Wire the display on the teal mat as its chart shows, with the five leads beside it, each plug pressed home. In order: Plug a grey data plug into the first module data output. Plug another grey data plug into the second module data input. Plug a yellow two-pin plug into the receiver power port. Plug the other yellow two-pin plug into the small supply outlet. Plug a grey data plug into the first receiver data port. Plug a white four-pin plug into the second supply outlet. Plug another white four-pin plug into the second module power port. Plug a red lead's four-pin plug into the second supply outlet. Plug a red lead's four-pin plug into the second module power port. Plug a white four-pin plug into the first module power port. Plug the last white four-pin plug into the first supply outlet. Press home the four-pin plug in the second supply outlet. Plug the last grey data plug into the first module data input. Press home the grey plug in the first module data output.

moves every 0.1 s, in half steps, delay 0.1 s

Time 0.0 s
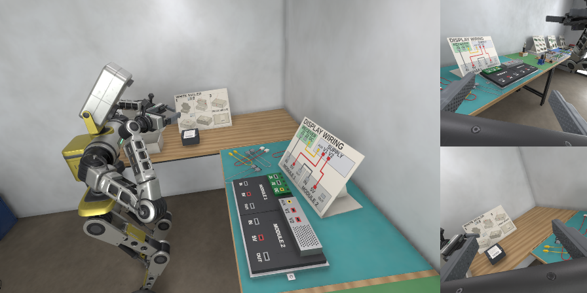C529 R435584492546507589588513454110e424640405 L409616567569507428428512432110e300599605

hold
L498500505495496509500
L496500511487490524460
L501502515478484537460
L508508521474480546460
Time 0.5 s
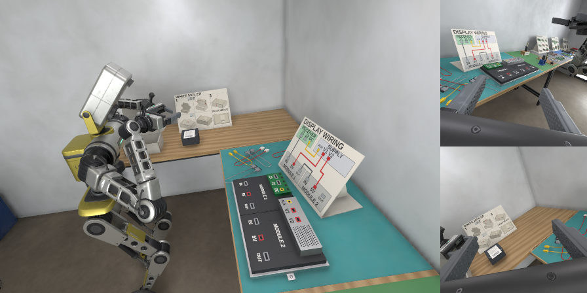C529 R435584492546507589588513454110e424640405 L409616569572511431431498428070e299596603

L518514523470476548463
L524518522469472546500
L529524519469472546500
L533526517468470544500
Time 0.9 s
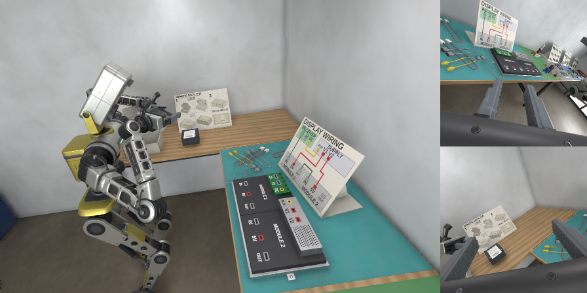C529 R435584492546507589588513454110e424640405 L413619574578523441453459422033e301585600

L535530516467468541500
L535532516466466539500
L537534517466464539500
L540536518467464536500
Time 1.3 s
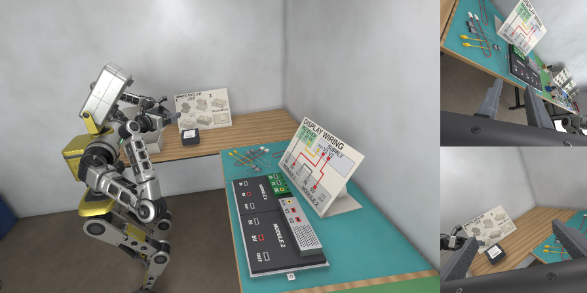C529 R435584492546507589588513454110e424640405 L421626577581535453490430430033e310577601

L542538517466462535500
L541542516465460533500
L541544516466458530500
L542544517467456527500
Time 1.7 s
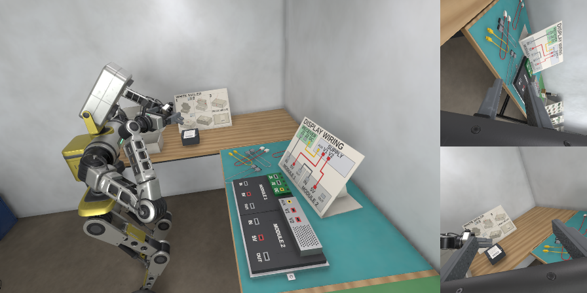C529 R435584492546507589588513454110e424640405 L430635581582546467528416454033e321573606

L543546515466456526500
L543550515468454525500e545570551
L541552516467452523500e540596554
L538552515467452519500
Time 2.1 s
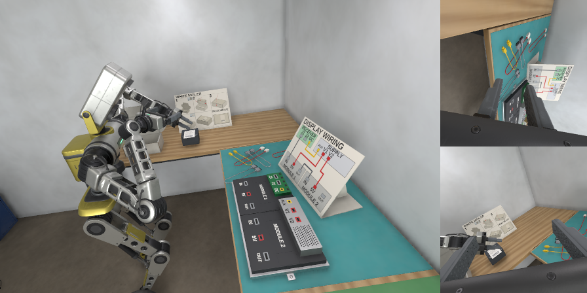C529 R435584492546507589588513454110e424640405 L440646584581556482555417491033e332583616

L528538511476464514500
L512516505490484507500
hold
hold
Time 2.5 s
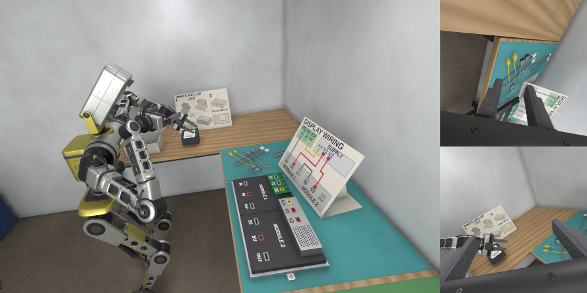C529 R435584492546507589588513454110e424640405 L444652586579560490561422515033e338600623

hold
R500496500 L500496500
R500482500e500482500 L500484500e500482500
R500466500e500466500 L500466500e500466500
R500454500e503456501 L500454500e500456500
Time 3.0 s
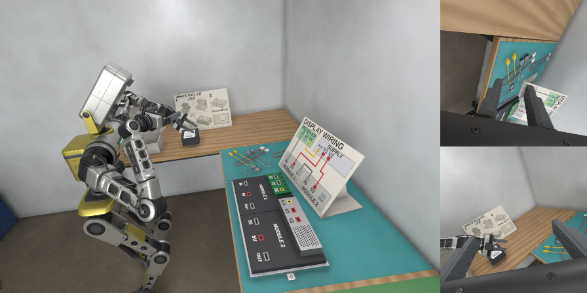C529 R435582492546507589588514454110e424638405 L444650586579560491561422515033e338599622

R500450500e505450502 L500450500e499452498
R500456500e503456501 L500456500e499456498
R500464500e500464500 L500464500e500464500
R500464500e500464500 L500464500e500464500
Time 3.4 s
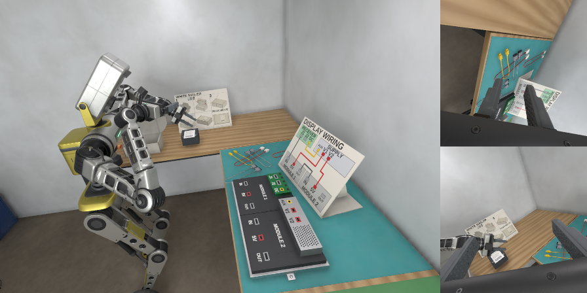C529 R435572492546507589588513454110e425628405 L444640586579560491561422515033e338589622

R500464500e500464500 L500464500e500464500
R500466500e497466499 L500466500e500466500
R500470500e495470498 L500470500e501468502
R500480500e492480497 L500478500e504476503
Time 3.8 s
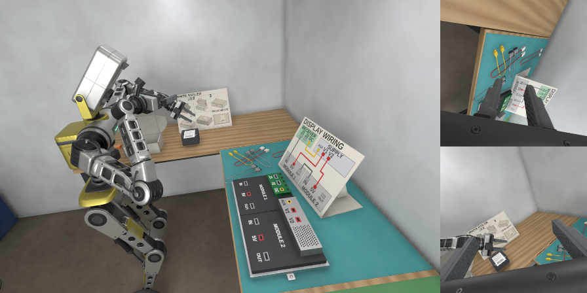C529 R435564492546507589588514454110e425620405 L444632586579560491561422515033e338581622

Le503490501
hold
hold
hold
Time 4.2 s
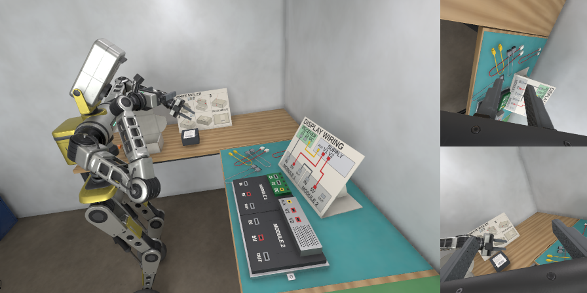C529 R435562492546507589588513454110e424618405 L444630586579560491561422515033e338578623

L500500500
B501500497
B504500488
B507500473
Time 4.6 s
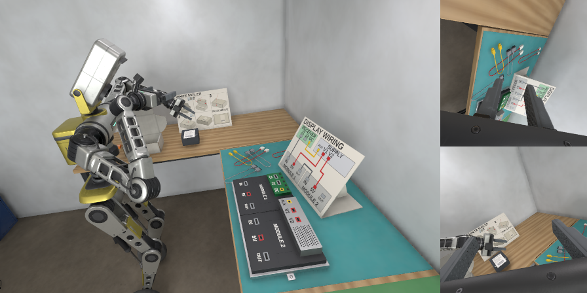C529 R435562491546507588587513453110e424617405 L445629585579560490561422514033e339578623

L504500498 B511500458
R501500497 B515499447
B518499438
L501500497 B519499432
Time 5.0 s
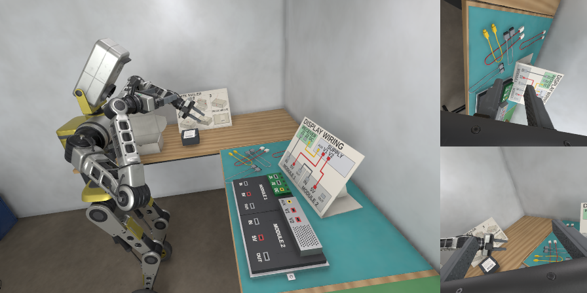C529 R439561479558507581580513442110e417617396 L462629571577560479562422506033e359578623

B520499429
B520498431
B518499435
B516499443
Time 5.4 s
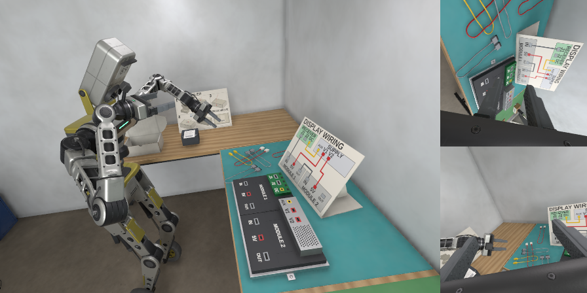C529 R443562459574507567566513426110e404617383 L485630544571560463562422492033e395579617

B513499453
B509499466
L499500503 B505500480
hold
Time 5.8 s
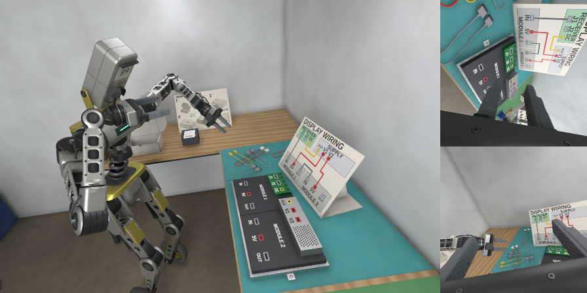C529 R443562446582507557556514418110e393617375 L496630525565560454561422484033e418579608

R500500504 L500498504
hold
hold
hold
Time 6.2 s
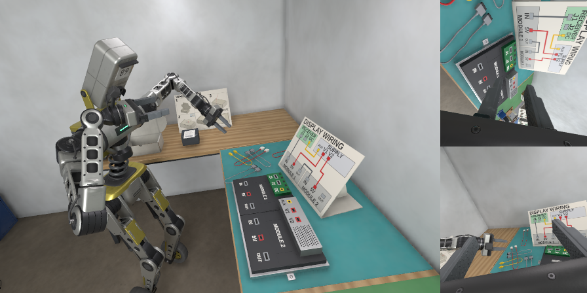C529 R442562447582507557555513418110e392617375 L496629525565560454561422484033e420578607

L517524498490478512500
L533548495480456523500
L539560494477448527500
L536558496478446524500
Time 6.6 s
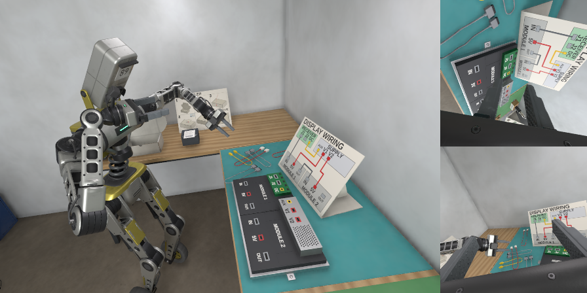C529 R443562447582507557555513418110e392617375 L500636524567564462570429505033e424592607

L533556495478444520500
L531558496477444518500
L529558495477444516500
L525556497478444513500
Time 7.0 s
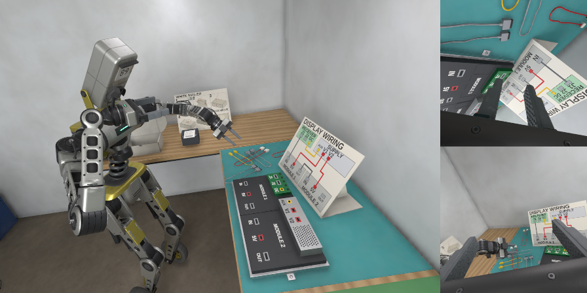C529 R443562447582507557555513418110e392617375 L508649523569569479569445547033e431620597

L521556498477444511500
L520554499478444509500
L518554500478442506500
L517550498477442503500
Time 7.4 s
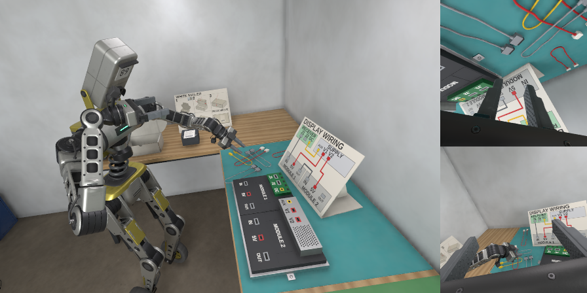C529 R443562447582507557555513418110e392617375 L513662523568573497545461580033e434635584

L513548500478442500500
L512546501478442500500
L509544500478442495500
L507540501479442493500
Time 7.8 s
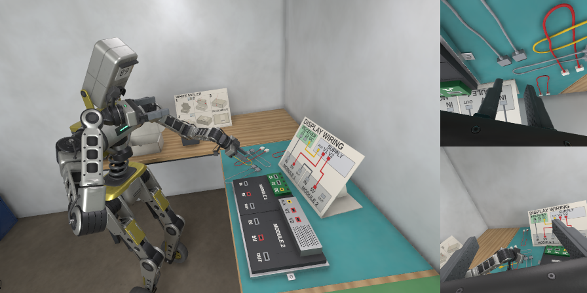C529 R443562447582507557555513418110e392617375 L516672523566574514505478597033e434646570

L505536502480442492500e497526444
L505530502481442489500e500520445
L503524501483450488500
L503518501486460489500
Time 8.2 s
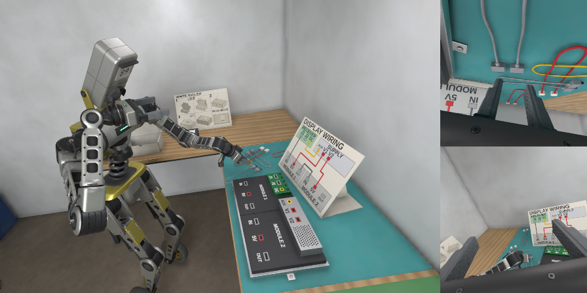C529 R443562446582507556555513418110e392617375 L517680523561573531461493592033e433653558

L502510499492476493500
hold
L500500500
hold
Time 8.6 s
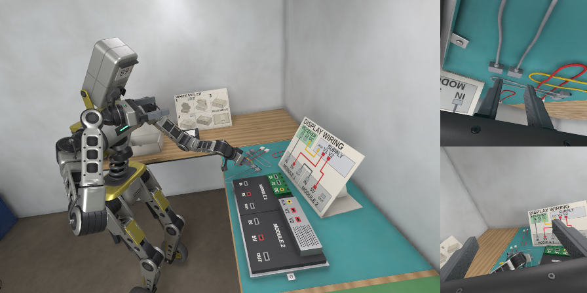C529 R443562447582507557555513418110e392617375 L517682523559572536448500585033e432654552

hold
hold
L505522506502502499500
L512542514501504497500
L518540518501506497500
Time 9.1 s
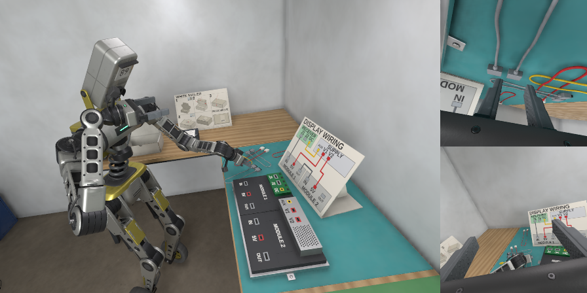C529 R442562446582507557555513418110e392617375 L518685524560571536449499586033e432655552

L522526518501506497500
L516520510
L506518504
L508512503
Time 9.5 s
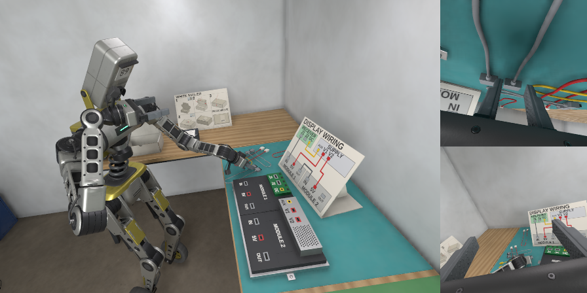C529 R443562447582507557555513418110e392617375 L522691527562570535452500587033e431655554

L512504507
L516500510
L517502512
hold
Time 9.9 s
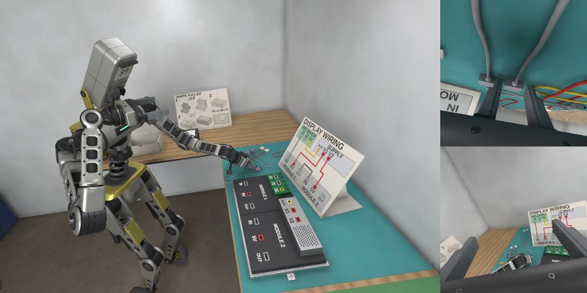C529 R442561446582507557555513418110e392617375 L524691528563570534452500588033e432654553

L507506505
hold
L502506504501500502467
hold
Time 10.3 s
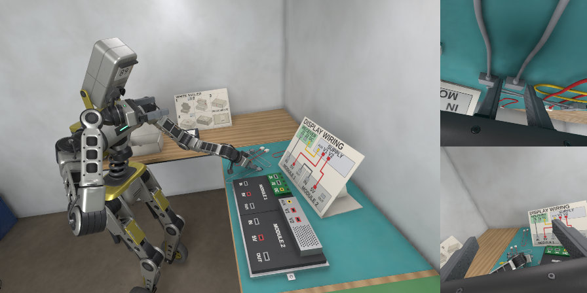C529 R442562446582507557555513418110e392617375 L525691529563570534452501588032e433654553

hold
hold
L502500504
L502490504
L501476502
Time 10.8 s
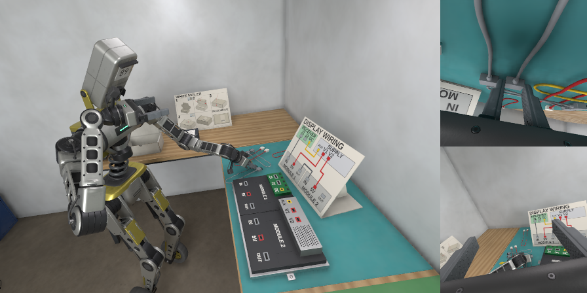C529 R442562446582507557555513418110e392617375 L525691529563570534452500588026e433654554

L499460498
L499464498
L500482500
hold
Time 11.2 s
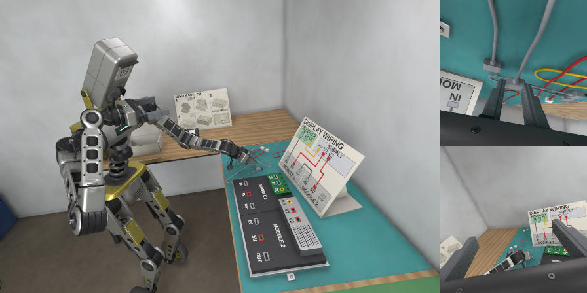C529 R442562446582507557555513418110e392617375 L525684529562570534452500588026e434653554

hold
L501490497512512505500e512490510
L502478495524528513500
L508468489531538518500
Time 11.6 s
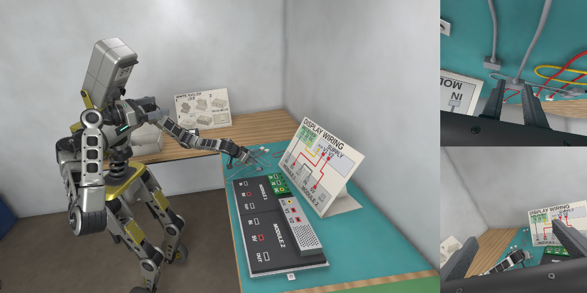C529 R443562447582507557555513418110e392617375 L525683529562570535455496589026e435652555

L512464483535542521500
L517460472537544520500
L521460461538544519500
L524462453538546519500
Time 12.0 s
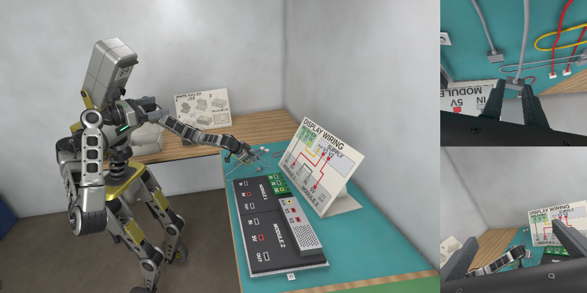C529 R443562447582507557555513418110e392617375 L528675525563570533487467594026e442646556

L525466443537546520500
L526470436537546520500
L526472430537546520500
L524474426537548517500
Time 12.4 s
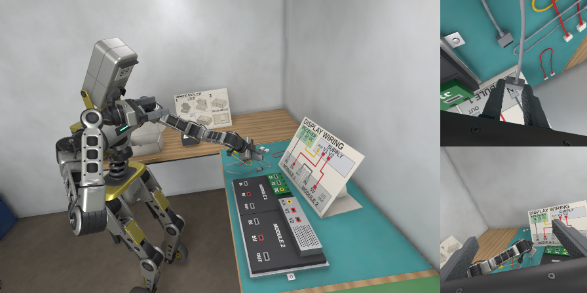C529 R443562447582507557555513418110e392617375 L533668513563571532524443578026e451639549

L521476421537548517500
L516480414537548517500
L510484411537548515500
L503488411537548515500
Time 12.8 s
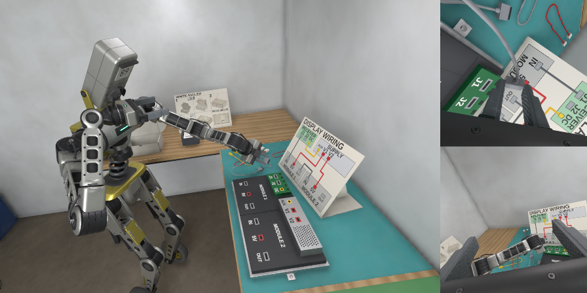C529 R443562447582507556555513418110e392617375 L538663495564571529556430545026e457631535

L498492410537548515500
L489496410536548514500
L481500411536548514500
L472504416536548514500
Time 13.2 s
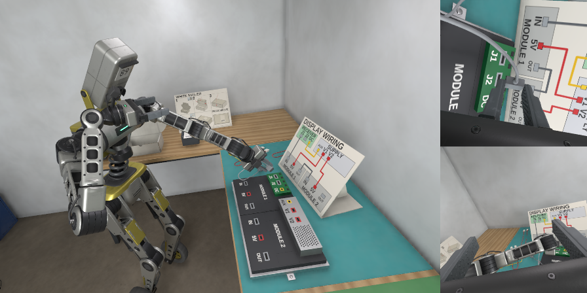C529 R443562446582507556555513418110e392617375 L538661476566571525573432500026e459624520

L464508422537550511500
L457514430537550511500
L454518438537548511500
L452522448536548509500
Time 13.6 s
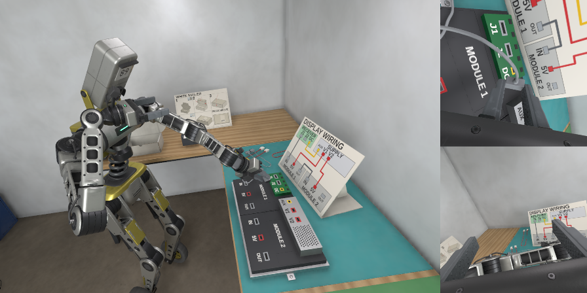C529 R443562447582507557555513418110e392617375 L530662458568570520570445455026e456621509

L449526456538550508500
L451530464538550508500e495508498
L456530470537550507500
L463532480536550505500
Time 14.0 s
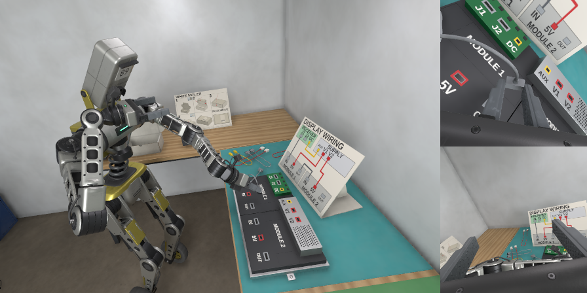C529 R443562447582507557555513418110e392617375 L520668448570570514549468419026e453623507

L471536485536548505500
L482532491533542504500
L492524497526534503500
L498512501513520500500
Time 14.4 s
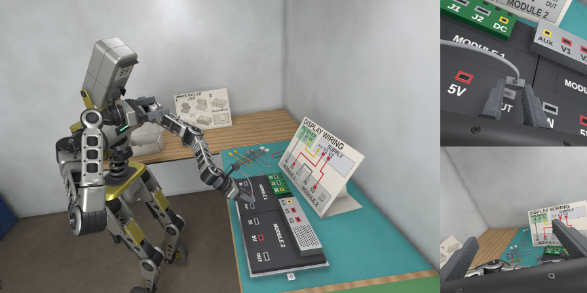C529 R443562447582507557555513418110e392617375 L513675444571569508517494402026e453625508

L500504500
hold
L500500500500500500500
hold
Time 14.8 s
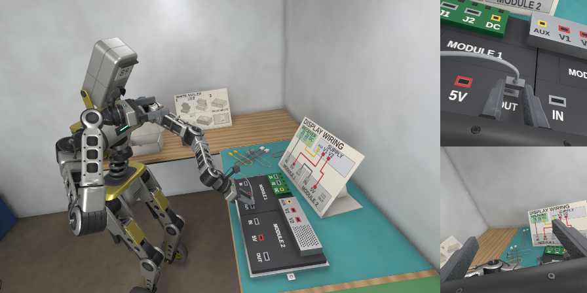C529 R443562446582507557555513418110e392617375 L513677444572569505508500400026e453626509

hold
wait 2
L501510502502500495500
L499518503503502487500
L498520501
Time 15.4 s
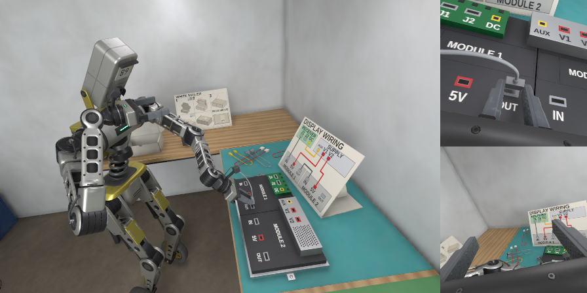C529 R443562447582507557555513418110e392617375 L513678445573568506508500400026e453626509

L498516501
L500516500
L500518500
L500526500
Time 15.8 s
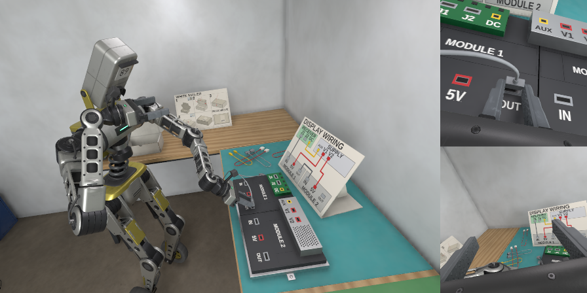C529 R442561447582507557555513418110e392617375 L513681445576564506507501400026e452628509

L500534500
L501540502
L501544502
L501542502
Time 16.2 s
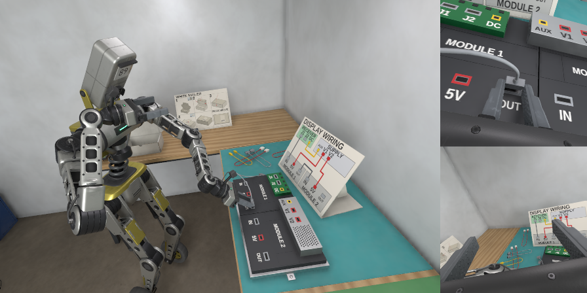C529 R442561447582507557555513418110e392617375 L513681445578562506507500400026e451628508

hold
hold
hold
hold
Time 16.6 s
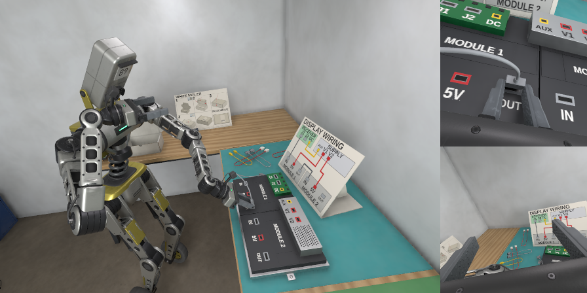C529 R442561447582507557555513418110e392618375 L513682445579562506508500400026e450629508

L500522500
L500510500
L500508500
hold
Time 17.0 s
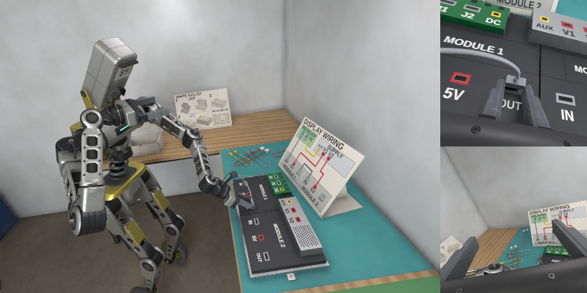C529 R443562447582507557555513418110e392617375 L513682445577564506507500400026e451629508

hold
hold
L498492501
L498480501
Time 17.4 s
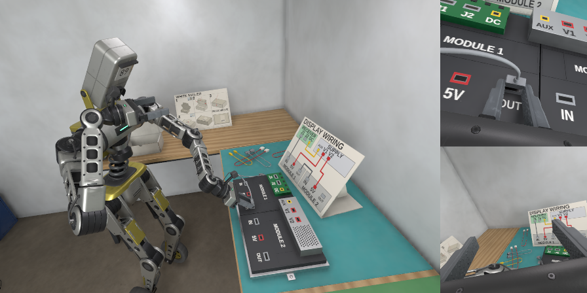C529 R442561447582507557555513418110e392617375 L513682445576565506507500400026e451628508

L503480501
hold
L500498500
hold
hold
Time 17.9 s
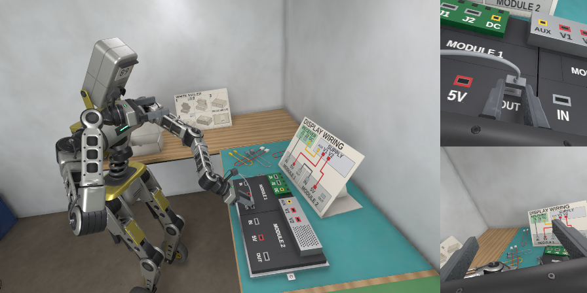C529 R443562446582507557555513418110e392617375 L513679445576565506507501400026e452627510

hold
L499510498497498513500
L497518499496498524500
L497520499498500519500
L498520501
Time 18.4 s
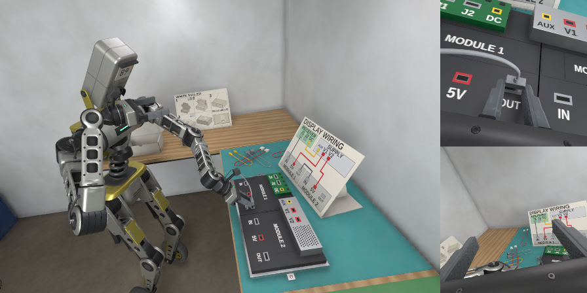C529 R443562447582507557555513418110e392617375 L512681445569572505508500400026e452627509

L500520500
L501526502
L501530502
L500534500
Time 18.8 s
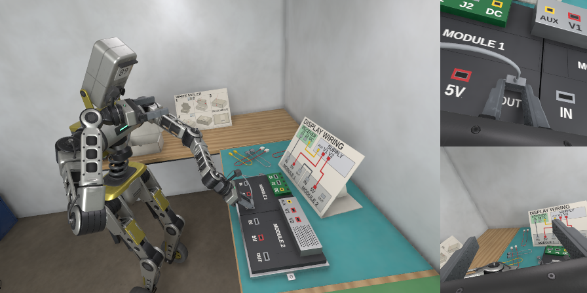C529 R442561447582507557555513418110e392617375 L512683445569572505508500400026e452627508

L500526500
hold
hold
L500516500
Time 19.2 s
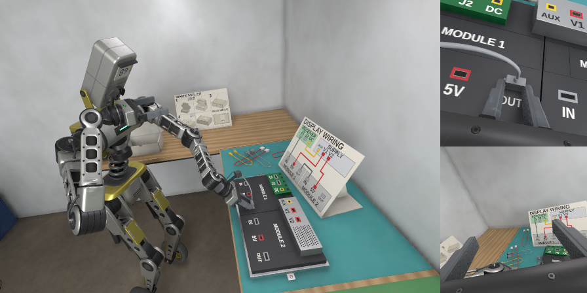C529 R442561447582507557555513418110e392617375 L512684445569573505508500400026e451628508

L501506502499500503510
L500504500499500503509
hold
hold
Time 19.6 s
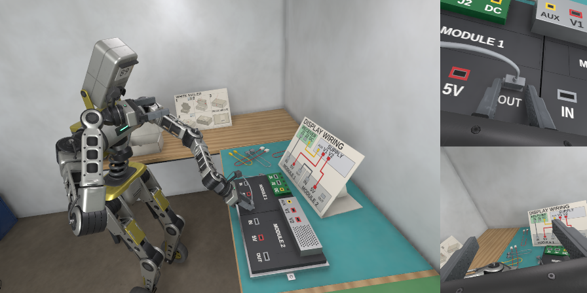C529 R443562446582507556555513418110e392617375 L512684444568573505508500400036e452628508

L498498501
L480470501
L462440501500498500500
L466430512499492503500e522478523
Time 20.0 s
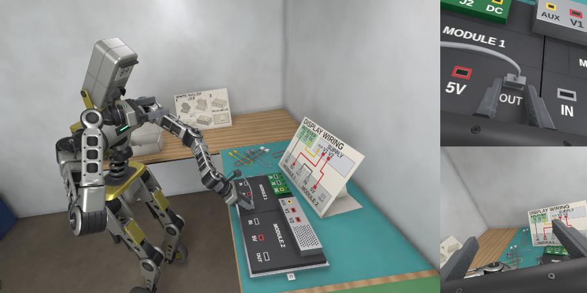C529 R443562446582507557555514418110e392617375 L510681444568574505508500400035e452627510

L477436531497484508497
L490444561495476509500
L498452586495474509500
L503464601495474509500
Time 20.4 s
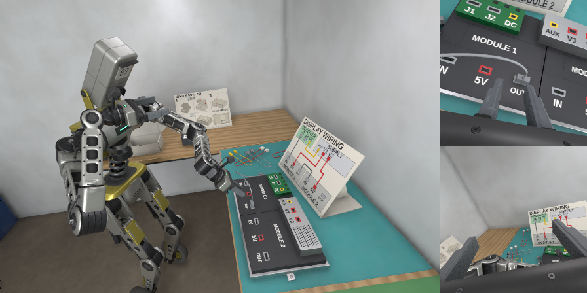C529 R443562446582507557555513418110e392617375 L505667451564576510518498402032e457624517

L508476607495474509500
L511486608497474508500
L510492602499476507500
L508496565500484504500
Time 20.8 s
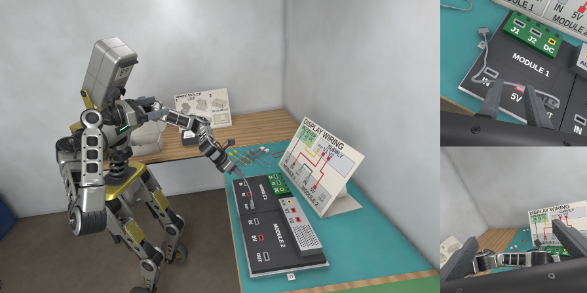C529 R443562447582507557555513418110e392617375 L506661474556581518537496407032e461624534

hold
hold
L500500500
hold
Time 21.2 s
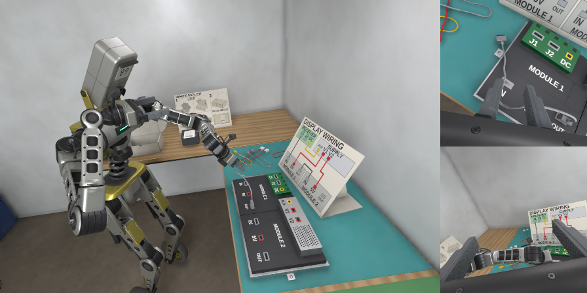C529 R443562446582507557555514418110e392617375 L507661482553582522543496410032e461624540

B502500495
B509500481
L501500497 B517499463
L502502495 B521499453
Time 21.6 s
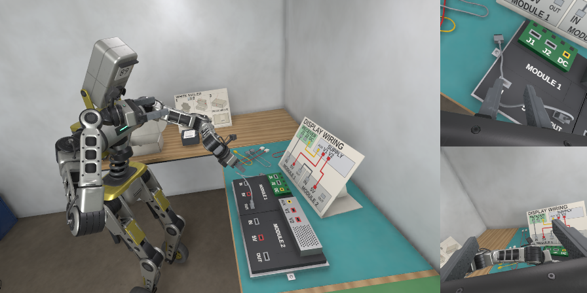C529 R442561445584507555553513417110e390617374 L508660479554582521541496409032e464624537

R500502496 L500502496 B521499454
B515500466
B507500485
R500498504 L500498504
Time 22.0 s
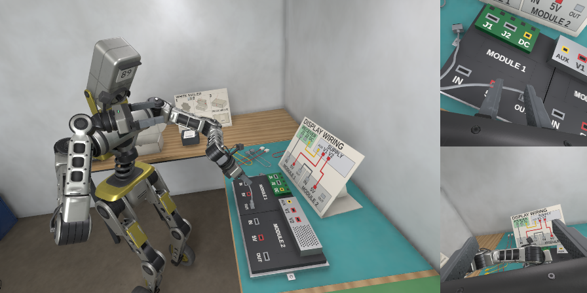C529 R444562430590507543542514410110e382617368 L513661455556582514529497404032e476624520

hold
hold
hold
hold
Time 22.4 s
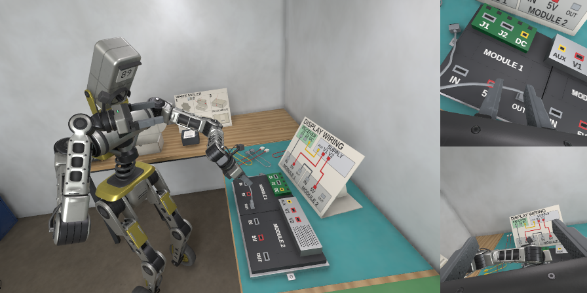C529 R444562430590507543542513410110e382617368 L513661455556582514529496404032e477624520

hold
L513502545499490503500
L526504590498480505500
L531508605498476505500
L532514602498476505500
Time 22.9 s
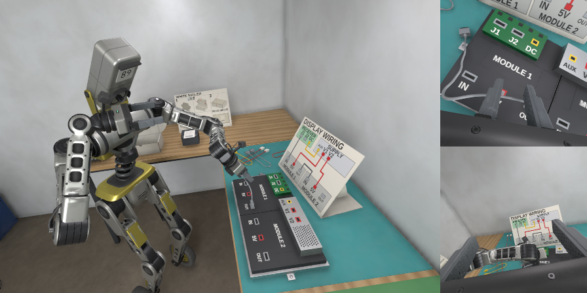C529 R444562430590507543542513410110e382617368 L516661465553583517536496407032e477624527

L533520600501474506500
L532528598501474506500
L532540593500474504500
L531552585502472504500
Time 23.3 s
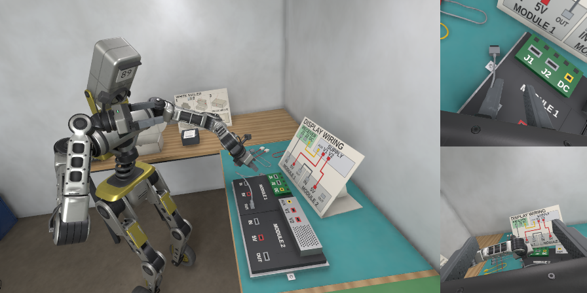C529 R444562430590507543542513410110e382617368 L523665487545585526553498415032e476624542

L525560564502474504500
L518558540501478502500
L509536518
hold
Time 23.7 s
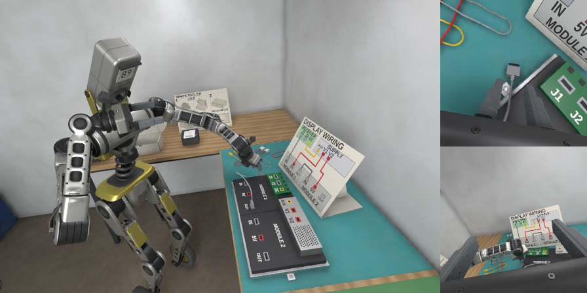C529 R444562430590507543542513410110e382617368 L528678502537586535568500427032e474627546

L500500500500500500500
hold
L503504501
L512526510500498500500
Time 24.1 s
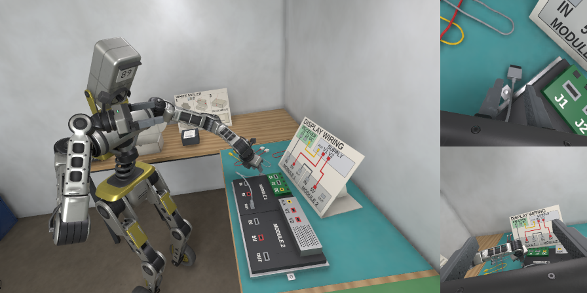C529 R444562430590507543542513410110e382617368 L529679502537586535569500428032e473627546

L520550519
L521552521500496500500
L517540516
L512528512
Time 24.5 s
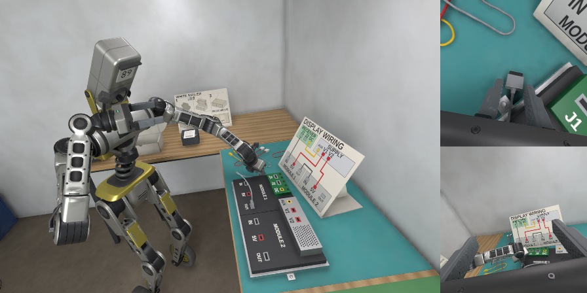C529 R444562430590507543542513410110e382617368 L533689506535586536571500430032e473629545

L508518507
hold
L503510505501498502469
hold
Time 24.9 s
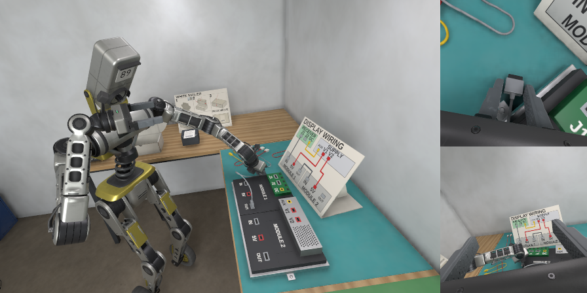C529 R443561430590507543542513410110e382617368 L534691507536586535571499429031e472630545

hold
hold
L500508504
L500500504
L500486504
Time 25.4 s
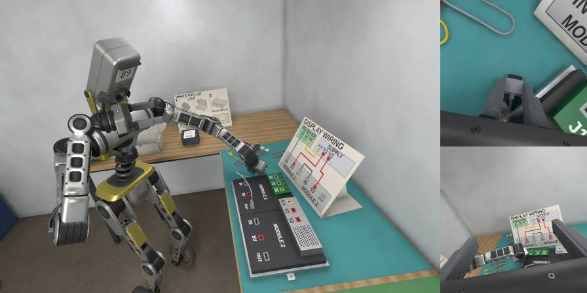C529 R444562430590507543542513410110e382617368 L534691507536586535571499430026e472630544

L502468504
L500458500
L500472500
hold
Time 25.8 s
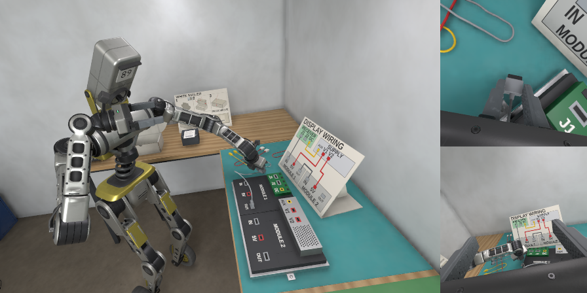C529 R444561430590507543542513410110e383617368 L534684507535586536572500430026e473628546

hold
hold
hold
hold
L497474499489504514500
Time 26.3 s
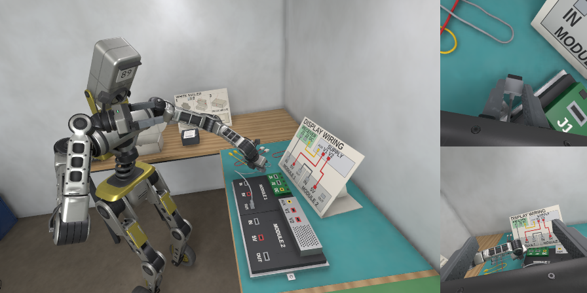C529 R444561430590507543542513410110e383617368 L534684507535586536572500430026e473627546

L493448499479506530500
L485428501474506542500
L469420500469508546500
L445424498466508548500
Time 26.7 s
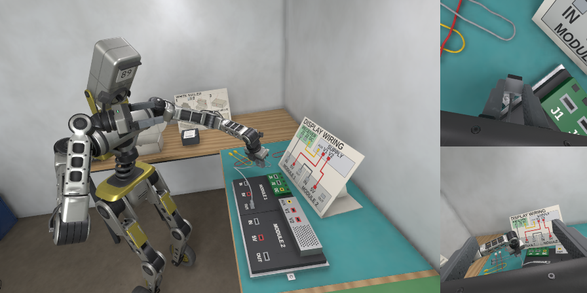C529 R444562430590507543542513410110e382617368 L532674507518595523569505427026e475623549

L431438496467508545500
L453464499479506530500
hold
hold
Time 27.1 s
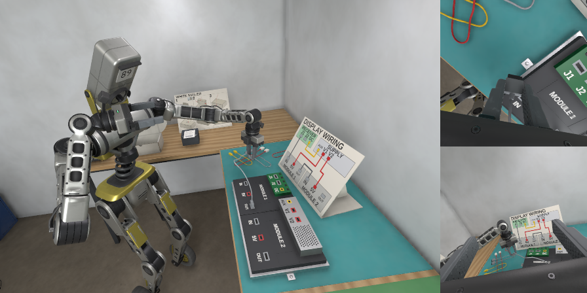C529 R444561430590507543542513410110e382617368 L521661507490599501562507422026e475619555

hold
hold
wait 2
L497502499
hold
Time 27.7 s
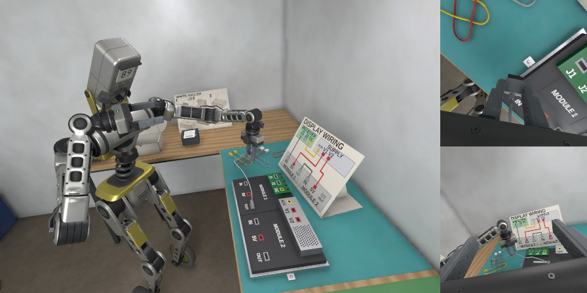C529 R444562430590507543542513410110e382617368 L521661507489599501562508422026e475619555

hold
hold
hold
B503500492
B509500479
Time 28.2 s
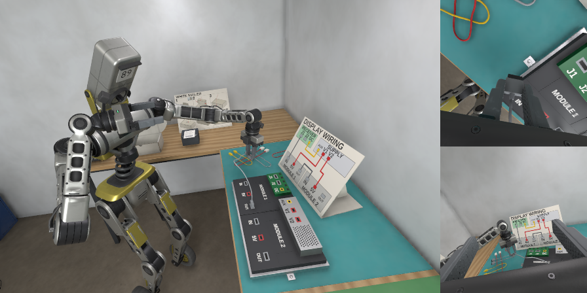C529 R444561430590507543542513410110e382617368 L520661506489599501562508422026e474619555

B515500464
L503502496 B520499451
R499500498 L501500497 B525498441
R498500496 L500498496 B528498434
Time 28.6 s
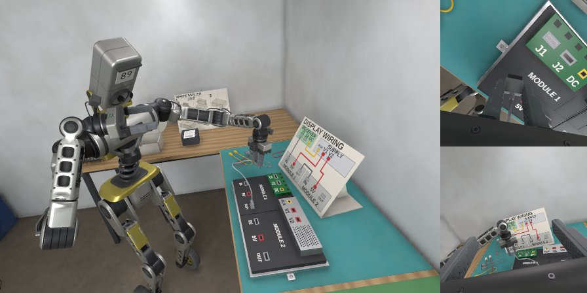C529 R442561418595507531530513406110e375617364 L528662484489599502552508415026e486619541

B529498430
B529498429
B528498432
B526499438
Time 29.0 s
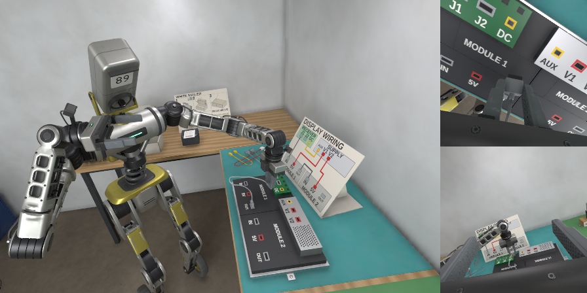C529 R436561397599507511510513401110e360617359 L534661443490599505533508406026e505619508

B522499448
B517499460
L499500503 B511500473
L500500504 B505500487
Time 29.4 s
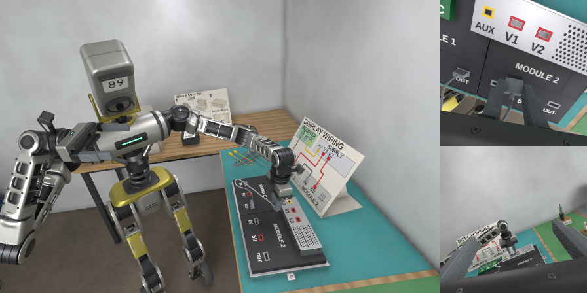C529 R430562383600507496495514401110e347617357 L533661414491599507518508402026e515619480

R502500504 L503500505
R502500504
hold
hold
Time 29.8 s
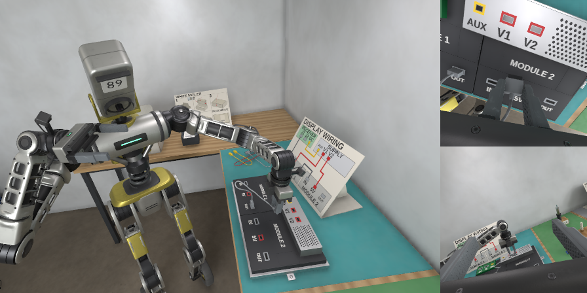C529 R429562382600507495494513401110e345617357 L533661413491599506517508402026e516619477

hold
L493500504500500504500
L462502523494504525500e505494533
L432510542490506547500e504500558
L429532546488506557500e495516558
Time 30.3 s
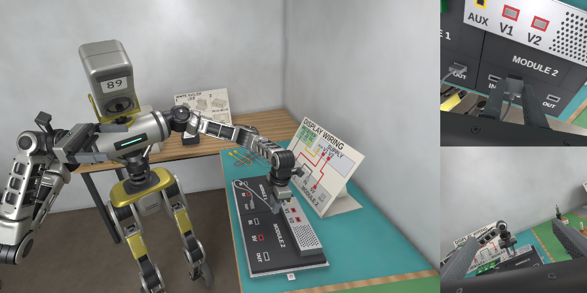C529 R429562382600507495494514401110e345617357 L530662414483598505515508401026e516618480

L441554538486506558500
L463560525485504552500
L485554514487502542500
L495532507494502523500
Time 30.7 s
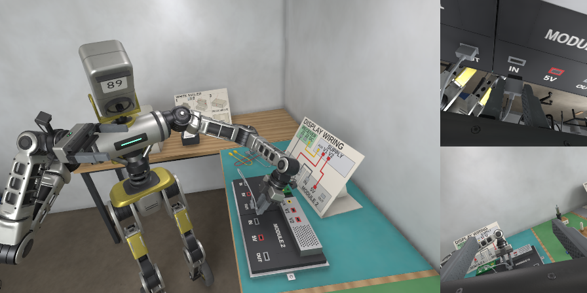C529 R429562382600507495494513401110e345617357 L517672423445583497509502400026e514624489

L497512504
hold
hold
hold
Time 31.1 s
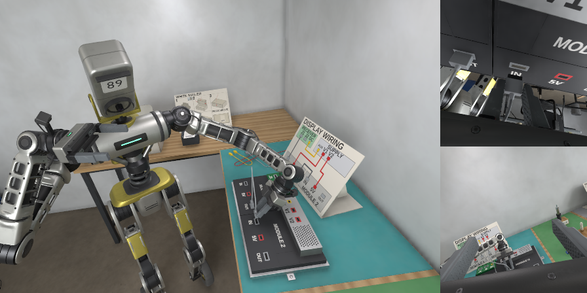C529 R429562382600507495494513401110e345617357 L516676424437577495508500400026e513626487

hold
hold
L502498499
hold
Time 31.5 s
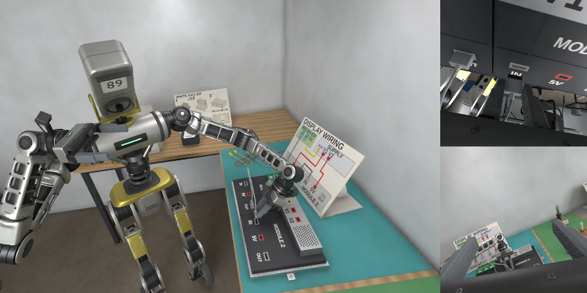C529 R429562382600507495494513401110e345617357 L516676424437577495508500400026e513626487

L500498500
hold
hold
hold
L500512496499500498500
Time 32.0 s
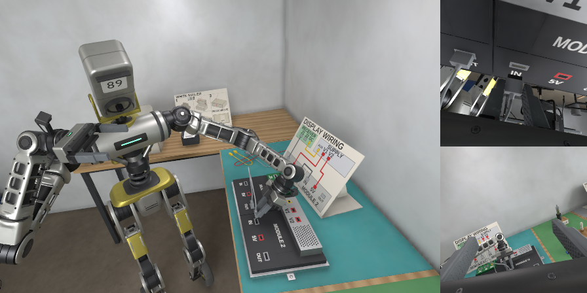C529 R429562382600507495494513401110e345617357 L517675424437577495508500400026e513626487

L498522492500502496500
L499522494
L501516497
L500514500
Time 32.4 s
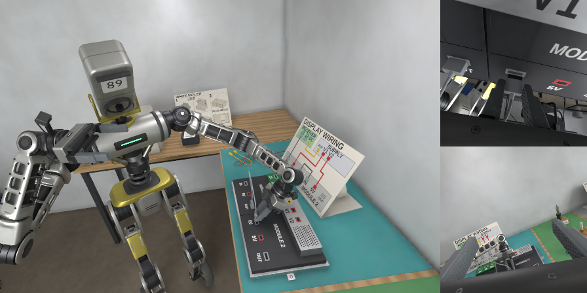C529 R429562382600507495494513401110e345617357 L516679422438578496507500400026e513627486

L500518500
L501520502
L501524502
L500528500
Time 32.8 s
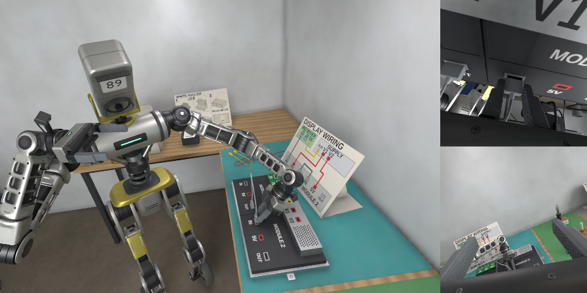C529 R429561382600507495494513401110e345617357 L516681422437578495507499400026e512628485

L500526500
L501522502
hold
hold
L500514500
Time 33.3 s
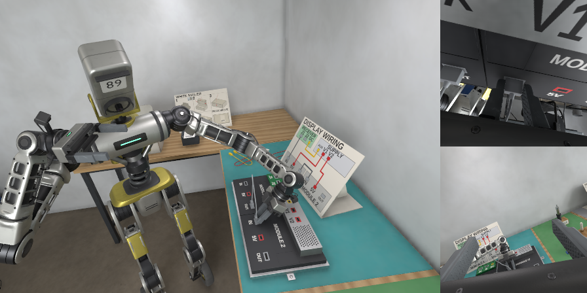C529 R429562382600507495494513401110e345617357 L516683422437577495507499400026e512629484

L500506500502498495510
L500504500501498497509
hold
L500500500499500498500
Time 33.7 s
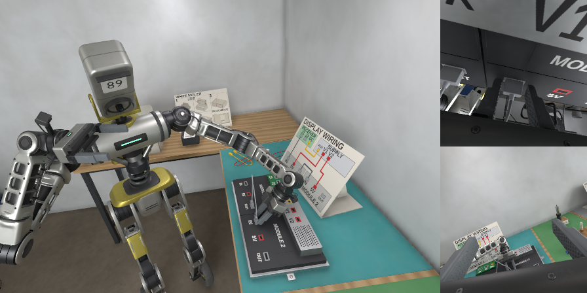C529 R429562382600507495494513401110e345617357 L516683422437578495508500400035e512629485

L504494503
L521464503
L536436505502498499500
L532434520513490500500
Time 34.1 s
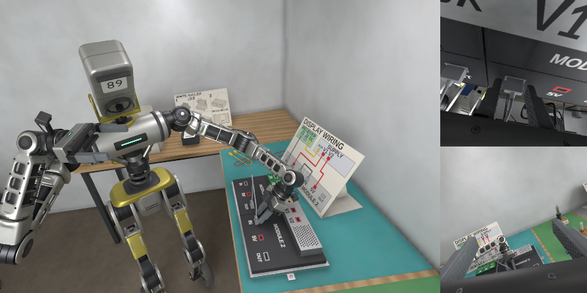C529 R429562382600507495494513401110e345617357 L518680423438578495507500400035e512627485

L518446542527482500488
L508456570537476498500e517456552
L502466590540472496500e514448573
L498474601539470494500
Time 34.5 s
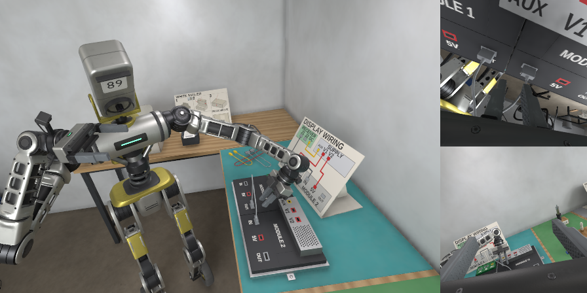C529 R429562382600507495494513401110e345617357 L523667432439579502520517404023e516620491

L495480603539470494500
L495484603538472495500
L493488604537472493500
L493492604536474491500
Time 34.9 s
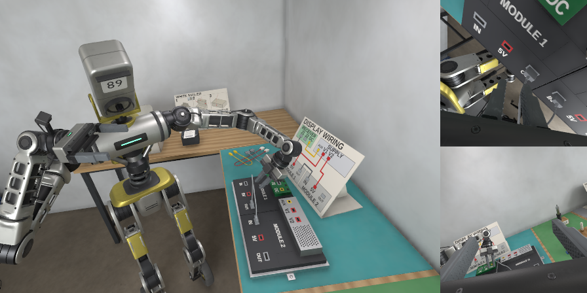C529 R429562382600507495494513401110e345617357 L522663454442580512542542419023e516609508

L491492605533474490500
L491494605533474490500
L491496605533474490500
L490500603532474489500
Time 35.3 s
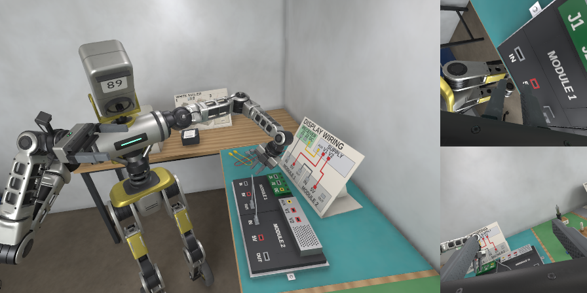C529 R429562382600507495494513401110e345617357 L520661477444580521560556443023e512591521

L490502603533476486500
L490502603532476484500
L490504603531476485500
L490506603531476485500
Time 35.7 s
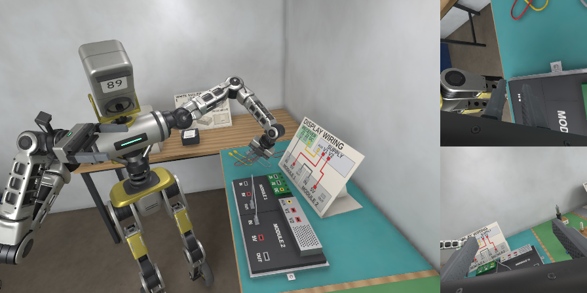C529 R429562382600507495494513401110e345617357 L518661500447580530575560471023e507574526

L488508604530476483500
L488510602531474481500
L488512602531474481500
L489516601531476481500
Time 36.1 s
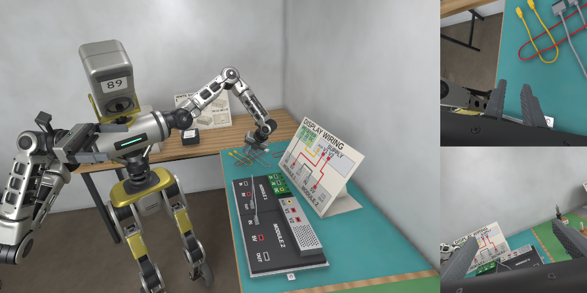C529 R429562382600507495494513401110e345617357 L515663523451578538585553500023e503565527

L489520601531476478500
L486526598531474476500
L486530598532474475500
L485540592532474473500
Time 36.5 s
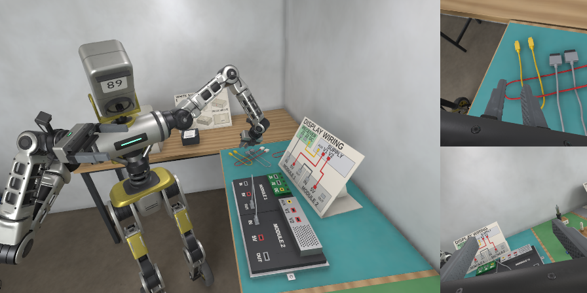C529 R429562382600507495494513401110e345617357 L512668546455576547589535528023e502563526

L488548584531474472500
L488554566529478472500
L490552543524482477500
L494532519514488487500
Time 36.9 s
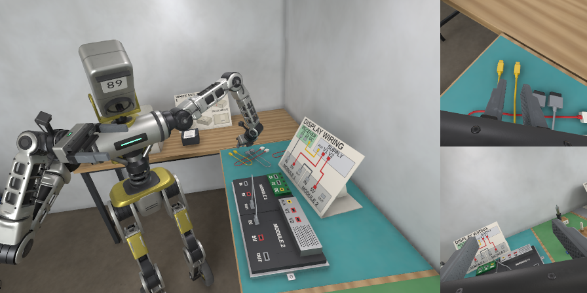C529 R429562382600507495494513401110e345617357 L509678564460572556586508551023e506570525

L498510505
hold
hold
L489522519
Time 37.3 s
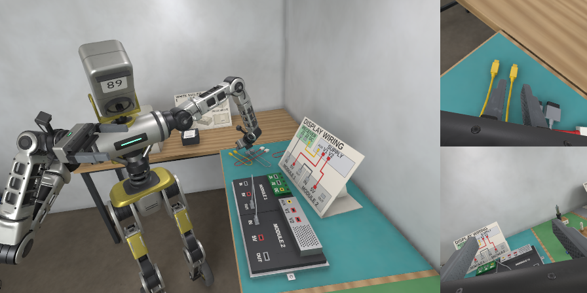C529 R429562382600507495494513401110e345617357 L508682567461571559583500556023e508575525

L476542538
L475544539
L481534529
L486522518
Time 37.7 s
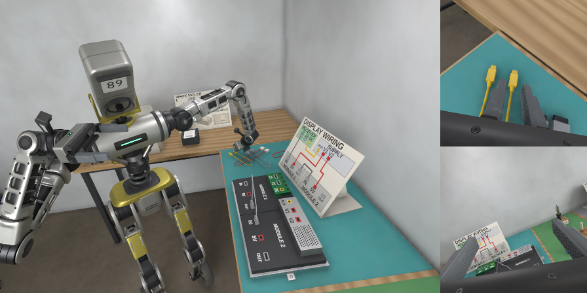C529 R429562382600507495494513401110e345617357 L504689573461571558583500556023e509581525

L492514511
L498506505499500498500
hold
hold
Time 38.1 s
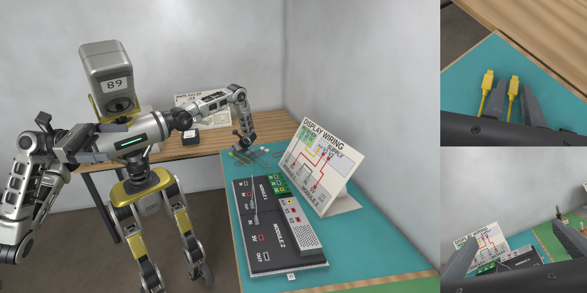C529 R429562382600507495494513401110e345617357 L502692576461571558583500556023e509585525

hold
L500500500500500500477
hold
hold
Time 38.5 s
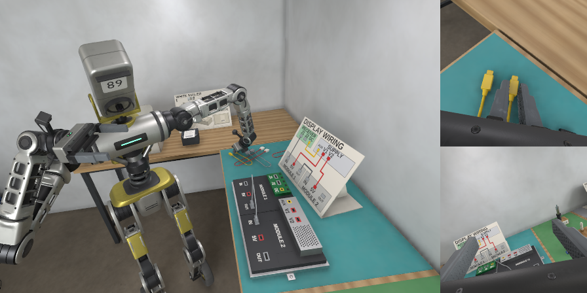C529 R429562382600507495494513401110e345617357 L502692576461571558583500556012e509584525

hold
L500494500
L500484500
L500472500
L500460500
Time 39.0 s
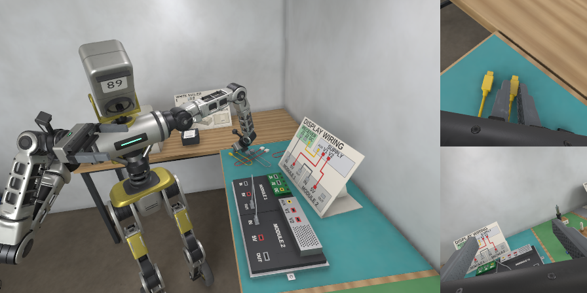C529 R429562382600507495494513401110e345617357 L502691576461572558583500556012e509583525

L500464500
hold
hold
L500500500
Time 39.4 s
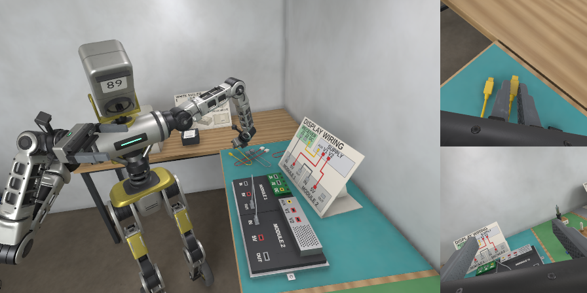C529 R429562382600507495494513401110e345617357 L502684575461572558583500556012e508577525

hold
hold
L511474495505490491500
L524446486510480480500
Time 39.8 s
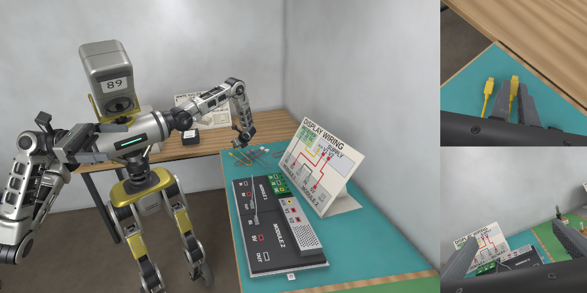C529 R429562382600507495494513401110e345617357 L502684575461571558583499556012e508577525

L544438472511476472500
L562442458512474470500
L572452447510474471500
L573462440507476470500
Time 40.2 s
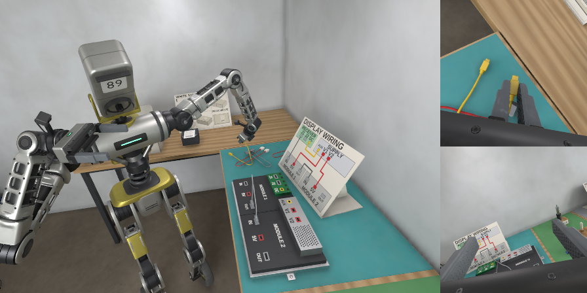C529 R429562382600507495494513401110e345617357 L513670568466574558568477570012e505565523

L572470433507478468500
L569476428504480467500
L566480425502482468500
L561484421500484469500
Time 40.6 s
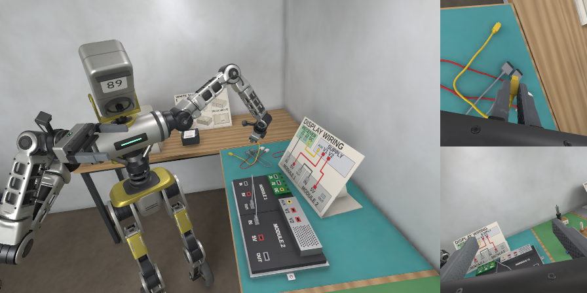C529 R429562382600507495494513401110e345617357 L529664553475579556548460578012e504560521

L559488415498486468500
L554490411495486467500
L548492407494486465500
L545494405492488466500
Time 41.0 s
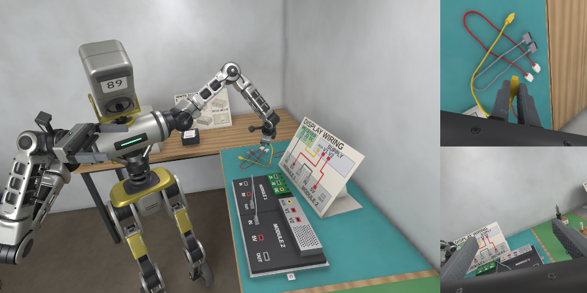C529 R429562382600507495494513401110e345617357 L542661534490584553527452583012e504558519

L539498403490490465500e507498483
L531502400487492464500
L526504398484492463500
L520506396484494463500
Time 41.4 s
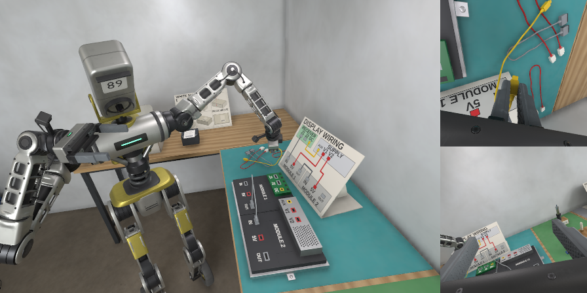C529 R429562382600507495494513401110e345617357 L550661512510588546508453588012e506558516

L516508396482496462500
L509510395479498461500
L502514394476500460500
L496520397475502459500
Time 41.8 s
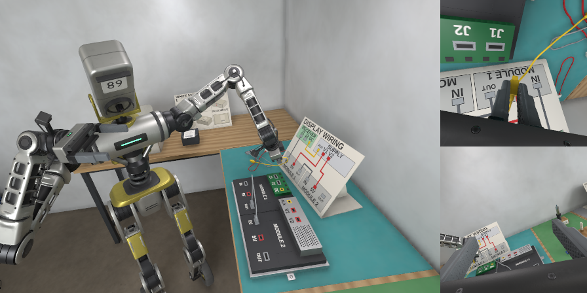C529 R429562382600507495494513401110e345617357 L553663489534588534494466594012e509561514

L491526400472504456500
L486530402469508455500
L485534420471510459500
L490536447474508466500
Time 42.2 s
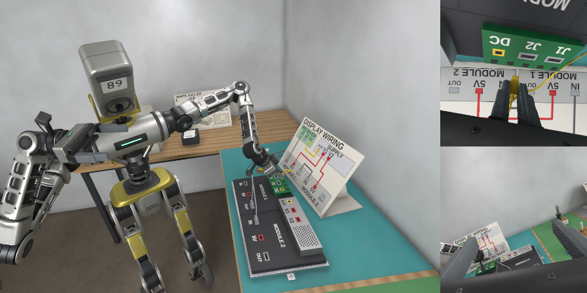C529 R429562382600507495494513401110e345617357 L550669467562577514491489599012e513579516

L494522474485504478500
hold
hold
L501502502
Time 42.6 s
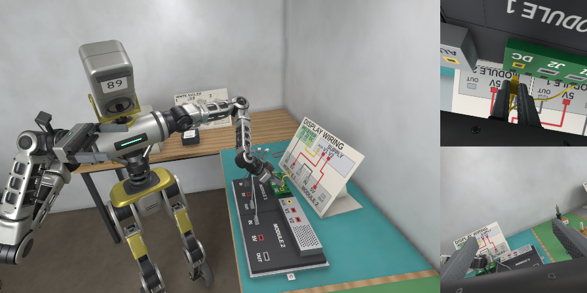C529 R429562382600507495494513401110e345617357 L549672462572569506492500600012e511599522

hold
hold
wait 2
L499510503498500501500
L499520503e493520508
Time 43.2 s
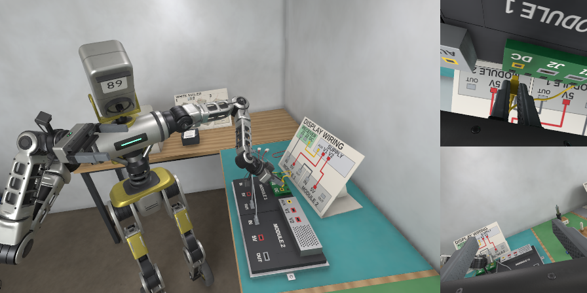C529 R429562382600507495494513401110e345617357 L549673462572569506492499600012e511599522

L498520501498500501500e489532510
L500514500e492524506
L500516500
L502516499500500500500
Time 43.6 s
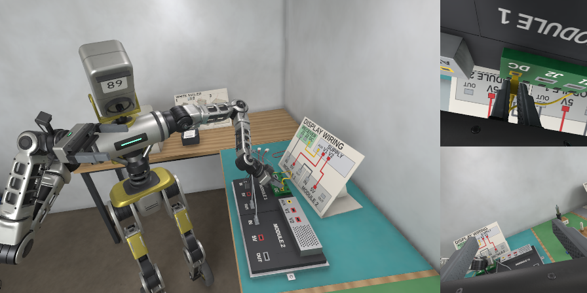C529 R429562382600507495494513401110e345617357 L549676463571570505492500600012e510604524

L501520502
L501524502
L501530502
L501530502
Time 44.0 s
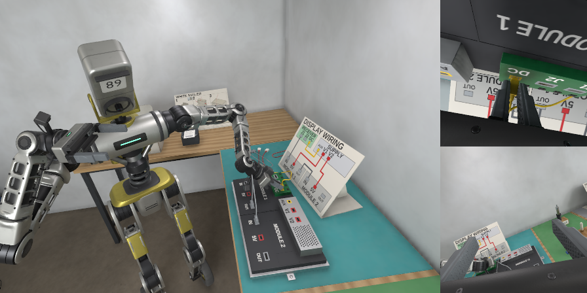C529 R429562382600507495494513401110e345617357 L549678463573569506492500600012e508609524

hold
hold
hold
L503514501
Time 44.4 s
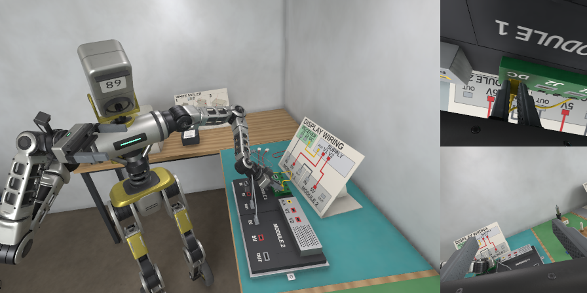C529 R429562382600507495494513401110e345617357 L549679463573568506492500600012e507611524

L503506501499500507510
L503504501500500504509
hold
hold
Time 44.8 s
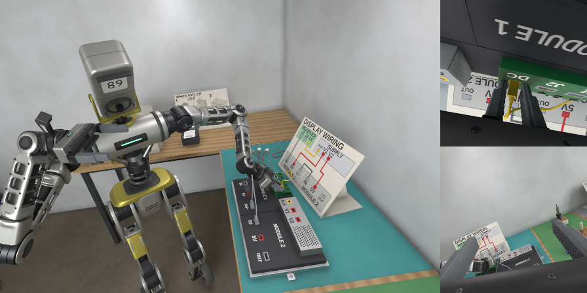C529 R429562382600507495494513401110e345617357 L550680463572570506492500600021e508609524

L496494500
L477468498
L461444497501502502500
L468454498513510509500
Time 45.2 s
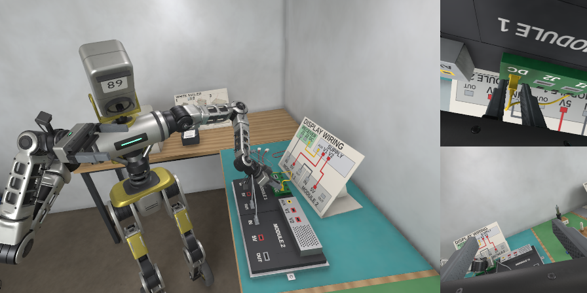C529 R429562382600507495494513401110e345617357 L546675463571570505492500600021e509606524

L485478501527518518503
L493486504534526524500
L493484504538534528500
L491480509539536530500
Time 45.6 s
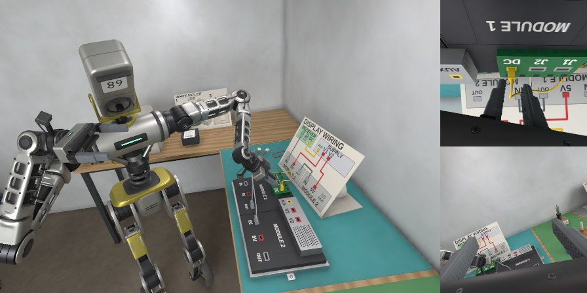C529 R429562382600507495494513401110e345617357 L542669463562578510510480598024e513591520

L491480513537538531500
L492482520536540532500
L493484521530538530500
L495490513518524518500
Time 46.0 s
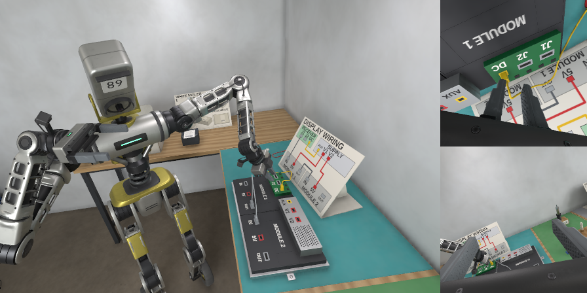C529 R429562382600507495494513401110e345617357 L540665466547587516544461581024e513572513

hold
hold
hold
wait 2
L491480522505500515500
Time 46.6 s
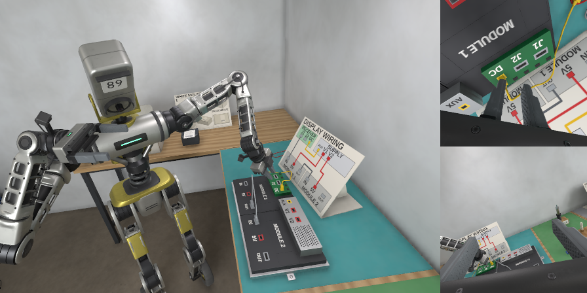C529 R429562382600507495494513401110e345617357 L540664467543588518551460576024e512568511

L484460548510500530500
L486462576512498539500
L490478598510498544500
L495492607509498545500
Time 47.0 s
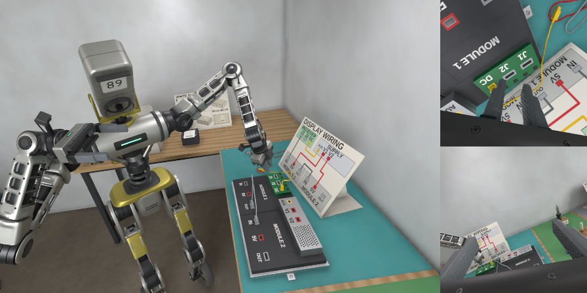C529 R429562382600507495494513401110e345617357 L537658477526594523558466574024e507557513

L495502603509498540500
L496504564505500524500
hold
L499500503503500501500
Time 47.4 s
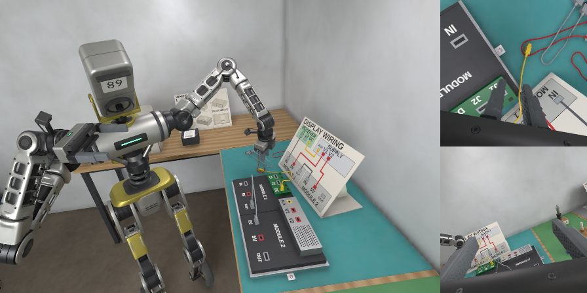C529 R429562382600507495494513401110e345617357 L536658497499596528565479573024e502554519

L500500500
hold
hold
B509500500
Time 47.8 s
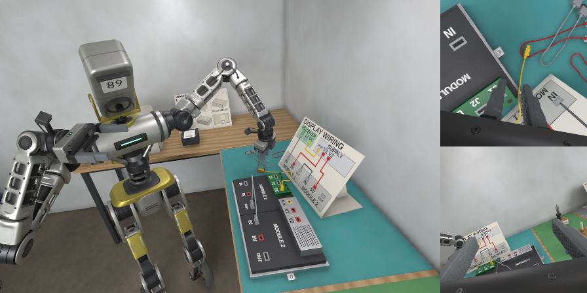C529 R429562382600507495494513401110e345617357 L536658497499596529565479573024e502554519

B525500500
B539500500
B543500500
B537500500
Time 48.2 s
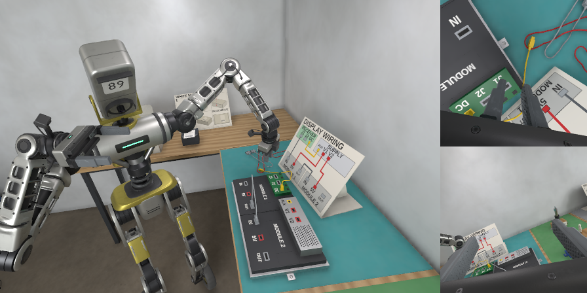C529 R434562374600507494494513401110e350617349 L541658489499596529565479573024e507554511

B523500500
hold
hold
hold
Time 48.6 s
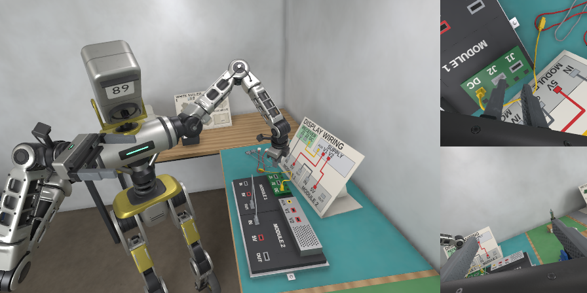C529 R441562364600507495494514401110e356617339 L547658479499596529565479573024e513554501

hold
hold
hold
hold
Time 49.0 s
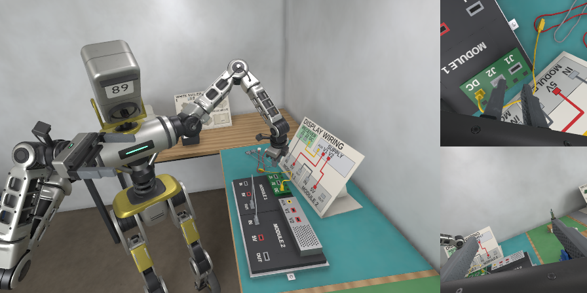C529 R440562365600507495494513401110e356617340 L547658480499596529565479573024e513554502

L498510546503500516500
L497522593506500535500
L495534607505498542500
L494542601505498542500
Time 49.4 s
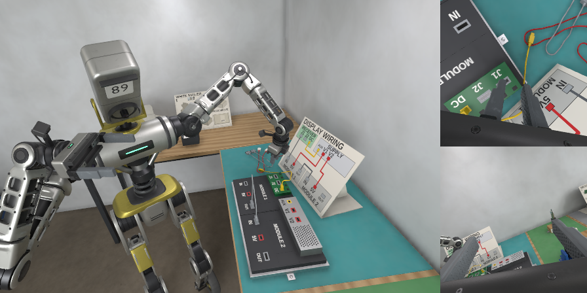C529 R440562365600507495494513401110e356617340 L546661493483593531568488573024e513557504

L491554591505498542500
L490566579505498542500
L490570556504500540500
L490564534503500534500
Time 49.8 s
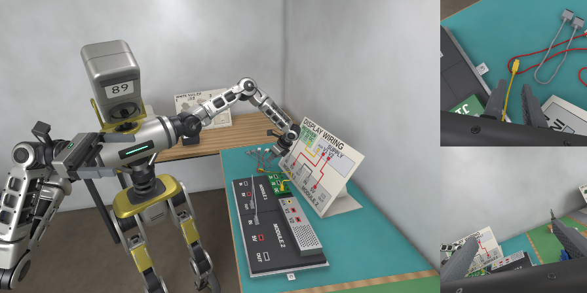C529 R440562365600507495494513401110e356617340 L544674512453582533567508574024e519574506

L492538515503500519500
L495512504503500505500
hold
hold
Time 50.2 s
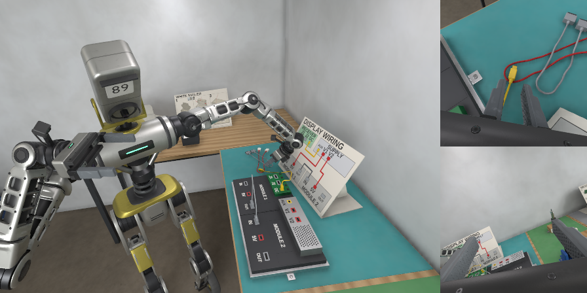C529 R440562365600507495494513401110e356617340 L543681515443575534565516574024e522590505

L483522511498504496500
L465542519496508495500
L465540519495510494500
L476532514495510494500
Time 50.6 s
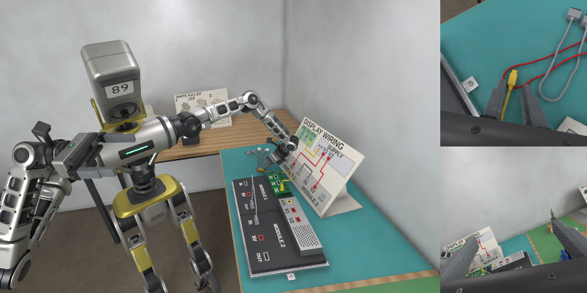C529 R440562365600507495494513401110e356617340 L538686517446577535568516571024e522589506

L485522510
L490514507
L495508504
hold
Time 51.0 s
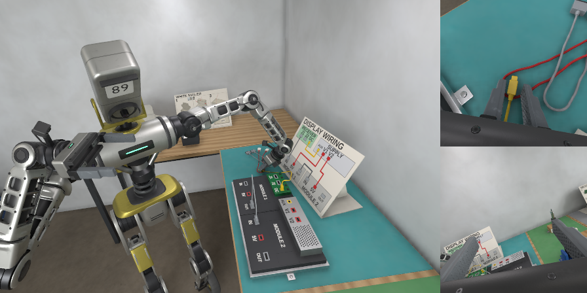C529 R440562365600507495494513401110e356617340 L535691519449579535571515568024e522588506

hold
L500500500500500500476
hold
hold
hold
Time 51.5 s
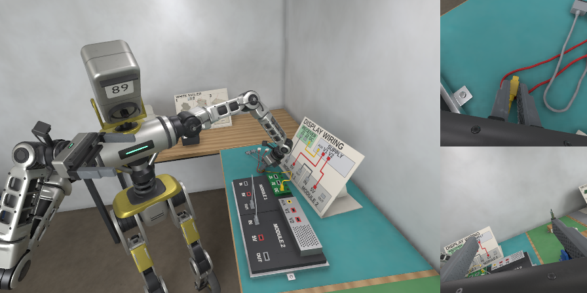C529 R440562365600507495494513401110e356617340 L535691520449579535571515568012e522588506

L499498498
L499490498
L500478500
L500466500
L500460500
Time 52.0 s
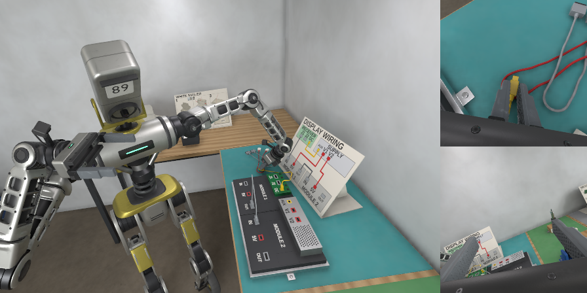C529 R440562365600507495494513401110e356617340 L534689519449579535571515568012e522586506

L500472500
hold
hold
hold
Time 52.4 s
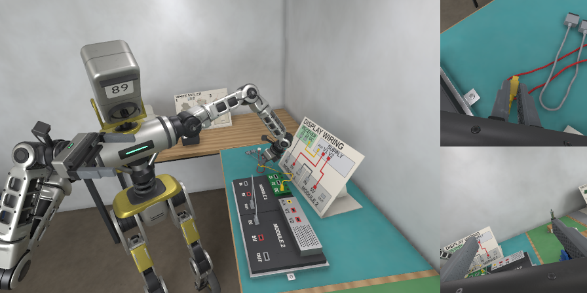C529 R440562365600507495494513401110e356617340 L535683519449579535571515568012e521580506

hold
L502482499498502483500
L504464494496504464500
L503448483494504452500
L503444470493502445500
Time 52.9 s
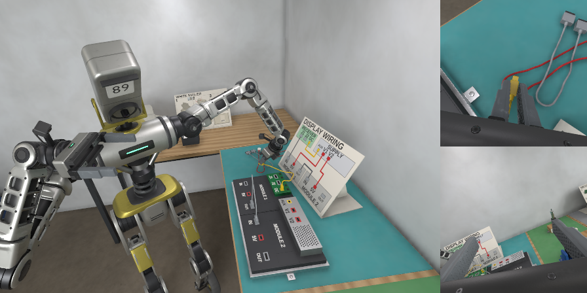C529 R440562365600507495494513401110e356617340 L535679519461585535574507567012e519571505

L508446454492500444500
L512452443491500444500e473410431
L510466444491498455500e488436421
L507480450491496469500e493464441
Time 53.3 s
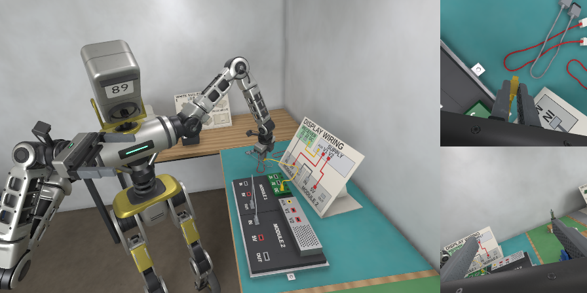C529 R440562365600507495494513401110e356617340 L537667510501595531571478567012e511547495

L505486455489496474500e487480486
L505486455491496473500e474488537
L511482441490492465500e466506581
L518482418484488454500e472530596
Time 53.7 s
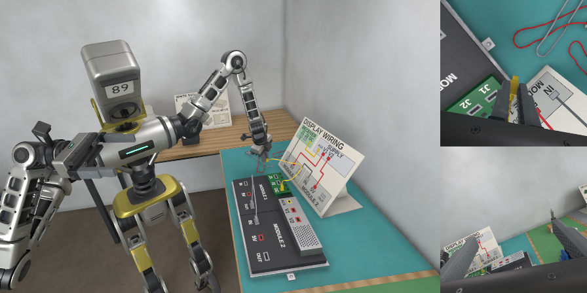C529 R440562365600507495494513401110e356617340 L538663499521595525564467570012e508542491

L521484403481486452500
L523488397477484453500
L523494397473482458500
L523498397470480461500
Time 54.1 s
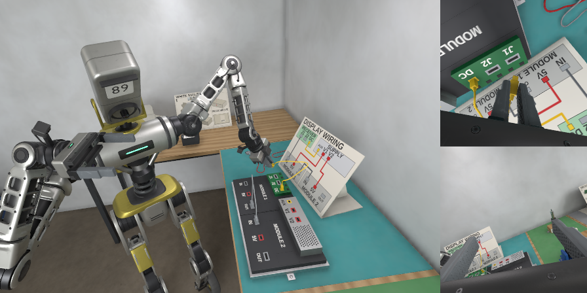C529 R440562365600507495494513401110e356617340 L542660479550585516543459581012e506552508

L521504398470478466500
L518508400468478471500
L519516402465476475500
L519522406463472478500
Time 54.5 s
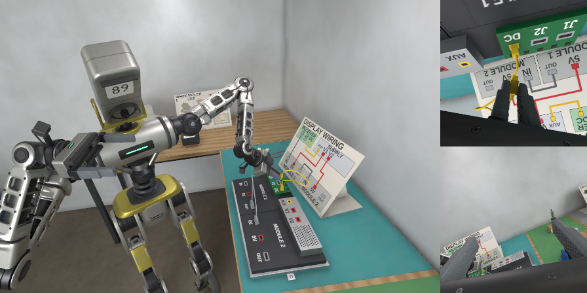C529 R440562365600507495494513401110e356617340 L547660456569572508519472594012e518577509

L515532421463472485500
L509538442469476491500
L505528469479486494500
hold
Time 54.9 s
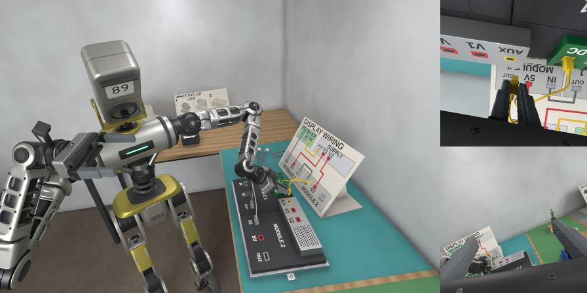C529 R440562365600507495494513401110e356617340 L550667439576565505496497600012e524602501

hold
L498500501500500500500
hold
hold
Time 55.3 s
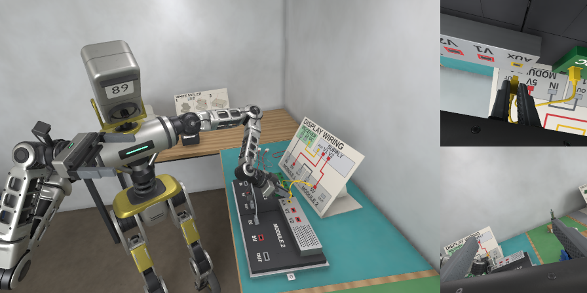C529 R440562365600507495494513401110e356617340 L550668438577564504494501600012e524604500

hold
L502510499498502501500
L502520499497504504500
L500520500
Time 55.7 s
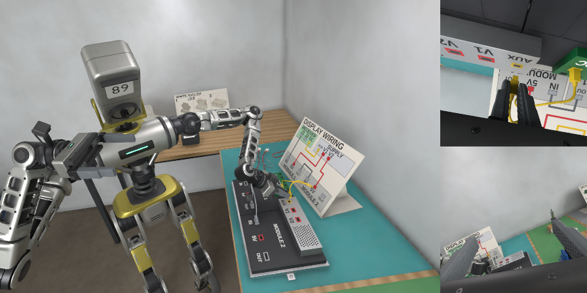C529 R440562365600507495494513401110e356617340 L550669438577564503495501600012e524604500

L500514500500502500500
L500516500
L500518500
L499520498
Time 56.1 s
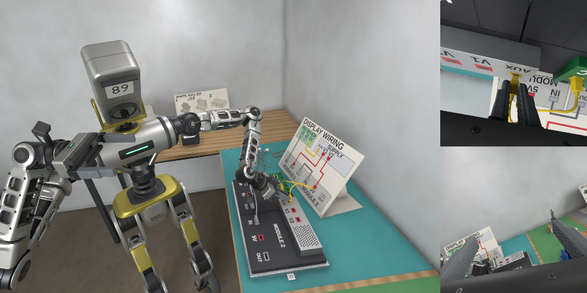C529 R440562365600507495494513401110e356617340 L551673438576565502496502600012e523605500

L500528500
L500534500
L500538500
L500540500
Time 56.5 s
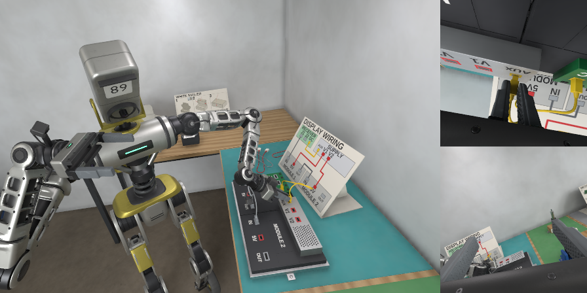C529 R439561365600506495494513401110e356617340 L550673438579562502496502600012e523607500

hold
hold
hold
L504532500
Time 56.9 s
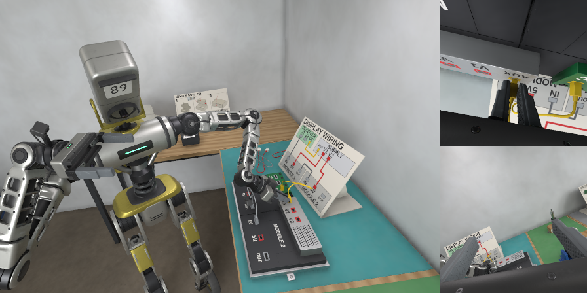C529 R439562365600507495494513401110e356617340 L550674438579562502496502600012e523608499

L504536500
L504536500
hold
hold
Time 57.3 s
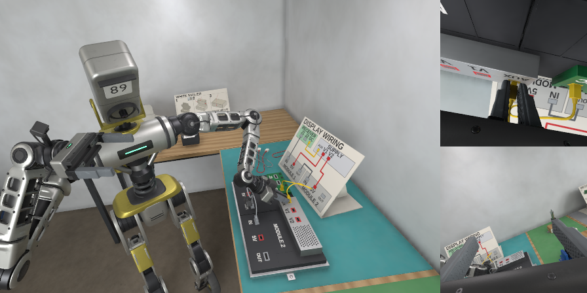C529 R439562365600506495494513401110e356617340 L550675438578562502496502600012e523609499

hold
L506508499
L506492499499502512500
L506484499499502516500
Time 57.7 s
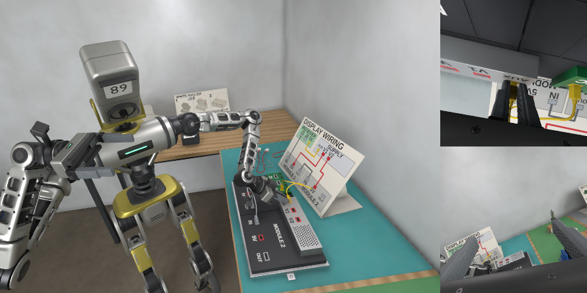C529 R439562365600507495494513401110e356617340 L550675438577563502496501600012e523608499

L500482500499502521500
L496486500499502525500
L496490500502502526500
L497494499501502515500
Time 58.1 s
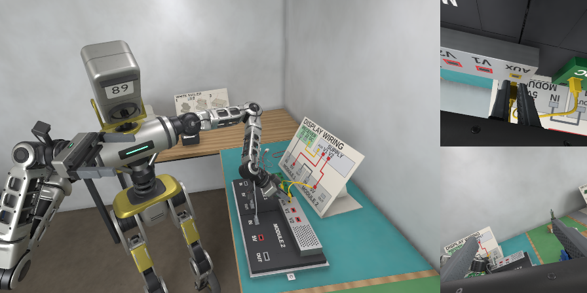C529 R440561365600507495494513401110e356617340 L550672438567574500497502600012e524600502

hold
hold
L500500500500500500500
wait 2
L500504500501504502500
L500510500501508502500
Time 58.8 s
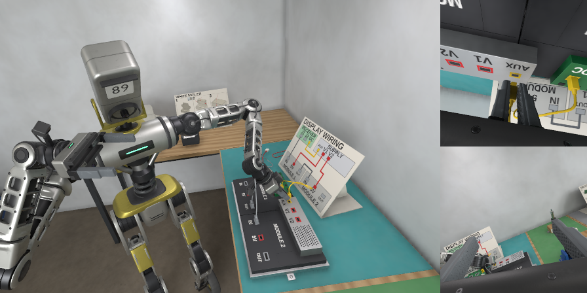C529 R440562365600507495494513401110e356617340 L550671438561579500498502600012e523597503

L500514500
L500514500
L500516500
L500518500
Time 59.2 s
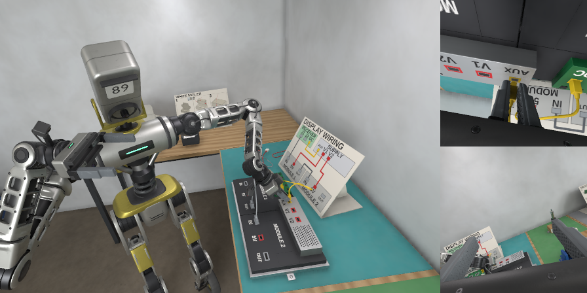C529 R440562365600507495494513401110e356617340 L550674438561579498502501600012e523598503

L500518500
L500524500
L500528500
L500534500501502506500
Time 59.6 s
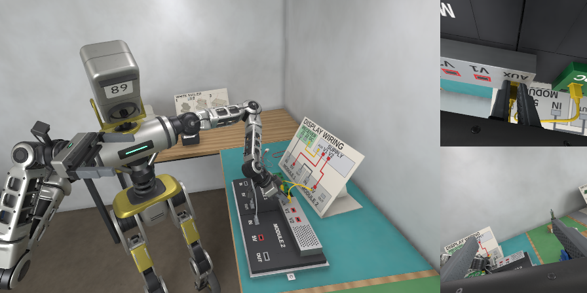C529 R439561365600507495494513401110e356617340 L550675438563578498501501600012e523600502

hold
hold
hold
hold
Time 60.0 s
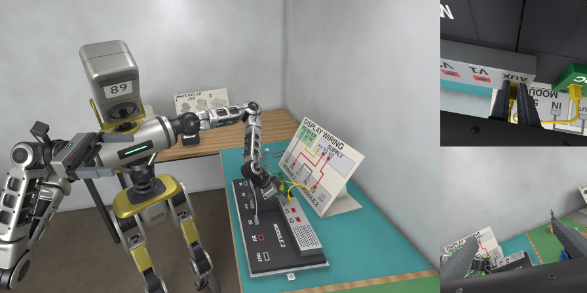C529 R439562365600507495494513401110e356617340 L549676438564577499501501600012e523600502

L502516499
L502504499500502509510
L502502499501502506507
hold
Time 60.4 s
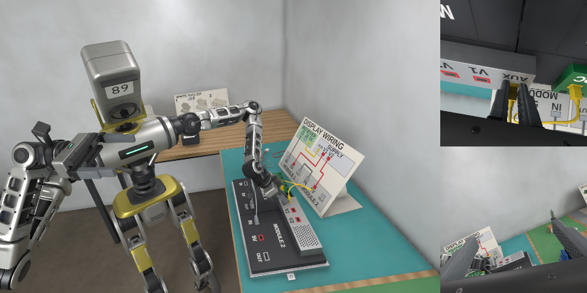C529 R440562365600507495494513401110e356617340 L550676438561579499501501600020e523599502

hold
L500498500
L500494500
L500492500
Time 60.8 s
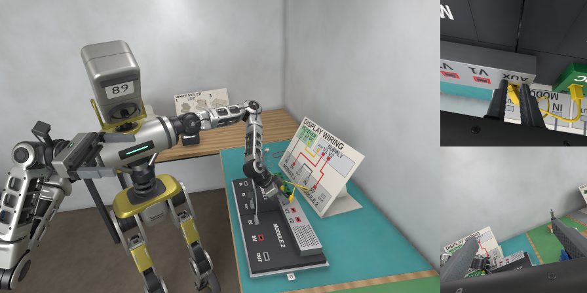C529 R440562365600507495494513401110e356617340 L550676438561580498502501600019e523599502

L500494500
hold
hold
L500500500500500500481
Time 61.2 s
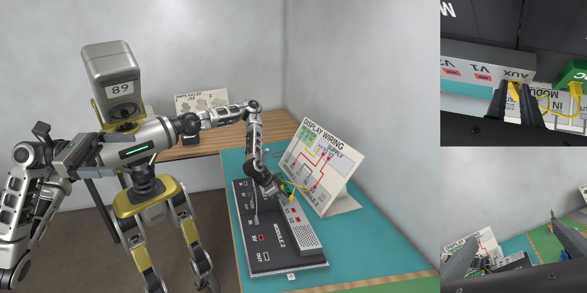C529 R440562365600507495494513401110e356617340 L550675438561580498502501600019e523598503

hold
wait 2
L500502500
L500510500
L498518501
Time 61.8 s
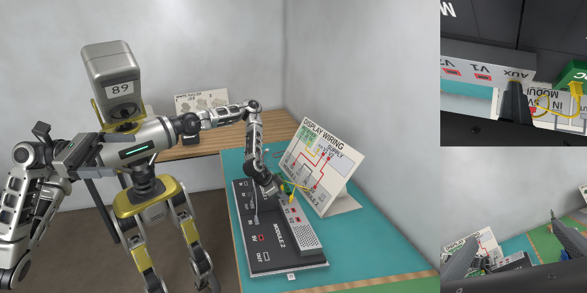C529 R440562365600507495494513401110e356617340 L550675438561580498502501600000e523598503

L498518501
L500516500
L500518500
hold
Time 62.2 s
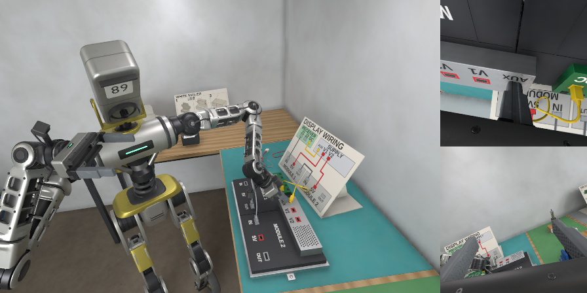C529 R439561365600507495494513401110e356617340 L550676438562579498502501600000e523600502

hold
L497504499
L496490500500500504524
L491472500499500503500
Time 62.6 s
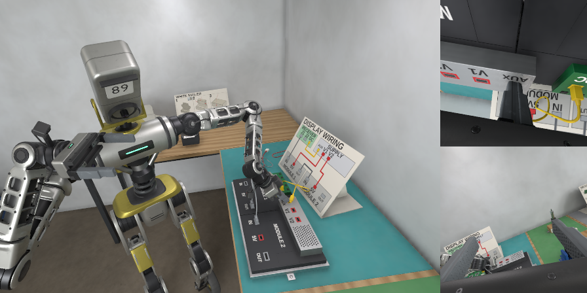C529 R440562365600507495494513401110e356617340 L549676438561579499502500600000e523600502

L489456501
L487454500
L487458500
L493474499
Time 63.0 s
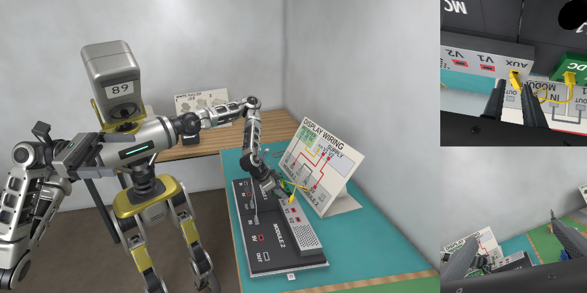C529 R440562365600507495494513401110e356617340 L547667438561580498502501600024e523594504

L498492501
hold
L500500500
L500498500503502501500
L497488499508512507500
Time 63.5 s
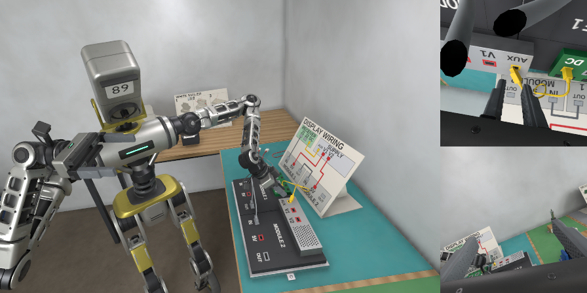C529 R440562365600507495494513401110e356617340 L546665438560580498502501600024e523593504

L496474500517524516500
L490458503524534522500
L484448503528542524500
L478442504526546525500
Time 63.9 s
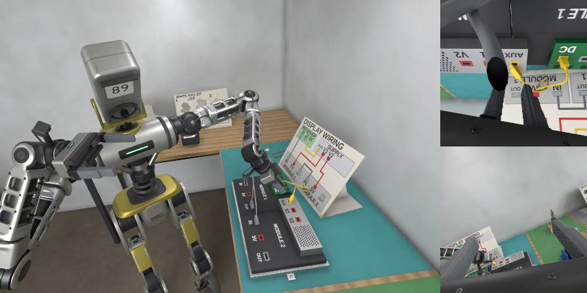C529 R440562365600507495494513401110e356617340 L545660438552586499519490598024e521587506

L475438508525546523500
L470432510522548523500e482472518
L464430513520550522500e479474521
L461426515519552520500e478470520
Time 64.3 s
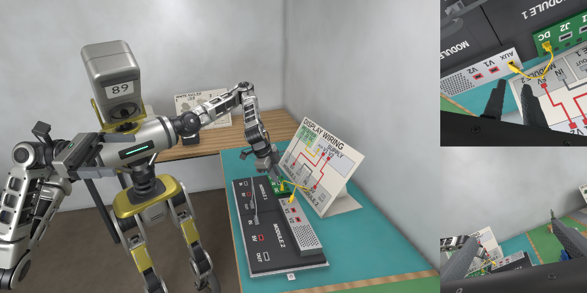C529 R440562365600507495494514401110e356617340 L539646440535594500554480582024e518579510

L463428516519552520500
L489448514516552519500
L521476507513554518500
L547514499512554516500
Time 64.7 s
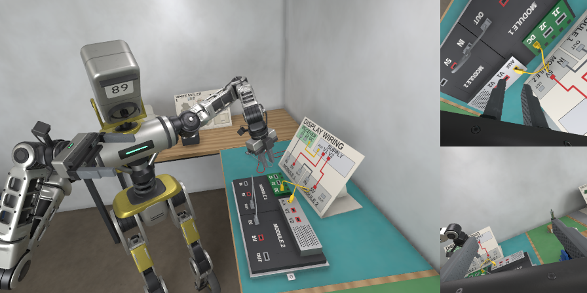C529 R440562365600507495494513401110e356617340 L533631443521598501584481551024e514574514

L560548491510556515500
L560564486509556513500
L554566487507556510500
L546566489506558508500
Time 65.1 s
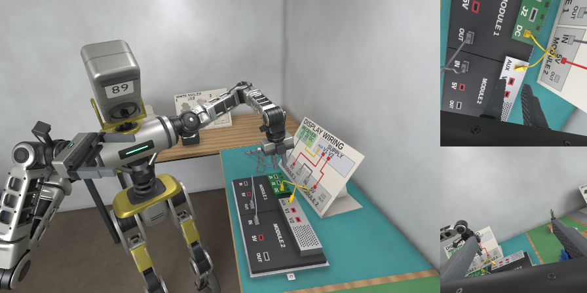C529 R440562365600507495494513401110e356617340 L545638441510600502599490511024e519581509

L539566492504558507500
L530564492504558507500
L520558495503556505500
L512546497502550504500
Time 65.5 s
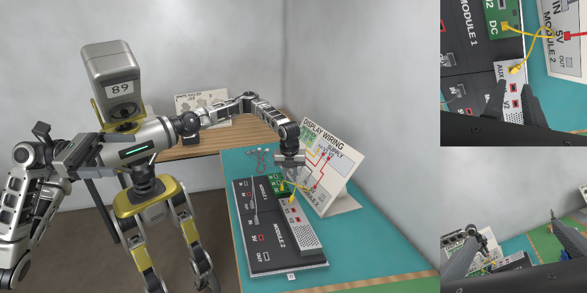C529 R440562365600507495494513401110e356617340 L553653439504600503595497468024e523591504

L506534499501540502500
L503518501500524500500
L500506500
hold
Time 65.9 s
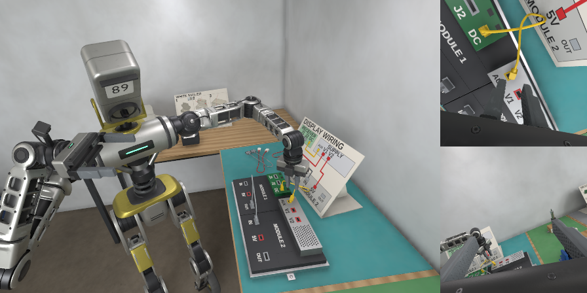C529 R440562365600507495494513401110e356617340 L555661439502600503581500441024e524594502

hold
L501530502
L502558504
L501560502
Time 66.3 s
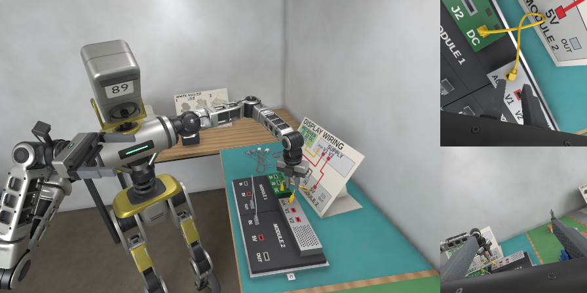C529 R440562365600507495494513401110e356617340 L555663439503600503581499441024e524595502

L501544502
L500530500
L500520500
hold
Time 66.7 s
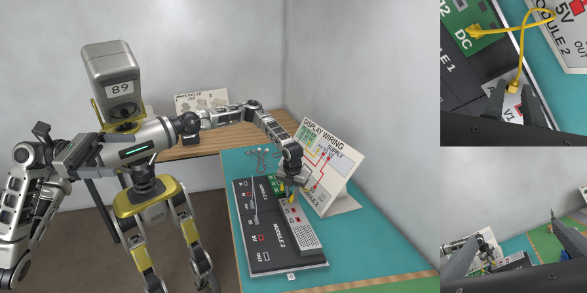C529 R440562365600507495494513401110e356617340 L555674439502600502581499441024e524598501

L500502500
L500500500500498500476
hold
hold
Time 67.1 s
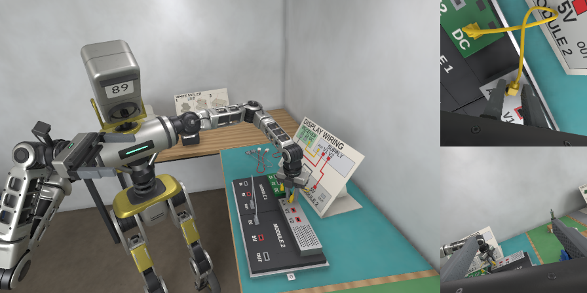C529 R440562365600507495494513401110e356617340 L555675440503600503581499441022e524599501

hold
L500498500
L500488500
L500476500
L500464500
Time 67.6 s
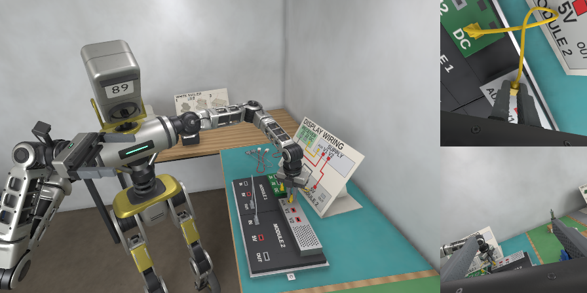C529 R440562365600507495494513401110e356617340 L555674440502600503581499442012e524598501

L500460500
L500474500
hold
hold
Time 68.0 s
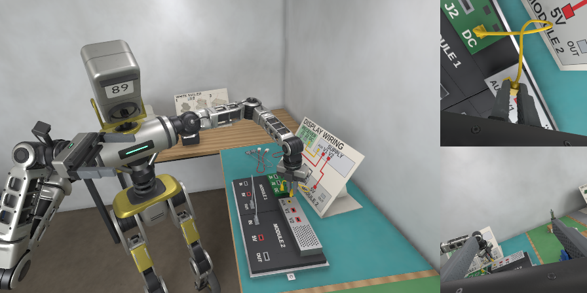C529 R440562365600507495494513401110e356617340 L555667440503600502581499442012e524596502

hold
hold
L500470500503512487500
L500438500505526473500
L498414501507532468500
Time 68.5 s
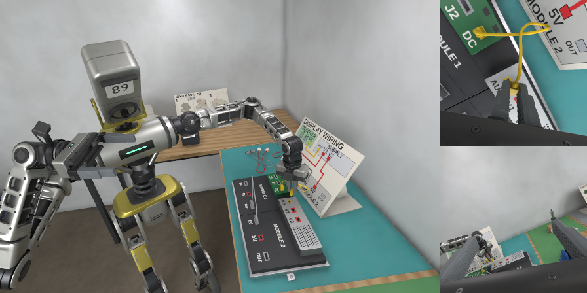C529 R440562365600507495494513401110e356617340 L555664439506600503579497439012e524594503

L497402499509534464500
L499396498511536463500
L496406497514534464500
L493456495516530465500
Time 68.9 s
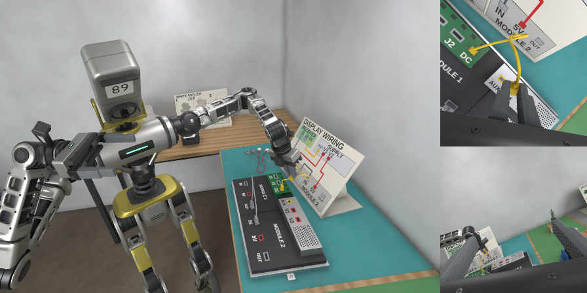C529 R440562365600507495494513401110e356617340 L555643439534594504558483420012e521584507

L490516494519528466500
L493564495520528468500
L496588495520528468500
L496596497522526467500
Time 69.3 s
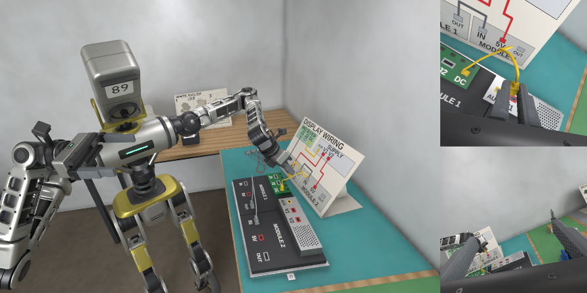C529 R440562365600507495494513401110e356617340 L553644438558581506533483407012e522586506

L499594498524524466500
L500582500524522466500
L500566500522518472500
L499538498512510483500
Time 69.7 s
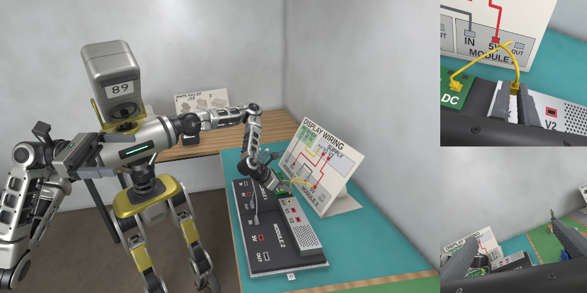C529 R440562365600507495494513401110e356617340 L553664438577563506512495401012e523604501

hold
hold
hold
hold
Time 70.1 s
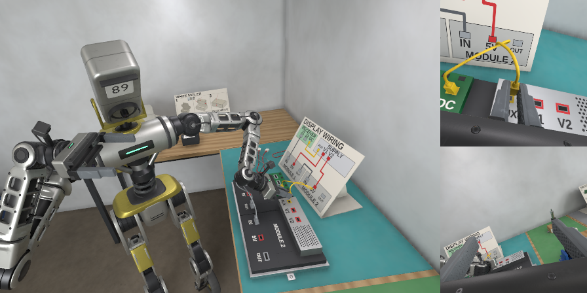C529 R440562365600507495494513401110e356617340 L552669438582557506508499400012e523610500

L499510503502500499500
L499518503
L498518501
L500516500
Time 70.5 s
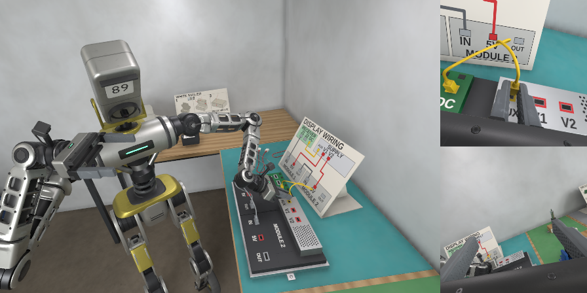C529 R440562365600507495494513401110e356617340 L552671438582557507508500400012e522611499

L500516500
L500518500
L500520500e501506493
L501524502
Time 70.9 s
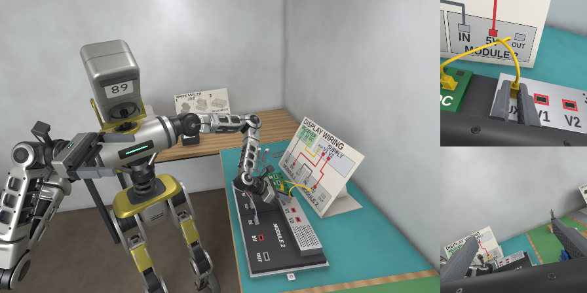C529 R440562365600507495494513401110e356617340 L552674438583556507508500400012e522614499

L503528501
L503528501
hold
hold
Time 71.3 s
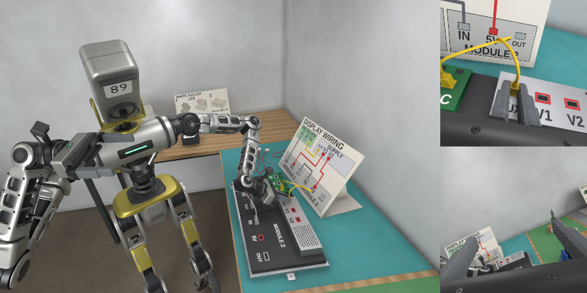C529 R439561365600507495494513401110e356617340 L552675438584554507508500400012e522615498

hold
L503514501
L503506501501502506510
L503504501501502506509
hold
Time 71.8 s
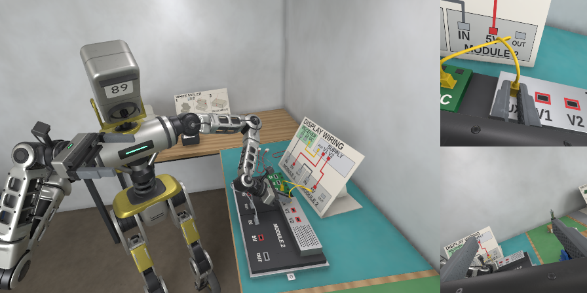C529 R440562365600507495494513401110e356617340 L552675438583556506508500400014e522614498

L500498500500500500500
L496494500
L474472497
L456448501503500501500
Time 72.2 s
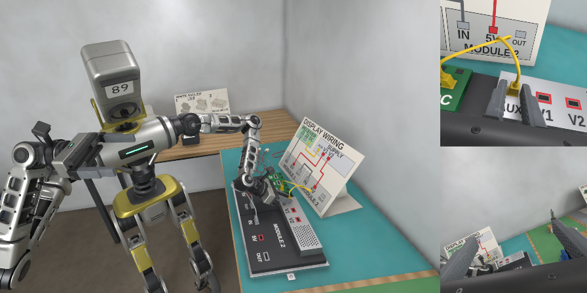C529 R440562365600507495494513401110e356617340 L552675438582557506507501400021e522614498

L468450527513508503500
L493464555522516505512
L513474581530520507500
L522480599534520510500
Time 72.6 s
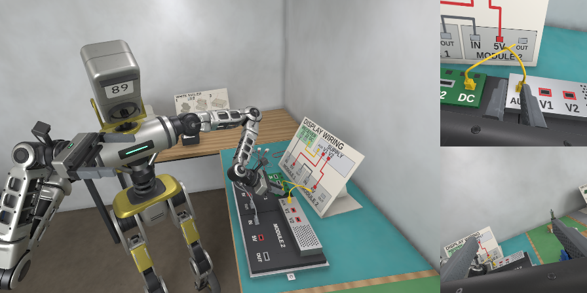C529 R440562365600507495494513401110e356617340 L546665444581558506501509400029e523603502

L522486605531520514500
L521490606529518515500
L517492607528516515500
L515492608526516516500
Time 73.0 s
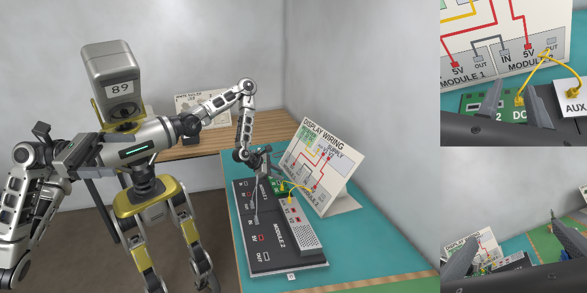C529 R440562365600507495494513401110e356617340 L550662466577563509484532407033e518571506

L509494609525516519500
L505498609524516522500e463432487
L502500608520516523500e465448493
L498500610519514524500e472462494
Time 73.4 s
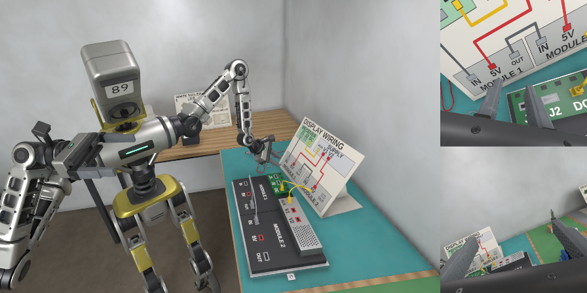C529 R440562365600507495494513401110e356617340 L553661490569571512467546417033e510552503

L489502610519512526500e478472500
L482504609519512529500
L478506609517512530500
L471510610516512532500
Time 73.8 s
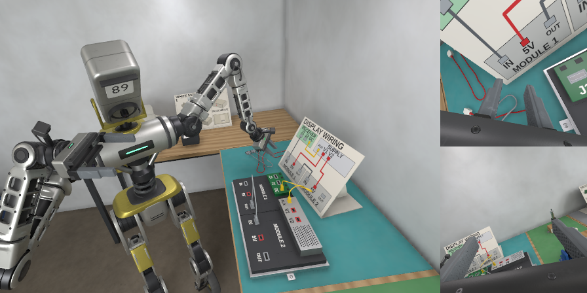C529 R440562365600507495494513401110e356617340 L550661515555582516450548428033e504546503

L465512606515512535500
L459516603514512538500
L451522600511510541500
L442528595510508544500
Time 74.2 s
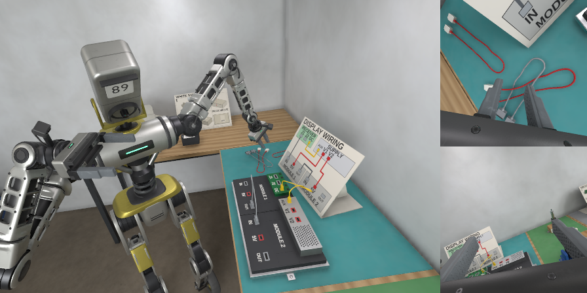C529 R440562365600507495494513401110e356617340 L543664538534591522431540439033e501547509

L437536589509508547500
L437546580509508551500
L449556559507506550500
L463556538505502542500
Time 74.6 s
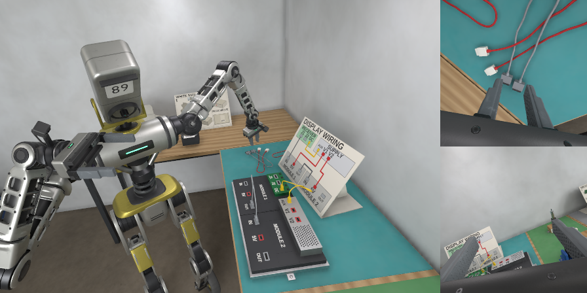C529 R440562365600507495494513401110e356617340 L529672558501596527417516446033e504557515

L482536518503500523500
L494512505502500508500
hold
hold
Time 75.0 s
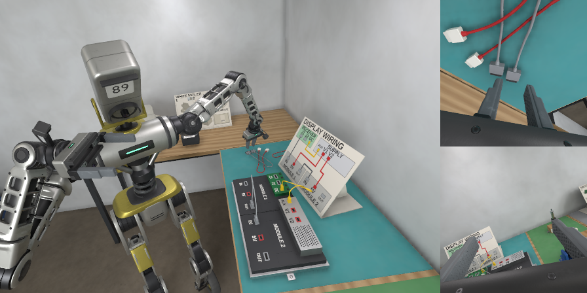C529 R440562365600507495494513401110e356617340 L524679563482594529415500448033e510567515

L485530525503500501500
L469558551504500503500
L470558548504502503500
L481540534505502502500
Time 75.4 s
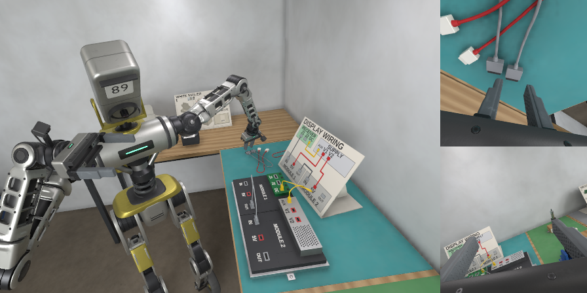C529 R440562365600507495494513401110e356617340 L521686569481593530415500447033e511574517

L490528516505500502500
L499522503
L506512490
L513504480
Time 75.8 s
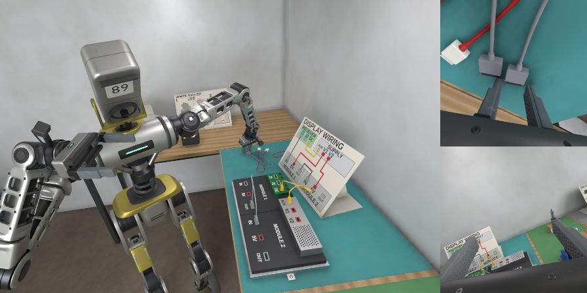C529 R440562365600507495494513401110e356617340 L518693573480592533415500448033e513582518

L516500474
L515500472
L509500482
hold
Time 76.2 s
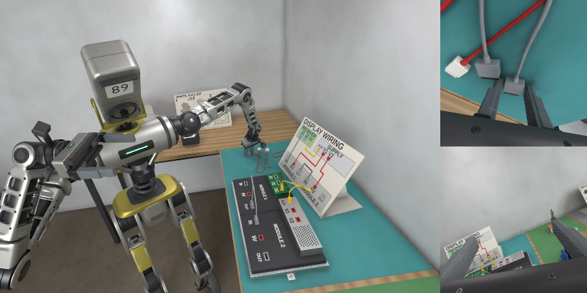C529 R440562365600507495494513401110e356617340 L521693568480592533415500448033e514581515

hold
L500500500500500500467
hold
hold
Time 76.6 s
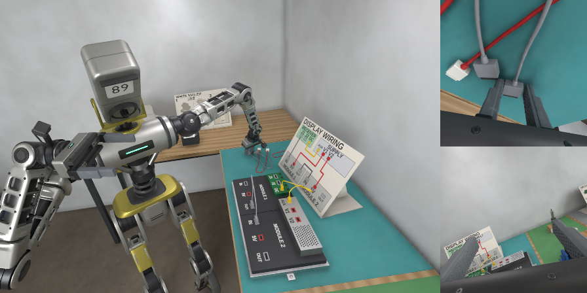C529 R440562365600507495494513401110e356617340 L522693567480592533415500448026e514581515

hold
L499498503
L499490503
L500478500
L500464500
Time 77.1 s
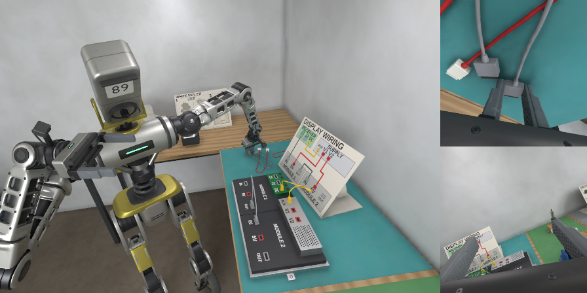C529 R440562365600507495494513401110e356617340 L522692568480592533415500448026e514580515

L500460500
L500474500
hold
L502500499
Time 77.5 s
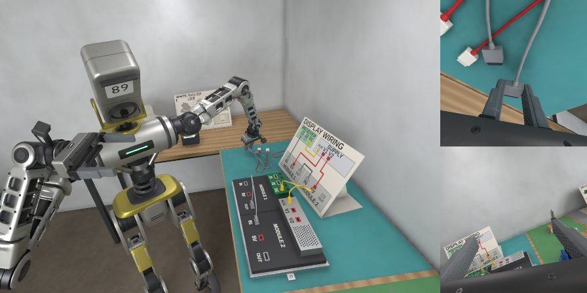C529 R440562365600507495494513401110e356617340 L522685568480592533415500448026e512574516

hold
hold
L500472496501492484500
L502444486501484466500
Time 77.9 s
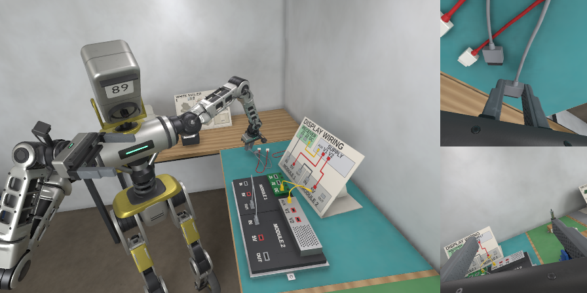C529 R440562365600507495494513401110e356617340 L522685567480592533415500448026e512574516

L509428464499478453500
L519428439496476446500
L528438422493474445500
L531450409491474446500
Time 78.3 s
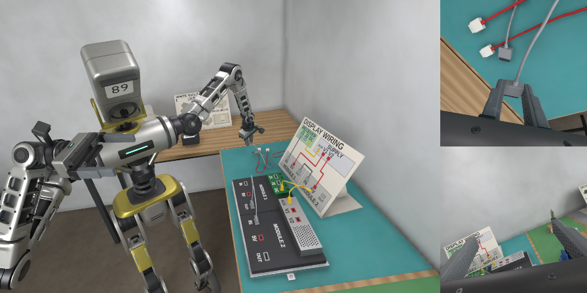C529 R440562365600507495494513401110e356617340 L524671560506595532428526436026e504555513

L534464401488476448500
L534474397483476448500
L536484396480478450500e475488512
L536490396478480451500
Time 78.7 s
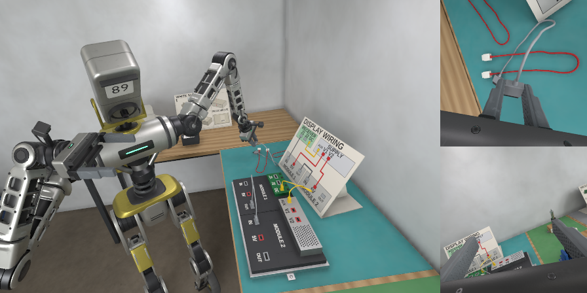C529 R440562365600507494494513401110e356617340 L531662538537588529457544421026e500544507

L535498394476482452500
L535504394472482451500
L536510396469484451500
L535514398467486451500
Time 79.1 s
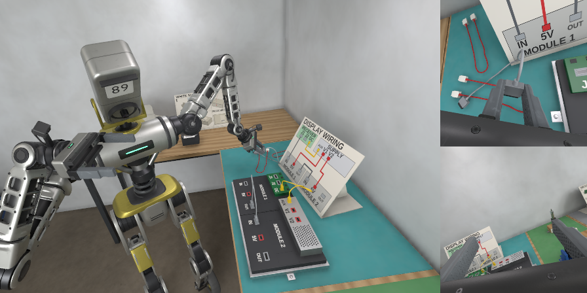C529 R440562365600507495494513401110e356617340 L539661515564574521486539409026e498550515

L535524403465488452500
L531532409464490453500
L524540430465494457500
L514542455472496465500
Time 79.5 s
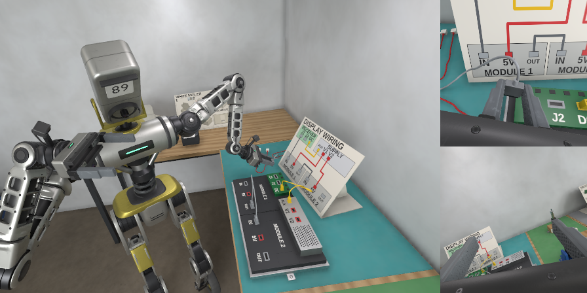C529 R440562365600507495494513401110e356617340 L546667494585551512505515401026e510574518

L507526479484498481500
L502508495495500494500
hold
hold
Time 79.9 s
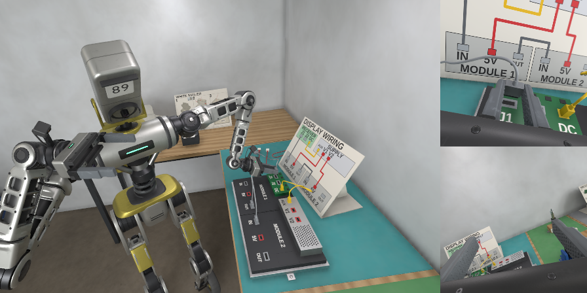C529 R440562365600507495494513401110e356617340 L549672487593537507508500400026e518589512

hold
L498510501502500504500
L498520501500498504500
L498520501
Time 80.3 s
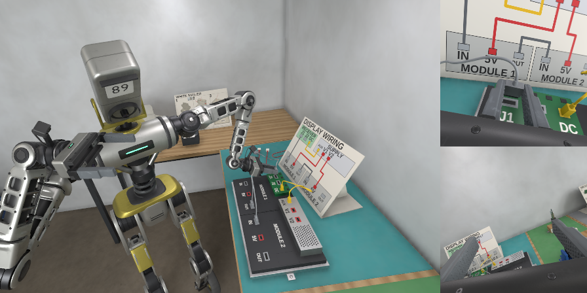C529 R440562365600507495494513401110e356617340 L548673488592538507508500400026e518589512

L498516501501500502500
L500516500
L500516500
L500520500
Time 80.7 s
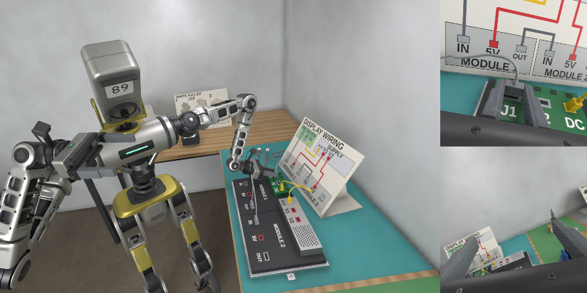C529 R440562365600507495494513401110e356617340 L548677488592539508508500400026e519592510

L502526499
L502526499
L503524501
L503526501
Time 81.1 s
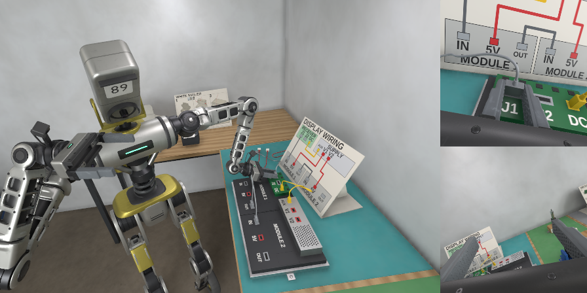C529 R439562365600507495494514401110e356617340 L548679488593537508509500400026e520595508

hold
hold
L503516501
L503508501500500509510
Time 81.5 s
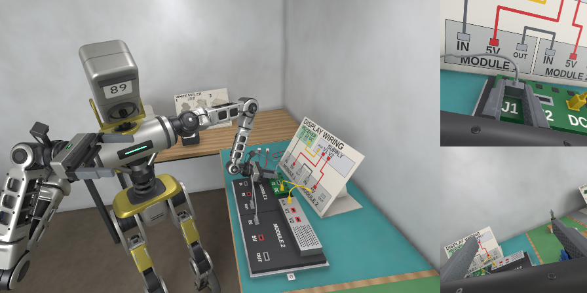C529 R439562365600507495494514401110e356617340 L548679488593535508509500400026e521596507

L502506499499500507509
hold
hold
L496496500
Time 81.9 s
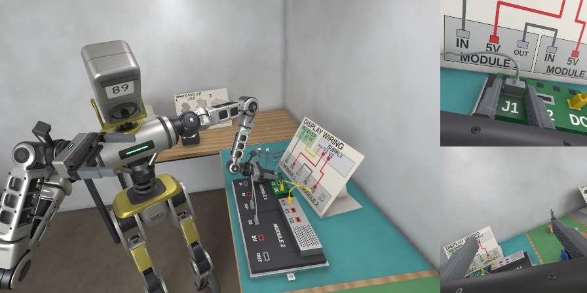C529 R440562365600507495494513401110e356617340 L548680488592539508509500400035e520594508

L472478498
L450456498501500502500
L461440497499492507500
L489436496495482513494
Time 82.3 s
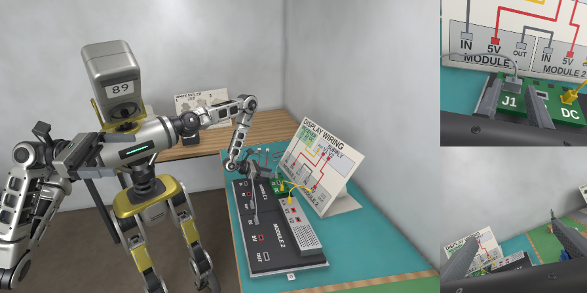C529 R440562365600507495494513401110e356617340 L542675487591540508509500400035e519592510

L534444497493478517500e450428549
L572456496493476517500e450440547
L593476499493476517500e467472527
L593494499493478517500e490498507
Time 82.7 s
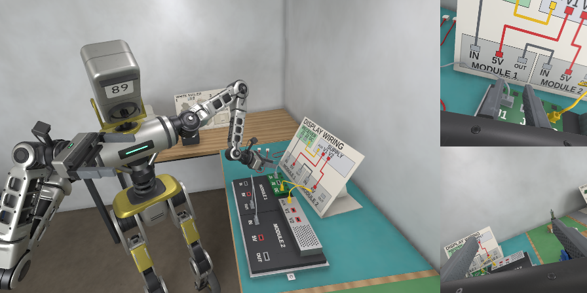C529 R440562365600507495494513401110e356617340 L548662487584551520525498403029e510578519

L558500500494486510500e497506504
L518502500
hold
hold
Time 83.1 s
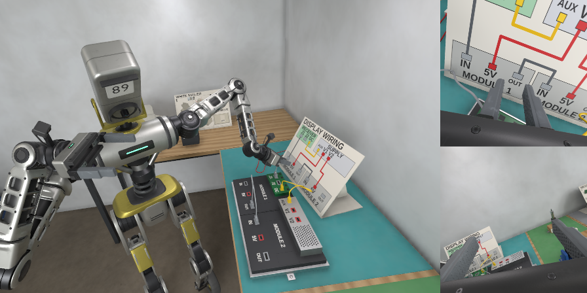C529 R440562365600507495494513401110e356617340 L561662487577558527535496406029e509577521

hold
hold
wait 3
B497500504
B491500517
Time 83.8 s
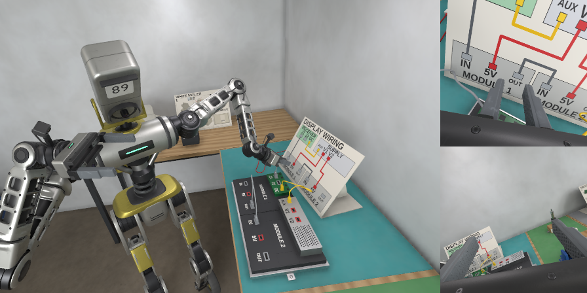C529 R440562365600507495494513401110e356617340 L561662487577558526535496406029e509577521

L498500501 B482499534
R500498504 L498500505500498500500 B473499549
B468499559
B466498564
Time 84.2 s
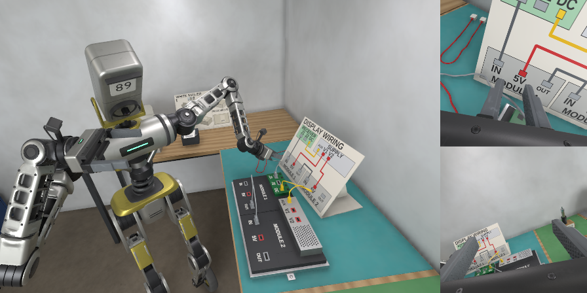C529 R444562375600507504503514401110e362617342 L553662507574558534544497410029e498578536

B467498562
B471498553
B479499540
B488500524
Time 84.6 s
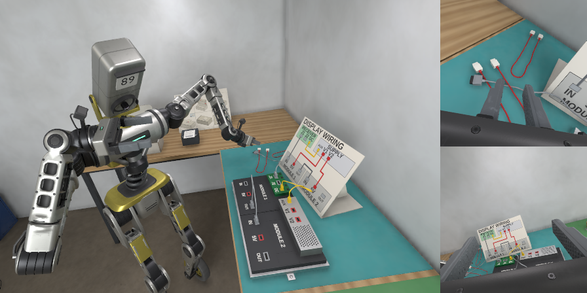C529 R448561395597507522521513403110e374617347 L531662545567558547560496420029e471577563

hold
R501502497 L503502496
hold
hold
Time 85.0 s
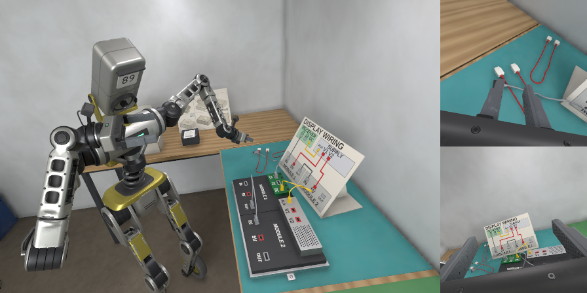C529 R449562400596507526525513404110e377617349 L525662553565558550563496423029e465578568

hold
L507484492498488501500
L519474484497474504500
L545492491496466506500
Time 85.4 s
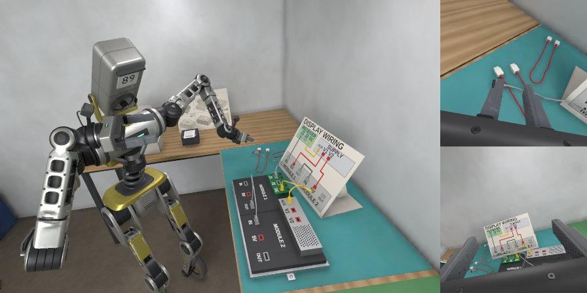C529 R448562399596507526525513404110e377617349 L526661552563558552566496425029e466578568

L570520506496464506500
L575542517497462504500
L568554520499462503500
L556566524501464502500
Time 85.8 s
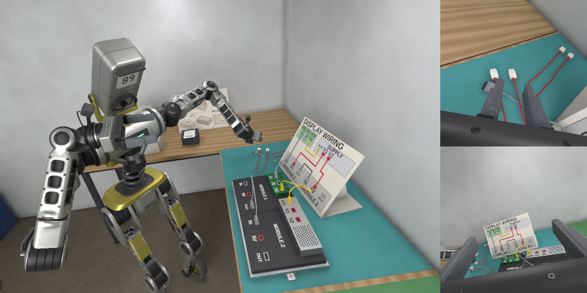C529 R448562399596507526525513404110e377617349 L539664553544562565584498446029e477588563

L544574525501464502500
L527572523503464501500
L515560517503470501500
L505536511502482499500
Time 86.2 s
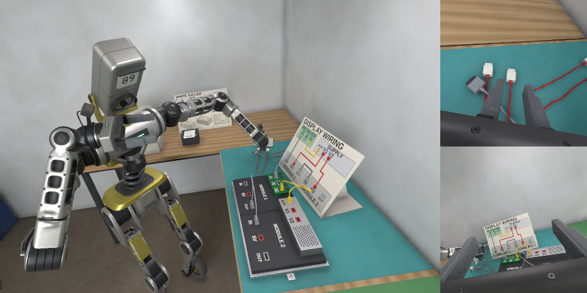C529 R448562399596507526525513404110e377617349 L549679558523562575596500472029e489601550

hold
hold
hold
hold
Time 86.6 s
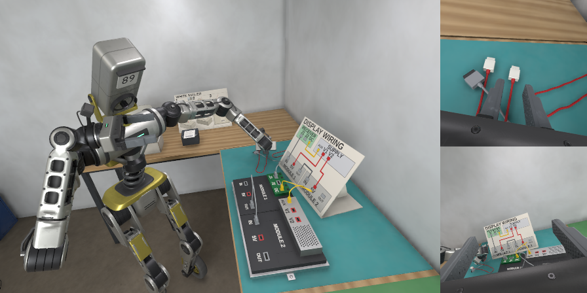C529 R448562399596507526525513404110e377617349 L549683559517561577598500479029e491605547

hold
L503500501
hold
L502500499
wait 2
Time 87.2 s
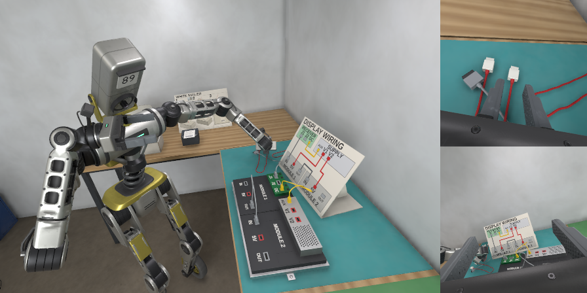C529 R448562399596507526525513404110e377617349 L550683559517561577598500479029e492605547

L507520523
L511538546
L509538547501502502500
L508528534
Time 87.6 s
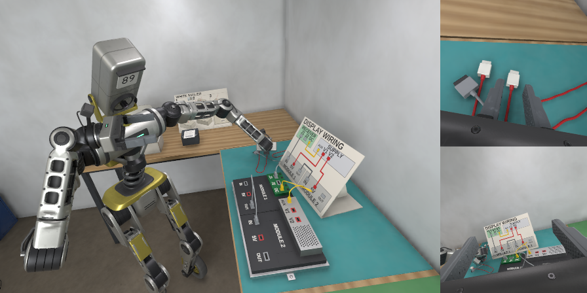C529 R448562399596507526525513404110e377617349 L551688566517561577598500479029e492607546

L505518524
L503512514
hold
L501500502
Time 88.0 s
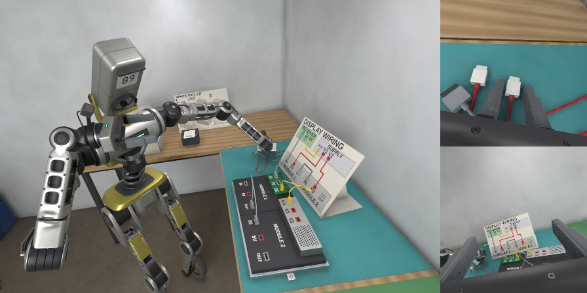C529 R448562399596507526525513404110e377617349 L552692570517561577598500478029e492610544

L501500502500500500471
hold
hold
hold
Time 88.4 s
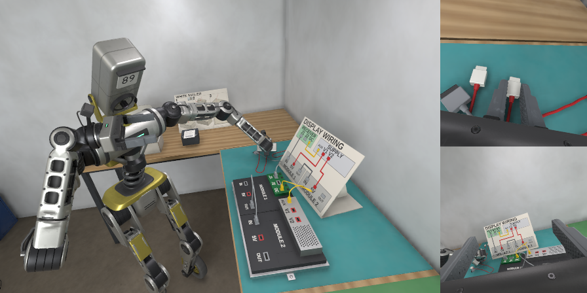C529 R448562399596507526525513404110e377617349 L552692570517561577598500478019e492610544

L500498500
L500488500
L500478500
L499466498
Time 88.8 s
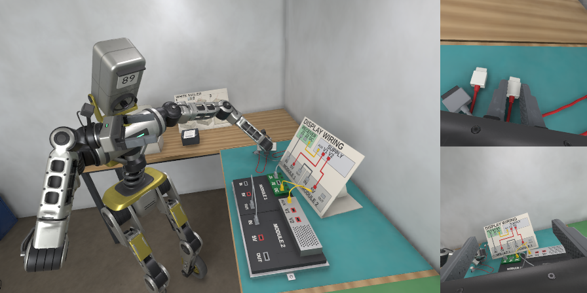C529 R448562399596507526525513404110e377617349 L552690571517561577598500478019e492609545

L500460500
L500472500
hold
hold
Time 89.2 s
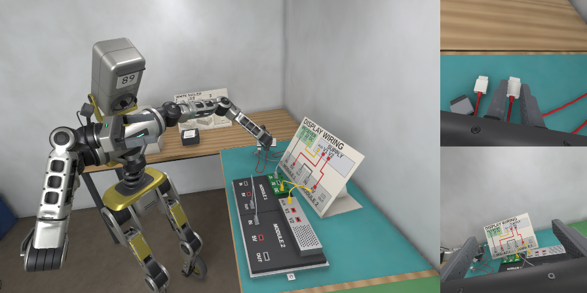C529 R448562399596507526525513404110e377617349 L552684570517561577598500478019e490605548

hold
L497470495491500487500
L490438485481498474500
L477422467473496468500
L468424444471494468500
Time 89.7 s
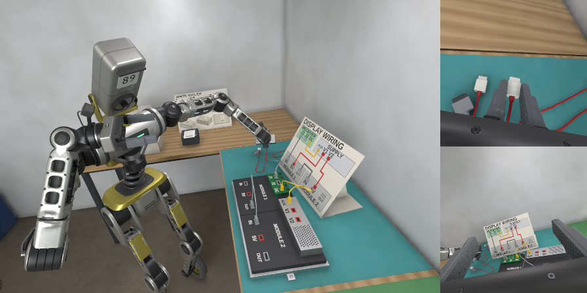C529 R449562399596507526525513404110e377617349 L551677569523564573597489479019e487599554

L463430429470492466500
L460438419471490468500e457468535
L460448410470490470500
L460458406469488473500
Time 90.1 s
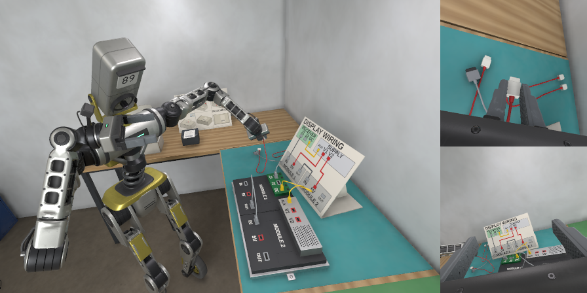C529 R448562399596507526525513404110e377617349 L544662554537571560592461489019e476587563

L461464403470488475500
L466468399471488477500
L470472394470486479500
L473476391470486479500
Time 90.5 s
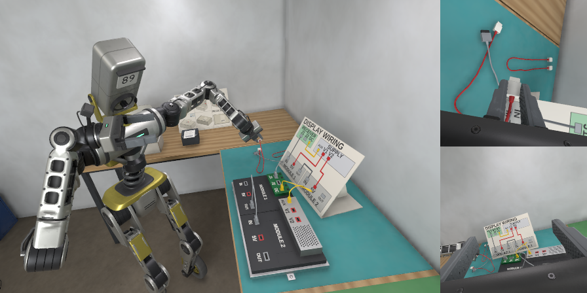C529 R448562399596507526525513404110e377617349 L535653533547575546582443508019e474587565

L476480392470486479500
L480484392469484482500
L484486390470484484500
L487490388471484485500
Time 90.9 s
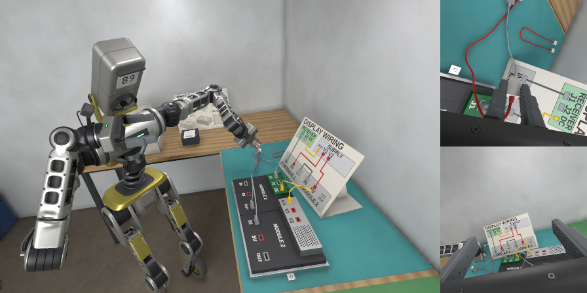C529 R448562399596507526525513404110e377617349 L530648509554576534570436531019e483592558

L494494387471484485500
L499496389471482485500
L504498389471482487500e549532414
L507500387470482488500e542528413
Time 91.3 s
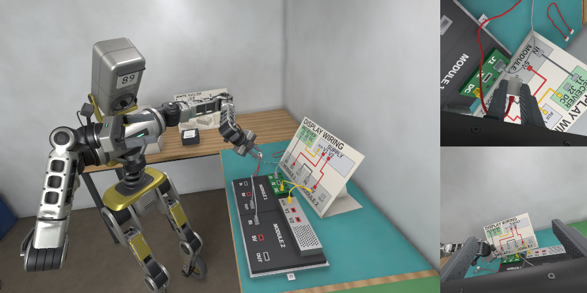C529 R448562399596507526525513404110e377617349 L529647484559576525557438554019e495600542

L512504389470480488500e534528410
L517508389470480488500
L522510391471480490500
L528514393469480491500
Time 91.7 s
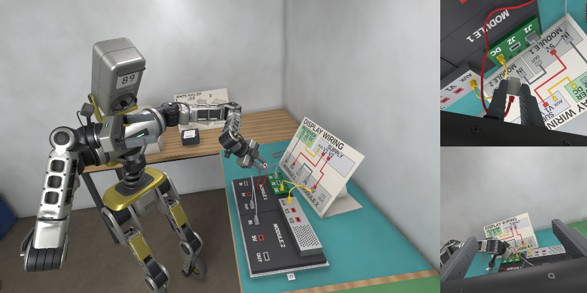C529 R448562399596507526525513404110e377617349 L531647459563576517542448574019e503607522

L534518397469478491500
L539524398470478493500
L544530403468476493500e493518419
L548536407468474493500
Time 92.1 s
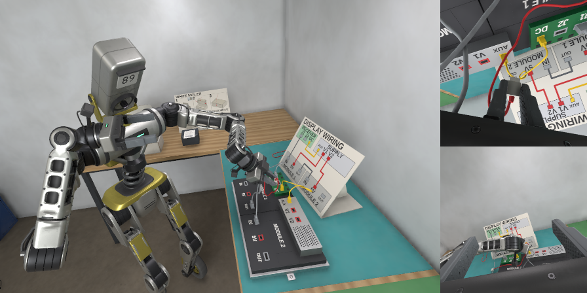C529 R448562399596507526525513404110e377617349 L539651436565575511525465590019e504613502

L552542415468474493500
L552554423468474493500
L542562446469474495500
L529560468474478497500
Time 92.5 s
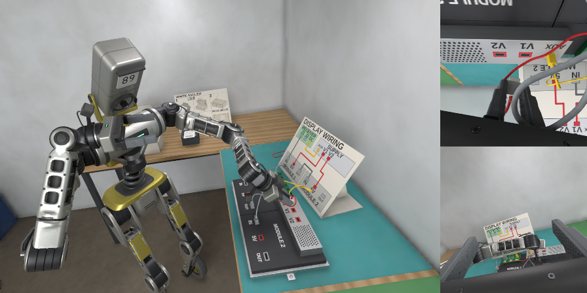C529 R448562399596507526525513404110e377617349 L549661417567574507503487599019e500618484

L515538486486488498500
L505514497495496498500
hold
hold
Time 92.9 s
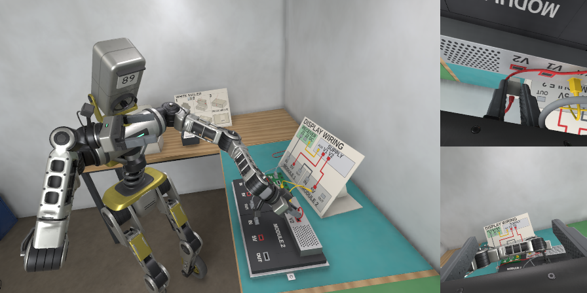C529 R448562399596507526525513404110e377617349 L553669412567574506492499600019e497622478

hold
hold
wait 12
L497500499
L483494493499500507500
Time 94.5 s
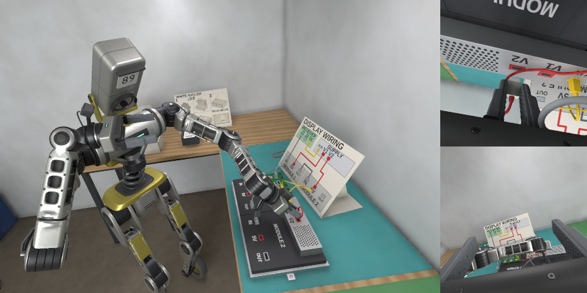C529 R448562399596507526525513404110e377617349 L553669413567574506492499600019e497622479

L463490485497500513500
L455492480498500510500
L455500480
L465508484e495502489
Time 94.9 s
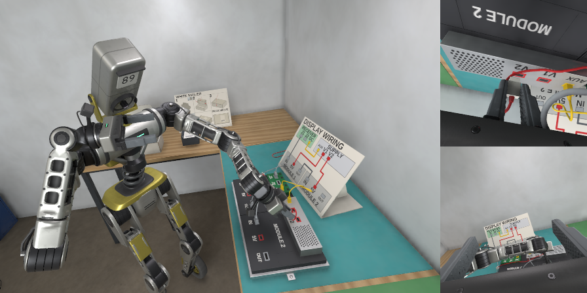C529 R448562399596507526525513404110e377617349 L545668409562578505492500600019e496622478

L480516490
L500516500
L518516509
L535508516
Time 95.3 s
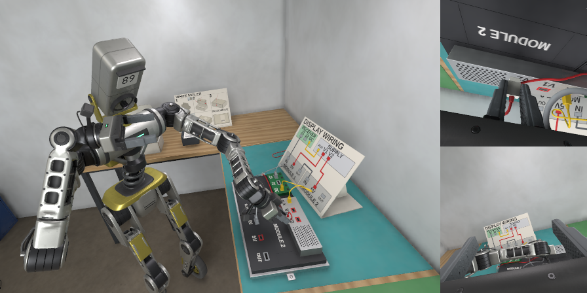C529 R448562399596507526525513404110e377617349 L542671408562578505492500600019e495623476

L543502519
L545500520
L537500517
L522500509
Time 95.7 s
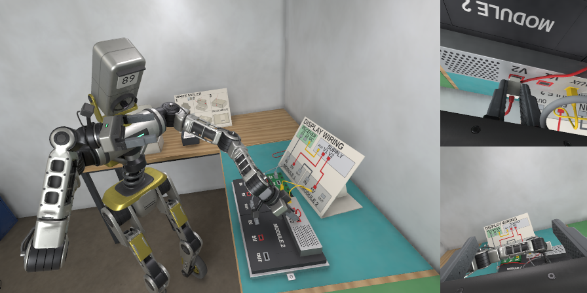C529 R448562399596507526525513404110e377617349 L552672412562578505492500600019e496622478

hold
hold
hold
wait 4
L497500499
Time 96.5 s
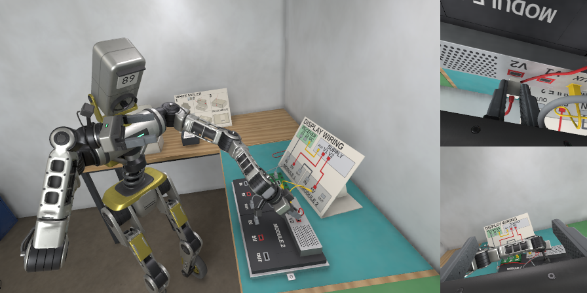C529 R448562399596507526525513404110e377617349 L553671413562578505492500600019e497622479

hold
L500500500
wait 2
L500504500499500503500
L503510501498500505500
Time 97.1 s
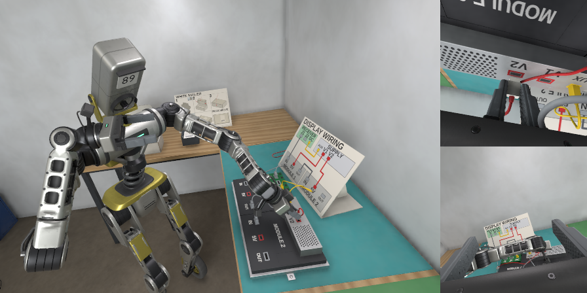C529 R448562399596507526525513404110e377617349 L553671413562578505492500600019e497622479

L501516502
L500518500
L501520502
L501524502
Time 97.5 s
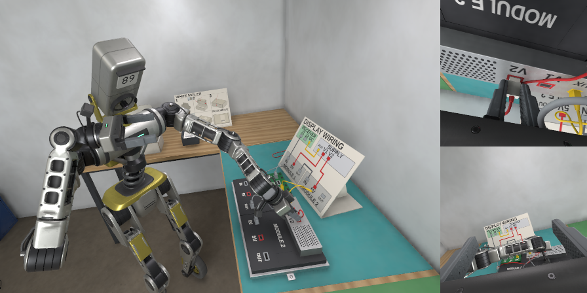C529 R448562399596507526525513404110e377617349 L553674413561580504492501600019e496623478

L501530502
L503532501
hold
L503524501
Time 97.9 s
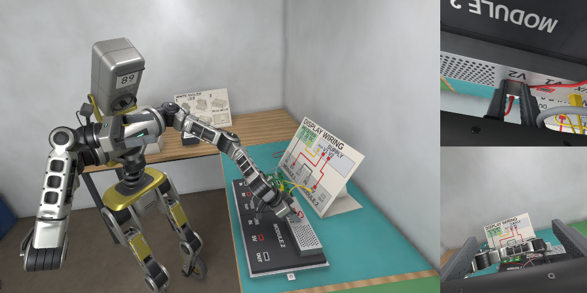C529 R448561400596507526525513404110e377617349 L553675413562579504492501600019e496623478

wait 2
L503514501
L503506501500500504510
L503504501500500504509
hold
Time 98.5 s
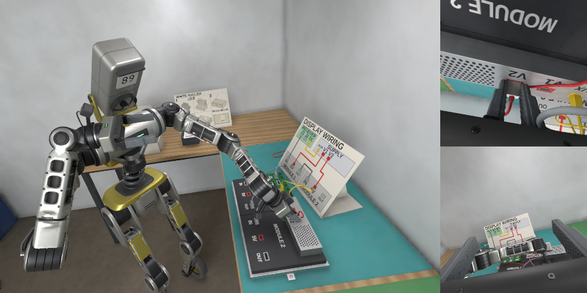C529 R448562399596507526525513404110e377617349 L553675413561579505492500600019e496623478

hold
L496492500
L481464498e511486513
L466434499e518478518
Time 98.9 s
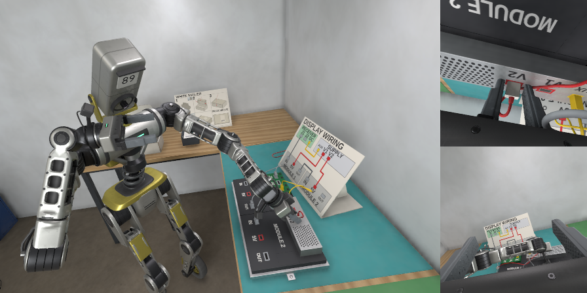C529 R448562399596507526525513404110e377617349 L553675413560580504492500600028e496623478

L468426507502502508500e519474520
L475434521503502516505
L478438546504502522500
L475440568504504527500
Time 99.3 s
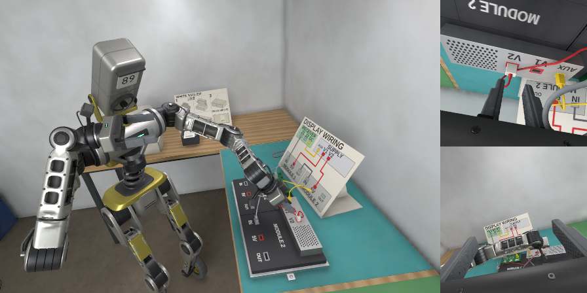C529 R448562399596507526525513404110e377617349 L546661415555583504493499600033e500618483

L474448584504506527500
L474462593504506527500
L475474599503504525500
L476482601503504525500e504484589
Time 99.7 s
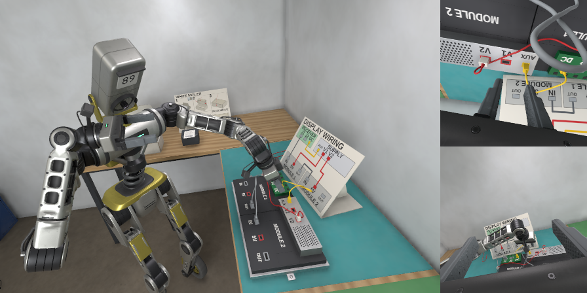C529 R448562399596507526525513404110e377617349 L541650432538592505498496600033e504615498

L477490603503504525500
L479496602503504525500
L480502604503504525500
L480508604501504524500
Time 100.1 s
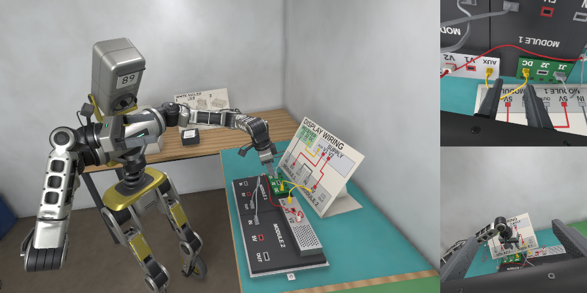C529 R448562399596507526525513404110e377617349 L535647454522598505502494600033e503612518

L479516602501504524500
L478522600501506524500
L480530596501506524500
L481538594501504524500
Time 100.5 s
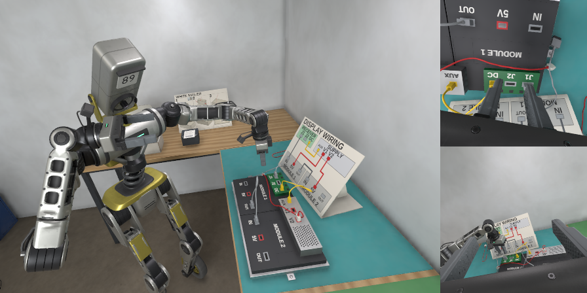C529 R448562399596507526525513404110e377617349 L531650476504600505507495600033e497608537

L482550587501504524500
L483560579502506526500
L483574566500506527500
L485582552499504525500
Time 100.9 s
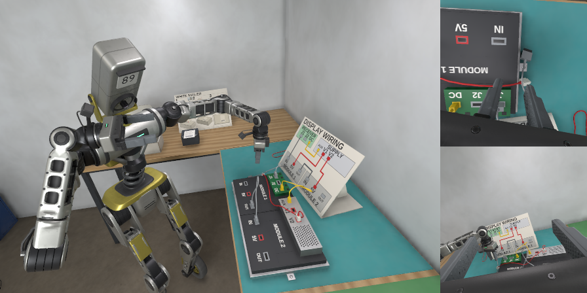C529 R448562399596507526525513404110e377617349 L526661495485599506512496599033e490603549

L490578534500504522500
L493568517499504521500
L495540507
L498512501
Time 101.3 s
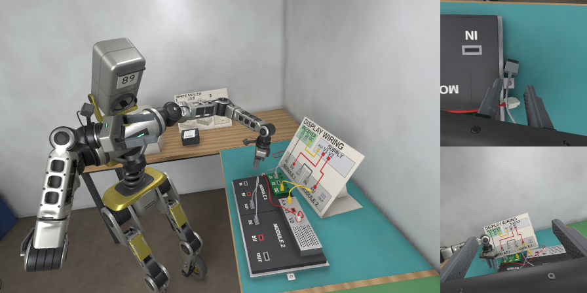C529 R448562399596507526525513404110e377617349 L524678503468595505516500599033e490607548

L500500500500500500500
hold
hold
hold
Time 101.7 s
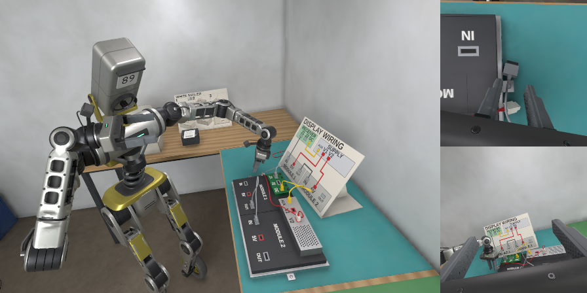C529 R448562399596507526525513404110e377617349 L524680503466594505516501599033e490608547

hold
L502498499
hold
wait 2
L503512496501504497482
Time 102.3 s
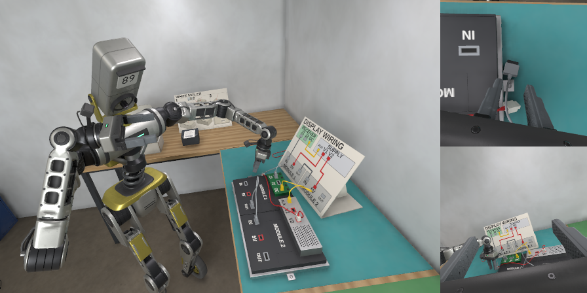C529 R448562399596507526525513404110e377617349 L524679503466594505516501599033e490608547

L504524494500506496500
L503526492501504497500
L502522495
L496526497
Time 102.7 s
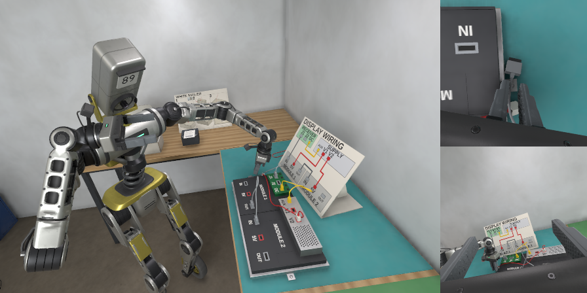C529 R448562399596507526525513404110e377617349 L524684502468595507519500598015e491611546

L489534501
L488534503
L488538503
L486540503
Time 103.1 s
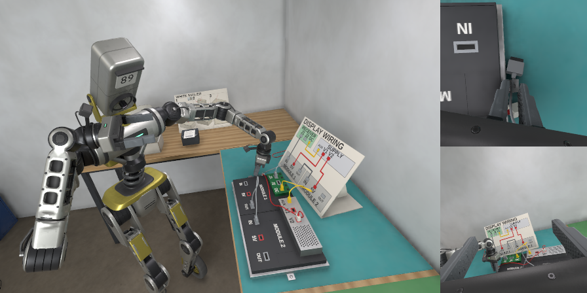C529 R448562399596507526525513404110e377617349 L524685502470595505519501598014e491611545

L487540504504500503486
hold
hold
hold
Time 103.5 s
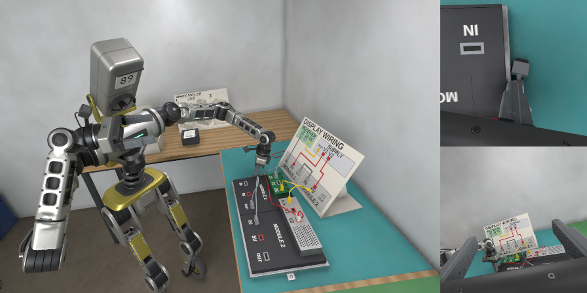C529 R447562399596506526525514404110e377618349 L524685500470595503519503598000e491611545

L491538518
L490530520
L490520525
L488506535
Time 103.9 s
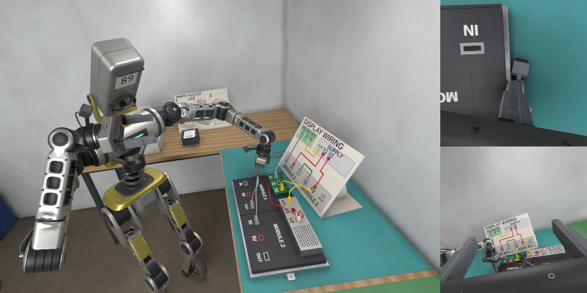C529 R448562399596507526525514404110e377618349 L524685500470595502519503598000e490611546

L488494544
L497484517
hold
hold
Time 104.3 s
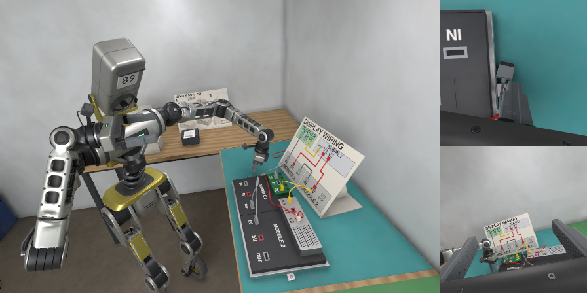C529 R448561400596507526525513404110e377617349 L522684506469595506519500598000e489608549

R500500500
R500500500
hold
L485510496
L461524488
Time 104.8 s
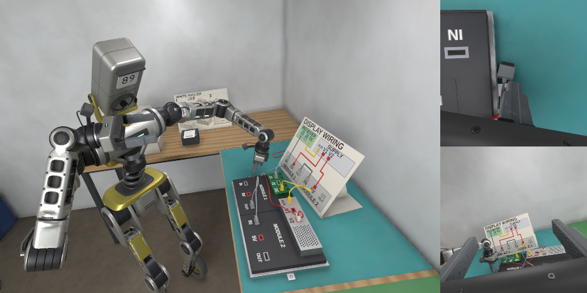C529 R448561399596507526525513404110e377617349 L522684505469595506519500598000e489608548

L457532485
L479532493
L495524498
L497514499
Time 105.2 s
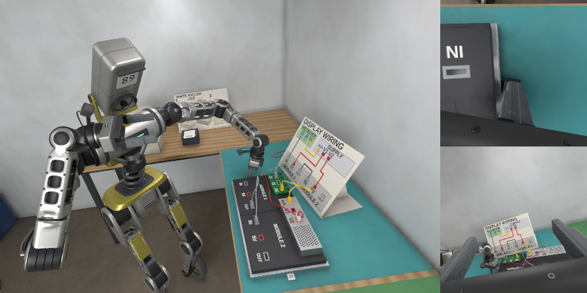C529 R448561399596507526525513404110e377617349 L516690503469595506519499598000e488609549

L495508507
L494508519
L492508538
L491508554
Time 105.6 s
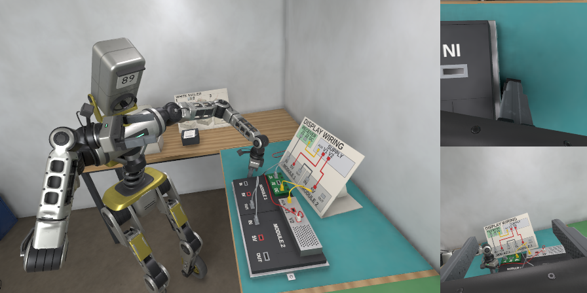C529 R448562399596507526525514404110e377617349 L516691504470595505519500598000e488609550

L488508557
L490506561
R501500502 L489506563
L491506560
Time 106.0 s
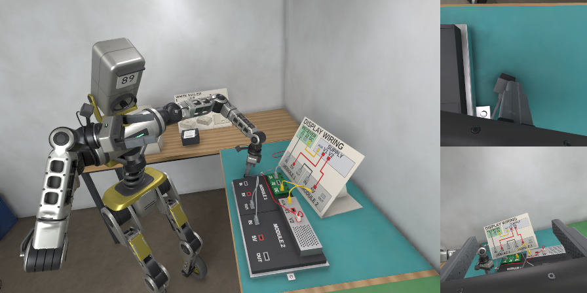C529 R448562399596507526525514404110e377617349 L514691515469595506519500598000e485602554

L493504550
L496498538
L497490521
L498476510
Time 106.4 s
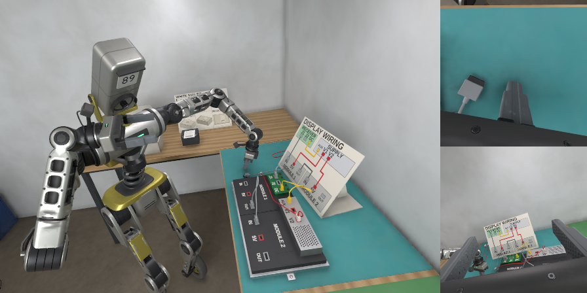C529 R448562399596507526525513404110e377617349 L512692526469595506519500598000e484595557

L506460499500500500530
L522444494
L522452496
L511476499
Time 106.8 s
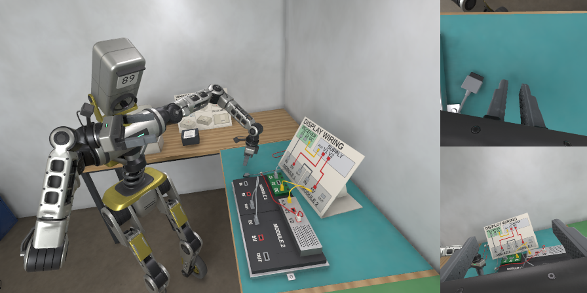C529 R448561399596507526525513404110e377617349 L514683527469595506519500598030e482590558

hold
hold
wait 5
L500502500
hold
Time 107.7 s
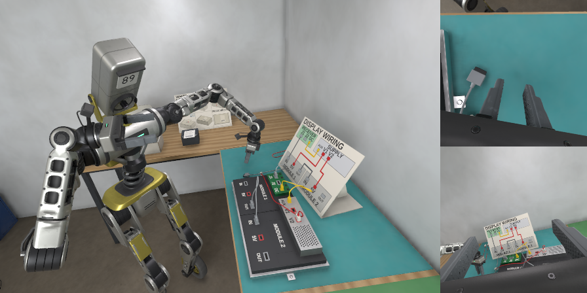C529 R448562399596507526525513404110e377617349 L515680527469595506519500598030e482589558

hold
hold
L503498465498514496506
L506494430497526490500
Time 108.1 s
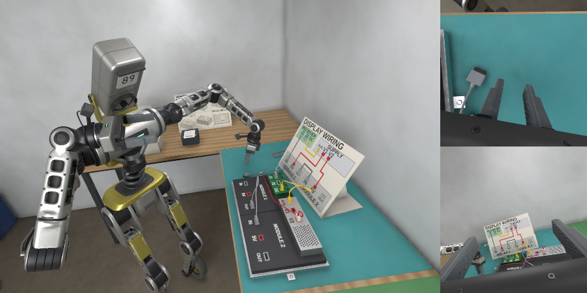C529 R448562399596507526525513404110e377617349 L515680526469595507520500598030e482590558

L506492417497530488500
L505492424497528490500
L504496454497518495500
L501498484498506496500
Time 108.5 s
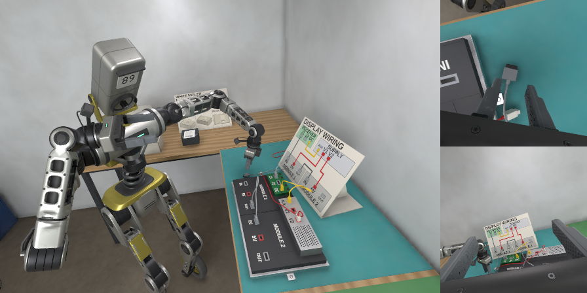C529 R448562399596507526525513404110e377617349 L517679509478597510540500592036e485598556

hold
L501500502500500500500
hold
hold
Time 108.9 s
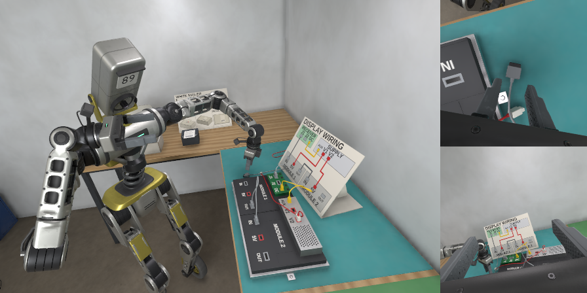C529 R448562399596507526525513404110e377617349 L517679509479597510541500591036e485598555

L492530502
L487558504
L487560506
L491546504499498498500
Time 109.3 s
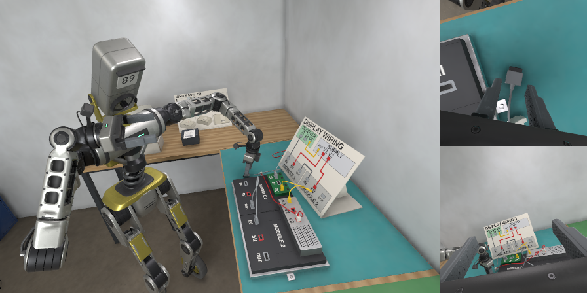C529 R448562399596507526525513404110e377617349 L515687509479597510541500591036e486601555

L493532504
L496518502
L498508501
hold
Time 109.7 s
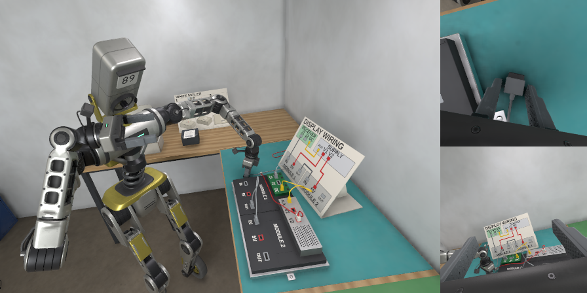C529 R448562399596507526525513404110e377617349 L514693510480597509540500591036e486604554

hold
L500500500500500500464
hold
hold
hold
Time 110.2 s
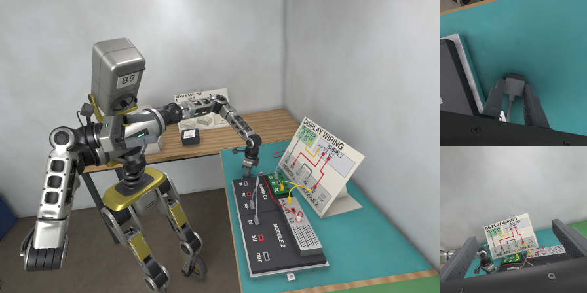C529 R448562399596507526525513404110e377617349 L514693510480597509540500591026e486604554

L500498500
L500490500
L500478500
L500464500
L500460500
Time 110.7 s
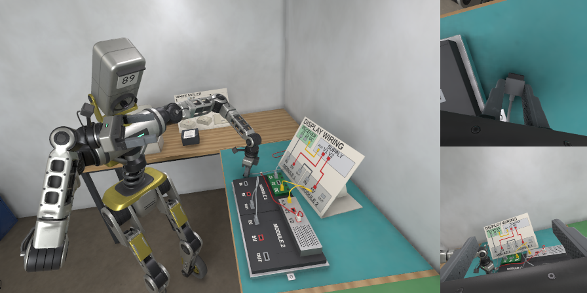C529 R448562399596507526525513404110e377617349 L514691510480598509540500591026e485602554

L500474500
hold
hold
L500500500
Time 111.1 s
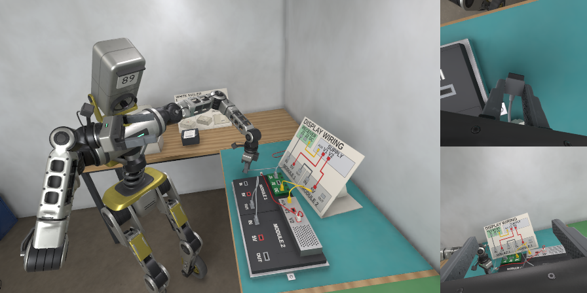C529 R448562399596507526525513404110e377617349 L514685510480597509540500591026e485599556

L501494502
L502468508499490507500
L505444520500480513500
L513444549503474519500
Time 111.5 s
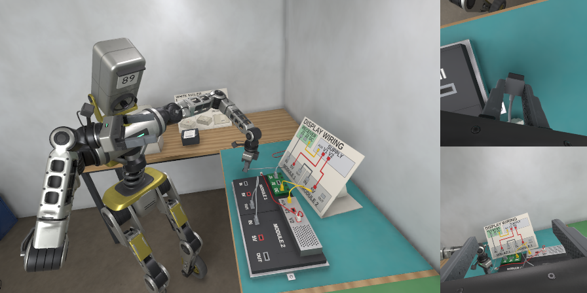C529 R448562399596507526525513404110e377617349 L514682511477597508538501593026e485597556

L517464576503472521500
L519506584503470521500
L517546576506472522500
L511566550507476519500
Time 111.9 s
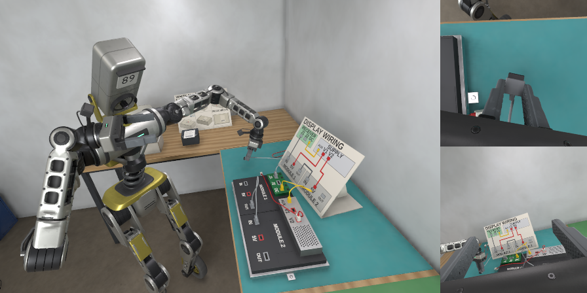C529 R448562399596507526525513404110e377617349 L517675525462592503517503599026e483592558

L505566524508480516500
L502542508504488509500e513538480
hold
hold
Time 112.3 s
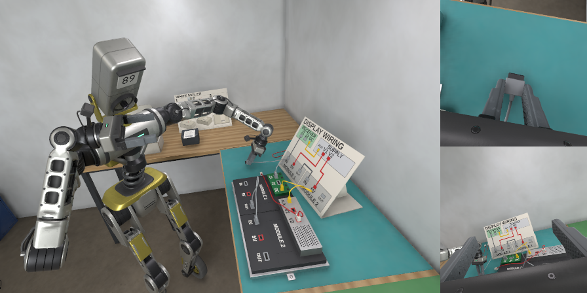C529 R449562399596507526525513404110e377617349 L519688532450587500502500600026e486604553

hold
hold
L500514500501500502500
L500528500
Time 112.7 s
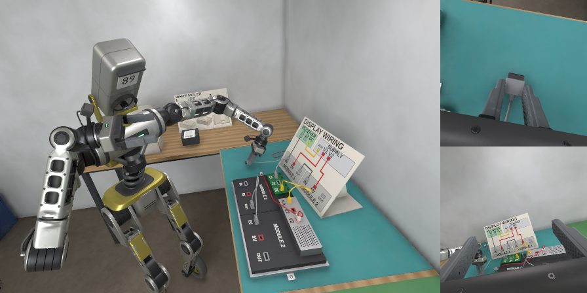C529 R448562399596507526525513404110e377617349 L519688532451587500502500600026e487604553

L499528498
L500518500
L500508500
L500502500500498500514
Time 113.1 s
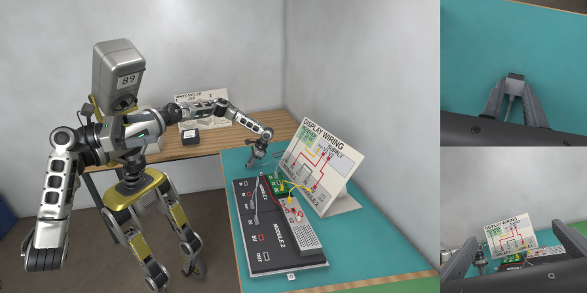C529 R448562399596507526525513404110e377617349 L519693532450587501502500600026e487608551

hold
L500500500
hold
L503498501
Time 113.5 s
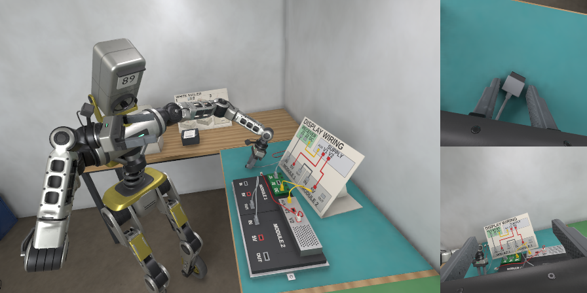C529 R448562399596507526525513404110e377617349 L519693532450587500501500600040e487608551

L509484500
L520466499
L531444500
L536436500
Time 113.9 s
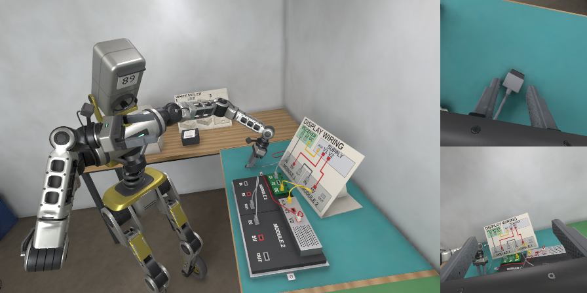C529 R448562399596507526525513404110e377617349 L521689532450587500501500600040e488607551

L524458499
hold
L500500500
hold
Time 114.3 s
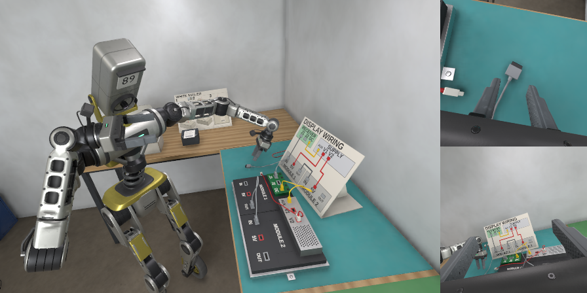C529 R448562399596507526525513404110e377617349 L526680532450587500501500600040e489606550

R502502499502500504500 L498498501
R513514498510500515500 L500486500
R524528499518502531460 L500470500
R541542502526506543460 L500448500
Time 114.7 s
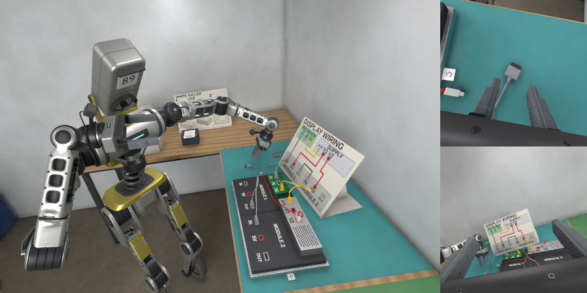C529 R450564399595514527524520405105e378616348 L526678532450587500501500600040e489605550

R554552505529508550460 L500428500
R560558509531512554460 L502416499
R560562509533516553474 L500414500
R561566510531522549500 L500426500
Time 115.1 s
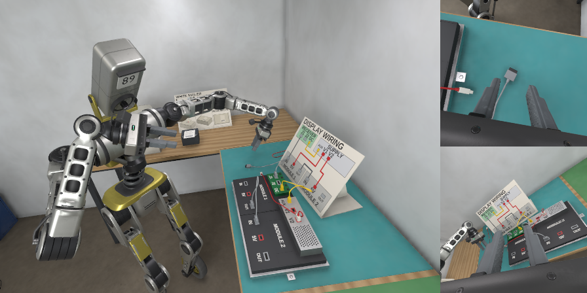C529 R462575401586543526504547412023e388609349 L526662532451587500501500600040e487599554

R560572513530526548500 L500442500
R558576514530528548500 L500464500
R556580515529530546500 L498482501
R555586517526534543500 L499492498
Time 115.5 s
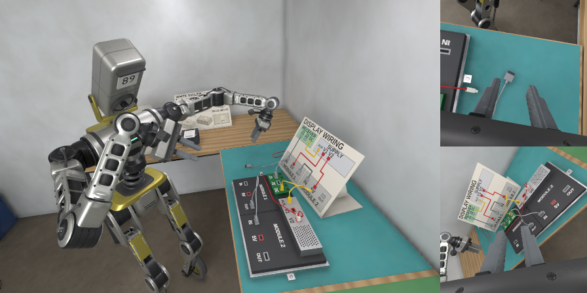C529 R475592404570567524467561428024e400607355 L526651532450587500501500600040e485595555

R548584516524536540500 L500498500
R528552511514522524500
R508516503
hold
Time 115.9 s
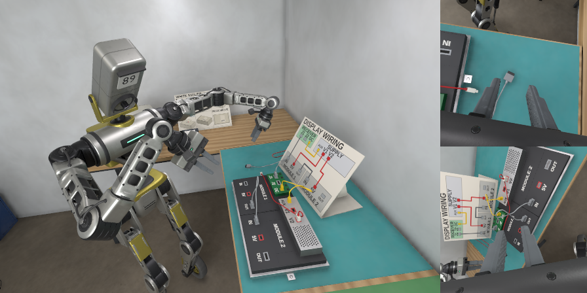C529 R484606407557579521440558445024e409609361 L526650532450587500501500600040e485595555

hold
hold
hold
B501500502
B504500509
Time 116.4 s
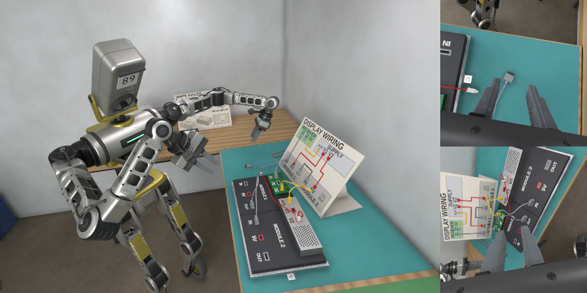C529 R484605406558579521440558445024e409609361 L526650532450587500501500600040e485595555

B508500520
R503502501 B511500531
B515501541
R501500502 L499500503 B518501550
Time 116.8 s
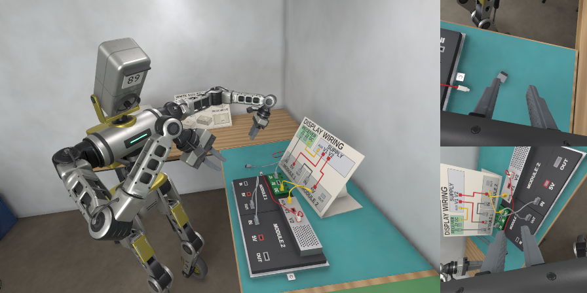C529 R491606411556579525445558441024e417609361 L524650540450587497493500600040e483595559

R501500502 B521501558
R501500502 B523501564
B525502570
B527502574
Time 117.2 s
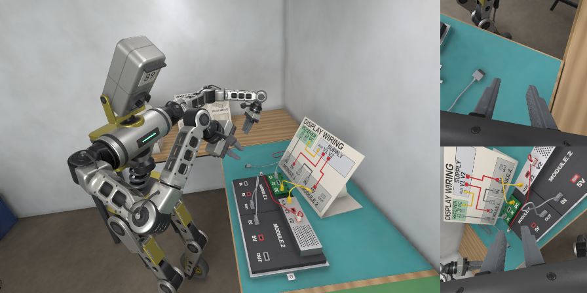C529 R507605426550579535456558432024e442609362 L516650558452587488475500597040e473594569

B528502576
L498500501 B528502577
B528502578
B527502576
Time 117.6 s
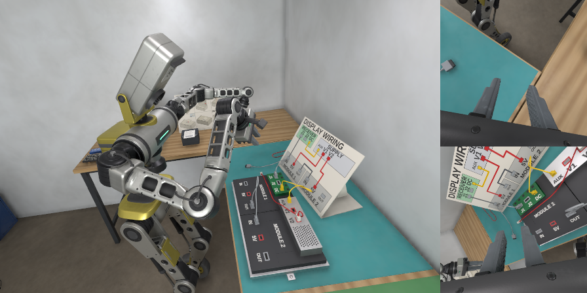C529 R525606448541579546474558423024e476609371 L501650579456587477453500588040e457594579

B526502572
B524501567
B522501561
B519501554
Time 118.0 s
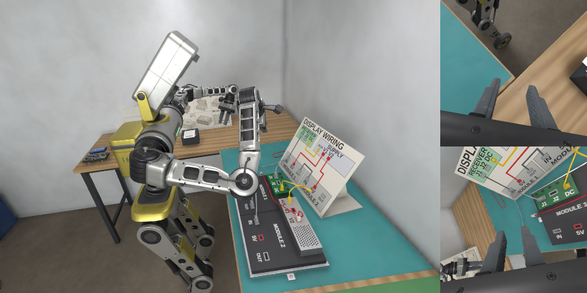C529 R535606472530579554491558419024e505609387 L484650595462587468435500576040e440594585

L502500499 B517501546
B513500537
B509500526
B506500516
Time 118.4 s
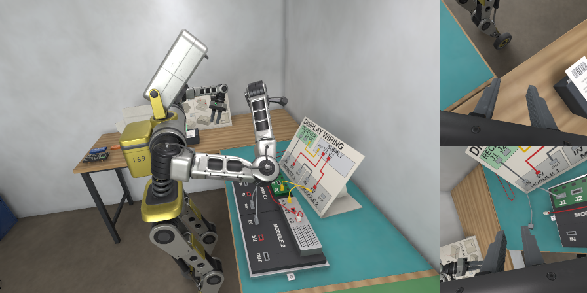C529 R539606488522579557501558419024e521609400 L472651602467587463426500567040e429594587

R498500496 L502498499
R501500497
hold
hold
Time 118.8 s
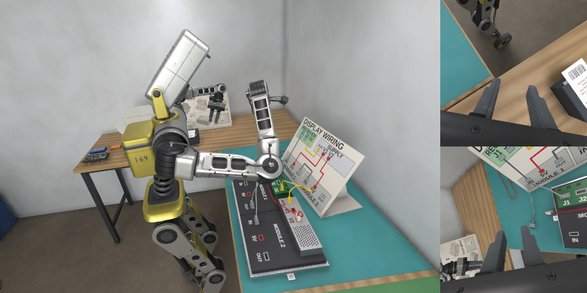C529 R539606489521579558503558419024e524609403 L471650603467587462424500566040e427595588

hold
hold
hold
R505542520494520519500
R510584538488538535500
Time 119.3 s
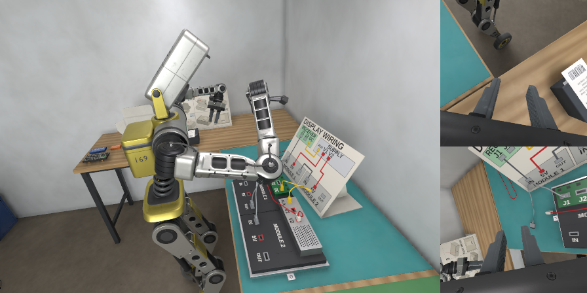C529 R539606490521579557500558419024e524609403 L471650603467587462424500566040e427595588

R510602542488546539500
R504602536487550537500
R499602530488552535500
R493602526489554532500
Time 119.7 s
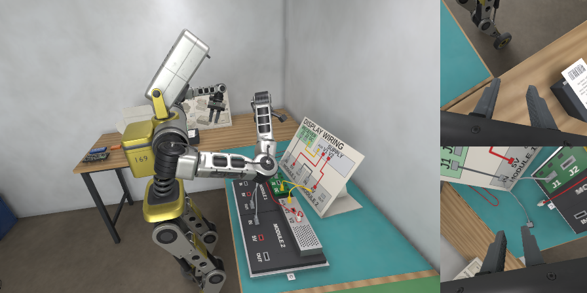C529 R540629498513590542455543421024e522615413 L471650603467587462424500566040e427595588

R487602520492554529500
R485602514494556528500
R483598511493558526500
R479594508494558523500
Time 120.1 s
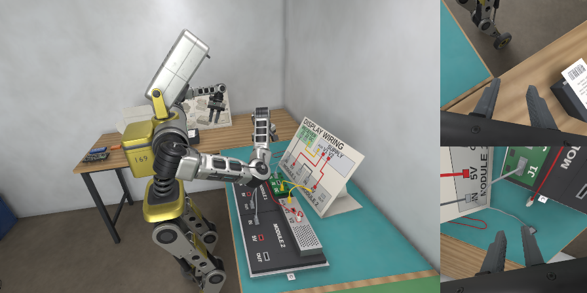C529 R538652502507595531419524447024e517624420 L471650603467587462424500566040e427595588

R479592502494558521500e464552513
R479586499496558520500
R486572498499554516500
R491556500499544512500
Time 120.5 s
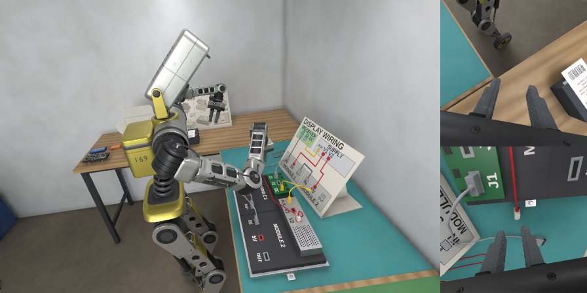C529 R533671503504597525401508486024e510635423 L471650603467587462424500566040e427595588

R496532500501524506500
R498510501501508502500
hold
hold
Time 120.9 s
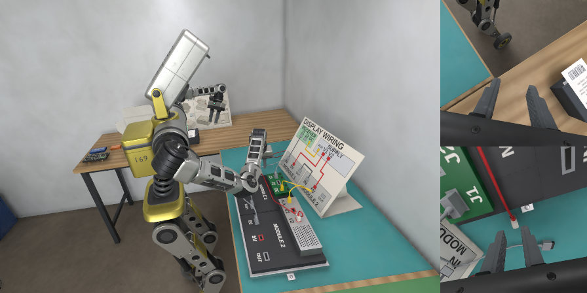C529 R532677503504597524400504503024e506639423 L471650603467587462424500566040e427595588

hold
R502528508498500501500
R502554517499502503500
R502556517499502503500
R502542513499502503500
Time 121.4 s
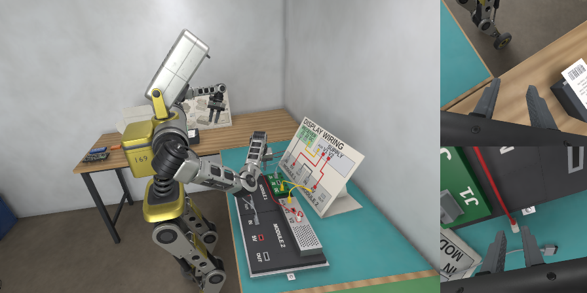C529 R533683505503597523400503503024e505639426 L471650603467587462424500566040e427595588

R500528509
R500518504
R501510502
hold
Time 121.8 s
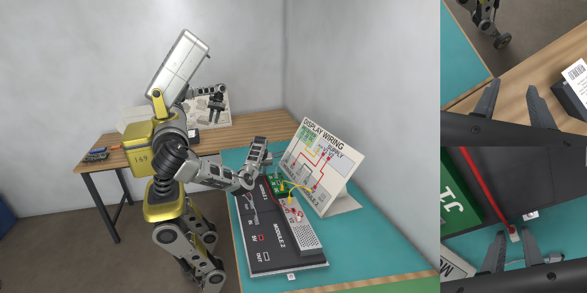C529 R533690507502597523400501504024e503640428 L471650603467587462424500566040e427595588

hold
R500498500500500500477
hold
hold
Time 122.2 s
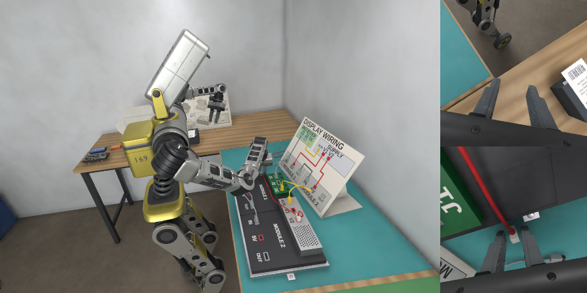C529 R533690507502597523400501504018e503640428 L471650603467587462424500566040e427595588

hold
hold
R500490500
R500478500
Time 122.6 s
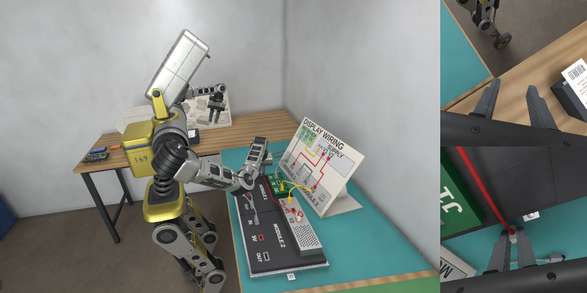C529 R533690507502597523400501504011e503640428 L471650603467587462424500566040e427595588

R500464500
R499460498
R500474500
R500492500
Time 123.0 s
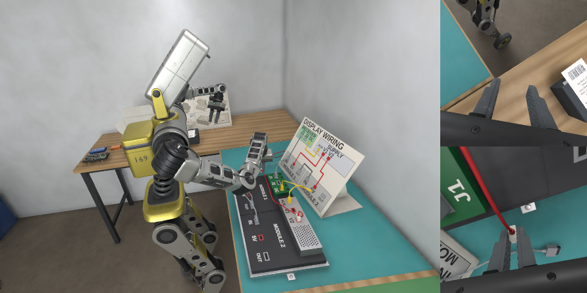C529 R533683507503597523400502504011e505638428 L471650603467587462424500566040e427595588

hold
hold
R501474497503482496500
R502446495505464491500
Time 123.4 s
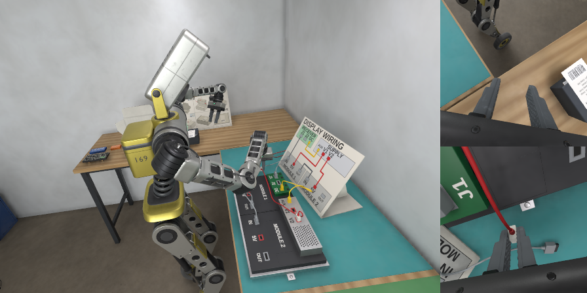C529 R533682507502597523400502502011e505638428 L471650603467587462424500566040e427595588

R505426487507452488500
R507418479509444487500
R510414466510442484500
R512414456510442484500
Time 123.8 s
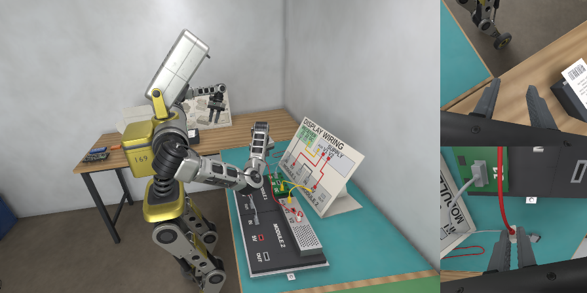C529 R534665503502595530407513465011e510634422 L471650603467587462424500565040e427595588

R514418442509442482500
R513424431510442480500
R511432423510444480500
R510440417510446480500
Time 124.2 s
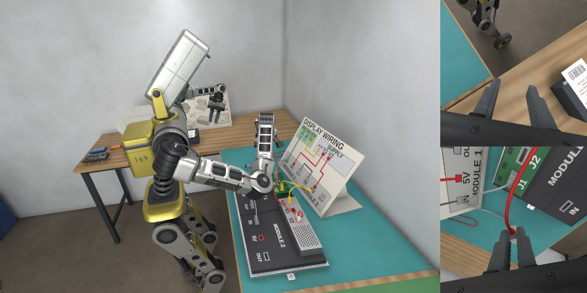C529 R537647490501592538434530431011e517628408 L471650603467587462424500565040e427595588

R510450411510448480500e497492417
R507460405509448478500
R501468402509448478500
R497474399511450477500
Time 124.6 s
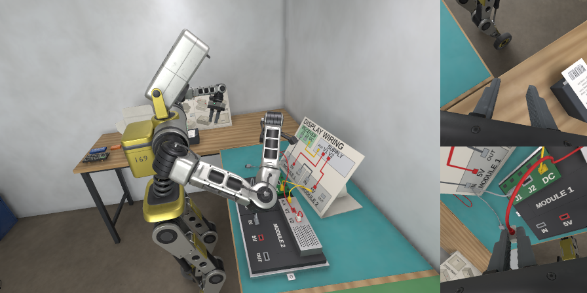C529 R539637469500589546472544415011e517625390 L471650603467587462424500565040e427595588

R493484399510452475500
R487494397510452475500
R483502397509452473500
R479510399511452472500
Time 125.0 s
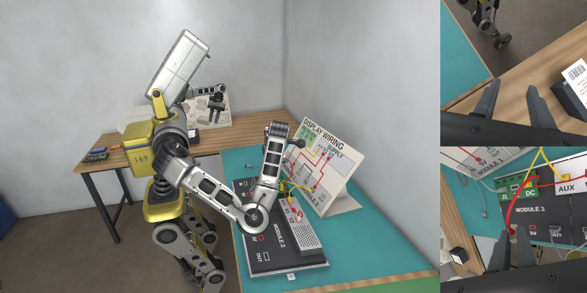C529 R536634447499585552514552416011e508624367 L471650603467587462424500565040e427595588

R475520403510452471500e412496412
R469528406512452470500
R465538410511452468500
R463546416511454468500e395424418
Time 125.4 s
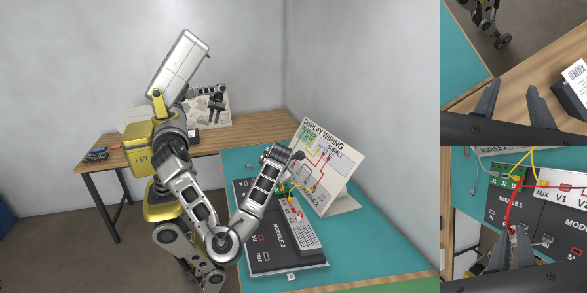C529 R531638425498580559553551433011e489623347 L471650603467587462424500565040e427594588

R464552431511456468500e408382427
R467554442509458469500e444354454
R471560450509460469500
R474568452512462465500
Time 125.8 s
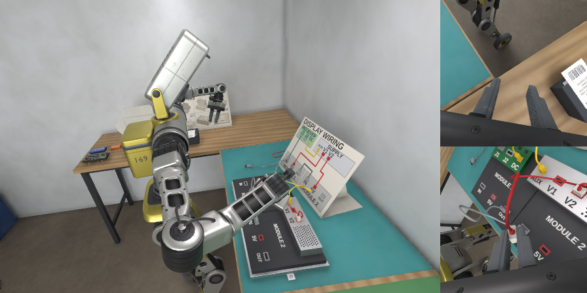C529 R523650411496576565582539459011e470599332 L471650603467587462424500565040e427595588

R473578460513458463500
R478584469511456459500
R484584481512458461500
R490572489511462463500
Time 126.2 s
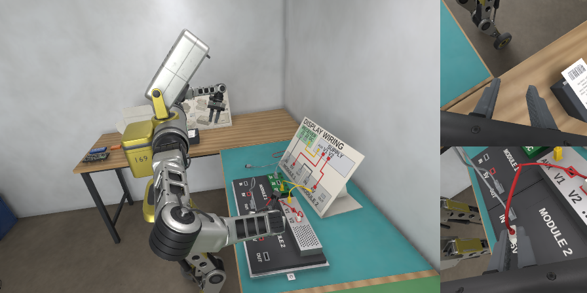C529 R518667403496571571598516490011e468589331 L471650603467587462424500565040e427595588

R493554495508472471500
R496526500504486485500
R498506501
hold
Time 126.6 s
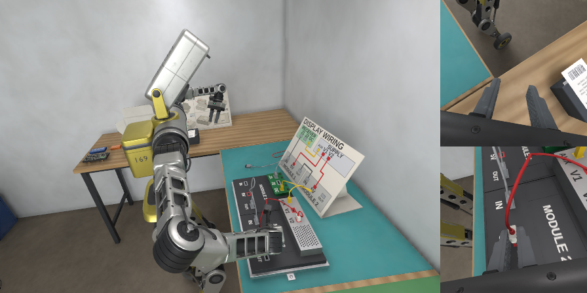C529 R517677402495567574600499507011e468599331 L471650603467587462424500566040e427595588

hold
R502508504499500503500
R504518507497500504500
R503518505
R500514500
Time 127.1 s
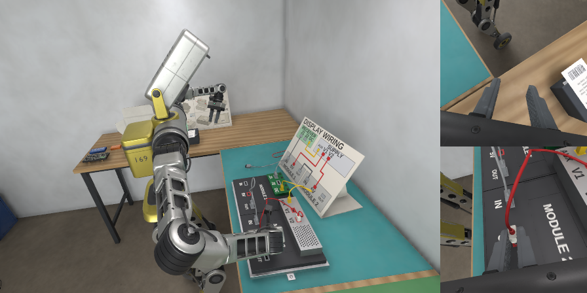C529 R517679403494568573600501507011e468602332 L471650603467587462424500566040e427595588

R500516500
R500518500
R500518500
R500524500
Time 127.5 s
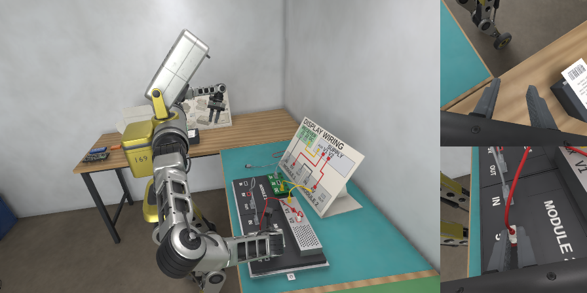C529 R517681403494568573600501507011e468605332 L471650603467587462424500566040e427595588

R500526500497500499500
R500524500
hold
hold
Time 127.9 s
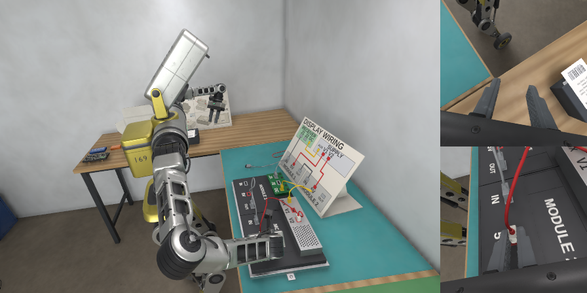C529 R517683403494567574600500508011e468607333 L471650603468587462424500566040e427595588

hold
R500514500
R500506500496500500510
R500504500497500499509
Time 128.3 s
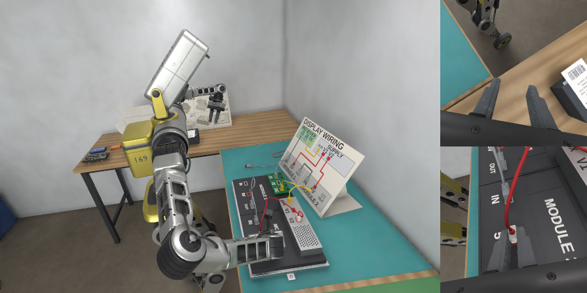C529 R517683403494568574600501508011e468607333 L471651603467587462424500566040e427595588

hold
hold
R500494496
R504468476
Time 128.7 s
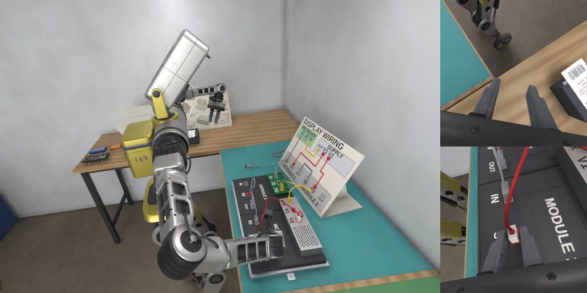C529 R517683403494568573600500508020e468607333 L471650603467587462424500566040e427595588

R505438455
R504422454
R507416461
R512412470
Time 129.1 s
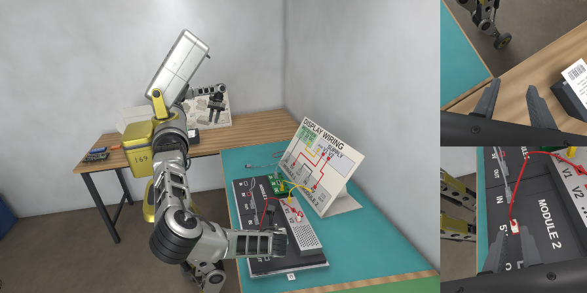C529 R518670394494568573600500508020e468592331 L471650603467587462424500566040e427595588

R513412480
R511428490
R508448494
R505472497
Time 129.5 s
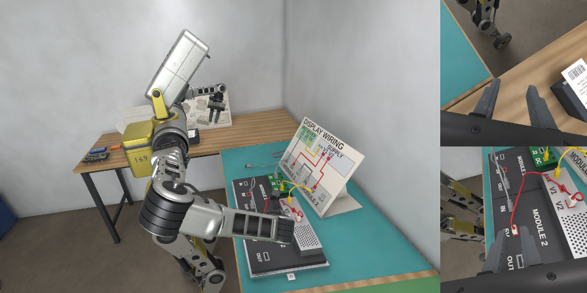C529 R520653391494568573600500508020e467575333 L471650603467587462424500566040e427595588

hold
hold
hold
R510480497501488488500
R523460497499476476504
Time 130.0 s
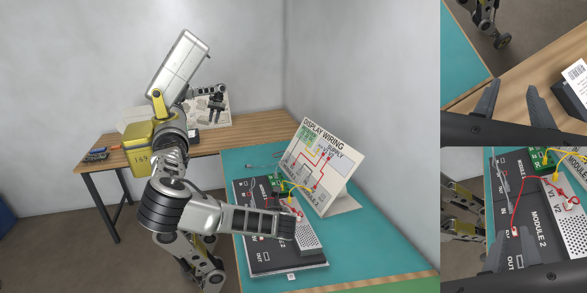C529 R521650390494568573600500508020e466573333 L471650603467587462424500566040e427595588

R542454508498468465500
R553458523499462462500
R548470525498468470500
R537482522497476477500e519646497
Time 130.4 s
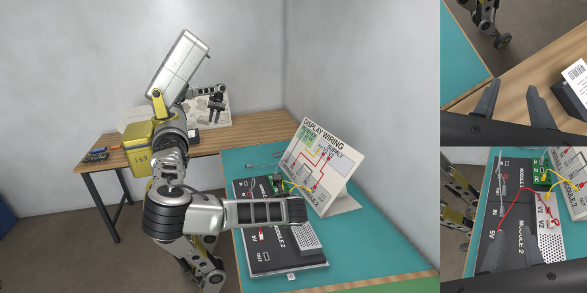C529 R529641393493570571592477531024e468580332 L471650603467587462424500566040e427595588

R535486521497482481500
R538486524497482481500
R542486535496474478500
R551484553495466471500
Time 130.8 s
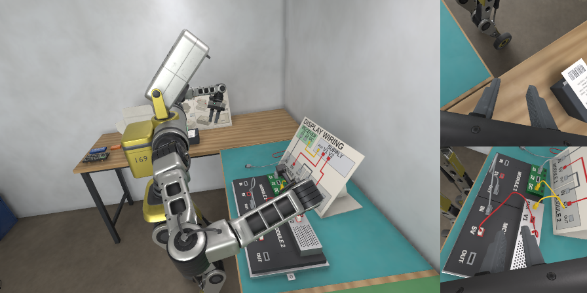C529 R537637397493572569581464546024e474608334 L471650603467587462424500566040e427595588

R554486569492460466500
R548492579490458465500
R529502586489456468500
R508514590487454469500
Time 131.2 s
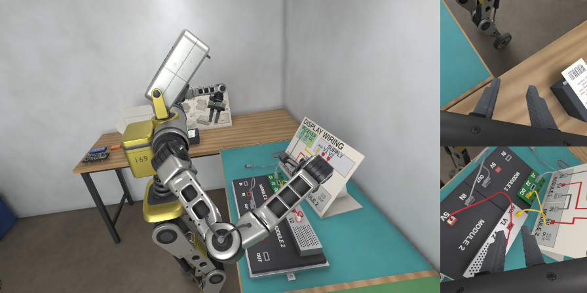C529 R548635411492578562554451568024e492619348 L471650603467587462424500566040e427595588

R489528586487454469500
R471538577486454471500
R460548564483452475500
R454556552482450477500
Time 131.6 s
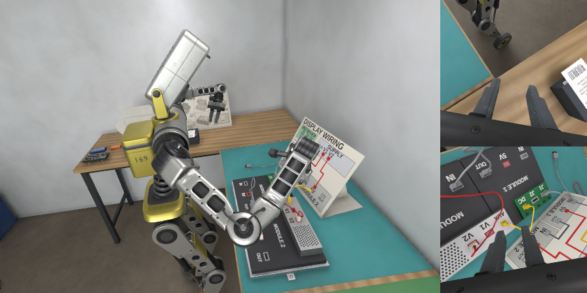C529 R546640430491586550515451586024e502623359 L471650603467587462424500566040e427595588

R457562539483450479500
R462566527482450482500
R473564518480452487500
R485556510482458491500
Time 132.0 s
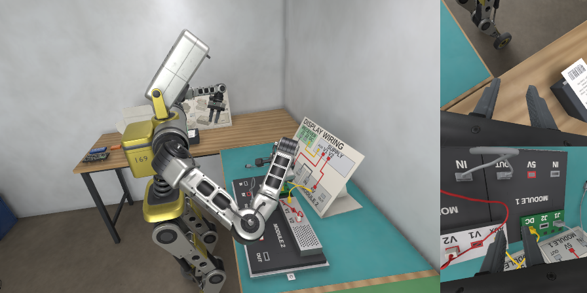C529 R537654439489593534473464589024e504627365 L471650603467587462424500566040e427595588

R493538504488472495500
R497518499495488498500
R500504500
hold
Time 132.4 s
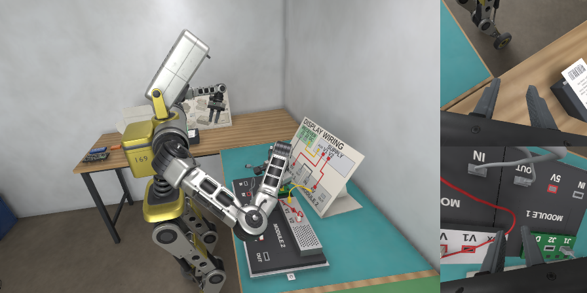C529 R535662440487597522452474584024e506629368 L471650603467587462424500566040e427595588

hold
R495528509500506500500
R493560517500512500500
R492572520502514499500
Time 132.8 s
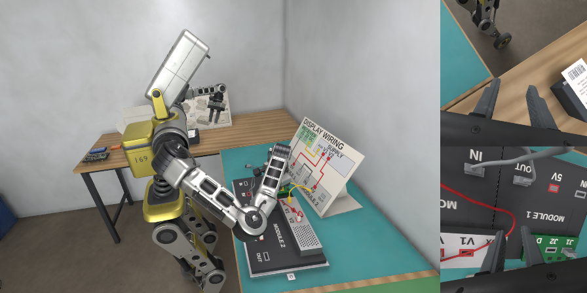C529 R534667442488597523455474585024e506630369 L471650603467587462424500566040e427595588

R494568519502512499500
R495552513e486526512
R495532509500502500500
R498514505
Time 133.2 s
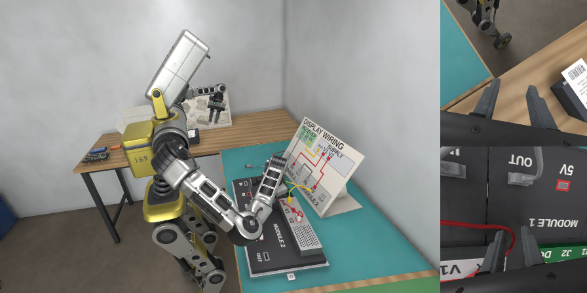C529 R533680445489596524460474588024e502636371 L471650603467587462424500566040e427595588

hold
hold
R499500498499500498476
hold
R500500500
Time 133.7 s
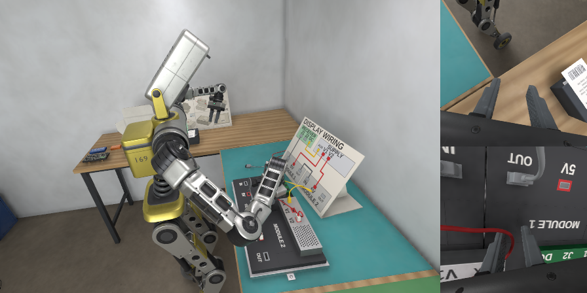C529 R533681446490597524461474588013e501637371 L471650603467587462424500566040e427595588

hold
R500498500
R500488500
R502474499
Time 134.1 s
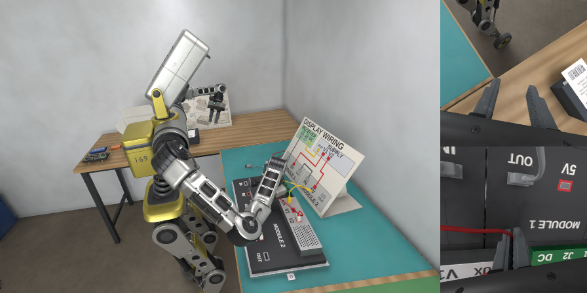C529 R533680445490597524461474588003e501637371 L471650603467587462424500566040e427595588

R501460497
R501452493
R499468494
R499488498
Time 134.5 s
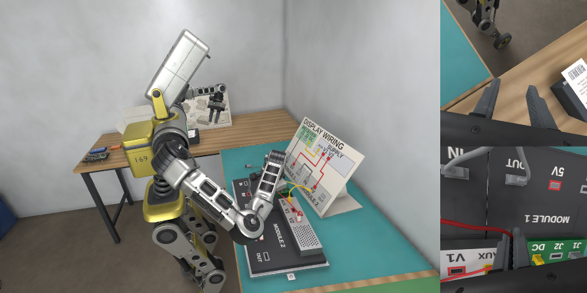C529 R533672444490597524460474588003e503634370 L471650603467587462424500566040e427595588

hold
hold
R504476489500508500500
R506448475502518499500
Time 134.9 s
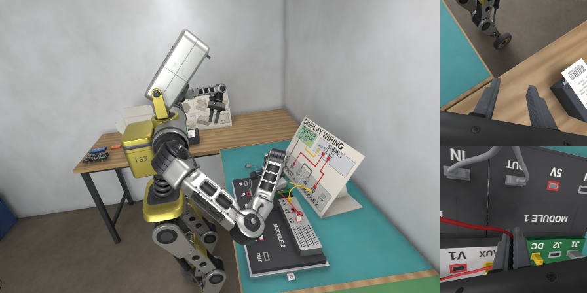C529 R533671444490597524461474589003e504633370 L471650603467587462424500566040e427595588

R506432457502520499500
R508428438500518500500
R507434423500518500500
R504446413502520499500e463466438
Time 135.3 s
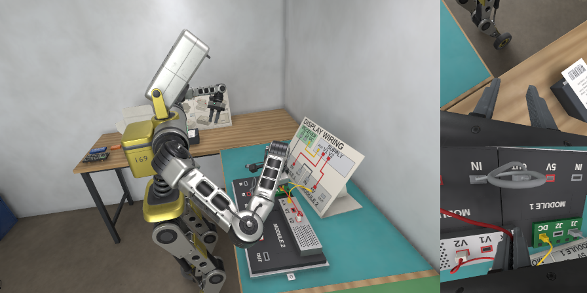C529 R535656433495597526474474593003e503627362 L471650603467587462424500565040e427595588

R504462404502520499500
R504478400500518500500
R503496398500518500500
R503510396502520499500
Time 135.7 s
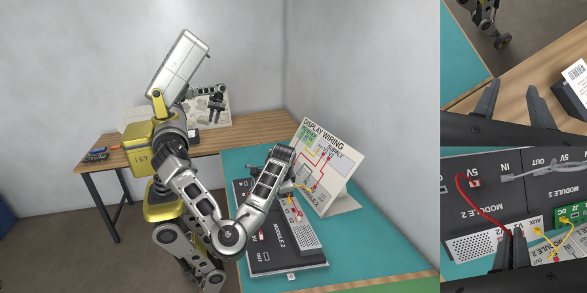C529 R536649412499596527488473596003e492619347 L471650603467587462424500565040e427595588

R503524398502520499500
R504536400500518500500
R505548406500518500500
R503556411501520497500
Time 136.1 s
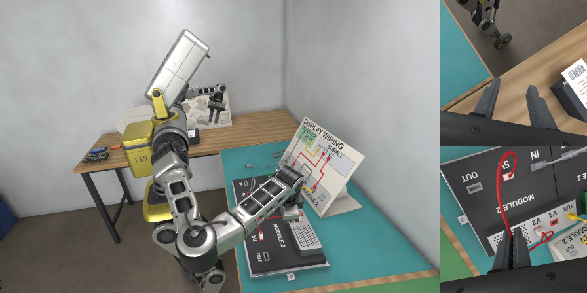C529 R536655390503596528502472596003e476606335 L471650603467587462424500565040e427595588

R503562420501520497500
R503566429499520498500
R503566443499520498500
R500562455500520500500
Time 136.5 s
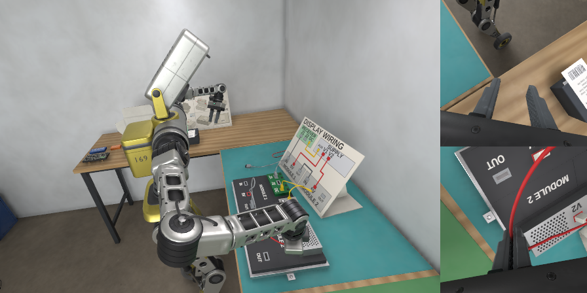C529 R537669373509596528516471594003e469595331 L471650603467587462424500565040e427595588

R499550467500520500500
R500536478500518500523
R500518487500512500500
hold
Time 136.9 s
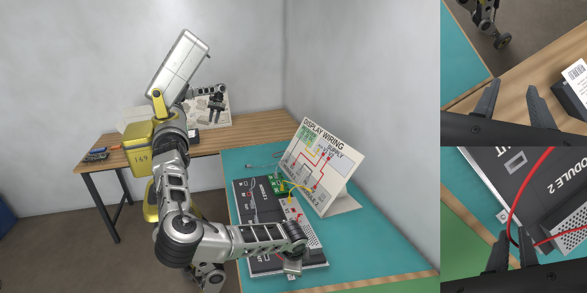C529 R538679367513595527529470591026e469595331 L471650603467587462424500566040e427594588

hold
R498496501
R497476495
R494450487
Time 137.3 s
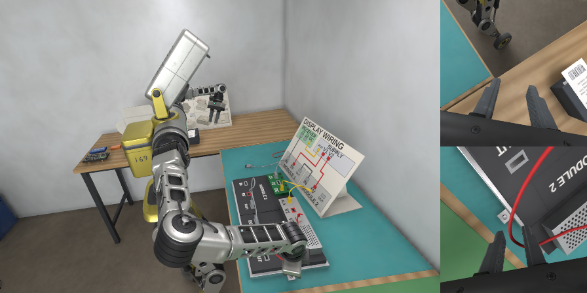C529 R537678367513595527529470591026e469595331 L471650603467587462424500566040e427594588

R492422484
R491406482
R492398484
R494398487500500500500
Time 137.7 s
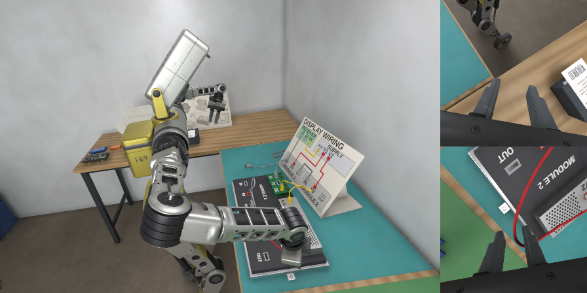C529 R536660364513595527529470591026e466580331 L471650603467587462424500565040e427594588

R495406494
R496422497
R499454498
hold
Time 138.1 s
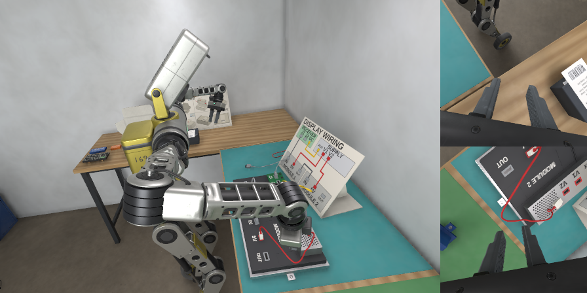C529 R535641362514595527529470591026e460569333 L471650603467587462424500566040e427594588

hold
hold
R500500500
hold
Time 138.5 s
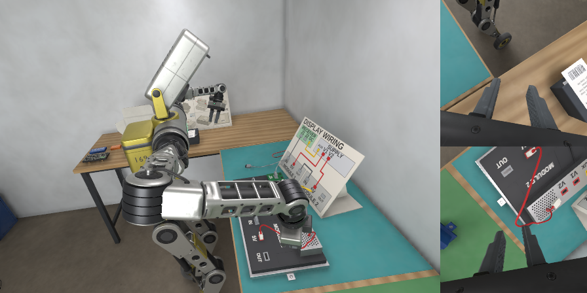C529 R535641362513595527529470591026e460568333 L471650603467587462424500566040e427594588

hold
hold
hold
hold
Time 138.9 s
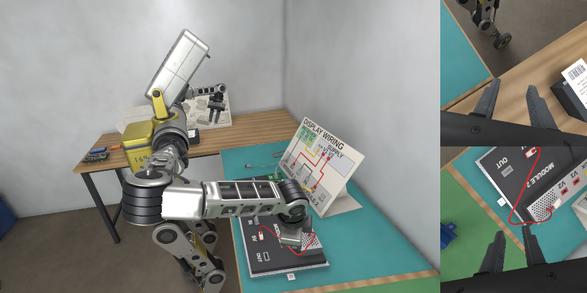C529 R535641362513595527529470591026e460568333 L471650603467587462424500566040e427594588

hold
hold
hold
hold
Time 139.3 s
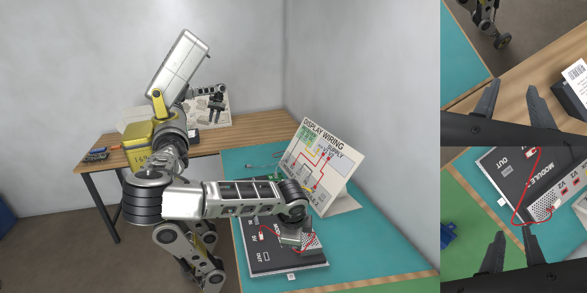C529 R535641362513595527529470591026e460568333 L471650603467587462424500566040e427594588

hold
R510488506511514508500
R519478511519526515504
R521492516518524518500
R522510523514520515500
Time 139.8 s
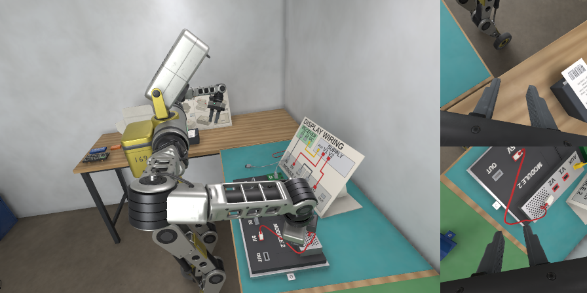C529 R538638363510594534542465584030e462571333 L471650603467587462424500566040e427594588

R525518523513518514500
R524516522513516514500e528604493
R524520522514520515500e533652504
R533532531517526521500e548660525
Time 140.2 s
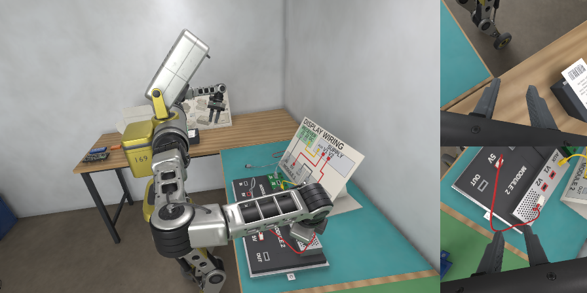C529 R542642368504591542557463573030e468587331 L471650603467587462424500566040e427595588

R542540544519528526500
R545550551521532534500
R547556555523536538500
R546560558523536542500
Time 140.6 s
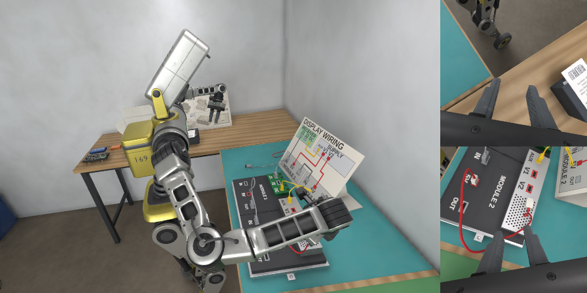C529 R551651378496583556580469551030e481615339 L471650603467587462424500566040e427595588

R541560556522534545500
R528552549518530542500
R517542539514526538500
R507528523510516524500
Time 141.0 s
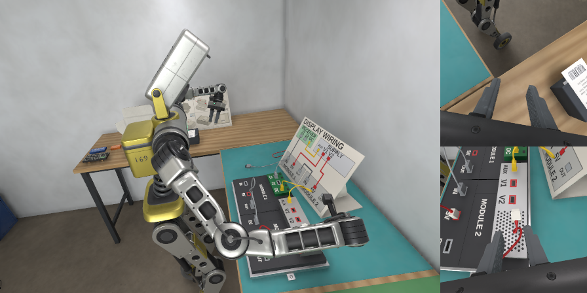C529 R559663389486570570596493526030e494625352 L471650603467587462424500566040e427595588

R503512510504506509500
R501502502501502502500
hold
hold
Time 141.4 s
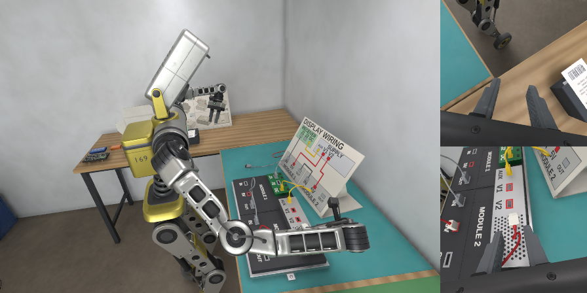C529 R559666392484566573598501521030e496627356 L471650603467587462424500566040e427595588

R497512513
R492532533499500498500
R490540543
R492534538
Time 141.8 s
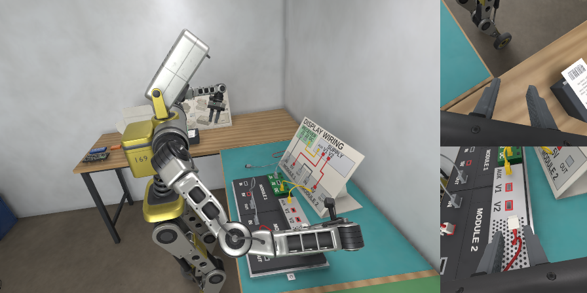C529 R558670396484567573598500521030e495629356 L471650603467587462424500566040e427595588

R495524527
R497516517
R498510510
hold
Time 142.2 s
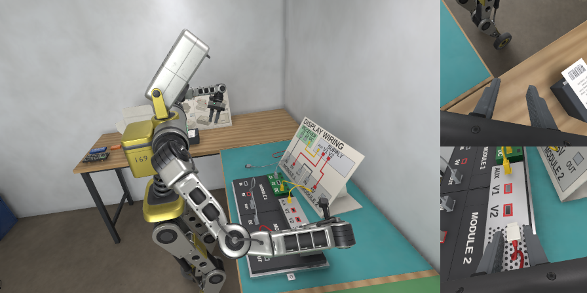C529 R557675401484567573598500521030e494632358 L471650603467587462424500566040e427595588

hold
R500500500499500498470
hold
hold
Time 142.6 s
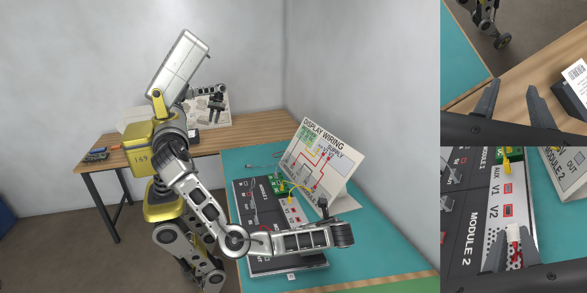C529 R557676402485567573598499521019e494633358 L471650603467587462424500566040e427595588

hold
R499496498
R499488498
R500476500
R501464502
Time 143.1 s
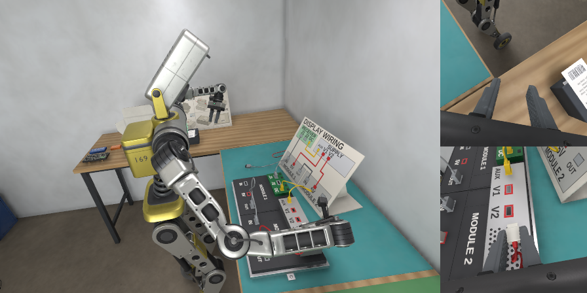C529 R557674402485567573598499521019e494632357 L471650603467587462424500566040e427595588

R500460500
R500474500
R500492500501500502500
hold
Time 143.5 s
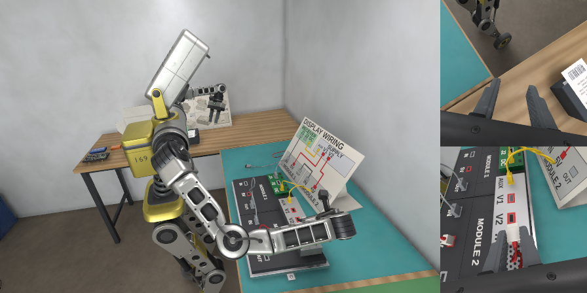C529 R557667402485567573598499521019e493630355 L471650603467587462424500566040e427595588

hold
R500500500498498496500
R500496500496494482500
R500492500490488467500
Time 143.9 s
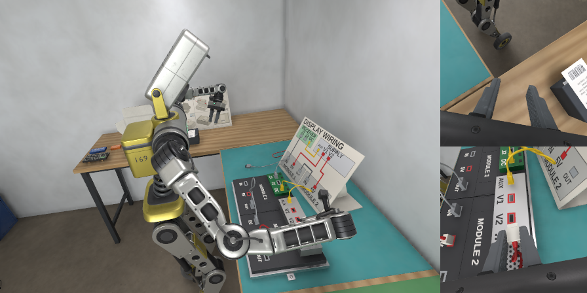C529 R557667402486568572597497522019e494630355 L471650603467587462424500566040e427595588

R500484500487482455500
R499480503483478448500
R496476506479476448500
R496476511477474449500e472488476
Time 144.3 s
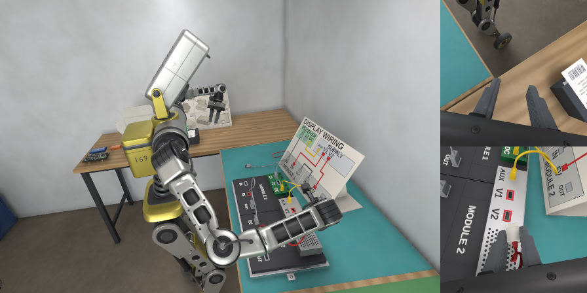C529 R557664402502578563587467538019e488628349 L471650603467587462424500566040e427595588

R495478518474472451500e478490482
R494484523472472451500
R493492526469470455500
R490504529466470459500
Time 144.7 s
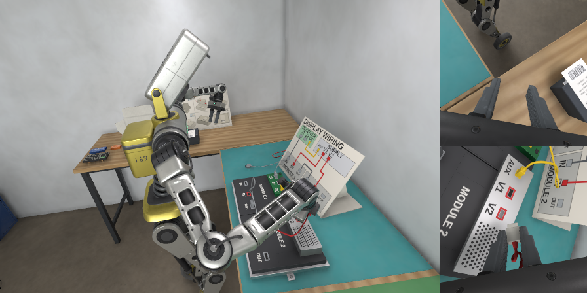C529 R556660406522585548559450563019e482625345 L471650603467587462424500566040e427594588

R493512526465470459500
R493520521463470460500
R495524516460470464500
R495526513457470467500
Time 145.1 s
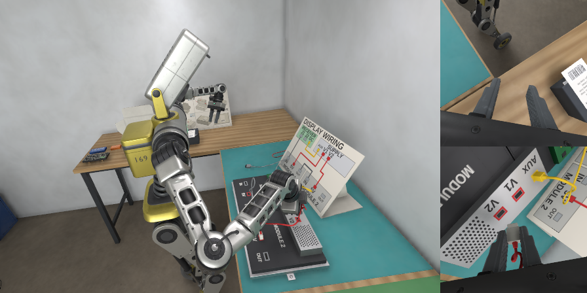C529 R554663412539587531527457586019e482625344 L471650603467587462424500566040e427594588

R499524507454470469500
R499520503455472471500
R499516503457476476500
R500510500464480482500
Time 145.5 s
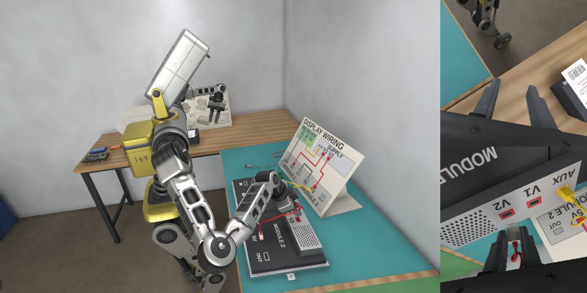C529 R553668413554583512499486599019e483628347 L471650603467587462424500566040e427594588

R500504500480490490500
R500502500
hold
hold
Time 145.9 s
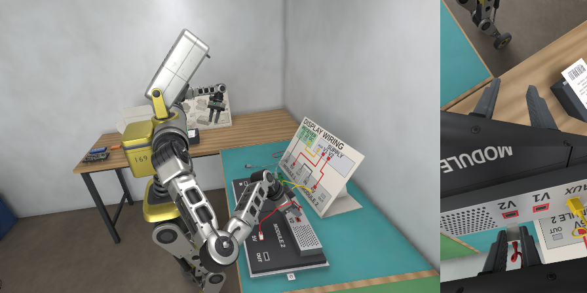C529 R553669413559581505492500600019e485630349 L471650603467587462424500566040e427594588

hold
hold
hold
R502510499499498503500
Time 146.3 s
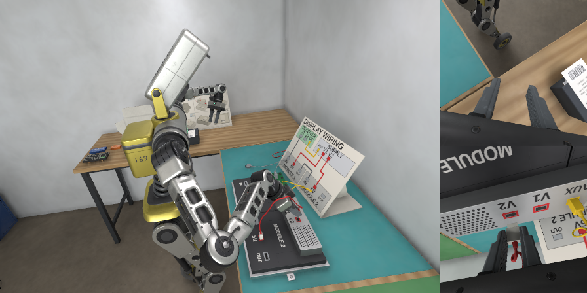C529 R553669413559581505492500600019e485630349 L471650603467587462424500566040e427594588

R502520499497498504500
R500520500
R500516500
R500514500
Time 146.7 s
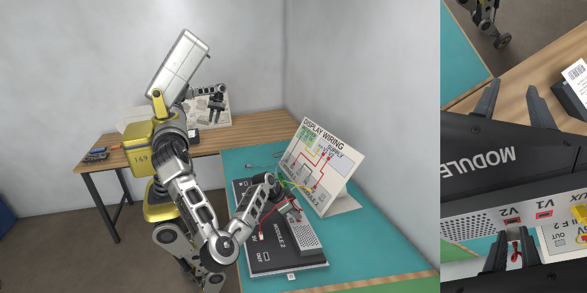C529 R554672413557582504491501600019e485630349 L471650603467587462424500566040e427594588

R500516500
R502522499
R502526499
R502528499
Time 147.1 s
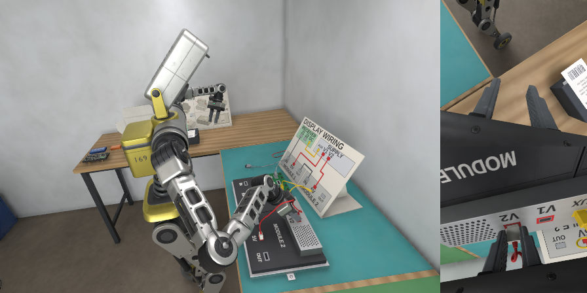C529 R553674413558581505491501600019e484631349 L471650603468587462424500566040e427594588

R504528498
hold
hold
hold
R504514498
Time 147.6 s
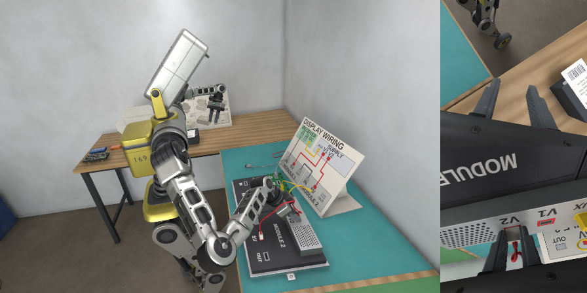C529 R553675413559580504491501600019e483631349 L470650603468587462424500566040e427594588

R504506498500502504510
R504504498500500504509
hold
R500498500500500500500
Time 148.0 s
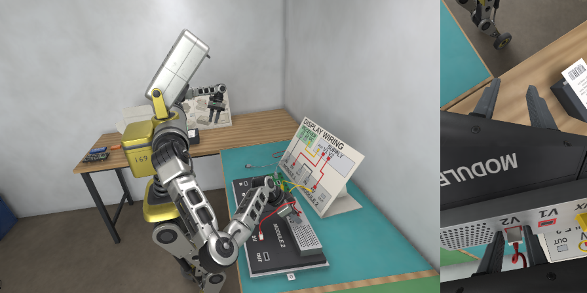C529 R554676413557582504492501600028e484631349 L471650603467587462424500566040e427595588

R496492500
R482464500e496494493
R468432498
R464414495
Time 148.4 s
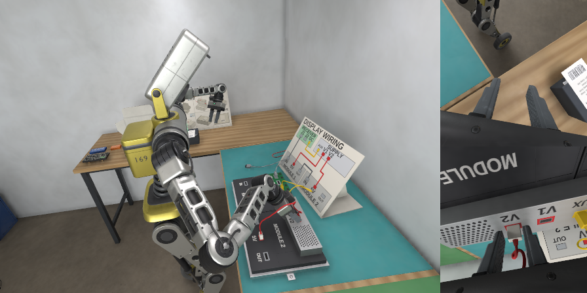C529 R552672413557582504492501600028e484631349 L471650603467587462424500566040e427595588

R471406490
R473404482500496500500
R473406468500490500500
R473412453500488500500
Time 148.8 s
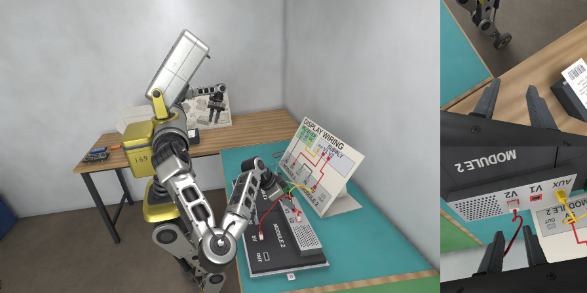C529 R545652411558582505490501600028e484622343 L471650603467587462424500565040e427595588

R473422444500488500500
R475438445500488500500
R478452451500488500500
R479456448500490500500e409354496
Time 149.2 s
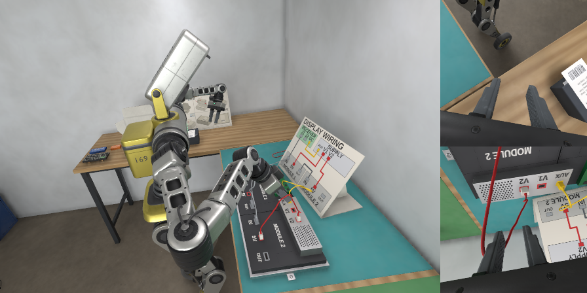C529 R539636400557582510481501598028e471596332 L471650603467587462424500565040e427595588

R476452434499490498500e391370513
R475448417499488498500e375398523
R475464430500486500500e400444522
R485482456500488500500
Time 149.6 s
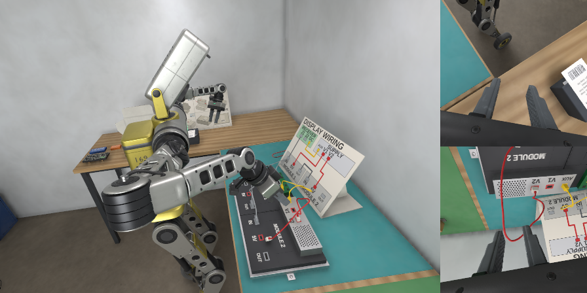C529 R533627386555582515472501596028e448568333 L471650603467587462424500565040e427594588

R494494478500492500500
hold
hold
hold
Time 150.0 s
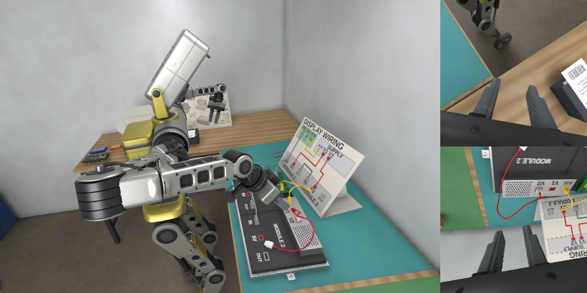C529 R531624380554582519466500594028e439565335 L471650603467587462424500565040e427595588

hold
hold
hold
hold
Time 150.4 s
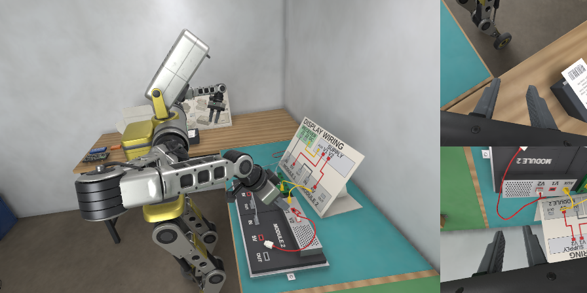C529 R531624380554582519466501594028e440565335 L471650603467587462424500566040e427595588

hold
B500500494
B499500482
R499500498 L502500499 B498500467
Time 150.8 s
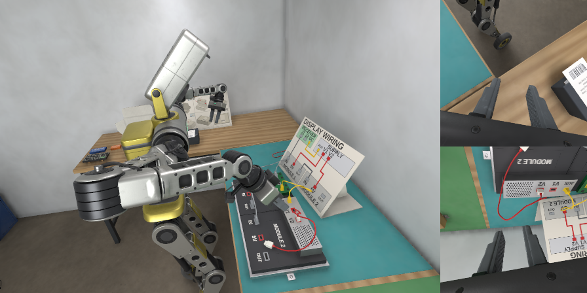C529 R530624379555582518468501595028e439565335 L473650603467587463425500566040e428595588

B497500453
R497500499 L502500499 B497500442
R497500499 L502500499 B497500435
R499500498 L502500499 B497500430
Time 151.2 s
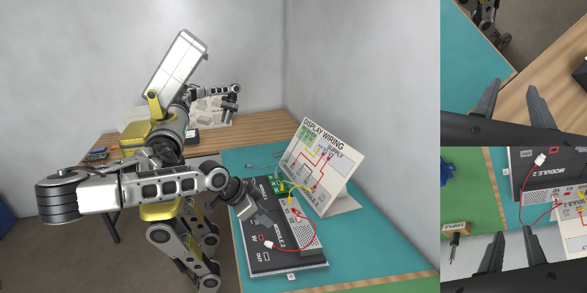C529 R516624364557582510482501598028e421565335 L494650594462587468436500577040e444595587

B496501429
B496501432
B497500439
B498500448
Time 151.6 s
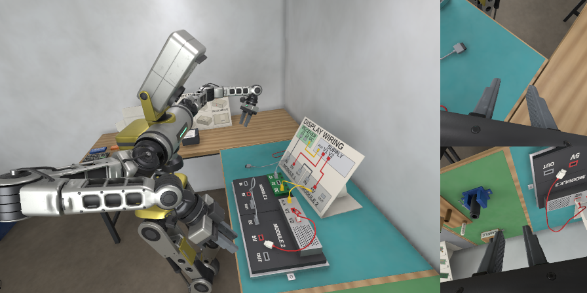C529 R492624348558582497504501600028e394565340 L520650577456587477454500589040e470595580

L500500500 B498500459
R501500502 B499500472
B499500487
R503500501 L499500503
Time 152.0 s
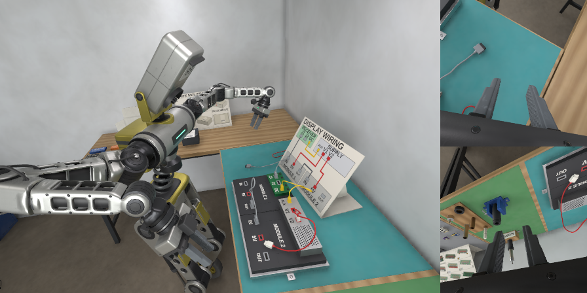C529 R479624341557582491515500599028e378565345 L532650566453587482464500593040e485595574

R503500501
L498500501
hold
hold
hold
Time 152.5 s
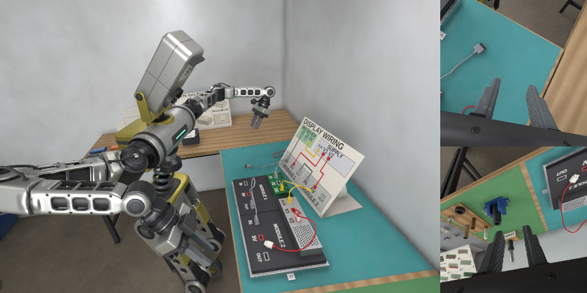C529 R480624341557582491515501599028e378565345 L532650567453587482464500593040e485595574

R527492514516502488500
R553482527535506476500
R570472533547508468500
R578462531553510463500
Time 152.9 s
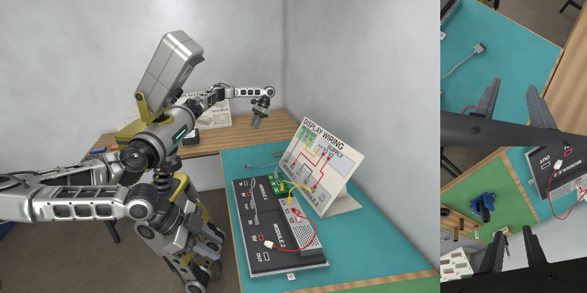C529 R487621345566575503517481597028e379569343 L532650567453587482464500593040e485595574

R579452526556514464500
R578446518557516466500
R575444508557516466500
R572444496557518466500
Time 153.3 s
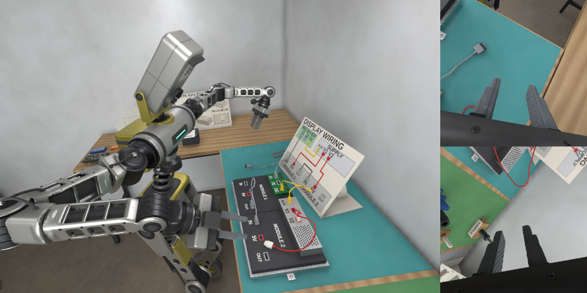C529 R505611350584549522515439577028e385578336 L532650567453587482464500593040e485595574

R567444487558520469500
R563446478559522471500
R560452468558524474500
R558460458559524475500
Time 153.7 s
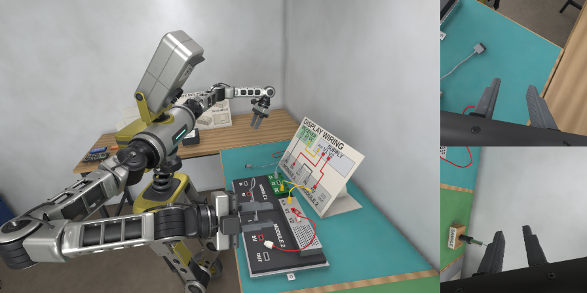C529 R519599347596518523507409540028e393586331 L532650567453587482464500593040e485595574

R554468451560526477500
R551478446560528482500
R551492444560528486500
R549504440559530489500e550522489
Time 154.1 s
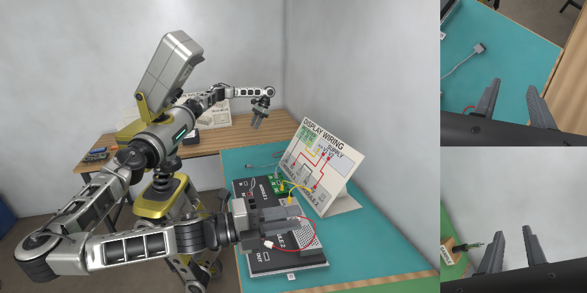C529 R531592336600496506496400494028e403593328 L532650567453587482464500593040e485595574

R546518440560530491500e552520492
R545530442562530494500e553518494
R543548448562530499500
R541562456560532504500
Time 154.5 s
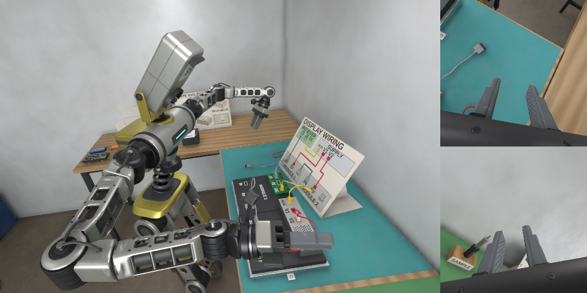C529 R542597323598494480485414452028e415598326 L532650567453587482464500593040e485595574

R537578466560532509500
R535584476560530513500
R530584490559530516500
R525580506559530520500
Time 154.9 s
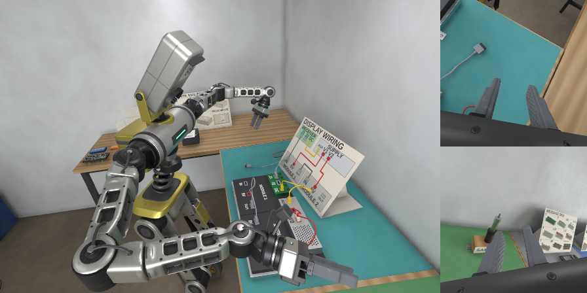C529 R550614316590516460476442422028e428602327 L532650567453587482464500593040e485595574

R520582523557528525500
R515584539555526531500
R507584559554526534500
R498582577552524537500
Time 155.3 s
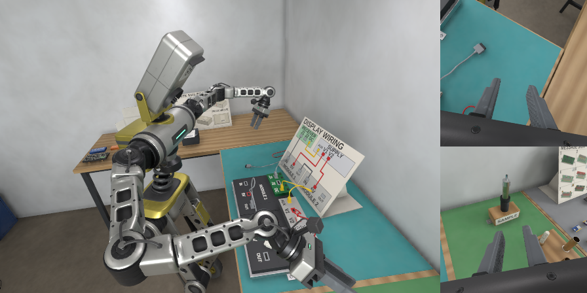C529 R554633322574552457466473410028e442604330 L532650567453587482464500593040e485595574

R489578592550520542500
R481572603546518544500
R470562612543514546500
R462554619540510550500
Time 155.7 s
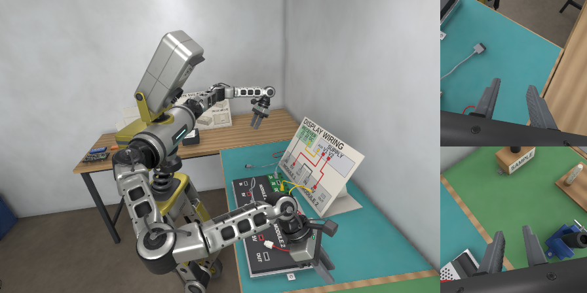C529 R551650343546585473458494410028e456606336 L532650567453587482464500593040e485595574

R455550622538508550500
R450550625534504552500
R444552626531500554500
R440552623528498553500
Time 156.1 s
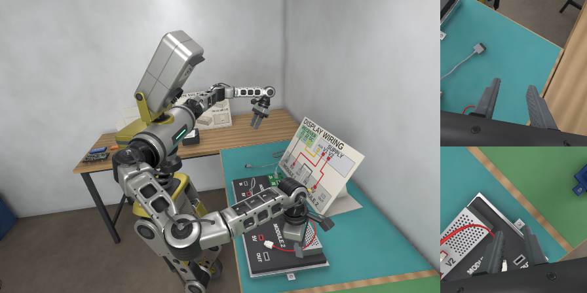C529 R541661370508600497454501411028e467610345 L532650567453587482464500593040e485595574

R441548607524496548500e538526550
R450540585518494540500
R472524547509496522500
R492508515504498507500
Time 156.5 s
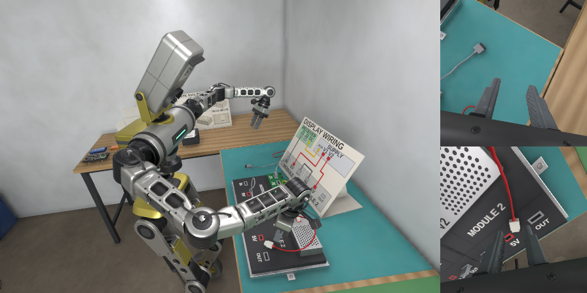C529 R529671392475596512457500410028e476615356 L532650567453587482464500593040e485595574

hold
hold
R489530501500506500500
R479558502500512500500
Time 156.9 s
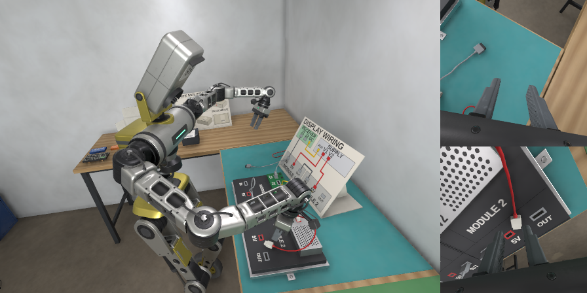C529 R528671392474596513457500410028e477616357 L532650567453587482464500593040e485595574

R479560502501516502500
R486544503503514501500
R491530504502508499500
R495518503
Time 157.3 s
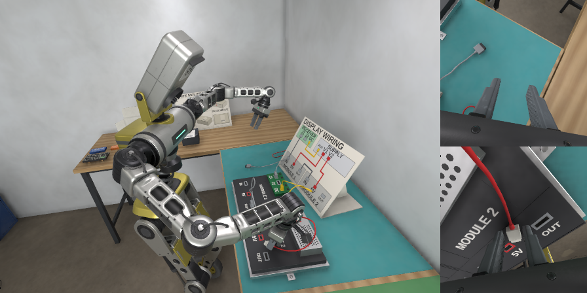C529 R524683393474595516448500415028e473622356 L532650567453587482464500593040e485595574

R498510501
hold
hold
R500500500500500500472
hold
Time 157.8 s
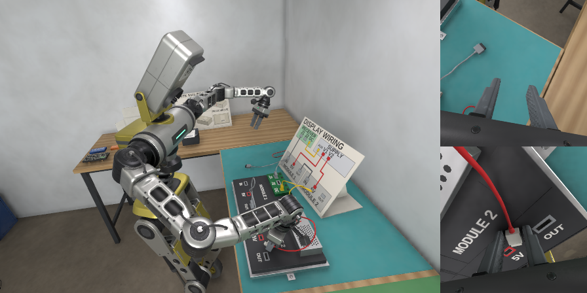C529 R524685393475595516448501415028e472624356 L532650567453587482464500593040e485595574

hold
hold
R500498500
R500488500
R500478500
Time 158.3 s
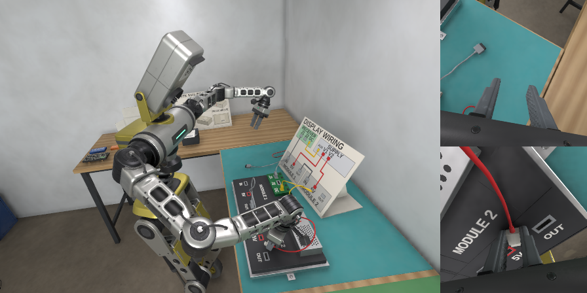C529 R524685393474595516448501415019e472624356 L532650567453587482464500593040e485595574

R500466500
R500460500
R500472500
hold
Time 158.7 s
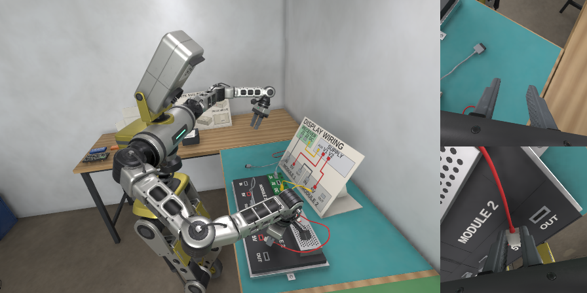C529 R524678393475595516447501415019e472621355 L532650567453587482464500593040e485595574

hold
hold
hold
hold
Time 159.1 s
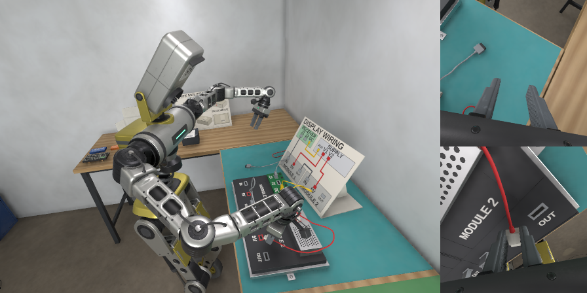C529 R524677393474595516448501415019e472621354 L532650567453587482464500593040e485595574

R500496500501496484500
R500490500503490465500
R498484501503486452500e442496446
R497478504502482445500
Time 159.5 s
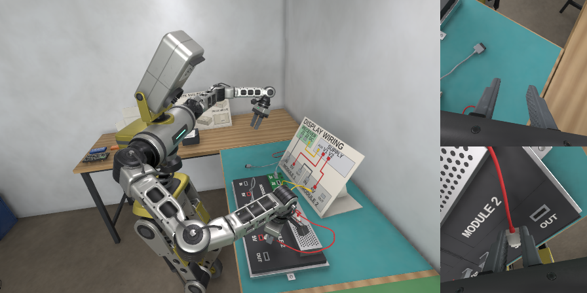C529 R524676393486598516451508413019e468621350 L532650567453587482464500593040e485595574

R496474506500480442500
R495472512499482443500
R489476519494484443500
R485482525490484443500
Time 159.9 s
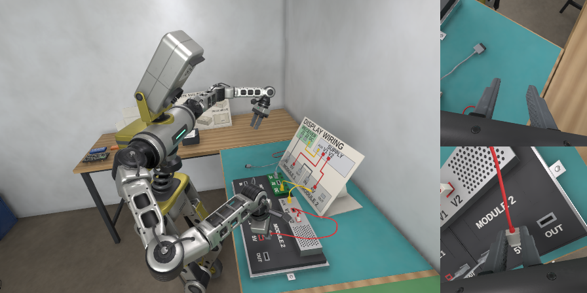C529 R523670394526595517471525408019e453620339 L532650567453587482464500593040e486595574

R485496529488484444500
R487508529485486443500
R489518523485488443500
R491524518483490442500e426564521
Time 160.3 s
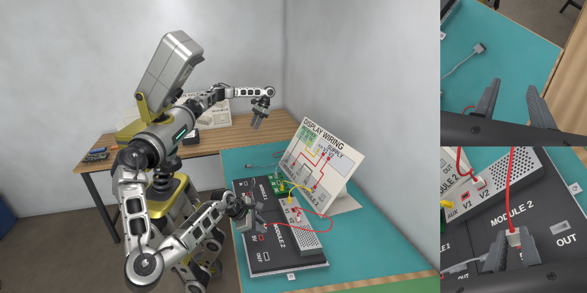C529 R520669400563577515493524403019e440625336 L532650567453587482464500593040e485595574

R496524511479492443500e414580538
R498522505477494444500e409580551
R498518501478498451500e424562549
R499514498482500458500e445544543
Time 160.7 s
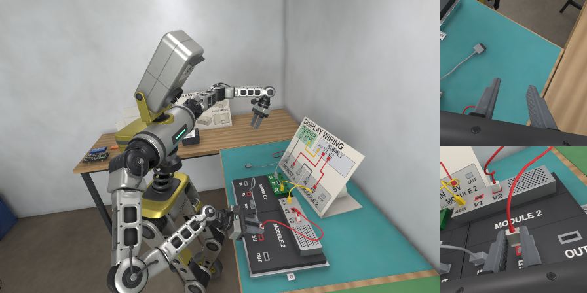C529 R518674403588546511508510401019e423640343 L532650567453587482464500593040e485594574

R502506499489500474500
R500502500496500491500
hold
hold
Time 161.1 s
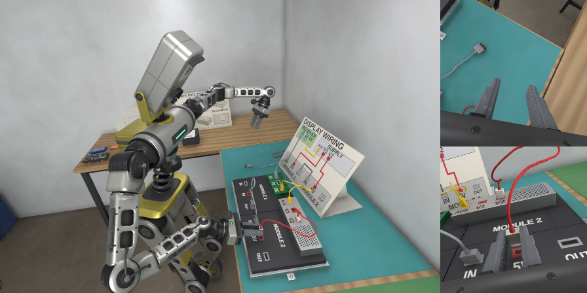C529 R518676403596528508509500400019e415646349 L532650567453587482464500593040e485595574

hold
hold
R499508498
R498516496498502501500
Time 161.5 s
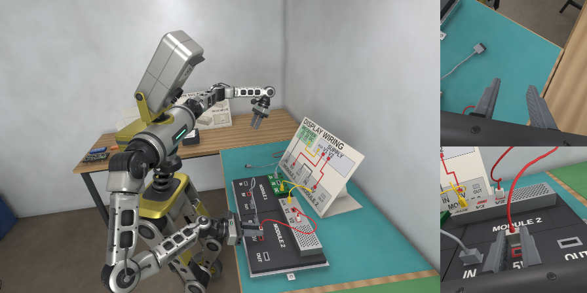C529 R518676403595529508509500400019e415646349 L532650567453587482464500593040e485595574

R499518498
R500516500
R500516500
R500516500
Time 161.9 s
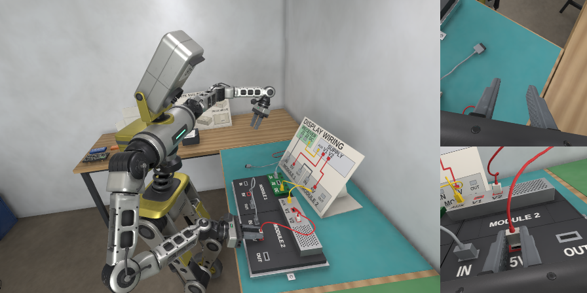C529 R518680403595529507508499400019e415647350 L532650567453587482464500593040e485595574

R500520500
R502524499
R502528499
R502528499
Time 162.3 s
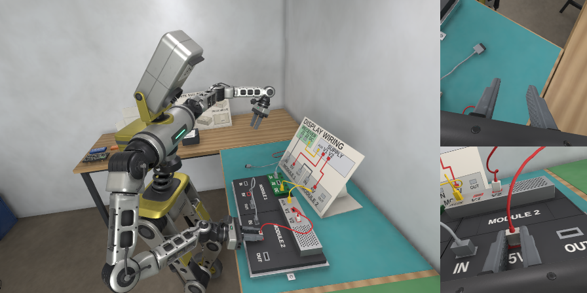C529 R518682403596527507508499400019e414648352 L531650567454587482464500593040e485594574

hold
hold
R502514499
R502508499501500506510
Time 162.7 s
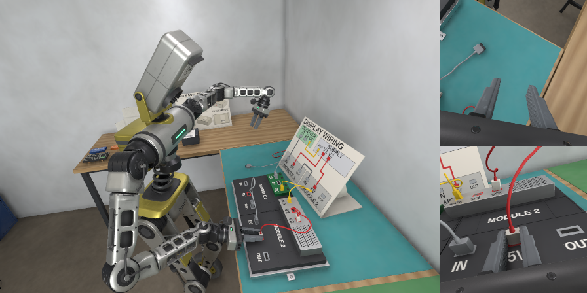C529 R518682403596526507508499400019e413649352 L531650567454587482464500593040e485595574

R502506499500500504509
hold
hold
R496496500 L501500502499502498500
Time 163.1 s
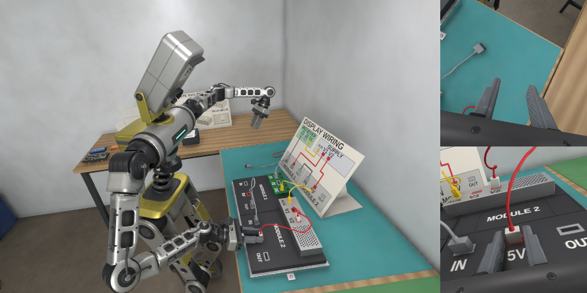C529 R518683403596529507508499400028e414648352 L532650567453587482464500593040e485595574

R470480497 L505494502498512487500
R444464494 L513490503498526474488
R435460485500498500500 L521488506498536463500
R441462475500494500500 L531488509499544461500
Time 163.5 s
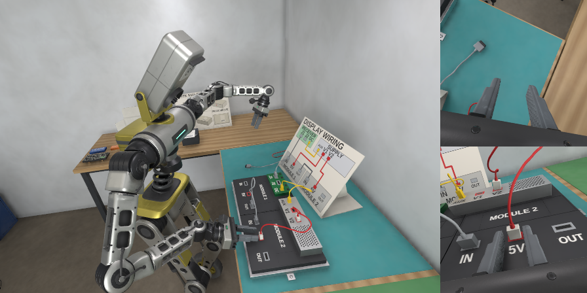C529 R511679402595529507508499400028e410645349 L533649567461591486474504596035e483591575

R453458463500486500500 L541488511501548462500
R461452452500478500500 L546492513504548462500
R471448441501474497500 L551494513507550463500
R480446436501472497500 L555496513508550467500
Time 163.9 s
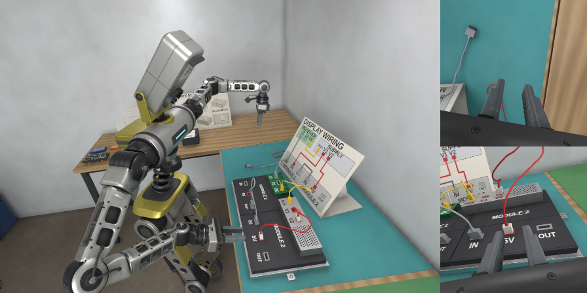C529 R500669394594529517518499402028e402627337 L541647570486599496511505599028e478585576

R488456444500472500500 L553498512509544473500
R493464450500476500500 L547500510509540478500
R495468453500478500500 L547500510512538479500
R498470459502478499500 L554500509514540480500
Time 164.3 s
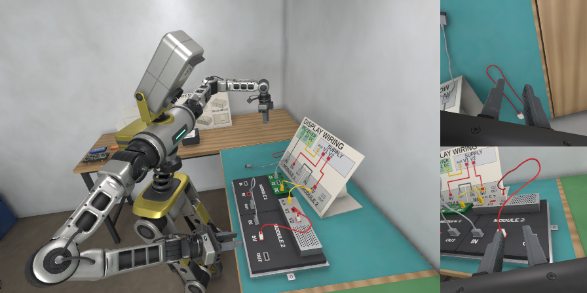C529 R497659381589529535537499407028e400601329 L553646572507600504544493589028e477584577

R500476464503478501500 L561502510517542480500
R501480470502480499500 L565506510520546481500
R499486480500482500500 L572508511522550480500
R498496492501488502500 L578512509524552481500
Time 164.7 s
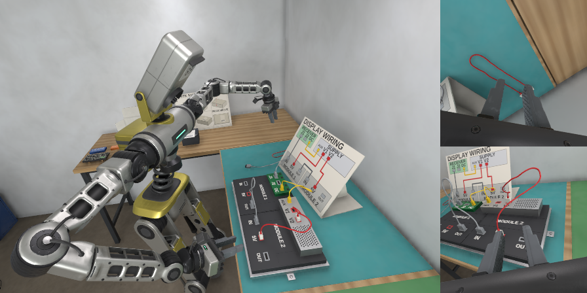C529 R497654373582528549552499414028e401590328 L566647575524596511568475568028e481588576

R499500498 L579516506530554483500
L579520502531552487500
L578524500532552489500
L574532493536552491500
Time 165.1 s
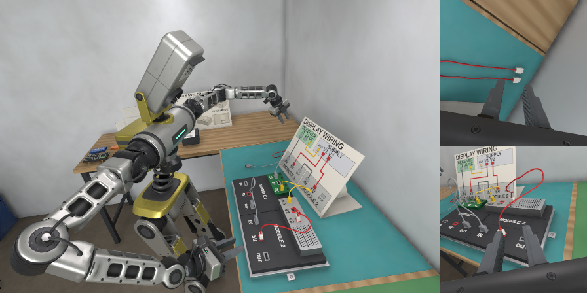C529 R496653372579529554556499417028e401589328 L583650576541589518585455529028e488597572

L567536487537550493500
L557544481538548495500
L546552475538548497500
L532556473539548499500
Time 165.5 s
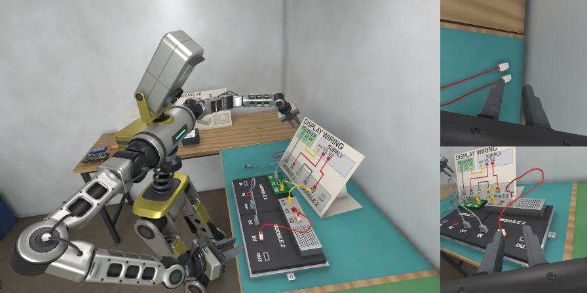C529 R497653372579529554556499417028e401589328 L598658574553582523585450483028e497607566

L520558472541548502500
L510558475540546505500
L506556481540546505500
L503550487541546507500
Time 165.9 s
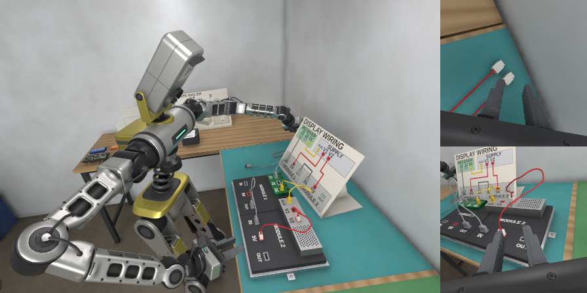C529 R496653372579529554556499417028e401589328 L603670568561575526571463440028e500613562

L503544492540544509500
L505536496538540510500
L504526498533534508500
L502514499521522506500
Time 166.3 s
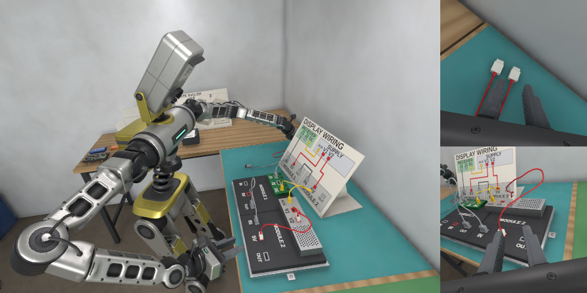C529 R497653372579529554556499417028e401589328 L604680566565571527547491412028e501617560

hold
hold
L500500500
hold
L498500501
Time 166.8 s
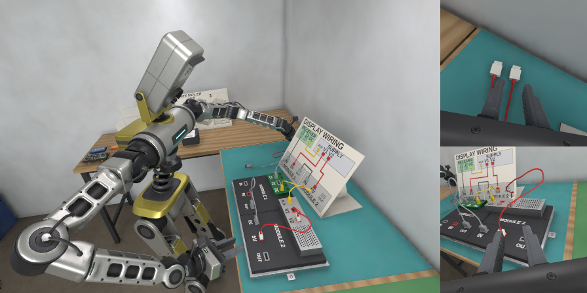C529 R496653372579529554556499417028e401589328 L604682566566570527538500408028e501617559

hold
L499500503
hold
hold
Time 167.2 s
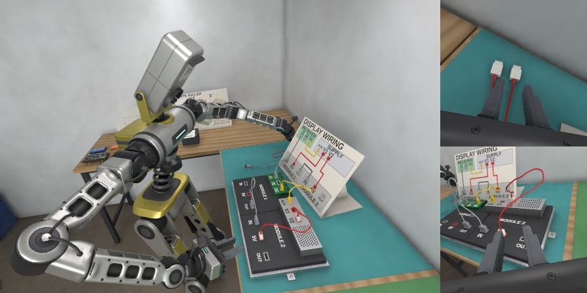C529 R496653372579529554556499417028e401589328 L604682566566570527538500408028e501617559

L521522506502502499500
L540542509
L544544507501504497500
L533532508502504495500
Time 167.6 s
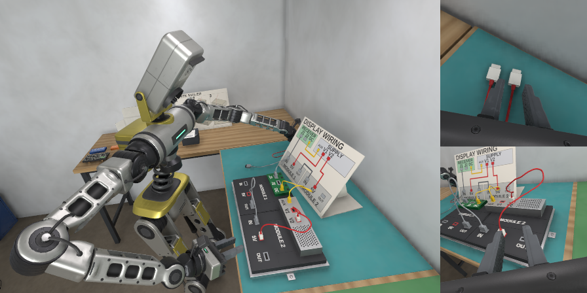C529 R497653372579529554556499417028e401589328 L610688567566570527537500407028e505621553

L521522506
L513514505
L508506503
hold
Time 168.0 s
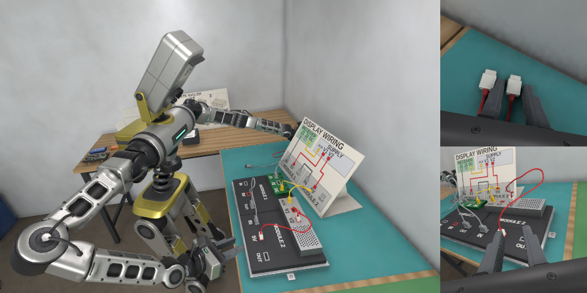C529 R497653372579529554556499417028e401589328 L614692569568568526536500407028e511624543

hold
L500500500500500500472
hold
hold
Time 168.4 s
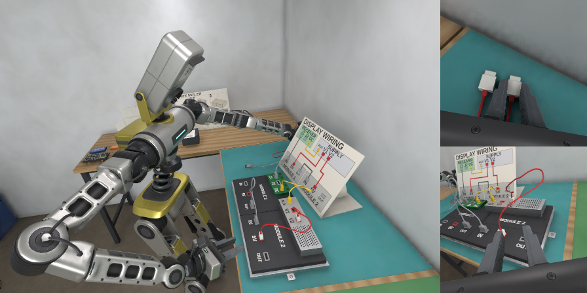C529 R496653372579529554556499417028e401589328 L614692569568568526536500407019e512625542

hold
L500498500
L500490500
L500478500
L498466501
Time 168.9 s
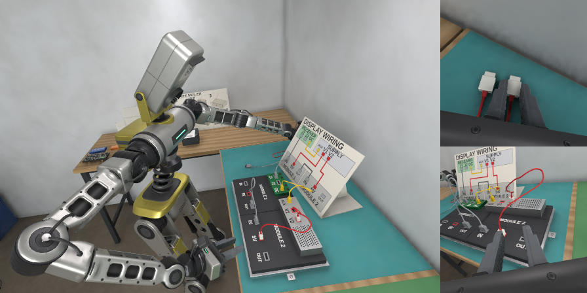C529 R497653372579529554556499417028e401589328 L614691569568568526536500407019e512624543

L498460501
L500472500
hold
hold
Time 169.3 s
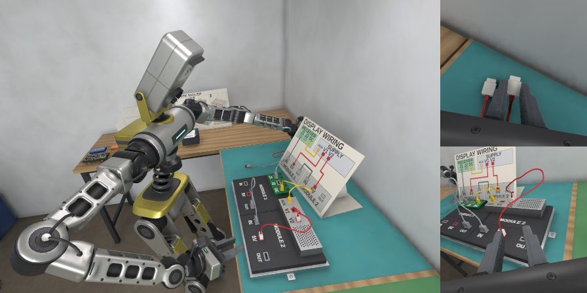C529 R496653372579529554556499417028e401589328 L614684569568568526536500407019e509621549

hold
L484476495487488495500e481480534
L465452488471476492500
L442446482464470491500
L425452470461468488500
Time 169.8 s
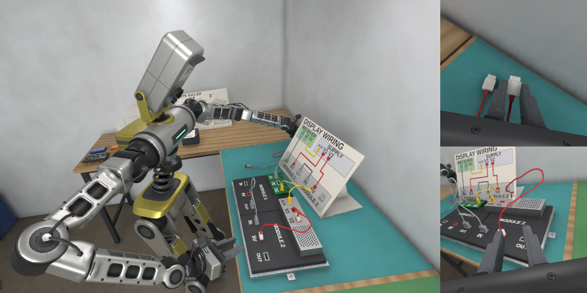C529 R497653372579529554556499417028e401589328 L610679568568569525544490411019e505617556

L414460462461466488500
L410466457459466489500
L409470451459466489500
L407474447460466491500
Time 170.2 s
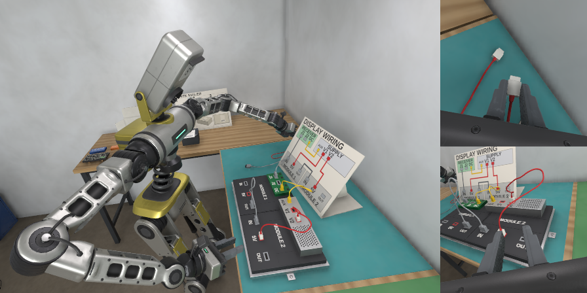C529 R496653372579529554556499417028e401590328 L593670560569569522562461432019e491606570

L410478444460466491500
L413482440462466490500
L415484435462466492500
L418486429462466494500
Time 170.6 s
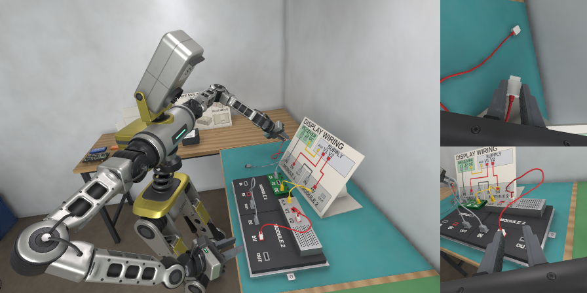C529 R496653372579529554556499417028e401590328 L573665547569570519571439464019e483593575

L423490424463468493500
L429490423465468493500
L454494447475478494500
L483498479
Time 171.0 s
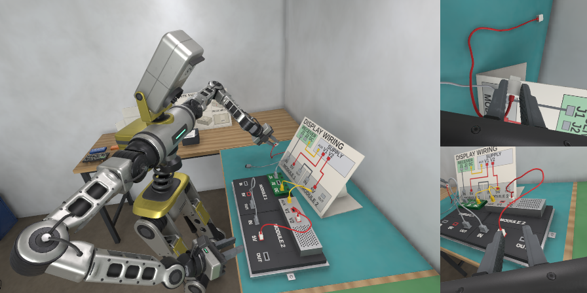C529 R496653372579529554556499417028e401590328 L556662531569571517572430500019e482591575

hold
hold
hold
B494500500
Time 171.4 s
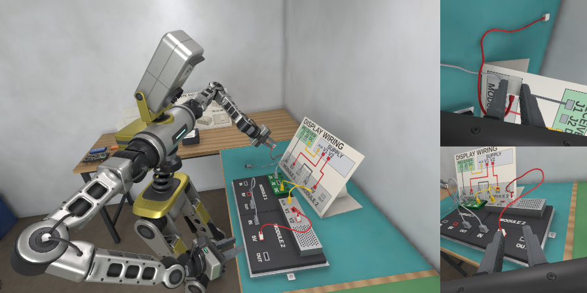C529 R497653372579529554556499417028e401589328 L554661528569571516571430506019e482591575

B483500500
B469500501
B457500501
B448500501
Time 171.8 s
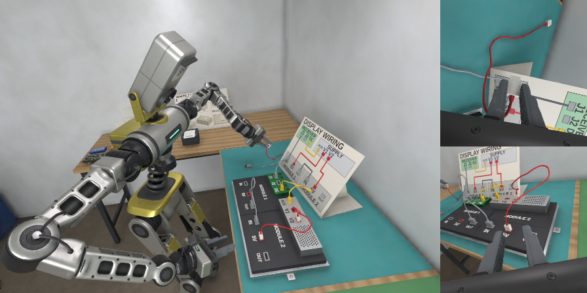C529 R488653375579529554556499417028e394589330 L545662532569571516571430506019e475592578

B442500500
B440500500
B442500501
B447500501
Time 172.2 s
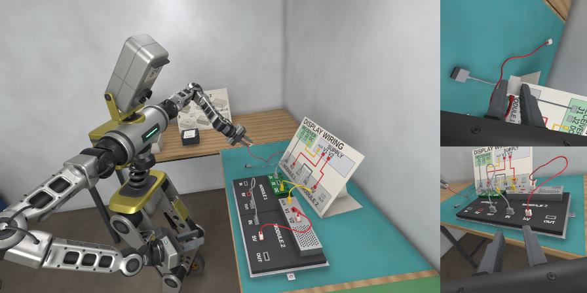C529 R463653383579529554556499417028e371590338 L520661540569570516571429506019e452591585

B456500501
B468500500
B481500500
hold
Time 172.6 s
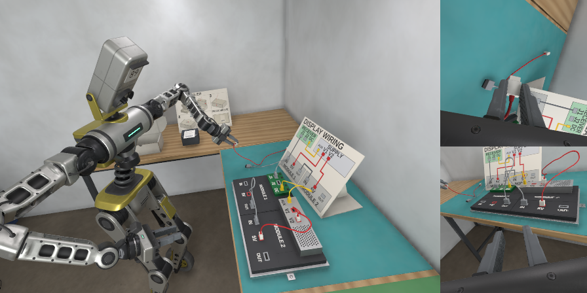C529 R446653389579528554557499418028e352590344 L503661546569570516571429506019e432591592

hold
B500500500
hold
hold
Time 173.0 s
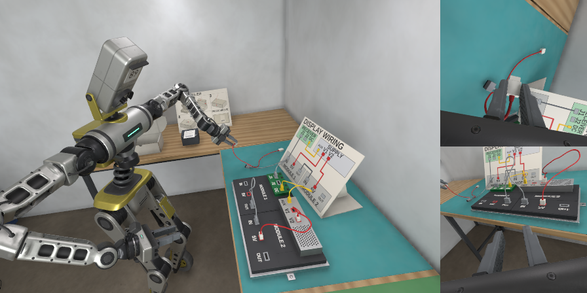C529 R446653389579529554557499418028e351589345 L503662546569571516571430506019e431591592

hold
hold
L476498460485486496500
L454496420470472493500
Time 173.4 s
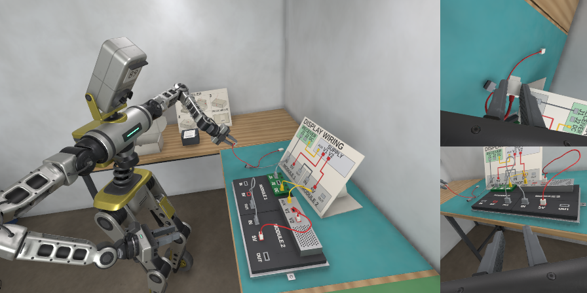C529 R446653389579529554557499418028e350590345 L502661545569571517570429508019e431591592

L453496400465468493500
L463500398463468493500
L476502396463468493500
L486504393463468493500
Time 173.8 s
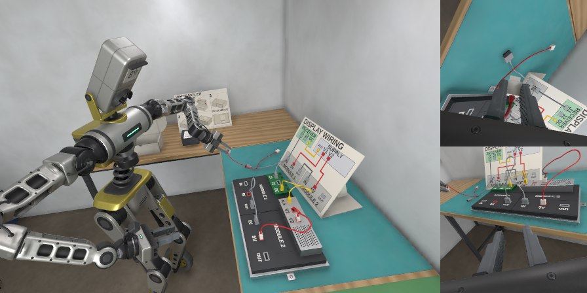C529 R446653389579529554557499418028e350589345 L493661523569571514560433543019e438609587

L498508392462468496500
L508512394462466496500e537596395
L520514395462466494500e531580391
L529518395462466494500e521568394
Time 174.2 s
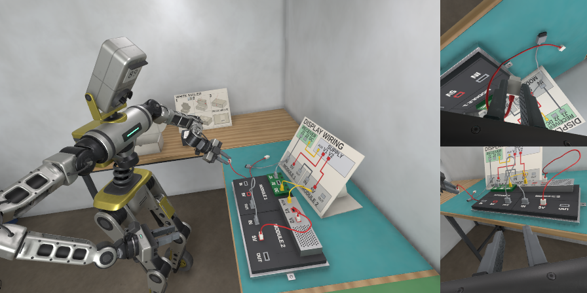C529 R446653389579529554557499418028e350589345 L493663500569572511542448574019e447634567

L537520399460466495500
L546522404459464493500
L553530409457464494500
L557536416455464495500
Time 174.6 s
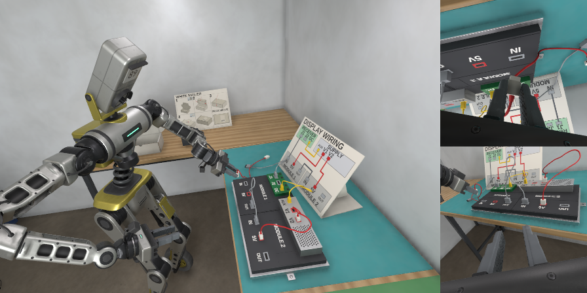C529 R446653389579529554557499418028e350589345 L502668478569572509517473595019e450647544

L549542436460466495500
L537546457467472496500
L521530479481484498500
L506510495493496499500
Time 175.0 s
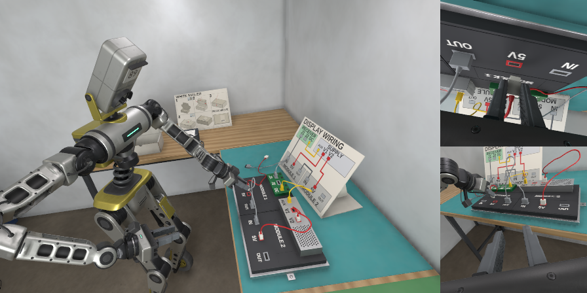C529 R446653389579529554557499418028e350589345 L512677465569572506492499600019e448652528

hold
hold
hold
hold
L500510500499500503500
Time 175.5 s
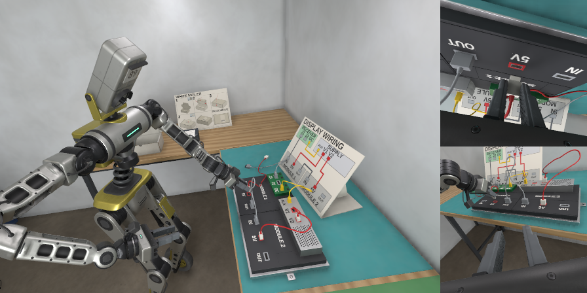C529 R446653389579529554557499418028e350589345 L512677465569572505492500600019e447653528

L497518499500500504500
L497518499e502498499
L499514498
L500514500
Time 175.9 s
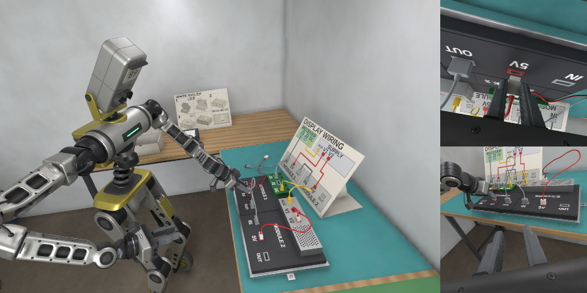C529 R446653389579529554557499418028e350589345 L512680465568573505492500600019e447653528

L500518500
L500520500
L500528500
L500534500
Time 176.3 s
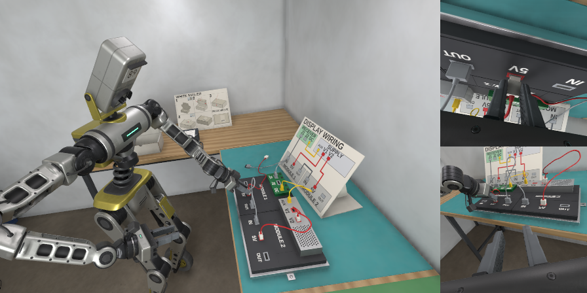C529 R446653389579528554557499418028e350589345 L512681465569572505492501600019e447653528

L500540500
hold
hold
L500526500
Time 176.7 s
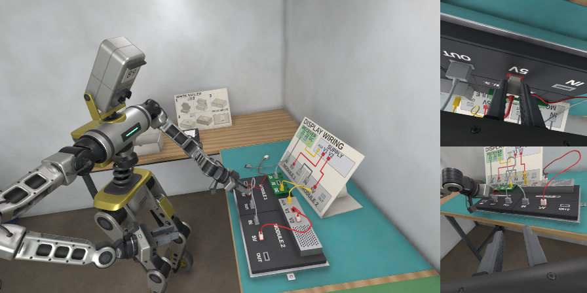C529 R445653389579528554557499418028e350590345 L512681465571570505492501600019e446653528

L500514500
L500512500
L500512500
hold
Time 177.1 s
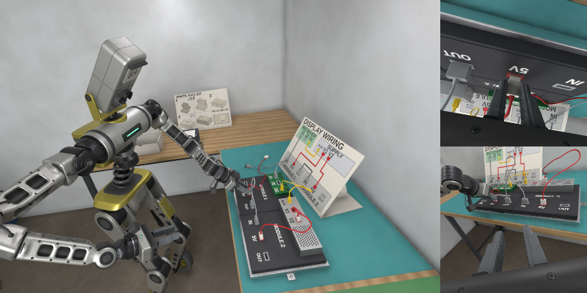C529 R446653389579529554557499418028e350590345 L512681465569572505492501600019e446653528

hold
L500498500
L500486500
L503484501
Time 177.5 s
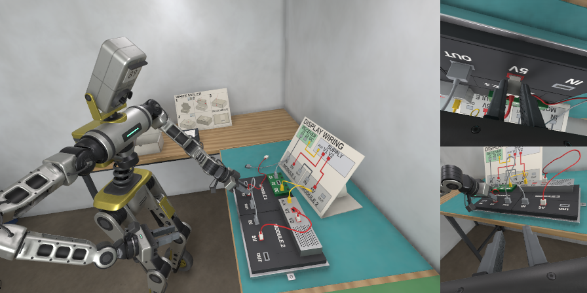C529 R446653389579529554557499418028e350590345 L512680465568573505492500600019e447653528

hold
hold
hold
L499506498
L499512498499500503500
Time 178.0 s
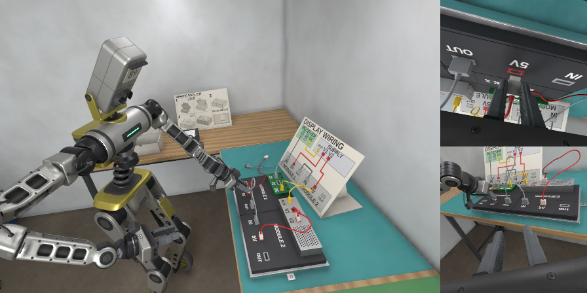C529 R446653389579529554557499418028e350589345 L512679465568573505492500600019e447653528

L499516498
L500518500
L500520500
L501524502
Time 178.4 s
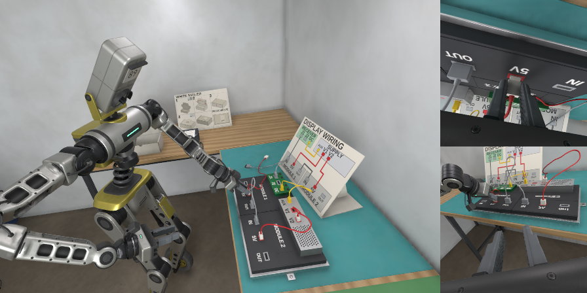C529 R446653389579529554557499418028e350589345 L512681464567574505492501600019e446653527

L501530502
L502532499
L502524499
hold
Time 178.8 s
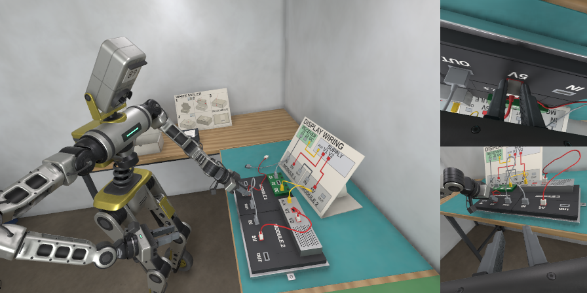C529 R446653389579529554557499418028e350590345 L511683465568573505492501600019e446654527

hold
L503514501e505496502
L503506501500500504510e508494503
L502504499500500504509
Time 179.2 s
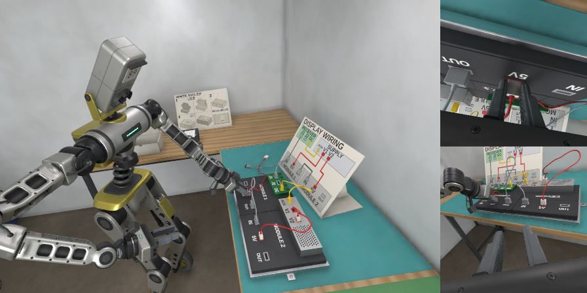C529 R446653389579529554557499418028e350590345 L511683465568573505492501600019e446653527

hold
hold
L496494500
L479466499
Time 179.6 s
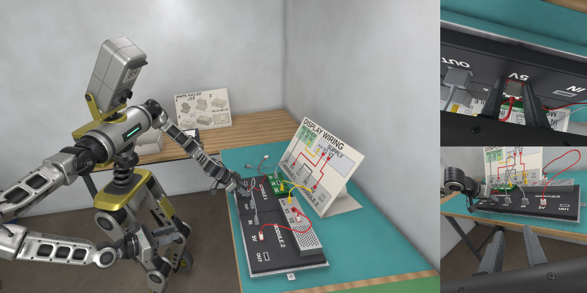C529 R446653389579529554557499418028e350589345 L512683464567574505492501600028e447653527

L462438501500498500500
L466432517496492500500
L477442540488484499500
L488454571485478501500
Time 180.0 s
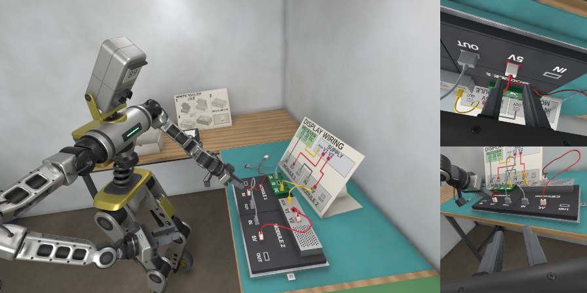C529 R446653389579529554557499418028e350589345 L505671467567574505488504599028e446653528

L496462591485476501500e487498560
L498472601487476502500e485494570
L501480606488476503500
L504484607490474503500
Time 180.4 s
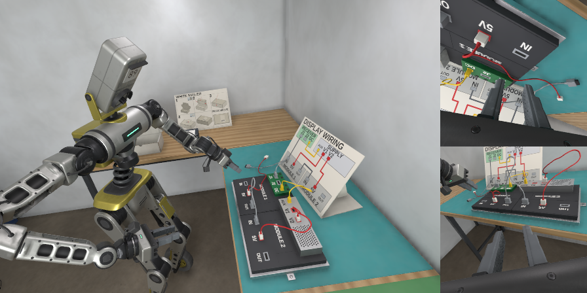C529 R446653389579529554557499418028e350589345 L504663487565576509471514595028e443653540

L506488608492474502500
L506492608493476504500
L506494608494476505500e474480564
L509496609495476504500
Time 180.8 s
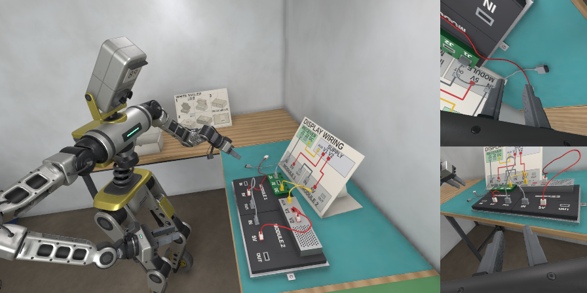C529 R446653389579529554557499418028e350589345 L505661511560578515453520586028e436651555

L509498600497476504500
L504500563
hold
hold
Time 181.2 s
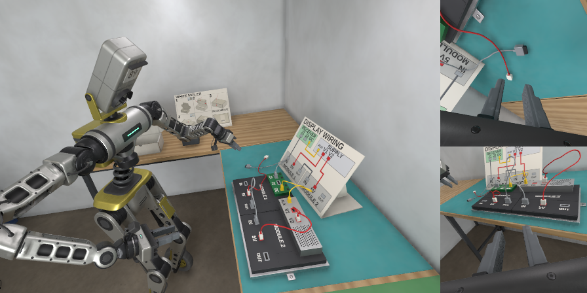C529 R446653389579529554557499418028e350589345 L506661528556580521442520579028e431647565

hold
L500500500500498500500
hold
B500500496
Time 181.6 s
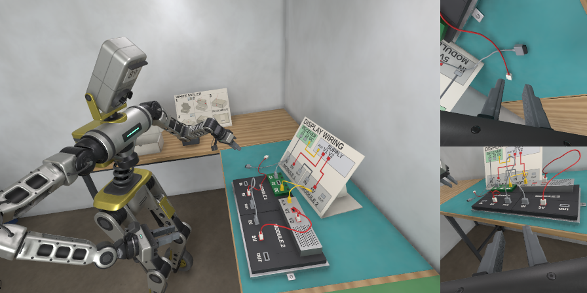C529 R446653389579529554557499418028e350589345 L506661528556580521441520578028e431647565

B500500483
B500500466
R499500498 L501500497 B500500450
R497500499 B500500440
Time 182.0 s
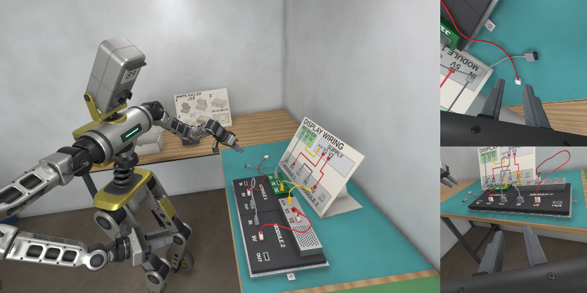C529 R440653384583529548551499414028e344589346 L509661519558580517447520582028e436647562

L501500497 B500500437
B500500440
B500500448
B500500460
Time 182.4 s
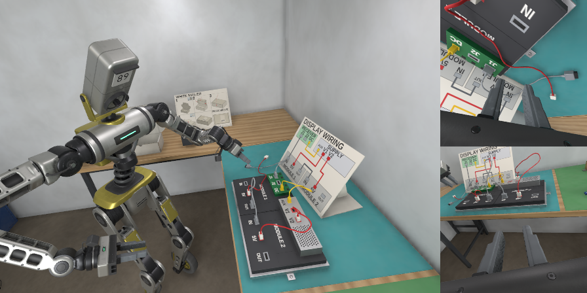C529 R422653374590529532534499406028e321589355 L516661492560580507463520591028e451647549

B500500477
R502500499 L499500503
R503500501 L500502504
hold
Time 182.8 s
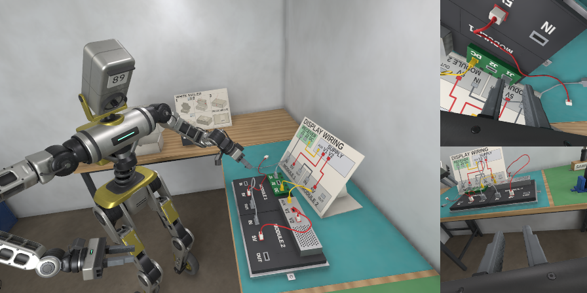C529 R416653371592529527528499404028e311589359 L516661484560580503469520593028e457647543

L500500500
hold
hold
L519502544501490502500
L536506587500478504500
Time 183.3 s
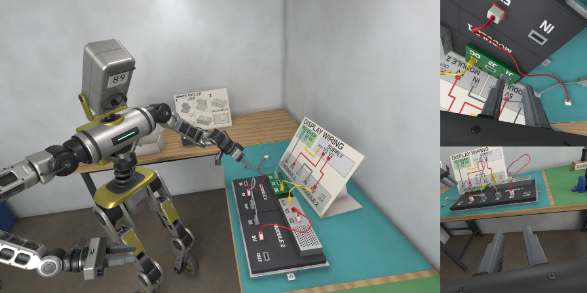C529 R416653371592529527528499404028e312589359 L517661486560580503468520593028e457647543

L542508604503474505500
L543510601504474505500
L543514601504472505500e493482530
L543518601506472504500e496482524
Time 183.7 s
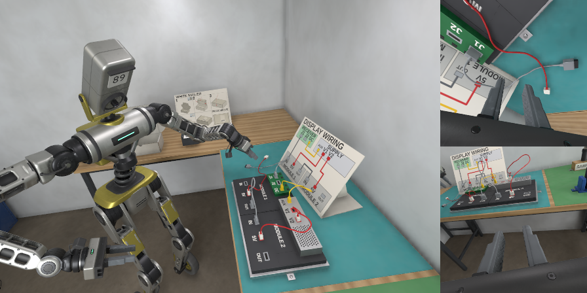C529 R416653371592529527528499404028e312589359 L526663508555582516450517585028e454644551

L545524601509472505500e501486515
L543530597511470504500e507490505
L541538593513468503500e513494498
L540548585515468504500e519496489
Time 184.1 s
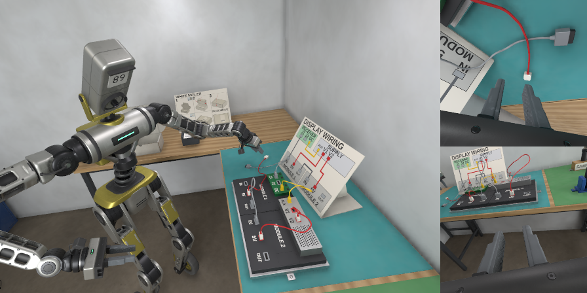C529 R416653371592529527528499404028e312589359 L536669530546582533431509572028e454640555

L529556564515472504500
L520554541514476502500
L510536520510486502500
hold
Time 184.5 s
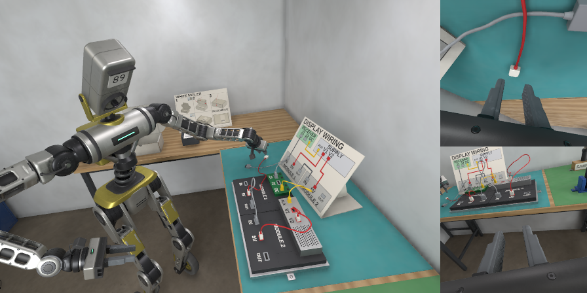C529 R416653371592529527528499404028e312589359 L541681543535579550418500557028e458641551

hold
hold
hold
hold
L512526514
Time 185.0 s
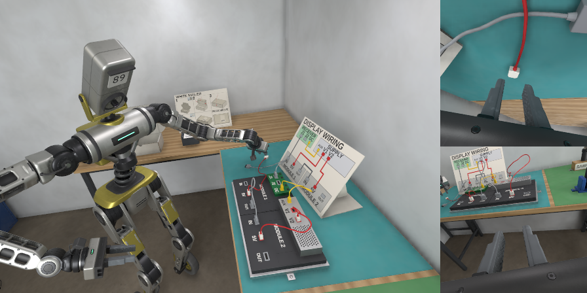C529 R416653371592529527528499404028e312589359 L541681543535579551418500557028e459641550

L520548528
L521548530498502501500
L518536523
L512524514
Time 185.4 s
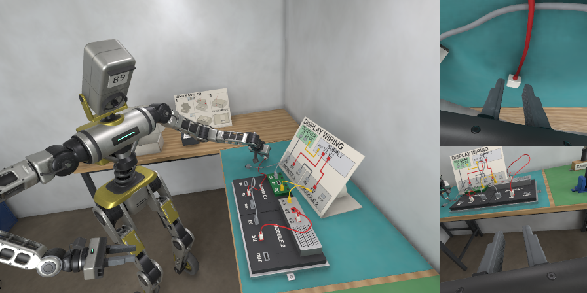C529 R416653372592529527528499404028e312589359 L545690548535579550418500558028e459642548

L506516508
hold
L501502502
L501500502500500500472
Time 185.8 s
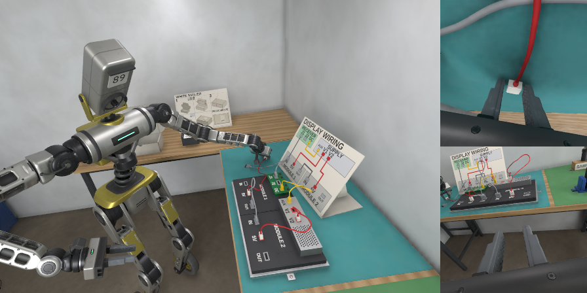C529 R416653372592529527528499404028e312589359 L546693550535579550418500558028e459642547

hold
hold
hold
L500498500
L500488500
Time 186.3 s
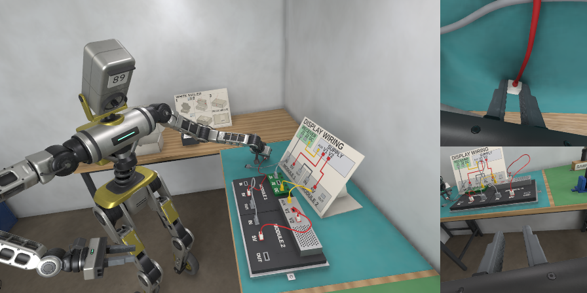C529 R416653371592529527528499404028e312589359 L547693550535579550418500558019e459642547

L500478500
L500466500
L499460498
L499474498
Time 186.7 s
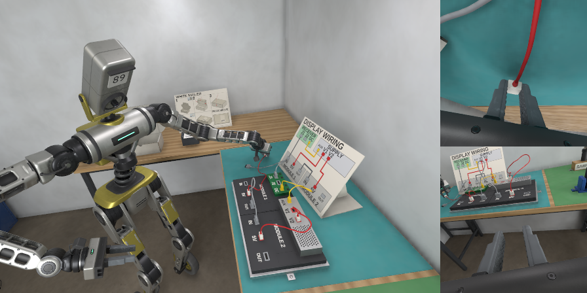C529 R416653371592529527528499404028e312589359 L547687550535579550418500558019e460641549

hold
L501498502
hold
L500500500
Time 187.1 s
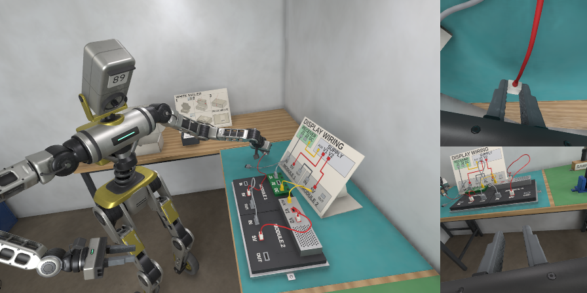C529 R416653371592529527528499404028e312589359 L546685550535579550418500558019e460640549

hold
L499490498501508502500
L500472496505526506500
L498456492510542511500e494468543
L496444487515550513500e493456550
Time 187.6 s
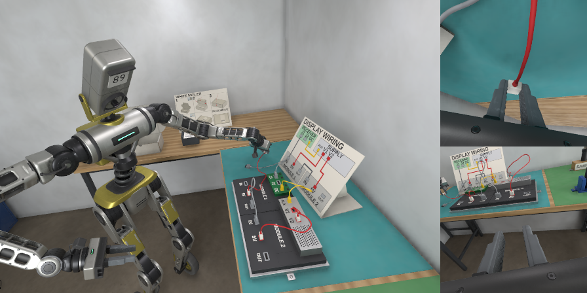C529 R416653371592529527528499404028e312589359 L546682550538579548424497565019e459639552

L493438477518554514500
L490438465519556515500
L489440454520556514500
L487444446523556511500
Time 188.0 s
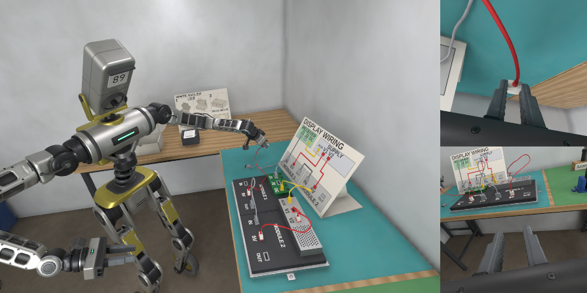C529 R416653372592529527528499404028e312589359 L545669545548578540457481588019e458629562

L487450437525554510500
L486456431526554512500
L487458424528554511500
L489464419529552508500
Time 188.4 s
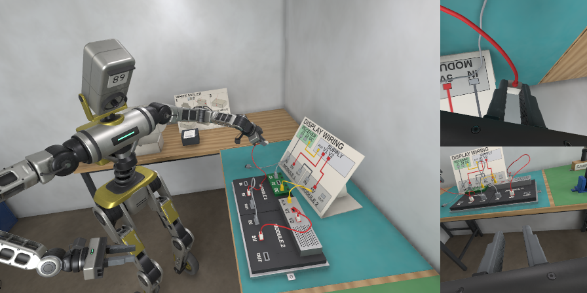C529 R416653371592529527528499404028e311589359 L542657531557575533498461592019e461620565

L492468415529552508500
L493472412530552507500
L494478410532550507500
L496482406534550506500
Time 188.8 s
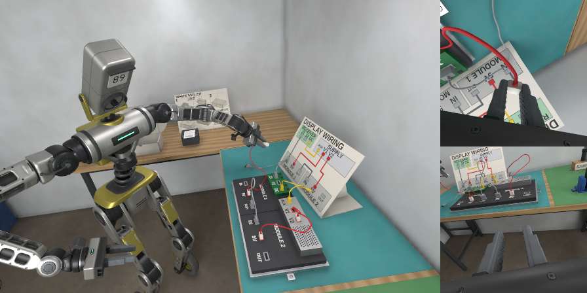C529 R416653372592529527528499404028e312589359 L540650512564573525536443574019e468618560

L499486402534550506500
L499490402536550505500
L502494403538548504500
L506496403538548504500
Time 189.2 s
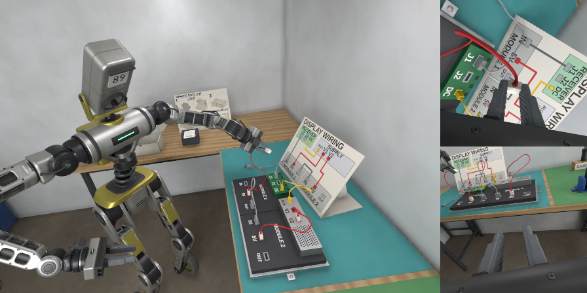C529 R416653372592529527528499404028e312589359 L539647491569570519560430538019e475624546

L509500404539546503500
L509504404539546503500
L511508405539546503500
L513510409541546502500
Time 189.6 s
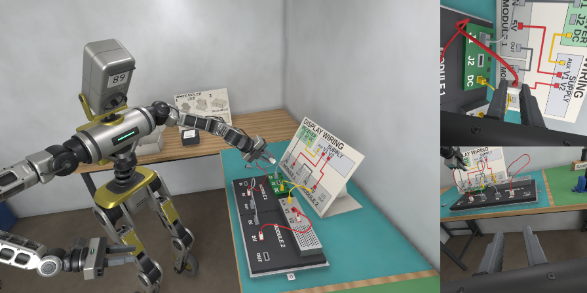C529 R416653371592529527528499404028e312589359 L541647470573567515568427492019e482626530

L515514412541544502500
L518518413541544502500
L519522417544544503500
L519528421544542503500
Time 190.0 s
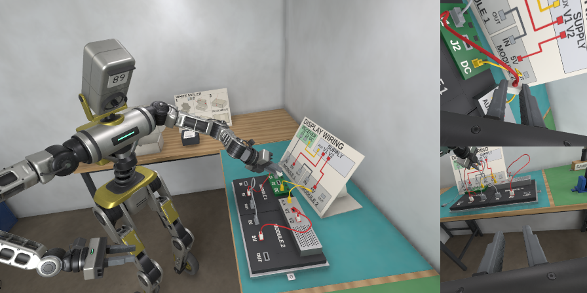C529 R416653371592529527528499404028e312589359 L545649450576564510559438448019e485624514

L520532428544542503500
L521536434546542502500
L521544443546540502500
L519550453544540503500
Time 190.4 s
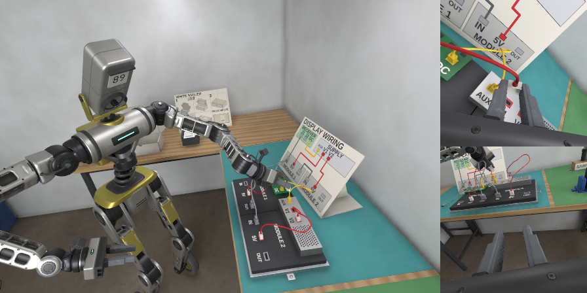C529 R416653371592529527528499404028e312589359 L550656434578562508538464415019e485621498

L514552464541538502500
L508548480537532502500
L504536494526522503500
L500518500512510501500
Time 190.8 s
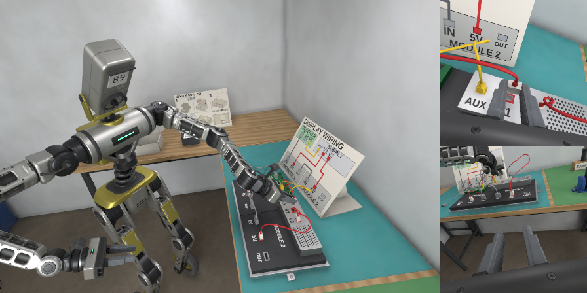C529 R416653371592529527528499404028e312589359 L553666425579561507513495401019e483621488

hold
hold
hold
L500510500499500503500
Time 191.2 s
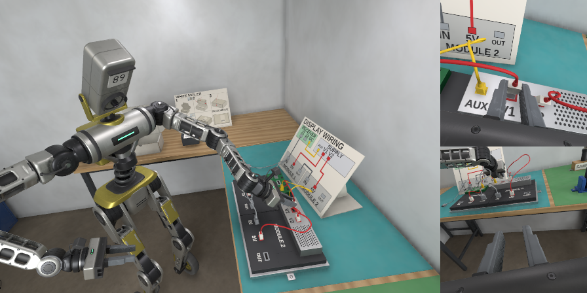C529 R416653371592529527528499404028e312589359 L553669425579561506508500400019e482621488

L500518500
L499518498
L499516498
L500516500
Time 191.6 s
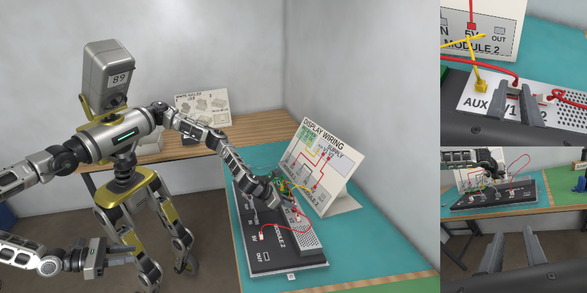C529 R416653371592529527528499404028e312589359 L553671425578562506508500400019e482622487

L499518503
L501520502
L501528502
L501534502
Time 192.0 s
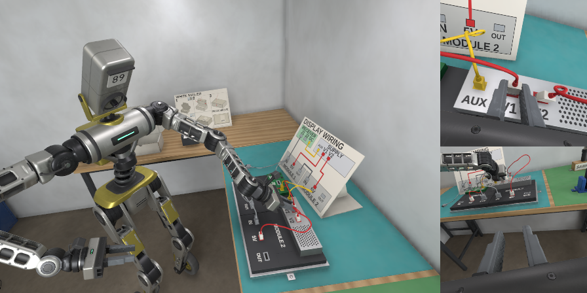C529 R416653372592528527528499404028e311589359 L553673425579561506508499400019e481623486

L501538502
L503532501
hold
hold
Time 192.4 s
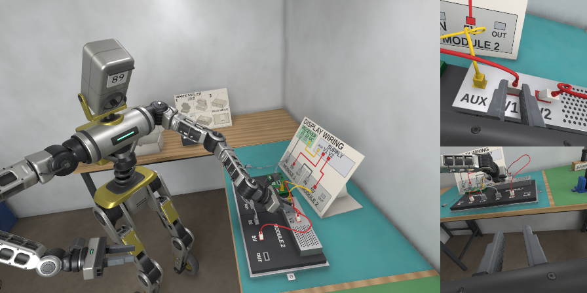C529 R416653372592528527528499404028e312589359 L553675425580560506508500400019e480624485

L501516502
L501506502499502507510
L501506502500502504509
L503502501
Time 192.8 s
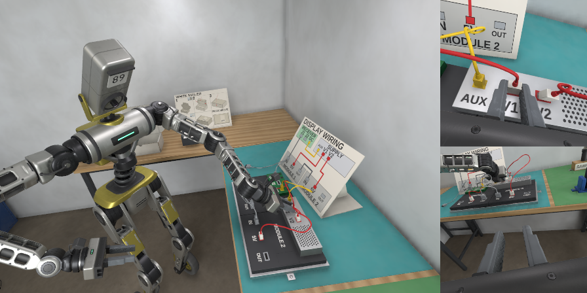C529 R416653371592529527528499404028e312589359 L552675425579562506508500400029e481624486

hold
L497494499
L476470496
L456448493500500500510
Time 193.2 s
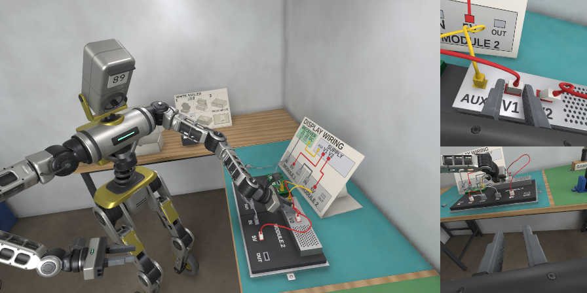C529 R416653371592529527528499404028e312589359 L552675425578562506507500400028e481624486

L467460474499498498500
L489486454501498497500
L500502442501500497500
L505506446
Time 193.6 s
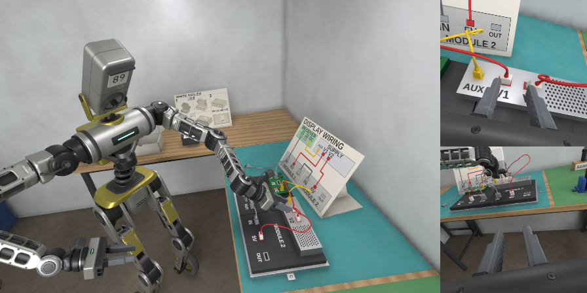C529 R416653372592529527528499404028e311589359 L546668420579561506508500400038e481622484

L503504470
L502502490
L502500499
hold
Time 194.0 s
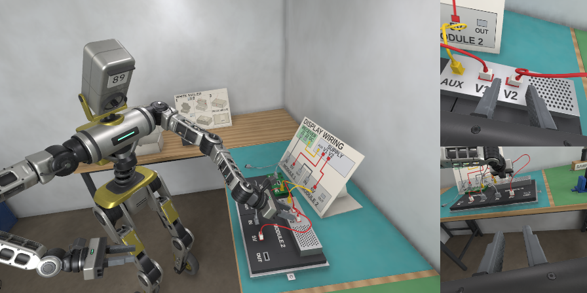C529 R416653371592529527528499404028e312589359 L547669413579561506508500400038e476621474

hold
hold
hold
hold
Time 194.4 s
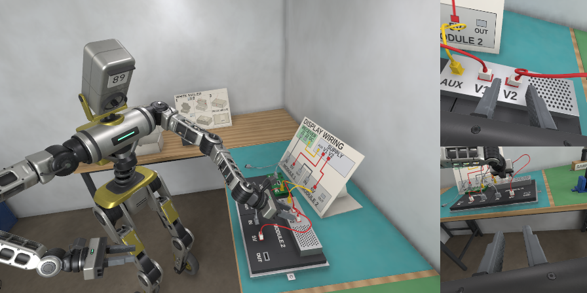C529 R416653371592529527528499404028e312589359 L547669412579560506508500400038e476621475

hold
hold
hold
L513514500502500490500
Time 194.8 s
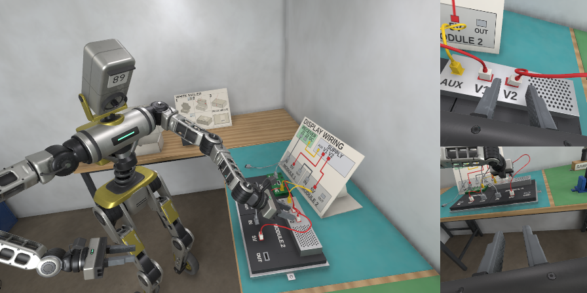C529 R416653371592529527528499404028e312589359 L547669412579560506508500400038e476621475

L527524500502500481500
L524526499500500487500
L516520501
L510514502
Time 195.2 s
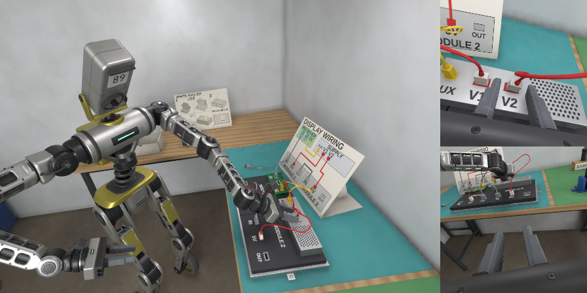C529 R416653371592529527528499404028e312589359 L551672412584553506508500400038e473622470

L507510501
hold
hold
hold
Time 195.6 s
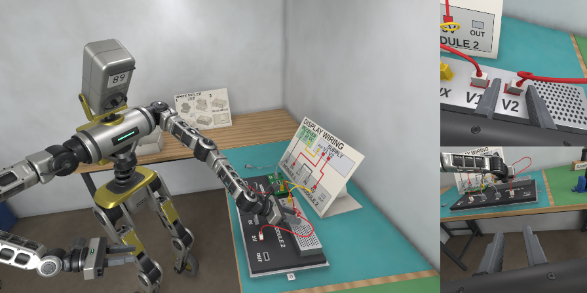C529 R416653371592529527528499404028e312589359 L553675413584553506508500400038e470622467

hold
L500500500500500500462
hold
hold
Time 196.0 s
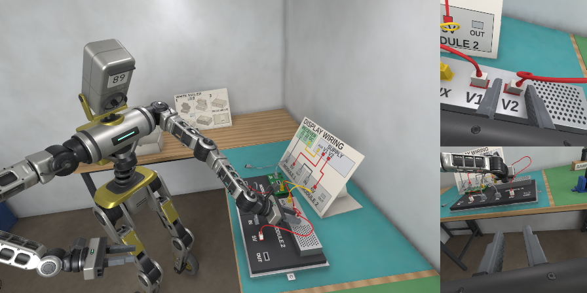C529 R416653371592529527528499404028e312589359 L553675413585553506508500400021e470622467

hold
hold
hold
L501502502500500509500
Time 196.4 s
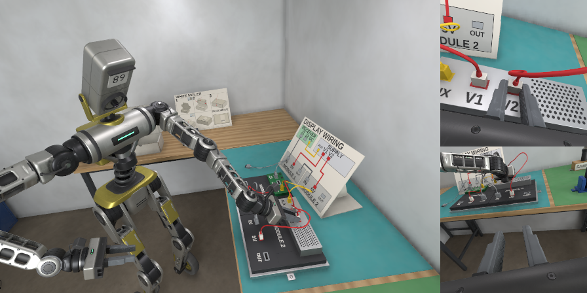C529 R416653371592529527528499404028e312589359 L553675413585553506508500400019e470622467

L503504501498500523500
L503508501499500525500
L501512502500500513500
L500518500
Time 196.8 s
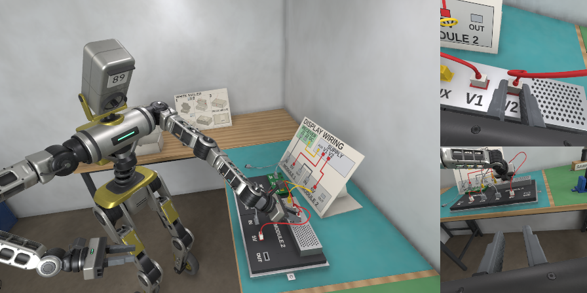C529 R416653372592529527528499404028e312589359 L554675413577563506508500400019e470619465

L498524501e464490458
L499524503e465490461
Le482498482
hold
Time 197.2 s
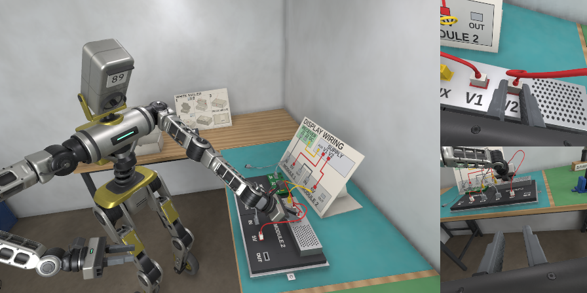C529 R415653372592528527528499404028e311589359 L553675413578563506508500400019e464616458

hold
hold
L500516500e527514533
L501506502498500505510e548520557
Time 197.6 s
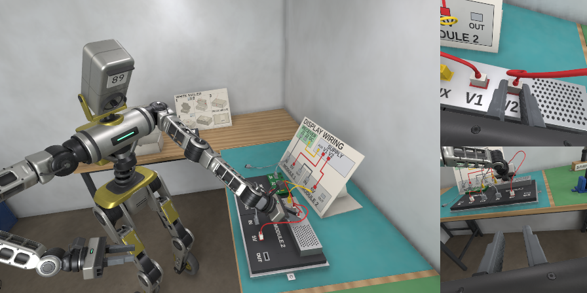C529 R416653372592528527528499404028e312589359 L554675413578563506508500400019e464616457

L499504503e535516541
Le514506515
hold
L500498500
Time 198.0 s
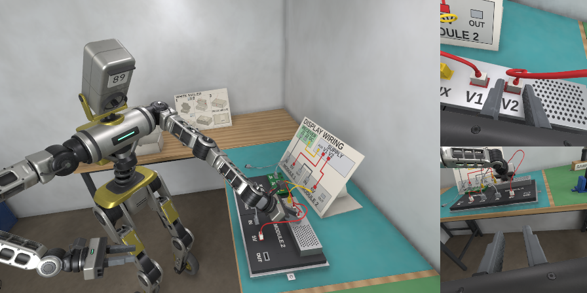C529 R416653371592529527528499404028e311589359 L553676413576565506508499400029e470619465

L488486499
L471472496
L465466497
L472474498
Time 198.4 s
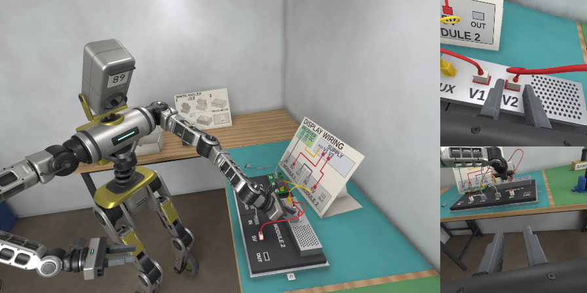C529 R416653372592529527528499404028e312589359 L550673412576565506508499400029e474620471

L487488500
hold
hold
hold
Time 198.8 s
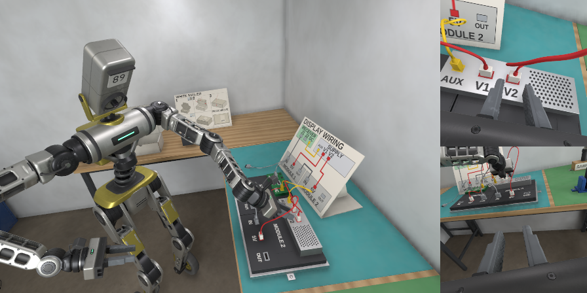C529 R416653371592529527528499404028e312589359 L547669412576565506508499400029e477620475

hold
hold
hold
L493472504505504502500
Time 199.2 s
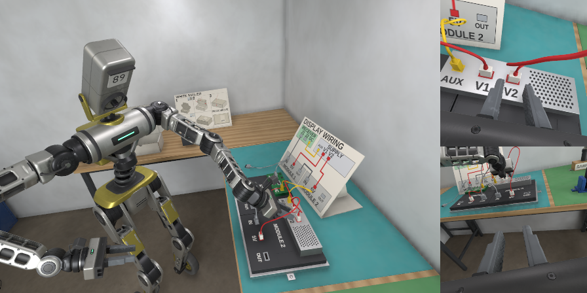C529 R416653371592529527528499404028e312589359 L547669412576565506508499400029e477620474

L483440511511508504509
L473422527514510506500
L466420544515510508500
L463426561515510508500
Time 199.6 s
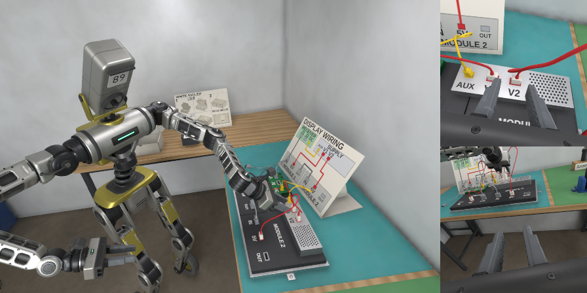C529 R416653371592529527528499404028e312589359 L543658415575566506503506400038e482617481

L460436573514510511500
L462446581515508513500
L463456587513506514500
L465466593512506514500
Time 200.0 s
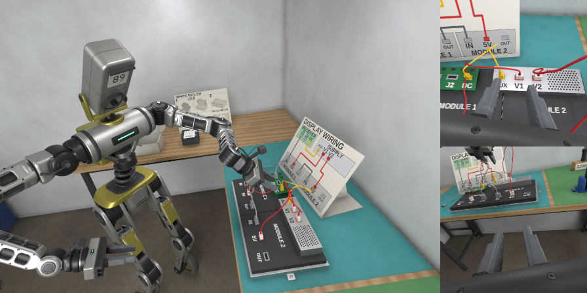C529 R416653372592529527528499404028e312589359 L534644430570571508494516402038e488612497

L468472598512506516500
L472480603513506518500
L473486604511504519500
L476492605511504519500
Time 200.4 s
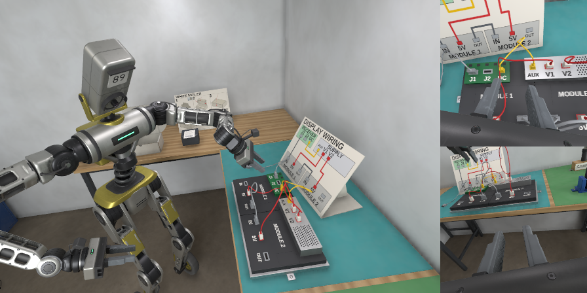C529 R416653372592529527528499404028e312589359 L527637451562577511487524404038e490609516

L480498605511504522500
L486506607509504522500
L488512608510504524500
L489518605510502524500
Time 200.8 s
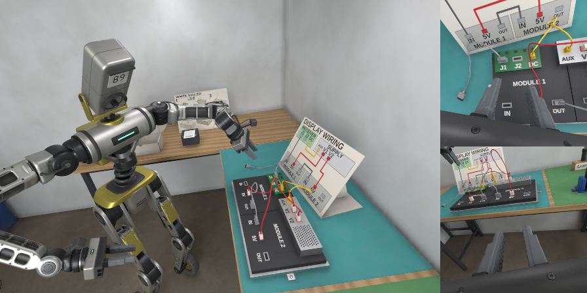C529 R416653371592529527528499404028e312589359 L523637474551585514480528406038e487606536

L493524604508502525500
L497532602509502527500
L499540598508502530500
L503550592506500530500
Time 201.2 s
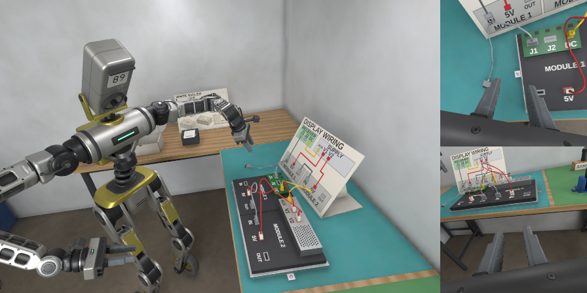C529 R416653372592529527528499404028e312589359 L521642497534592519472529409038e478601554

L505556587506500530500
L506566580508500534500
L508576570507500537500
L507586555505498538500
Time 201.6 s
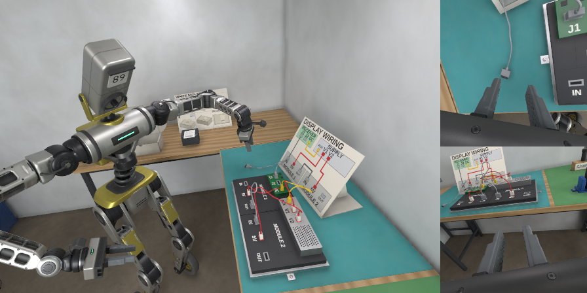C529 R416653372592529527528499404028e312589359 L522655516511597524465526410038e473598561

L505588542505496538500
L500582527505496538500
L500570513504498531500
L501540506504498518500
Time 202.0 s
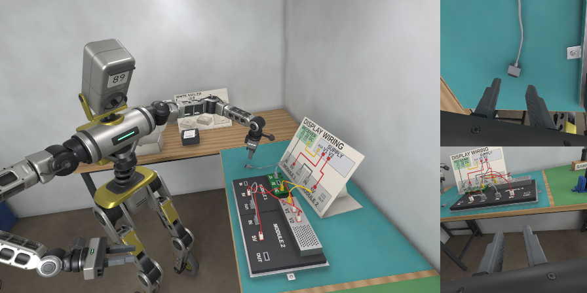C529 R416653372592529527528499404028e312589359 L523674526481594527460518410038e477606554

hold
hold
L500498500499500498500
hold
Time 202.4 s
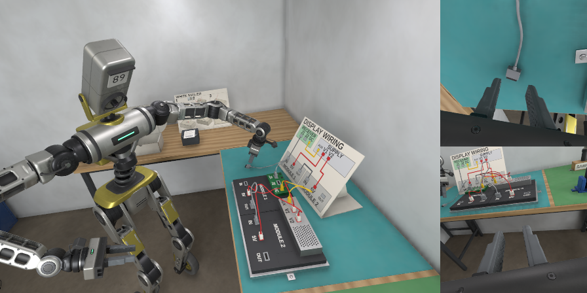C529 R416653371592529527528499404028e312589359 L522679527473592528460516410038e479610550

hold
hold
hold
L491530509e496496506
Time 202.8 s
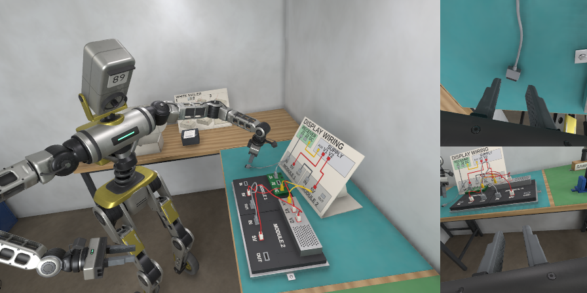C529 R416653371592529527528499404028e312589359 L523679527474592528460516410038e479609550

L484556517499502498500e492502511
L485556519
L487542515
L491530509
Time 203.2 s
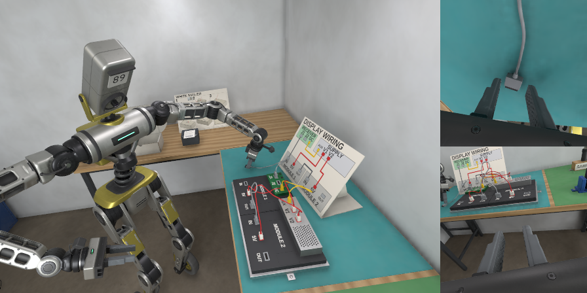C529 R416653372592529527528499404028e312589359 L520689530474593528459516410038e478610552

L495518504
L497508504
hold
L500500500
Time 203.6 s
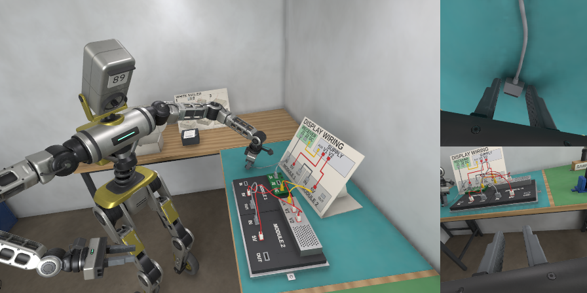C529 R416653371592529527528499404028e312589359 L518692531474593528459516410038e477612552

L502500499499500498462
hold
L500500500
hold
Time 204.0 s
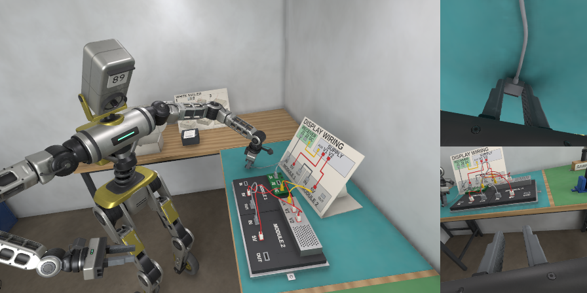C529 R416653371592529527528499404028e312589359 L519692531475593527459516410026e477611552

L500502500
L500492500
L500480500
L500464500
L500460500
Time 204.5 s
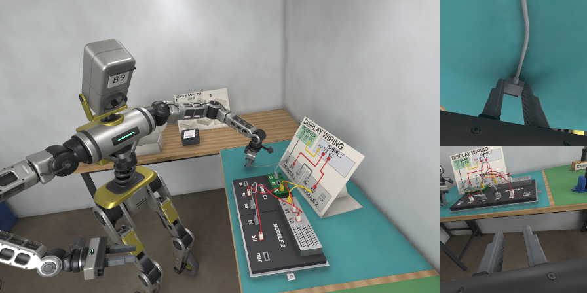C529 R416653372592529527528499404028e312589359 L519689531475593527459516410026e477610553

L498474501
hold
L500498500
hold
L502498499501500497500
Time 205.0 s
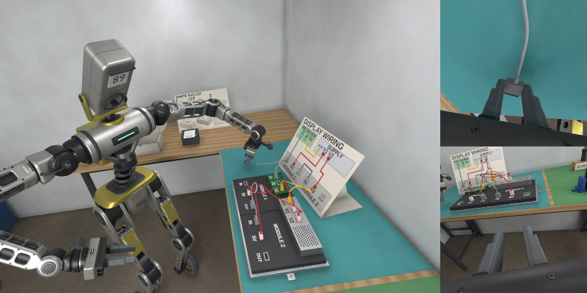C529 R416653372592529527528499404028e312589359 L518684531475593527459516410026e476608555

L502488499500502482500
L500474500502506463500
L497460495502506450500
L496450487500506442500
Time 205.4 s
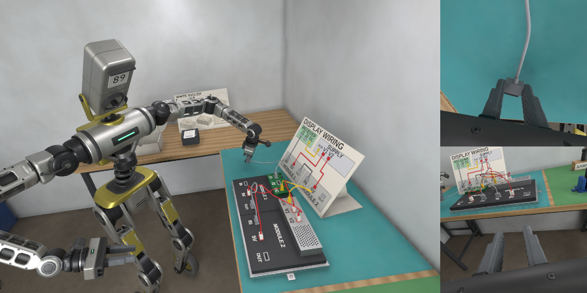C529 R416653371592529527528499404028e312589359 L519681531489595529460522411026e473604560

L496446478499506438500
L493446468499506438500
L491450453496502437500
L488456439492500437500
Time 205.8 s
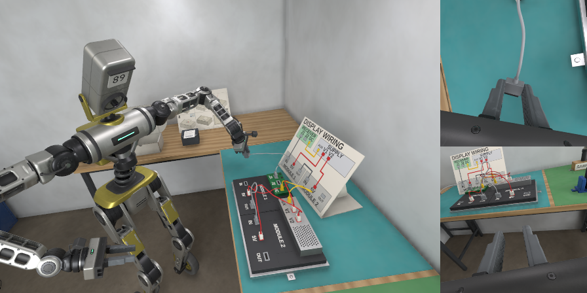C529 R416653372592529527528499404028e312589359 L518670526534589529471539413026e466593569

L485466425488500439500
L485476411483498439500
L485492401478494442500
L483508397473492444500
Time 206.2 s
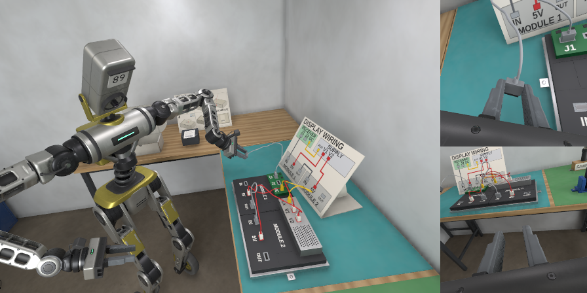C529 R416653372592529527528499404028e312589359 L515662510571567522490540409026e469599565

L482530404467490451500e527612418
L483550415465490459500e511602419
L488560439463490469500
L492560466463490480500
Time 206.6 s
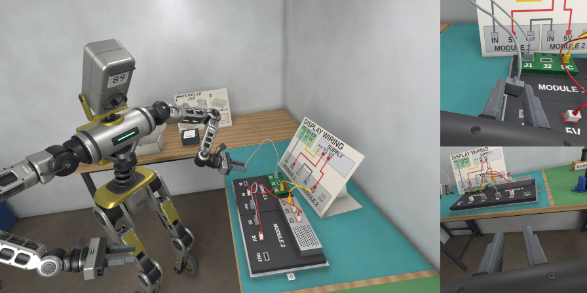C529 R416653371592529527528499404028e312589359 L511668489590541515509518402026e475623548

L498538487478494491500
L500514496
L500502500500500500500
hold
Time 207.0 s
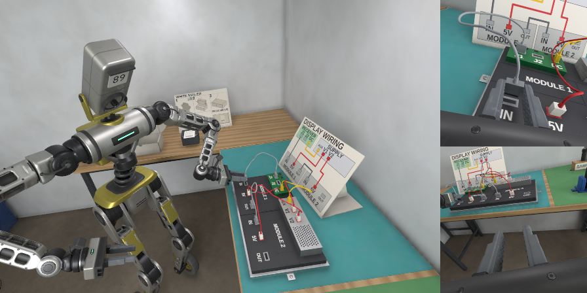C529 R416653372592529527528499404028e312589359 L510676485593535513514500401026e473631543

hold
hold
hold
L500508500500498500500
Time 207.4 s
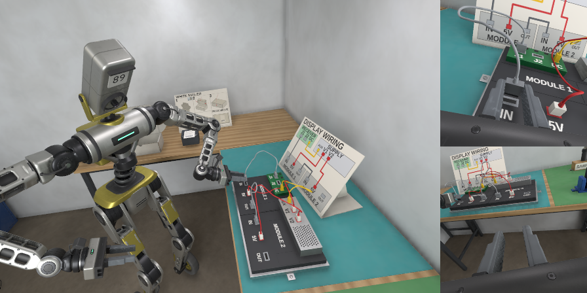C529 R416653371592529527528499404028e312589359 L510676485593534513514500401026e473631543

L500518500501496497500
L499520498
L499516498
L500514500
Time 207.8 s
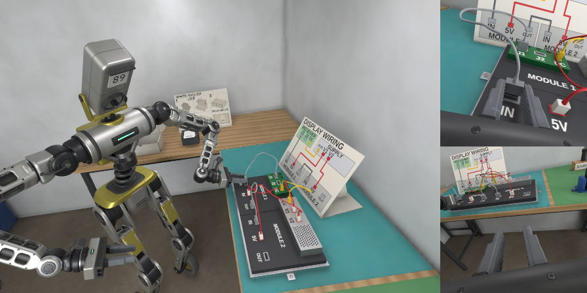C529 R416653371592529527528499404028e312589359 L510679485593533515516500401026e472633542

L500516500
L503520501
L503524501
L503530501
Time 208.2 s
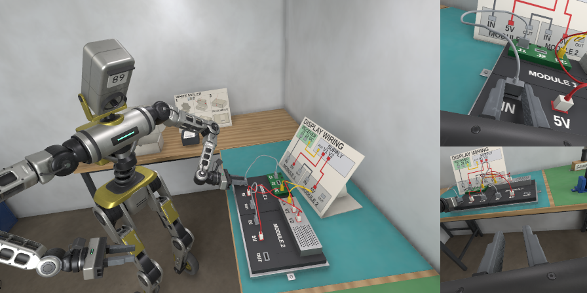C529 R416653372592528527528499404028e312589359 L510681485594532515516500401026e471635541

L503526501
L503524501
hold
hold
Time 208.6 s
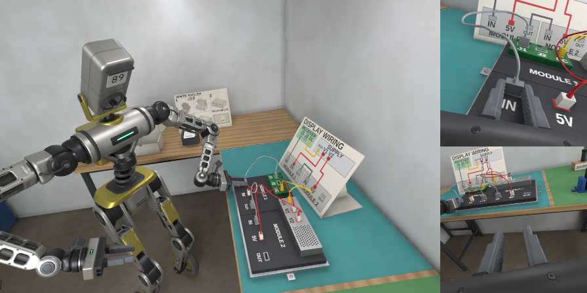C529 R415653372592528527528499404028e311589359 L509682484594530516517500401026e471636540

L503514501
L503508501500502509510
L503506501500502509509
L503502501500500504500
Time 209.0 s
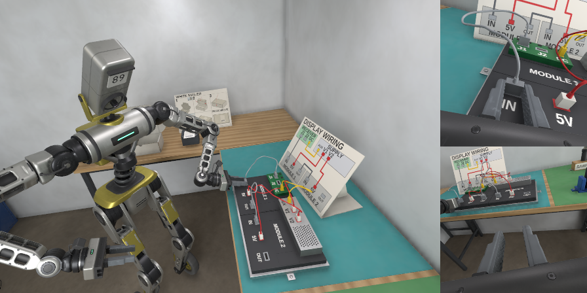C529 R416653371592529527528499404028e312590359 L509683484594532515516500401034e471635541

hold
L495496498
L471478494
L447462492500504500500
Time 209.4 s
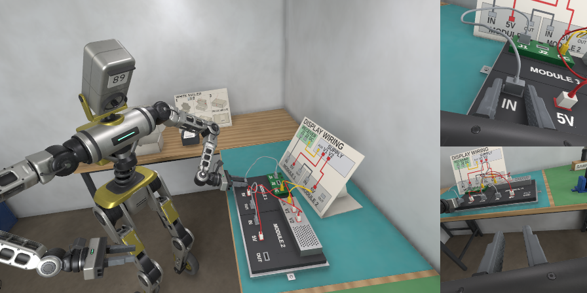C529 R416653371592529527528499404028e312589359 L509683484593534515516500401035e471635541

L454466492500518500500
L471476490500532500540
L477472480500546500540
L478460469499554498540
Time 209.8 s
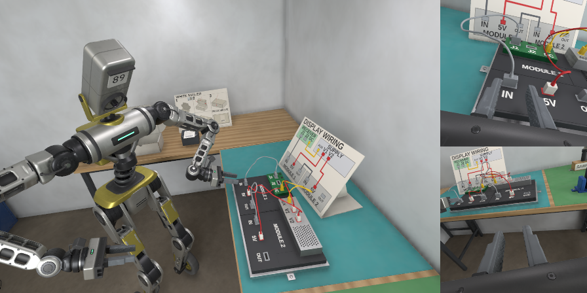C529 R416653371592529527528499404028e312589359 L500676482594534503503500400053e471632545

L490456458498556496530
L505458455499556494500
L512468465499550494500
L511478477499542494500
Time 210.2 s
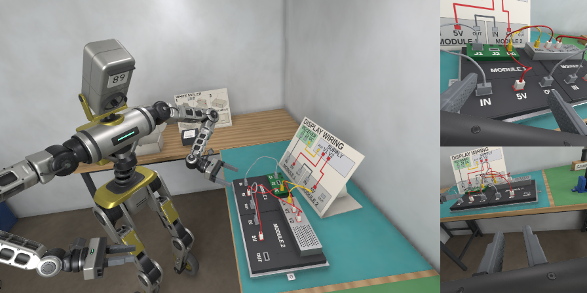C529 R416653371592529527528499404028e312589359 L498667474588531464462500407105e472619555

L508488489498524496500
hold
hold
hold
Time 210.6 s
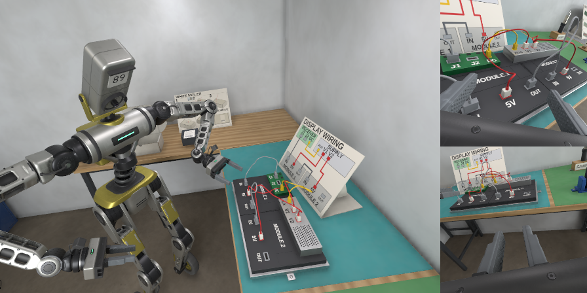C529 R416653372592529527528499404028e312589359 L500664471580529448445501416105e470611561

L483488493501488506500
L469478482503476514460
L475484459504468518460e531560427
L490496434505466520460
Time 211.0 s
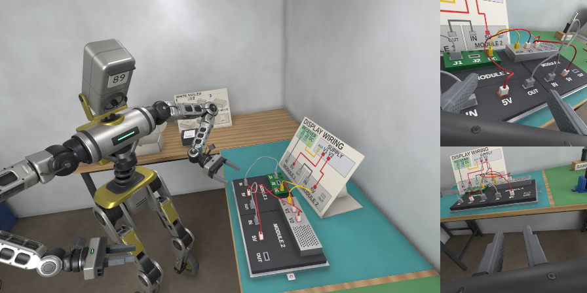C529 R416653372592529527528499404028e312589359 L496661469583533455453499412087e472615557

L502510421505466520478
L509520422504464518500
L517532429506464517500
L523542438506464517500
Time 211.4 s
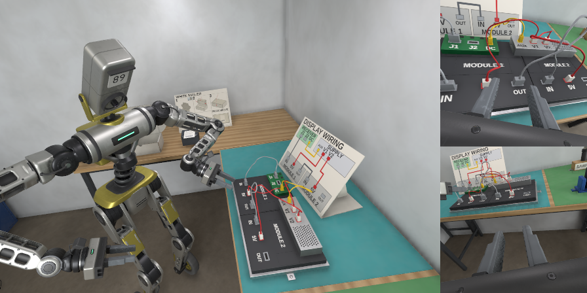C529 R416653371592529527528499404028e312589359 L496663454586547479478497403043e478632531

L524548459504464513500
L521546479503468512500
L512530492501482506500
hold
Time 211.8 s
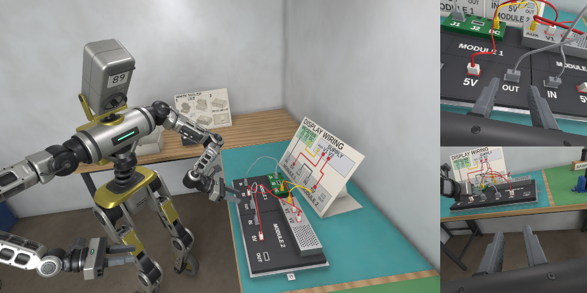C529 R416653371592529527528499404028e312589359 L501673444582556504505500400043e475640512

hold
L501500502500500500500
L506504499
L527518500
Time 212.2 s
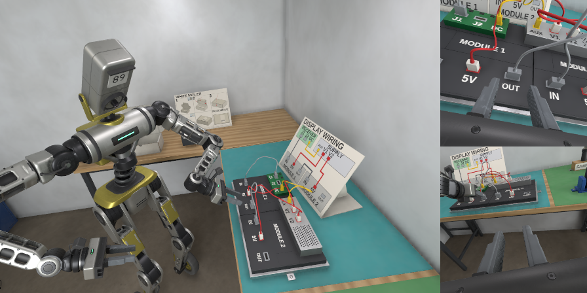C529 R416653371592529527528499404028e312589359 L502674444582557506507500400043e475640511

L548532503498500501500
L549534505
L538528504
L525518501
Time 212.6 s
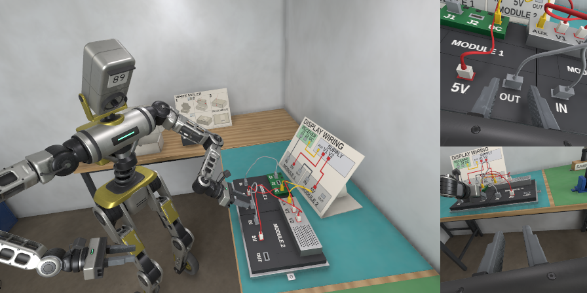C529 R416653372592529527528499404028e312589359 L510680444582557506508500400043e475640512

L516510501
L509504500
hold
L500500500
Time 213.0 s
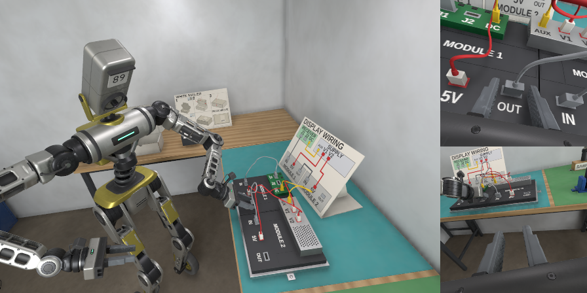C529 R416653372592529527528499404028e312589359 L514682445582557506507500400043e475639513

L498500501500500500460
L498500501500500500460
L500500500500500500469
hold
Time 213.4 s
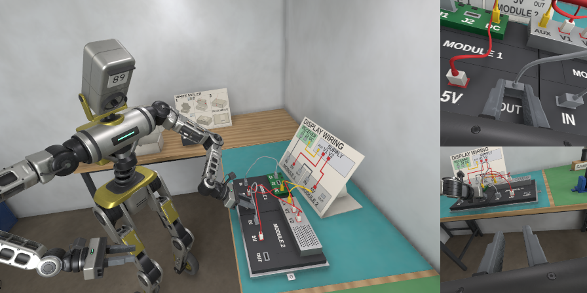C529 R416653371592529527528499404028e312589359 L514682445582557506507499400026e475639513

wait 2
L500502500
L500506500
L500514500
L500520500501500502500
L500524500
L500526500
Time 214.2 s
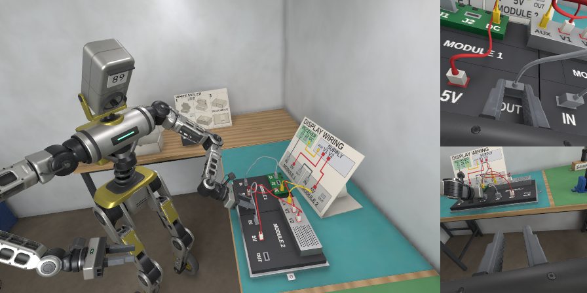C529 R416653372592528527528499404028e312589359 L514683445583556506508500400026e475640512

hold
hold
L500516500
L500508500499502507510
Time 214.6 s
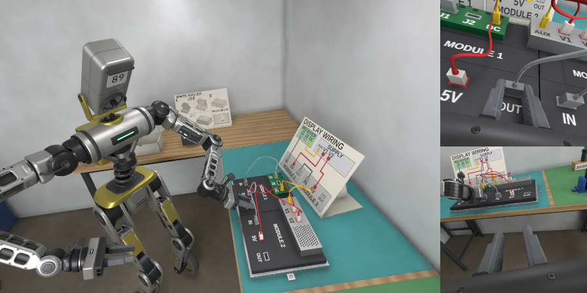C529 R416653372592528527528499404028e312589359 L514683445583555507508500400026e475640512

L500506500498500505509
L497494499499500503500
L474470497
L454446498500502500500
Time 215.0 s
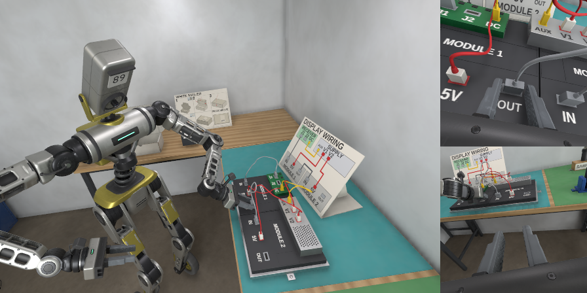C529 R416653371592529527528499404028e312589359 L513682445581558506508500400035e475640512

L453442508497514495500
L464448522495530489540
L471458545493538486540
L474464566492540484540
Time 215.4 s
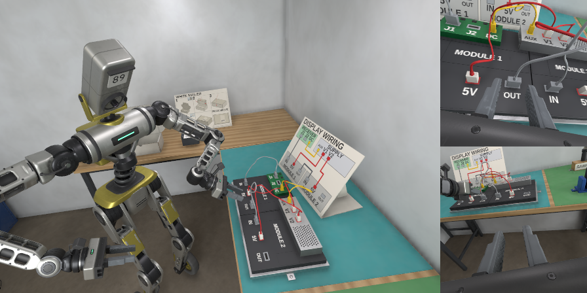C529 R416653371592529527528499404028e312589359 L503670448584553492492497400053e477637519

L477472580492540484537
L481480585492540484500
L486486585493538481500
L489490586492536479500
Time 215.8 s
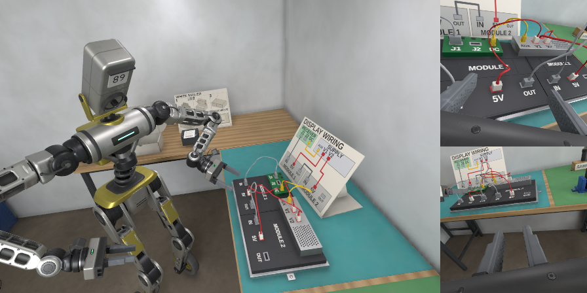C529 R416653372592529527528499404028e312589359 L499664465583541463462494408105e475623548

L491492587492538479500
L493490586491538478500
L495488576491536478500
L495488558493530481500
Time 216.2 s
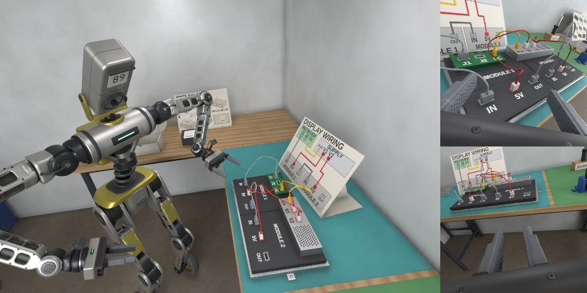C529 R416653372592529527528499404028e312589359 L496662484575525439437497422105e466600568

L496492533497518488500
hold
hold
hold
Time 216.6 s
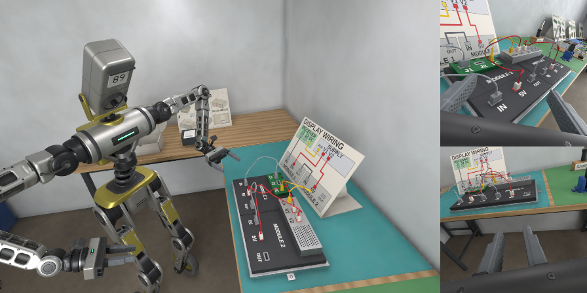C529 R416653371592529527528499404028e312589359 L496661490569519430428500430105e462592571

hold
hold
hold
hold
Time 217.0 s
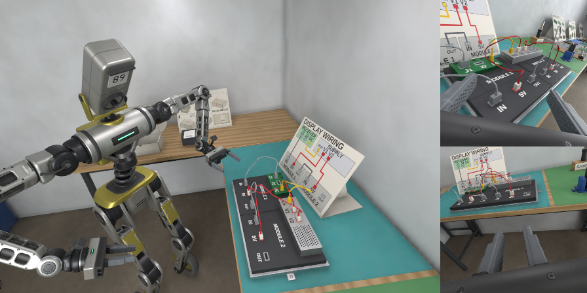C529 R416653372592529527528499404028e312589359 L496661490569519430429500430105e462592571

hold
hold
hold
hold
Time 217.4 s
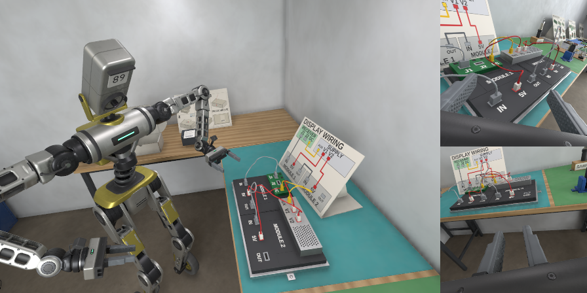C529 R416653371592529527528499404028e312589359 L496661490569518430429500430105e462592571

done
